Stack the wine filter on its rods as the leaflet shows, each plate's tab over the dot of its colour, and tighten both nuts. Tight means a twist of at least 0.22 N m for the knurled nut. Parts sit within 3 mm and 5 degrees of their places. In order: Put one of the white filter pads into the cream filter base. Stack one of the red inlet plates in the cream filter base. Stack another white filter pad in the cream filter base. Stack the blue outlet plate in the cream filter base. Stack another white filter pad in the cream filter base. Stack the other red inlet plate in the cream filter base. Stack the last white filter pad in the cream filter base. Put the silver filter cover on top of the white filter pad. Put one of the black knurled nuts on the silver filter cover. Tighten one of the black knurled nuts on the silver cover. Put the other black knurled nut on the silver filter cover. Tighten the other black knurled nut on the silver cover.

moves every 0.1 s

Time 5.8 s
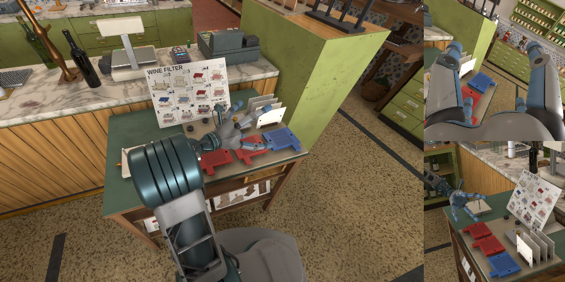C551 R536613363582511556549535420160t500407658i593500658m500593658r407500658e482563285

hold
R500497500
R500490500e500491499
R500482500e500481501
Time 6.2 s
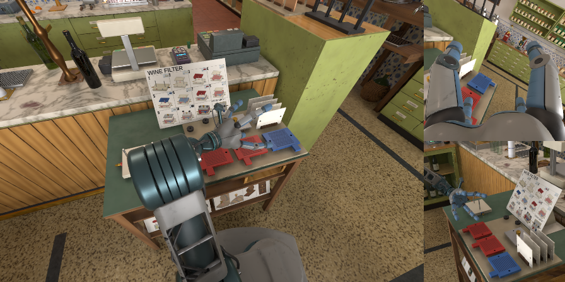C551 R536613363582511556549535420160t500407658i593500658m500593658r407500658e482564285

R501477500e500478500
R501479501e500479500
R500484499e499482502
R500493500
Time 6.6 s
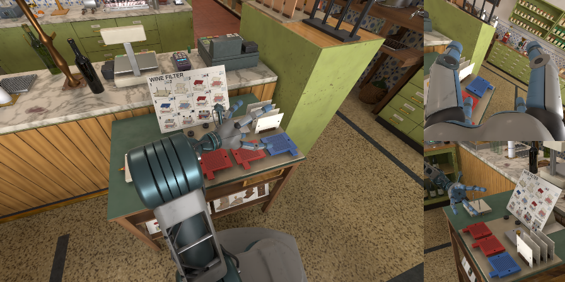C551 R536613363582511556549535420160t500407658i593500658m500593658r407500658e482563286

hold
R500499500
hold
hold
hold
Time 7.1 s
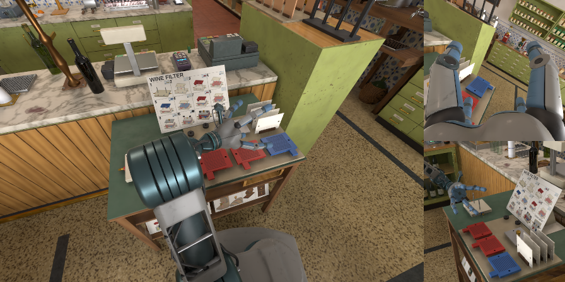C551 R536613363582511556549535420160t500407658i593500658m500593658r407500658e482563285

hold
Re499496504
hold
Re499493507
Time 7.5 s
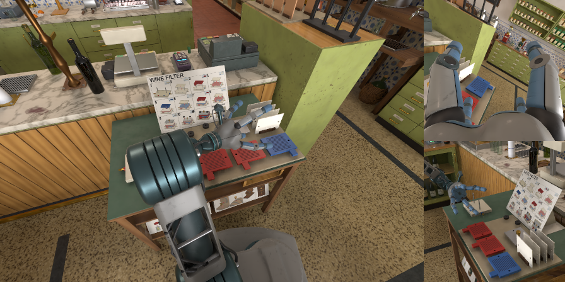C551 R536613363582511556549535420160t500407658i593500658m500593658r407500658e481562286

hold
hold
hold
hold
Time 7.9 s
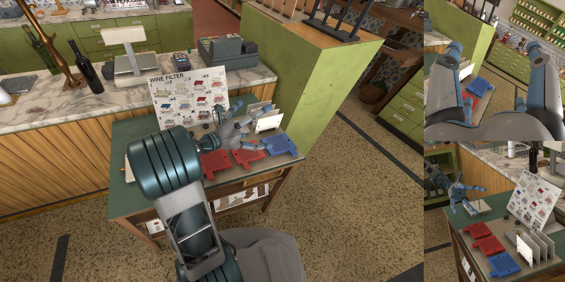C551 R536613363582511556549535420160t500407658i593500658m500593658r407500658e481561288

B501500505
B503500515
B507500529
R499500500 B510500542
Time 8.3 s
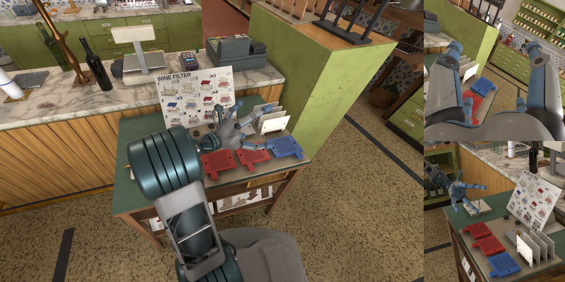C551 R536613363582511556549535420160t500407658i593500658m500593658r407500658e481561288

B512501554
R499500500 B514501563
B516501569
B517501572
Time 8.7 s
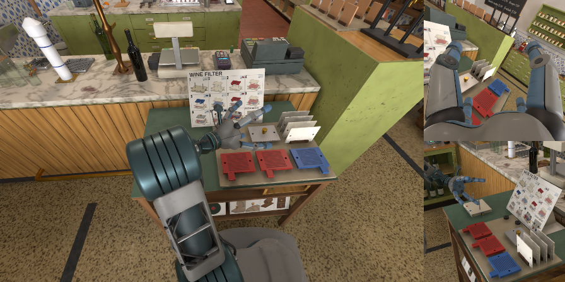C551 R535613363582511556549535420160t500407658i593500658m500593658r407500658e481561288

R500500500 B517501574
B517501574
B516501570
B515501564
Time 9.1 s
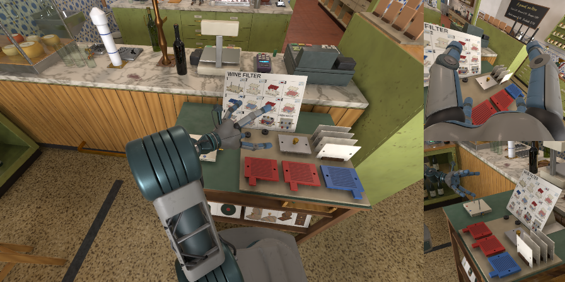C551 R535613363582511556549535420160t500407658i593500658m500593658r407500658e481561288

B513501555
B510501545
R501500500 B507500532
B505500519
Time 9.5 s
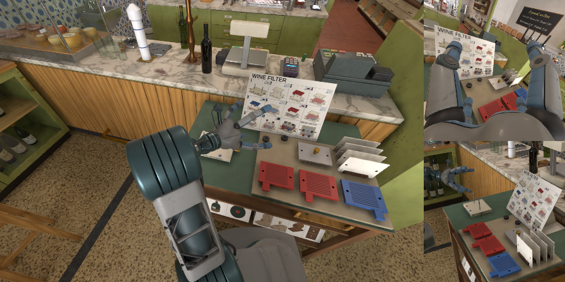C551 R535613363582511556549535420160t500407658i593500658m500593658r407500658e481561288

hold
R502500500
hold
hold
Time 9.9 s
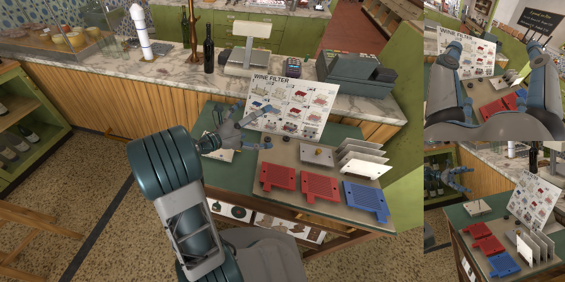C551 R536613363582511556549535420160t500407658i593500658m500593658r407500658e481561288

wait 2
Rt500499500i501500500m500501500r499500500
Rt500494497i507500497m500507497r493500497
Rt500484491i516500491m500516491r484500491
Rt500477485i523500485m500523485r477500485
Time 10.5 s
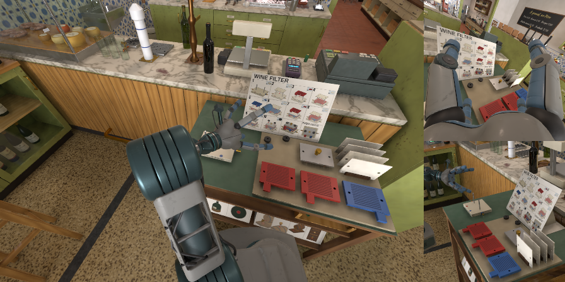C551 R536613363582511556549535420160t500400654i600500655m500600655r400500655e481561288

Rt500479485i522500484m500522484r478500484
hold
hold
hold
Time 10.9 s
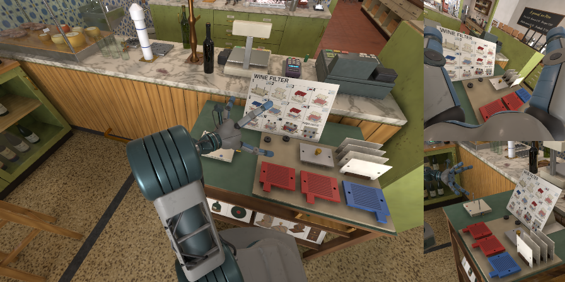C551 R536613363582511556549535420160t500380640i620500640m500620640r380500640e481561288

Ri502500499m500502499r498500499
Rt500509506i491500506m500491506r509500506
R501500501499500499500t500513509i487500509m500487509r513500509
R501501501498500499500t500513509
R501501501t500509506i491500506m500491506r509500506
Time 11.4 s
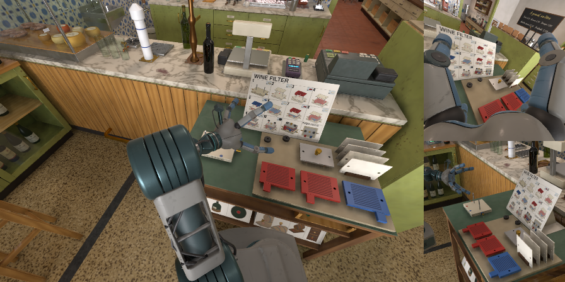C551 R536614363583511555550533420160t500391648i610500647m500610647r390500647e481561288

Rt500514509i487500508m500487508r513500508
Rt500513508i486500509m500486509r514500509
Rt500513505i487500507m500487507r513500507
Rt500514501i487500503m500487503r513500503
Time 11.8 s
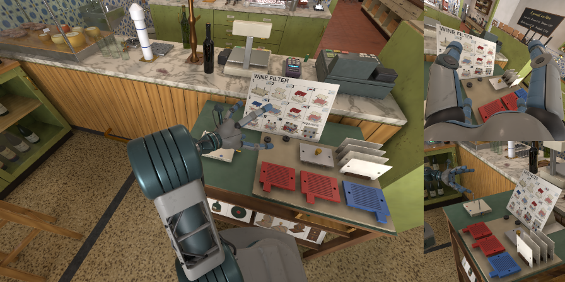C551 R536614363583511555550533420160t500409658i594500657m500594657r406500657e481561288

Rt500512500i487500501m500487501r513500501
R501500501498501499500t500511500i488500500m500488500r512500500
R502501503495501498500t500512500i488500500m500488500r512500500
R504503506493501497500t500512500i488500500m500488500r512500500
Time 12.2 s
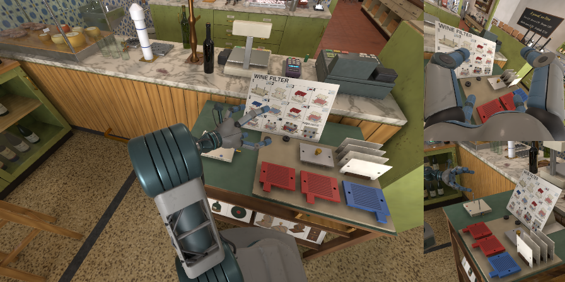C551 R537614364583512554549528418134t500425658i579500658m500579658r421500658e481561289

R505504507491501496500t500511500i488500500m500488500r512500500
R507504509487501495500t500512500i488500500m500488500r512500500
R509505511484501494500t500512500i488500500m500488500r512500500
R511506513482502493500t500512500i488500500m500488500r512500500
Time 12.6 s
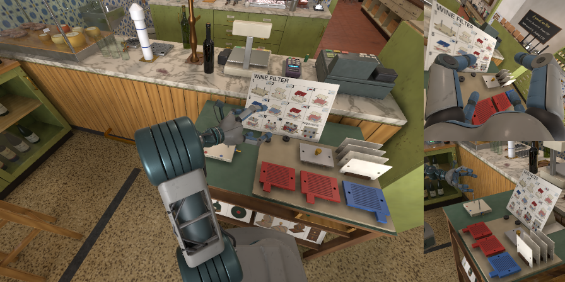C551 R540616368585515550549507413105t500440658i564500658m500564658r436500658e482562294

R513507514480502492500t500512500i488500500m500488500r512500500e505500523
R515508516477501492500t500512500i488500500m500488500r512500500e508498525
R518509517474501492500t500512500i488500500m500488500r512500500e510498526
R521509517472500492500t500512500i488500500m500488500r512500500e512499527
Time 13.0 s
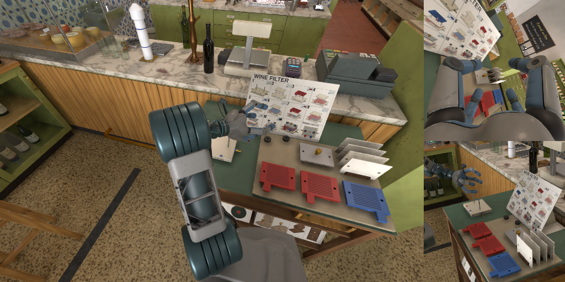C551 R546620374588521542546471416076t500456658i550500658m500550658r450500658e485562304

R523510518470499493500t500513500i488500500m500488500r512500500e515499528
R527511518467499493500t500513500i487500500m500487500r513500500e519499529
R530511518465498493500t500513500i487500500m500487500r513500500e522500530
R532511518464497494500t500506500i487500500m500487500r513500500e525500530
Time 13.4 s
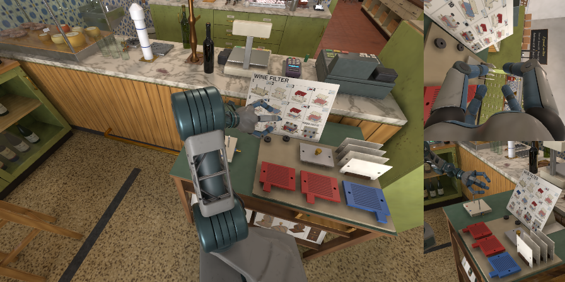C551 R558624381590529531542431441044t500472658i535500658m500535658r465500658e492562317

R535511516463496495500t500506500i487500500m500487500r513500500e528499529
R538512514461495496500t500506498i493500498m500493498r507500498e532498527
R541512512461493498500t500502500i498500500m500498500r502500500e535499525
R543512510460492499500t500504499i493500498m500493498r507500498e538499522
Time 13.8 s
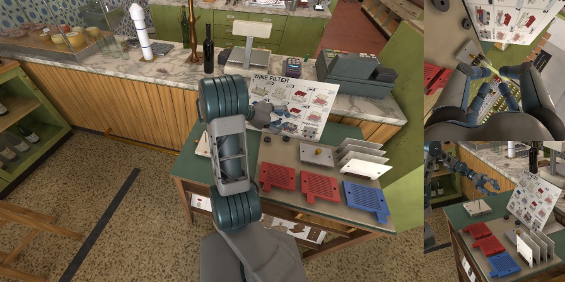C551 R572629386590537520541410484030t500477657i526500657m500526657r474500657e505562329

R545512506460491500500t500499501i500500501m500500501r500500501e540499520
R546512504460490501500t500503499i495500498m500495498r505500498e542499517
R546511500460488503500t500498501i501500501m500501501r499500501e544499514
R546511497461487504500e545499509
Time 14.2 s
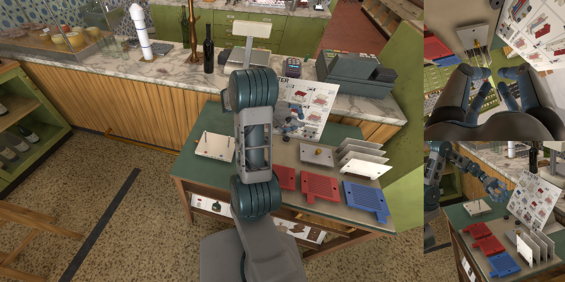C551 R590634388588547508540418542026t500478657i523500656m500523656r477500656e522562337

R546511493462487505500i501500501m500501501r499500501e545499506
R545510490463486506500e544500503
R543510488465485507500e543499499
R541509485466485508500e542499496
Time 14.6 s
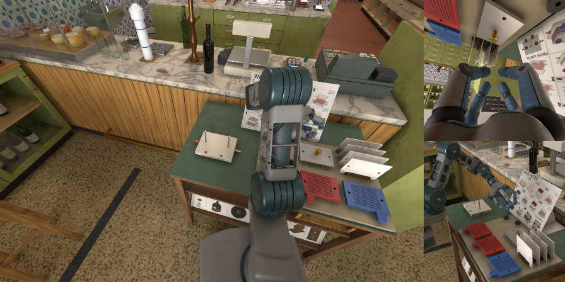C551 R611639383582557497530461587029t500476658i524500657m500524657r476500657e540562338

R539508483468484509500e541499493
R536508481470484509500e538499490
R533507480473485509500e535500489
R530506479475485509500e532500488
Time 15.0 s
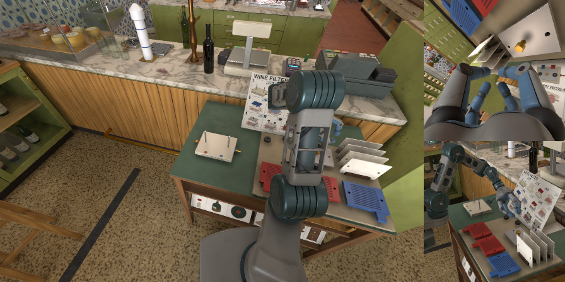C551 R625643375576564489511504599029t500476658i524500657m500524657r476500657e556561335

R526506479477485509500e529500487
R523505479479486509500e526500487
R520504481481487508500e523500487
R517504482483488507500e520500488
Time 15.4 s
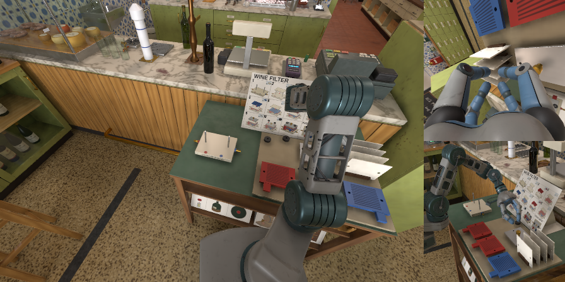C551 R634645366571569484489534594029t500476658i524500657m500524657r476500657e567561329

R515504484486490507500e517500489
R512503486489492506500e514500490
R509502488491493505500e511500491
R507501490493494504500e508500492
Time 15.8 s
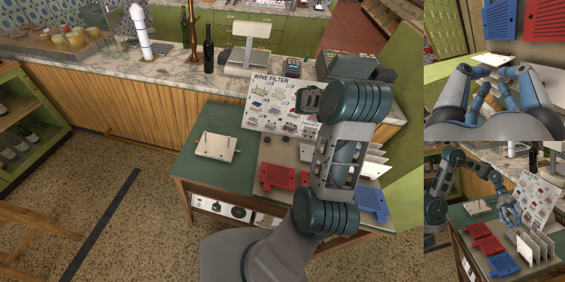C551 R639646361567571481475546585029t500476658i524500657m500524657r476500657e573561325

R505501493495496503500e506501495
R503501496497498501500
hold
R500500500
R500500500500500500500
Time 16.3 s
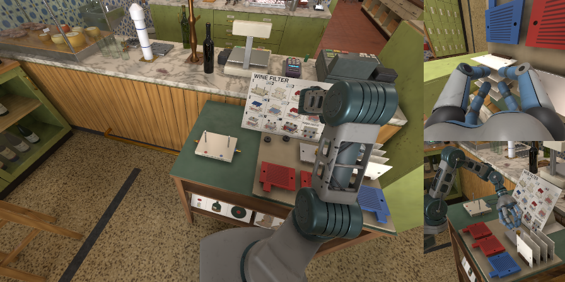C551 R640646359567572480471549582029t500476658i524500657m500524657r476500657e575561324

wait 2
R503505499
R507511498
R514519496
R518525495
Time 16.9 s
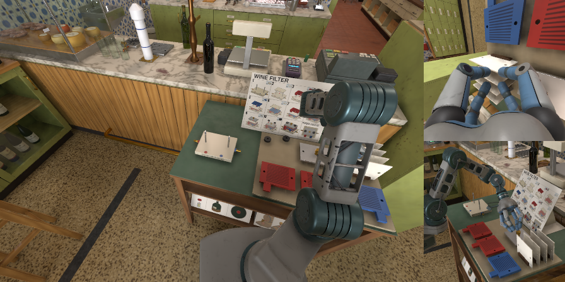C551 R643651358567572480472549582029t500476658i524500657m500524657r476500657e577563325

R517525494500499501500
R514522495
R510514496
R506508499
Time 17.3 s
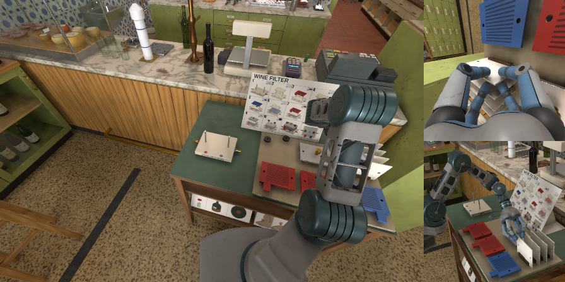C551 R649660356566572480471549582029t500476658i524500657m500524657r476500657e581566328

R502503500
hold
R500500500
hold
hold
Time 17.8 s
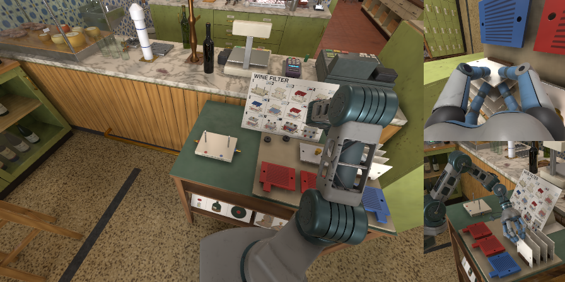C551 R650661356566572481471549582029t500476658i524500657m500524657r476500657e582567328

Rt500506499i495500500m500495500r505500500
hold
Rt500506500i495500500m500495500r505500500
Rt500505500i495500500m500495500r505500500
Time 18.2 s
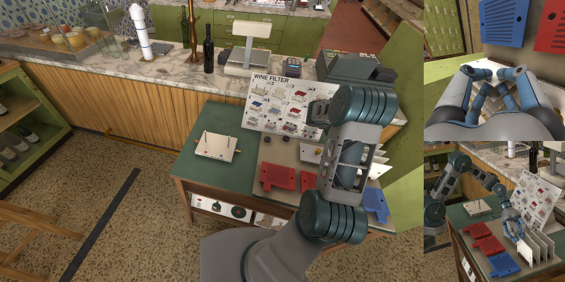C551 R650661356566572481470549582018t500482657i519500657m500519657r481500657e582567328

Rt500505500i495500500m500495500r505500500
Rt500505500i495500500m500495500r505500500
Rt500505500i495500500m500495500r505500500
Rt500499500i495500500m500499500r501500500
Rt500502499i498500499m500497499r503500499
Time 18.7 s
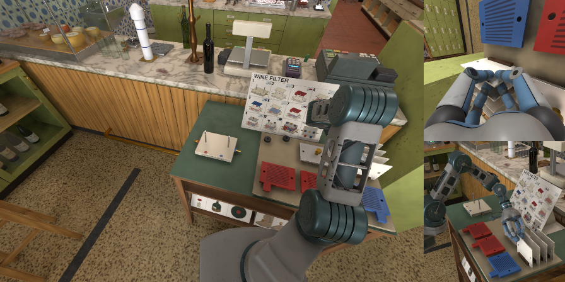C551 R650661356566572481471549582011t500486658i514500658m500515658r485500658e582567328

Rt500508496i491500495m500489494r511500494
Rt500514493i483500489m500481489r519500489
Rt500516491i478500486m500477486r523500486
R500498500
R500493500t500514492i480500488
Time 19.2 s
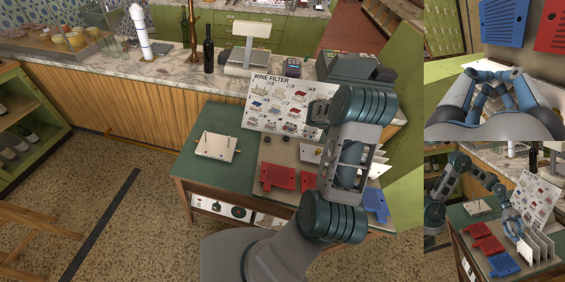C551 R650661356566572481470549582005t500489657i512500657m500513657r487500657e582567328

R500485500
R500476500
R500473500
R500477500
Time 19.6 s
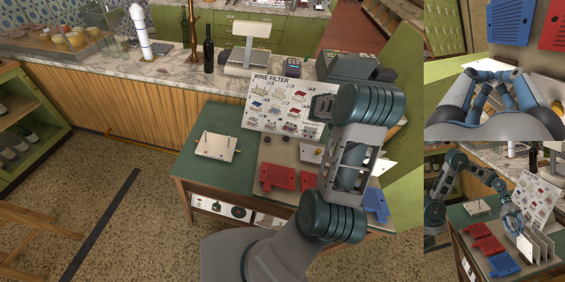C551 R650652356566572481470549582005t500489657i512500657m500513657r487500657e581563324

R500486500
R500493500
hold
hold
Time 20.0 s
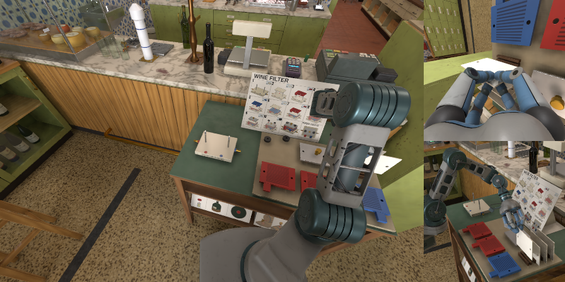C551 R650648356566572481470549582005t500489657i512500657m500513657r487500657e580562322

hold
R497496495501501500500
R492491489504503500500
R486486483511505500500
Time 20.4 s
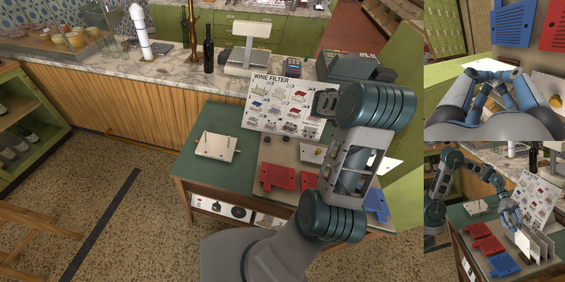C551 R648646353566573482473545585005t500489657i512500657m500513657r487500657e579560319

R481483481517506502500
R477481481523509504500
R475482484528510507500
R472483488530511509500e496488429
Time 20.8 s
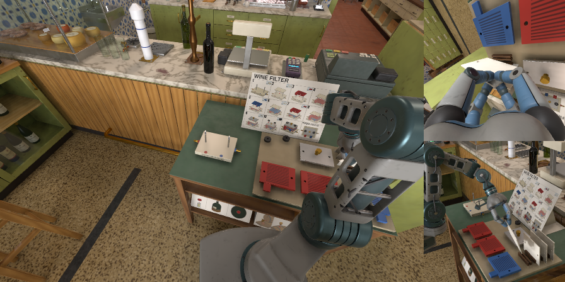C551 R638639347560580502482511598005t500489657i512500657m500513657r487500657e576552296

R470484491530511511500e497495431
R468486495529511513500
R466487498528511515500
R464488500527511517500
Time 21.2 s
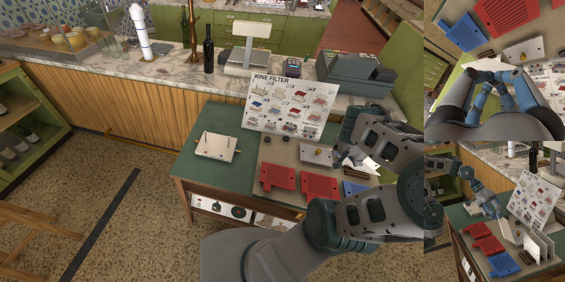C551 R624633346548584527500469595005t500489657i512500657m500513657r487500657e574551269

R462488502526511518500e499511448
R461489504524511519500e507510454
R461491506523510520500e512507461
R462493507521509521500e513504468
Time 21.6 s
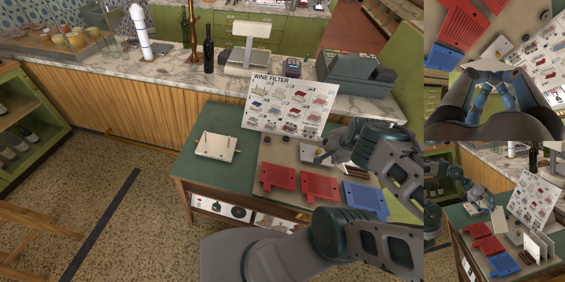C551 R607629348532581550526442577005t500489657i512500657m500513657r487500657e576556250

R461493508520508522500e512501474
R460494510519508523500e511499480
R458495511519508525500e508498485
R456496513518507527500e506494491
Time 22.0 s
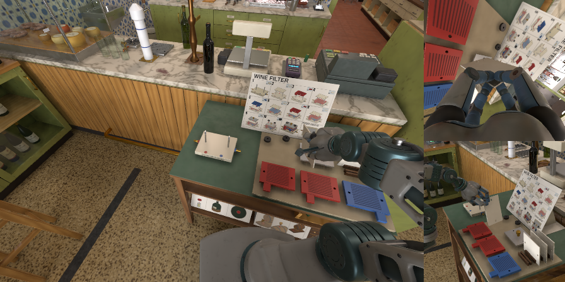C551 R593627352516574566551437558005t500489657i512500657m500513657r487500657e581556241

R454496514517507528500e504490498
R454498515516506529500e500490506
R454500516515505530500e497491513
R455502516514503531500e494492520
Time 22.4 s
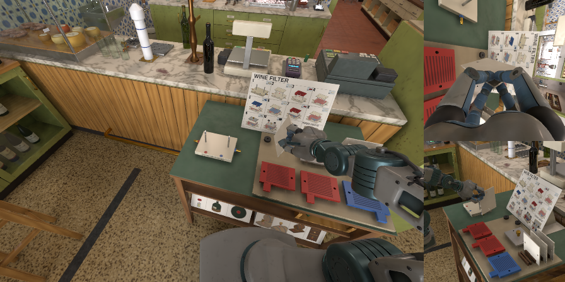C551 R571625359494557582582456537005t500489657i512500657m500513657r487500657e582552243

R455504516513502532500e493494528
R456505516511501533500e491497536
R458506517510500532500e491502543
R461507516508499531500e493508548
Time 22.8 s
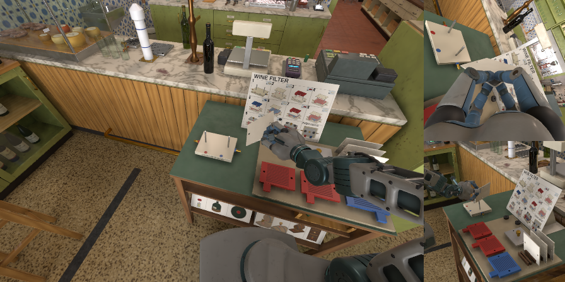C551 R553627366474537589595492532005t500489657i512500657m500513657r487500657e579551257

R465509515507497529500e496514550
R471509513505497526500e500519549
R476509512504497523500e503522548
R477509511503497521500e503524546
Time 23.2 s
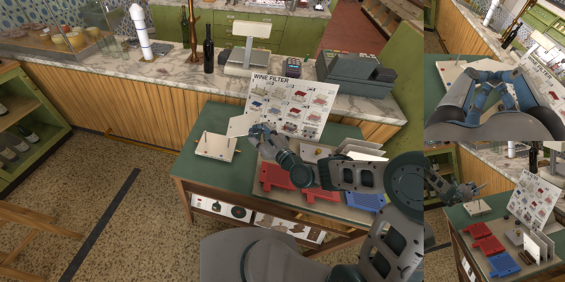C551 R541630371460520589591523535005t500489657i512500657m500513657r487500657e578557276

R478510511501497520500
R475513512498498522500
R472517514495499525500
R469525514492500526500
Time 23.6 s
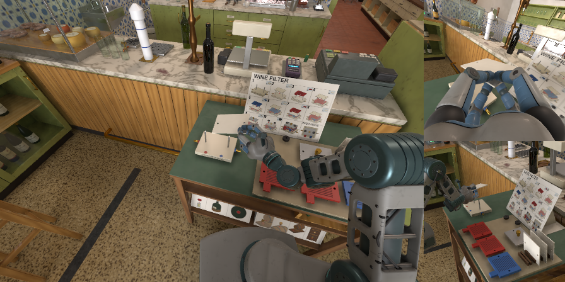C551 R530636376454510588577553535005t500489657i512500657m500513657r487500657e577568293

R468531513490501523500
R471537511492501517500
R477539509495501511500
R485534504497501506500
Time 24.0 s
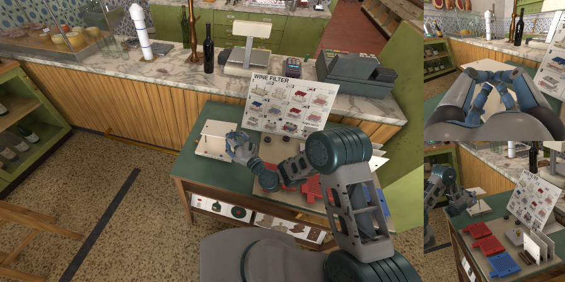C551 R519651380453509588563573527005t500489657i512500657m500513657r487500657e569582310

R492524502
R496513500
hold
Ri480499488m499479488r522499487
Ri480499488m499479488r522499487
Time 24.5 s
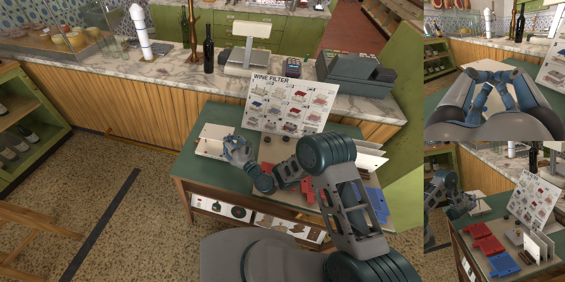C551 R517656381453509588563573526005t500489657i512500657m500513657r487500657e567589313

Ri480499488m499479488r522499487
R500501500501500500500i480499488m499479488r522499487
R500502501i480499488m499479488r522499487
R500505501501500500500i480499487m499479487r522499486
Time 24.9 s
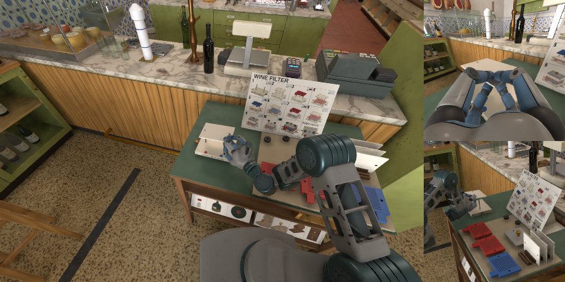C551 R517656381453508588563573527005t500489657i512500657m500513657r487500657e567590313

R499509501501500501500i480499487m499479487r522499486
R500512500i480499487m499479487r521499486
R500513500499500500500i480499488m499479487r521499487
R500515501497500499500i480499488m499479487r521499487
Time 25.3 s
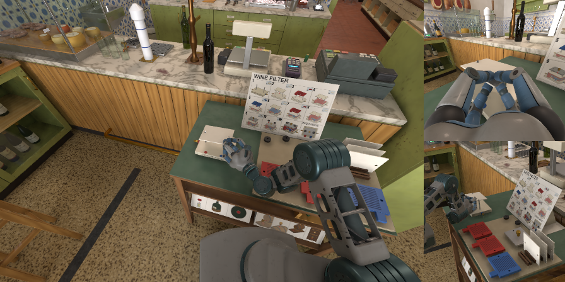C551 R517661381453507588562573527005t500489657i512500656m500513657r487500657e567595313

R500518501495500498500i480499488m499479487r521499487
R500519501494500498500i480499488m499479487r521499487
R500518501493500499500i480499488m499479487r521499487
R500516501494500499500i480499488m499479487r521499487
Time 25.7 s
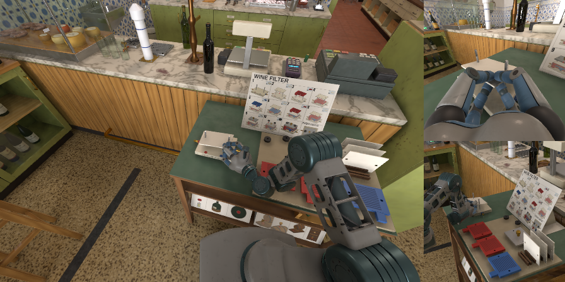C551 R517669381453516587564574521005t500489657i512500657m500512657r487500657e565595319

R501512501495500499500i480499488m499479488r521499487
R501507500497500499500i480499488m499479488r521499487
Ri480499488m499479488r521499487
Ri480499488m499479487r521499487
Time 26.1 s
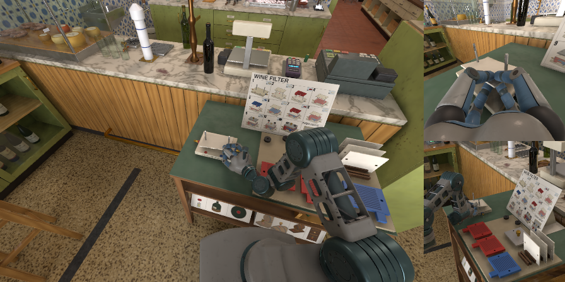C551 R517672381453520586565574518005t500489657i512500657m500513657r487500657e564595322

Ri480499488m499479487r521499487
Ri480499488m498479487r521499487
Rt500510495i485499492m499484491r516499491
R500500501t500503498i495500497m500494497r506500497
Rt500499500i501500500m500501500r499500500
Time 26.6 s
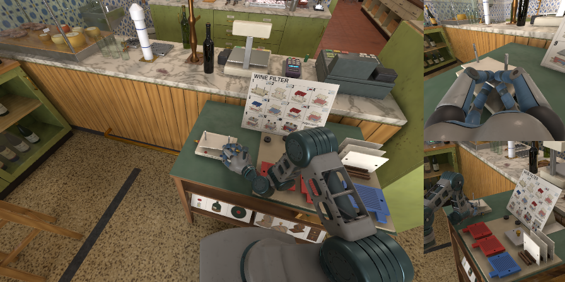C551 R517672381453520586565574518007t500487657i513500657m500513657r486500657e564595323

Rt500497500i503500500m500503500r497500500
Rt500496500i504500500m500505500r496500500
Ri504500500
Rr497500500
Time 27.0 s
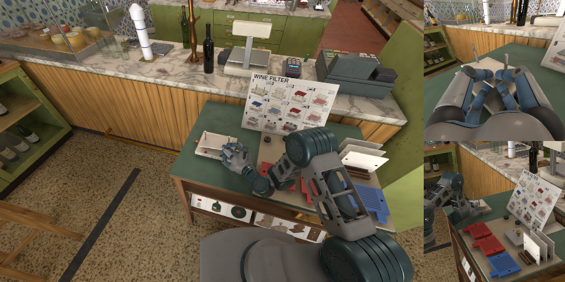C551 R517672382453520586565574518015t500484657i517500657m500518657r483500657e564595323

Rm500501500
R500500499
R503499497
R506499495
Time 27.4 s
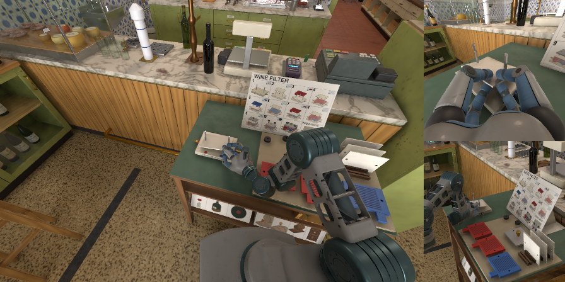C551 R518672381453520586565574518016t500483657i517500657m500518657r481500657e565595322

R512497491
R517497487
R517496487
R513497490
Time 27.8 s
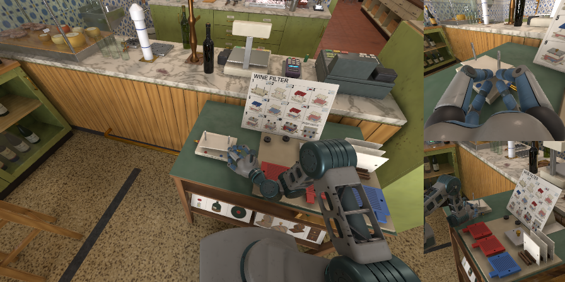C551 R524671376453520586565574518016t500483657i517500657m500518657r481500657e571596314

R506499495
Rt500499500r501500500
R500500500
Rt500498500i501500500
hold
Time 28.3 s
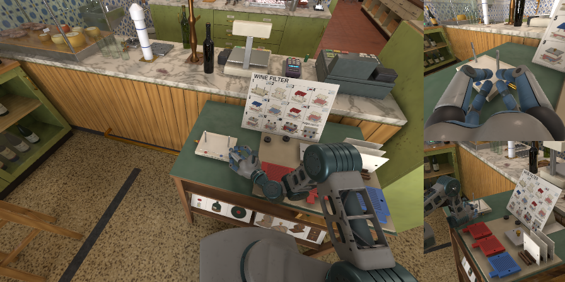C551 R526670375453520586565574518017t500482657i518500657m500518657r482500657e573596311

R502498499t500488500i513500500m500512500r488500500
R505494498499500499500t500476500i524500500m500524500r476500500
R510489496498499496500t500472500i534500500m500533500r467500500
R514485495496499493500t500470501i538500500m500538500r462500500
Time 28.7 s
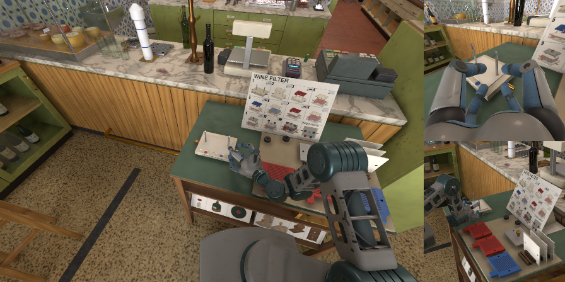C551 R528668374453522586566573518060t500460657i539500657m500539658r461500658e575592310

R517484494494498490500t500462500i539500500m500539500r461500500e507453491
R517484493492497487500t500459500i539500500m500540500r460500500
R518485492491497485500t500463495i535500496m500535496r465500496e501444473
R519487491490497485500t500476494i528500493m500528493r472500493e500452461
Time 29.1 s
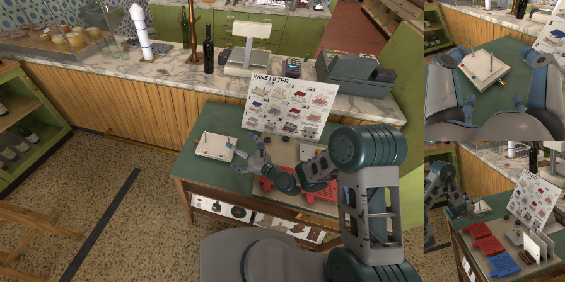C551 R534662371454538581577562514156t500411658i586500658m500586658r414500658e577572303

R521488490490497484500t500486495i517500494e500461455
R522489490489496484500i508500497e502470454
R522489490489495484500e503478456
R522490489489494484500e503484462
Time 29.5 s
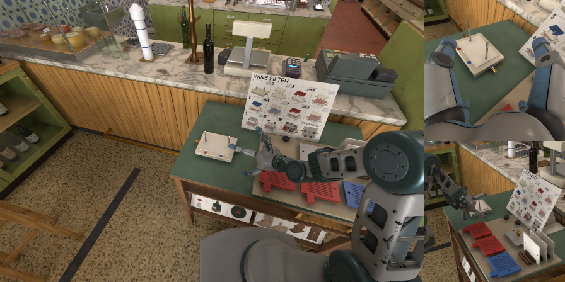C551 R543658367461558571588546512160t500398653i602500652m500602652r398500652e578559286

R521491489489494485500
R521492490489493485500
R521493490488493486500
R520494490488492487500
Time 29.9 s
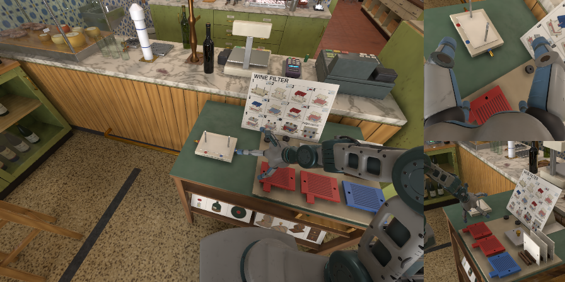C551 R552655361469576557595528515160t500397652i602500652m500602652r398500652e579554275

R519495490488492487500
R518497490488491487500
R517498490488491487500
R516499492488491488500
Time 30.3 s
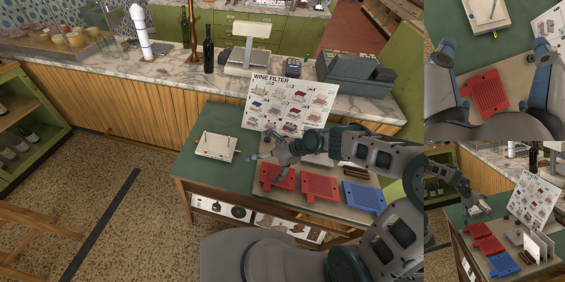C551 R561654356478589540596513523160t500397652i602500652m500602652r398500652e580553273

R514500492487490489500
R514502493486490489500
R513503494486490489500
R511505495486490490500
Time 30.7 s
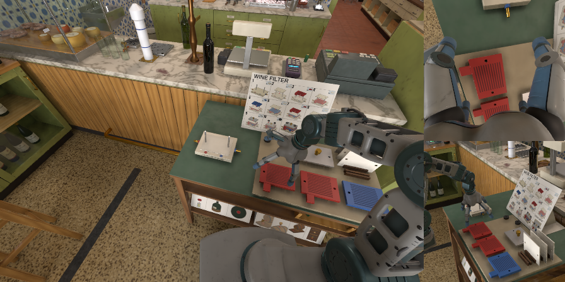C551 R568654352489597520594504535160t500397652i602500652m500602652r398500652e580553278

R508506495487490491500
R507508496488491492500
R505509497491493494500
R504509498494496496500
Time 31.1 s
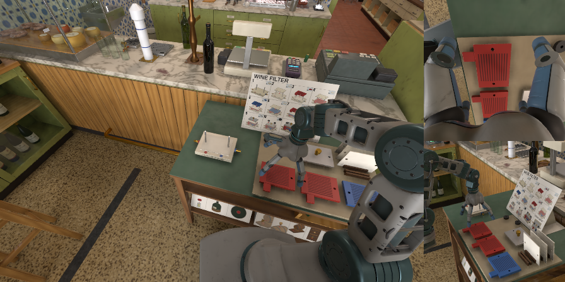C551 R571657350498600503589500546160t500397652i602500652m500602652r398500652e578555287

R502506499497498498500
hold
hold
R500500500
hold
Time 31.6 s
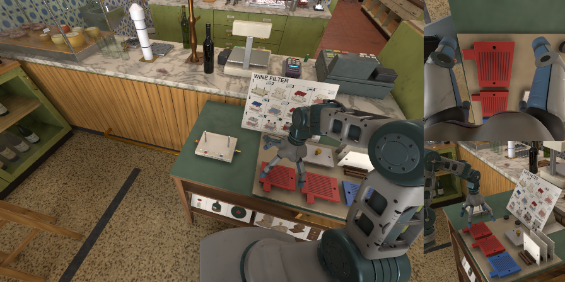C551 R572659350500600500588500548160t500397652i602500652m500602652r398500652e578555289

R500501500
R500505500
R500511500
R500520500499499500500
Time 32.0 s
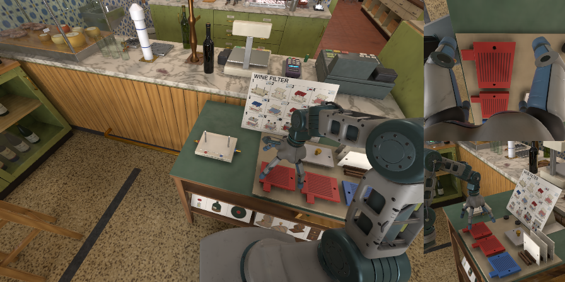C551 R572661350500600500588500548160t500397652i602500652m500602652r398500652e578556290

R500526500
R500529501
R500528500
R500524500
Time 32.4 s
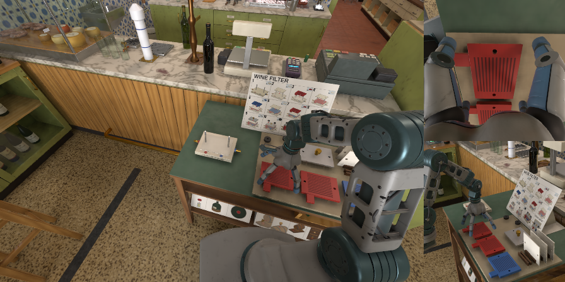C551 R572674350500600499587501548160t500397652i602500652m500602652r398500652e577559297

R500519500
R500513500
R500507500
hold
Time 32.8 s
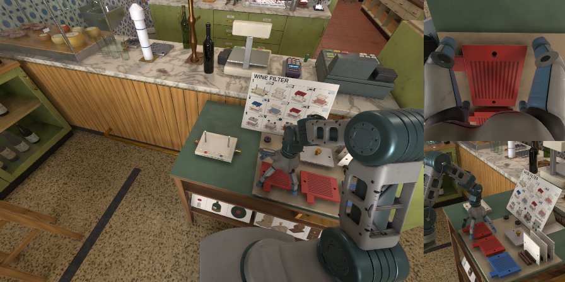C551 R572679350500600499588501548160t500397652i602500652m500602652r398500652e577561301

hold
R500500499
hold
R500500500
Rt500514505i488500505m500488505r511500505
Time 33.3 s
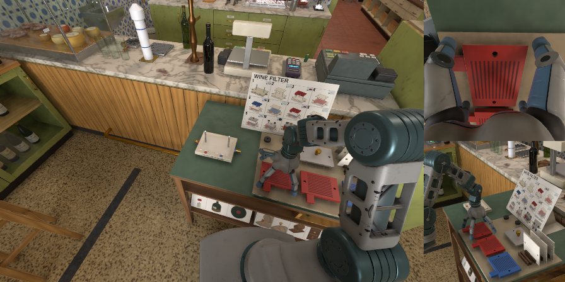C551 R572679350500600499588501548160t500397652i602500652m500602652r398500652e577561301

hold
Ri489500504r510500504
Rt500511501i489500502m500489502r510500502
Rt500502501i496500502m500494502r507500502
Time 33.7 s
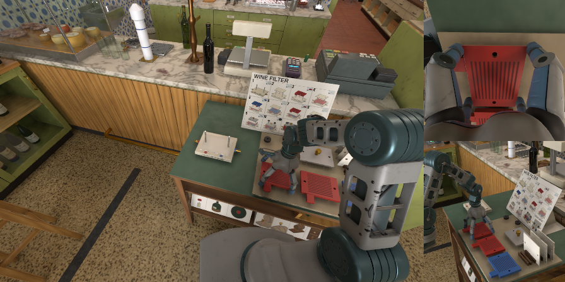C551 R572679350500600499588501548159t500412657i591500656m500590657r410500657e577561301

Rt500507502i488500504m500488504r512500504
Rt500514504i477500506m500479506r521500506
Rt500519504i470500506m500472506r528500506
R500498500
R500494500e501500494
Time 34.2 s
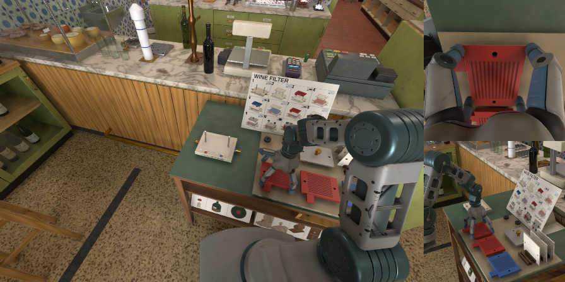C551 R572678350500600499588500548155t500414658i589500658m500588658r412500658e577561301

R500486500e502496488
R500476500e501493484
R500472500
R500476500
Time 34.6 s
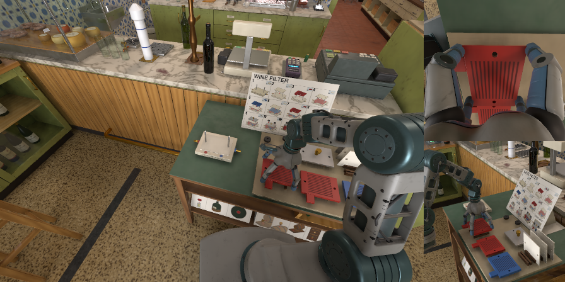C551 R572670350500600500587500548155t500414658i589500658m500588658r412500658e577558295

R500485501
R500493501
hold
hold
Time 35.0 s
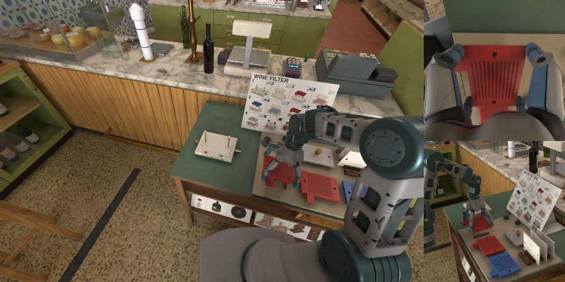C551 R572666350500600499588501548155t500414658i589500658m500588658r412500658e578557293

R497494502
R492487506
R482480512
R473476518
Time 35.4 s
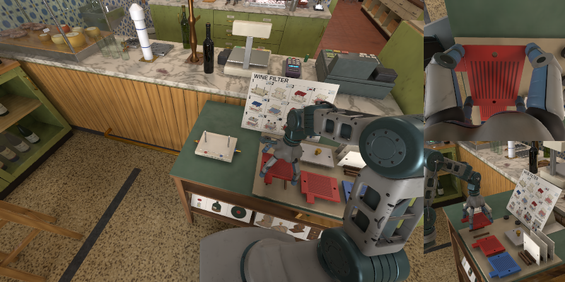C551 R568661352500600500588501548155t500414658i589500658m500588658r412500658e576556293

R464476524i472499506m501474505
R458478529
R454483531i472499506m501474505r526499506
R453487532i472499505m501474505r526499505
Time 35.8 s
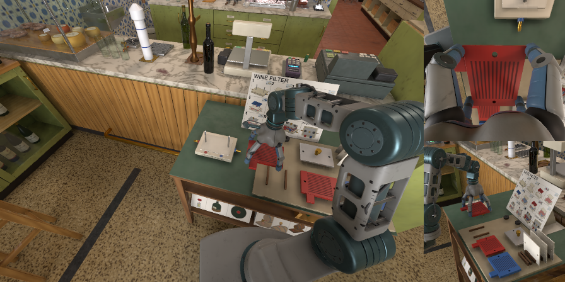C551 R552652363500600499588501548155t500414658i589500658m500588658r412500658e570557301

R452490532i472499505m501474505r526499505
R452492533i472499505m502474505r526499505
R452495533i472499505m502474505r526499505e473514534
R452497533i472499505m502474505r526499505e472517533
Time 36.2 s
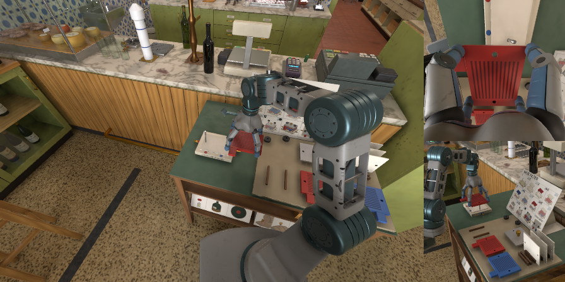C551 R532649377500600499588501548155t500414658i589500658m500588658r412500658e560561315

R452500532i472499505m502474505r525499505
R452503532i472499505m502474505r525499505
R456508529i472499505m502474505r525499505
R463511525i472499505m502474505r525499505
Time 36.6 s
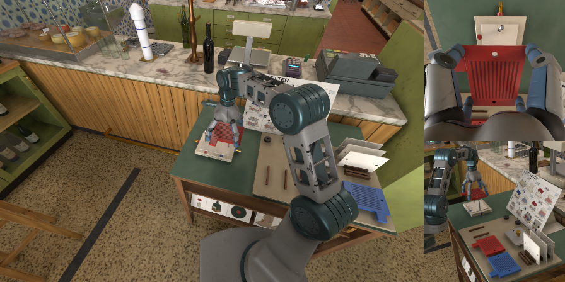C551 R512650390500600499588501548155t500414658i589500658m500588658r412500658e546569329

R474511518i472499505m502474505r525499505
R484509511i472499505m502475505r525499505
R493505505i472498505m502475505r525498505
Ri472498505m502475505r525498505
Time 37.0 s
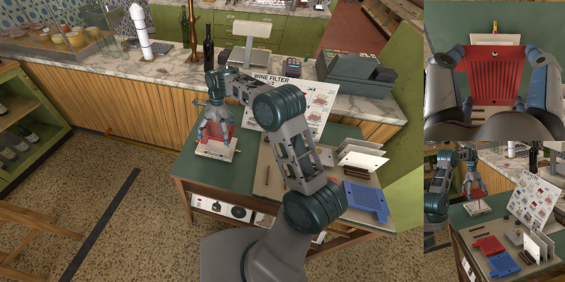C551 R504654395500600499587500548155t500414658i589500658m500588658r412500658e540573336

Ri472498505m502475505r525498505
Ri473498505m502475505r525498505
Ri473498505m502475505r525498505
R501500499t501518504i472498505m502475505r525498505
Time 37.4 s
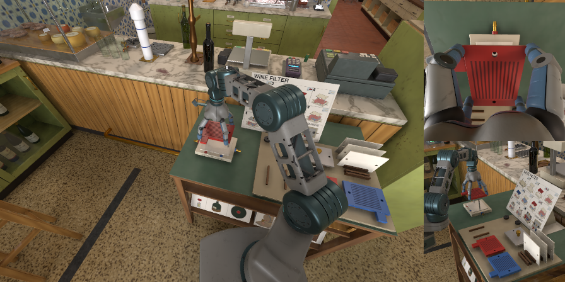C551 R504654396500600499587500548155t500414658i589500658m500588658r412500658e540573335

R501502499i472498505m502475505r525498505
R501504500500501500500t501518504i473498505m502475505r525498505
R501506500t501518504i472498505m503475505r525498505
R501508500t501518504i472498505m503475505r525498505
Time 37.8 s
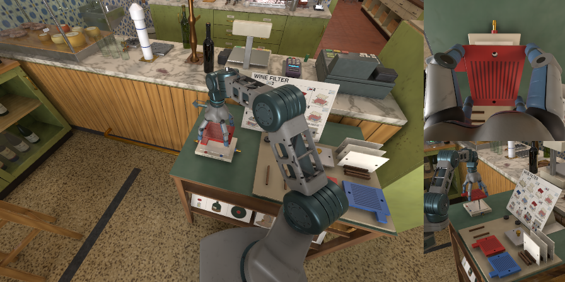C551 R505656395500600499588500548155t500414658i589500658m500588658r412500658e540573336

R500511499t501518504i472498505m503475505r525498505
R500514499t501518504i472498505m503475505r525498505
R500518500t501518504i472498505m503475505r525498505
R500520500t501518504i472498505m503475505r525498505
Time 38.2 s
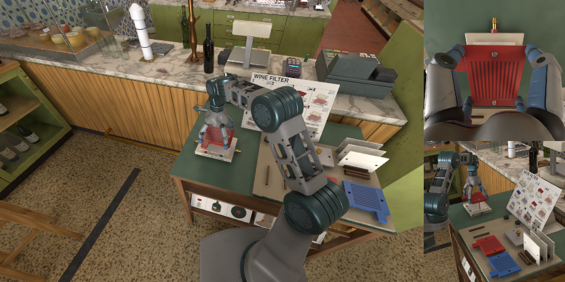C551 R505663395500600499588500548155t500414658i589500658m500588658r412500658e539575337

R500521500t501518504i472498505m503475505r525498505
R500521500t501518504i473498505m503475505r525498505e499512504
R500521500t501518504i472498505m503475505r525498505
R500519499t501518504i472498505m503475505r525498505
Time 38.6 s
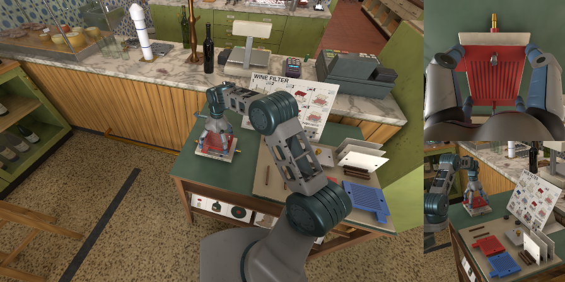C551 R504671395500600499588500548155t500414658i589500658m500588658r412500658e539579338

R500517500t501518504i472498505m503475505r525498505
R500512500t501518504i472498505m503475505r525498505
R501507500t501518504i472498505m503475505r525498505
R500502500t501518504i472498505m503475505r525498505
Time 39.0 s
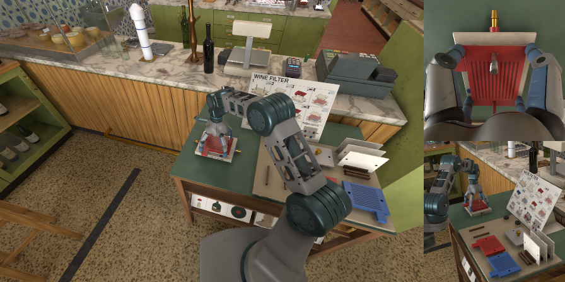C551 R504677395500600499588500548155t500414658i589500658m500588658r412500658e538582339

Rt501518504i472498505m503475505r524498505
Rt501518504i472498505m503475505r524498505
R500500500t501518504i472498505m503475505r524498505
Rt501518504i472498505m503475505r524498505
Rt501514503i479498505m503481504r518498504
Rt500504501i493499502m501494502r506499502
Rt500499500i501500500m500501500r499500500
Rt500497500i503500500m500503500r497500500
Rt500496500i504500499m500504499r496500499
Rt500487496i511500495m500512495r488500495
Rt500486494i512500494m500513494r488500494
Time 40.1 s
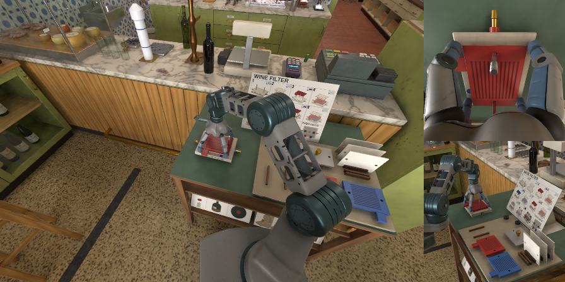C551 R504677395500600499588500548160t500403655i598500655m500597655r403500655e538582340

Rt500493497i506500497m500507497r494500497
hold
Ri498500501
Rt500501500m500499500
R500497500
R500493500
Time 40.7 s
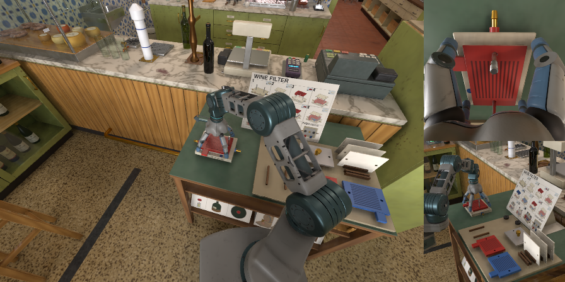C551 R504676395500600499588501548160t500400653i601500653m500600653r399500653e538581339

R500487500
R500482500
R500482500
R500486500
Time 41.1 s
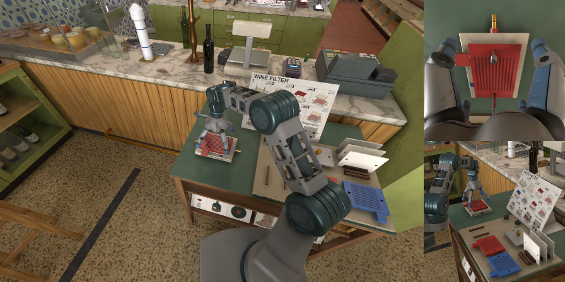C551 R504670396500600500588501548160t500399653i601500653m500600653r399500653e539579338

R500493499
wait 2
R500500500
hold
R501497500500499500500t500512504i489500504m500489504r513500504
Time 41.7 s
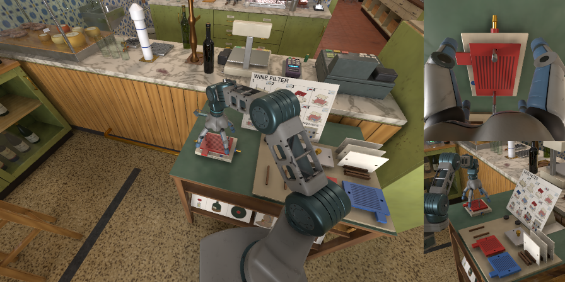C551 R505668395500600499588500548160t500399653i601500653m500600653r399500653e539578338

R504492499500498499500
R511485498499496498500t500508503r509500503
R518480497499492496500t500513501i488500501m500487501r512500501
R526478496498488494500t500513501i487500501m500486501r514500501
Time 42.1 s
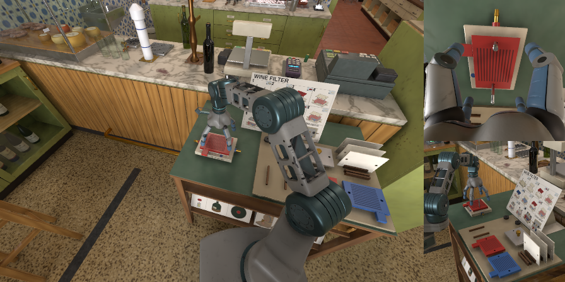C551 R509663395503600499584498553156t500413658i588500657m500588657r412500657e541575336

R532479494497485493500t500511500i488500500m500487500r513500500
R538480493496483492500t500510500i488500500m500488500r512500500
R543482492495482491500t500510500i489500500m500488500r512500500
R547483491494482491500t500511500i488500500m500488500r512500500
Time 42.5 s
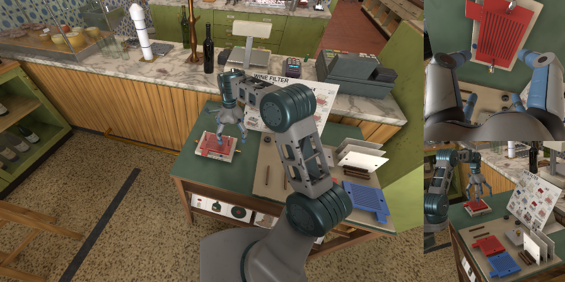C551 R524654392513599496569494572124t500429658i573500658m500572658r429500658e544570332

R551485490494483492500t500511500i488500500m500488500r512500500
R554486489494483492500t500511500i489500500m500488500r512500500
R556487489493483492500t500511500i488500500m500488500r512500500
R556489489493484492500t500511500i488500500m500488500r512500500
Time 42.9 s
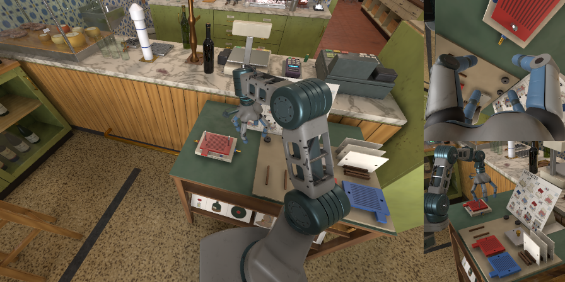C551 R546648388524597493548495587095t500443658i559500658m500557658r443500658e548564329

R556491489493485492500t500512500i488500500m500488500r512500500
R557491489493485492500t500512500i488500500m500488500r512500500
R557492489492486492500t500513500i488500500m500488500r512500500
R558493489491486493500t500513500i487500500m500488500r512500500
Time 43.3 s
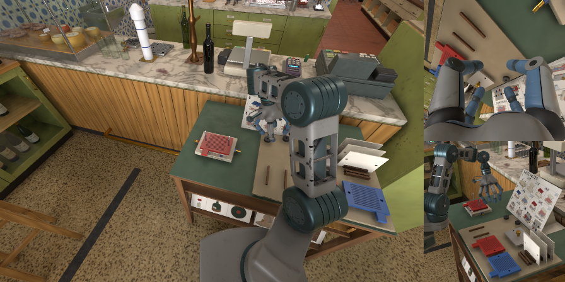C551 R567645384533594490530499595070t500456658i547500658m500545658r455500658e553561327

R558494489491486493500t500513500i487500500m500487500r513500500
R558495488491486493500t500513500i487500500m500487500r513500500
R557496488491486493500t500507500i487500500m500488500r512500500
R558497489490486493500t500505500i494500500m500494500r506500500e517504501
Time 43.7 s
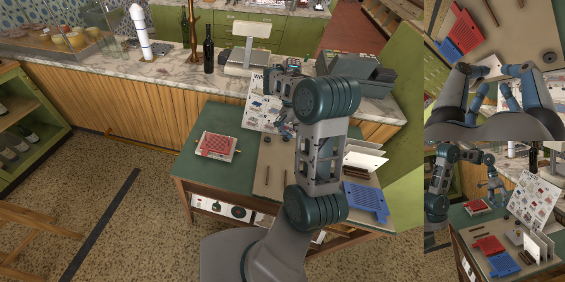C551 R594642379545589487508511599036t500474658i529500658m500528658r472500658e559560327

R558498489489485493500t500502499i497500499m500498499r501500499e518505502
R557499489488485493500i497500500m500498500r502500500e517505503
R554500489488485493500
R552502490488485494500i498500500
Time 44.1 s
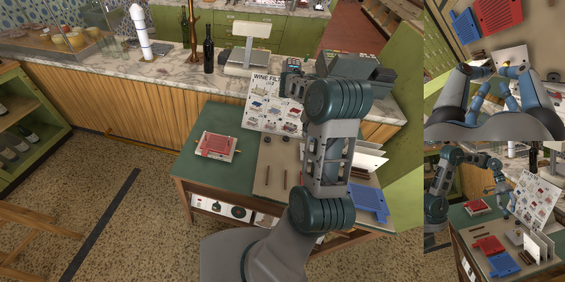C551 R617641374555582483489527596030t500476657i525500658m500525658r475500658e567562328

R549505490487485494500
R544507491487487494500
R539509492489489495500
R532509494492492496500
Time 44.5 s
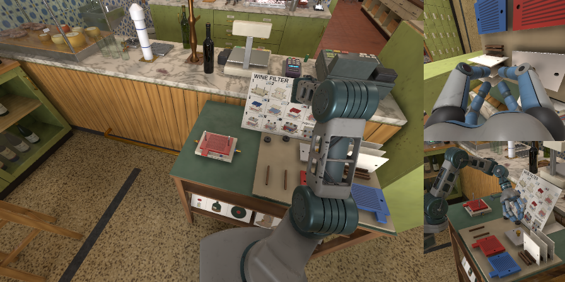C551 R636644370564575481474544586029t500476657i524500658m500524658r476500658e573565330

R523509495495495497500
R513506497
R505503499
hold
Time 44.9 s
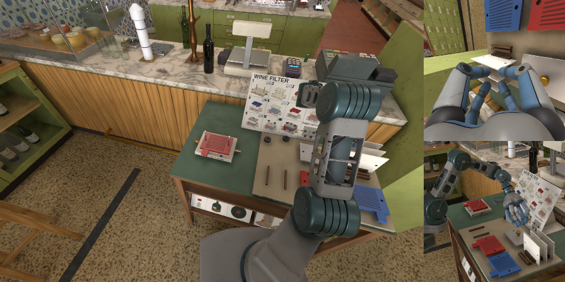C551 R643646369566572480471549582029t500476657i524500658m500524658r476500658e576566331

R500500500
R500500500500499500500
hold
hold
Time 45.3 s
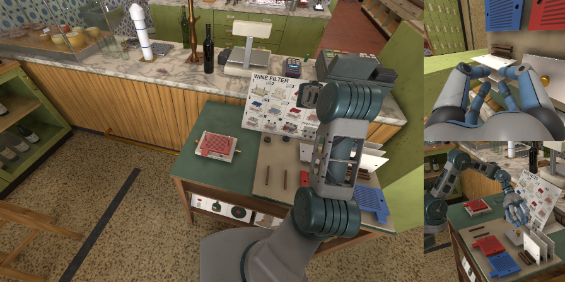C551 R643646369567572481471549582029t500476657i524500658m500524658r476500658e576566331

R503505499
R507511498
R514520496
R518525495
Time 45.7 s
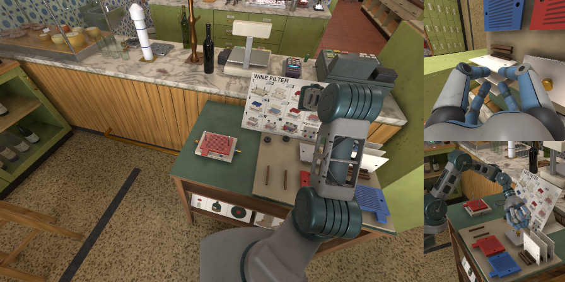C551 R646651368567572481471549582029t500476657i524500658m500524658r476500658e578568332

R517525495
R515521495
R510515497
R506509498500500500500
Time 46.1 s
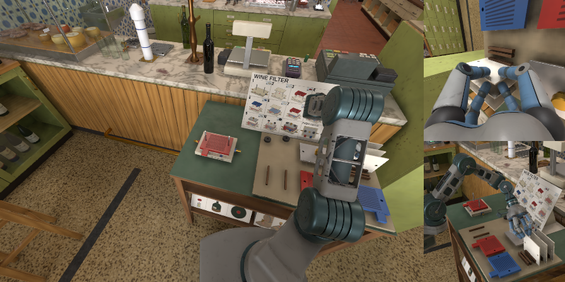C551 R652660366566572480471549582029t500476657i524500658m500524658r476500658e582572334

hold
hold
R500500500
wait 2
Rt500504500i495500500m500494500r506500500
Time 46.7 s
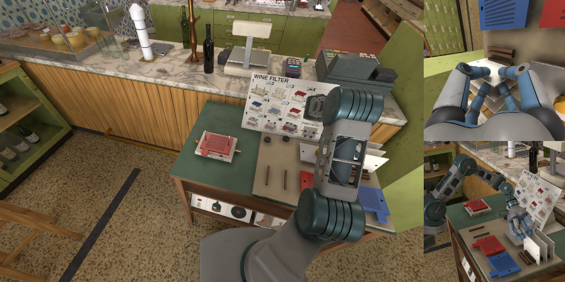C551 R653661366567572480471549582029t500476657i524500658m500524658r476500658e583572334

hold
Rt500504500i495500500m500494500r506500500
Rt500504500i495500500m500494500r506500500
Rt500504500i495500500m500494500r506500500
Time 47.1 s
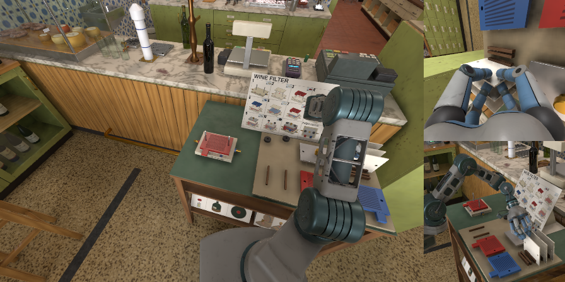C551 R653661366567572480471549582016t500481657i518500658m500516658r484500658e583572334

Rt500504500i495500500m500494500r506500500
Rt500505501i495500500m500494500r506500500
Rt500503500i499500499m500499499r502500499
Rt500505497i491500495m500490495r509500495
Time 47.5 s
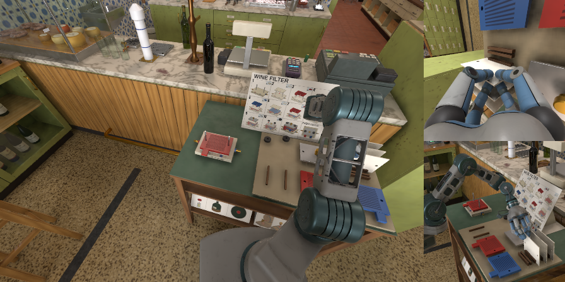C551 R653661366567572480471549582010t500485658i515500658m500514659r487500659e583572334

Rt500510493i482500490m500482489r518500489
Rt500513491i477500486m500476485r524500485
Rt500512493r522500486
R500497500i479500487m500478486
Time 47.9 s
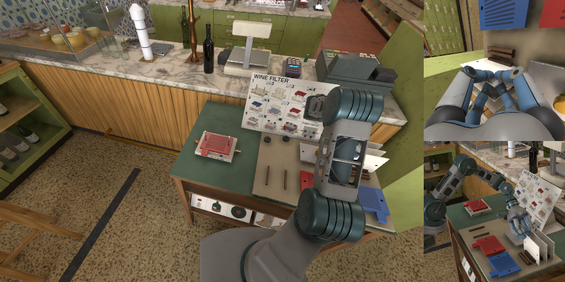C551 R653661366567572481471549582006t500486656i513500657m500511657r489500657e583572334

R500493500
R500485500
R500476500
R500473500
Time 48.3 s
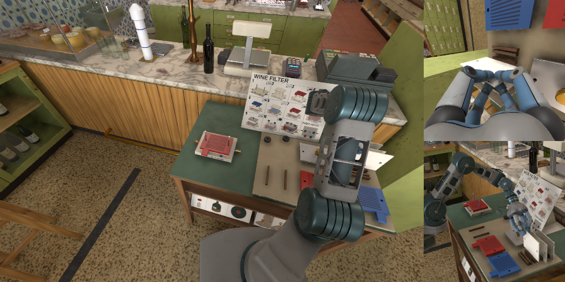C551 R653653366567572481471549582006t500486656i513500657m500511657r489500657e582570332

R499477500
R500485500
Re501501497
hold
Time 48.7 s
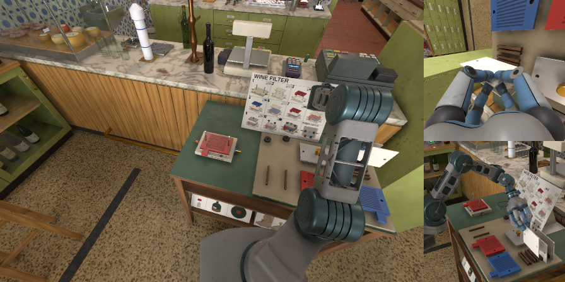C551 R653648366567572481471549582006t500486656i513500657m500511657r489500657e581567330

hold
hold
hold
hold
R496496494502501500500
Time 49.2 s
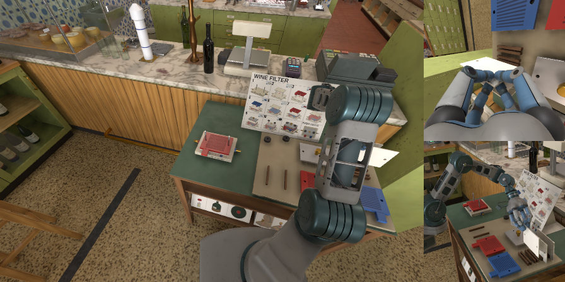C551 R653648366567572480471549582006t500486656i513500657m500511657r489500657e582568330

R492491489504502500500
R486485483510504501500
R482482480516506502500
R478481480523509504500
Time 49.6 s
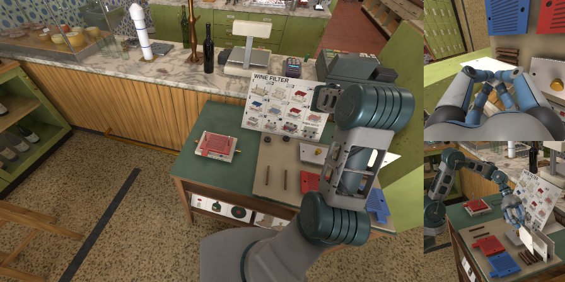C551 R647643360565575487475537590006t500486656i513500657m500511657r489500657e580560317

R475482482527510506500
R472483486529511509500
R470485490530511511500
R468486493529511513500
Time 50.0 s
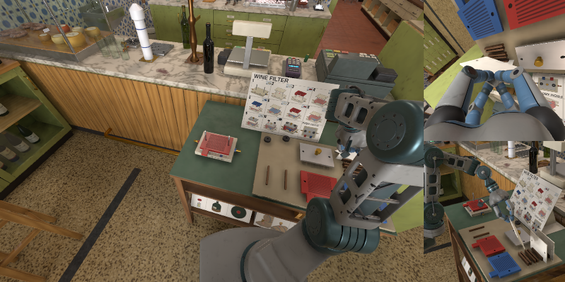C551 R636636355557582510488496599006t500486656i513500657m500511657r489500657e577551291

R465487495528511514500
R463487497527511516500
R462488499526510517500
R460489501525510519500e500506451
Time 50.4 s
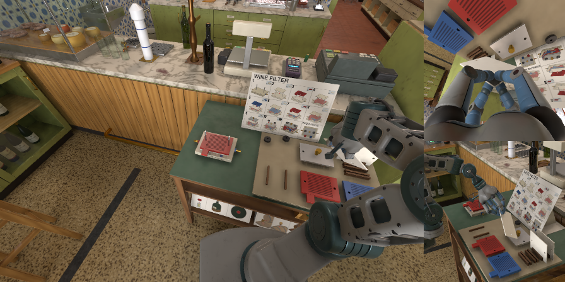C551 R620631354543583535508457590006t500486656i513500657m500511657r489500657e575551267

R458490503524510521500e504507456
R457491505523510522500e508505463
R457493507522510523500e510503469
R456494508520509525500e510500475
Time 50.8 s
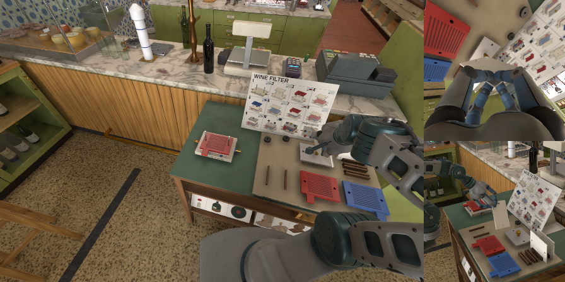C551 R605628356528579555533438572006t500486656i513500657m500511657r489500657e578554252

R456495508519507525500e509498481
R456496509518507526500e507495488
R455497510517506527500e503494495
R455498511516505528500t500510495i479501488r522501486e500495501
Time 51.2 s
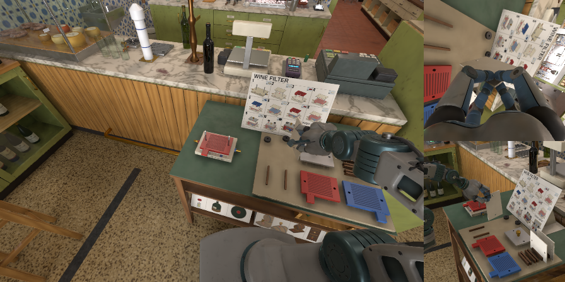C551 R586626360509569572562440549006t500486656i513500657m500511657r489500657e582552246

R454500512515504530500e498495507
R454502513513503531500e495495515
R455503513512503531500e492497522
R456504513511501531500e491501528
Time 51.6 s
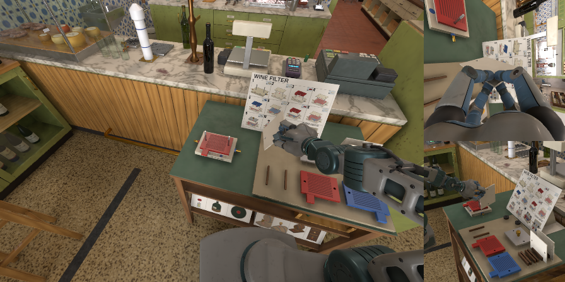C551 R565626365487550585588467533006t500486656i513500657m500511657r489500657e580551252

R458506513510500532500e491505534
R461508514509499531500e493510540
R464509513507498529500
R469509511506497526500
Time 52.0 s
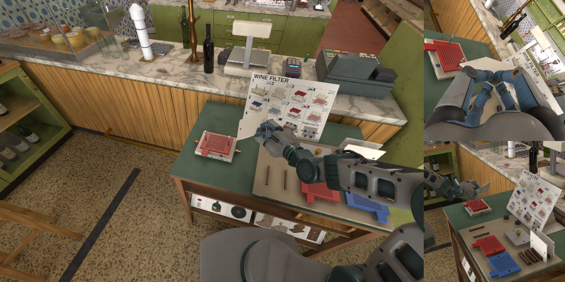C551 R548628371469530590595504532006t500486656i513500657m500511657r489500657e577554267

R474508510504496523500
R477509509503497521500
R477510509501498520500i479501487r522501486
R474514510498499522500
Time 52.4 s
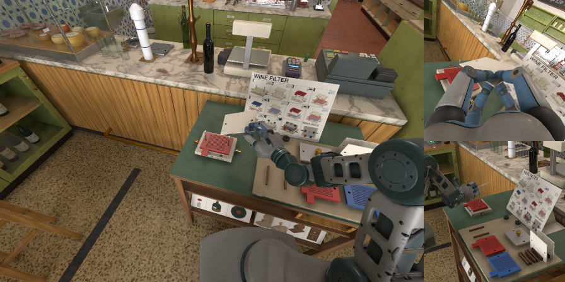C551 R537631374458516590588532535006t500486656i513500657m500511657r489500657e578561285

R471517511495499525500
R468525511492500525500
R467531511491501523500
R471536509493501517500
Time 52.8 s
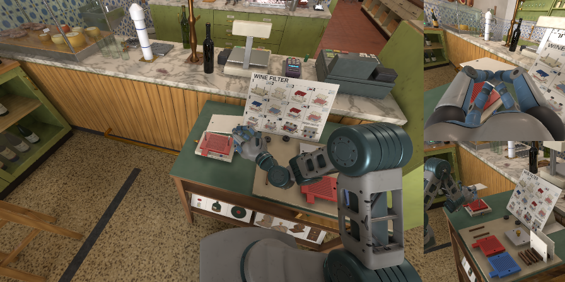C551 R525641379454510588571563530006t500486656i513500657m500511657r489500657e572572304

R477539507495501510500
R485533503497501505500
R491523501
R497512500i479501487r522501486
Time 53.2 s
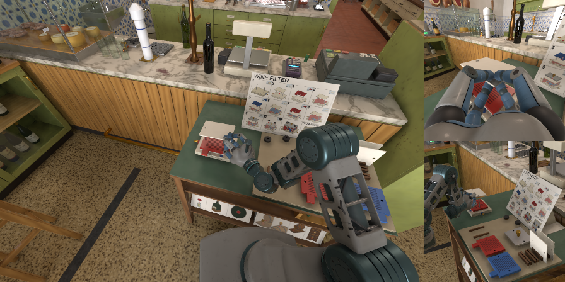C551 R518654380454510588565572526006t500486656i513500657m500511657r489500657e565584314

Ri479501487r522501486
Ri479501487r522501486
Ri479501487r522501486
Ri479501487r522501486
R500501500i479501487r522501486
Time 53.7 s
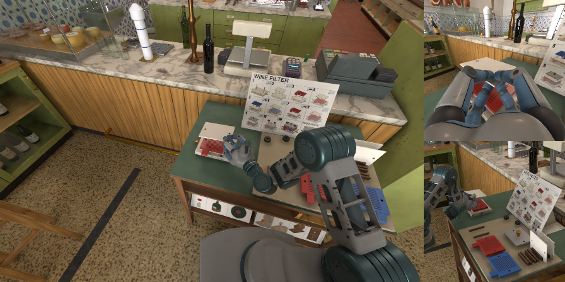C551 R517655381454510588565571526006t500486656i513500657m500511657r489500657e565585314

R500502500501500500500i479501487r522501486
R500505500i479501487r522501486
R500508499501500500500i479501487r522501486
R500510500i479501487r522501486
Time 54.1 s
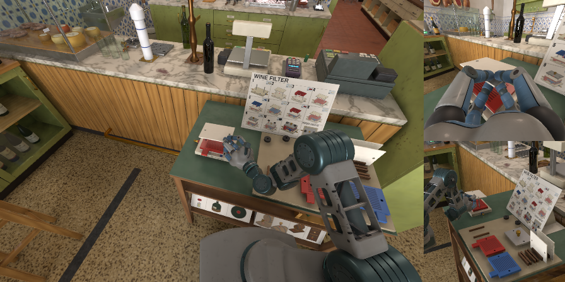C551 R517657381454509589565571527006t500486656i513500657m500511657r489500657e565589313

R500512500i479501487r522501486
R500513500498500499500i479501487r522501486
R500514500496500498500i479501487r522501486
R500515501495499498500i479501487r522501486
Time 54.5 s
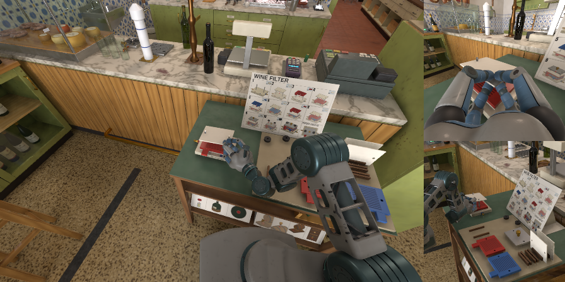C551 R517663381454512588566571525006t500486656i513500657m500511657r489500657e565592315

R500516501495499498500i479502487r522501486
R500514500495500498500i479502487r522502486
R500510500496500498500i479502487r522502486
R500506501t500510495i479502487r522502486
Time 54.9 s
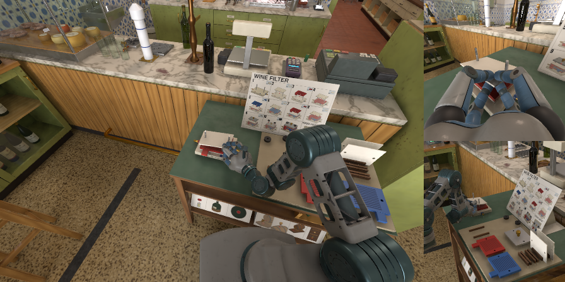C551 R517669381454519587568571521006t500486656i513500657m500511657r489500657e563591321

Ri479502487r522502486
R500500500i479502487r522502486
Ri479502487r522502486
Ri479502487r522502486
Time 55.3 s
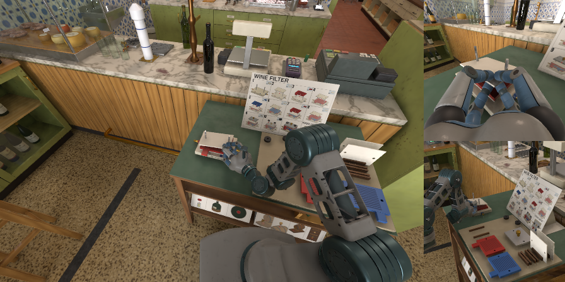C551 R517669381454519587568570520006t500486656i513500657m500511657r489500657e563591322

Rt500507496i484501491m500483490r517501490
Rt500503499i494500497m500494497r506500497
Rt500499500i501500500m500501500r499500500
Rt500497500i503500500m500503500r497500500
Rt500497500i503500500m500503500
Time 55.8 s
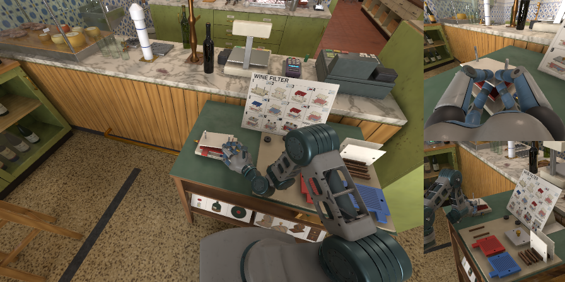C551 R517669381454519587568570520010t500484656i515500657m500513658r487500658e563591322

hold
Rt500499500r499500500
hold
hold
R503500498t500502500
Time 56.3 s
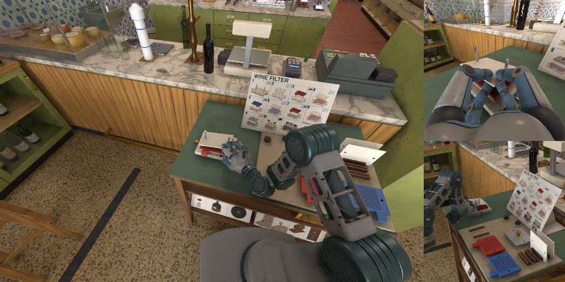C551 R517669381454519587568570521014t500482656i517500657m500516658r485500657e563591322

R506499495
R513497490499500500500
R517496487499500500500e519499468
R517496487
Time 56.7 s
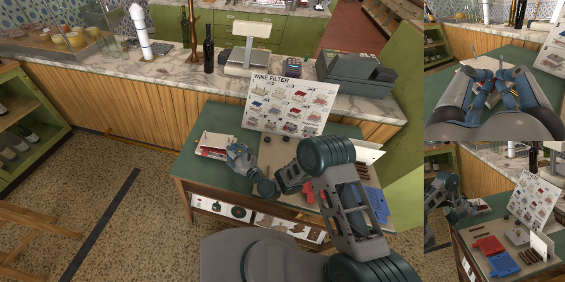C551 R523668377455520587568570520013t500484656i517500657m500516658r485500658e568591313

R513496489
R507498495m500501500r499500500
Rt500499500i501500500m500503500r497500500
Rt500498501
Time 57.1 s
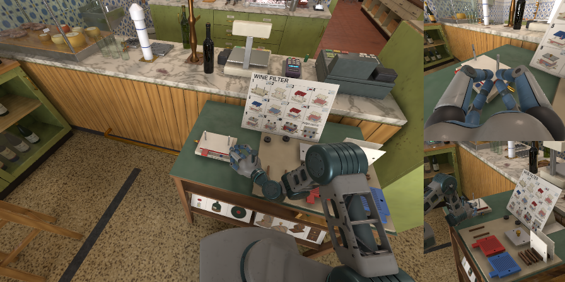C551 R526668375454520587568570520015t500484656i517500657m500517658r483500658e572592308

Ri502500500r497500500
R500500500t500498501
R503498499t500488500i512500500m500512500r488500500
R508495497499500499500t500480500i523500500m500524500r476500500
R516490494498499496500t500469500i533500500m500532500r467500500
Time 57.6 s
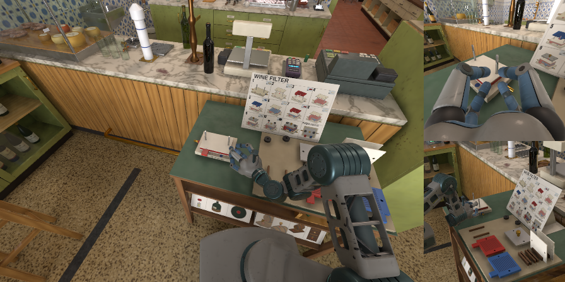C551 R526667374454520587568570520029t500476657i524500657m500524658r476500658e573591307

R526486491496499493500t500466501i537500500m500537500r463500500
R535483488494498490500t500461500i539500500m500539499r461500499
R541484486491497487500t500461499i540500499m500540499r461500499e521451465
R546486484490497485500t500464496i536500496m500536496r465500496
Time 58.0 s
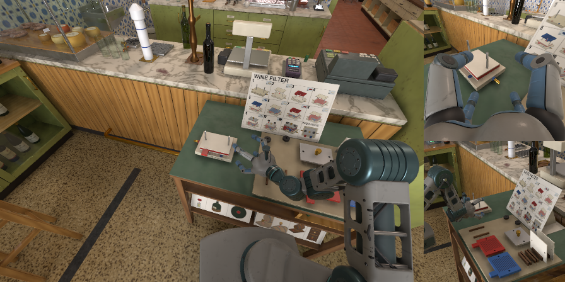C551 R540661369456533583577562517131t500424658i574500659m500574658r426500658e582576297

R550488482489497485500t500476495i528500494m500528494r472500494
R552489481489496485500t500486495
R552490481489495486500
R552492481490495487500
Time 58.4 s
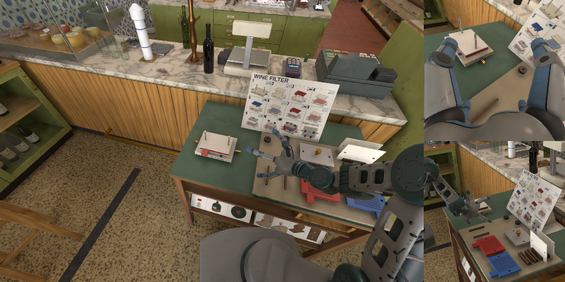C551 R558657362460551576587548514160t500400653i600500653m500600653r400500653e589562279

R553493481490495487500
R553494481490495488500
R553495481490495488500
R553496481490495489500e506497482
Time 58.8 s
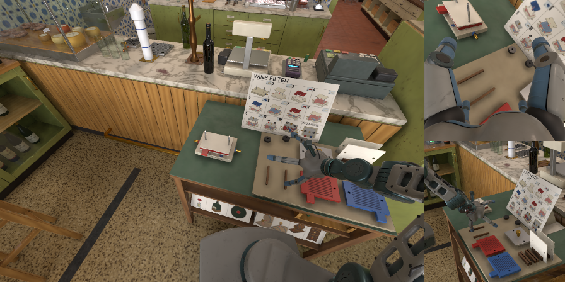C551 R583654353466569564593532515160t500398652i602500653m500602653r398500652e592557268

R553496481490495489500e506500485
R553496481490494489500
R552498481490494489500
R552499482489494490500
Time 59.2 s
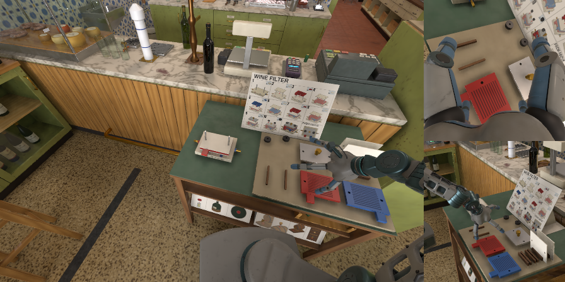C551 R605653344473581551596520519160t500398652i602500653m500602653r398500652e595557263

R552499481489493490500
R553500482489492489500
R552501482488492489500
R551501482487492489500
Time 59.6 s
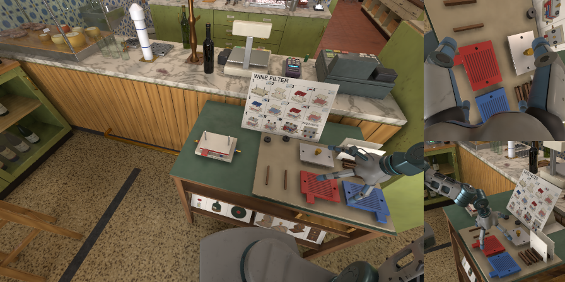C551 R626653336481592535596509528160t500398652i602500653m500602653r398500652e601559265

R549502483487492489500e514510511
R546504484486491490500
R543505485486491490500
R537507489486491490500
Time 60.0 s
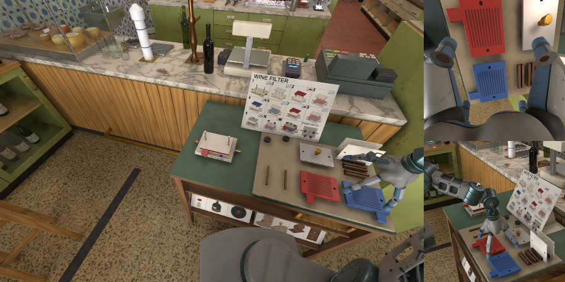C551 R646655328491598516592502539160t500398652i602500653m500602653r398500652e607563271

R531509490487492491500
R523509492490494494500
R516508495494496496500
R510505498496498497500
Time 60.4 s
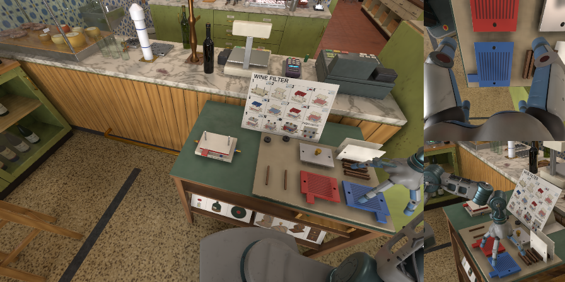C551 R656658324497600503588501547160t500398652i602500653m500602653r398500652e610566277

R504502499498499498500
hold
hold
hold
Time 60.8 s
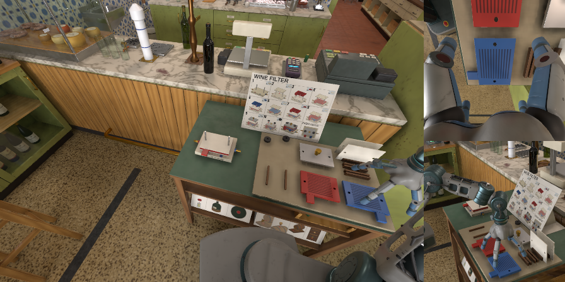C551 R658659324499600500588500548160t500398652i602500653m500602653r398500652e610567278

R500506501
R500512501
R500520501500500499500
R500526501
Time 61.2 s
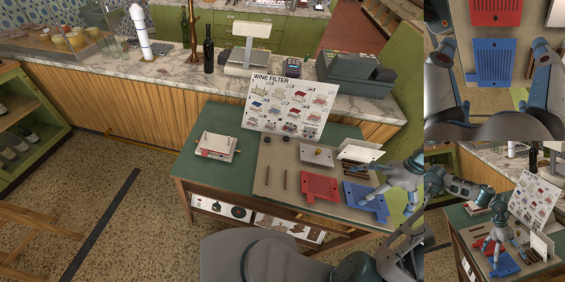C551 R658664324500600500588500548160t500398652i602500653m500602653r398500652e611568279

R499529500
R500528500e506513504
R500524500
R500519500
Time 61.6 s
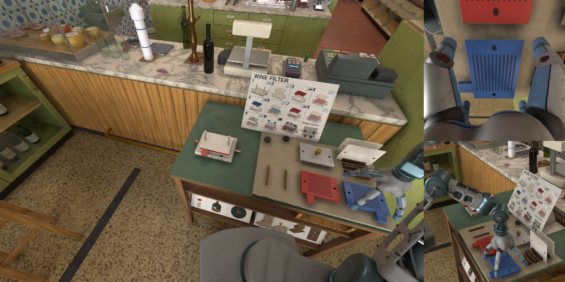C551 R658675324500600500588500548160t500398652i602500653m500602653r398500652e613573281

R500512500
R500507500
hold
hold
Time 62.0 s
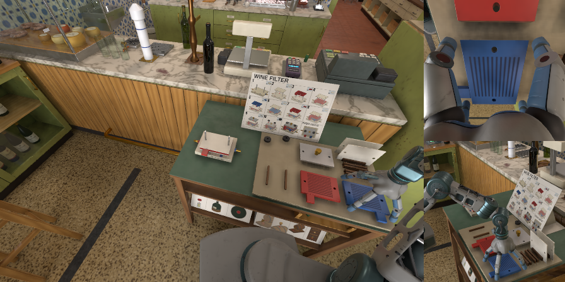C551 R658679324500600500588500548160t500398652i602500653m500602653r398500652e614574282

R500500500
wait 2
Rt500511505i487500505m500488505r512500505
hold
Rt500510504m500489504
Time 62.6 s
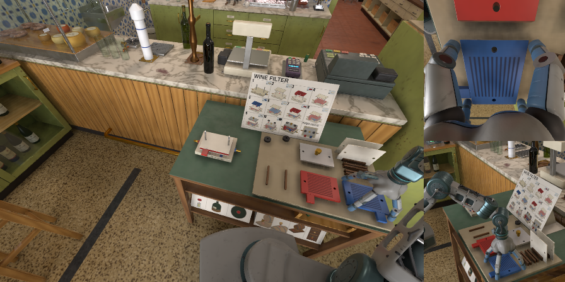C551 R658679324500600500588500548160t500406656i593500656m500594656r406500656e614574282

Rt500512501i488500501m500489501r511500501
Rt500505501i493500502m500494502r507500502
Rt500509503i484500505m500485505r516500505
Rt500515505i473500507m500474507r526500507
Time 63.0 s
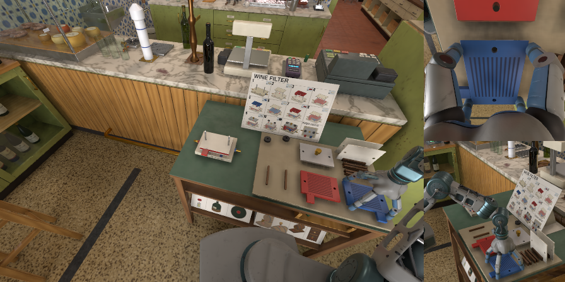C551 R658679324500600500588499548158t500411657i589500657m500589658r411500657e614574282

Rt500517505i471500506m500472506r528500506
R500498500
R500494500m500474505
R500486500
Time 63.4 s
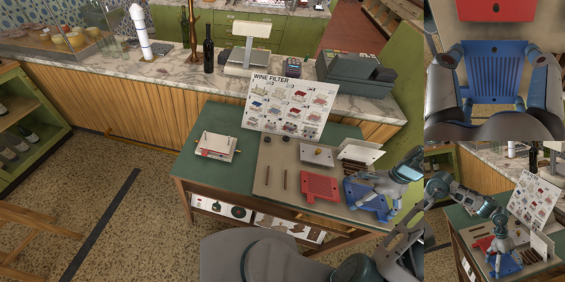C551 R658678324500600500588500548156t500412658i588500658m500588658r412500658e614573282

R500476500
R500472500
R499476500
R499484500
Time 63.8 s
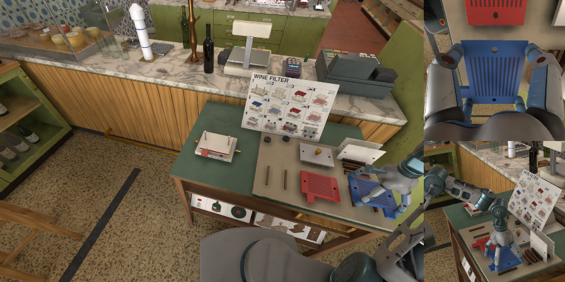C551 R657667324500600500588499548156t500412658i588500658m500588658r412500658e611569279

hold
hold
hold
R496495503
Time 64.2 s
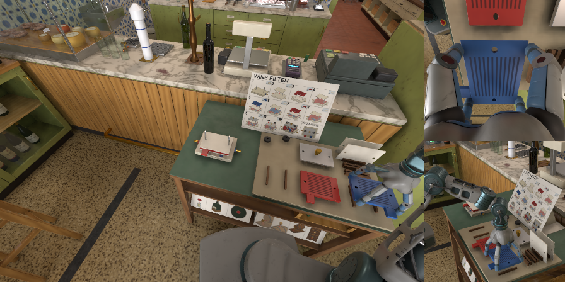C551 R657666324500600500588500548156t500412658i588500658m500588658r412500658e611569279

R489489506
R478484511
R468481515
R458481519
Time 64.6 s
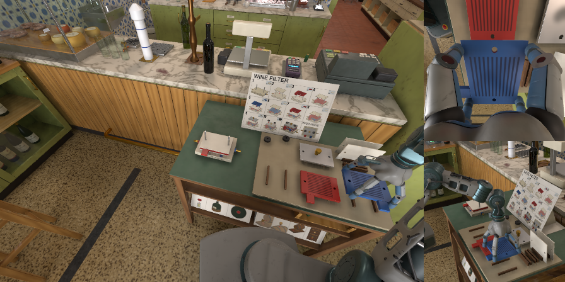C551 R647660329501600500588499548156t500412658i588500658m500588658r412500658e606565279

R452483522
R450486523e478492502
R449489524e479495502
R449490524
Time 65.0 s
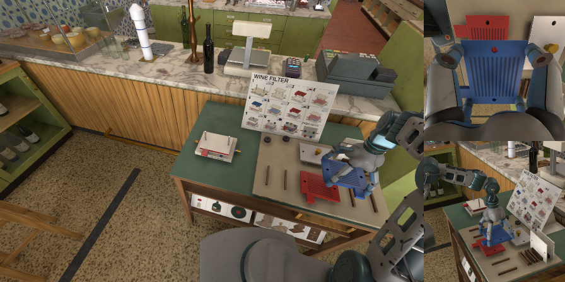C551 R626654339501600500588499548156t500412658i588500658m500588658r412500658e596561280

R448492525
R448493525
R448493524
R448494524
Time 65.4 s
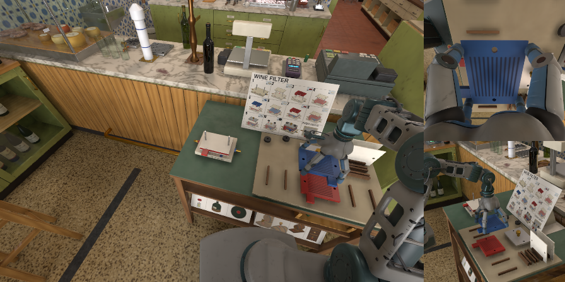C551 R607652348501600500588499548156t500412658i588500658m500588658r412500658e588558284

R448495524
R448495524
R448495525
R448496525m501474505
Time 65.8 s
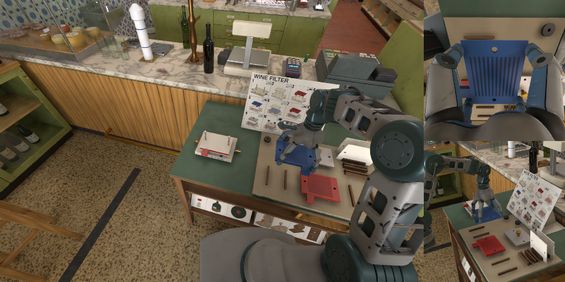C551 R585650358501600500588499548156t500412658i588500658m500588658r412500658e582558291

R448497524m501474505e484506521
R448498524m501474505e482507522
R448498524m501474505e481508524
R448498525m502474505r526501505
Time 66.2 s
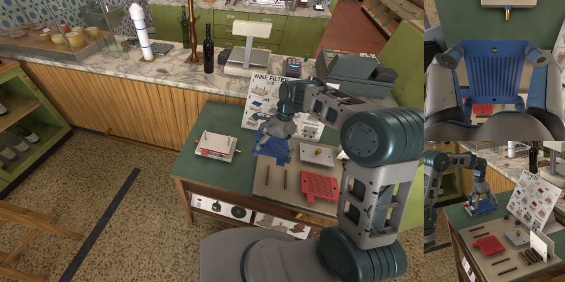C551 R563649368501600500588499548156t500412658i588500658m500588658r412500658e574560301

R448499524m502474505r526501505
R448500524i472501505m502474505r526501505
R448500524i472501505m502474505r526501505
R448501524i472501505m502474505r526501505
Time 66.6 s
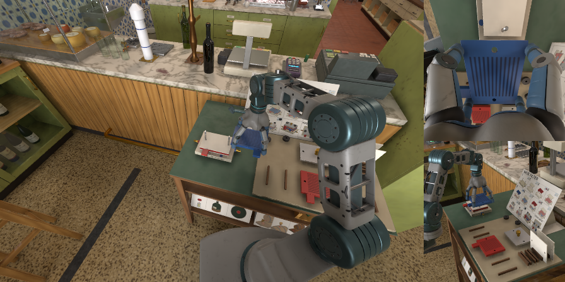C551 R539649379501600500588500548156t500412658i588500658m500588658r412500658e564564313

R448502525i472501505m502474505r526501505
R448503525i472501505m502474505r526501505e471518529
R449505524i472501505m502474505r526501505
R453508521i472501505m502474505r526501505
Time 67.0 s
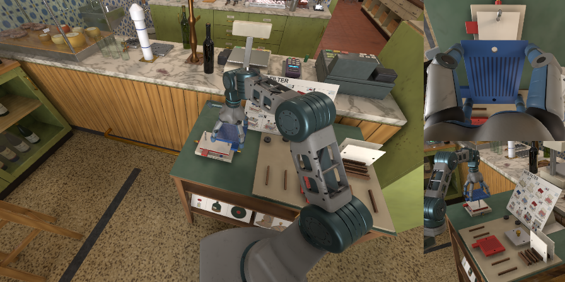C551 R520650388501600499588500548156t500412658i588500658m500588658r412500658e552571326

R459510519i472501505m502474505r526501505
R470509514i472501505m502474505r526501505
R482507509i472501505m502474505r526501505
R492503504i472501505m502474505r526501505
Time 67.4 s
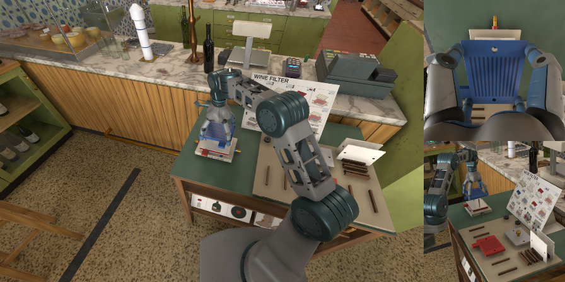C551 R507654394501600500588500548156t500412658i588500658m500588658r412500658e543576334

R498501501i472501505m502474505r526501505
R500499500501500501500i472501505m502474505r526501505
Ri472501505m502474505r526501505
Ri472501505m502474505r526501505
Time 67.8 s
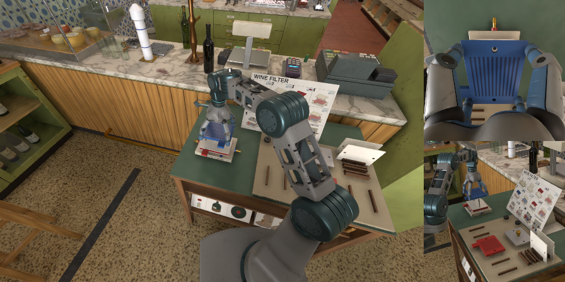C551 R506655395500600500588500548156t500412658i588500658m500588658r412500658e542576334

R500501500t501516504i472501505m502474505r526501505
R500502500t501516504i472501505m502474505r526501505
R501504500t501516504i472501505m502474505r526501505
R501506500500500499500t501516504i472501505m502474505r526501505
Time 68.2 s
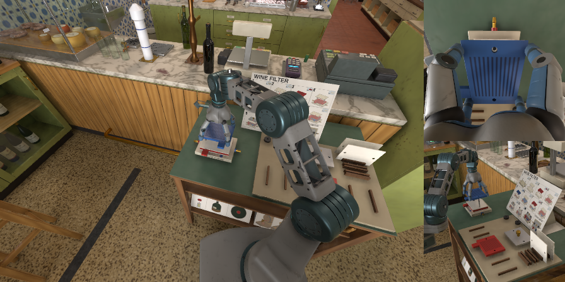C551 R506656395500600500588500548156t500412658i588500658m500588658r412500658e542577334

R501509500t501516504i472501505m502474505r526501505
R500512500t501516504i472501505m502474505r526501505
R500515500t501516504i472501505m502475505r526501505
R500518500t501516504i472501505m503475505r526501505
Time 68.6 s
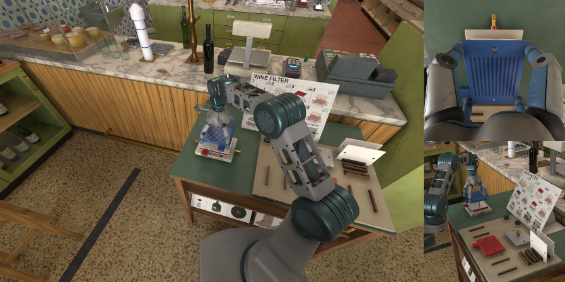C551 R506662395501600500588499548156t500412658i588500658m500588658r412500658e542578335

R500520500t501516504i472501505m503475505r526501505
R500521499t501516504i472501505m503474505r526501505
R500520499t501516504i472501505m503475505r526501505
R500517500t501516504i472501505m503475505r526501505
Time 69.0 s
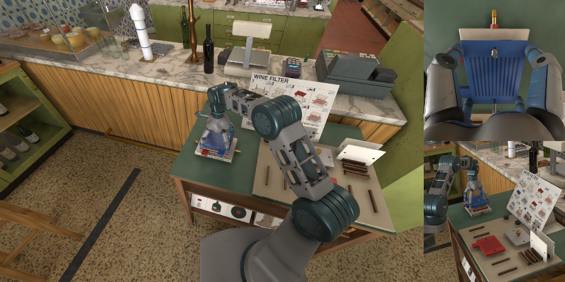C551 R506670395501600500588499548156t500412658i588500658m500588658r412500658e541581336

R501512500t501516504i472501505m503475505r526501505
R500507500t501516504i472501505m503475505r526501505
R500504500t501516504i472501505m503475505r526501505e500507501
R500501500t501516504i472501505m503475505r526501505e501505499
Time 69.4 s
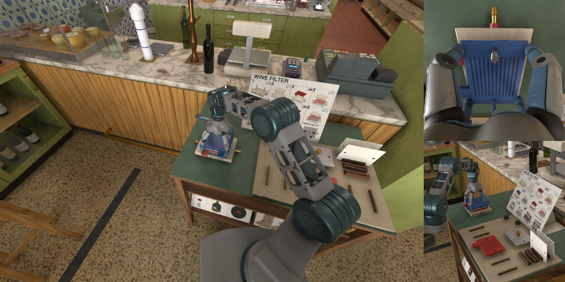C551 R506673395501600500588499548156t500412658i588500658m500588658r412500658e541583337

Rt501516504i472501505m503475505r526501505e501501499
Rt501516504i472501505m503475505r526501505
Rt501516504i472501505m503475505r526501505
R500500500t501512503i479501505m502481504r519501505
Rt500504501i493500502m501494502r506500502
Rt500499500i501500500m500501500r499500500
Rt500497500i503500500m500503500r497500500
Rt500495500i504500500m500504500r496500500
Rt500489496i511500496m500511495r490500496
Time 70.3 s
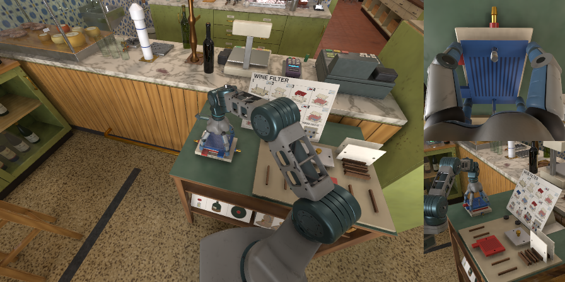C551 R506673395501600500588499548160t500408658i592500657m500592658r407500657e541583337

Rt500489495i511500495m500512494r490500495
Rt500494496i507500496m500507496r494500496
Rt500499499i502500499m500502499r498500499
Ri499500500
hold
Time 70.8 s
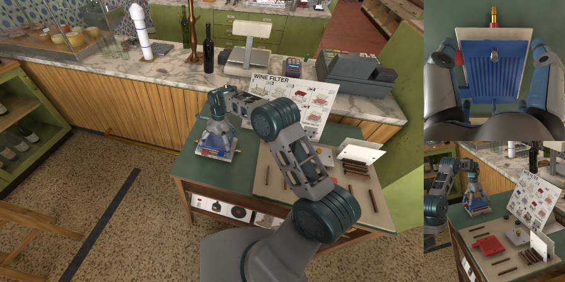C551 R506673395501600500588499548160t500399653i601500653m500601653r399500653e541583336

R500497500
R500493500
R500487500
R500482500
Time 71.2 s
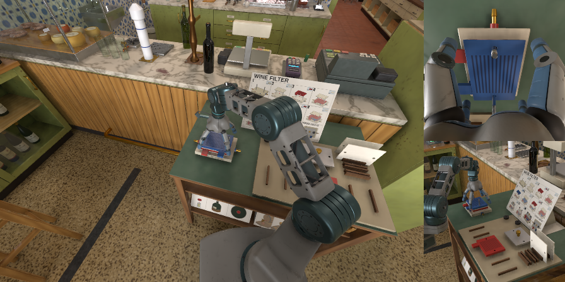C551 R506669395501600501588499548160t500399653i600500653m500601653r399500654e541582336

R500482500
R499486500
R499493500
R500497500
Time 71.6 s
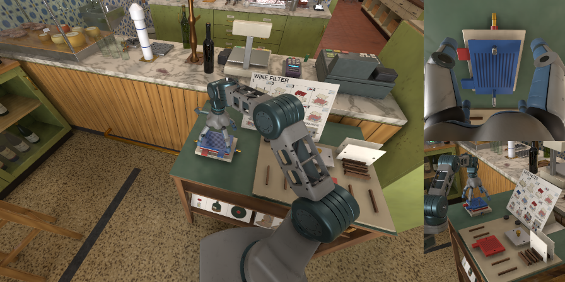C551 R506664395501600501588499548160t500399653i600500653m500601653r399500654e541579335

hold
hold
hold
R503495499499499499500t500513504i489500504m500487504r514500504
R507489499499498499500
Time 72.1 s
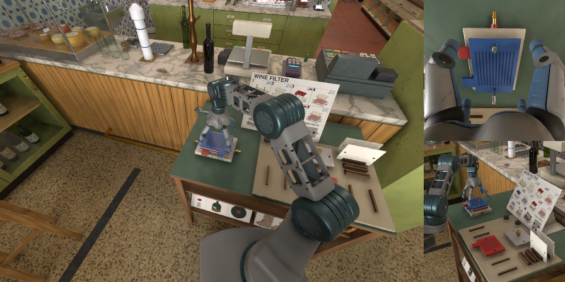C551 R507663395501600500587499549160t500406656i595500655m500595656r406500656e541579335

R514483499499494497500t500509503m500490503r511500503
R522479498498490495500t500513501i487500501m500487501r513500501
R529478497497486494500t500513500i487500500m500487500r513500500
R535480496496484492500t500511500i488500500m500488500r512500500
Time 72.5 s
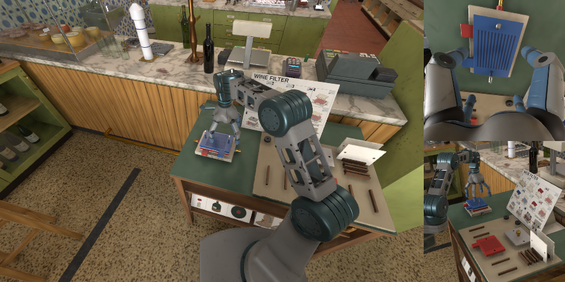C551 R517654394508600498578495562138t500422658i580500657m500579658r422500658e544575333

R541483495496482491500t500511500i488500500m500488500r511500500
R544484495495482491500t500512500i488500500m500488500r512500500
R550486494494482492500t500511500i488500500m500488500r512500500
R553487494493483492500t500511500i488500500m500488500r511500500
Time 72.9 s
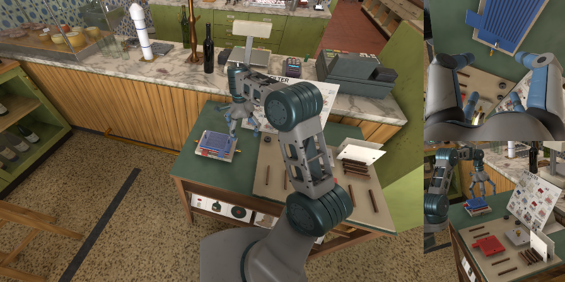C551 R534649392518598495562493578114t500434658i568500657m500567658r433500658e546568331

R555488493493483491500t500512500i488500500m500488500r511500500
R555490493493484491500t500512500i488500500m500488500r512500500
R556491493493484492500t500512500i488500500m500488500r512500500
R558492493493485492500t500512500i488500500m500488500r512500500
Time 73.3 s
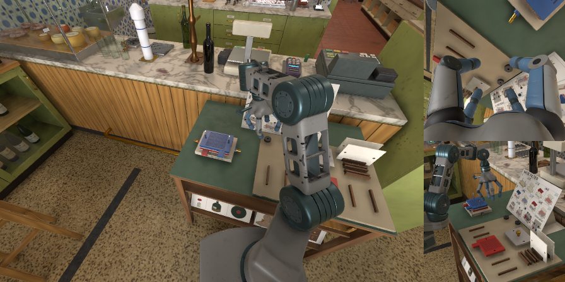C551 R560643389530595491538496592081t500451658i552500658m500551658r449500658e549563331

R558493493492485493500t500512500i488500500m500488500r512500500
R558494493492485493500t500513500i488500500m500488500r513500500
R558495493491486493500t500513500i488500500m500488500r513500500
R558496493491486493500t500513500i488500500m500488500r513500500
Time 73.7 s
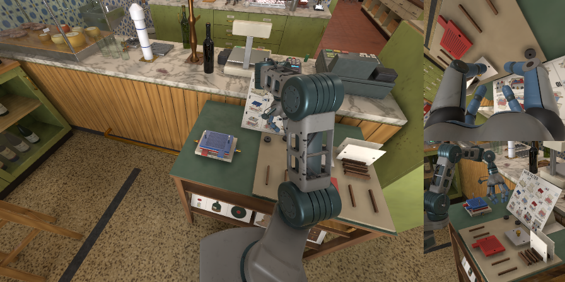C551 R584641386540591488518505598051t500467658i538500658m500537658r464500658e554562332

R558497494491485493500i488500500m500487500r513500500
R558498493490485493500t500506500i488500500m500489500r506500500
R558499493489486493500i495500500m500494500r506500500
R557500493489486493500t500502500i495500500m500496500r504500500e520508507
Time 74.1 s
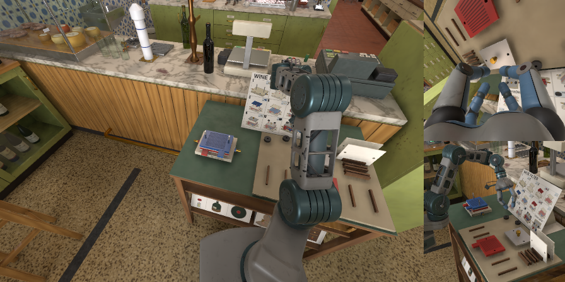C551 R608640383550585485498519598032t500475658i527500658m500526658r473500658e560563334

R556501493488485493500t500504498i496500498m500495498r507500498
R554503493488485494500t500501500i497500500m500499500r502500500
R550505494487485494500
R546506495487486494500
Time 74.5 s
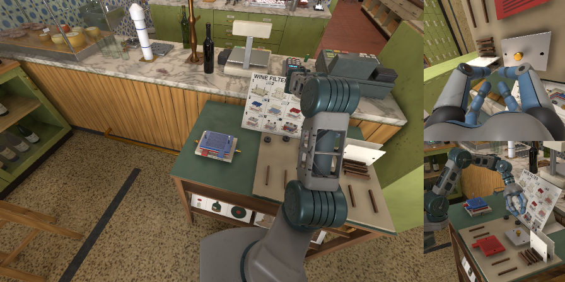C551 R630642381560578482480537591029t500476658i524500657m500524657r476500658e568567337

R541508494488488495500
R535510495491490496500
R527510496494493497500
R518508497497496498500
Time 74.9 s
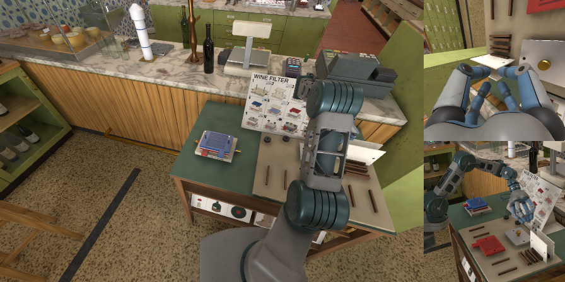C551 R644645379566573480471548583029t500476658i524500658m500524658r476500658e574571339

R508505499
hold
hold
hold
R504505499
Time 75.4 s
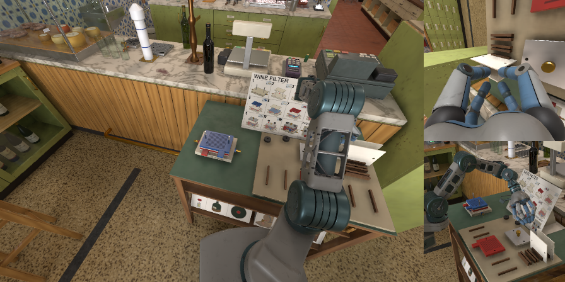C551 R645646378566572481471549582029t500476658i524500658m500524658r476500658e575571339

R509511498499500500500
R515519496
R518525495500500499500
R517526495
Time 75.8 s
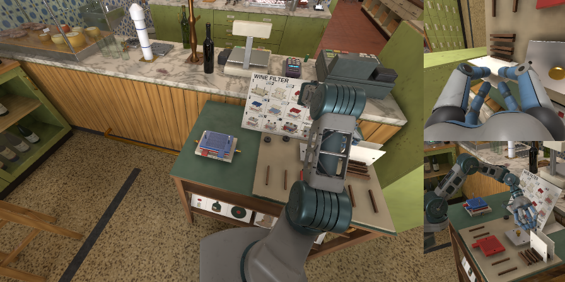C551 R651653377567572480471549582029t500476658i524500658m500524658r476500658e579575341

R515522496
R510515497
R506508498
R502504499
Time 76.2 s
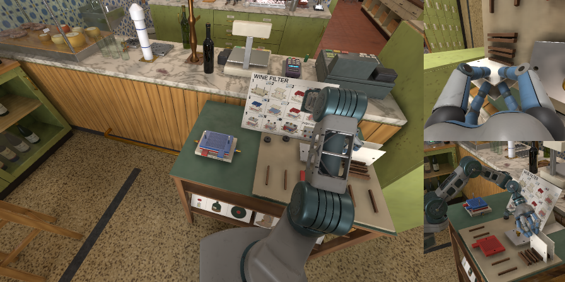C551 R655660376567572480472549582029t500476658i524500658m500524658r476500658e582578342

hold
hold
R500499500
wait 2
Rt500506500i495500500m500495500r506500500
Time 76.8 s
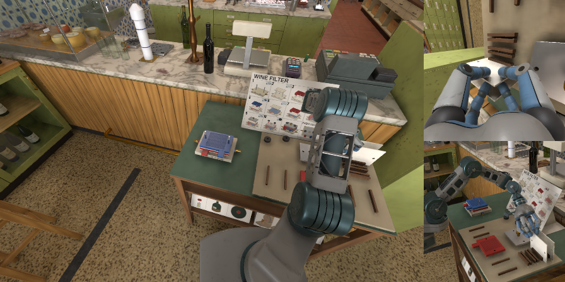C551 R655661376567572480471549582029t500476658i524500658m500524658r476500658e582578342

hold
Rt500506500i495500500m500494500r506500500
Rt500506500i494500500m500494500r506500500
Rt500506500i495500500m500494500r506500500
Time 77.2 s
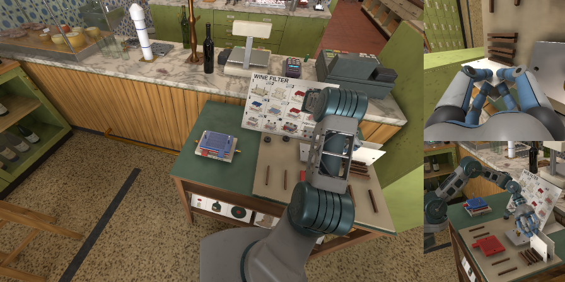C551 R655661376567572480471549582015t500484658i518500658m500518658r483500658e582578342

Rt500506500i494500500m500494500r506500500
Rt500501499i494500499m500494499r502500499
Ri494500500m500499500
Rt500508496i492500496m500491495r511500495
Rt500514493i485500490m500483490r520500489
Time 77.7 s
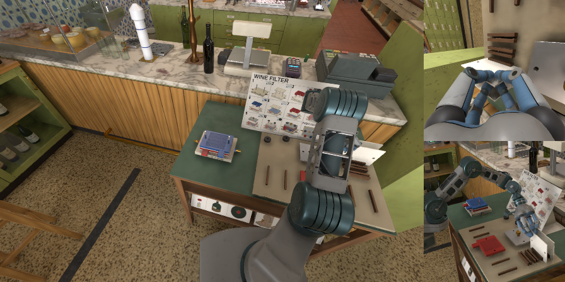C551 R655661376567572480471549582007t500488657i513500658m500514658r486500658e582578342

R500499500t500517491i478500485m500476485r526500485
R500496500
R500490500
R500480500t500515492m500478487r523500486
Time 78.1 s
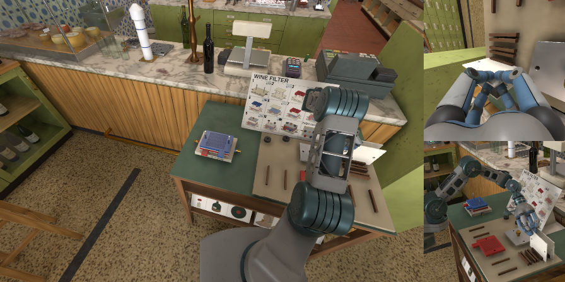C551 R655658376567572480471549582005t500489657i512500657m500513657r487500658e582577341

R500473500
R500474500
R500481500
R500490500
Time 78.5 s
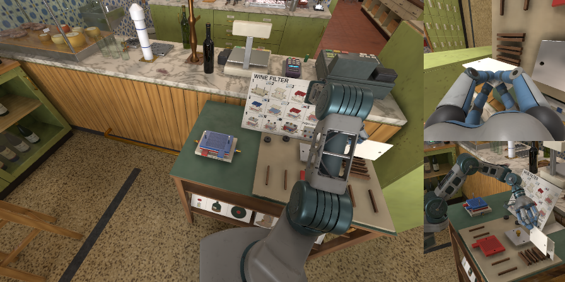C551 R655649376567572481471549582005t500489657i512500657m500513657r487500658e581573339

hold
hold
hold
R497496495501501500500
R493490490503501500500e499488483
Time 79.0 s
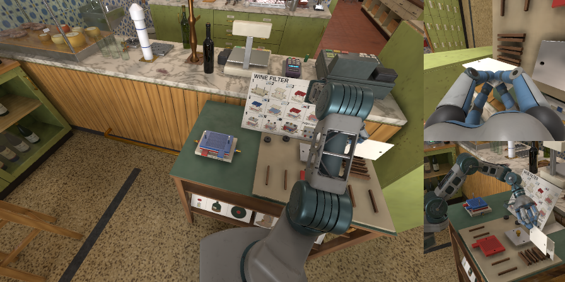C551 R655648375567572481472549583005t500489657i512500657m500513657r487500658e580572338

R487483483509503501500
R483480479515506502500
R478479479522508504500
R475480482526510506500
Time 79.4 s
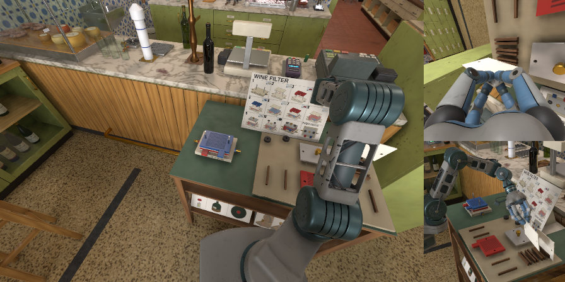C551 R648640368564576491477530592005t500489657i512500657m500513657r487500658e579560321

R473480484528510509500
R471482488529510511500
R468483490528511513500
R466485492527511514500
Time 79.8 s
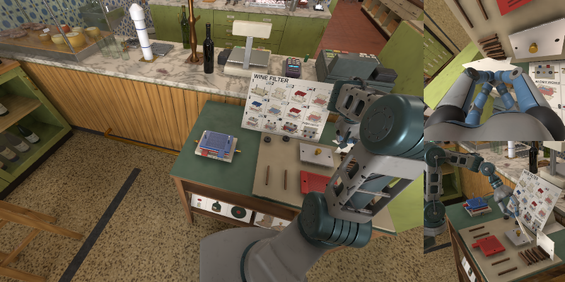C551 R636633363554583515491488599005t500489657i512500657m500513657r487500658e576551295

R464486495527511516500
R462486496526511518500
R461487498525510519500
R459489500524510520500
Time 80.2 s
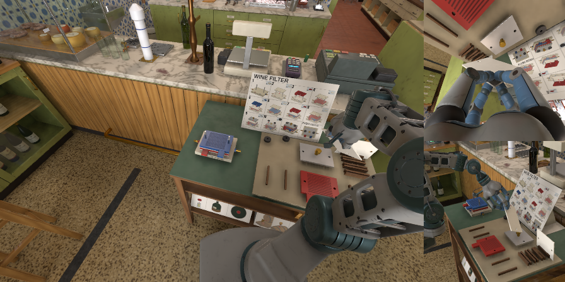C551 R622628361541584536510457590005t500489657i512500657m500513657r487500658e573551272

R457490501523510522500e497507458
R456491502521509523500e498508463
R456492503520509524500m499478487
R456493505519508525500m499478487
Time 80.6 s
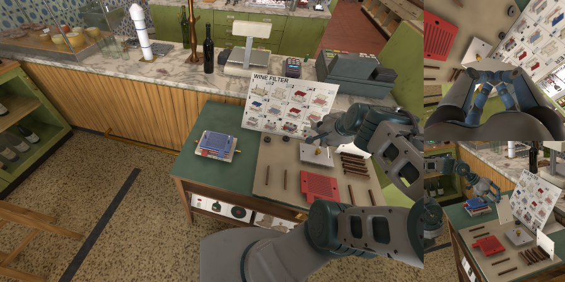C551 R602623363521577560541438566005t500489657i512500657m500513657r487500658e571555256

R459495506517507524500m499478487e503505479
R462496506514505523500t500514493m499478487e510501485
R464498506512504522500m499478487e512498490
R465499506511504522500m499478487e514495494
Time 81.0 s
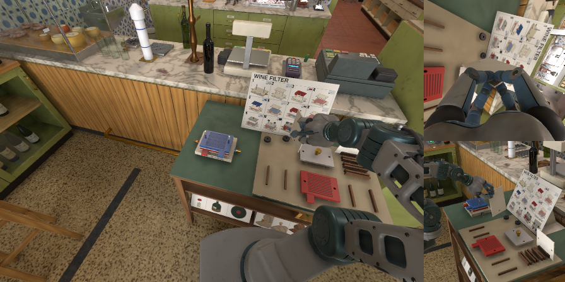C551 R585622365504567574567443549005t500489657i512500657m500513657r487500658e574556249

R464499507511504523500m499478486r524499485e516491500
R462501507511503525500m498478486e515489506
R460502508511503527500m498478486e511489512
R458504509510502529500m498478486e506491521
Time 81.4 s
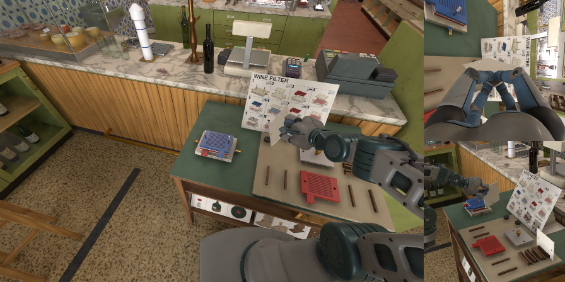C551 R569622368487554583586464537005t500489657i512500657m500512657r487500658e580552251

R458505510509501530500m498478486e502493530
R458507510509499531500m498478486e499497538
R460509510507498530500m498478486
R464510509506498528500m498478486e499507551
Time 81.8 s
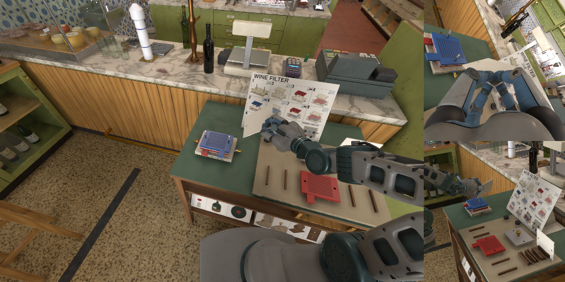C551 R552624372468534588594499534005t500489657i512500657m500512657r487500658e580551265

R468509508505497526500m498478486
R472510508503497524500m498478486
R475510508502497523500i479499486m498478486
R474512508500497522500i479499486m498478486r524499485
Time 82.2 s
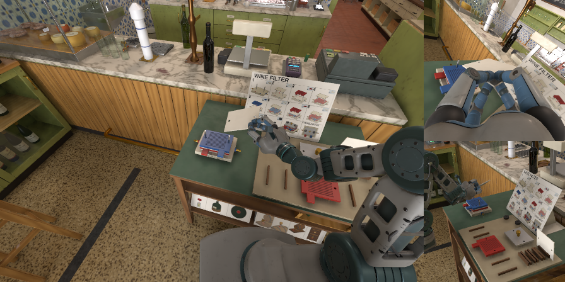C551 R539627375456517588588530538005t500489657i512500657m500512657r487500658e581556287

R472517509496498524500i479499487m498478487r524499486
R469522510493499526500i479499487m498478487r524499486
R468529509491501524500i479499487m498478487r524499486e482537525
R469535508491501520500t499514492m498478486r524499485e476536522
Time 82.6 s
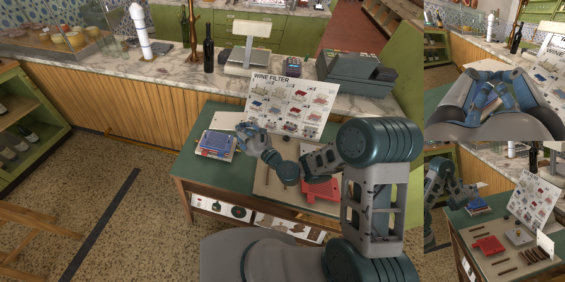C551 R527636378451509587571561534005t500489657i512500657m500512657r487500658e577571304

R472538505493501514500t499514492i479499486m498478486r524499485e478540524
R479543505495501509500t499514492i479499486m498478486r524499485e482542523
R487535502t499514492i479499486m498478486r524499485
R493525499t499514492i479499487m498478487r524499485
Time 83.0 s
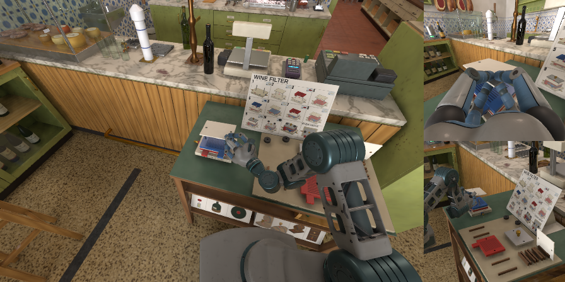C551 R518653380451508587562574528005t500489657i512500657m500512657r487500658e569587313

R497511501i479499487m498478487r524499485
Ri479499487m498478487r524499485
R500501500i479499487m498478487r524499485
Ri479499487m498478487r524499485
Rt499514493i479499487m498478487r524499485
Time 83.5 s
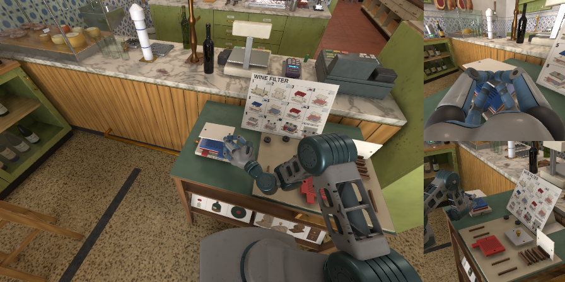C551 R517656380451508587562573528005t500489657i512500657m500512657r487500658e568591314

R500501500t499514493i479499487m498478487r524499485
R500502500500499500500t499514493i479499487m498478487r524499485
R500505500500499501500t499514492i479499487m498478487r524499485
R500508500501499501500t499514492i479499487m497478487r524499485
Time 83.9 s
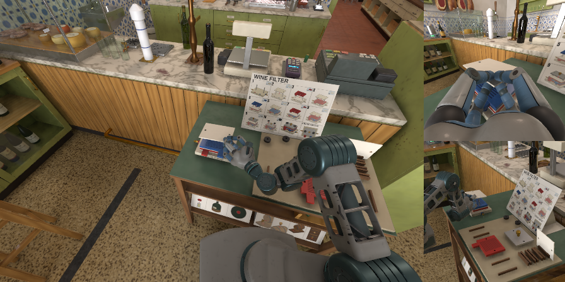C551 R517657380450508586561574529005t500489657i512500657m500512657r487500658e569592314

R500511500t499514492i479499487m497478487r524499485
R500511500500500500500i479499487m497478487r524499485
R500510500498500499500i479499487m497478487r524499485
R500509500496499499500i479499487m497478487r524499485
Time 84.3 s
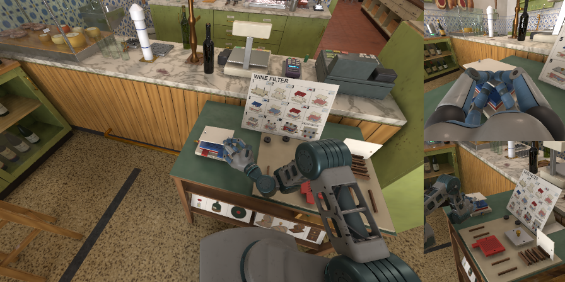C551 R517661380450508586561574529005t500489657i512500657m500512657r487500658e569597314

R500507501494499499500i479499487m497478487r524499485
R500506501493500498500t499514493i479499487m497478487r524499485
R500505501494500498500t499514493i479499487m497478487r524499485
R500504501496500498500t499514492i479499487m497478486r524499485
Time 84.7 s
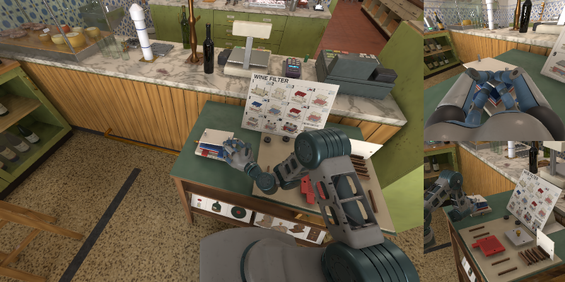C551 R517664381449517584563575523005t500489658i512500657m500513657r487500658e568592319

R500502500497500499500t499514492i479499487m497478486r524499485
R500501500t499514492i479499487m497478486r524499485
Rt499514493i479499487m497478487r524499485
Rt499514493i479499487m497478487r524499485
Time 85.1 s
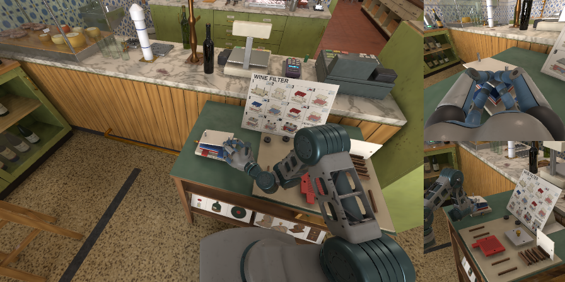C551 R517665381449519584563575521005t500489658i512500657m500512657r487500658e568590321

Rt499514493i479499487m497478487r524499485
Rt499511494i484499490m498483490r519499489
Rt500504498i494500497m499494497r507500497
Rt500499500i501500500m500501500r499500500
Rt500497500i503500500m500503500r497500500
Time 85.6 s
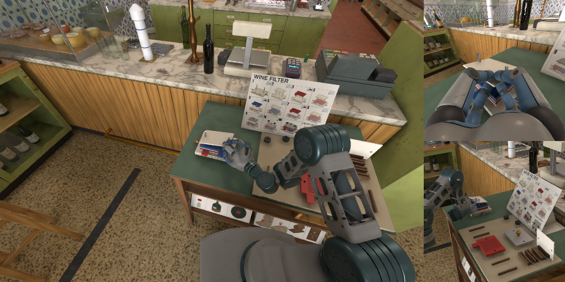C551 R517665381449519584563575521008t500487658i514500657m500514658r486500659e568590321

Rt500495500i505500500m500505500r495500500
Rt500493500i507500500m500506500r494500499
Rt500494499i507500500m500506500
Rt500498499i502500500m500502500r498500499
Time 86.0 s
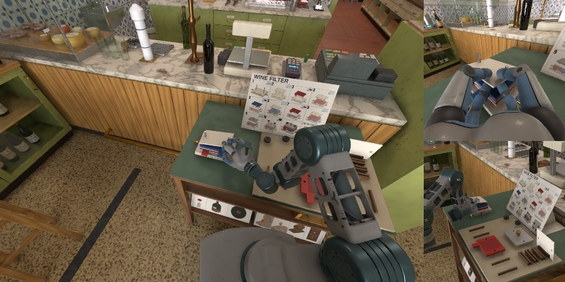C551 R517665381449519584563575521021t500480657i520500657m500520658r480500658e568590321

Rm500499500r501500500
R503499498t500501500r501500500
R506499495m500499500
R513498490
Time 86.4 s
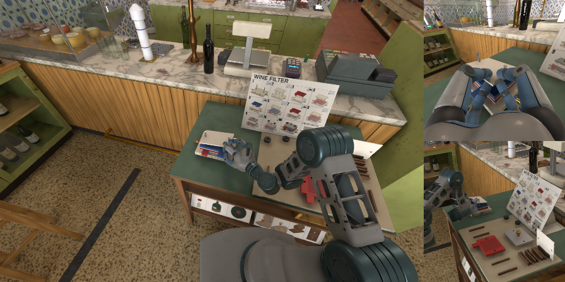C551 R519665379449519584563575521019t500481657i520500657m500519658r481500658e569590319

R517497487
R517496487
R513497490
R507499495
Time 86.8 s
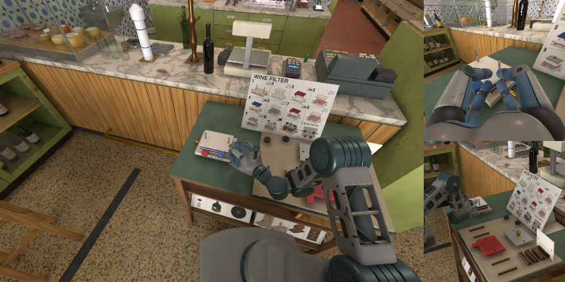C551 R525663375450519584563575521019t500481657i519500657m500519658r481500658e575591312

hold
hold
hold
hold
R505496499500500499500t500488500i512500500m500512500r488500500
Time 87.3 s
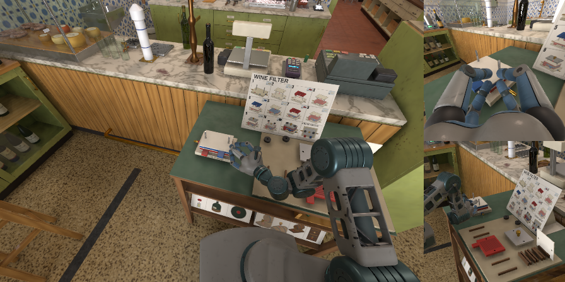C551 R526663374449519584563575521020t500481657i520500657m500519658r480500658e576591311

R510492497499500498500t500476500i524500500m500524500r476500500
R517487494497499495500t500471500i534500500m500533500r467500500
R522485492495498492500t500469501i538500500m500538500r462500500e514460482
R527485490493498488500t500462500i539500500m500539499r461500499
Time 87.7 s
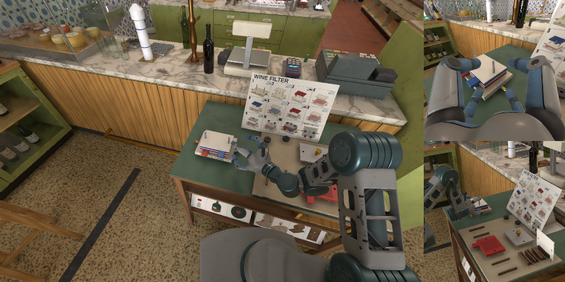C551 R532659372450525583568571519082t500450658i552500658m500551658r449500658e581581307

R529486488492497486500t500459499i539500499m500540499r460500499e510450464
R532488488491496484500t500460494i539500494m500539494r461500494e507456451
R535490487490496484500e504464445
R538491485490497484500
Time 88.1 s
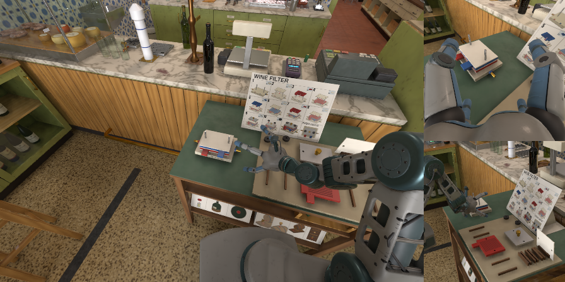C551 R547654366454548575582555515160t500399653i600500654m500599654r401500654e584563289

R539492485490496484500t500497498
R541494484489495484500t500499499
R541494484489494484500
R541495484489493485500
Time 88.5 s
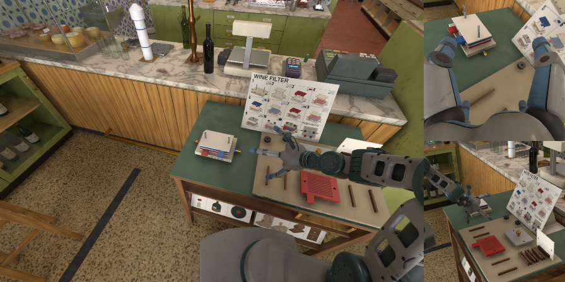C551 R564652359462567563592537515160t500398652i602500652m500602653r398500653e586555273

R542497484489493486500
R542498484489493486500
R541499483488492486500
R539500484488491486500
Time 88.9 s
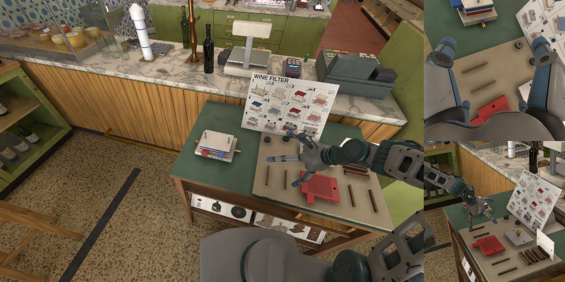C551 R582651351471583548595521521160t500398652i603500652m500602653r398500653e587553267

R538501485488491487500
R537502486488491488500
R535503487488491488500
R533504488487491488500
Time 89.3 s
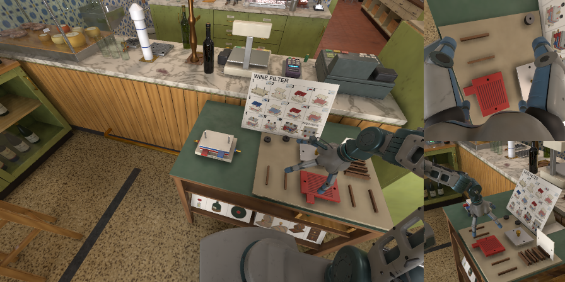C551 R596652345480592532595510529160t500398652i603500652m500602653r398500653e588553268

R530505489487490488500
R527506491487490489500
R524508492486490490500
R519509493487491491500
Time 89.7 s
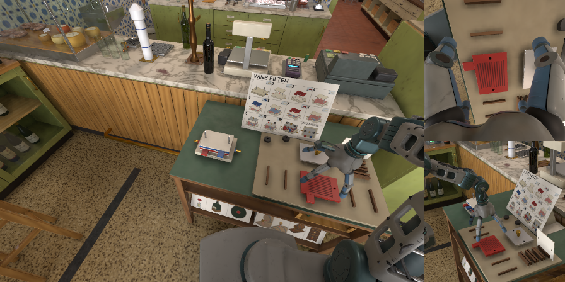C551 R609655339493599510591502542160t500398652i603500652m500602653r398500653e590554274

R516510495489492492500
R512510496493494494500
R507509498495496496500
R503505500
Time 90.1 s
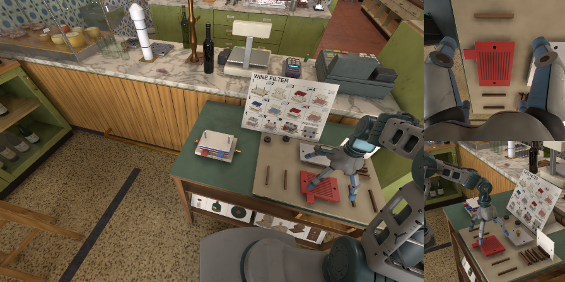C551 R614659337499600500588500548160t500398652i603500652m500602653r398500653e590556280

hold
hold
hold
hold
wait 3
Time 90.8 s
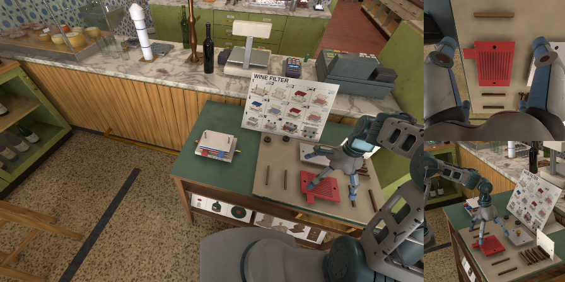C551 R614659337500600500588500548160t500398652i603500652m500602653r398500653e590556281

R499506501
R499512500
R500520500
R500526500e506511510
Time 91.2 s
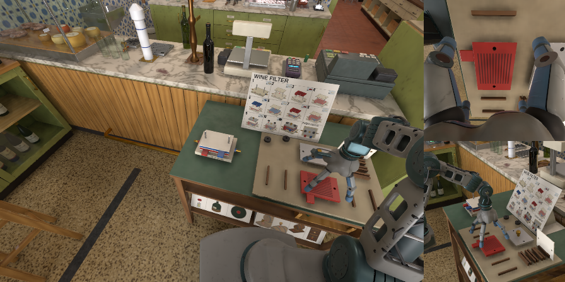C551 R614665338500600500588500548160t500398652i603500652m500602653r398500653e591557283

R500529500e506511511
R500528499
R500524500
R499519500
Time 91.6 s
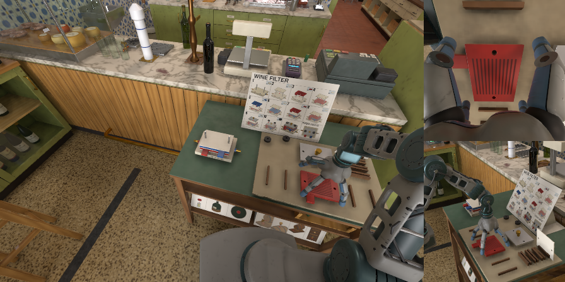C551 R614676337500600500588500548160t500398652i603500652m500602653r398500653e594561288

R499512500
R500507500
R500503500
hold
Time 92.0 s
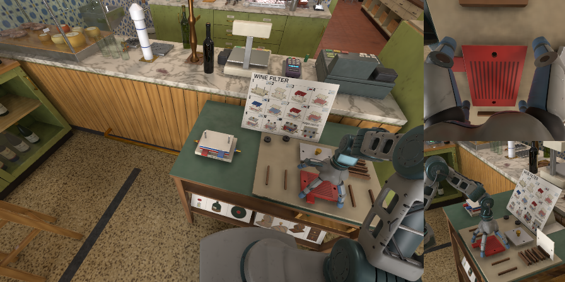C551 R613679338500600500588500548160t500398652i603500652m500602653r398500653e594563290

R500500500
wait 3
Rt500506503i492500504m500494503r508500504
Rt500512505i486500505m500487505r514500505
Rr513500504
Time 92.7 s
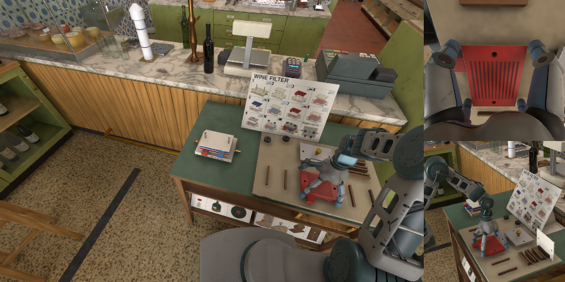C551 R614679338500600500588500548160t500403655i596500655m500597655r404500656e594563290

Rt500509502i491500502m500491502r509500502
Rt500511501i490500501m500490501r502500501
Rt500507503i489500504m500489504r511500504
Rt500512505i479500506m500479506r523500506
Rt500518505i471500506m500472506r531500506
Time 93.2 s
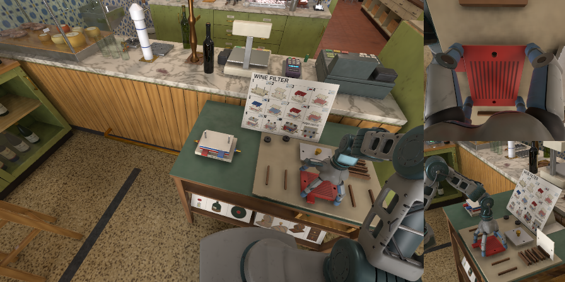C551 R614678338500600500588500548158t500411658i589500657m500588658r411500658e594562290

R500500500r529500505
R500497500m500474505
R500491500i473500505r527500505
R500480500t500516504
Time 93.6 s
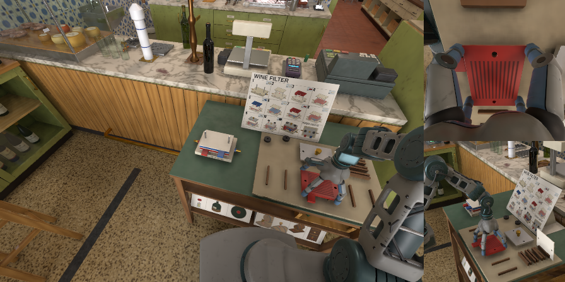C551 R614676338500600500588500548156t500413658i588500658m500588658r412500658e594562289

R500473500
R500474500
R500480500
R500489500
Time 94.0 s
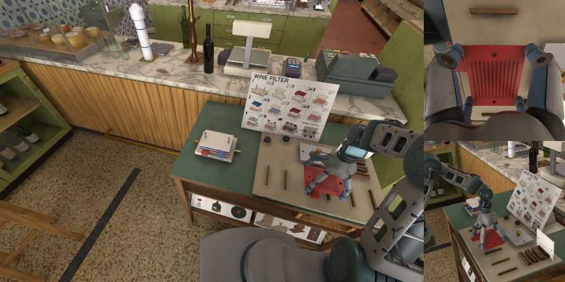C551 R614666337500600500588500548156t500412658i588500658m500588658r412500658e592558284

R500496500
hold
hold
hold
R496494502
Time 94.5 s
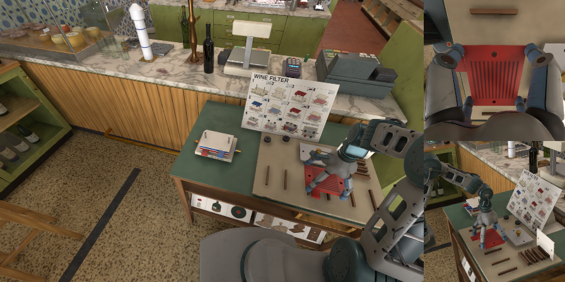C551 R614666337500600500588500548156t500412658i588500658m500588658r412500658e592558284

R490489505
R481483510
R472480515
R463479521
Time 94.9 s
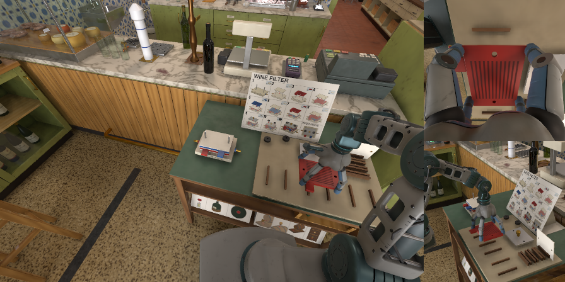C551 R606660341500600500588500548156t500412658i588500658m500588658r412500658e588556283

R456482523
R453485525
R452488526
R452490526
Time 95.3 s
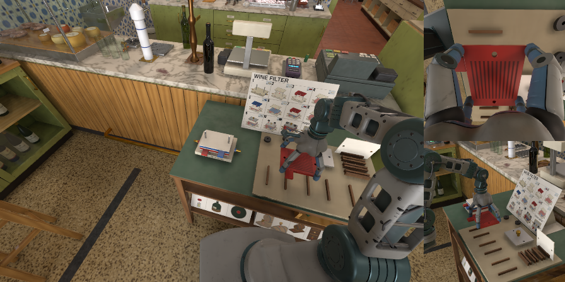C551 R585653353500600500588500548156t500412658i588500658m500588658r412500658e582555288

R452491525e487505517
R452493525e486506520
R452494525
R452495527
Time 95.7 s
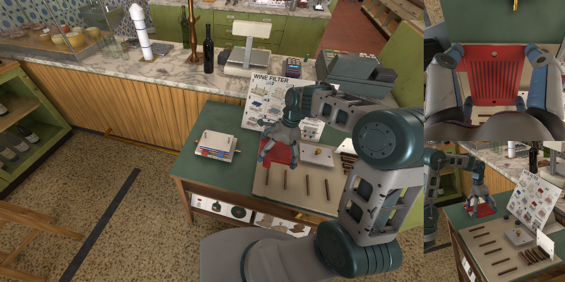C551 R565650363500600500588500548156t500412658i588500658m500588658r412500658e576557297

R452496526
R452496525
R451497526
R451498526
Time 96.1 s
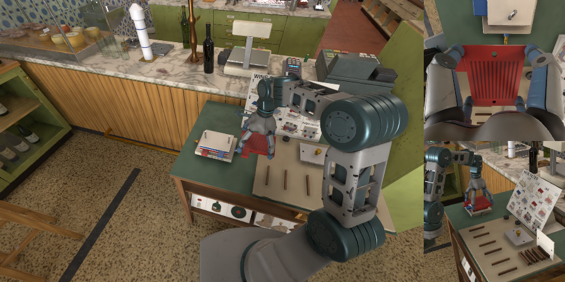C551 R545649374500600499588500548156t500412658i588500658m500588658r412500658e567559309

R452498525
R452499525
R451501526
R451503526e470517530
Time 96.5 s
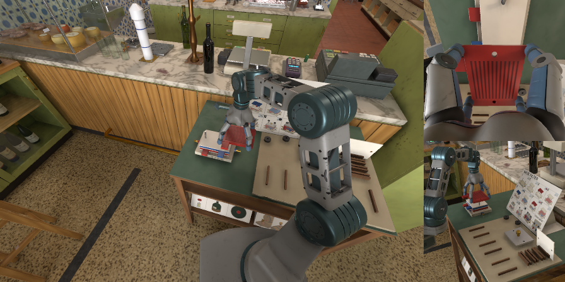C551 R524649385500600499588500548156t500412658i588500658m500588658r412500658e556563321

R453505525
R457508523
R462510520
R473510514500501501500
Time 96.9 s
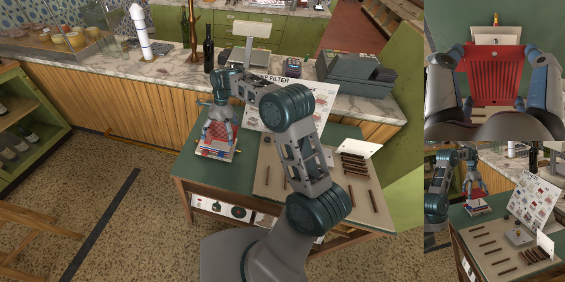C551 R509652393500600499588500548156t500412658i588500658m500588658r412500658e543571333

R484508508
R493504504
hold
R500499500501500500500
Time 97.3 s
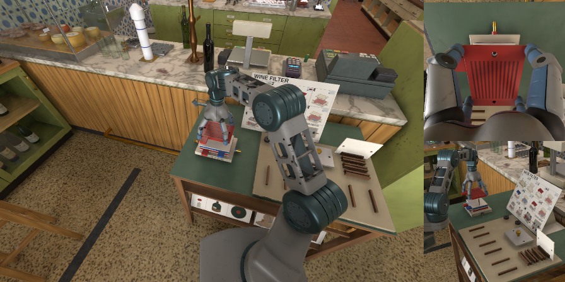C551 R504654396500600499588501547156t500412658i588500658m500588658r412500658e540573336

hold
hold
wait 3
R501499499
hold
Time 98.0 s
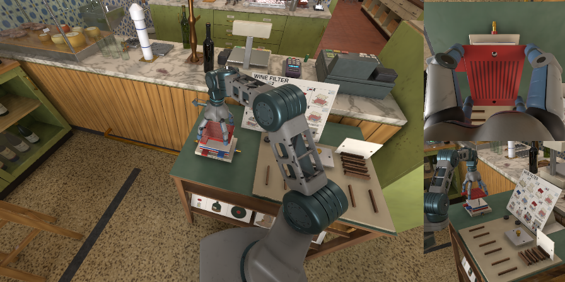C551 R504654395500600500588501547156t500412658i588500658m500588658r412500658e540573335

hold
R500500500i472501505m499474505r527501505
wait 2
R500501500
R500503500
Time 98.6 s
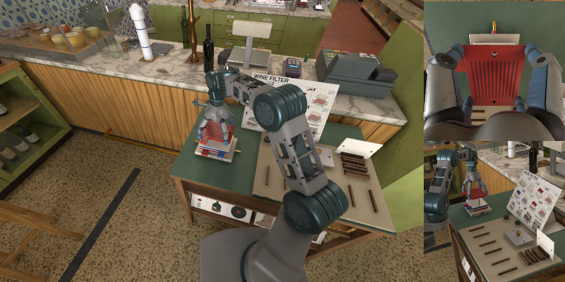C551 R504654395500600500588501547156t500412658i588500658m500588658r412500658e540573335

R501506500500499500500
R501508500
R500511500
R500513500
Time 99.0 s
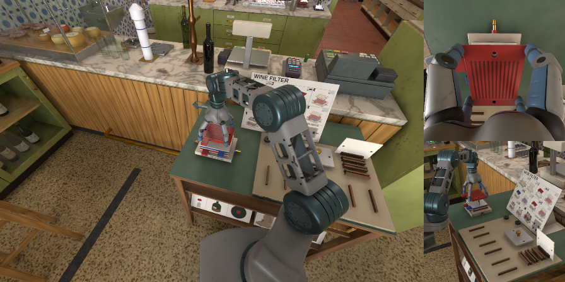C551 R504658395500600500588501548156t500412658i588500658m500588658r412500658e540574336

R500517500
R500520499
R500519499
R500515500
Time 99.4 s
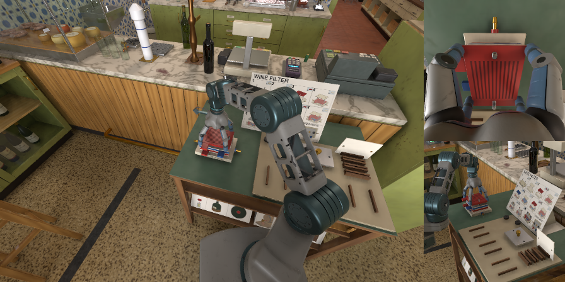C551 R505666395500600499588501548156t500412658i588500658m500588658r412500658e539576337

R500510500
R500505500
R500502500e501504500
Ri472501505m499474505r527501505
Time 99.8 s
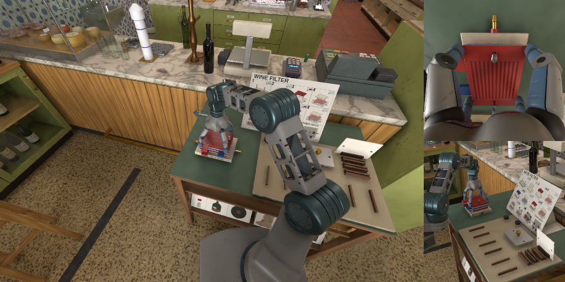C551 R504669395500600500588500548156t500412658i588500658m500588658r412500658e539578338

R500500500i472501505m499474505r527501505
Ri472501505m499474505r527501505
Ri472501505m499474505r527501505
R500500500500500500500t500508502i486501503m499487503r513501503
Rt500499500i501500500m500499500r499500500
Rt500498500i502500500m500502500r498500500
Rt500496500i504500500m500504500r497500500
Rt500490497i510500497m500510497r491500497
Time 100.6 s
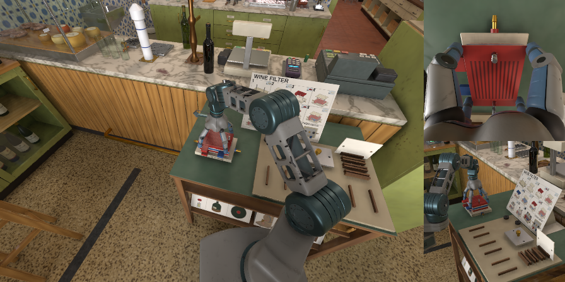C551 R504669395500600500588500548160t500409658i591500657m500591657r409500657e539578338

Rt500488495i511500495m500512495r488500495
Rt500493496i508500496m500508496r492500496
Ri503500498m500503498r497500498
Rt500501500
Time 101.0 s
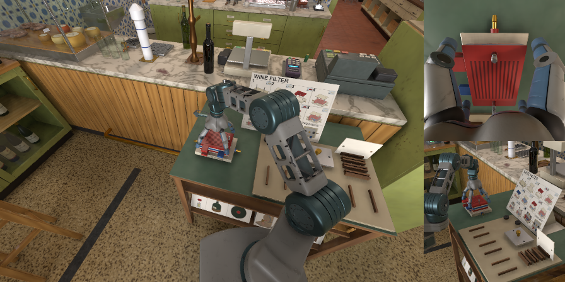C551 R504669395500600500588500548160t500399653i601500653m500601653r399500653e539578338

hold
R500498500
R500496500
R500490500
R500484500
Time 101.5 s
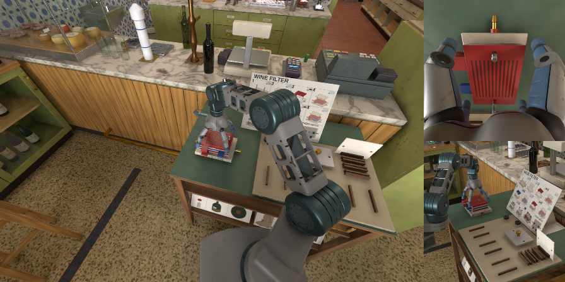C551 R504668395500600500588500548160t500400653i601500653m500600653r399500653e539577337

R500481499
R500484500
R501489500
hold
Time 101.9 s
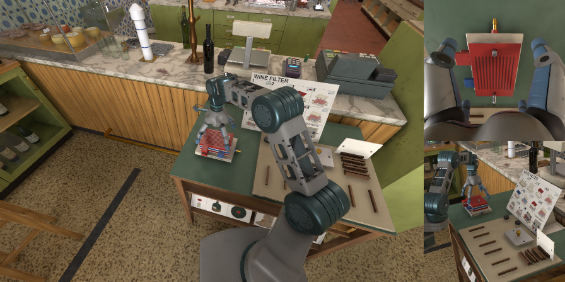C551 R504661395500600500588500548160t500400653i601500653m500600653r399500653e540575336

hold
hold
R502495500500499499500t500505503i494500503m500495503r506500503
R507489500500498499500t500511504i488500504m500489504r512500504
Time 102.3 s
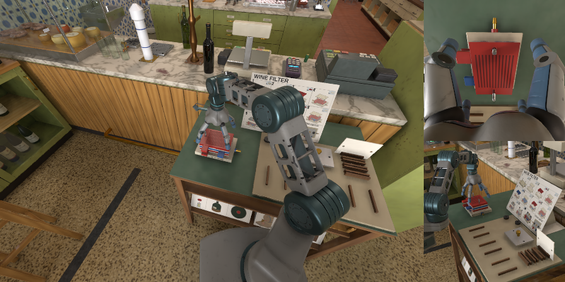C551 R505659395501600500587500549160t500402655i598500654m500598655r402500655e540574336

R514483500499494498500t500511504m500489504
R521481499498491496500t500510502i491500502m500491502r509500502
R527481499497487494500t500513501i486500501m500486501r514500501
R533483498497484492500t500511499i487500500m500488500r513500500
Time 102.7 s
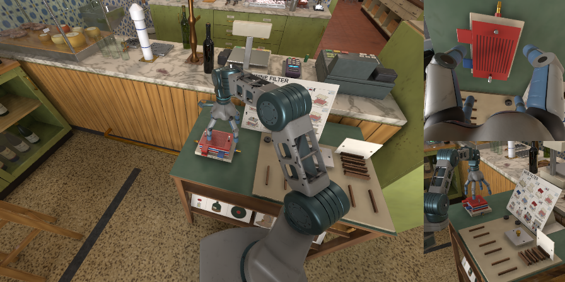C551 R515651395507600498579496562145t500419658i583500658m500583658r417500658e542571334

R539484499496483492500t500510500i488500500m500489500r512500500
R543486498495483492500t500511500i489500500m500489500r511500500
R547488498495484492500t500512500i488500500m500489500r512500500
R550489497495484491500t500511500i488500500m500489500r512500500
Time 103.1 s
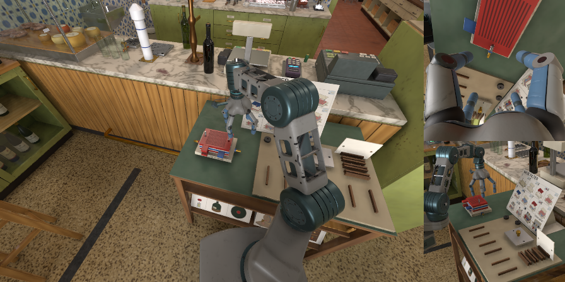C551 R534646395517598495561494579118t500433658i569500658m500570658r432500658e544567333

R552491497494484491500t500511500i488500500m500489500r511500500
R553492497494485492500t500512500i488500500m500489500r512500500
R554493497493485492500t500511500i488500500m500489500r512500500
R555494497493486492500t500512500i488500500m500489500r512500500
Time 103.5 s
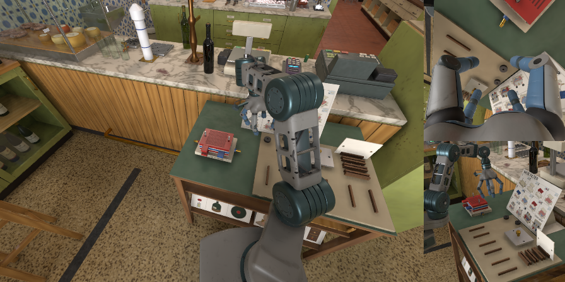C551 R556642394528596491542496591091t500447658i555500658m500557658r445500658e545564334

R554496497493486493500t500512500i488500500m500488500r512500500
R555496497493486493500t500512500i488500500m500488500r512500500
R556496497493487493500t500513500i488500500m500487500r513500500
R555497497492487493500t500513500i487500500m500487500r513500500
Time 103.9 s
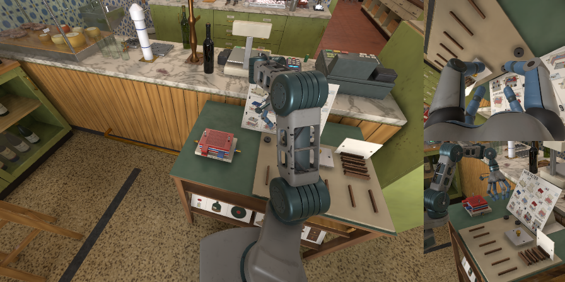C551 R579640393537592489523503597061t500463658i540500658m500542658r460500658e549563337

R555498497492487493500t500513500i488500500m500487500r513500500
R556499497492487494500i487500500m500487500r513500500
R555500497491487494500t500506500i493500500m500488500r506500500
R555501498491487494500t500504500i494500500m500493500r506500500
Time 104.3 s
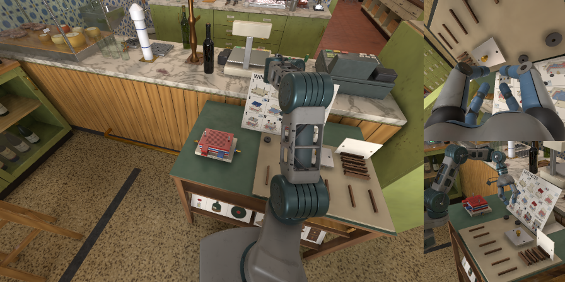C551 R602639391546588486505513599034t500474658i528500658m500528658r472500658e554566341

R555502498490486494500t500503499i497500499m500497499r503500499
R555502497489486494500t500506498i491500497m500493497r509500497
R553503497489486493500t500500499i498500500m500498500r502500500
R550504497489486493500t500499501
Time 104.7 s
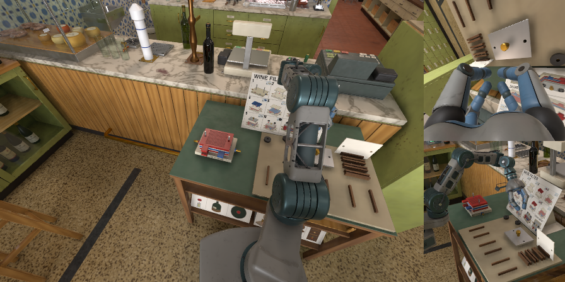C551 R624640390556581483487529595026t500478657i522500657m500523657r478500657e562570345

R548506497488486494500
R544508497488487495500
R540510497489489495500
R535511496491491495500
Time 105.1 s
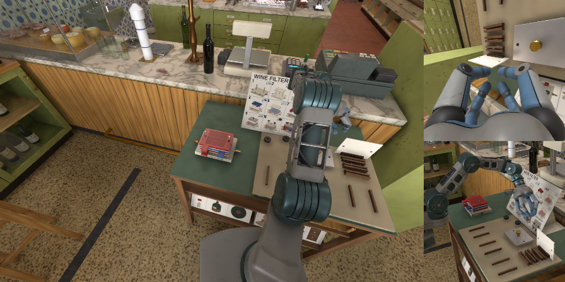C551 R640643389563575481475543587029t500476658i524500657m500524658r476500658e569576348

R526510497494493497500
R517508498497496498500
R508504499
R503502500
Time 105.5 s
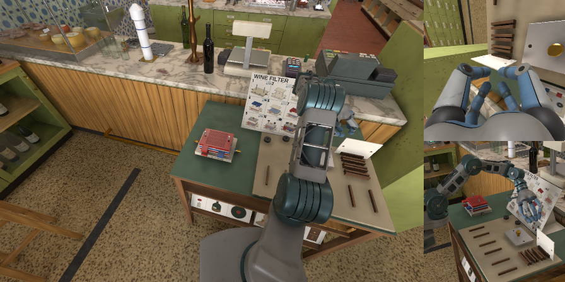C551 R648646388567572480471549582029t500476658i524500657m500524658r476500658e573579349

R500500500500500500500
R500500500
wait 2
R503505499
R508511498e509506499
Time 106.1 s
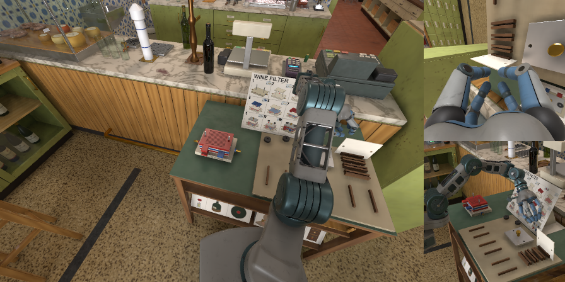C551 R649647388567572481471549582029t500476658i524500657m500524658r476500658e573579349

R514520496
R518526495
R517526495
R515522497
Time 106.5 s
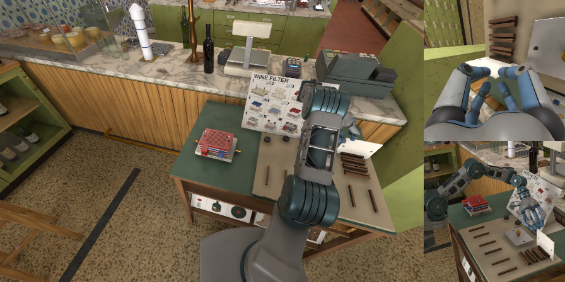C551 R655656386566572480471549582029t500476658i524500657m500524658r476500658e579583349

R511515497
R506508498
R502503499
hold
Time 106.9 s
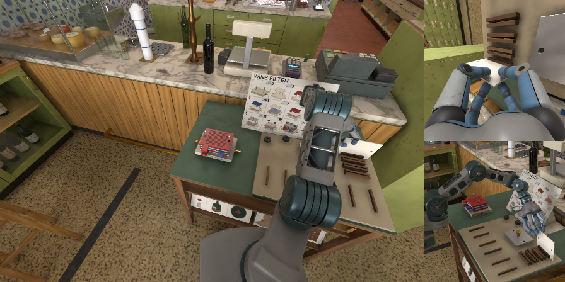C551 R658661385566572480471549582029t500476658i524500657m500524658r476500658e581585350

hold
hold
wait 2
Rt500506500i495500500m500494500r505500500
hold
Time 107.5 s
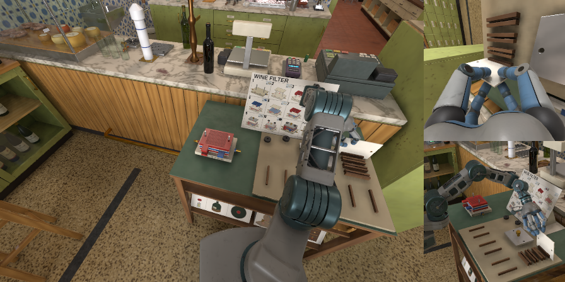C551 R658661385566572480471549582027t500477658i523500658m500523658r477500658e581585350

Rt500506500i495500500m500494500r506500500
Rt500506500i495500500m500494500r506500500
Rt500506500i495500500m500494500r506500500
Rt500506500i495500500m500494500r506500500
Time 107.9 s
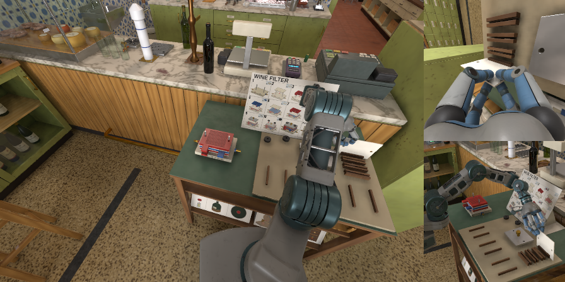C551 R658661385567572480471549582010t500486659i516500658m500515658r485500658e581585350

Rt500502499i495500500m500493499r501500500
Ri494500500m500499499
Rt500507497i494500497m500492496r508500496
Rt500513494i487500492m500484491r517500491
Rt500517491i480500486m500476485r525500485
Rt500516491i479500486m500475485
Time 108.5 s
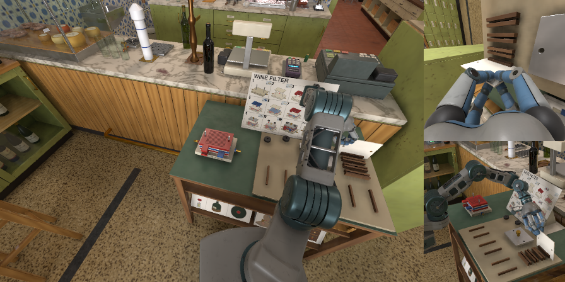C551 R658661385566572480471549582005t500488658i512500657m500513658r487500657e581585350

R500497500i480500487
R500493500m500477486
R500485500
R500476500
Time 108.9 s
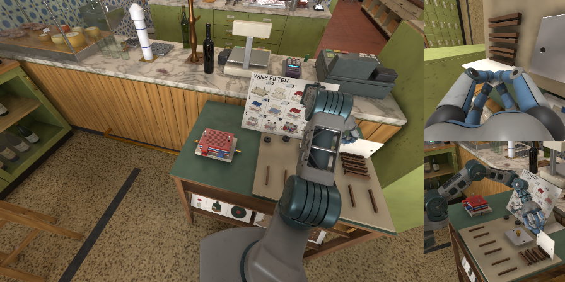C551 R658658385567572481471549582005t500489658i512500657m500512658r487500657e581584349

R499473500
R499477500
R500486500
R501494500
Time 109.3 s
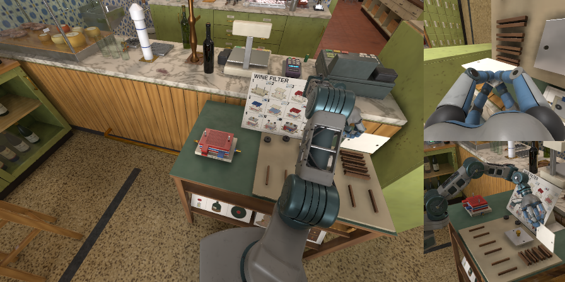C551 R658649385566572481471549582005t500489658i512500657m500512658r487500657e580581348

hold
R500500500
hold
R499499499
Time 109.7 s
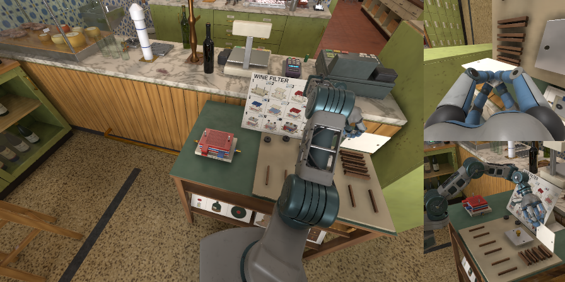C551 R658648385566572480471549582005t500489658i512500657m500512658r487500657e580581348

R498497497
R496494493501501500500
R491490487505502500500
R487487483509504500500
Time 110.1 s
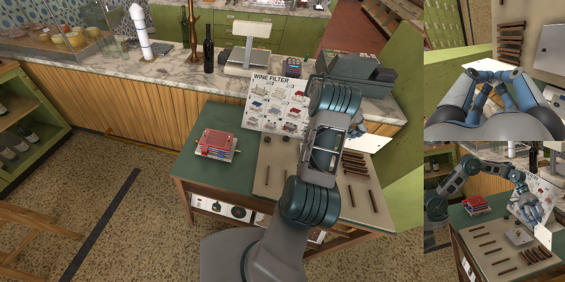C551 R656645381566573483473545585005t500489658i512500657m500512658r487500657e579576344

R483484481515506502500
R481484482520508503500m499477486
R478484482524509506500m499477486
R475485484527509508500m499477486
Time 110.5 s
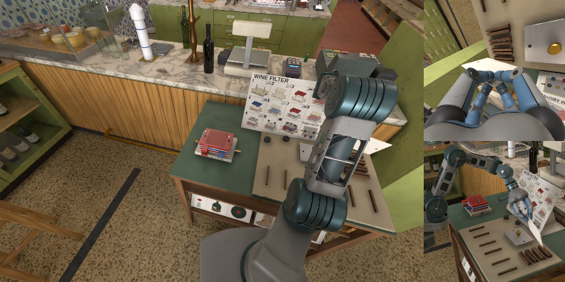C551 R648640375563578495480521596005t500489657i512500657m500512658r487500657e576560326

R471485486528509510500m499477486e494474437
R469486488528510512500m499477486r523500486
R467486489528511514500m498477486
R464487492527511516500m498477486
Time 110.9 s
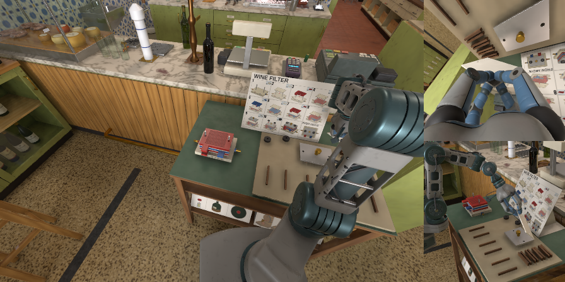C551 R635634371552583520495480598005t500489657i512500657m500512658r487500657e572551300

R462488494526510517500m498477486
R461489495525510518500m498477486
R459490496524510520500m498477486
R458490497523510522500m498477486
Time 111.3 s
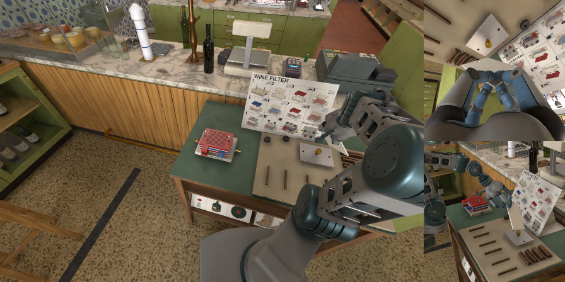C551 R616629369534582547522445580005t500489657i512500657m500512658r487500657e567551279

R457491499521510523500m498477486
R457492500520509523500m498477486
R458494502518507523500m498477486
R461495502516506523500t499515492m498477486e504506474
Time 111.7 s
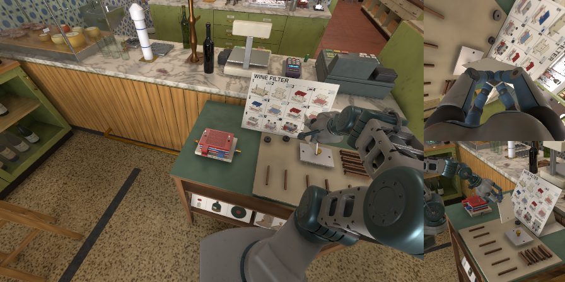C551 R600626369518575563547437562005t500489657i512500657m500512658r487500657e562555265

R466496503513505520500t499515492m498477486e524500475
R470497502511504518500t499515492m498477486e534496478
R472498502510504517500t499515492m498477486e532493485
R472499503510503518500t499515492m498477486e525493492
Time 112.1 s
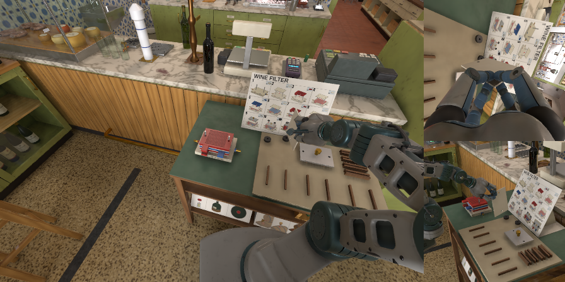C551 R585625370503565576570445545005t500489658i512500657m500512658r487500657e572554256

R468499504510503520500t499515492m498477486e520492498
R465500504510503522500t499515492m498477486e516493503
R460501505510503525500t499515492m498477486e512493509
R458503505511502528500t499515492m498477486e508495517
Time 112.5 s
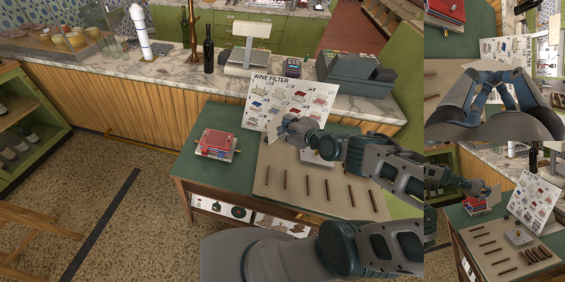C551 R569625372487552584587465535005t500489658i512500657m500512658r487500657e580551257

R458504506510501530500t499515492m497477486
R458506506509500530500t499515492m497477486
R460507507507498530500t499515492m497477486
R463509506506497528500t499515492m497477486
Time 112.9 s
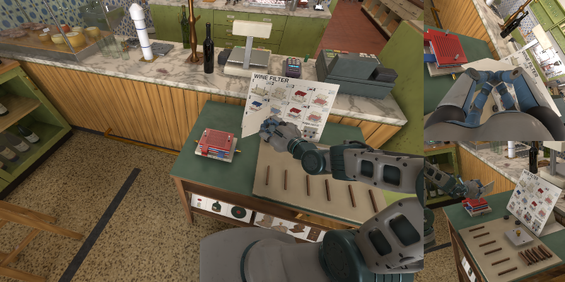C551 R554627374470535589594497533005t500489658i512500657m500512658r487500657e580551269

R469508506505497526500t499515492m497477486
R472509506504497523500t499515492m497477486
R475509506503497522500t499515492m497477486
R475510506501497522500t499515492m497477486
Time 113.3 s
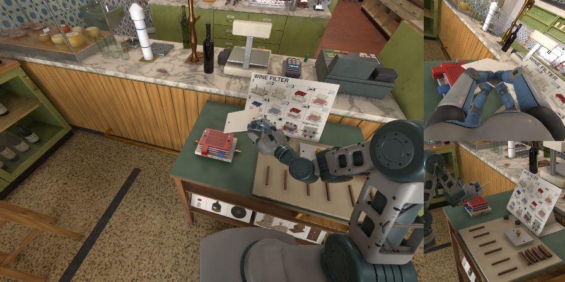C551 R540631377457516589588531537005t500489658i512500657m500512658r487500657e581558291

R473513507498498523500t499515492m497477486e493537519
R469517507494499525500t499515492m497477486e487534515
R466522505492500525500t499515492m497477486
R467531508490501523500t499515492m497477486
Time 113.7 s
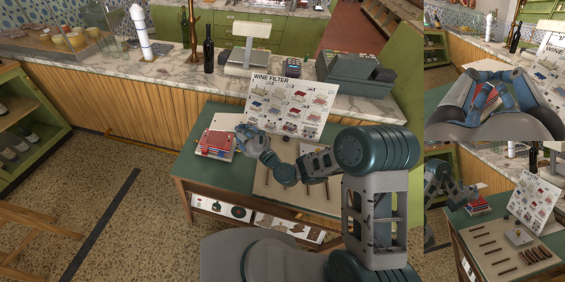C551 R527638379452509587571563533005t500489658i512500657m500512658r487500657e577571302

R471538507492501517500t499515492m497477486
R475538502495500510500t499515492m497477486
R484533500498500505500t499515492m497477486
R491525501t499515492m497477486
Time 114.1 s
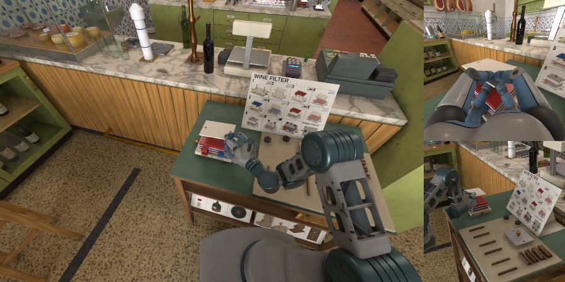C551 R518653380452508587561574527005t500489658i512500657m500512658r487500657e569586313

R497513500t499515492m497477486
Rt499515492m497477486
Rt499515492m497477486
R500500500t499515492m497477486
Rt499515492m497477486
Rt499515492m497477486
Rt499515492m497477486
R500501500t499515492m496477486
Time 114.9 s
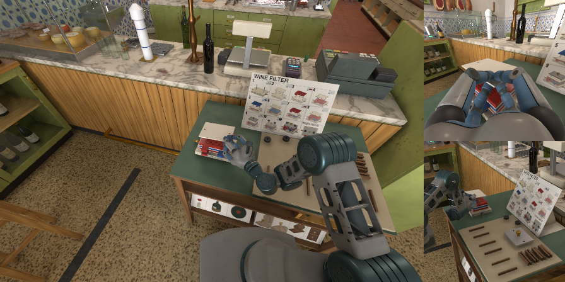C551 R517655380452508587562574528005t500489658i512500657m500512658r487500657e568590314

R500503501t499515492m496477486
R500506501t499515492m496477486
R500509501t499515492m496477486
R500510500t499515492i481500488m496477486
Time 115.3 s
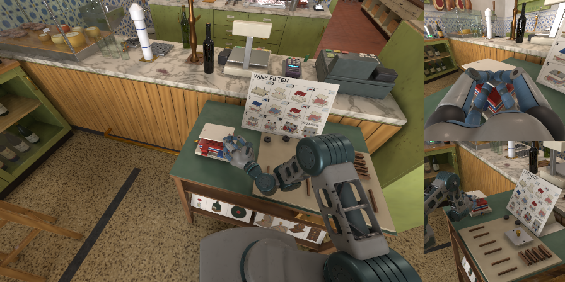C551 R517657381452508587562574528005t500489658i512500657m500512658r487500657e568592314

R500510500t499515492m496477486
R500508501498500500500t499515492m496477485r524500485
R500505501496500499500t499515492m496477485
R501502501495500498500t499515492m496477486
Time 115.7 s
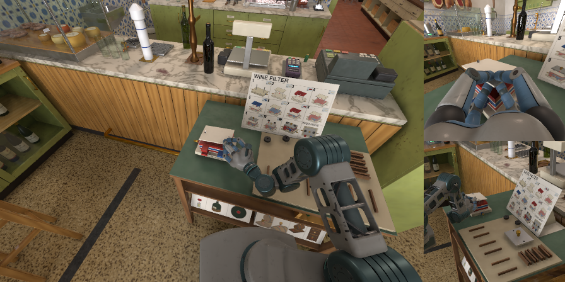C551 R517661381451510587562574526004t500489658i512500657m500512657r487500657e568594316

R500500501494500498500t499515492m496477486r523500486
R500499500495500498500t499515492m496477486
R500499501497500498500t499515492m496477486
R500499500498500499500t499515491m496477485r524500485
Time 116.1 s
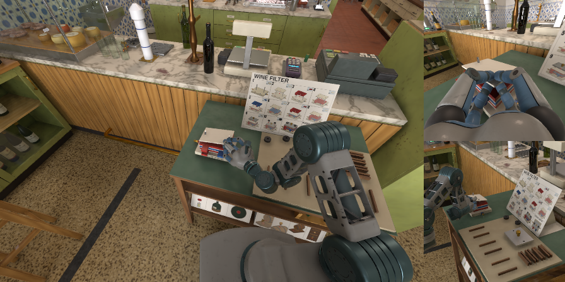C551 R517661381451517586564574521004t500489658i512500657m500512657r487500657e567587321

R500500500t499515492m496477486
Rt499515492m496477486
Rt499515492m496477486r523500486
Rt499515492m496477486
Rt499508496i489500494m498487493r513500493
Rt500501500i499500500m500499500r501500500
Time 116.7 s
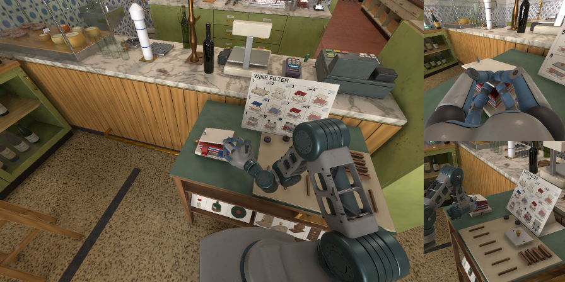C551 R517661381452518586564574520005t500489658i512500657m500512658r487500657e566586322

Rt500498500i502500500m500502500r498500500
Rt500496500i504500500m500504500r496500500
Rt500493499i506500499m500506499r494500499
Rt500493499i507500500m500506499r494500499
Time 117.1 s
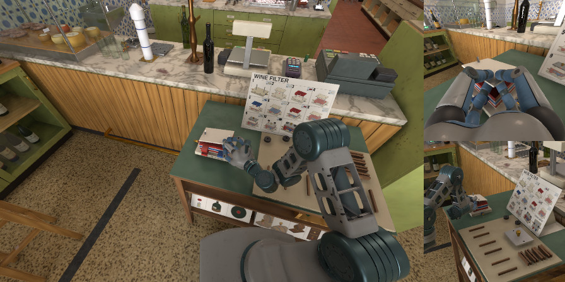C551 R517661381452518586564574520014t500484658i516500657m500517658r483500658e566587322

Rt500496499i504500500m500503499
Rt500499500i501500501m500501500r499500500
R501500499t500501500m500499500
R504499497
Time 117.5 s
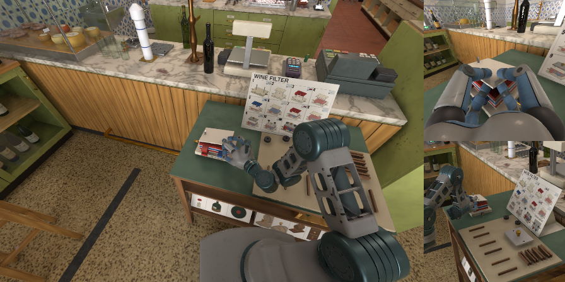C551 R518661381452518586564574520020t500480657i520500658m500520657r479500657e566587322

R509498493i499500500
R515497489
R517497486r501500500
R515497488
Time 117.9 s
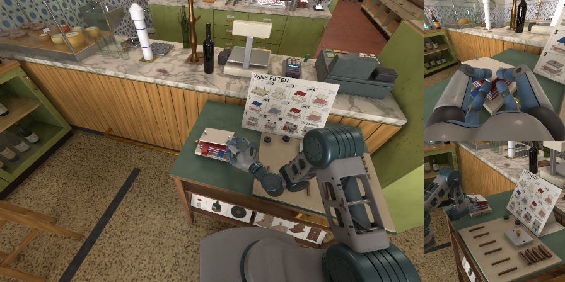C551 R523660377452518586564574520019t500481657i519500658m500519657r480500657e572587315

R510498492
R505499497
Rr501500500
R500500500
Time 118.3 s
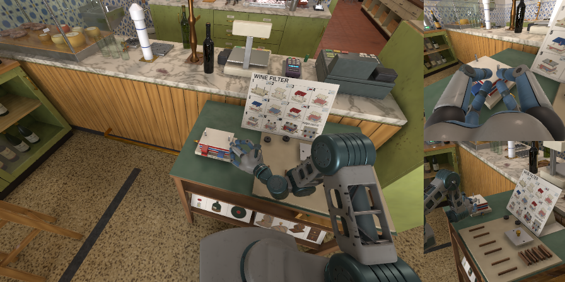C551 R526660375452518586564574520019t500481657i519500658m500519657r481500657e575587311

hold
Rt500495500i505500500m500506500r495500500
R504497499500500499500t500487500i513500500m500514500r487500500
R510493499500500498500
R519488498498500494500i509500500
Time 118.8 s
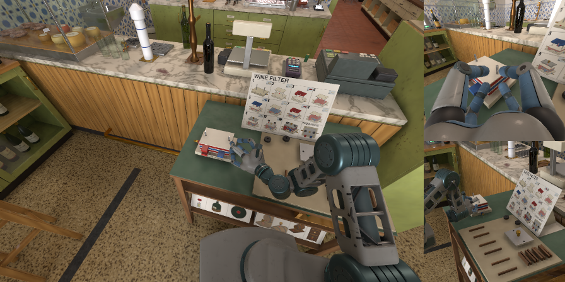C551 R527659374452519586565573521035t500473657i526500658m500527657r473500657e576585310

R526485497497500490500r496500500e513461483
R532484497495500486500
R536486496494500484500e510452464
R540489497493500482500e506459451
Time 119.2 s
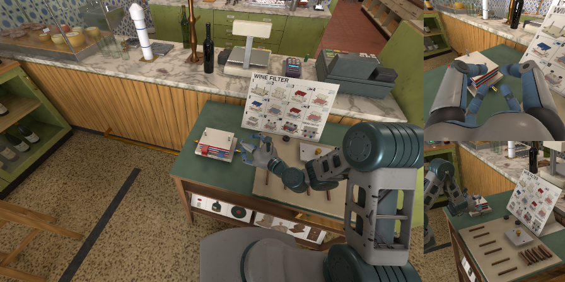C551 R540652373456532584577561517046t500468657i533500658m500533657r468500657e582568300

R544490497493500481500e505471446
R547491497492499481500e506477453
R549493498492498481500e507483463
R550495499492498481500
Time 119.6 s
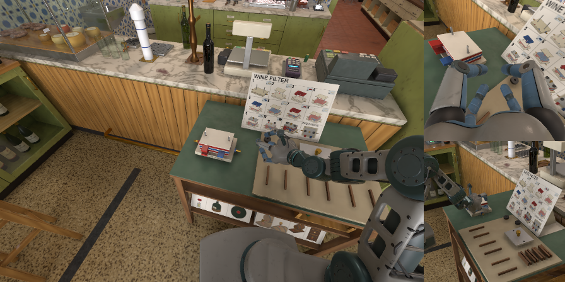C551 R559650372466551579591540514046t500468657i533500658m500533657r467500657e585558281

R550495499491497482500
R550497499491496482500
R551499500491496483500
R551500500490495483500
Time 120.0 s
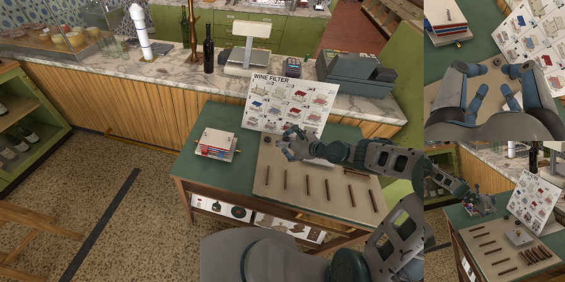C551 R581649371477567571597517515046t500468657i533500658m500533657r467500657e588556275

R549500500490494483500
R547502501490494484500
R545503501489494484500
R542504502489494485500
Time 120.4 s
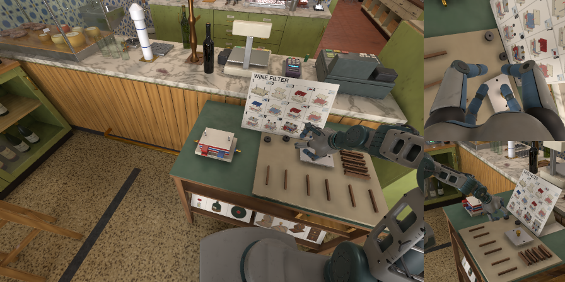C551 R601650371489581558597497523046t500468657i533500658m500533657r467500657e591556278

R540505502489493485500
R536506503488493485500
R532507503488493486500
R526508504489493488500
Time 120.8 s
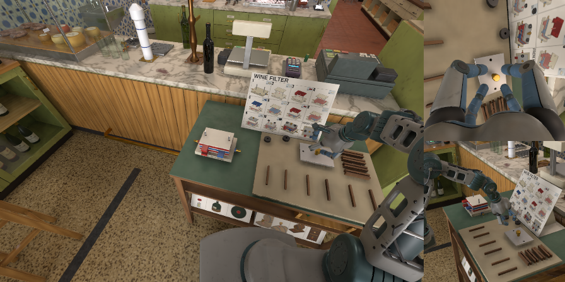C551 R617652371501590543592482535046t500468657i533500658m500533657r467500657e593558285

R522510504490494490500
R516510504492496492500
R510508503495497495500
R505504501498499497500
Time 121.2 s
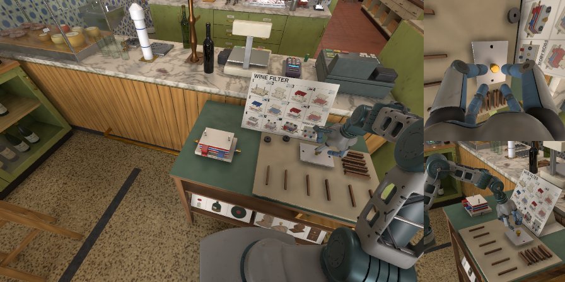C551 R625656372508594533587477544046t500468657i533500658m500533657r467500657e595560292

hold
hold
hold
hold
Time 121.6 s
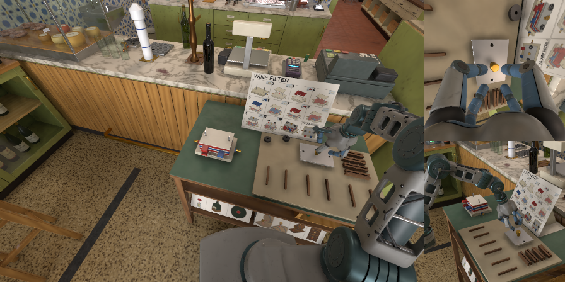C551 R625656373510594533586476544046t500468657i533500658m500533657r467500657e594560293

R501506502
R502513505
R502521508
R502526510e507514516
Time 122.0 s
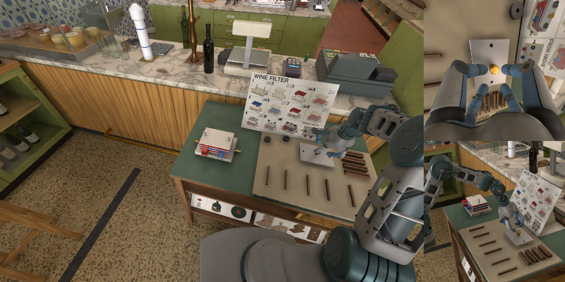C551 R626661374509594533587476544046t500468657i533500658m500533657r467500657e596562296

R502527510e507516516
R503524508
R502516505
R501509503
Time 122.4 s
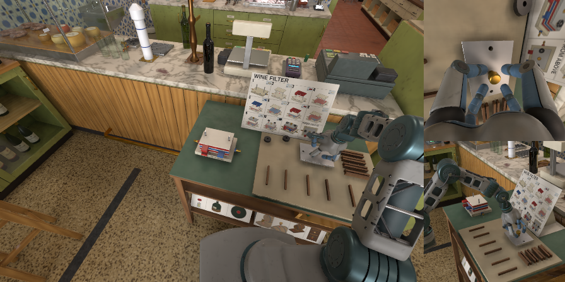C551 R627671378509594533587476544046t500468657i533500658m500533657r467500657e598568302

hold
hold
hold
hold
Rt500511500i488500500m500489500r512500500
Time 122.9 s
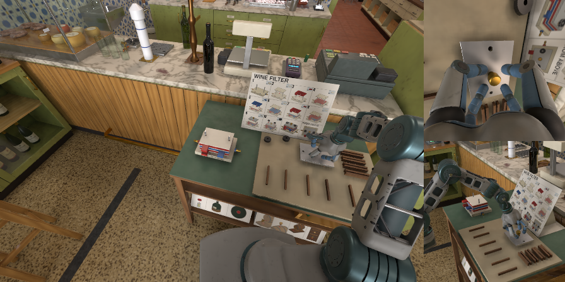C551 R627672378510594533587476544046t500468657i533500658m500533657r467500657e598568303

hold
Rt500511500i487500500m500489500r512500500
Rt500507500i494500500m500489500r508500500
R500500500t500499500i499500499m500496500r501500500
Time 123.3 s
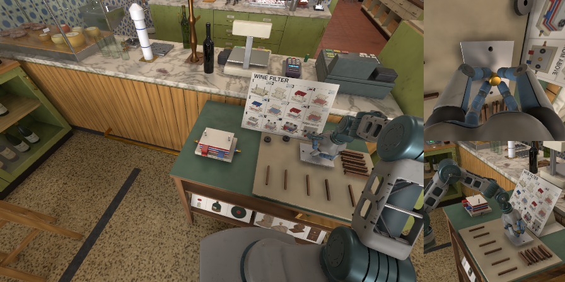C551 R627672378509594533587476544024t500479658i522500659m500522658r478500658e598568303

Rt500505497i491500496m500494497r508500496
Rt500514492i478500488m500482489r521500488
Rt500522488i467500480m500471481r531500480
R500497500t500522488i466500478m500469480r533500479
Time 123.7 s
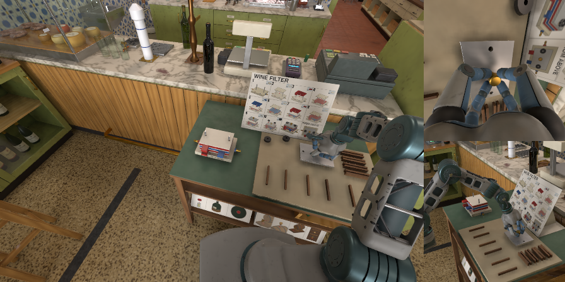C551 R627672378509594533587476544021t500480656i520500658m500520657r480500657e598568303

R500493500
R500484500
R500474500
R499469500
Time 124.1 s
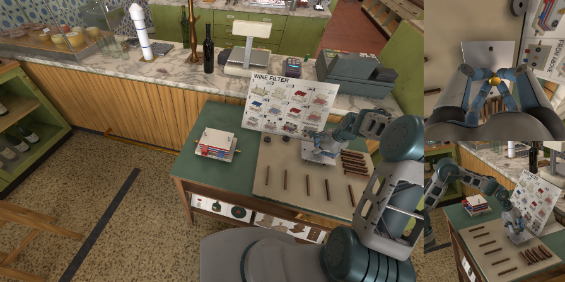C551 R627667378509594533587476544020t500480656i520500657m500519657r480500657e597566301

R499474500
R499483500
R500492500
hold
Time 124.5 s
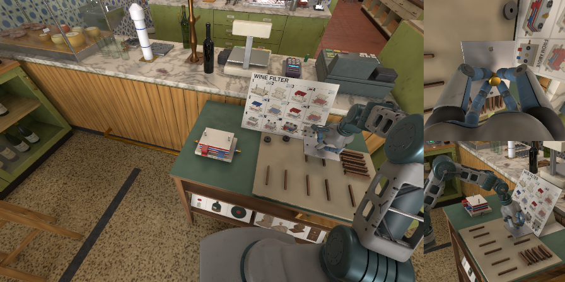C551 R627660378510594533587476544020t500480656i520500657m500519657r480500657e596564298

hold
R496493501
R489487501
R478481503
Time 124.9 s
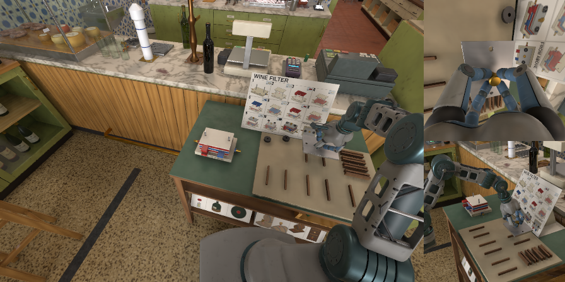C551 R625657378509594533587476544020t500480656i520500657m500519657r480500657e595563297

R468479504
R459478506499500500500
R452481506
R449484507
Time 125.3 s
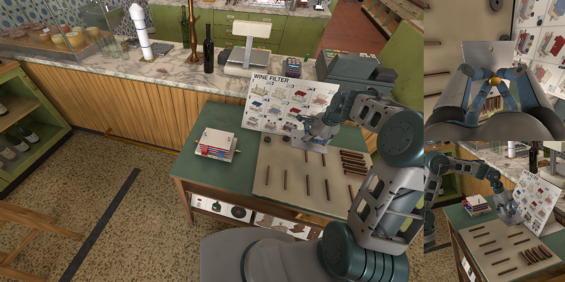C551 R606649381509594532587476544020t500480656i520500657m500519657r480500657e587558295

R447487507
R447488507
R446490507499499501500e483498503
R446491507i467499478m500470480r532499479e484502505
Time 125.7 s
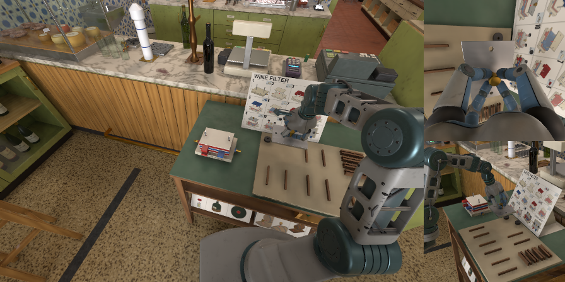C551 R584645384509595531586477545020t500480656i520500657m500519657r480500657e579556296

R446492507i467499478r532499479e482500509
R446493507i467499478r532499479e481499510
R446495508i467499478r532499479
R447495507i467498478r532498479
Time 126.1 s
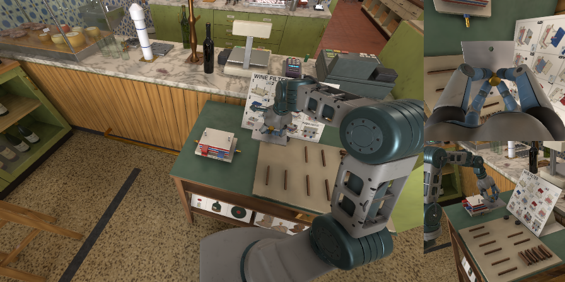C551 R562643387509595531586477545020t500480656i520500657m500519656r480500657e571556300

R446496507i467498478r532498479
R445497507i467498478r532498479
R446498507i467498478r532498479
R446498507i467498478r532498479
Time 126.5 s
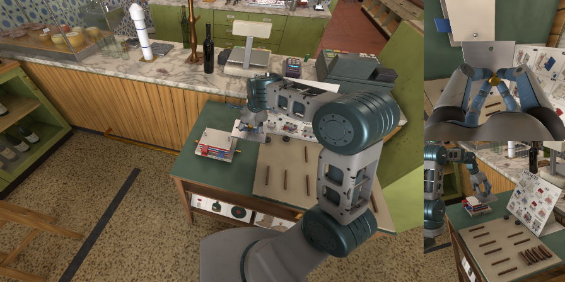C551 R539642390509595531586477545020t500480656i520500657m500519656r480500657e562557307

R446499507500500501500i467498479r532498479
R446502507i467498479r532498479
R448504507i467498479r532498479e469512520
R452507506499499500500i467498479r532498479
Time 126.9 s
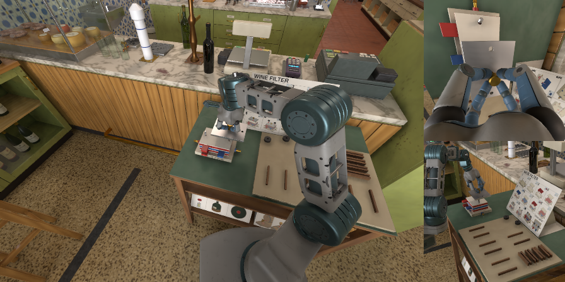C551 R517644393508595530587478545020t500480656i520500657m500519656r480500657e550561315

R458509505i467498479r532498479
R470509504i467498479r532498479
R482507502i467498479r532498479
R492502501i467498479r532498479
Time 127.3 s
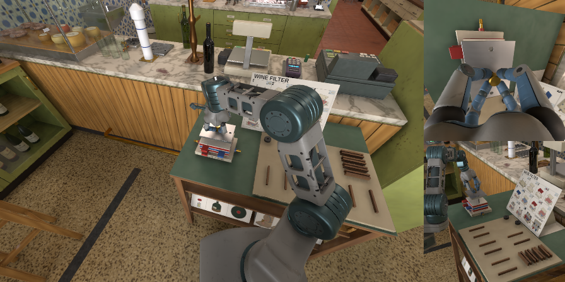C551 R506648394508595530586478546020t500480656i520500657m500519656r480500657e540564320

Ri467498479r532498479
Ri467498479r532498479
Ri467498479r532498479
Ri467497479r532497479
R500499499i467497479r532497479
R500501499500501500500i467497479r532497479
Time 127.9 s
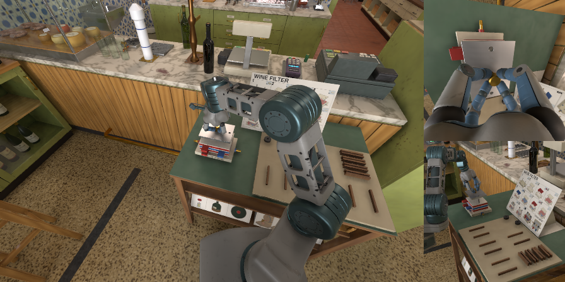C551 R505648395508595530586479546020t500480656i520500657m500519656r480500657e540565320

R501504499499501500500i467497479r532497479
R501507500i467497479r532497479
R501509500t500521489i467497479r532497479
R500512499i467497479r532497479
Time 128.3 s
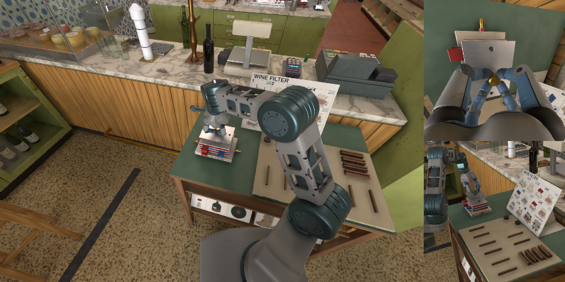C551 R506652395508595529587479545020t500480657i520500657m500519656r480500657e539566321

R500514499i467497479r532497479
R500515500i467497479r532497479
R500512500i467497479r532497479
R500507499i467497479r532497479
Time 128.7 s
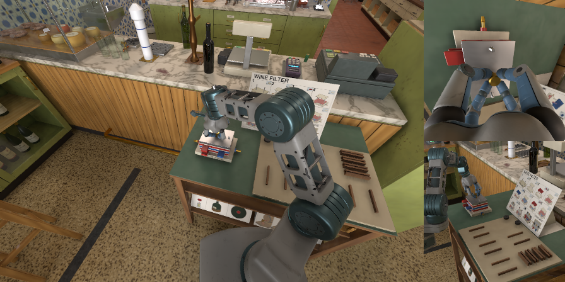C551 R506658395508595529587479545020t500480657i520500657m500519656r480500657e538567323

R500502499i467497479r532497479
R500500499i467497479r532497479
R500499499499500500500i467497479r532497479
Ri467497479r532497479
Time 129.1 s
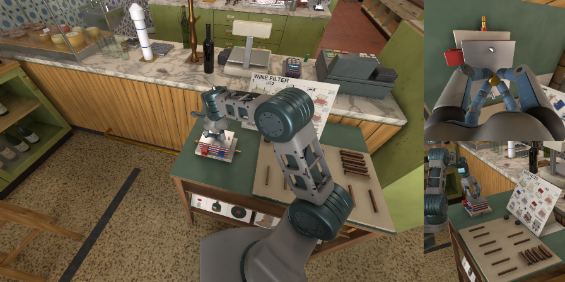C551 R506659394508596528587479545020t500480657i520500657m500519656r480500657e538568323

Ri467497479r532497479
R500500500t500516492i474497485m500477486r525497485
Rt500506498i491499496m500492496r509499496
Rt500499500i501500500m500501500r499500500
Rt500497500i503500500m500503500r497500500
Rt500495500i505500500m500504500r495500500
Rt500491500i510500500m500509500r491500500
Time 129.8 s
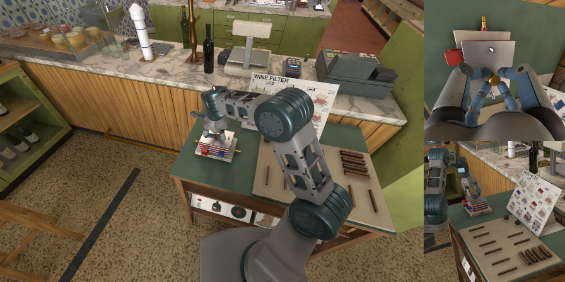C551 R506659395508596528587479545027t500476657i523500658m500523657r477500657e538568323

Rt500493500i508500500
Ri505500500r495500500
hold
R500497499
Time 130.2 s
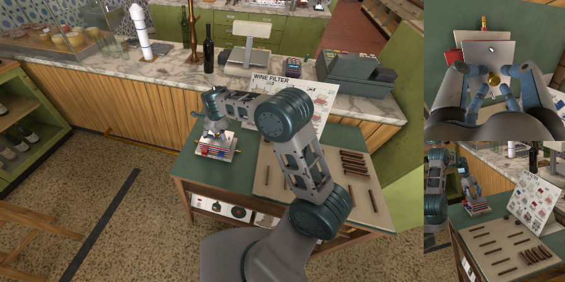C551 R506659394508596528587479545042t500469657i531500658m500530657r470500658e538568323

R500493498
R499487496
R498483495
R498483495
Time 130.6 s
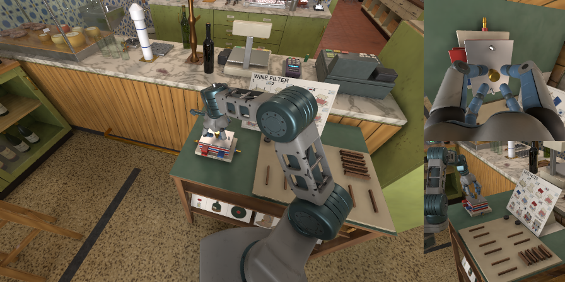C551 R505655393508596528587479545042t500469657i531500658m500531657r469500657e539566321

R499487496
R500493498
R500497499
hold
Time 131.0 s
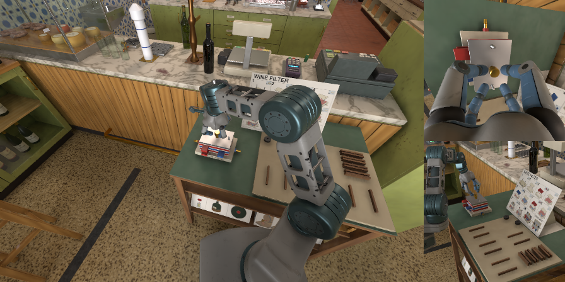C551 R505650392508596528587479545042t500469657i531500658m500531657r469500657e540564320

hold
hold
R502495501500498500500t500494501i506500500m500506501r494500500
R506490501499495499500
R513485502497488497500m500505500
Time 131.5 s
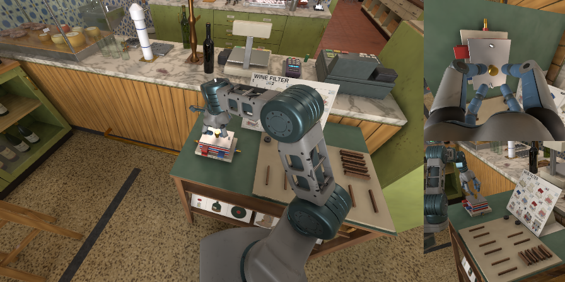C551 R506649392508596528586479547048t500466657i533500658m500533657r467500658e541564320

R519484504495480495500
R527487506494474494500
R534492507493469494500
R540497508493467494500
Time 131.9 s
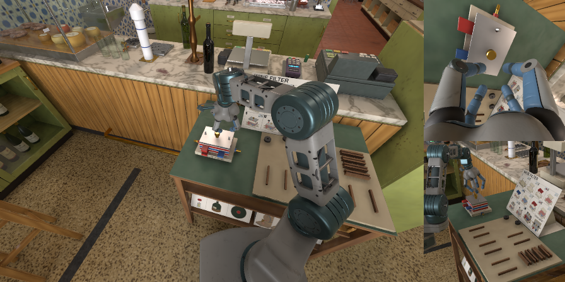C551 R514644394506597524565478572054t500463658i536500658m500536657r464500658e547561320

R545502508493466494500e522503505
R548507509493466495500e523505507
R550511509493466495500e522507509
R551514510493466496500
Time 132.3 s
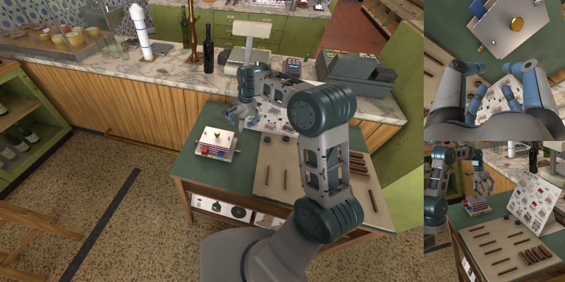C551 R536646398504599515515484598054t500463658i537500658m500536657r464500658e556563322

R550516509493465497500
R550518509494465498500
R547520509495465498500
R543521508495465498500
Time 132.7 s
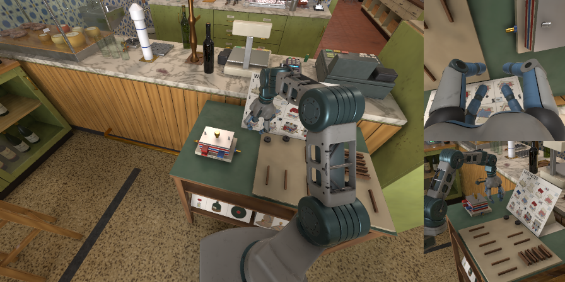C551 R556653401502600508465493593054t500463658i537500658m500536657r464500658e565567328

R538521507495466499500
R532521506495469500500
R525520505496474500500
R516517503498482500500
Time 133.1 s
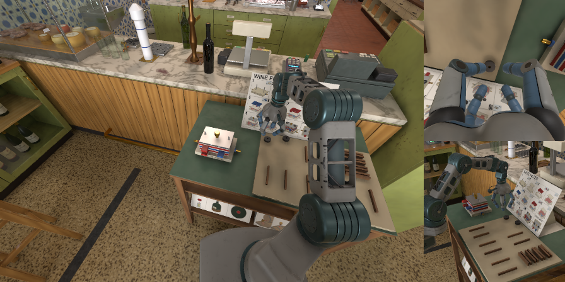C551 R570662404500600501428499569054t500463658i537500658m500536657r464500658e571573335

R510512502499489500500
R505506501
hold
R499500500
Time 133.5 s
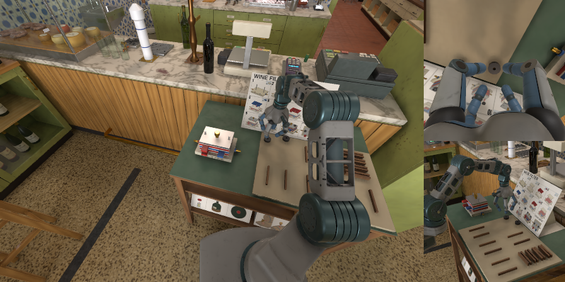C551 R573665404500600500421500562054t500463658i537500658m500536657r464500658e573576336

hold
R500500500500500500500
R500503500
R500508500
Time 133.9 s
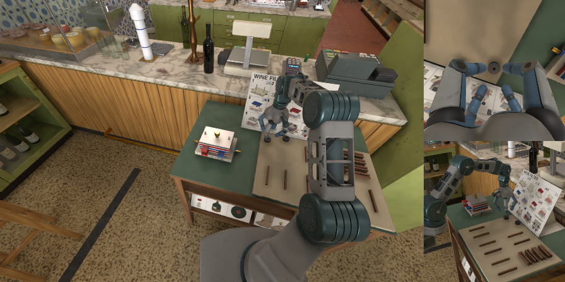C551 R573666404500600500421500562054t500463658i537500658m500536657r464500658e573576337

R501516499e502508502
R501523500e502512505
R501526500
R499525500
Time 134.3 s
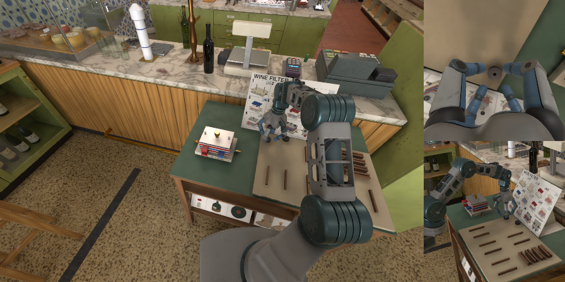C551 R573674404500600500421500562054t500463658i537500658m500536657r464500658e573580339

R499519500
R500511500
R501506500
hold
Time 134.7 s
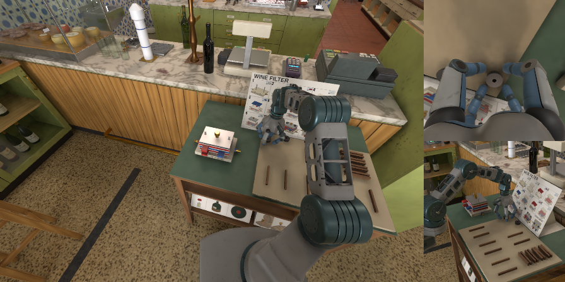C551 R573680404500600500421500562054t500463658i537500658m500536657r464500658e573582340

hold
hold
Rt500507500i493500500m500495500r506500500
Rt500513500i487500500m500489500r512500500
Rt500513500i487500500m500489501r512500500
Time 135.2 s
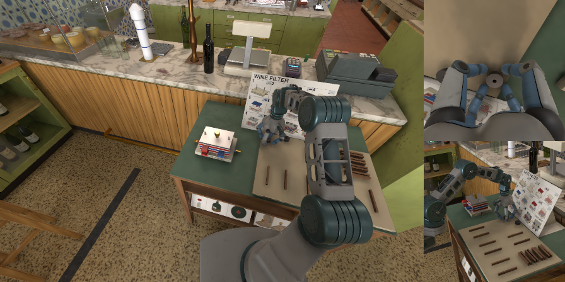C551 R573680404500600500421500562043t500470658i531500658m500532657r468500658e573582340

Rt500507499i494500500m500490500r505500500
Rt500503500i496500500m500495500r505500500
Rt500505498i494500498m500495498r506500498
Rt500509496i487500494m500489494r512500494
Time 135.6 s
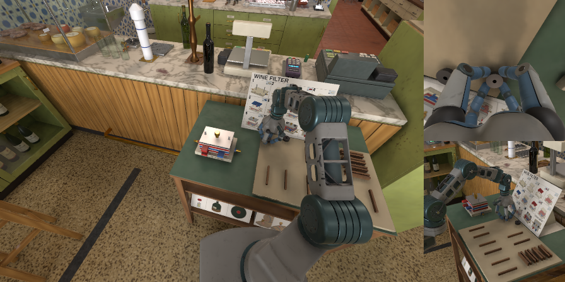C551 R573680404500600500421500562032t500476658i525500658m500527658r474500658e573582340

Rt500511494i483500492m500484492r516500492
R499499500t500509496i486500494m500486494r513500494
R499495500t500510496i485500493m500486494r514500494
R500490500t500511495i482500491m500483492r517500492
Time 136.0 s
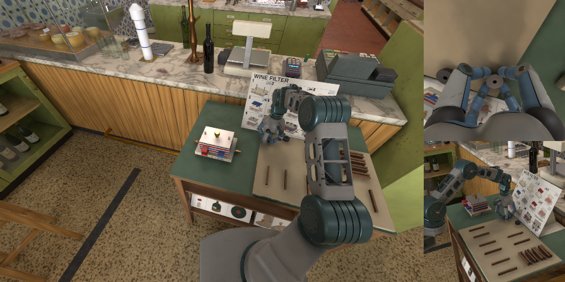C551 R573679404500600500421500562030t500477657i524500658m500526657r475500657e573582340

R500480500t500512495m500482492
R500473500
R500474500
R500481500
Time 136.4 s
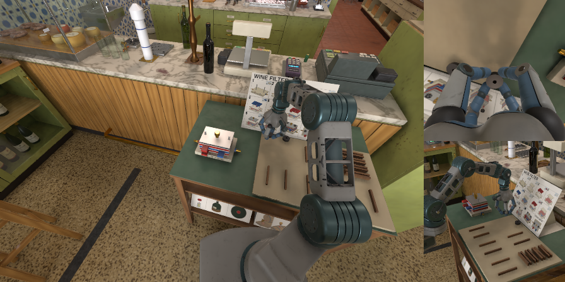C551 R573670404500600500421500562029t500477657i524500657m500526657r475500657e573577337

R500490500
hold
hold
hold
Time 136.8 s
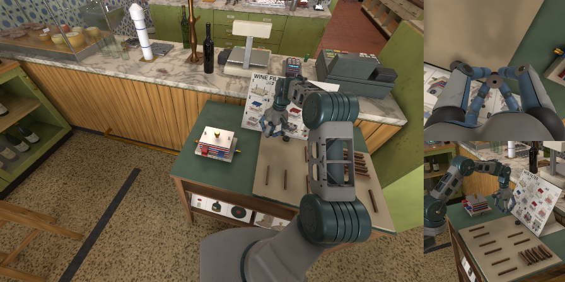C551 R573667404500600500421500562029t500477657i524500657m500526657r475500657e573576337

R498495500500496500500
R495490500500491500500
R490485500500484500500
R485483499500477499500
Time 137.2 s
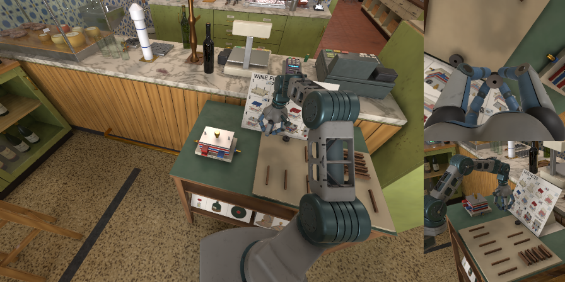C551 R570663404500600500412500548029t500477657i524500657m500526657r475500657e572575336

R478482499500471499500
R472482498500467500500e489497496
R467484498499465500500
R464485498499465500500
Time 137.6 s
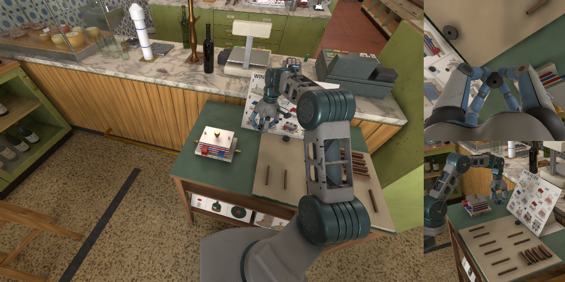C551 R558656403500600500400500502029t500477657i524500657m500526657r475500657e567573334

R458486498500465500500
R455488498500464500500
R454489497500465500500
R452491498500465500500
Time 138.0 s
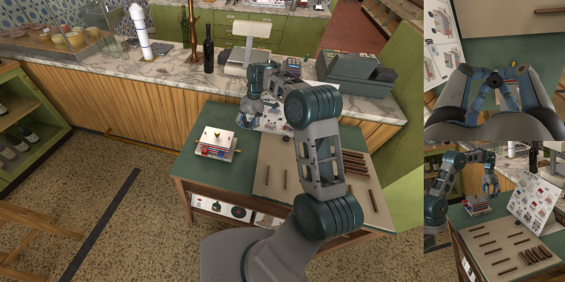C551 R540651402500600500412501452029t500477657i524500657m500526657r475500657e559571334

R451493497500465500500
R451494497499465500500
R451495497499465500500e476507506
R452497498500465501500
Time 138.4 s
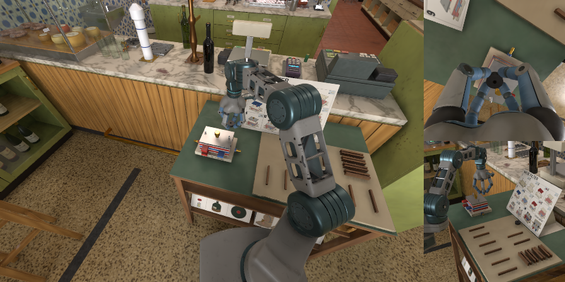C551 R519649401501600500447500415029t500477657i524500657m500526657r475500657e549572335

R455499497500465501500
R458500498500465500500
R461502498500465500500
R464504498500466500500
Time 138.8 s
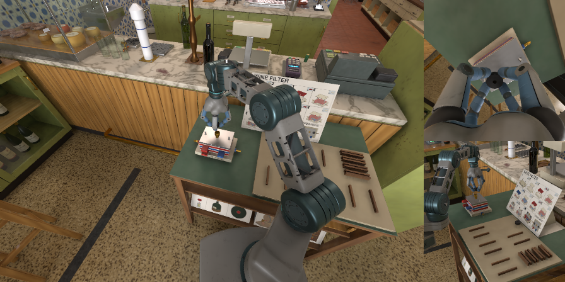C551 R502649400500600500495500400029t500477657i524500657m500526657r475500657e539575338

R469507498500469501500
R474509499501473501500
R482509499501481500500
R488508499500489500500
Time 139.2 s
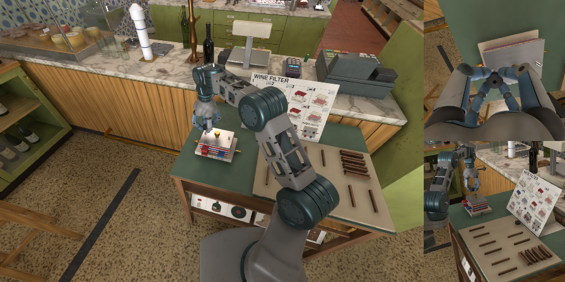C551 R492652400500600500529500404029t500477657i524500657m500526657r475500657e532577340

R493505499
hold
R501499500501500500500
hold
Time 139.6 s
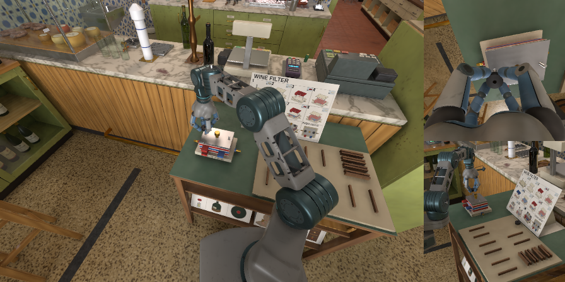C551 R491653399500600500531500405029t500477657i524500657m500526657r475500657e531578340

hold
hold
R500501500t500511496m500482491
R500503501
R500506501
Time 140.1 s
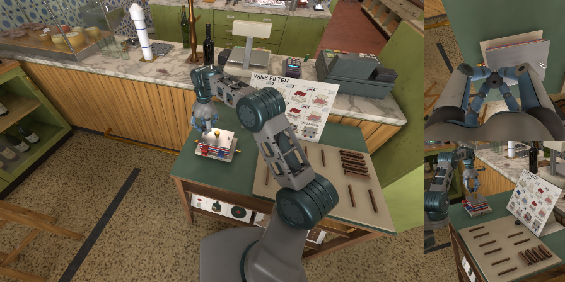C551 R491654400500600500532500405029t500477658i524500657m500525657r475500657e531578340

R500507500
R500508500499500500500t500510495i483500492m500483492r516500493
R500509500
R500510500t500509496i484500493m500484493r515500494
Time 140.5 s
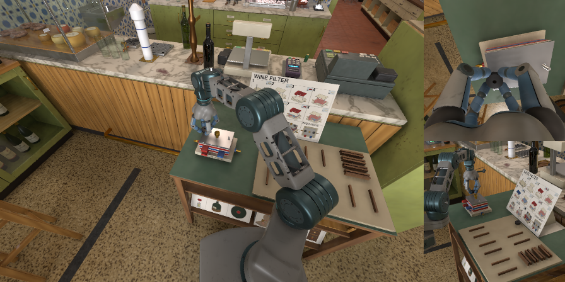C551 R491657400500600500532500405029t500477657i524500657m500525657r475500657e530579341

R500509500t500510496i484500492r516500493
R500507500i482500491m500483491r517500492e502506499
R500505500m500482492
R500503500
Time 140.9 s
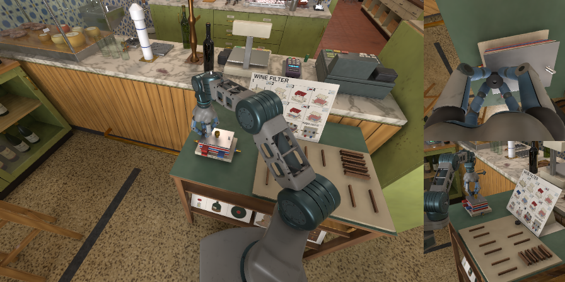C551 R491660400500600500532500405029t500477657i524500657m500526657r475500657e530581341

Rt500511495
hold
hold
R500502500500523500500
R500502500500546500500
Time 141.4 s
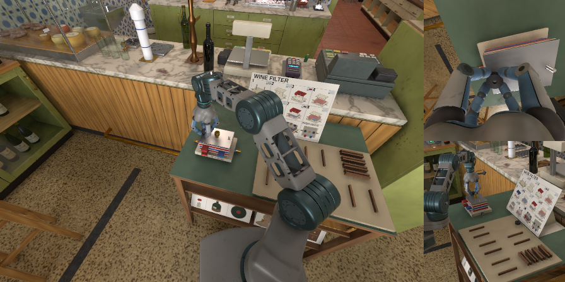C551 R491660400500600500521500402029t500477657i524500657m500526657r476500657e531581341

R500502500500556500500i481500490m500481491r518500491
R500502500500557500500
R500502500500558500500
R500502500500558500500e501500499
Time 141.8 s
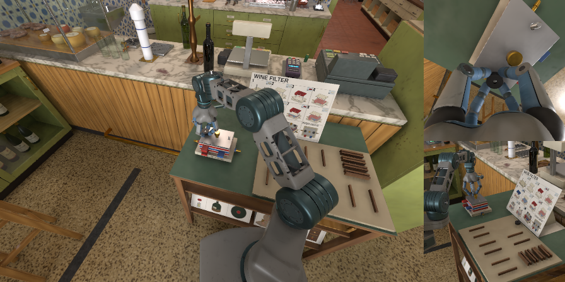C551 R491660400500600500443500418029t500477657i524500657m500525657r476500657e530579341

R500502499500558500500t500512495i480500490m500480490r519500491
R500502499500558500500
R500502500500558500500
R500502500500558500500
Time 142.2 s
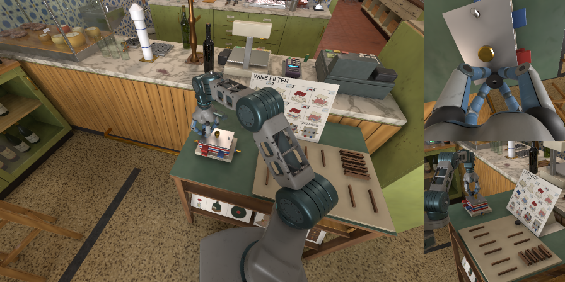C551 R491661399500600500401500486029t500477657i524500657m500525657r476500657e530578341

R499502500500558500500e499501500
R499502500500558500500
R499502500500558501500
R499502500500558501500
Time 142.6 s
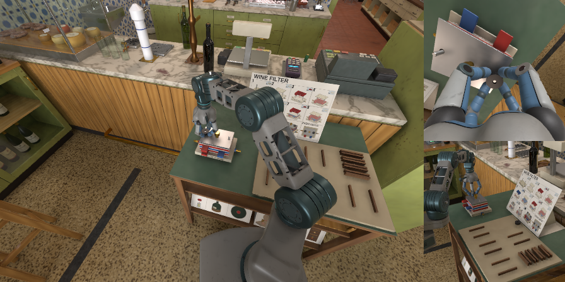C551 R491661399500600501417500555029t500477657i524500657m500525657r476500657e530578341

R499502500500557500500
R499502500500557500500
R499502500500558500500e498500501
R499502501500558501500
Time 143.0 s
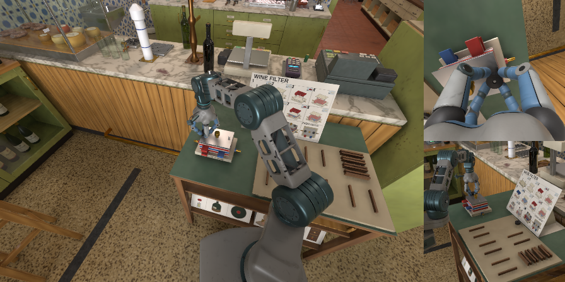C551 R491661399501600500494500600029t500477657i524500657m500525657r476500657e529577341

R499502501500558500500
R499502501500558500500e499500501
R499502501500558500500
R500502501501557501500
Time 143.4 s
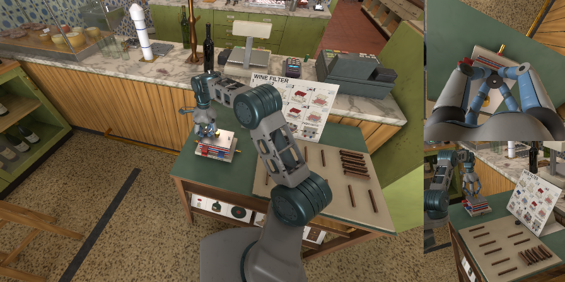C551 R491661399501600500570500572029t500477657i524500657m500525657r476500657e528576342

R500502501501557500500
R500502501500558500500
R500502501500558500500e499501501
R500502501500558500500
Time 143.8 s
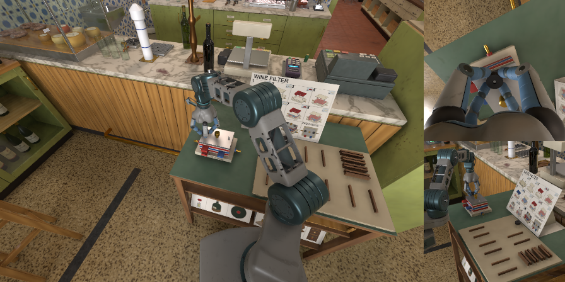C551 R491661399500600500600500498029t500477657i524500657m500525657r476500657e528575342

R500502501500558500500
R500502501500554500500
R500502500500535500500
R500502500500514500500
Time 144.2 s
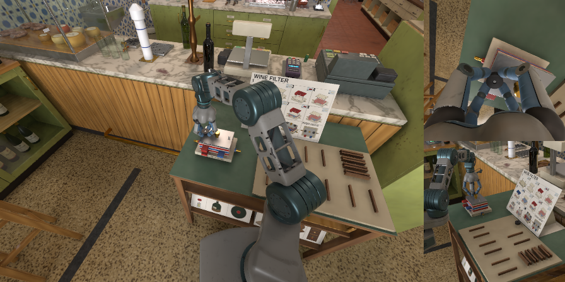C551 R491661400500600500577500437029t500477657i524500657m500525657r476500657e528574342

hold
hold
R500502500500501500500t500509496i485500493m500485493r515500493
R500502500500502500500t500503499i495500498m500495498r505500498
R500500500t500499500i501500500m500501500r499500500
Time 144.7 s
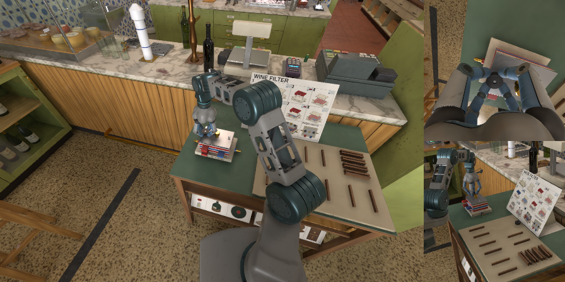C551 R491661400500600500573500431030t500477657i524500657m500526657r475500657e528574342

R500498500500497499500t500497500i503500500m500503500r497500500
R500497500500478499500t500496500i504500500m500504500r496500500
R499497500500457500500e502505500
R500497500500445500500t500498500
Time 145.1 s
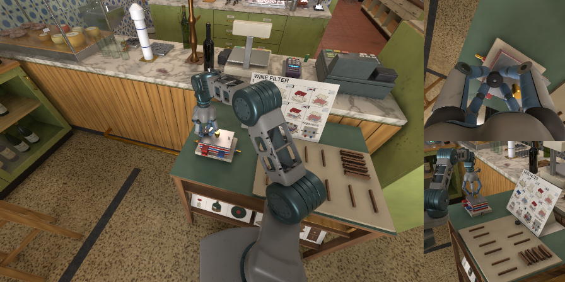C551 R491660400500600500585500448037t500473657i528500657m500529657r472500657e528574341

R501498500500443500500t500497500m500499500
R500498500500443500500i501500500m500499500
R500498500500443500500
R500499500500443500500
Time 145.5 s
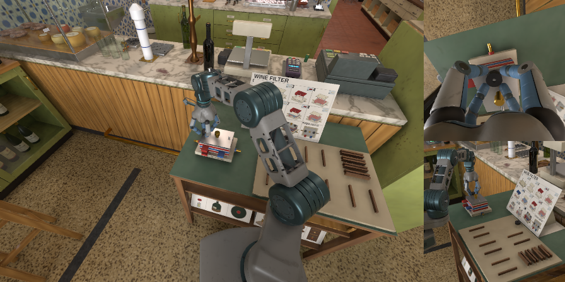C551 R491659400500600500596499527040t500470657i529500657m500529657r471500657e529575341

R500499500500443500500i501500500m500501500e502504500
R500500500500443500500
R501500499499443500500
R500500499499443499500
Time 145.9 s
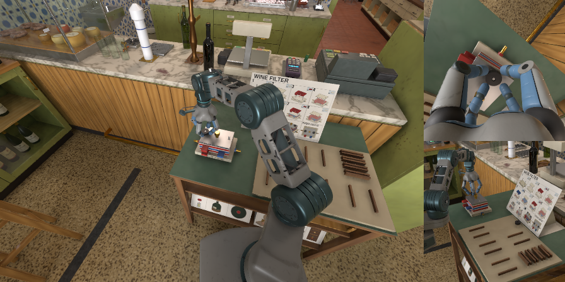C551 R491659400500600500536500593041t500470658i530500657m500530657r471500657e529576341

R499499500500443499500
R499499500500443500500e502504499
R500499500500443500500
R501500500500443500500
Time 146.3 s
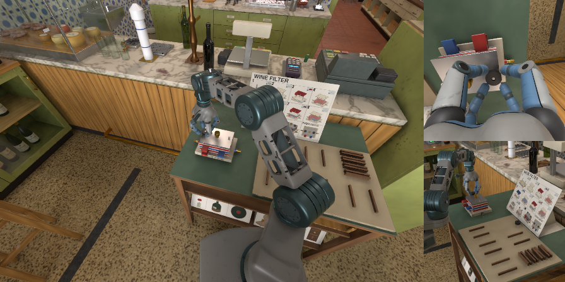C551 R491658400500600500456500590041t500470658i530500657m500530657r471500657e530577341

R500500500500443500500
R500500500500443500500
R500499500500443500500e501504501
R500499500500443499500
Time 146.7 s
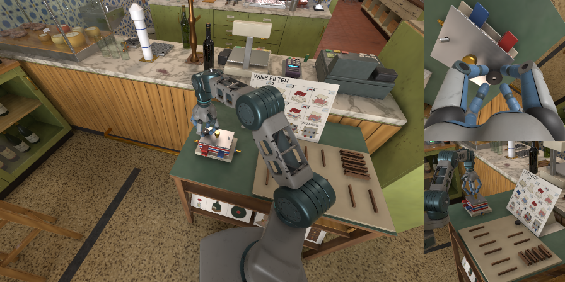C551 R491658400499600500404499528041t500470658i530500657m500530657r471500657e530578341

R500500499500443499500
R500500500500443500500
R500500500500443500500e501503500
R500499500500443500500
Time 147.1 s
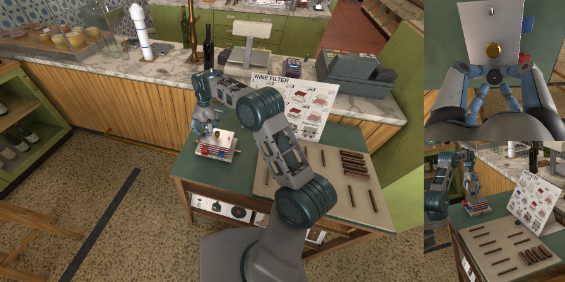C551 R491658399500600500409500458041t500470658i530500657m500530657r471500657e531578341

R500500499500443500500
R500501500500443500500
R501502500500443500500e501506501
R500501500500443500500
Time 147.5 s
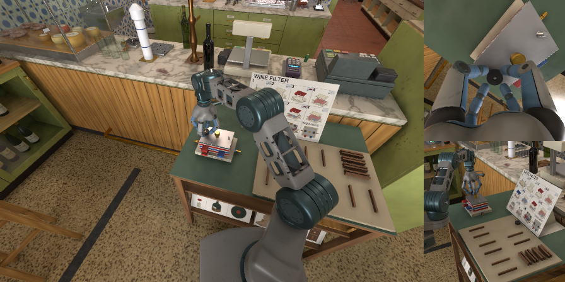C551 R491658399500600499480499402041t500470658i530500657m500530657r471500657e531580341

R500501500500447500500
R499502500501466500500
R500504500501487500500
R501503500500498500500
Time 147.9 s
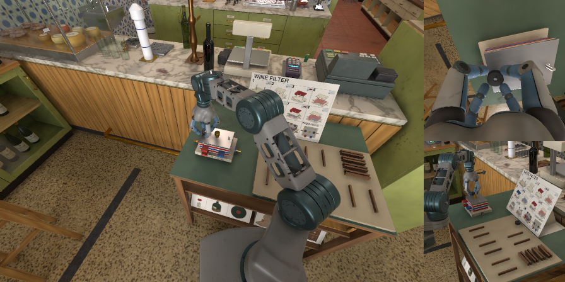C551 R491659399500600500530500405041t500470658i530500657m500530657r471500657e531580341

hold
R500500500
hold
hold
R500500500500502500500t500505500i496500500m500496500r504500500
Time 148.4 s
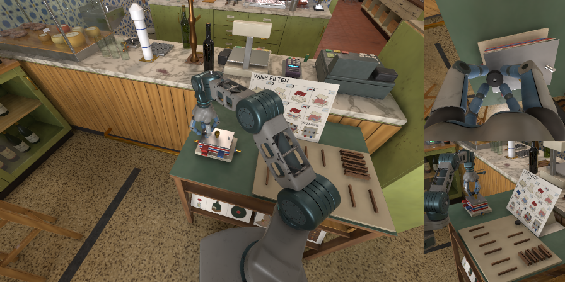C551 R491660399500600500530500405041t500470658i530500657m500530657r471500657e531581341

R500500500500507500500
R500500500500525500500t500505500i496500500r504500500
R500500500500544500500t500504500i495500500m500496500r504500500
R500500500500555500500t500501500i501500500m500496500r504500500e501500499
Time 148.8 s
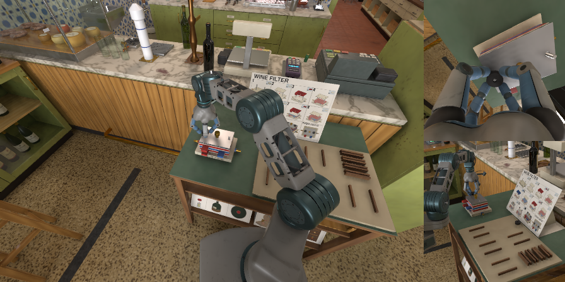C551 R491660399500600500496500400033t500475658i527500658m500527657r474500657e531580341

R500500499500557500500t500504498i495500498m500496498r505500498
R500500499500557500500t500510495i486500494m500488494r513500494
R500500500500556500500t500515492i478500489m500481490r520500489
R500500499500556500500t500515493i478500489m500480490r521500489
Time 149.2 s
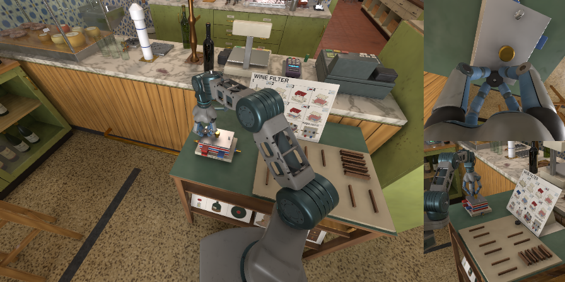C551 R491660399500600500424500435030t500476657i525500657m500525656r476500657e530579341

R499500499500557500500e499499500
R499499499500557500500
R499499499500556500500
R499499500500556500500
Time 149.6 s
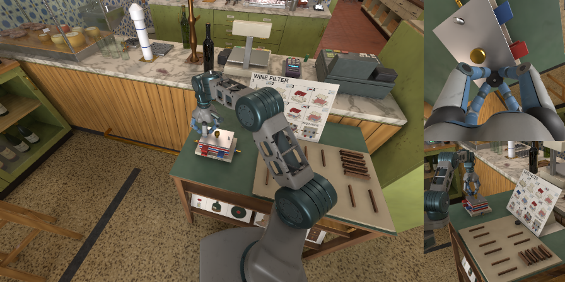C551 R491660399500600500401500511029t500476657i525500657m500525656r476500657e530578341

R499499500500556500500e499499500
R499499500500557500500
R499499500501557501500
R499499500501556501500
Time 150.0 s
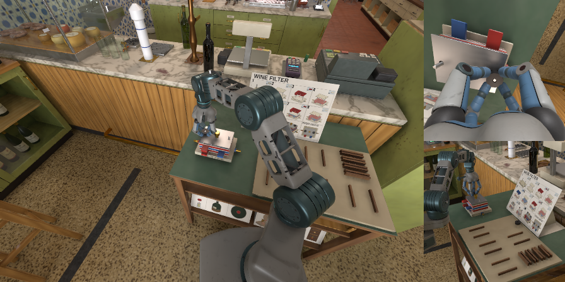C551 R491660399500600500440500580029t500476657i525500657m500525656r476500657e530577341

R499499500500556500500e500499499
R499499500500557500500
R499499500500557500500
R499499500500556501500
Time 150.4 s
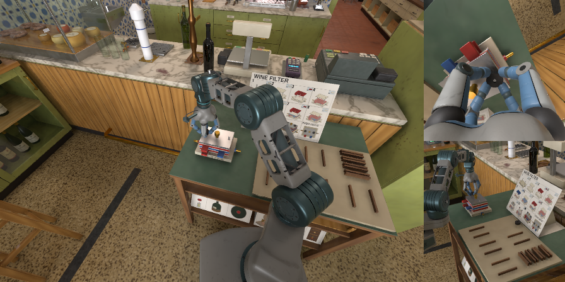C551 R491660399501600500517500599029t500476657i525500657m500525656r476500657e529576341

R499499501500556501500e501500501
R499499501501557500500
R499499501501557500500
R499499501500557500500
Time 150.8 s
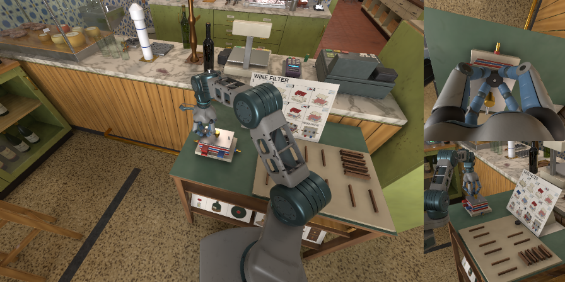C551 R491660399501600500584499555029t500476657i525500657m500525656r476500657e529575341

R499499501500556500500
R499499501501556500500e500499499
R500499500501557500500
R500499501501557501500
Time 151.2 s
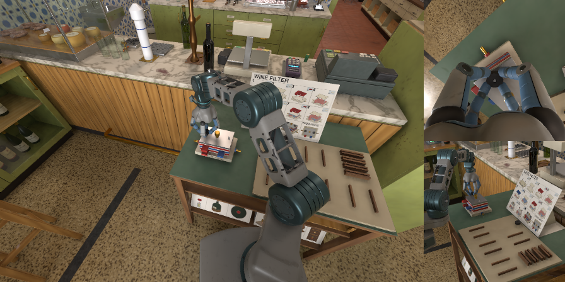C551 R491660399501600500597499477029t500476657i525500657m500525656r476500657e528575341

R500500501500553500500
R500499500500534500500
hold
hold
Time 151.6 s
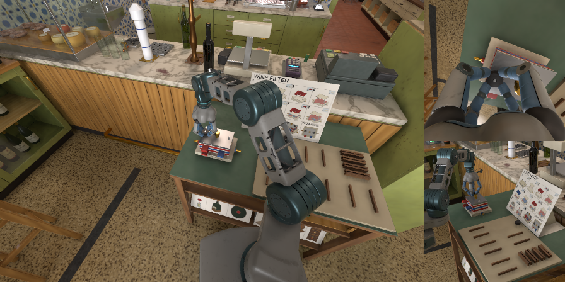C551 R491660399500600499574500432029t500477657i525500657m500525656r476500657e528574341

R500499500500500500500
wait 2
R500499500500501500500t500507497i489500495m500490495r511500495
R500499500500502500500t500499500i501500500m500499500r501500500
R500498500t500498500i502500500m500502500r498500500
R500496500500497500500t500497500i503500500m500503500r497500500
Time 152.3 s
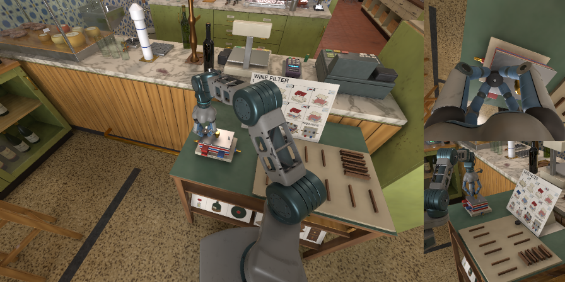C551 R491660399500600499573500431033t500474657i527500657m500527657r475500657e528574341

R500496500500478500500
R500497500500457500500e502503499
R500498500500445500500t500498500r498500500
R501498500500443500500i501500500r498500500
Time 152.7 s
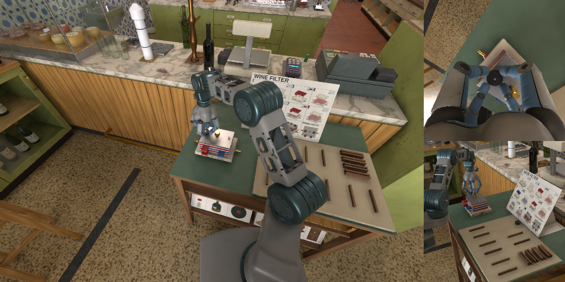C551 R491658399500600500597500476037t500472657i529500657m500529657r473500657e528574341

R500498500500443500500t500498500r498500500
R500499500500443500500m500501501e502504500
R500500500500443500500
R500500500500443500500t500499501
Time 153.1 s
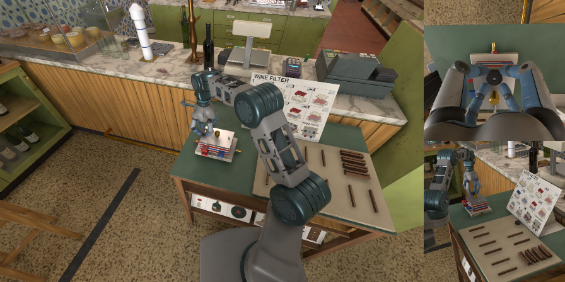C551 R491658399500600500584500555040t500471657i529500657m500529657r471500657e529575341

R500499500500443500500r499500500
R500499500500443500500
R500500500500443500500e502504500
R500500500500443499500
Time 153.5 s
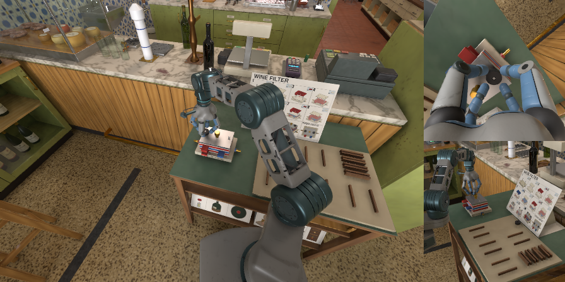C551 R491658399500600500526500596041t500470658i529500657m500530657r470500657e529576341

R500500500500443499500
R500499500500443500500
R500500500500443500500
R501500500500443500500e502505501
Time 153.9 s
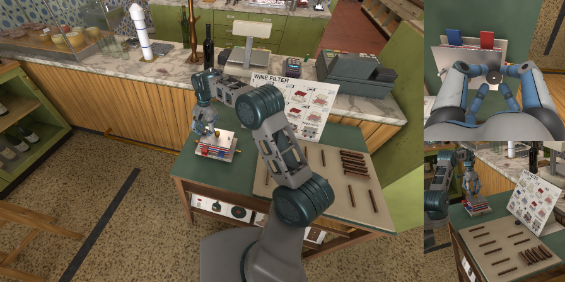C551 R491658399500600501447499585041t500470658i529500657m500530658r470500657e530576340

R500500500500443500500
R500500499500443499500
R500500500500443499500
R499500500500443499500
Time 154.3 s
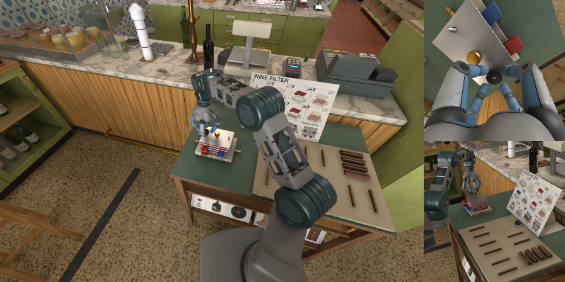C551 R491658399500600500400500508041t500470658i529500657m500530658r470500657e530577340

R500500500500443500500e502504500
R500500499500443500500
R500500500500443500500
R500501500500443500500
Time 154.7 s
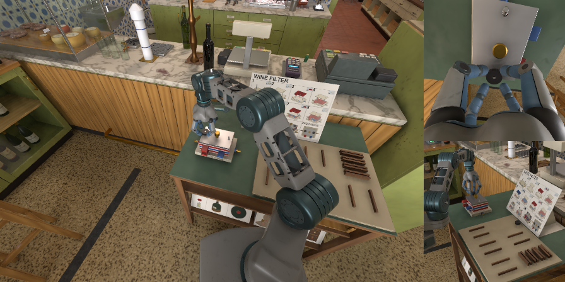C551 R491658399500600500420500440041t500470658i529500657m500530658r470500657e531579341

R500501500500443500500e501506501
R501501500500443500500
R500501500500443500500
R500502500500447500500
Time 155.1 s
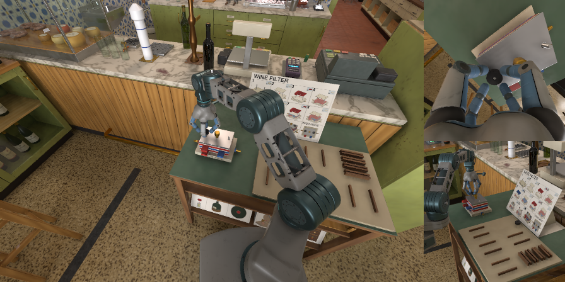C551 R491658399500600500490499400041t500470658i529500657m500530658r470500657e531580341

R500503500500466500500
R500504500
R500503500501498500500
hold
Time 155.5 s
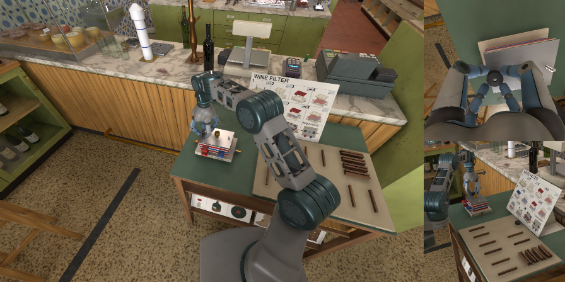C551 R491660399500600500530500405041t500470658i529500657m500530658r470500657e531581341

hold
hold
hold
R500500500500502500500t500506500i496500501m500495500r504500501
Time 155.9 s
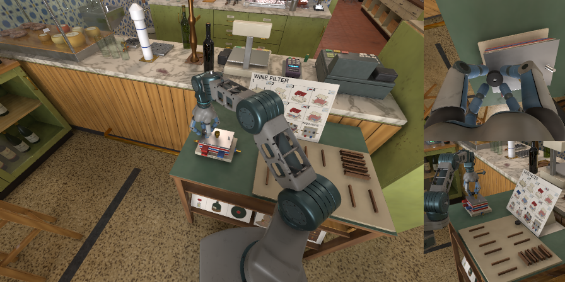C551 R491660399500600500530500405041t500470658i529500657m500530658r470500657e531581341

R500500500500507500500
R500500500500526500500t500506499i496500500m500495500r505500500
R500500500500545500500t500502500i499500500m500499500r506500500
R500500500500554500500t500506497i491500496m500491496r508500496
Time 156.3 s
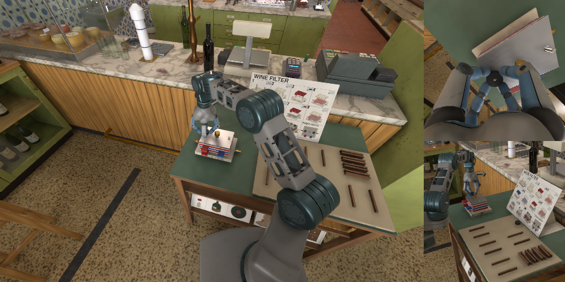C551 R491660399500600500486500401033t500475658i527500658m500526658r475500658e531580341

R500500500500556500500t500512495i482500492m500483492r516500493e500501500
R500500500500557500500t500515493i477500489m500478489r520500489
R500499499500557500500m500478489r520500490
R499499499500557500500t500514493i478500489m500478489r520500489
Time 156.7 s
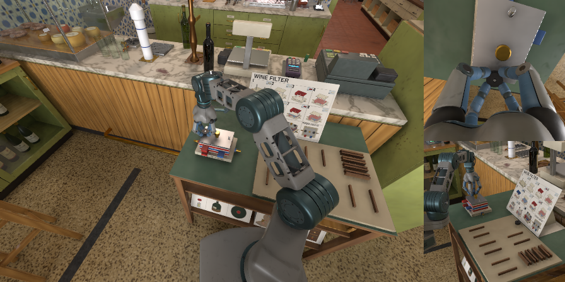C551 R491660399500600500418500443029t500476657i525500657m500525657r476500657e530579341

R499499499500556501500
R499499500500556501500
R499499500500556500500e499499500
R499499500500557500500
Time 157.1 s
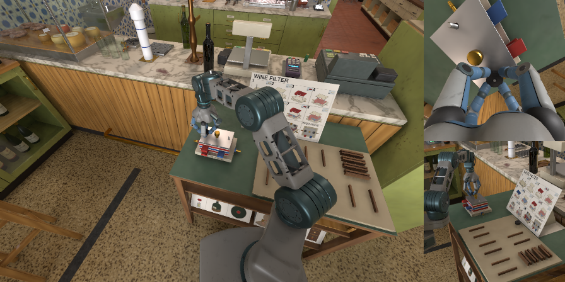C551 R491660399500600500402500521029t500476657i525500657m500525657r476500657e530578341

R499499500500557500500
R499499500500557500500e499499500
R499499500501556500500
R499499500501556500500
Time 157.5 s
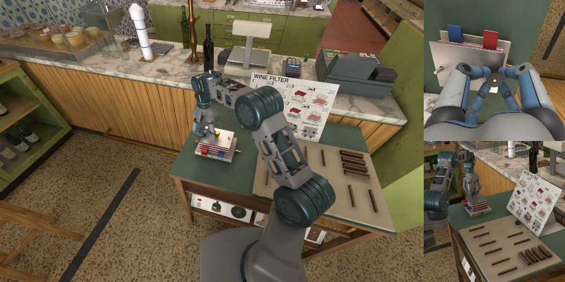C551 R491660399501600501448500585029t500476657i525500657m500525657r476500657e529577341

R499499500500557500500
R499499500500557501500e501501501
R499499500501556500500
R499499500501556500500
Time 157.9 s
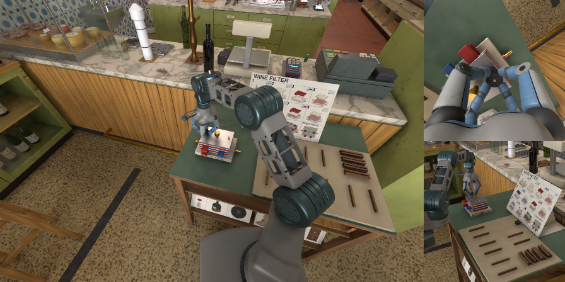C551 R491660399501600500527499596029t500476657i524500657m500525657r476500657e529577341

R499499501500557500500
R499499501500557501500
R499499501500557501500
R499499500501556500500e499500500
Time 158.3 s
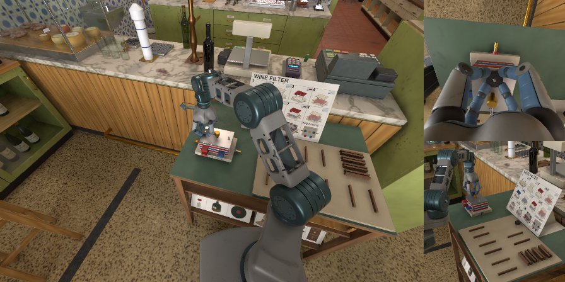C551 R491660399500600500589500546029t500476657i524500657m500525657r476500657e529576341

R499499500501556500500
R500499500500557500500
R500499501500557500500
R500499500500557500500
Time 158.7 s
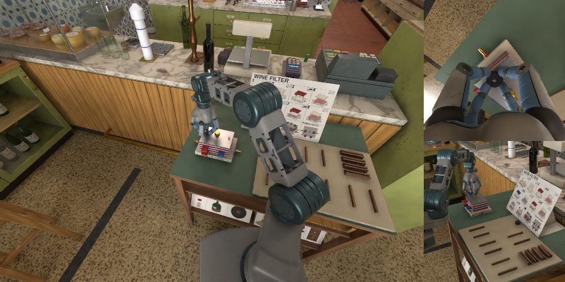C551 R491660399501600499594499466029t500477657i524500657m500525657r476500657e528575341

R500499500501553500500
R500499500500534500500
R500499500500513500500
hold
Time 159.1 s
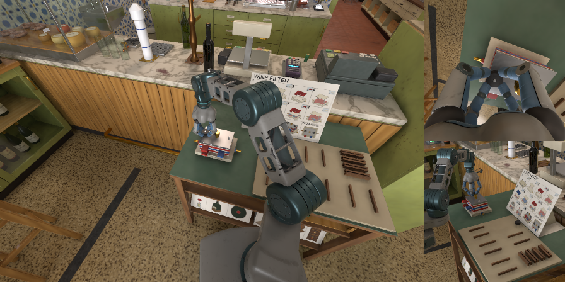C551 R491660399500600500573499432029t500476657i525500657m500525657r476500657e528574341

Rt500509496i485500493m500484492r513500494
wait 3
R500498500
hold
hold
R500498500500501500500t500505499i492500497m500491497r507500498
R500498500500502500500t500499500i501500500m500499500r501500500
R500497500t500498500i502500500m500502500r498500500
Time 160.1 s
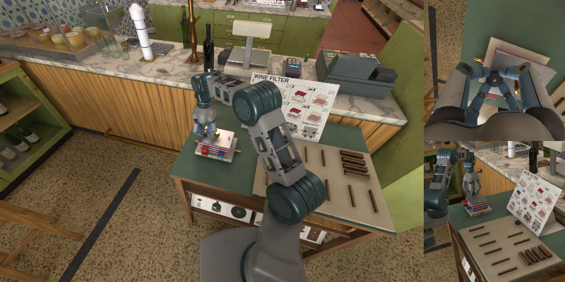C551 R491660399501600500573499431032t500475657i526500657m500526658r475500657e528574341

R500495500500497500500t500497499i503500499m500503499r497500499
R500495500500478500500i502500499e503502498
R500497500500457500500t500498500e503504499
R500499500500445500500i501500500m500501500r499500500
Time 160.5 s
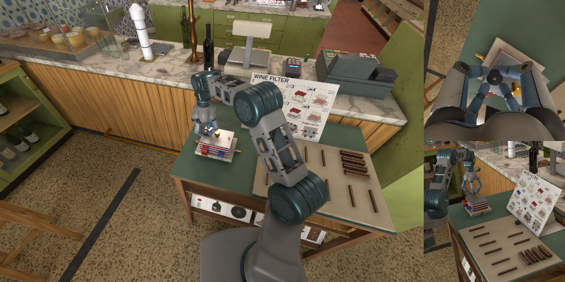C551 R491658399500600500590500456037t500472657i528500657m500529657r472500656e528574341

R500499500499443500500t500498501i501500501r498500501
R500498500499443500500m500501501
R500498500500443500500
R500499499500443500500t500499500e502504499
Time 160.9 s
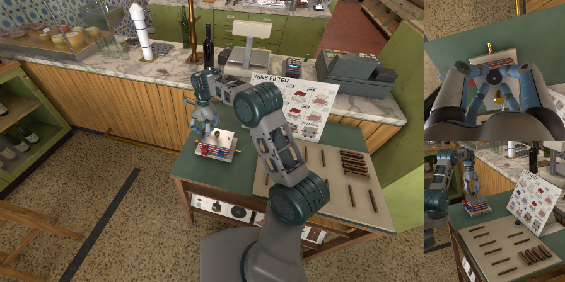C551 R491658399501600500593500536040t500471657i530500657m500530657r471500657e529575341

R500500499500443500500
R500500500500443500500
R500500500500443500500
R500500500500443500500
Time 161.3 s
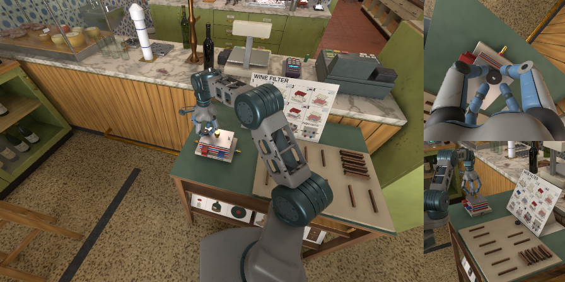C551 R491658399500600500546499589041t500470657i530500658m500530658r471500657e529576340

R500500500500443500500e502505500
R500500500500443499500
R500500500500443499500
R500499500499443500500
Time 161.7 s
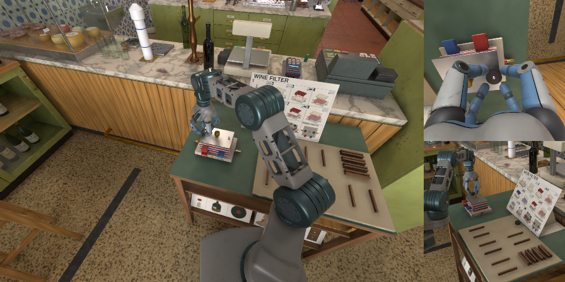C551 R491658399500600501456499590041t500470657i530500658m500530658r471500657e530577340

R500500500499443500500
R500500500500443500500
R500500500500443500500e502503499
R500499500500443500500
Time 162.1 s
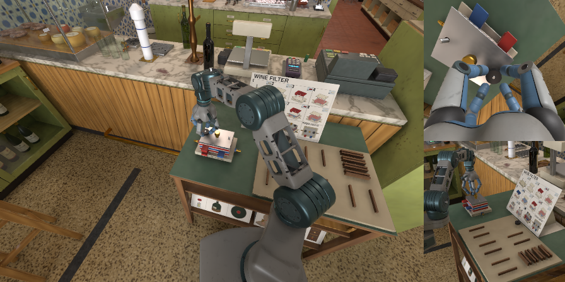C551 R491657399500600500404500529041t500470657i530500658m500530658r471500657e530577341

R500500500500443500500
R500500500500443500500
R500500500501443500500e502504499
R500500500501443500500
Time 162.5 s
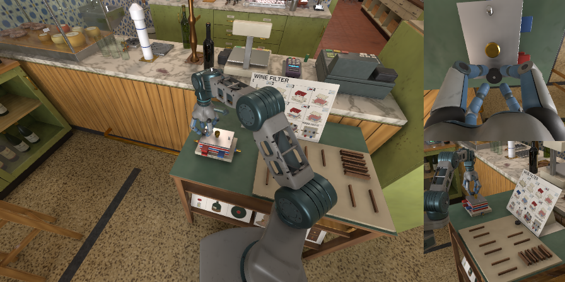C551 R491658399499600500414499449041t500470657i530500658m500530658r471500657e531578341

R500501500500443500500
R500501500500443499500
R500501500500443500500
R500501499500443500500e501504499
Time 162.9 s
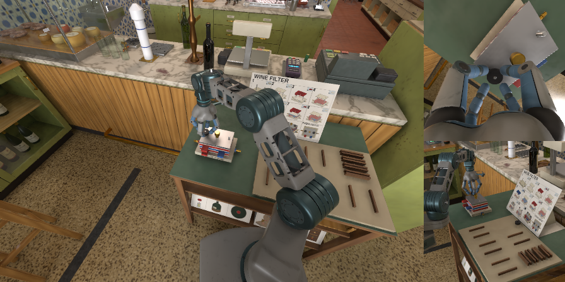C551 R491658399500600500469500405041t500470657i530500658m500530658r471500657e531579341

R500502500500447500500
R500503500500466500500
R500504500501487500500
hold
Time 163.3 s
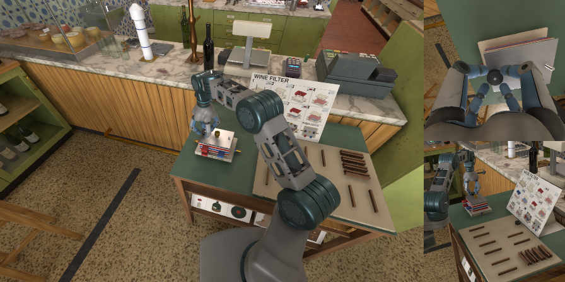C551 R491659399500600500530500405041t500470657i530500658m500530658r471500657e531581341

hold
hold
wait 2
R500500500500502500500t500505500i495500500m500495500r505500500
R500500500500507500500
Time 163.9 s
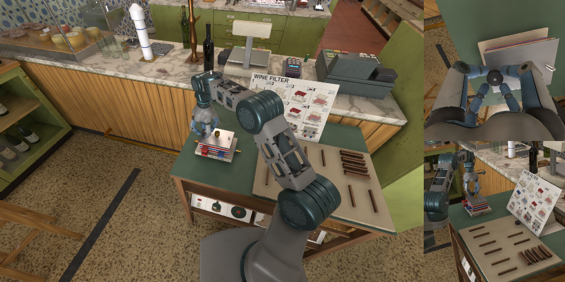C551 R491659399500600500529500404039t500471657i529500658m500529658r471500657e531581341

R500500500500525500500t500505500i495500500m500495500r505500500
R500500500500544500500t500501500i498500499m500498499r501500500
R500500500500555500500t500505498i490500496m500490496r508500497e499500501
R500500500500557500500t500511495i481500491m500482491r517500492
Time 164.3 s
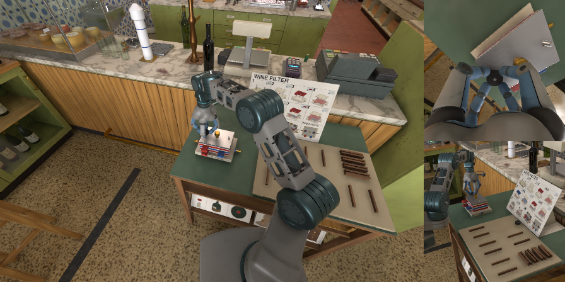C551 R491660399500600500475500403032t500475657i526500658m500526658r475500657e531580341

R500500500500557501500t500514493i476500488m500477488r522500488
R500500500500556501500m500478489r521500489
R499499500500556500500i478500489
R499499500500557500500e499500500
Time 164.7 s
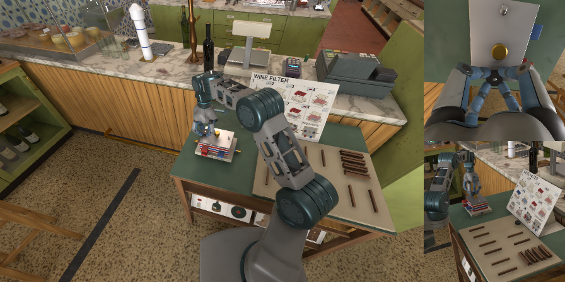C551 R491660399500600500413500451030t500476656i525500657m500525657r476500657e530579341

R499499499500557500500
R499499499500556500500
R499499500500556500500
R499499500500557500500
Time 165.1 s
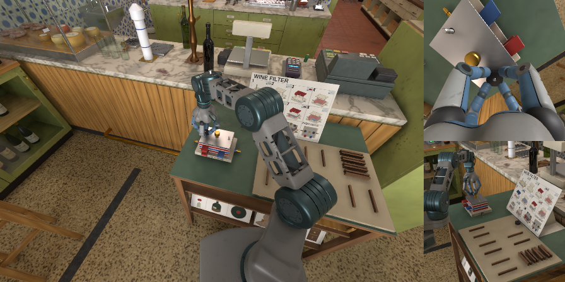C551 R491660399500600500405500531030t500476656i525500657m500524657r476500657e530578341

R499499500500557501500e500499501
R499499500501556501500
R499499500501556500500
R498499500500556500500e499500500
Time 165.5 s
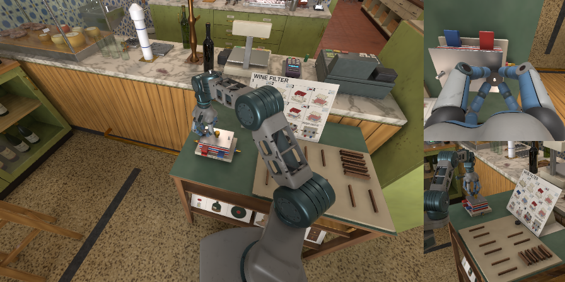C551 R491660399500600501458500591030t500476656i525500657m500524657r476500657e529577341

R498499500500557500500
R499499500500556500500
R498499500501556500500
R499499500501556501500
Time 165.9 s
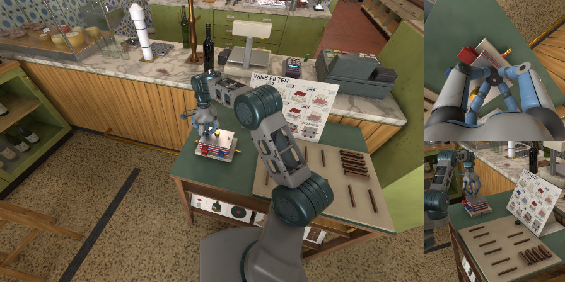C551 R491660399501600500537500593029t500476656i525500657m500525657r476500657e529577341

R499499500501557501500e500500501
R499499501500557500500
R499499501500557500500
R499499501500556500500
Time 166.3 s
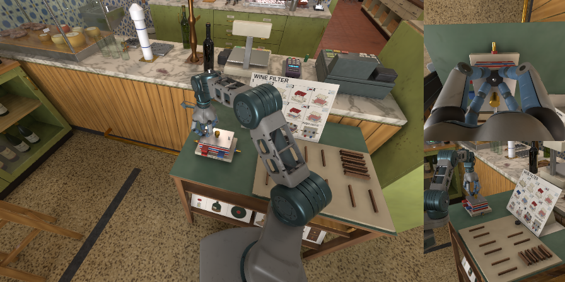C551 R491660399501600499593499536029t500476656i525500657m500525657r476500657e528576341

R499499501501556500500
R499499501501557500500e500499499
R499499501501557501500
R499499501501553501500
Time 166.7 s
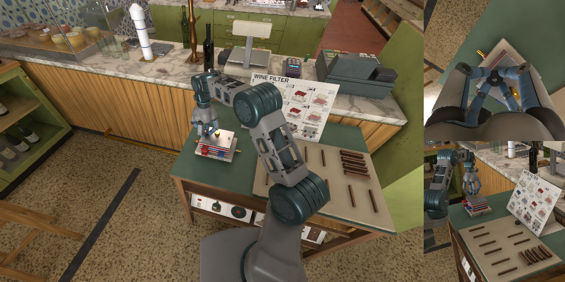C551 R491660399500600500590500457029t500476656i525500657m500525657r476500657e528575341

R499499500500534500500
R500499500500513500500
hold
hold
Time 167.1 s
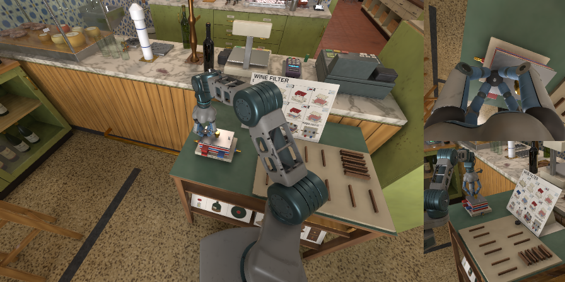C551 R491660399500600500573500432029t500476656i525500657m500525657r476500657e528574341

R499499500500501500500t500508497i486500494m500486494r513500494
R499499500500502500500t500503499i495500498m500495498r505500498
R500497500t500499500i501500500m500501500r499500500
R500496500500497500500t500497500i503500500m500503500r497500500
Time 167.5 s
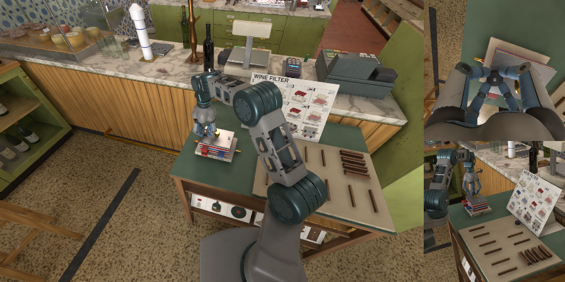C551 R491660399500600500572500431032t500475657i526500657m500526657r475500657e528574341

R500496500500477500500
R500496500500456500500
R500498500500445500500t500499500i501500500m500501500r498500500
R500499500500443500500t500498500i501500500m500501500r498500500e502505500
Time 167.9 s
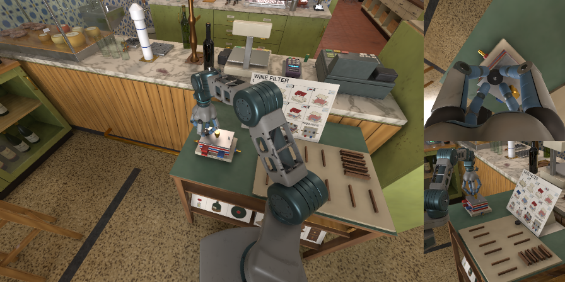C551 R491658399500600500597500476037t500473657i528500657m500528657r473500657e528574341

R501499500500443500500t500498501i501500500m500501500r498500501
R501499500500443500500t500498501i501500500m500501500r498500501
R500499500500443500500m500501500
R500500500500443499500r499500500
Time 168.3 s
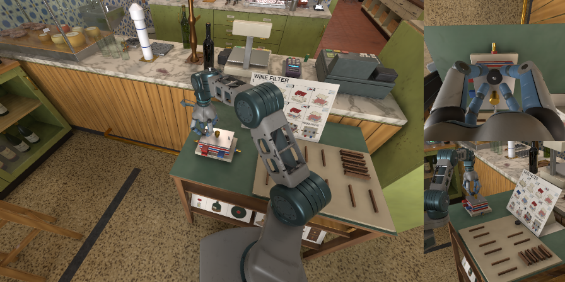C551 R491658399500600500584500555040t500470657i529500657m500529657r471500658e529575341

R500500500500443499500e501505499
R500500500499443500500
R501500500499443500500
R500500500500443500500
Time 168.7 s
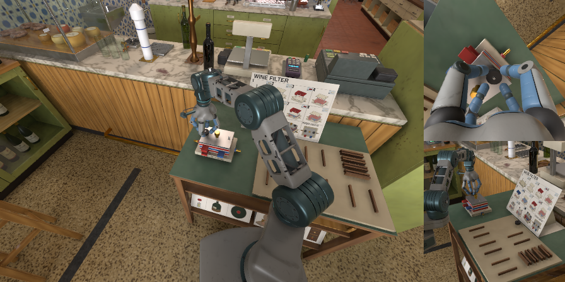C551 R491658399500600500526500596040t500470658i530500657m500530657r470500658e529576341

R500500500500443500500
R500500500500443500500
R500500500500443500500e501504501
R500500500500443500500
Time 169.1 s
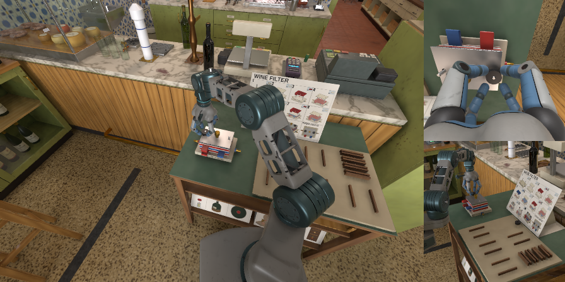C551 R491658399500600500438500579040t500470658i530500657m500530657r470500658e530577340

R500500500500443499500
R500501500500443499500
R499501500500443500500e501505501
R500500500500443500500
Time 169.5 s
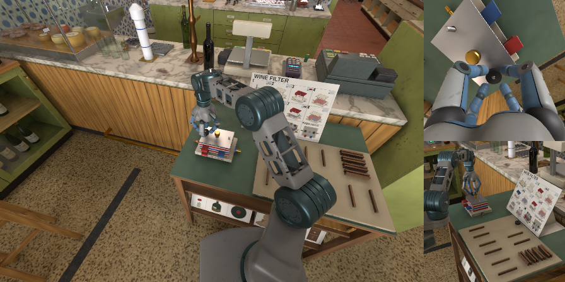C551 R491658399500600500400500508040t500470658i530500657m500530657r470500658e530578341

R501499500500443500500
R500500499500443500500
R500501500500443500500
R501501500500443500500e501506501
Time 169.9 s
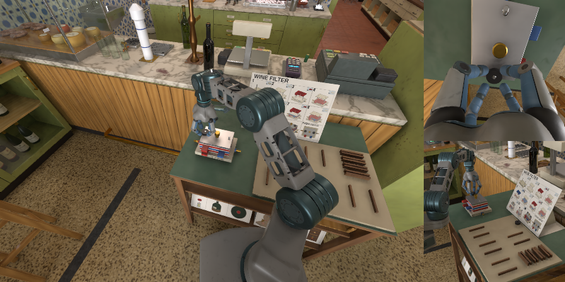C551 R491658399499600500427500432040t500470658i530500657m500530657r470500658e531579341

R500501500500443500500
R500502500500442500500
R500502500501442500500
R500502500501447500500
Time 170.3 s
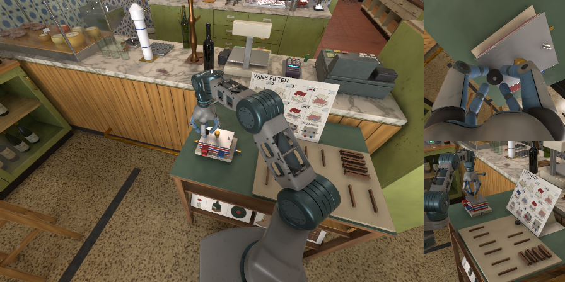C551 R491659399500600500501500400040t500470658i530500657m500530657r470500658e531580341

R500502500500466500500
R500504500
R500503500500498500500
hold
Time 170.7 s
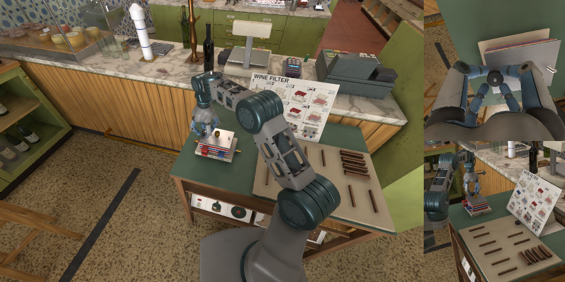C551 R491660399500600499531500405040t500470658i530500657m500530657r470500658e531581341

hold
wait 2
R500500500
R500501500
hold
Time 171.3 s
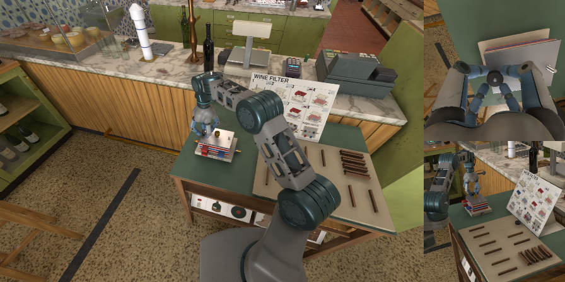C551 R491660399500600500531500405040t500470658i530500657m500530657r470500658e531581341

hold
R500500500
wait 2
R500500500500502500500t500505500i495500500m500495500r505500500
R500500500500507500500
R500500500500524500500t500505500i495500500m500495500r505500500
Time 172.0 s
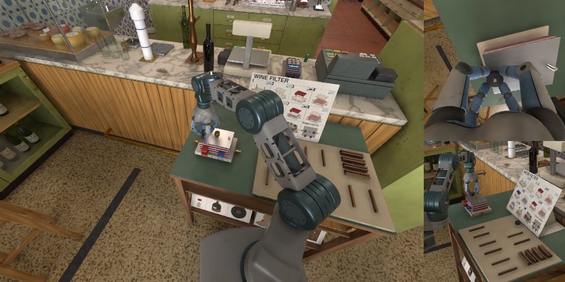C551 R491660399500600500527500404034t500474658i527500658m500527658r473500658e531581341

R500500500500542500500t500501500i499500500m500499500r501500500e501501499
R500500500500551500500t500506497i490500496m500490496r508500496
R500500500500553500500t500511494i482500491m500482491r517500492
R499500500500553500500t500515493i477500488m500477488r522500489
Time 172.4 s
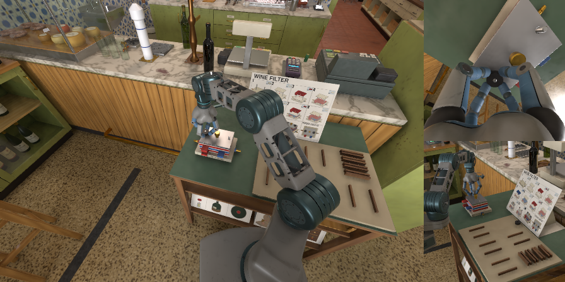C551 R491661399500600500453500412030t500476657i525500657m500525657r476500657e531580341

R499499499500553500500
R499499499500553500500t500513494r520500490e500499499
R499499499500553500500
R499499499500553500500
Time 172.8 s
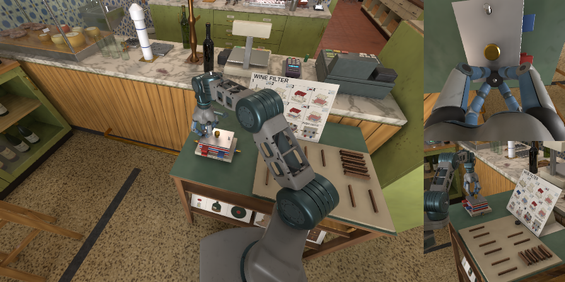C551 R491661399500600500405500470030t500476657i525500657m500525657r476500657e530580341

R499499500500553500500
R499499500500553500500
R499499500500553500500e500499499
R499499500500553500500
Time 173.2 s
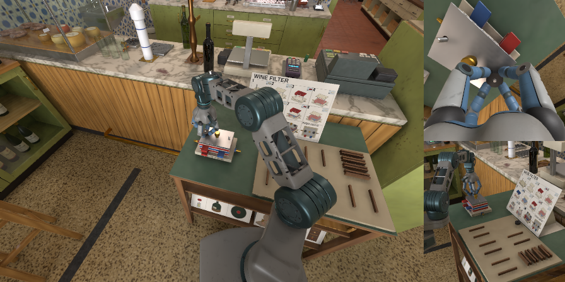C551 R491661399500600500407500536030t500476657i525500657m500525657r476500657e530578341

R498499500501553501500
R498499500501553501500
R498499500500550500500e500500499
R498499500500532500500
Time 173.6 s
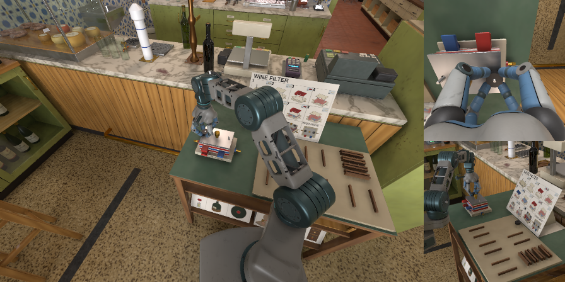C551 R491661399501600500456500590030t500476657i525500657m500525657r476500657e529578341

hold
R499499500500502501500
hold
hold
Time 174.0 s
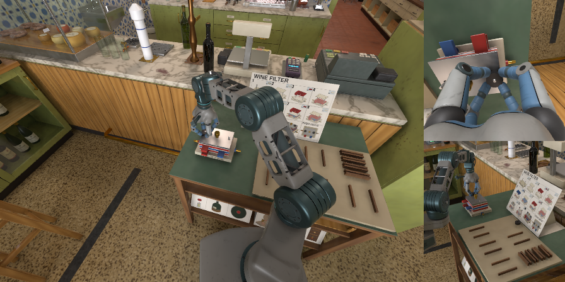C551 R491661399500600500467500594030t500476657i525500657m500525657r476500657e530578341

hold
R498499500500519500500
R498499500500538500500
R498499500501546500500
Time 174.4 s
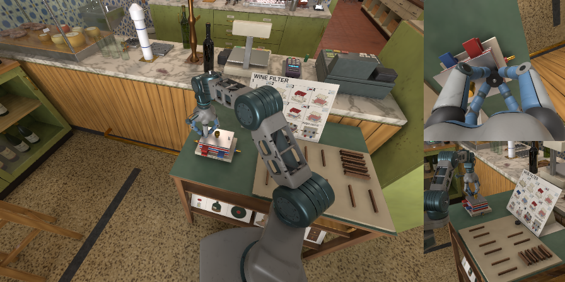C551 R491661399501600500500500600030t500476657i525500657m500525657r476500657e529577341

R498499501501547500500
R498499501500548500500e499501501
R499499501500548501500
R499499501501548501500
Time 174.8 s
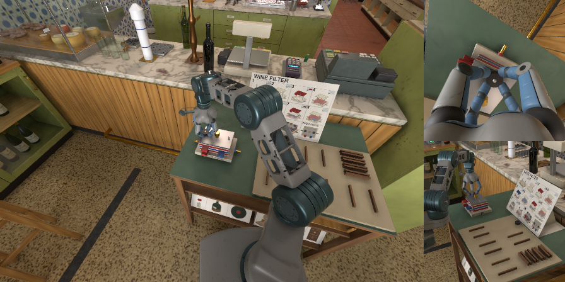C551 R491661399501600500556500583030t500476657i525500657m500525657r476500657e529577341

R499499501501545500500
R499499501500529500500
R499499500500512500500
hold
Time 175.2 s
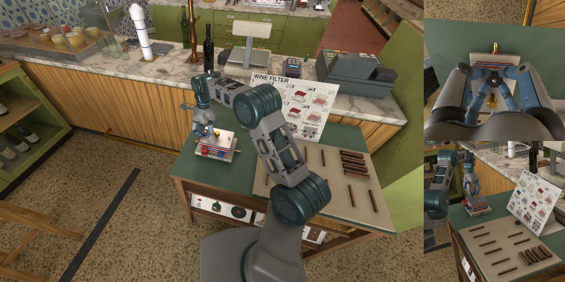C551 R491661399501600500585500553029t500477656i524500656m500525657r476500657e528576341

hold
Rt500509496i485500493m500483492r516500492
Rt500503499i495500498m500494498r506500498
Rt500499500i501500500m500501500r499500500
Rt500497500i503500500m500503500r497500500
R500500500t500496500i504500500m500504500r496500500
hold
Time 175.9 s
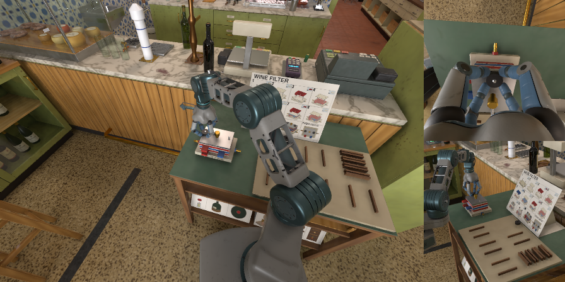C551 R491661399501600500585499552036t500474656i527500657m500528657r472500657e528576341

Rt500498500
Rt500498500i502500500r498500500
Rt500497501i502500501m500501500
R500497500i502500501m500501500
R500493500i502500501r499500500
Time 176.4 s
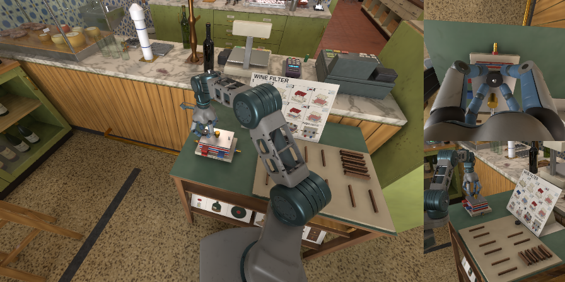C551 R491660399501600500585500552042t500469657i530500657m500531657r469500657e528576341

R500486500t500499500m500501500
R500482500
R500482500
R500486500
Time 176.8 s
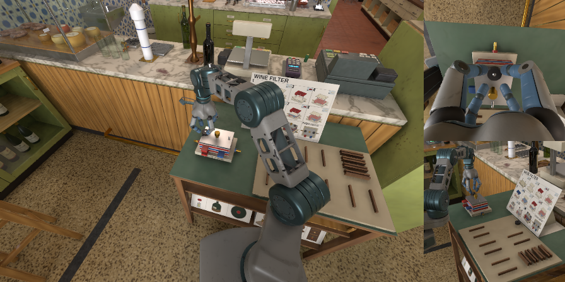C551 R491654399501600500585500552044t500469657i531500658m500531657r469500657e529574340

R500492500
hold
hold
hold
R504495500500499500500t500495500i506500500m500505500r495500500
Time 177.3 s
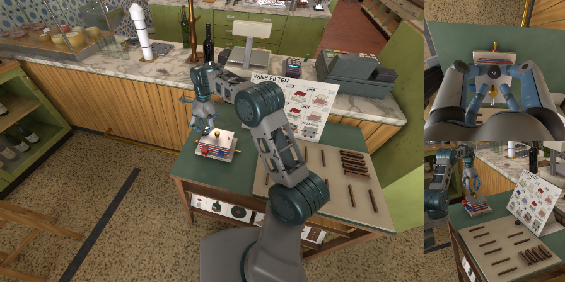C551 R491652399501600500585499552044t500469657i531500658m500532657r469500657e529573340

R510490501500496500500
R521485501500489500500e516496494
R531483501500483500500
R542485502500478500500
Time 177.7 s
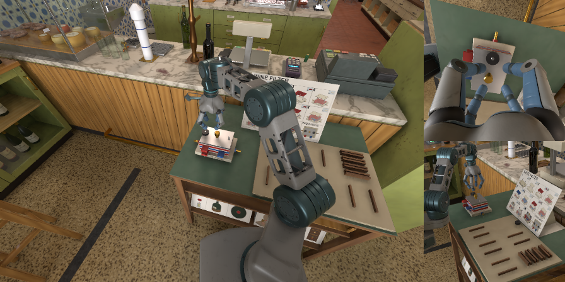C551 R501646400501600500574499567053t500464657i537500658m500536657r464500657e534571338

R548490503500476500500
R552497503499476500500
R554500503499478500500
R554503503500480500500
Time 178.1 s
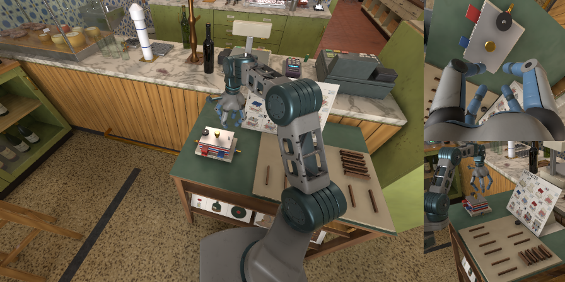C551 R523644401500600500548500588053t500464657i537500658m500536657r464500657e547568335

R553505502500481500500
R553506502500481500500e528503496
R553507503500482500500
R553509503500482499500
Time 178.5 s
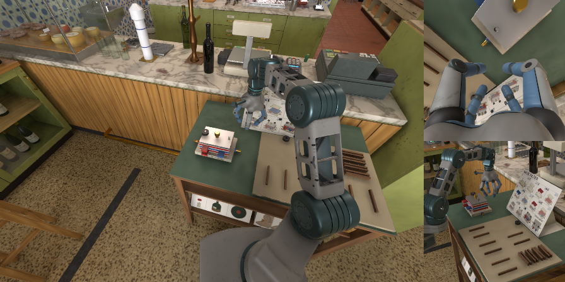C551 R542646402500600500526500597053t500464657i537500658m500536657r464500657e559568333

R552510503500482499500
R551511502500482500500
R552512502500482500500
R552514503500481500500
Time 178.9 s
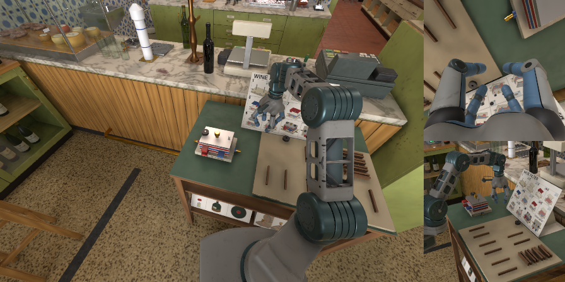C551 R566652403500600500496500600053t500464657i537500658m500536657r464500657e568570333

R551514503500480499500
R551516502500478499500e524515504
R550517502500477500500
R545520502500477500500
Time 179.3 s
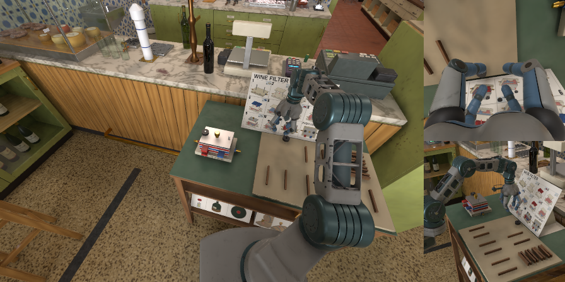C551 R587659404499600500465500594053t500464657i537500658m500536657r464500657e579576335

R537520503500479500500
R526516502501485499500
R517512501501491499500
R507506500
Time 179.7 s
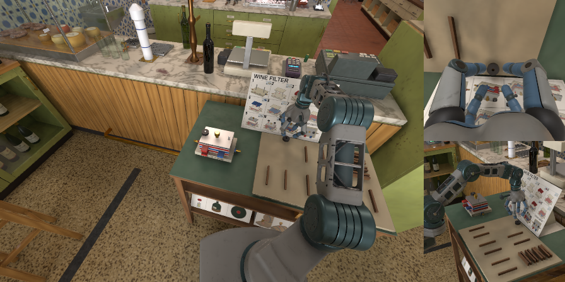C551 R597665405500600500448500585053t500464657i537500658m500536657r464500657e584580337

R502502500
hold
R500500500500500500500
hold
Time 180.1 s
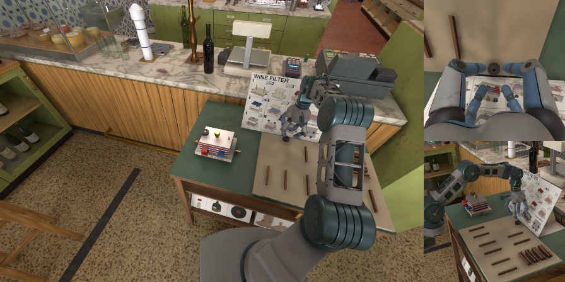C551 R598666405500600500447500585053t500464657i537500658m500536657r464500657e585581337

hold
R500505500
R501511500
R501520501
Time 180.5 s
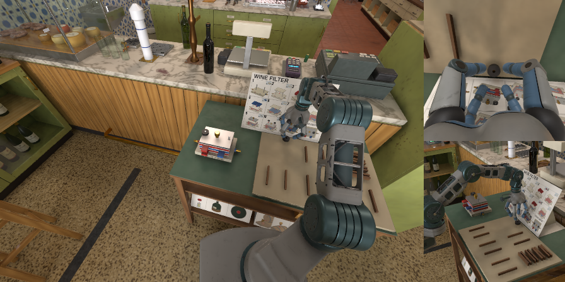C551 R598669405500600500447500585053t500464657i537500658m500536657r464500657e585582337

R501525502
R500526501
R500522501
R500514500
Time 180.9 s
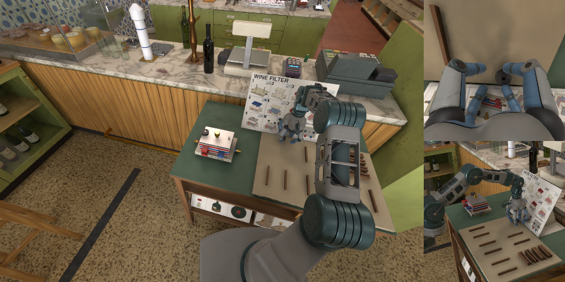C551 R598678406500600500447500585053t500464657i537500658m500536657r464500657e585586340

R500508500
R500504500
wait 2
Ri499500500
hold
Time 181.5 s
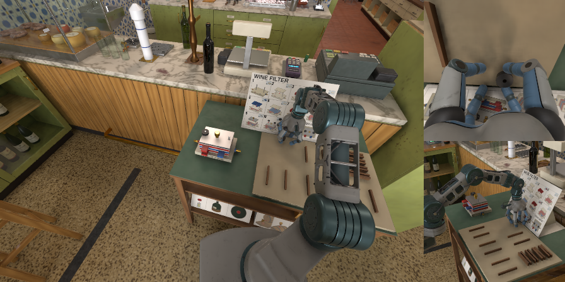C551 R598680406500600500447500585054t500464657i537500658m500537657r464500657e585587340

R497500500
R493500501
R489500502500499500500
R487500503
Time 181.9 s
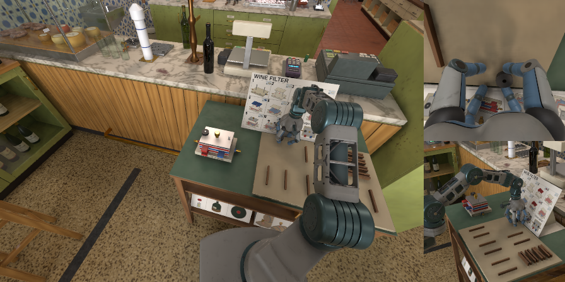C551 R595680406500600500446500584054t500464657i537500658m500537657r464500657e584586341

R489500503
Ri499500499
R499500500
hold
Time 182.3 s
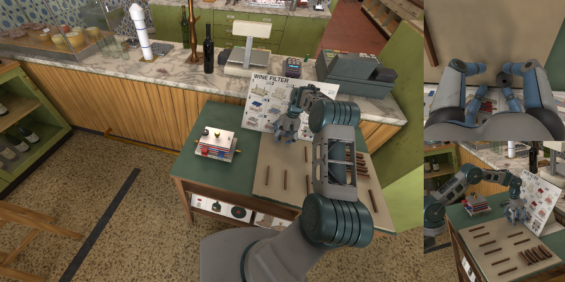C551 R593680407500600500446500584054t500464657i536500657m500537657r464500657e583586341

hold
R495499501
R490499502
R487499503e495504501
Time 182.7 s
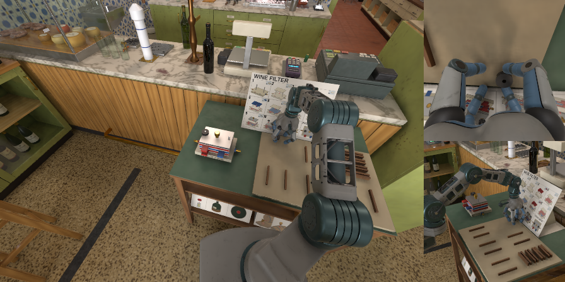C551 R590680407500600500446500584054t500464657i536500657m500537657r464500657e582586341

R488500503e495503500
R493500501
Ri500500501m500499500
hold
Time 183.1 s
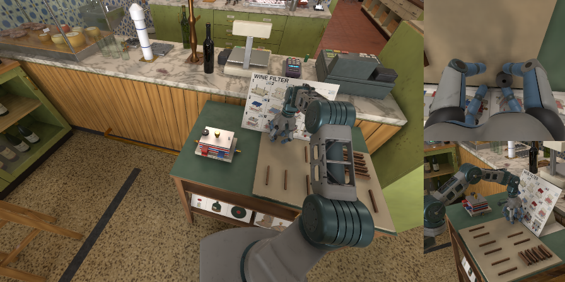C551 R588680408500600500446500584054t500464657i536500657m500537657r464500657e580587342

hold
hold
hold
Rt500496500i503500499m500503500r496500500
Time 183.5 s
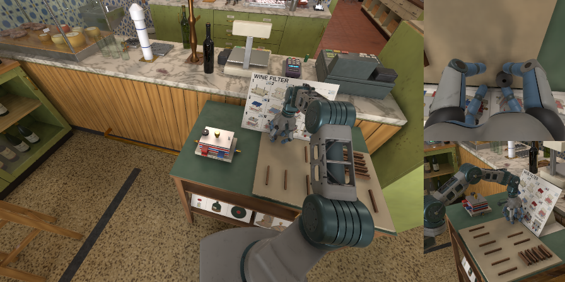C551 R587680408500600500446500584054t500464657i537500658m500536657r464500657e580587342

Rt500493500i508500499m500508500r493500500
hold
Ri504500500m500505500
Rm500501500r498500500
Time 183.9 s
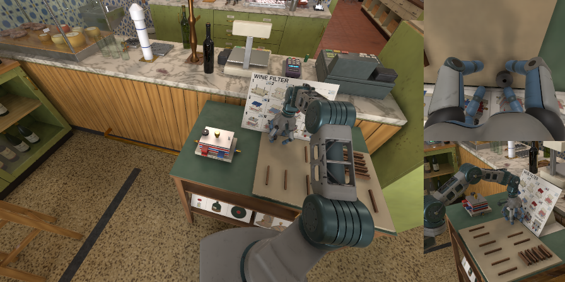C551 R588680408500600500446500584067t500457657i544500657m500544658r458500657e580587342

R498500501
R496500501
R492500502
R489500502500499499500
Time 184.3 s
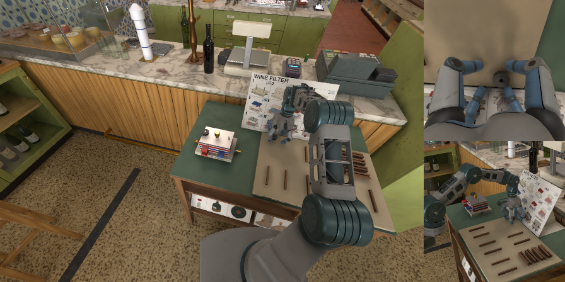C551 R585680408500600500446500584068t500457657i544500657m500544658r457500657e579587342

R489500502
R492500502
R496500501
hold
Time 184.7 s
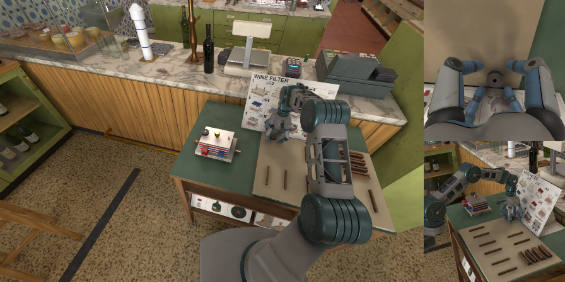C551 R583680409501600500446500584068t500457657i544500657m500544658r457500657e577587343

hold
Rt500509500i491500500m500490500r509500500
Rt500512500i488500500m500488500r512500500
Rt500512500i488500500m500488500r512500500
Rt500512500i488500500m500487500r512500500
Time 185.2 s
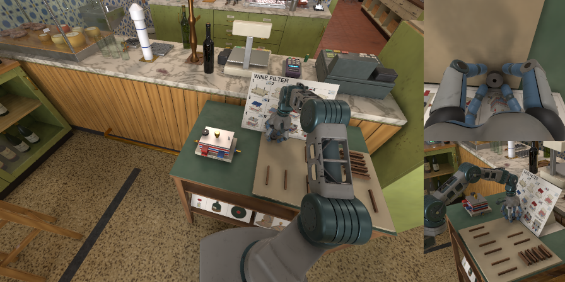C551 R582680409501600500446500584049t500466657i535500657m500535658r465500658e577587343

Rt500508500i491500500m500492500
Rt500504499i494500498m500493498r507500498
Rt500509496i486500494m500486494r514500494
Rt500514493i479500490m500478489r520500490
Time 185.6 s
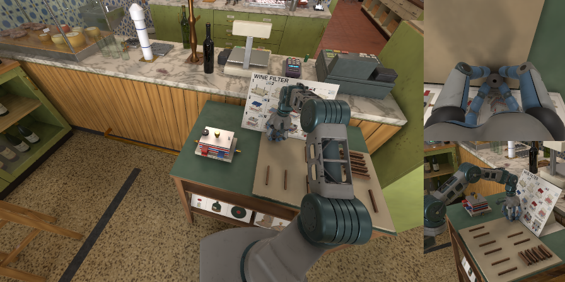C551 R582680409501600500446500584031t500475657i526500657m500525657r476500656e577587343

R500498500t500511495i484500493m500483492r515500493
R500494500t500509496i486500494m500485493r513500494
R500487500
R500478500
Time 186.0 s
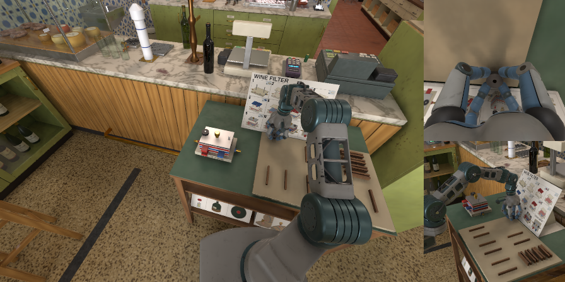C551 R582677409501600500446500584029t500476656i525500656m500525657r476500656e577585342

R499473500
R500476500
R500484500
R500492500
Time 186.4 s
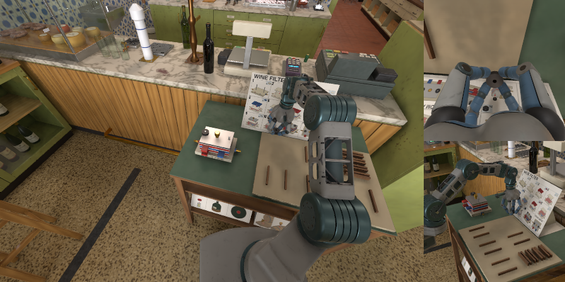C551 R582669409501600500446500584029t500476656i525500656m500525657r476500656e577581340

hold
R500500500
hold
hold
R499496499500497500500
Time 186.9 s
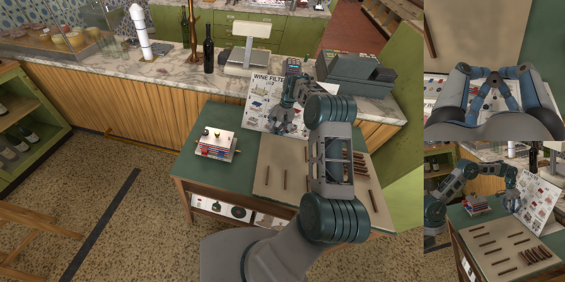C551 R582668409501600500446500584029t500476656i525500656m500525657r476500656e577581340

R497492499500493500500
R493487498500486500500
R490484497500479500500
R486482496500472500500t500510496i484500493m500483492r515500493
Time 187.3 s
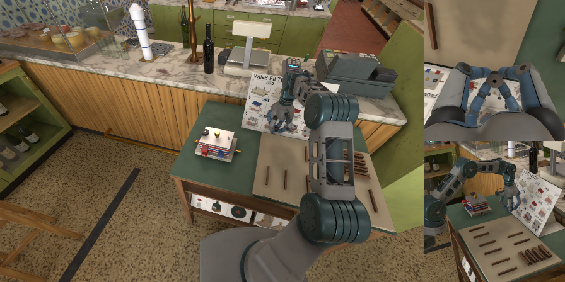C551 R580663408501600500431500572029t500476656i525500656m500525657r476500656e575579338

R483483495499468500500t500511495i482500491m500480490r517500492e494495491
R479485494499466500500t500513494i480500490m500478489r519500490
R476486493499466500500
R473487492500466500500
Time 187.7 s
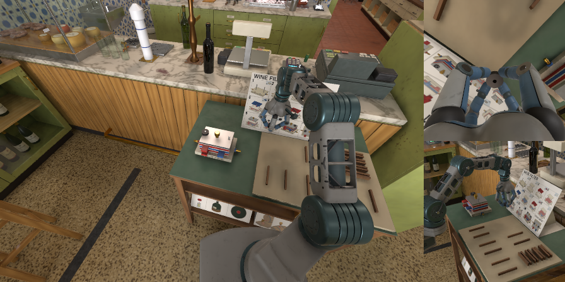C551 R572656406501600500405501532029t500476656i525500656m500524657r477500656e572576335

R470488492500465500500r519500491
R470489491500466500500
R468491491499466500500
R466492490499466500500
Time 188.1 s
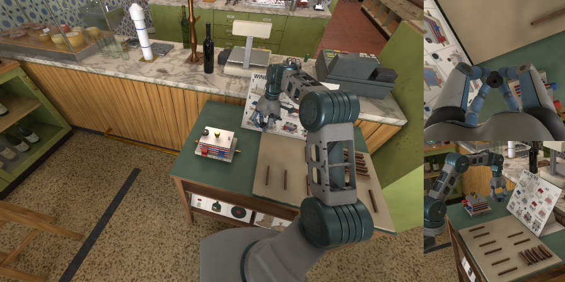C551 R561652403501600501401501489029t500476656i525500656m500524657r477500656e567572332

R465493490499465500500
R465494490500466500500e487498494
R466495491500466500500e488500493
R467496491500466501500
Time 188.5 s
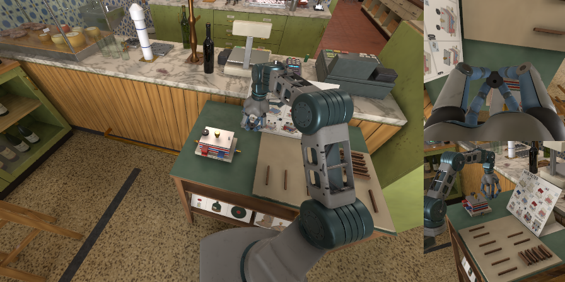C551 R544649398501600501422501437029t500476656i525500656m500524657r477500656e561570329

R468498491499466501500
R469499491499465500500
R470500491500465500500
R472502492500466500500
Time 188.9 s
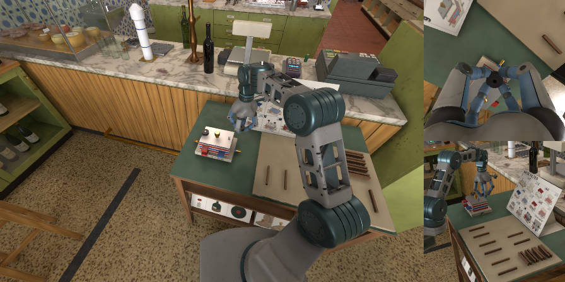C551 R531649394500600500463500407029t500476656i525500656m500524657r477500656e556569328

R476504493500466500500
R478507494500469500500
R481509494500473500500
R486510495500480500500
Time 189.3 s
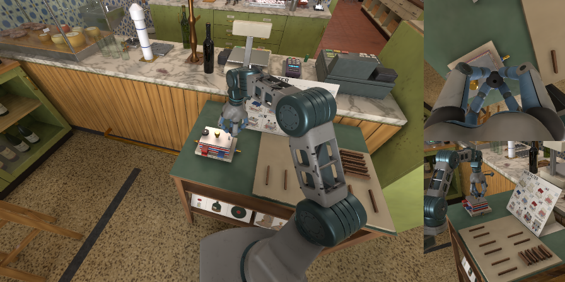C551 R522651391500600500507500400029t500476656i525500656m500524657r477500656e552570328

R490508497500488500500
R495505499500494501500
Rt500509496i485500493m500483492r514500494
R501500500500500500500t500508497i486500494m500485493r512500495
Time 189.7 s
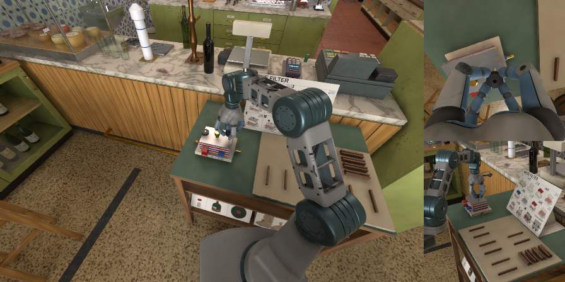C551 R519654391500600500519500402029t500476656i525500656m500524657r476500656e551570328

hold
hold
R500501500
R500503500
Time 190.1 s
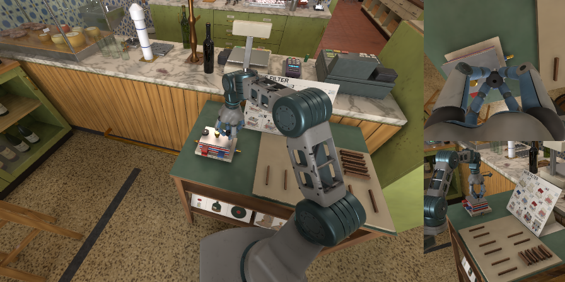C551 R519654391500600500519500402029t500476656i525500656m500524657r476500656e550570328

R501505500
R501507500
R501508501
R500509501e501507500
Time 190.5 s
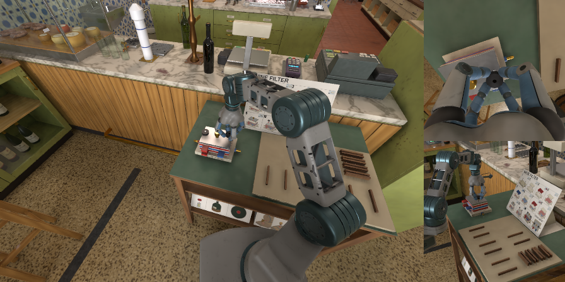C551 R520656391500600500519500402029t500476656i525500656m500524657r476500656e550571329

R500509500
R500509499
R500507500
R500505500
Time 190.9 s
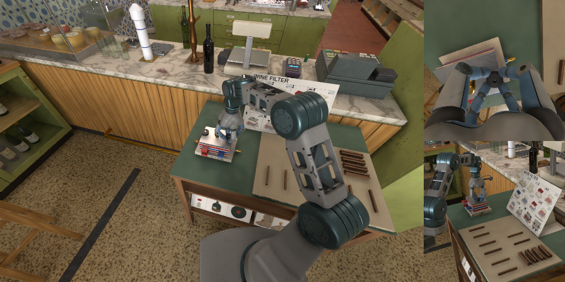C551 R520660391500600500518500402029t500476656i525500656m500524657r476500656e550573329

Rt500510496i484499493m500483492r515499494
Rt500512495i482499491m500480490r517499492
Rt500513494i479499490m500478489r519499491
Ri479499490r519499491
Ri480499490r519499491
R500502500500512500500i480499490r519499491
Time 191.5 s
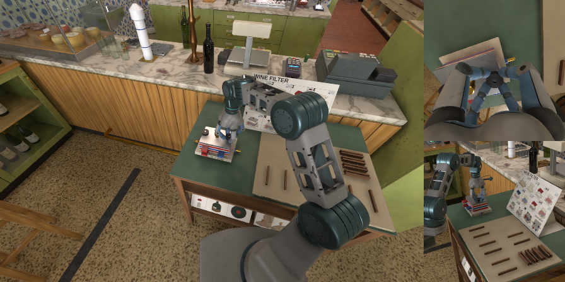C551 R520660391500600500518500402029t500476656i525500656m500524657r477500656e550574329

R500502500500534500500
R500502500500551500500
R500502500500557500500
R500502500500558500500
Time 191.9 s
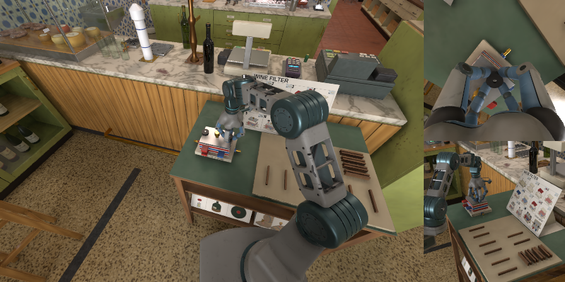C551 R520660391500600500468500405029t500476656i525500656m500524657r477500656e550573329

R500502500500558500500e500503500
R500502500500558500500
R500502500500558500500
R500502500500557500500
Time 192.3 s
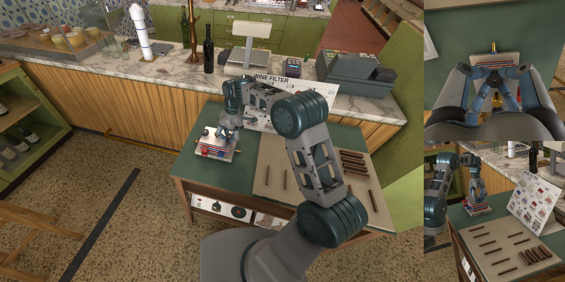C551 R520660391500600501408501460029t500476656i525500656m500524657r477500656e550573330

R500502500500557500500
R500502500500558501500
R500502500500558501500e501503501
R500502500500558500500
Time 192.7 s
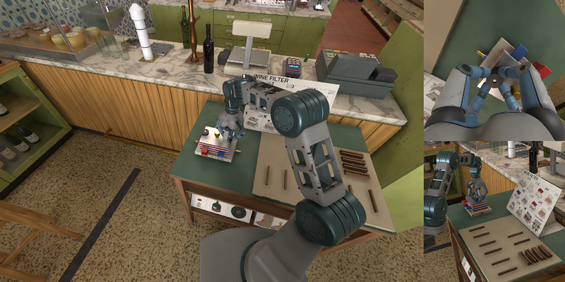C551 R520660391500600501413500549029t500476656i525500656m500524657r477500656e550572329

R500502500500558500500
R500502500500558500500
R500502500500558501500
R500502500500558501500
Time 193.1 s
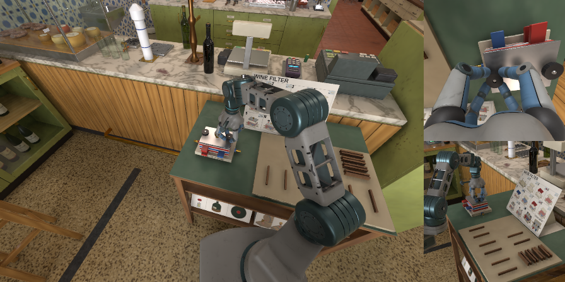C551 R520661391501600500467500594029t500476656i525500656m500524657r477500656e550572330

R500502500500557500500e500501500
R500502500500557500500
R500502500500558501500
R500502500500558501500
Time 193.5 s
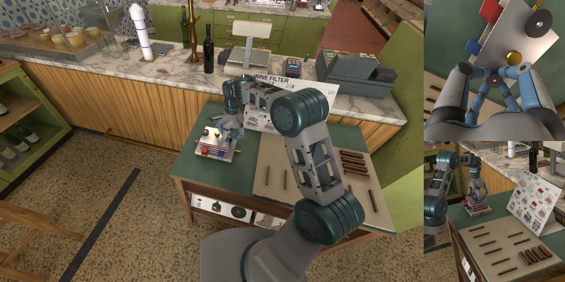C551 R520660391500600500556500583029t500476656i525500656m500524657r477500656e550571330

R500502500500558500500e499502502
R499502500500558500500
R499502500500558500500i480499490r519499491
R500502500500558500500i480499490r519499491
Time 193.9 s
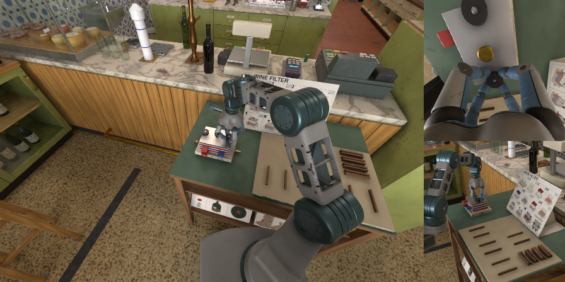C551 R520660391500600500599500515029t500476656i525500656m500524657r477500656e549571330

R500502500500558500500i480499490r519499491
R500502500501558500500i480499491r519499491e500500499
R500502500501558500500i480499490r519499491
R500502500500545500500i480499490r519499491
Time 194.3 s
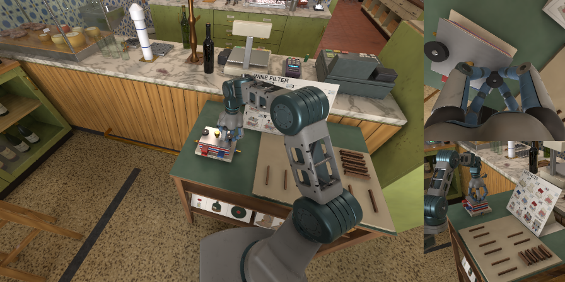C551 R520660391500600501578500437029t500476656i525500656m500524657r477500656e549570330

R500502500500523500500i480499490r519499491
R500502500500507500500i480499490r519499491
Ri480499490r519499491
Ri480499490r519499491
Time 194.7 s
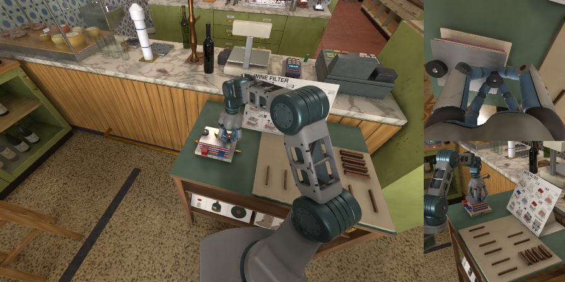C551 R520660391500600500564500423029t500476656i525500656m500524657r477500656e549570330

Rt500509496i484499493m500484492r514499493
R500502500500501500500t500503499i495500498m500494498r505500498
R500502500500502500500t500499500i501500500m500501500r499500500
R500500500t500497500i503500500m500503500r497500500
R500499500500497500500
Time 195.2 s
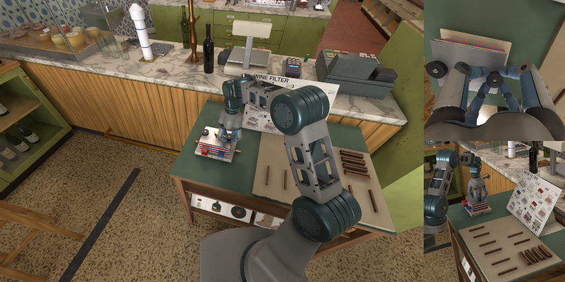C551 R520660391500600500563500422034t500474656i527500657m500527657r474500656e549570330

R500498500500478499500
R500497500500457499500
R500497500499445500500t500499500m500501500r498500500e502503499
R500498500499443500500m500501500
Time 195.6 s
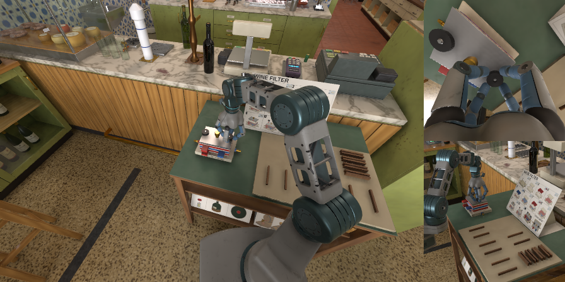C551 R520659391500600500593500463036t500473656i528500657m500528657r473500656e550570330

R500498500500443500500
R499498500500442500500t500499501i501500501r499500501
R500499500500442500500t500499501m500501501r499500501
R501500500500443500500t500499501i501500501r499500501e501503500
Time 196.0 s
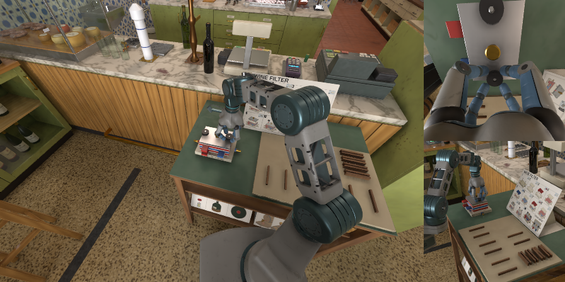C551 R520659391500600500585500553039t500471657i529500657m500529657r471500657e550570329

R500500500499443500500t500499500i501500500
R500499500499443500500t500499500r499500500
R500500500500443500500
R500500500500443500500
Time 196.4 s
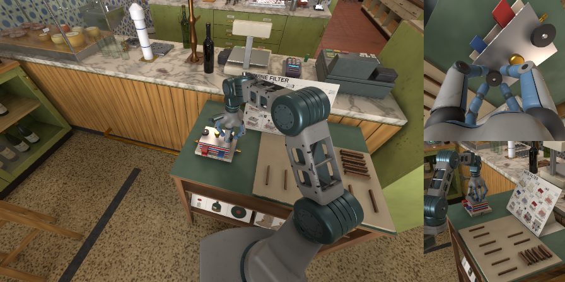C551 R520659391500600500519500598040t500470657i530500657m500530658r470500657e550570329

R500499500500443499500e499504500
R500499501500443499500
R500500499500443500500m500501500
R500500500500442500500
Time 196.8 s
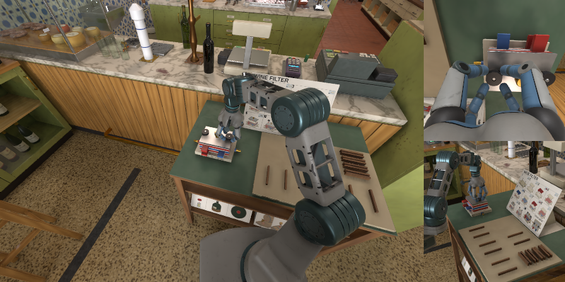C551 R520658391500600500440500580041t500470657i530500657m500530658r470500657e550571329

R500500500500442500500
R500500500500443499500e500504499
R500500500500443499500
R500499500499443500500
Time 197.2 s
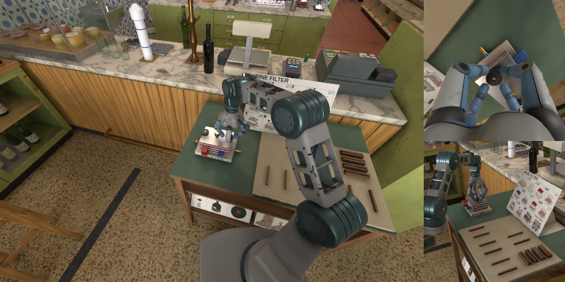C551 R520658391500600500400500510041t500470657i530500657m500530658r470500657e550572329

R500499500499443500500
R500500500500443500500
R500500499501443500500
R499500500500443500500e500502499
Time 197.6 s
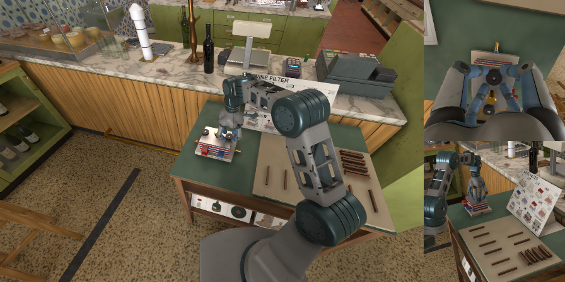C551 R520658391500600500419500441041t500470657i530500657m500530658r470500657e550571329

R500501500500443499500
R500502500500443500500
R500501500500442500500
R500501500500446500500e501503499
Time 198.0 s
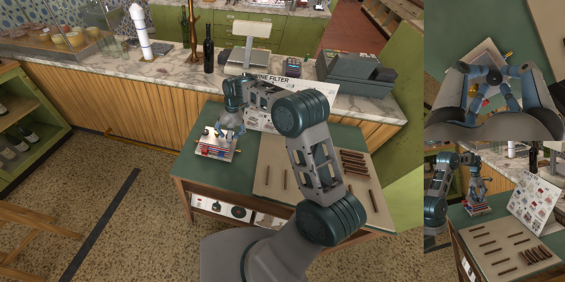C551 R520659391500600500499500400041t500470657i530500657m500530658r470500657e550572329

R500503500500466500500
R500504500500487500500
hold
hold
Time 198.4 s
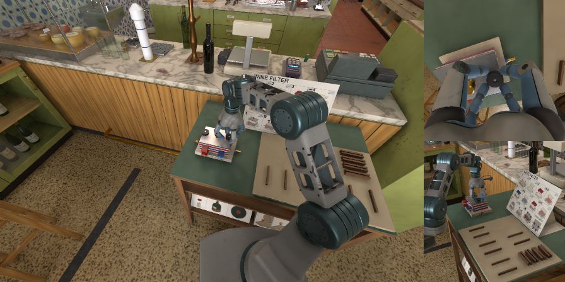C551 R520660391500600500519500402041t500470657i530500657m500530658r470500657e550573329

hold
R500500500500502500500t500505500i496500500m500494499r504500500
R500500500500507500500
R500500500500526500500t500505500i496500500m500495500r504500500
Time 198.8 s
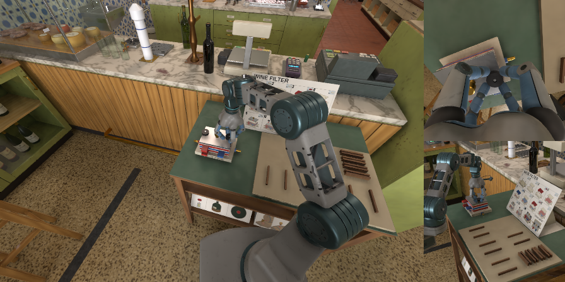C551 R520660391500600500511500401033t500474657i527500657m500526657r473500657e550573329

R500500500501545500500t500504500i501500500m500496500r504500500
R500500500500555500500t500501500i499500500m500499500r502500500
R500500499500557500500t500506497i490500496m500491496r507500497e500501500
R500501500500557500500t500512494i481500492m500483492r514500493
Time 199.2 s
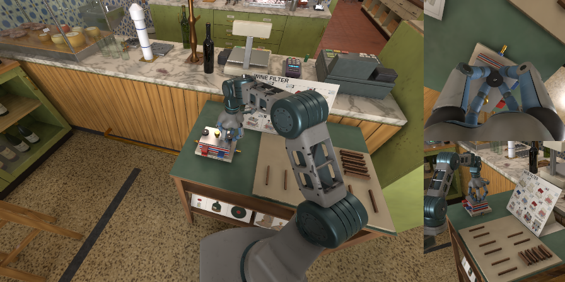C551 R520660391500600500438500422031t500475657i526500657m500525657r476500657e550573329

R500500499500557500500t500515492i477500488m500478488r520500489
R500500499500557500500i478500489
R500500499500556500500m500479489r519500490
R500499499500556500500i479500490e500500500
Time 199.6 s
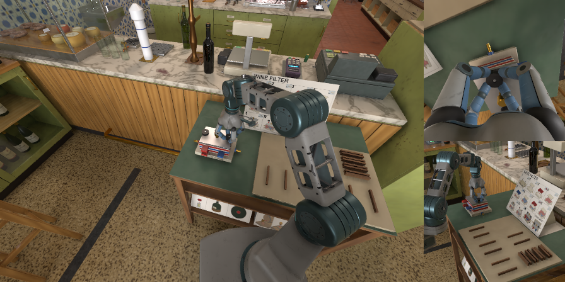C551 R520660391500600500402500482029t500476656i525500657m500524657r477500656e550572329

R499500499500557500500t500514494
R499500499500557500500
R499499499500557500500e500501500
R499499499500557500500
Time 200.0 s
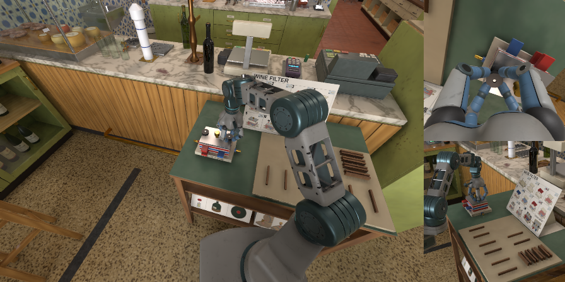C551 R520660391501600500427501568029t500476657i525500657m500524657r476500656e550572329

R499500499501556500500
R499500499500556500500
R499499499500557501500
R499500500500557501500e501500501
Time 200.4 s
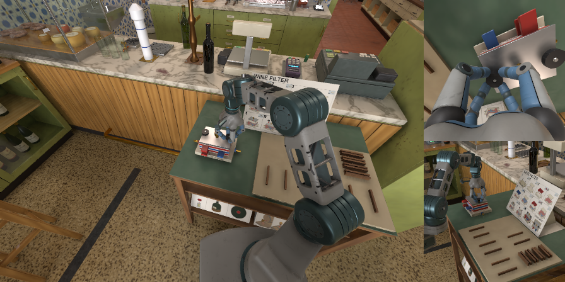C551 R520660391501600500489500599029t500476657i525500657m500524657r476500656e550571330

R499500500501557500500
R499500500501557500500
R499500500500556500500e500499500
R499500500500556500500
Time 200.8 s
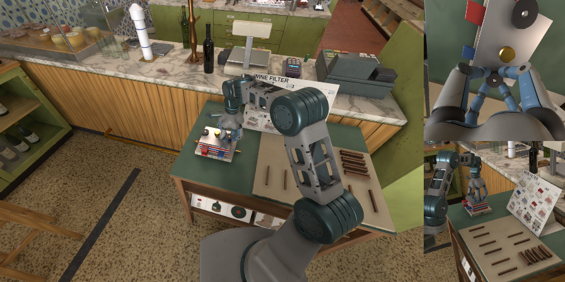C551 R520660391501600500565500576029t500476657i525500657m500524657r476500656e549571330

R499500500501557500500
R499500500501557500500e501501498
R499500500501557501500
R499500500500557501500
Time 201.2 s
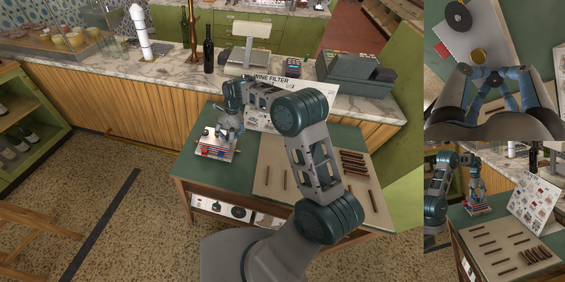C551 R520661391500600500600500493029t500476657i525500657m500524657r477500656e549571330

R499500501500557500500
R499500501500557500500
R499500500501553500500
R500500500500534500500
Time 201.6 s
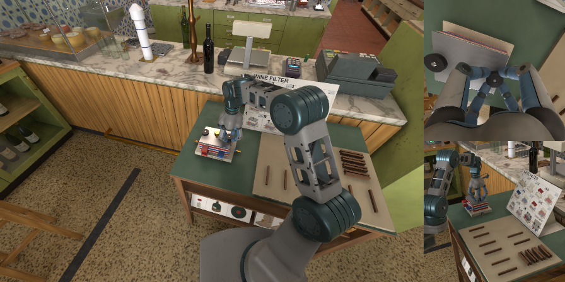C551 R520661391500600500567500426029t500476657i525500657m500524657r477500656e549570330

R500499500500513500500
Rt500512495i482500492m500482491r515500493
Rt500509496i485500494m501485493r512500495
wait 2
R500500500500501500500t500507497i489500495m500489495r509500496
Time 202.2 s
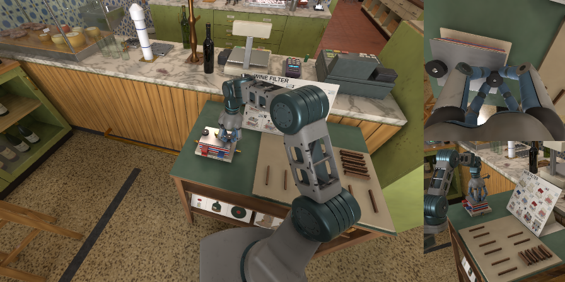C551 R520661391500600500564500423030t500476657i525500657m500524657r476500656e549570330

R500500500500502500500t500503499i496500499m500496499r503500499
R500498500500502500500t500499500i501500500m500501500r499500500
R500496500500497500500t500497500i503500500m500503500r497500500e501502499
R500496500500477500500t500497500e502503498
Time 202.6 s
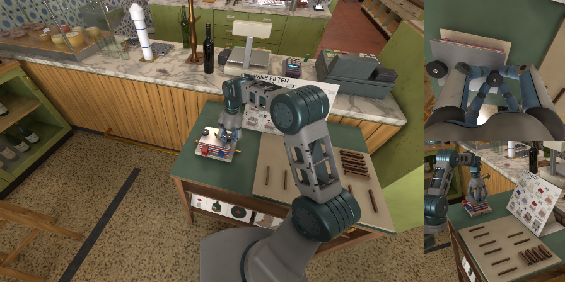C551 R520660391500600500563500423034t500474657i527500658m500527657r474500657e549570330

R500496500500456500500e501501499
R500498500499445500500i501500500m500501500r499500500e500500501
R500498501499443500500t500499500i501500500m500502500r498500500
R500498500500443500500t500499500
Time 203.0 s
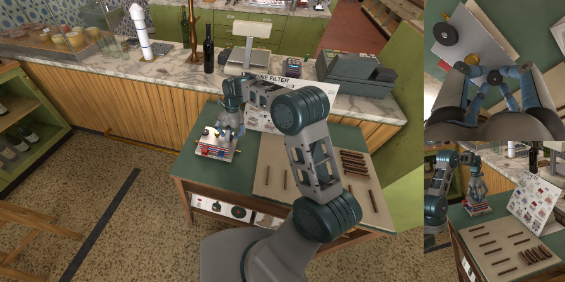C551 R520659391500600500599500483038t500472657i529500657m500528657r473500657e550570330

R500498500500443500500t500499500i501500500r498500501e501503499
R500499500500443500500t500499500
R500500500500443500500
R500500500500443500500r499500500
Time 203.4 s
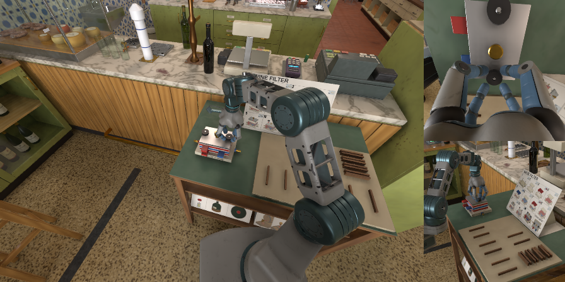C551 R520658391500600500579500561040t500470657i530500657m500530657r471500657e550571329

R500500500500443500500
R500500500499443499500
R500500500499442499500e500504499
R500500500500442500500
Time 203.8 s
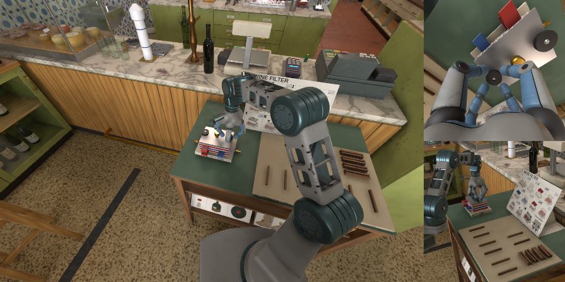C551 R520658391501600500508500600040t500470657i530500657m500530657r470500657e550571329

R501500500500443500500
R500499500500443500500
R499500500500443500500
R500500500500443500500e500502501
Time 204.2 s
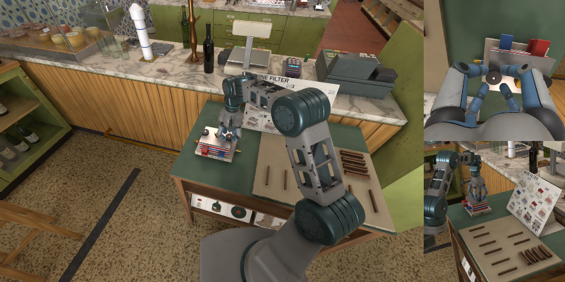C551 R520658391500600500432500574040t500470657i530500657m500530657r470500657e550571329

R500500500500443499500
R500500500500443499500
R500499500500443500500e500502501
R500499500500443500500
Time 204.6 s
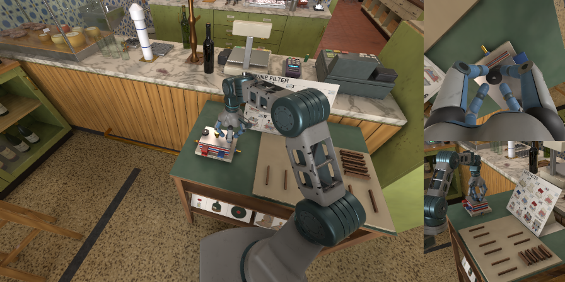C551 R520658391500600500400500500040t500470657i530500657m500530657r470500657e550571329

R500500500500443500500
R499500500500442499500
R500500500500442499500e499503500
R500501500500443500500
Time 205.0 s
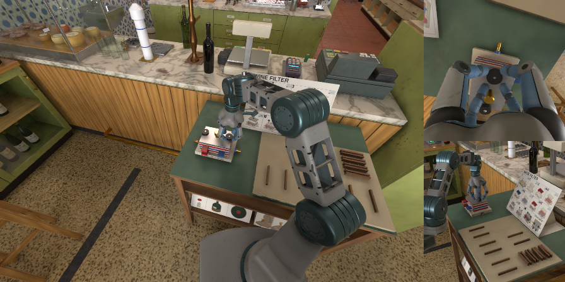C551 R520658391501600500433500426040t500470657i530500657m500530657r470500657e550572329

R500501500500443500500
R501502500500443500500
R500502500500447500500
R500503500500466500500e501504499
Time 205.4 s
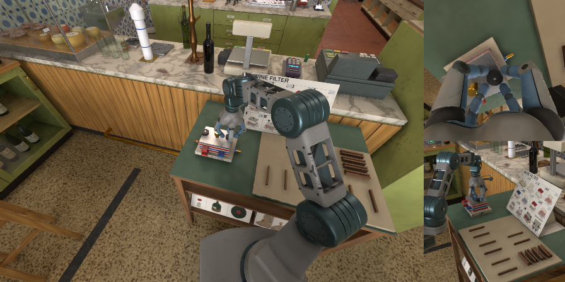C551 R520659391500600500507500400040t500470657i530500657m500530657r470500657e550572329

R500503500500486500500
R501503500
hold
hold
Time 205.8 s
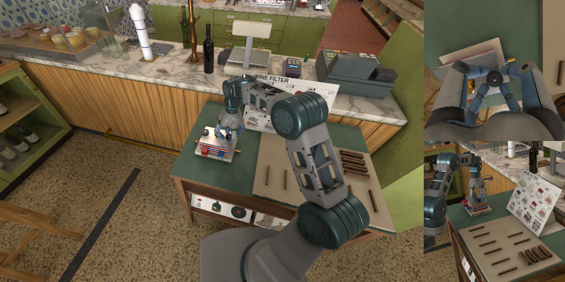C551 R520660391500600500520500402040t500470657i530500657m500530657r470500657e550574329

hold
R500500500500503500500t500504500i495500500m500496500r504500500
R500500500500508500500
R500500500500526500500t500504500r504500500
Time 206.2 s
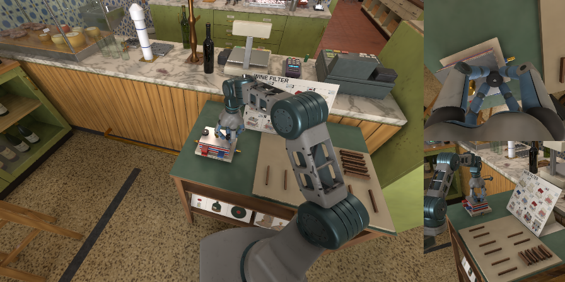C551 R520660391500600500510500401034t500474657i526500657m500527657r473500657e550573329

R499499500500544500500t500504500i495500500m500499500r505500500
R499500500500554500500t500501500i499500500r501500500
R499500500500557500500t500505497i490500495m500490496r509500496
R500500500500557500500t500510495i481500491m500482492r517500492e501502499
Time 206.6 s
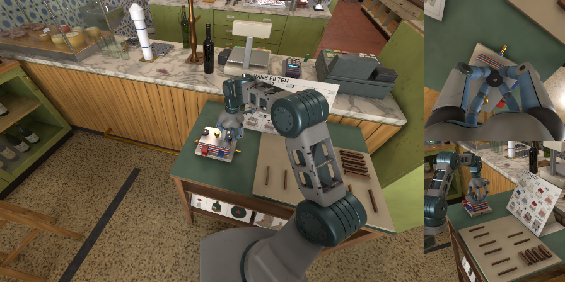C551 R520660391500600500446500416033t500475657i526500658m500526657r475500657e550572330

R499500500500557500500t500514493i476500488m500477489r522500489
R499499500501557500500t500513494
R499499500500557500500m500479490r520500490
R499499500500557500500m500480490
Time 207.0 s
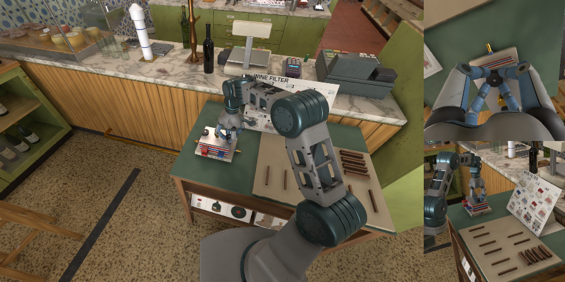C551 R520660391500600500400500493030t500476656i524500657m500525657r476500657e550572329

R499499501500557500500e500501500
R499499501500557500500
R499499501501556500500
R499499501501556500500
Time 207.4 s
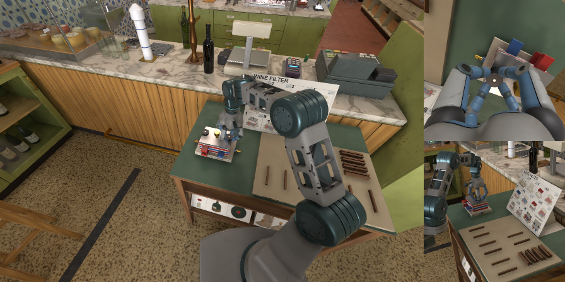C551 R520660391501600500426500568030t500476656i524500657m500525656r476500657e550572330

R499499501501557500500
R499499501500557501500e501502501
R499499501500557501500
R499499501501557500500
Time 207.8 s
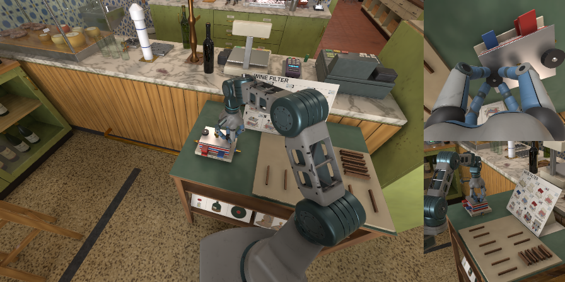C551 R520660391500600500500500600030t500476656i524500657m500525657r476500657e550572330

R499499501501557500500
R499499501501557500500
R500499501500557501500e502501500
R500499501500557501500
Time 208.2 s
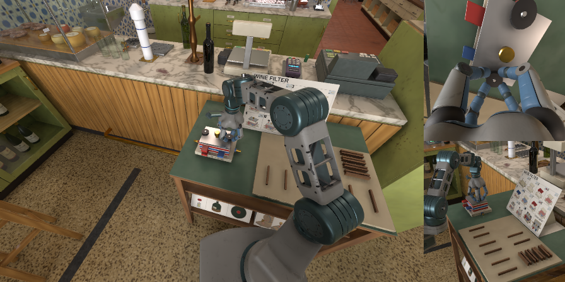C551 R520660391500600500573500568030t500476656i524500657m500525657r476500657e550571330

R500499501501557500500
R500499501501557500500
R500499501500557500500
R500499501500557500500e501501499
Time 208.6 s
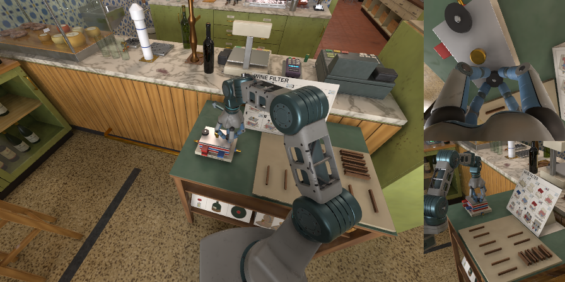C551 R520660391500600499600500493030t500476656i524500657m500525657r476500657e549570330

R500499501501557500500
R500499501501557500500
R500499501500553500500
R500499500500534500500
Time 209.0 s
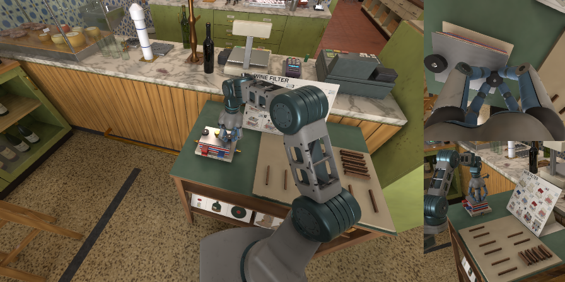C551 R520660391500600499567499425030t500476656i524500657m500525657r476500657e549570330

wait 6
R500498500
Rt500512495m501480490
Rm501480490
Rm501480490
Rm501480490
R500498500500501500500t500506498i488500495m501489496r511500496
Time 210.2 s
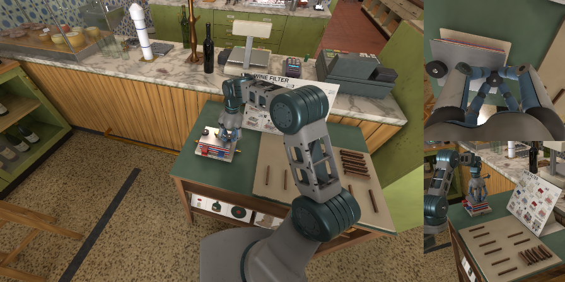C551 R520660391500600500563499423030t500476656i524500657m500525657r476500657e549570330

R500498500500502500500t500500499i501500500m500499500r501500500
R500498500500502500500t500498500i502500500m500502500r498500500
R500496500t500497500i503500500m500503500r497500500
R500495500500488500500m500502499r498500499
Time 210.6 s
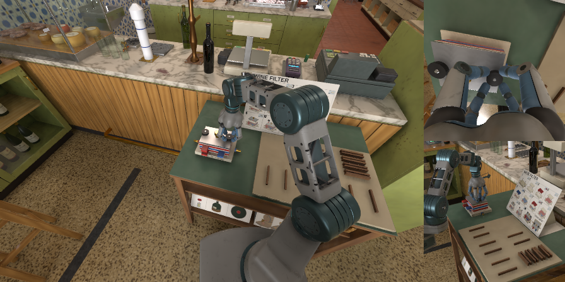C551 R520659391500600500563500422036t500473656i527500658m500528657r473500657e549570330

R500497500500466500500t500499500
R500499500500449500500t500499500i502500500r499500500e502503498
R500499500500444500500t500499501r498500501
R500498500500443500500t500498501m500501501
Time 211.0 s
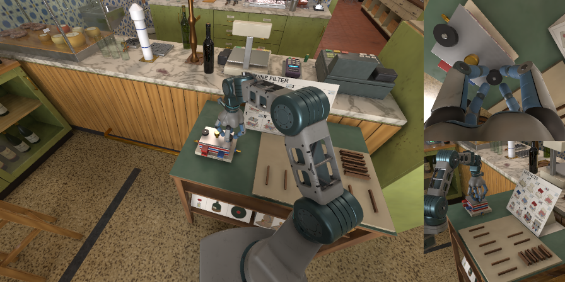C551 R520658391500600500598500482038t500472657i529500658m500529657r471500657e550570330

R500499500499442500500i501500500
R500499500499442500500r499500500
R501499500500443500500t500499500e502503498
R500500500500443500500
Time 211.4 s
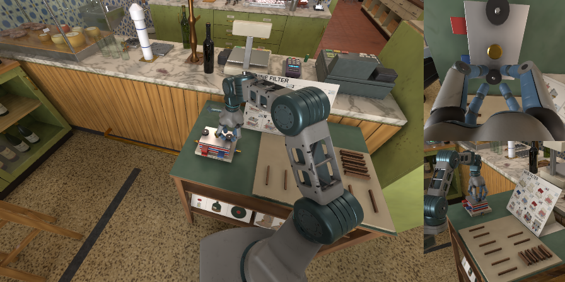C551 R520658391500600500580500561040t500470657i530500658m500530658r470500658e550570329

R500500499500443500500
R499500500500443500500
R500500500500443500500
R500500500500443499500e499503500
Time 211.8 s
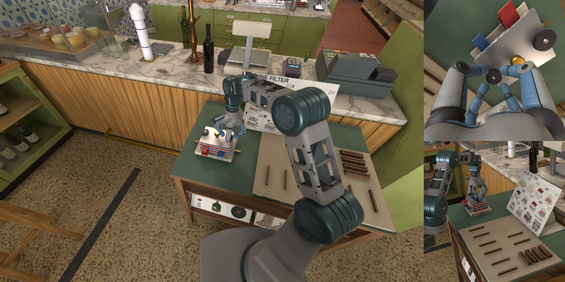C551 R520658391500600500520500598041t500470657i530500658m500530658r470500658e550570329

R500500500500443499500
R500500500499442500500
R500500500499442500500
R500500500500443500500
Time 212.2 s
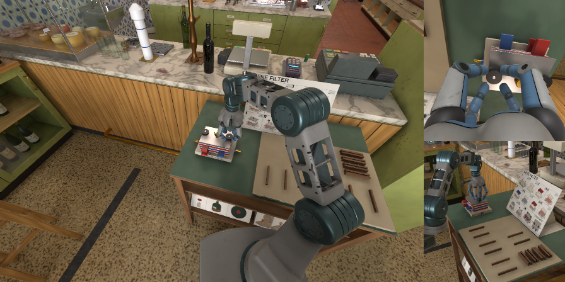C551 R520658391500600500432500574041t500470657i530500658m500530658r470500658e550571329

R500500500500443500500e501503499
R500500500500443499500
R500500500500443499500
R499500500500443500500
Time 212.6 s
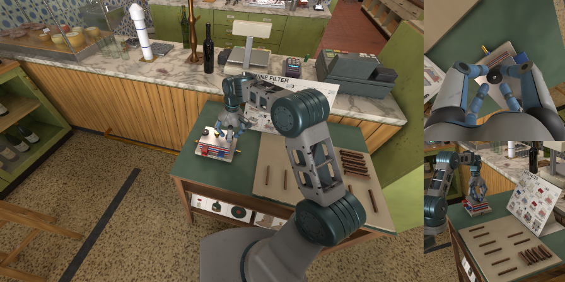C551 R520658391500600500400500500041t500470657i530500658m500530658r470500658e550572329

R500500500500443500500e501502499
R501500500500443500500
R500500500500442500500
R500501500500442500500
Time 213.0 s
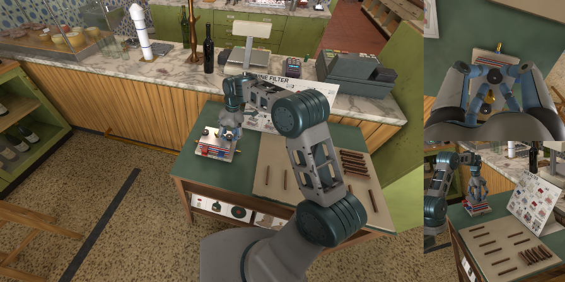C551 R520658391500600500433500426041t500470657i530500658m500530658r470500658e550572329

R500502500500443500500e501503499
R500501500500443500500
R500502499500443499500
R500502500500455499500
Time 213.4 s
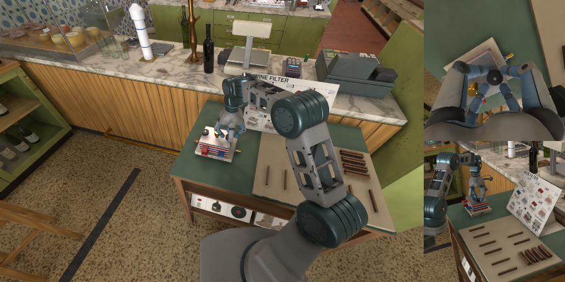C551 R520659391501600500507500400041t500470657i530500658m500530658r470500658e550573329

R500504500500477500500
hold
R500502500
hold
hold
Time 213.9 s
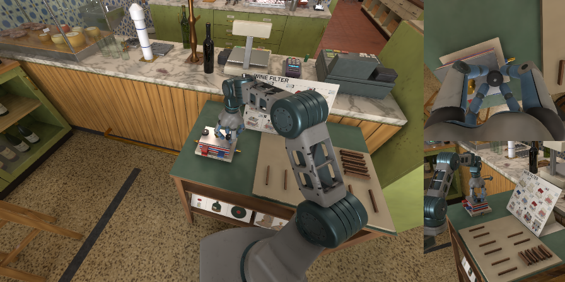C551 R520660391500600500519500402041t500470657i530500658m500530658r470500658e550573330

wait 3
R501500500
R501501500
hold
hold
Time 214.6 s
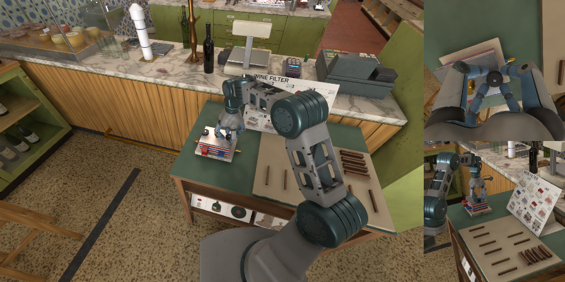C551 R520660391500600500518500402041t500470657i530500658m500530658r470500658e550573330

hold
R500500500500502500500t500505500i495500500m500495500r505500500
R500500500500507500500
R500500500500525500500t500505500i495500500m500495500r505500500
R500499500500545500500t500501500i499500500m500498500r501500500e501502499
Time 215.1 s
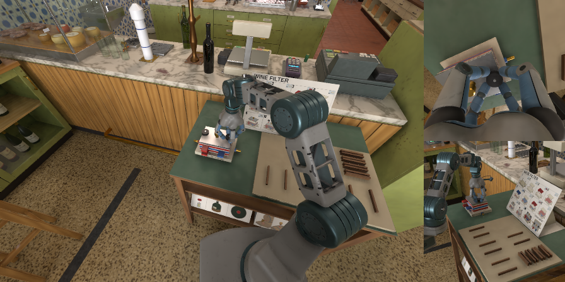C551 R520660391500600500503500400033t500474658i526500658m500527658r474500658e550573330

R499500500500555500500t500505498i491500496m500490496r509500496
R499500500501557500500t500511494i482500491m500482491r517500491
R499500501500557500500t500515493i477500488m500477488r523500488
R499499501500557500500
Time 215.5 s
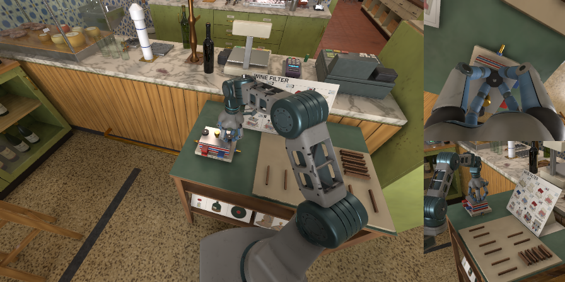C551 R520660391500600500430500429030t500476657i525500657m500525657r476500657e550573330

R500499501500556500500t500513494r521500490e500502501
R499499500501556500500
R499499500501557500500
R499499501500557500500
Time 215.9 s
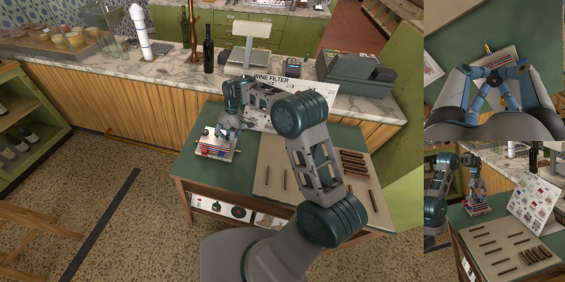C551 R520660391500600500400500503030t500476657i524500657m500524657r476500657e550573329

R499499501500557500500
R499499501500557500500e500502501
R499499501501557500500
R500499501501556500500
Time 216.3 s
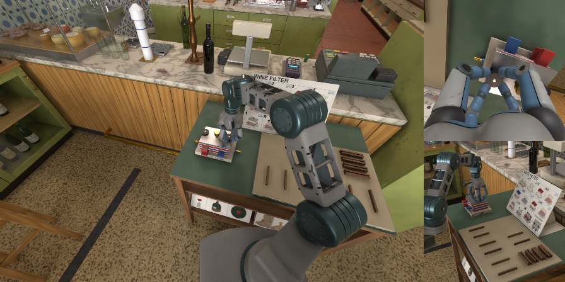C551 R520661391501600500434501575030t500476657i524500657m500524657r476500657e550573330

R500499501501556501500
R499499501500557501500
R499499501500557500500
R499499501500557500500e500501500
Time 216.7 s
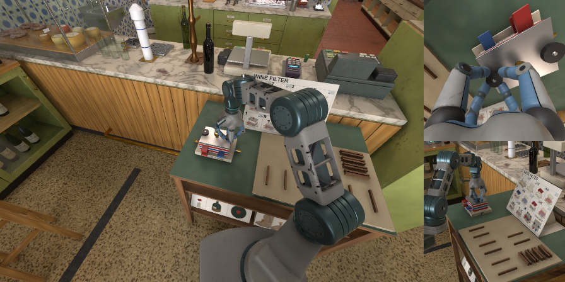C551 R520661391501600499510500600029t500476657i524500657m500524657r476500657e549572330

R500499501501557500500
R500499501501557500500
R500499501501557500500
R500499501501557500500
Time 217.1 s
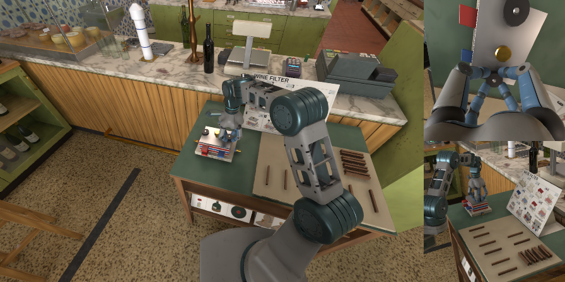C551 R520660391501600500580499560029t500476656i524500657m500524657r475500657e549571330

R500499501501557501500e502501499
R500499501500557501500
R500499501500556500500i480500490
R500499501500556500500
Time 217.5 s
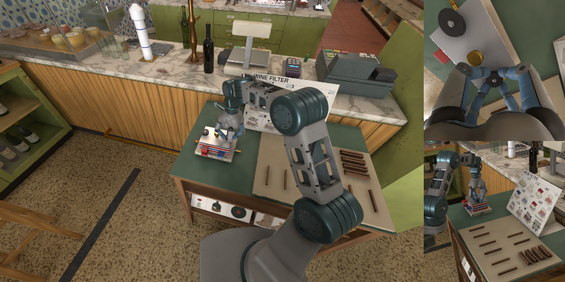C551 R520661391500600499599500483029t500476656i524500657m500525657r475500657e549571330

R500499500501557500500
R500499500501554500500e500500499
R500499501500534500500
R500499500500513500500
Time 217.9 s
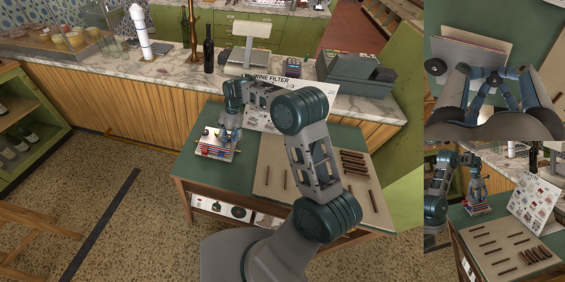C551 R520661391500600500565500424029t500476656i524500657m500525657r476500657e550571330

hold
hold
R500499500500501500500t500509496i484500493m500483492r516500492
R500499500500502500500t500503499i495500498m500494498r506500498
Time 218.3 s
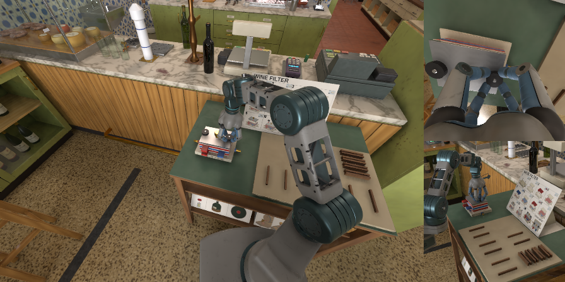C551 R520661391500600500563500422030t500476656i524500657m500525657r475500657e550571330

R500497501t500499500i501500500m500501500r499500500
R500496500500497500500t500497500i503500500m500503500r497500500
R500495500500477500500
R500496500500456500500
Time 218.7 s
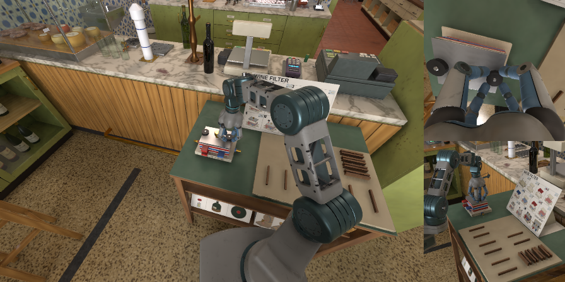C551 R520659391500600500571500430035t500473657i527500657m500528657r473500657e550570330

R500498500500445500500t500499500i502500500m500501500r498500500
R500499500500443500500t500498500m500502500e501503499
R500498500500442500500t500498501i502500500
R500498500500442500500r499500500
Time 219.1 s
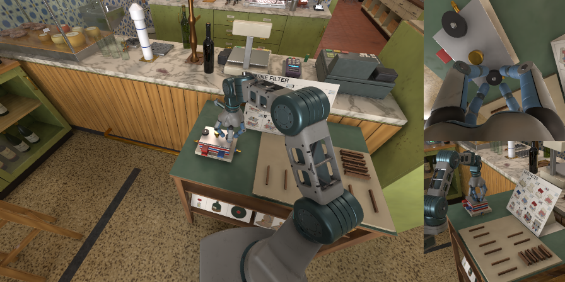C551 R520658391500600500600500493038t500472657i529500657m500529657r471500657e550571330

R500499500500443500500
R500500500500443500500t500499500
R500500500500443499500e499502500
R500500500500443499500
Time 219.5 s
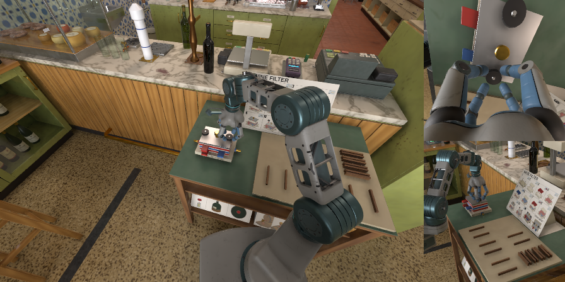C551 R520658391500600500565500576041t500470657i530500657m500530657r470500657e550571329

R500500499499442500500
R500500500499442500500e501503500
R500500500500443500500
R500500500500443500500
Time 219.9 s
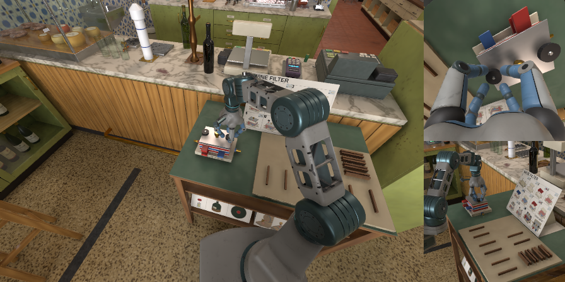C551 R520658391500600500487500599041t500470657i530500657m500530657r470500657e550571329

R500500500500443500500
R500500500500443499500
R500500500500443499500e500503498
R500500500500442500500
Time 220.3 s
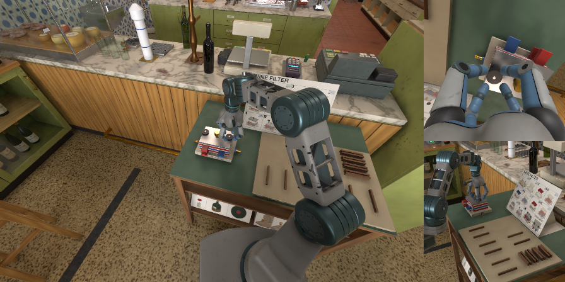C551 R520658391500600500418500558041t500470657i530500657m500530657r470500657e550571329

R500500500499442500500
R500499500500443500500
R499499500500443500500
R500500500500443500500e501504499
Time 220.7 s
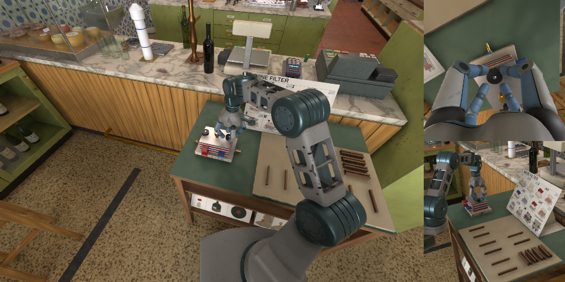C551 R520658391500600500402500479041t500470657i530500657m500530657r470500657e550572329

R500501500500442499500
R500501499500442499500
R500501500500443500500
R500501500500443500500
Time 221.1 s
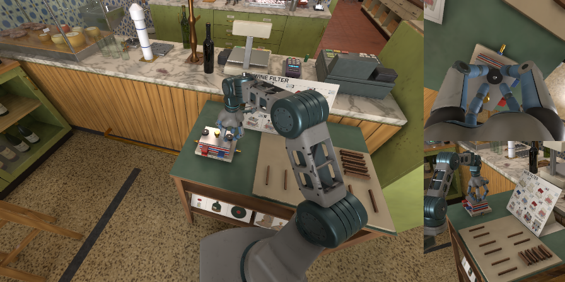C551 R520658391500600500450500413041t500470657i530500657m500530657r470500657e550572329

R501502500500443500500
R500502500500446500500e501503499
R500503500500466500500
R500503500500487500500
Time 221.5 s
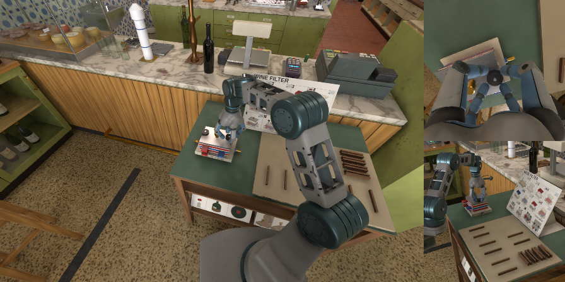C551 R520659391500600500515500401041t500470657i530500657m500530657r470500657e550573329

R499502500
hold
hold
hold
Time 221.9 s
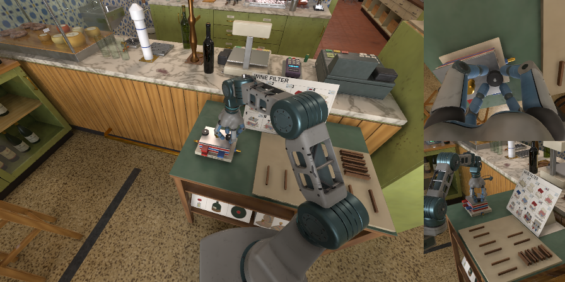C551 R520660391500600500520500402041t500470657i530500657m500530657r470500657e550573330

R500500500500502500500t500505500i496500500m500495500r504500500
R500500500500507500500
R500500500500525500500t500505500i496500500m500495500r504500500
R500500500500543500500t500505500i496500500m500501500r505500500
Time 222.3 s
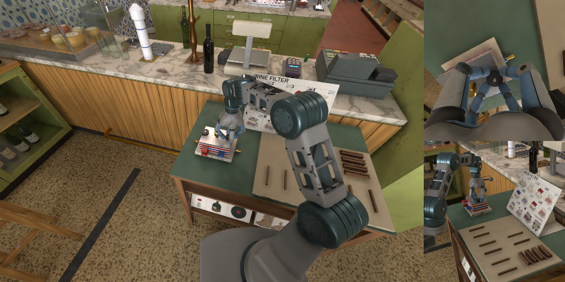C551 R520660391500600500496500400033t500475658i527500657m500527658r474500657e550573330

R500500500501553500500t500502499i496500499m500495498r504500499
R500500500501555500500t500507496i487500494m500486493r512500494e500501499
R500500500500555500500t500512493i479500490m500477489r519500490
R500500500500555500500t500514493i478500489m500477489r521500489
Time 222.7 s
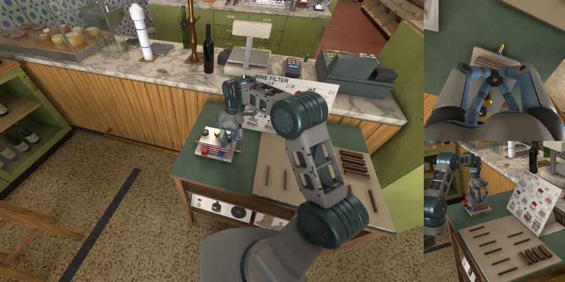C551 R520660391500600500433501426030t500476656i525500657m500525657r476500657e550573329

R500500500500555500500t500513494
R499499500500555500500r520500490
R499499500500555500500e500502500
R499499500500555500500
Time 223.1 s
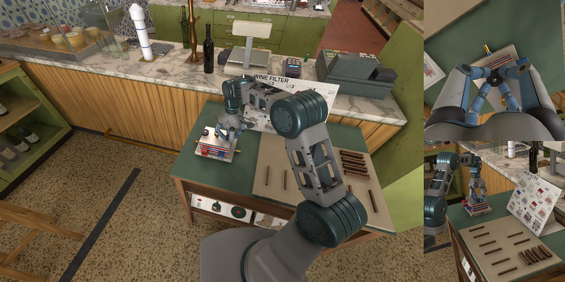C551 R520661391501600500400501506030t500476656i525500657m500525657r476500657e550573330

R499499500501555500500
R499499500501555500500
R499499500501555501500
R499499501500555501500
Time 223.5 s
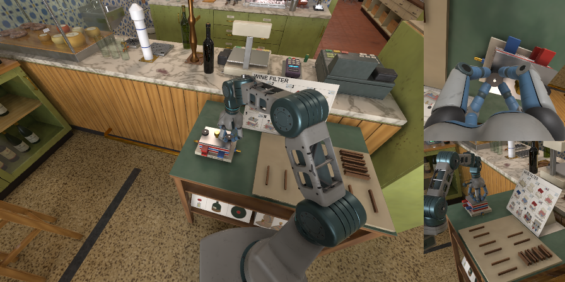C551 R520661391501600500427500569029t500476656i525500657m500525657r476500657e550572330

R499499501500555500500e500502500
R499499501500555500500
R499499501501555500500
R499500501501555500500
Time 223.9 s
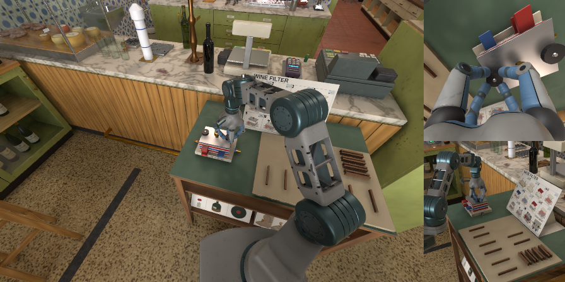C551 R520660391501600500508500600030t500476656i525500657m500525657r476500657e550572330

R499499501501555500500
R499499501500555501500
R499500501500555501500e502502500
R499500502501552500500
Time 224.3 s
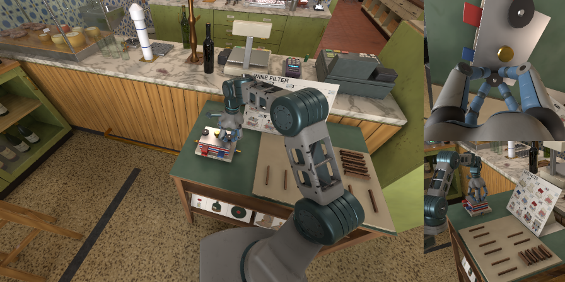C551 R520660391500600500575500566030t500476656i525500657m500525657r476500657e550572330

R500499501501534500500
R500500502500514500500
R500500501500504500500
hold
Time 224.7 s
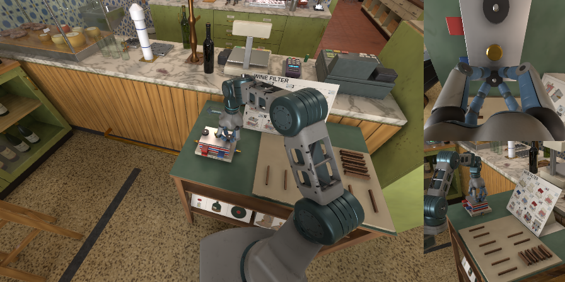C551 R520660391501600500587500549029t500476656i524500656m500525657r476500657e549572330

hold
Rt500506497i490500495m500489495r511500495
Rt500499500i501500500m500499500r499500500
Rt500498500i502500500m500502500r498500500
Rt500496500i504500500m500504500r496500500
Rt500495500i506500500m500506500r495500500
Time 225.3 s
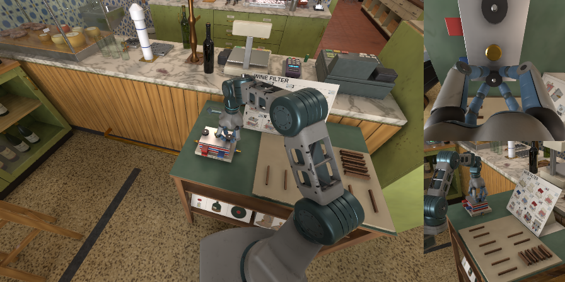C551 R520660391501600500588500548036t500472656i527500657m500528657r472500657e550572330

Rt500494501r495500500
Rt500496501i504500501
hold
R500498500m500501500
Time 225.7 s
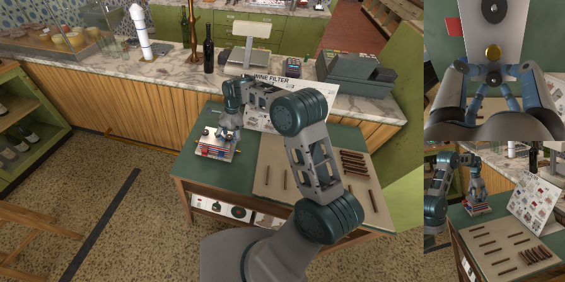C551 R520660391501600500588500548045t500468657i532500657m500532657r468500657e550572330

R500496500
R502490498
R505482495
R511474490501500501500
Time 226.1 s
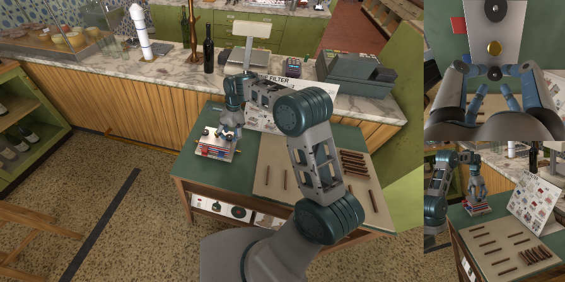C551 R521655390500600500588500548046t500468657i532500657m500532657r467500657e551570328

R517469485503500502500
R523468480505500503500
R528469476507500504500
R531472473509500506500
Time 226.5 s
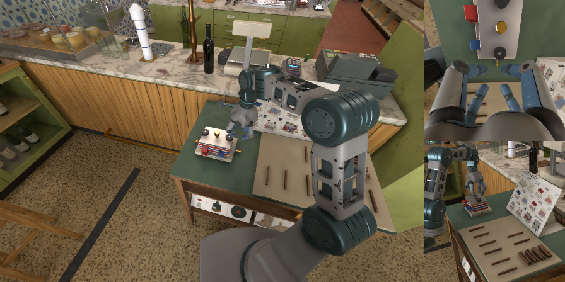C551 R529644383496600508588500548046t500468657i532500657m500532657r467500657e560561314

R532474472510500507500
R530476473510500507500
R525479477510500506500
R519484483509500505500
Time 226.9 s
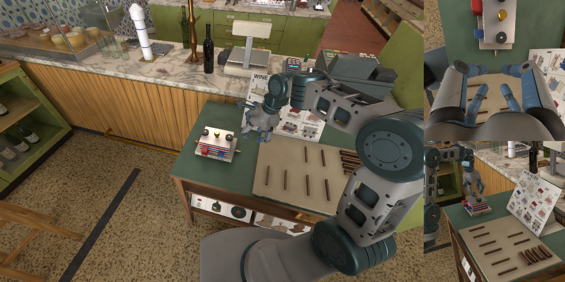C551 R542633372486596525588500548046t500468657i532500657m500532657r467500657e573554291

R512489490507500504500
R505494496504500503500
R501498499
hold
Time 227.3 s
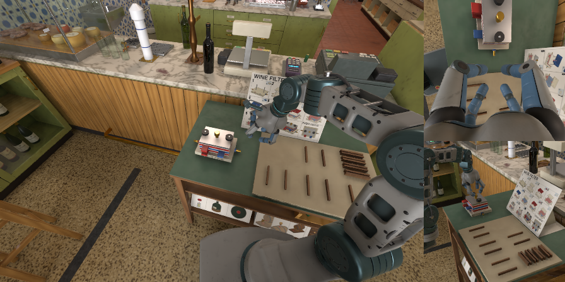C551 R544630370483594530588501548046t500468657i532500657m500532657r467500657e576552283

hold
hold
hold
hold
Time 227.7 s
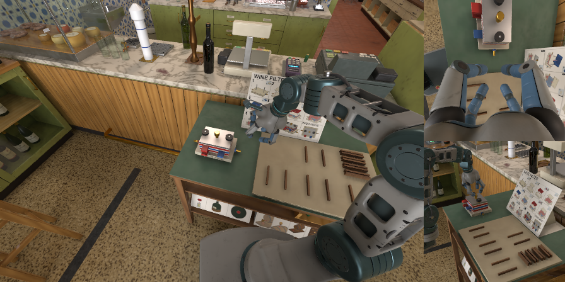C551 R544630370483594530588501548046t500468657i532500657m500532657r467500657e576552283

hold
hold
hold
hold
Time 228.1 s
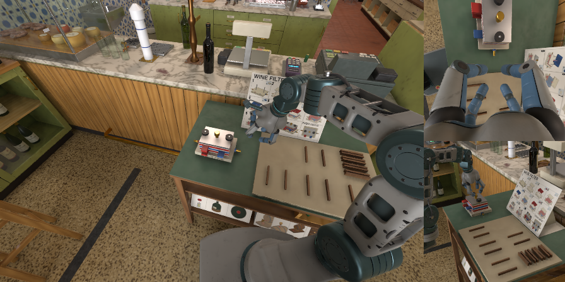C551 R544630370483594530588501548046t500468657i532500657m500532657r467500657e576552283

done
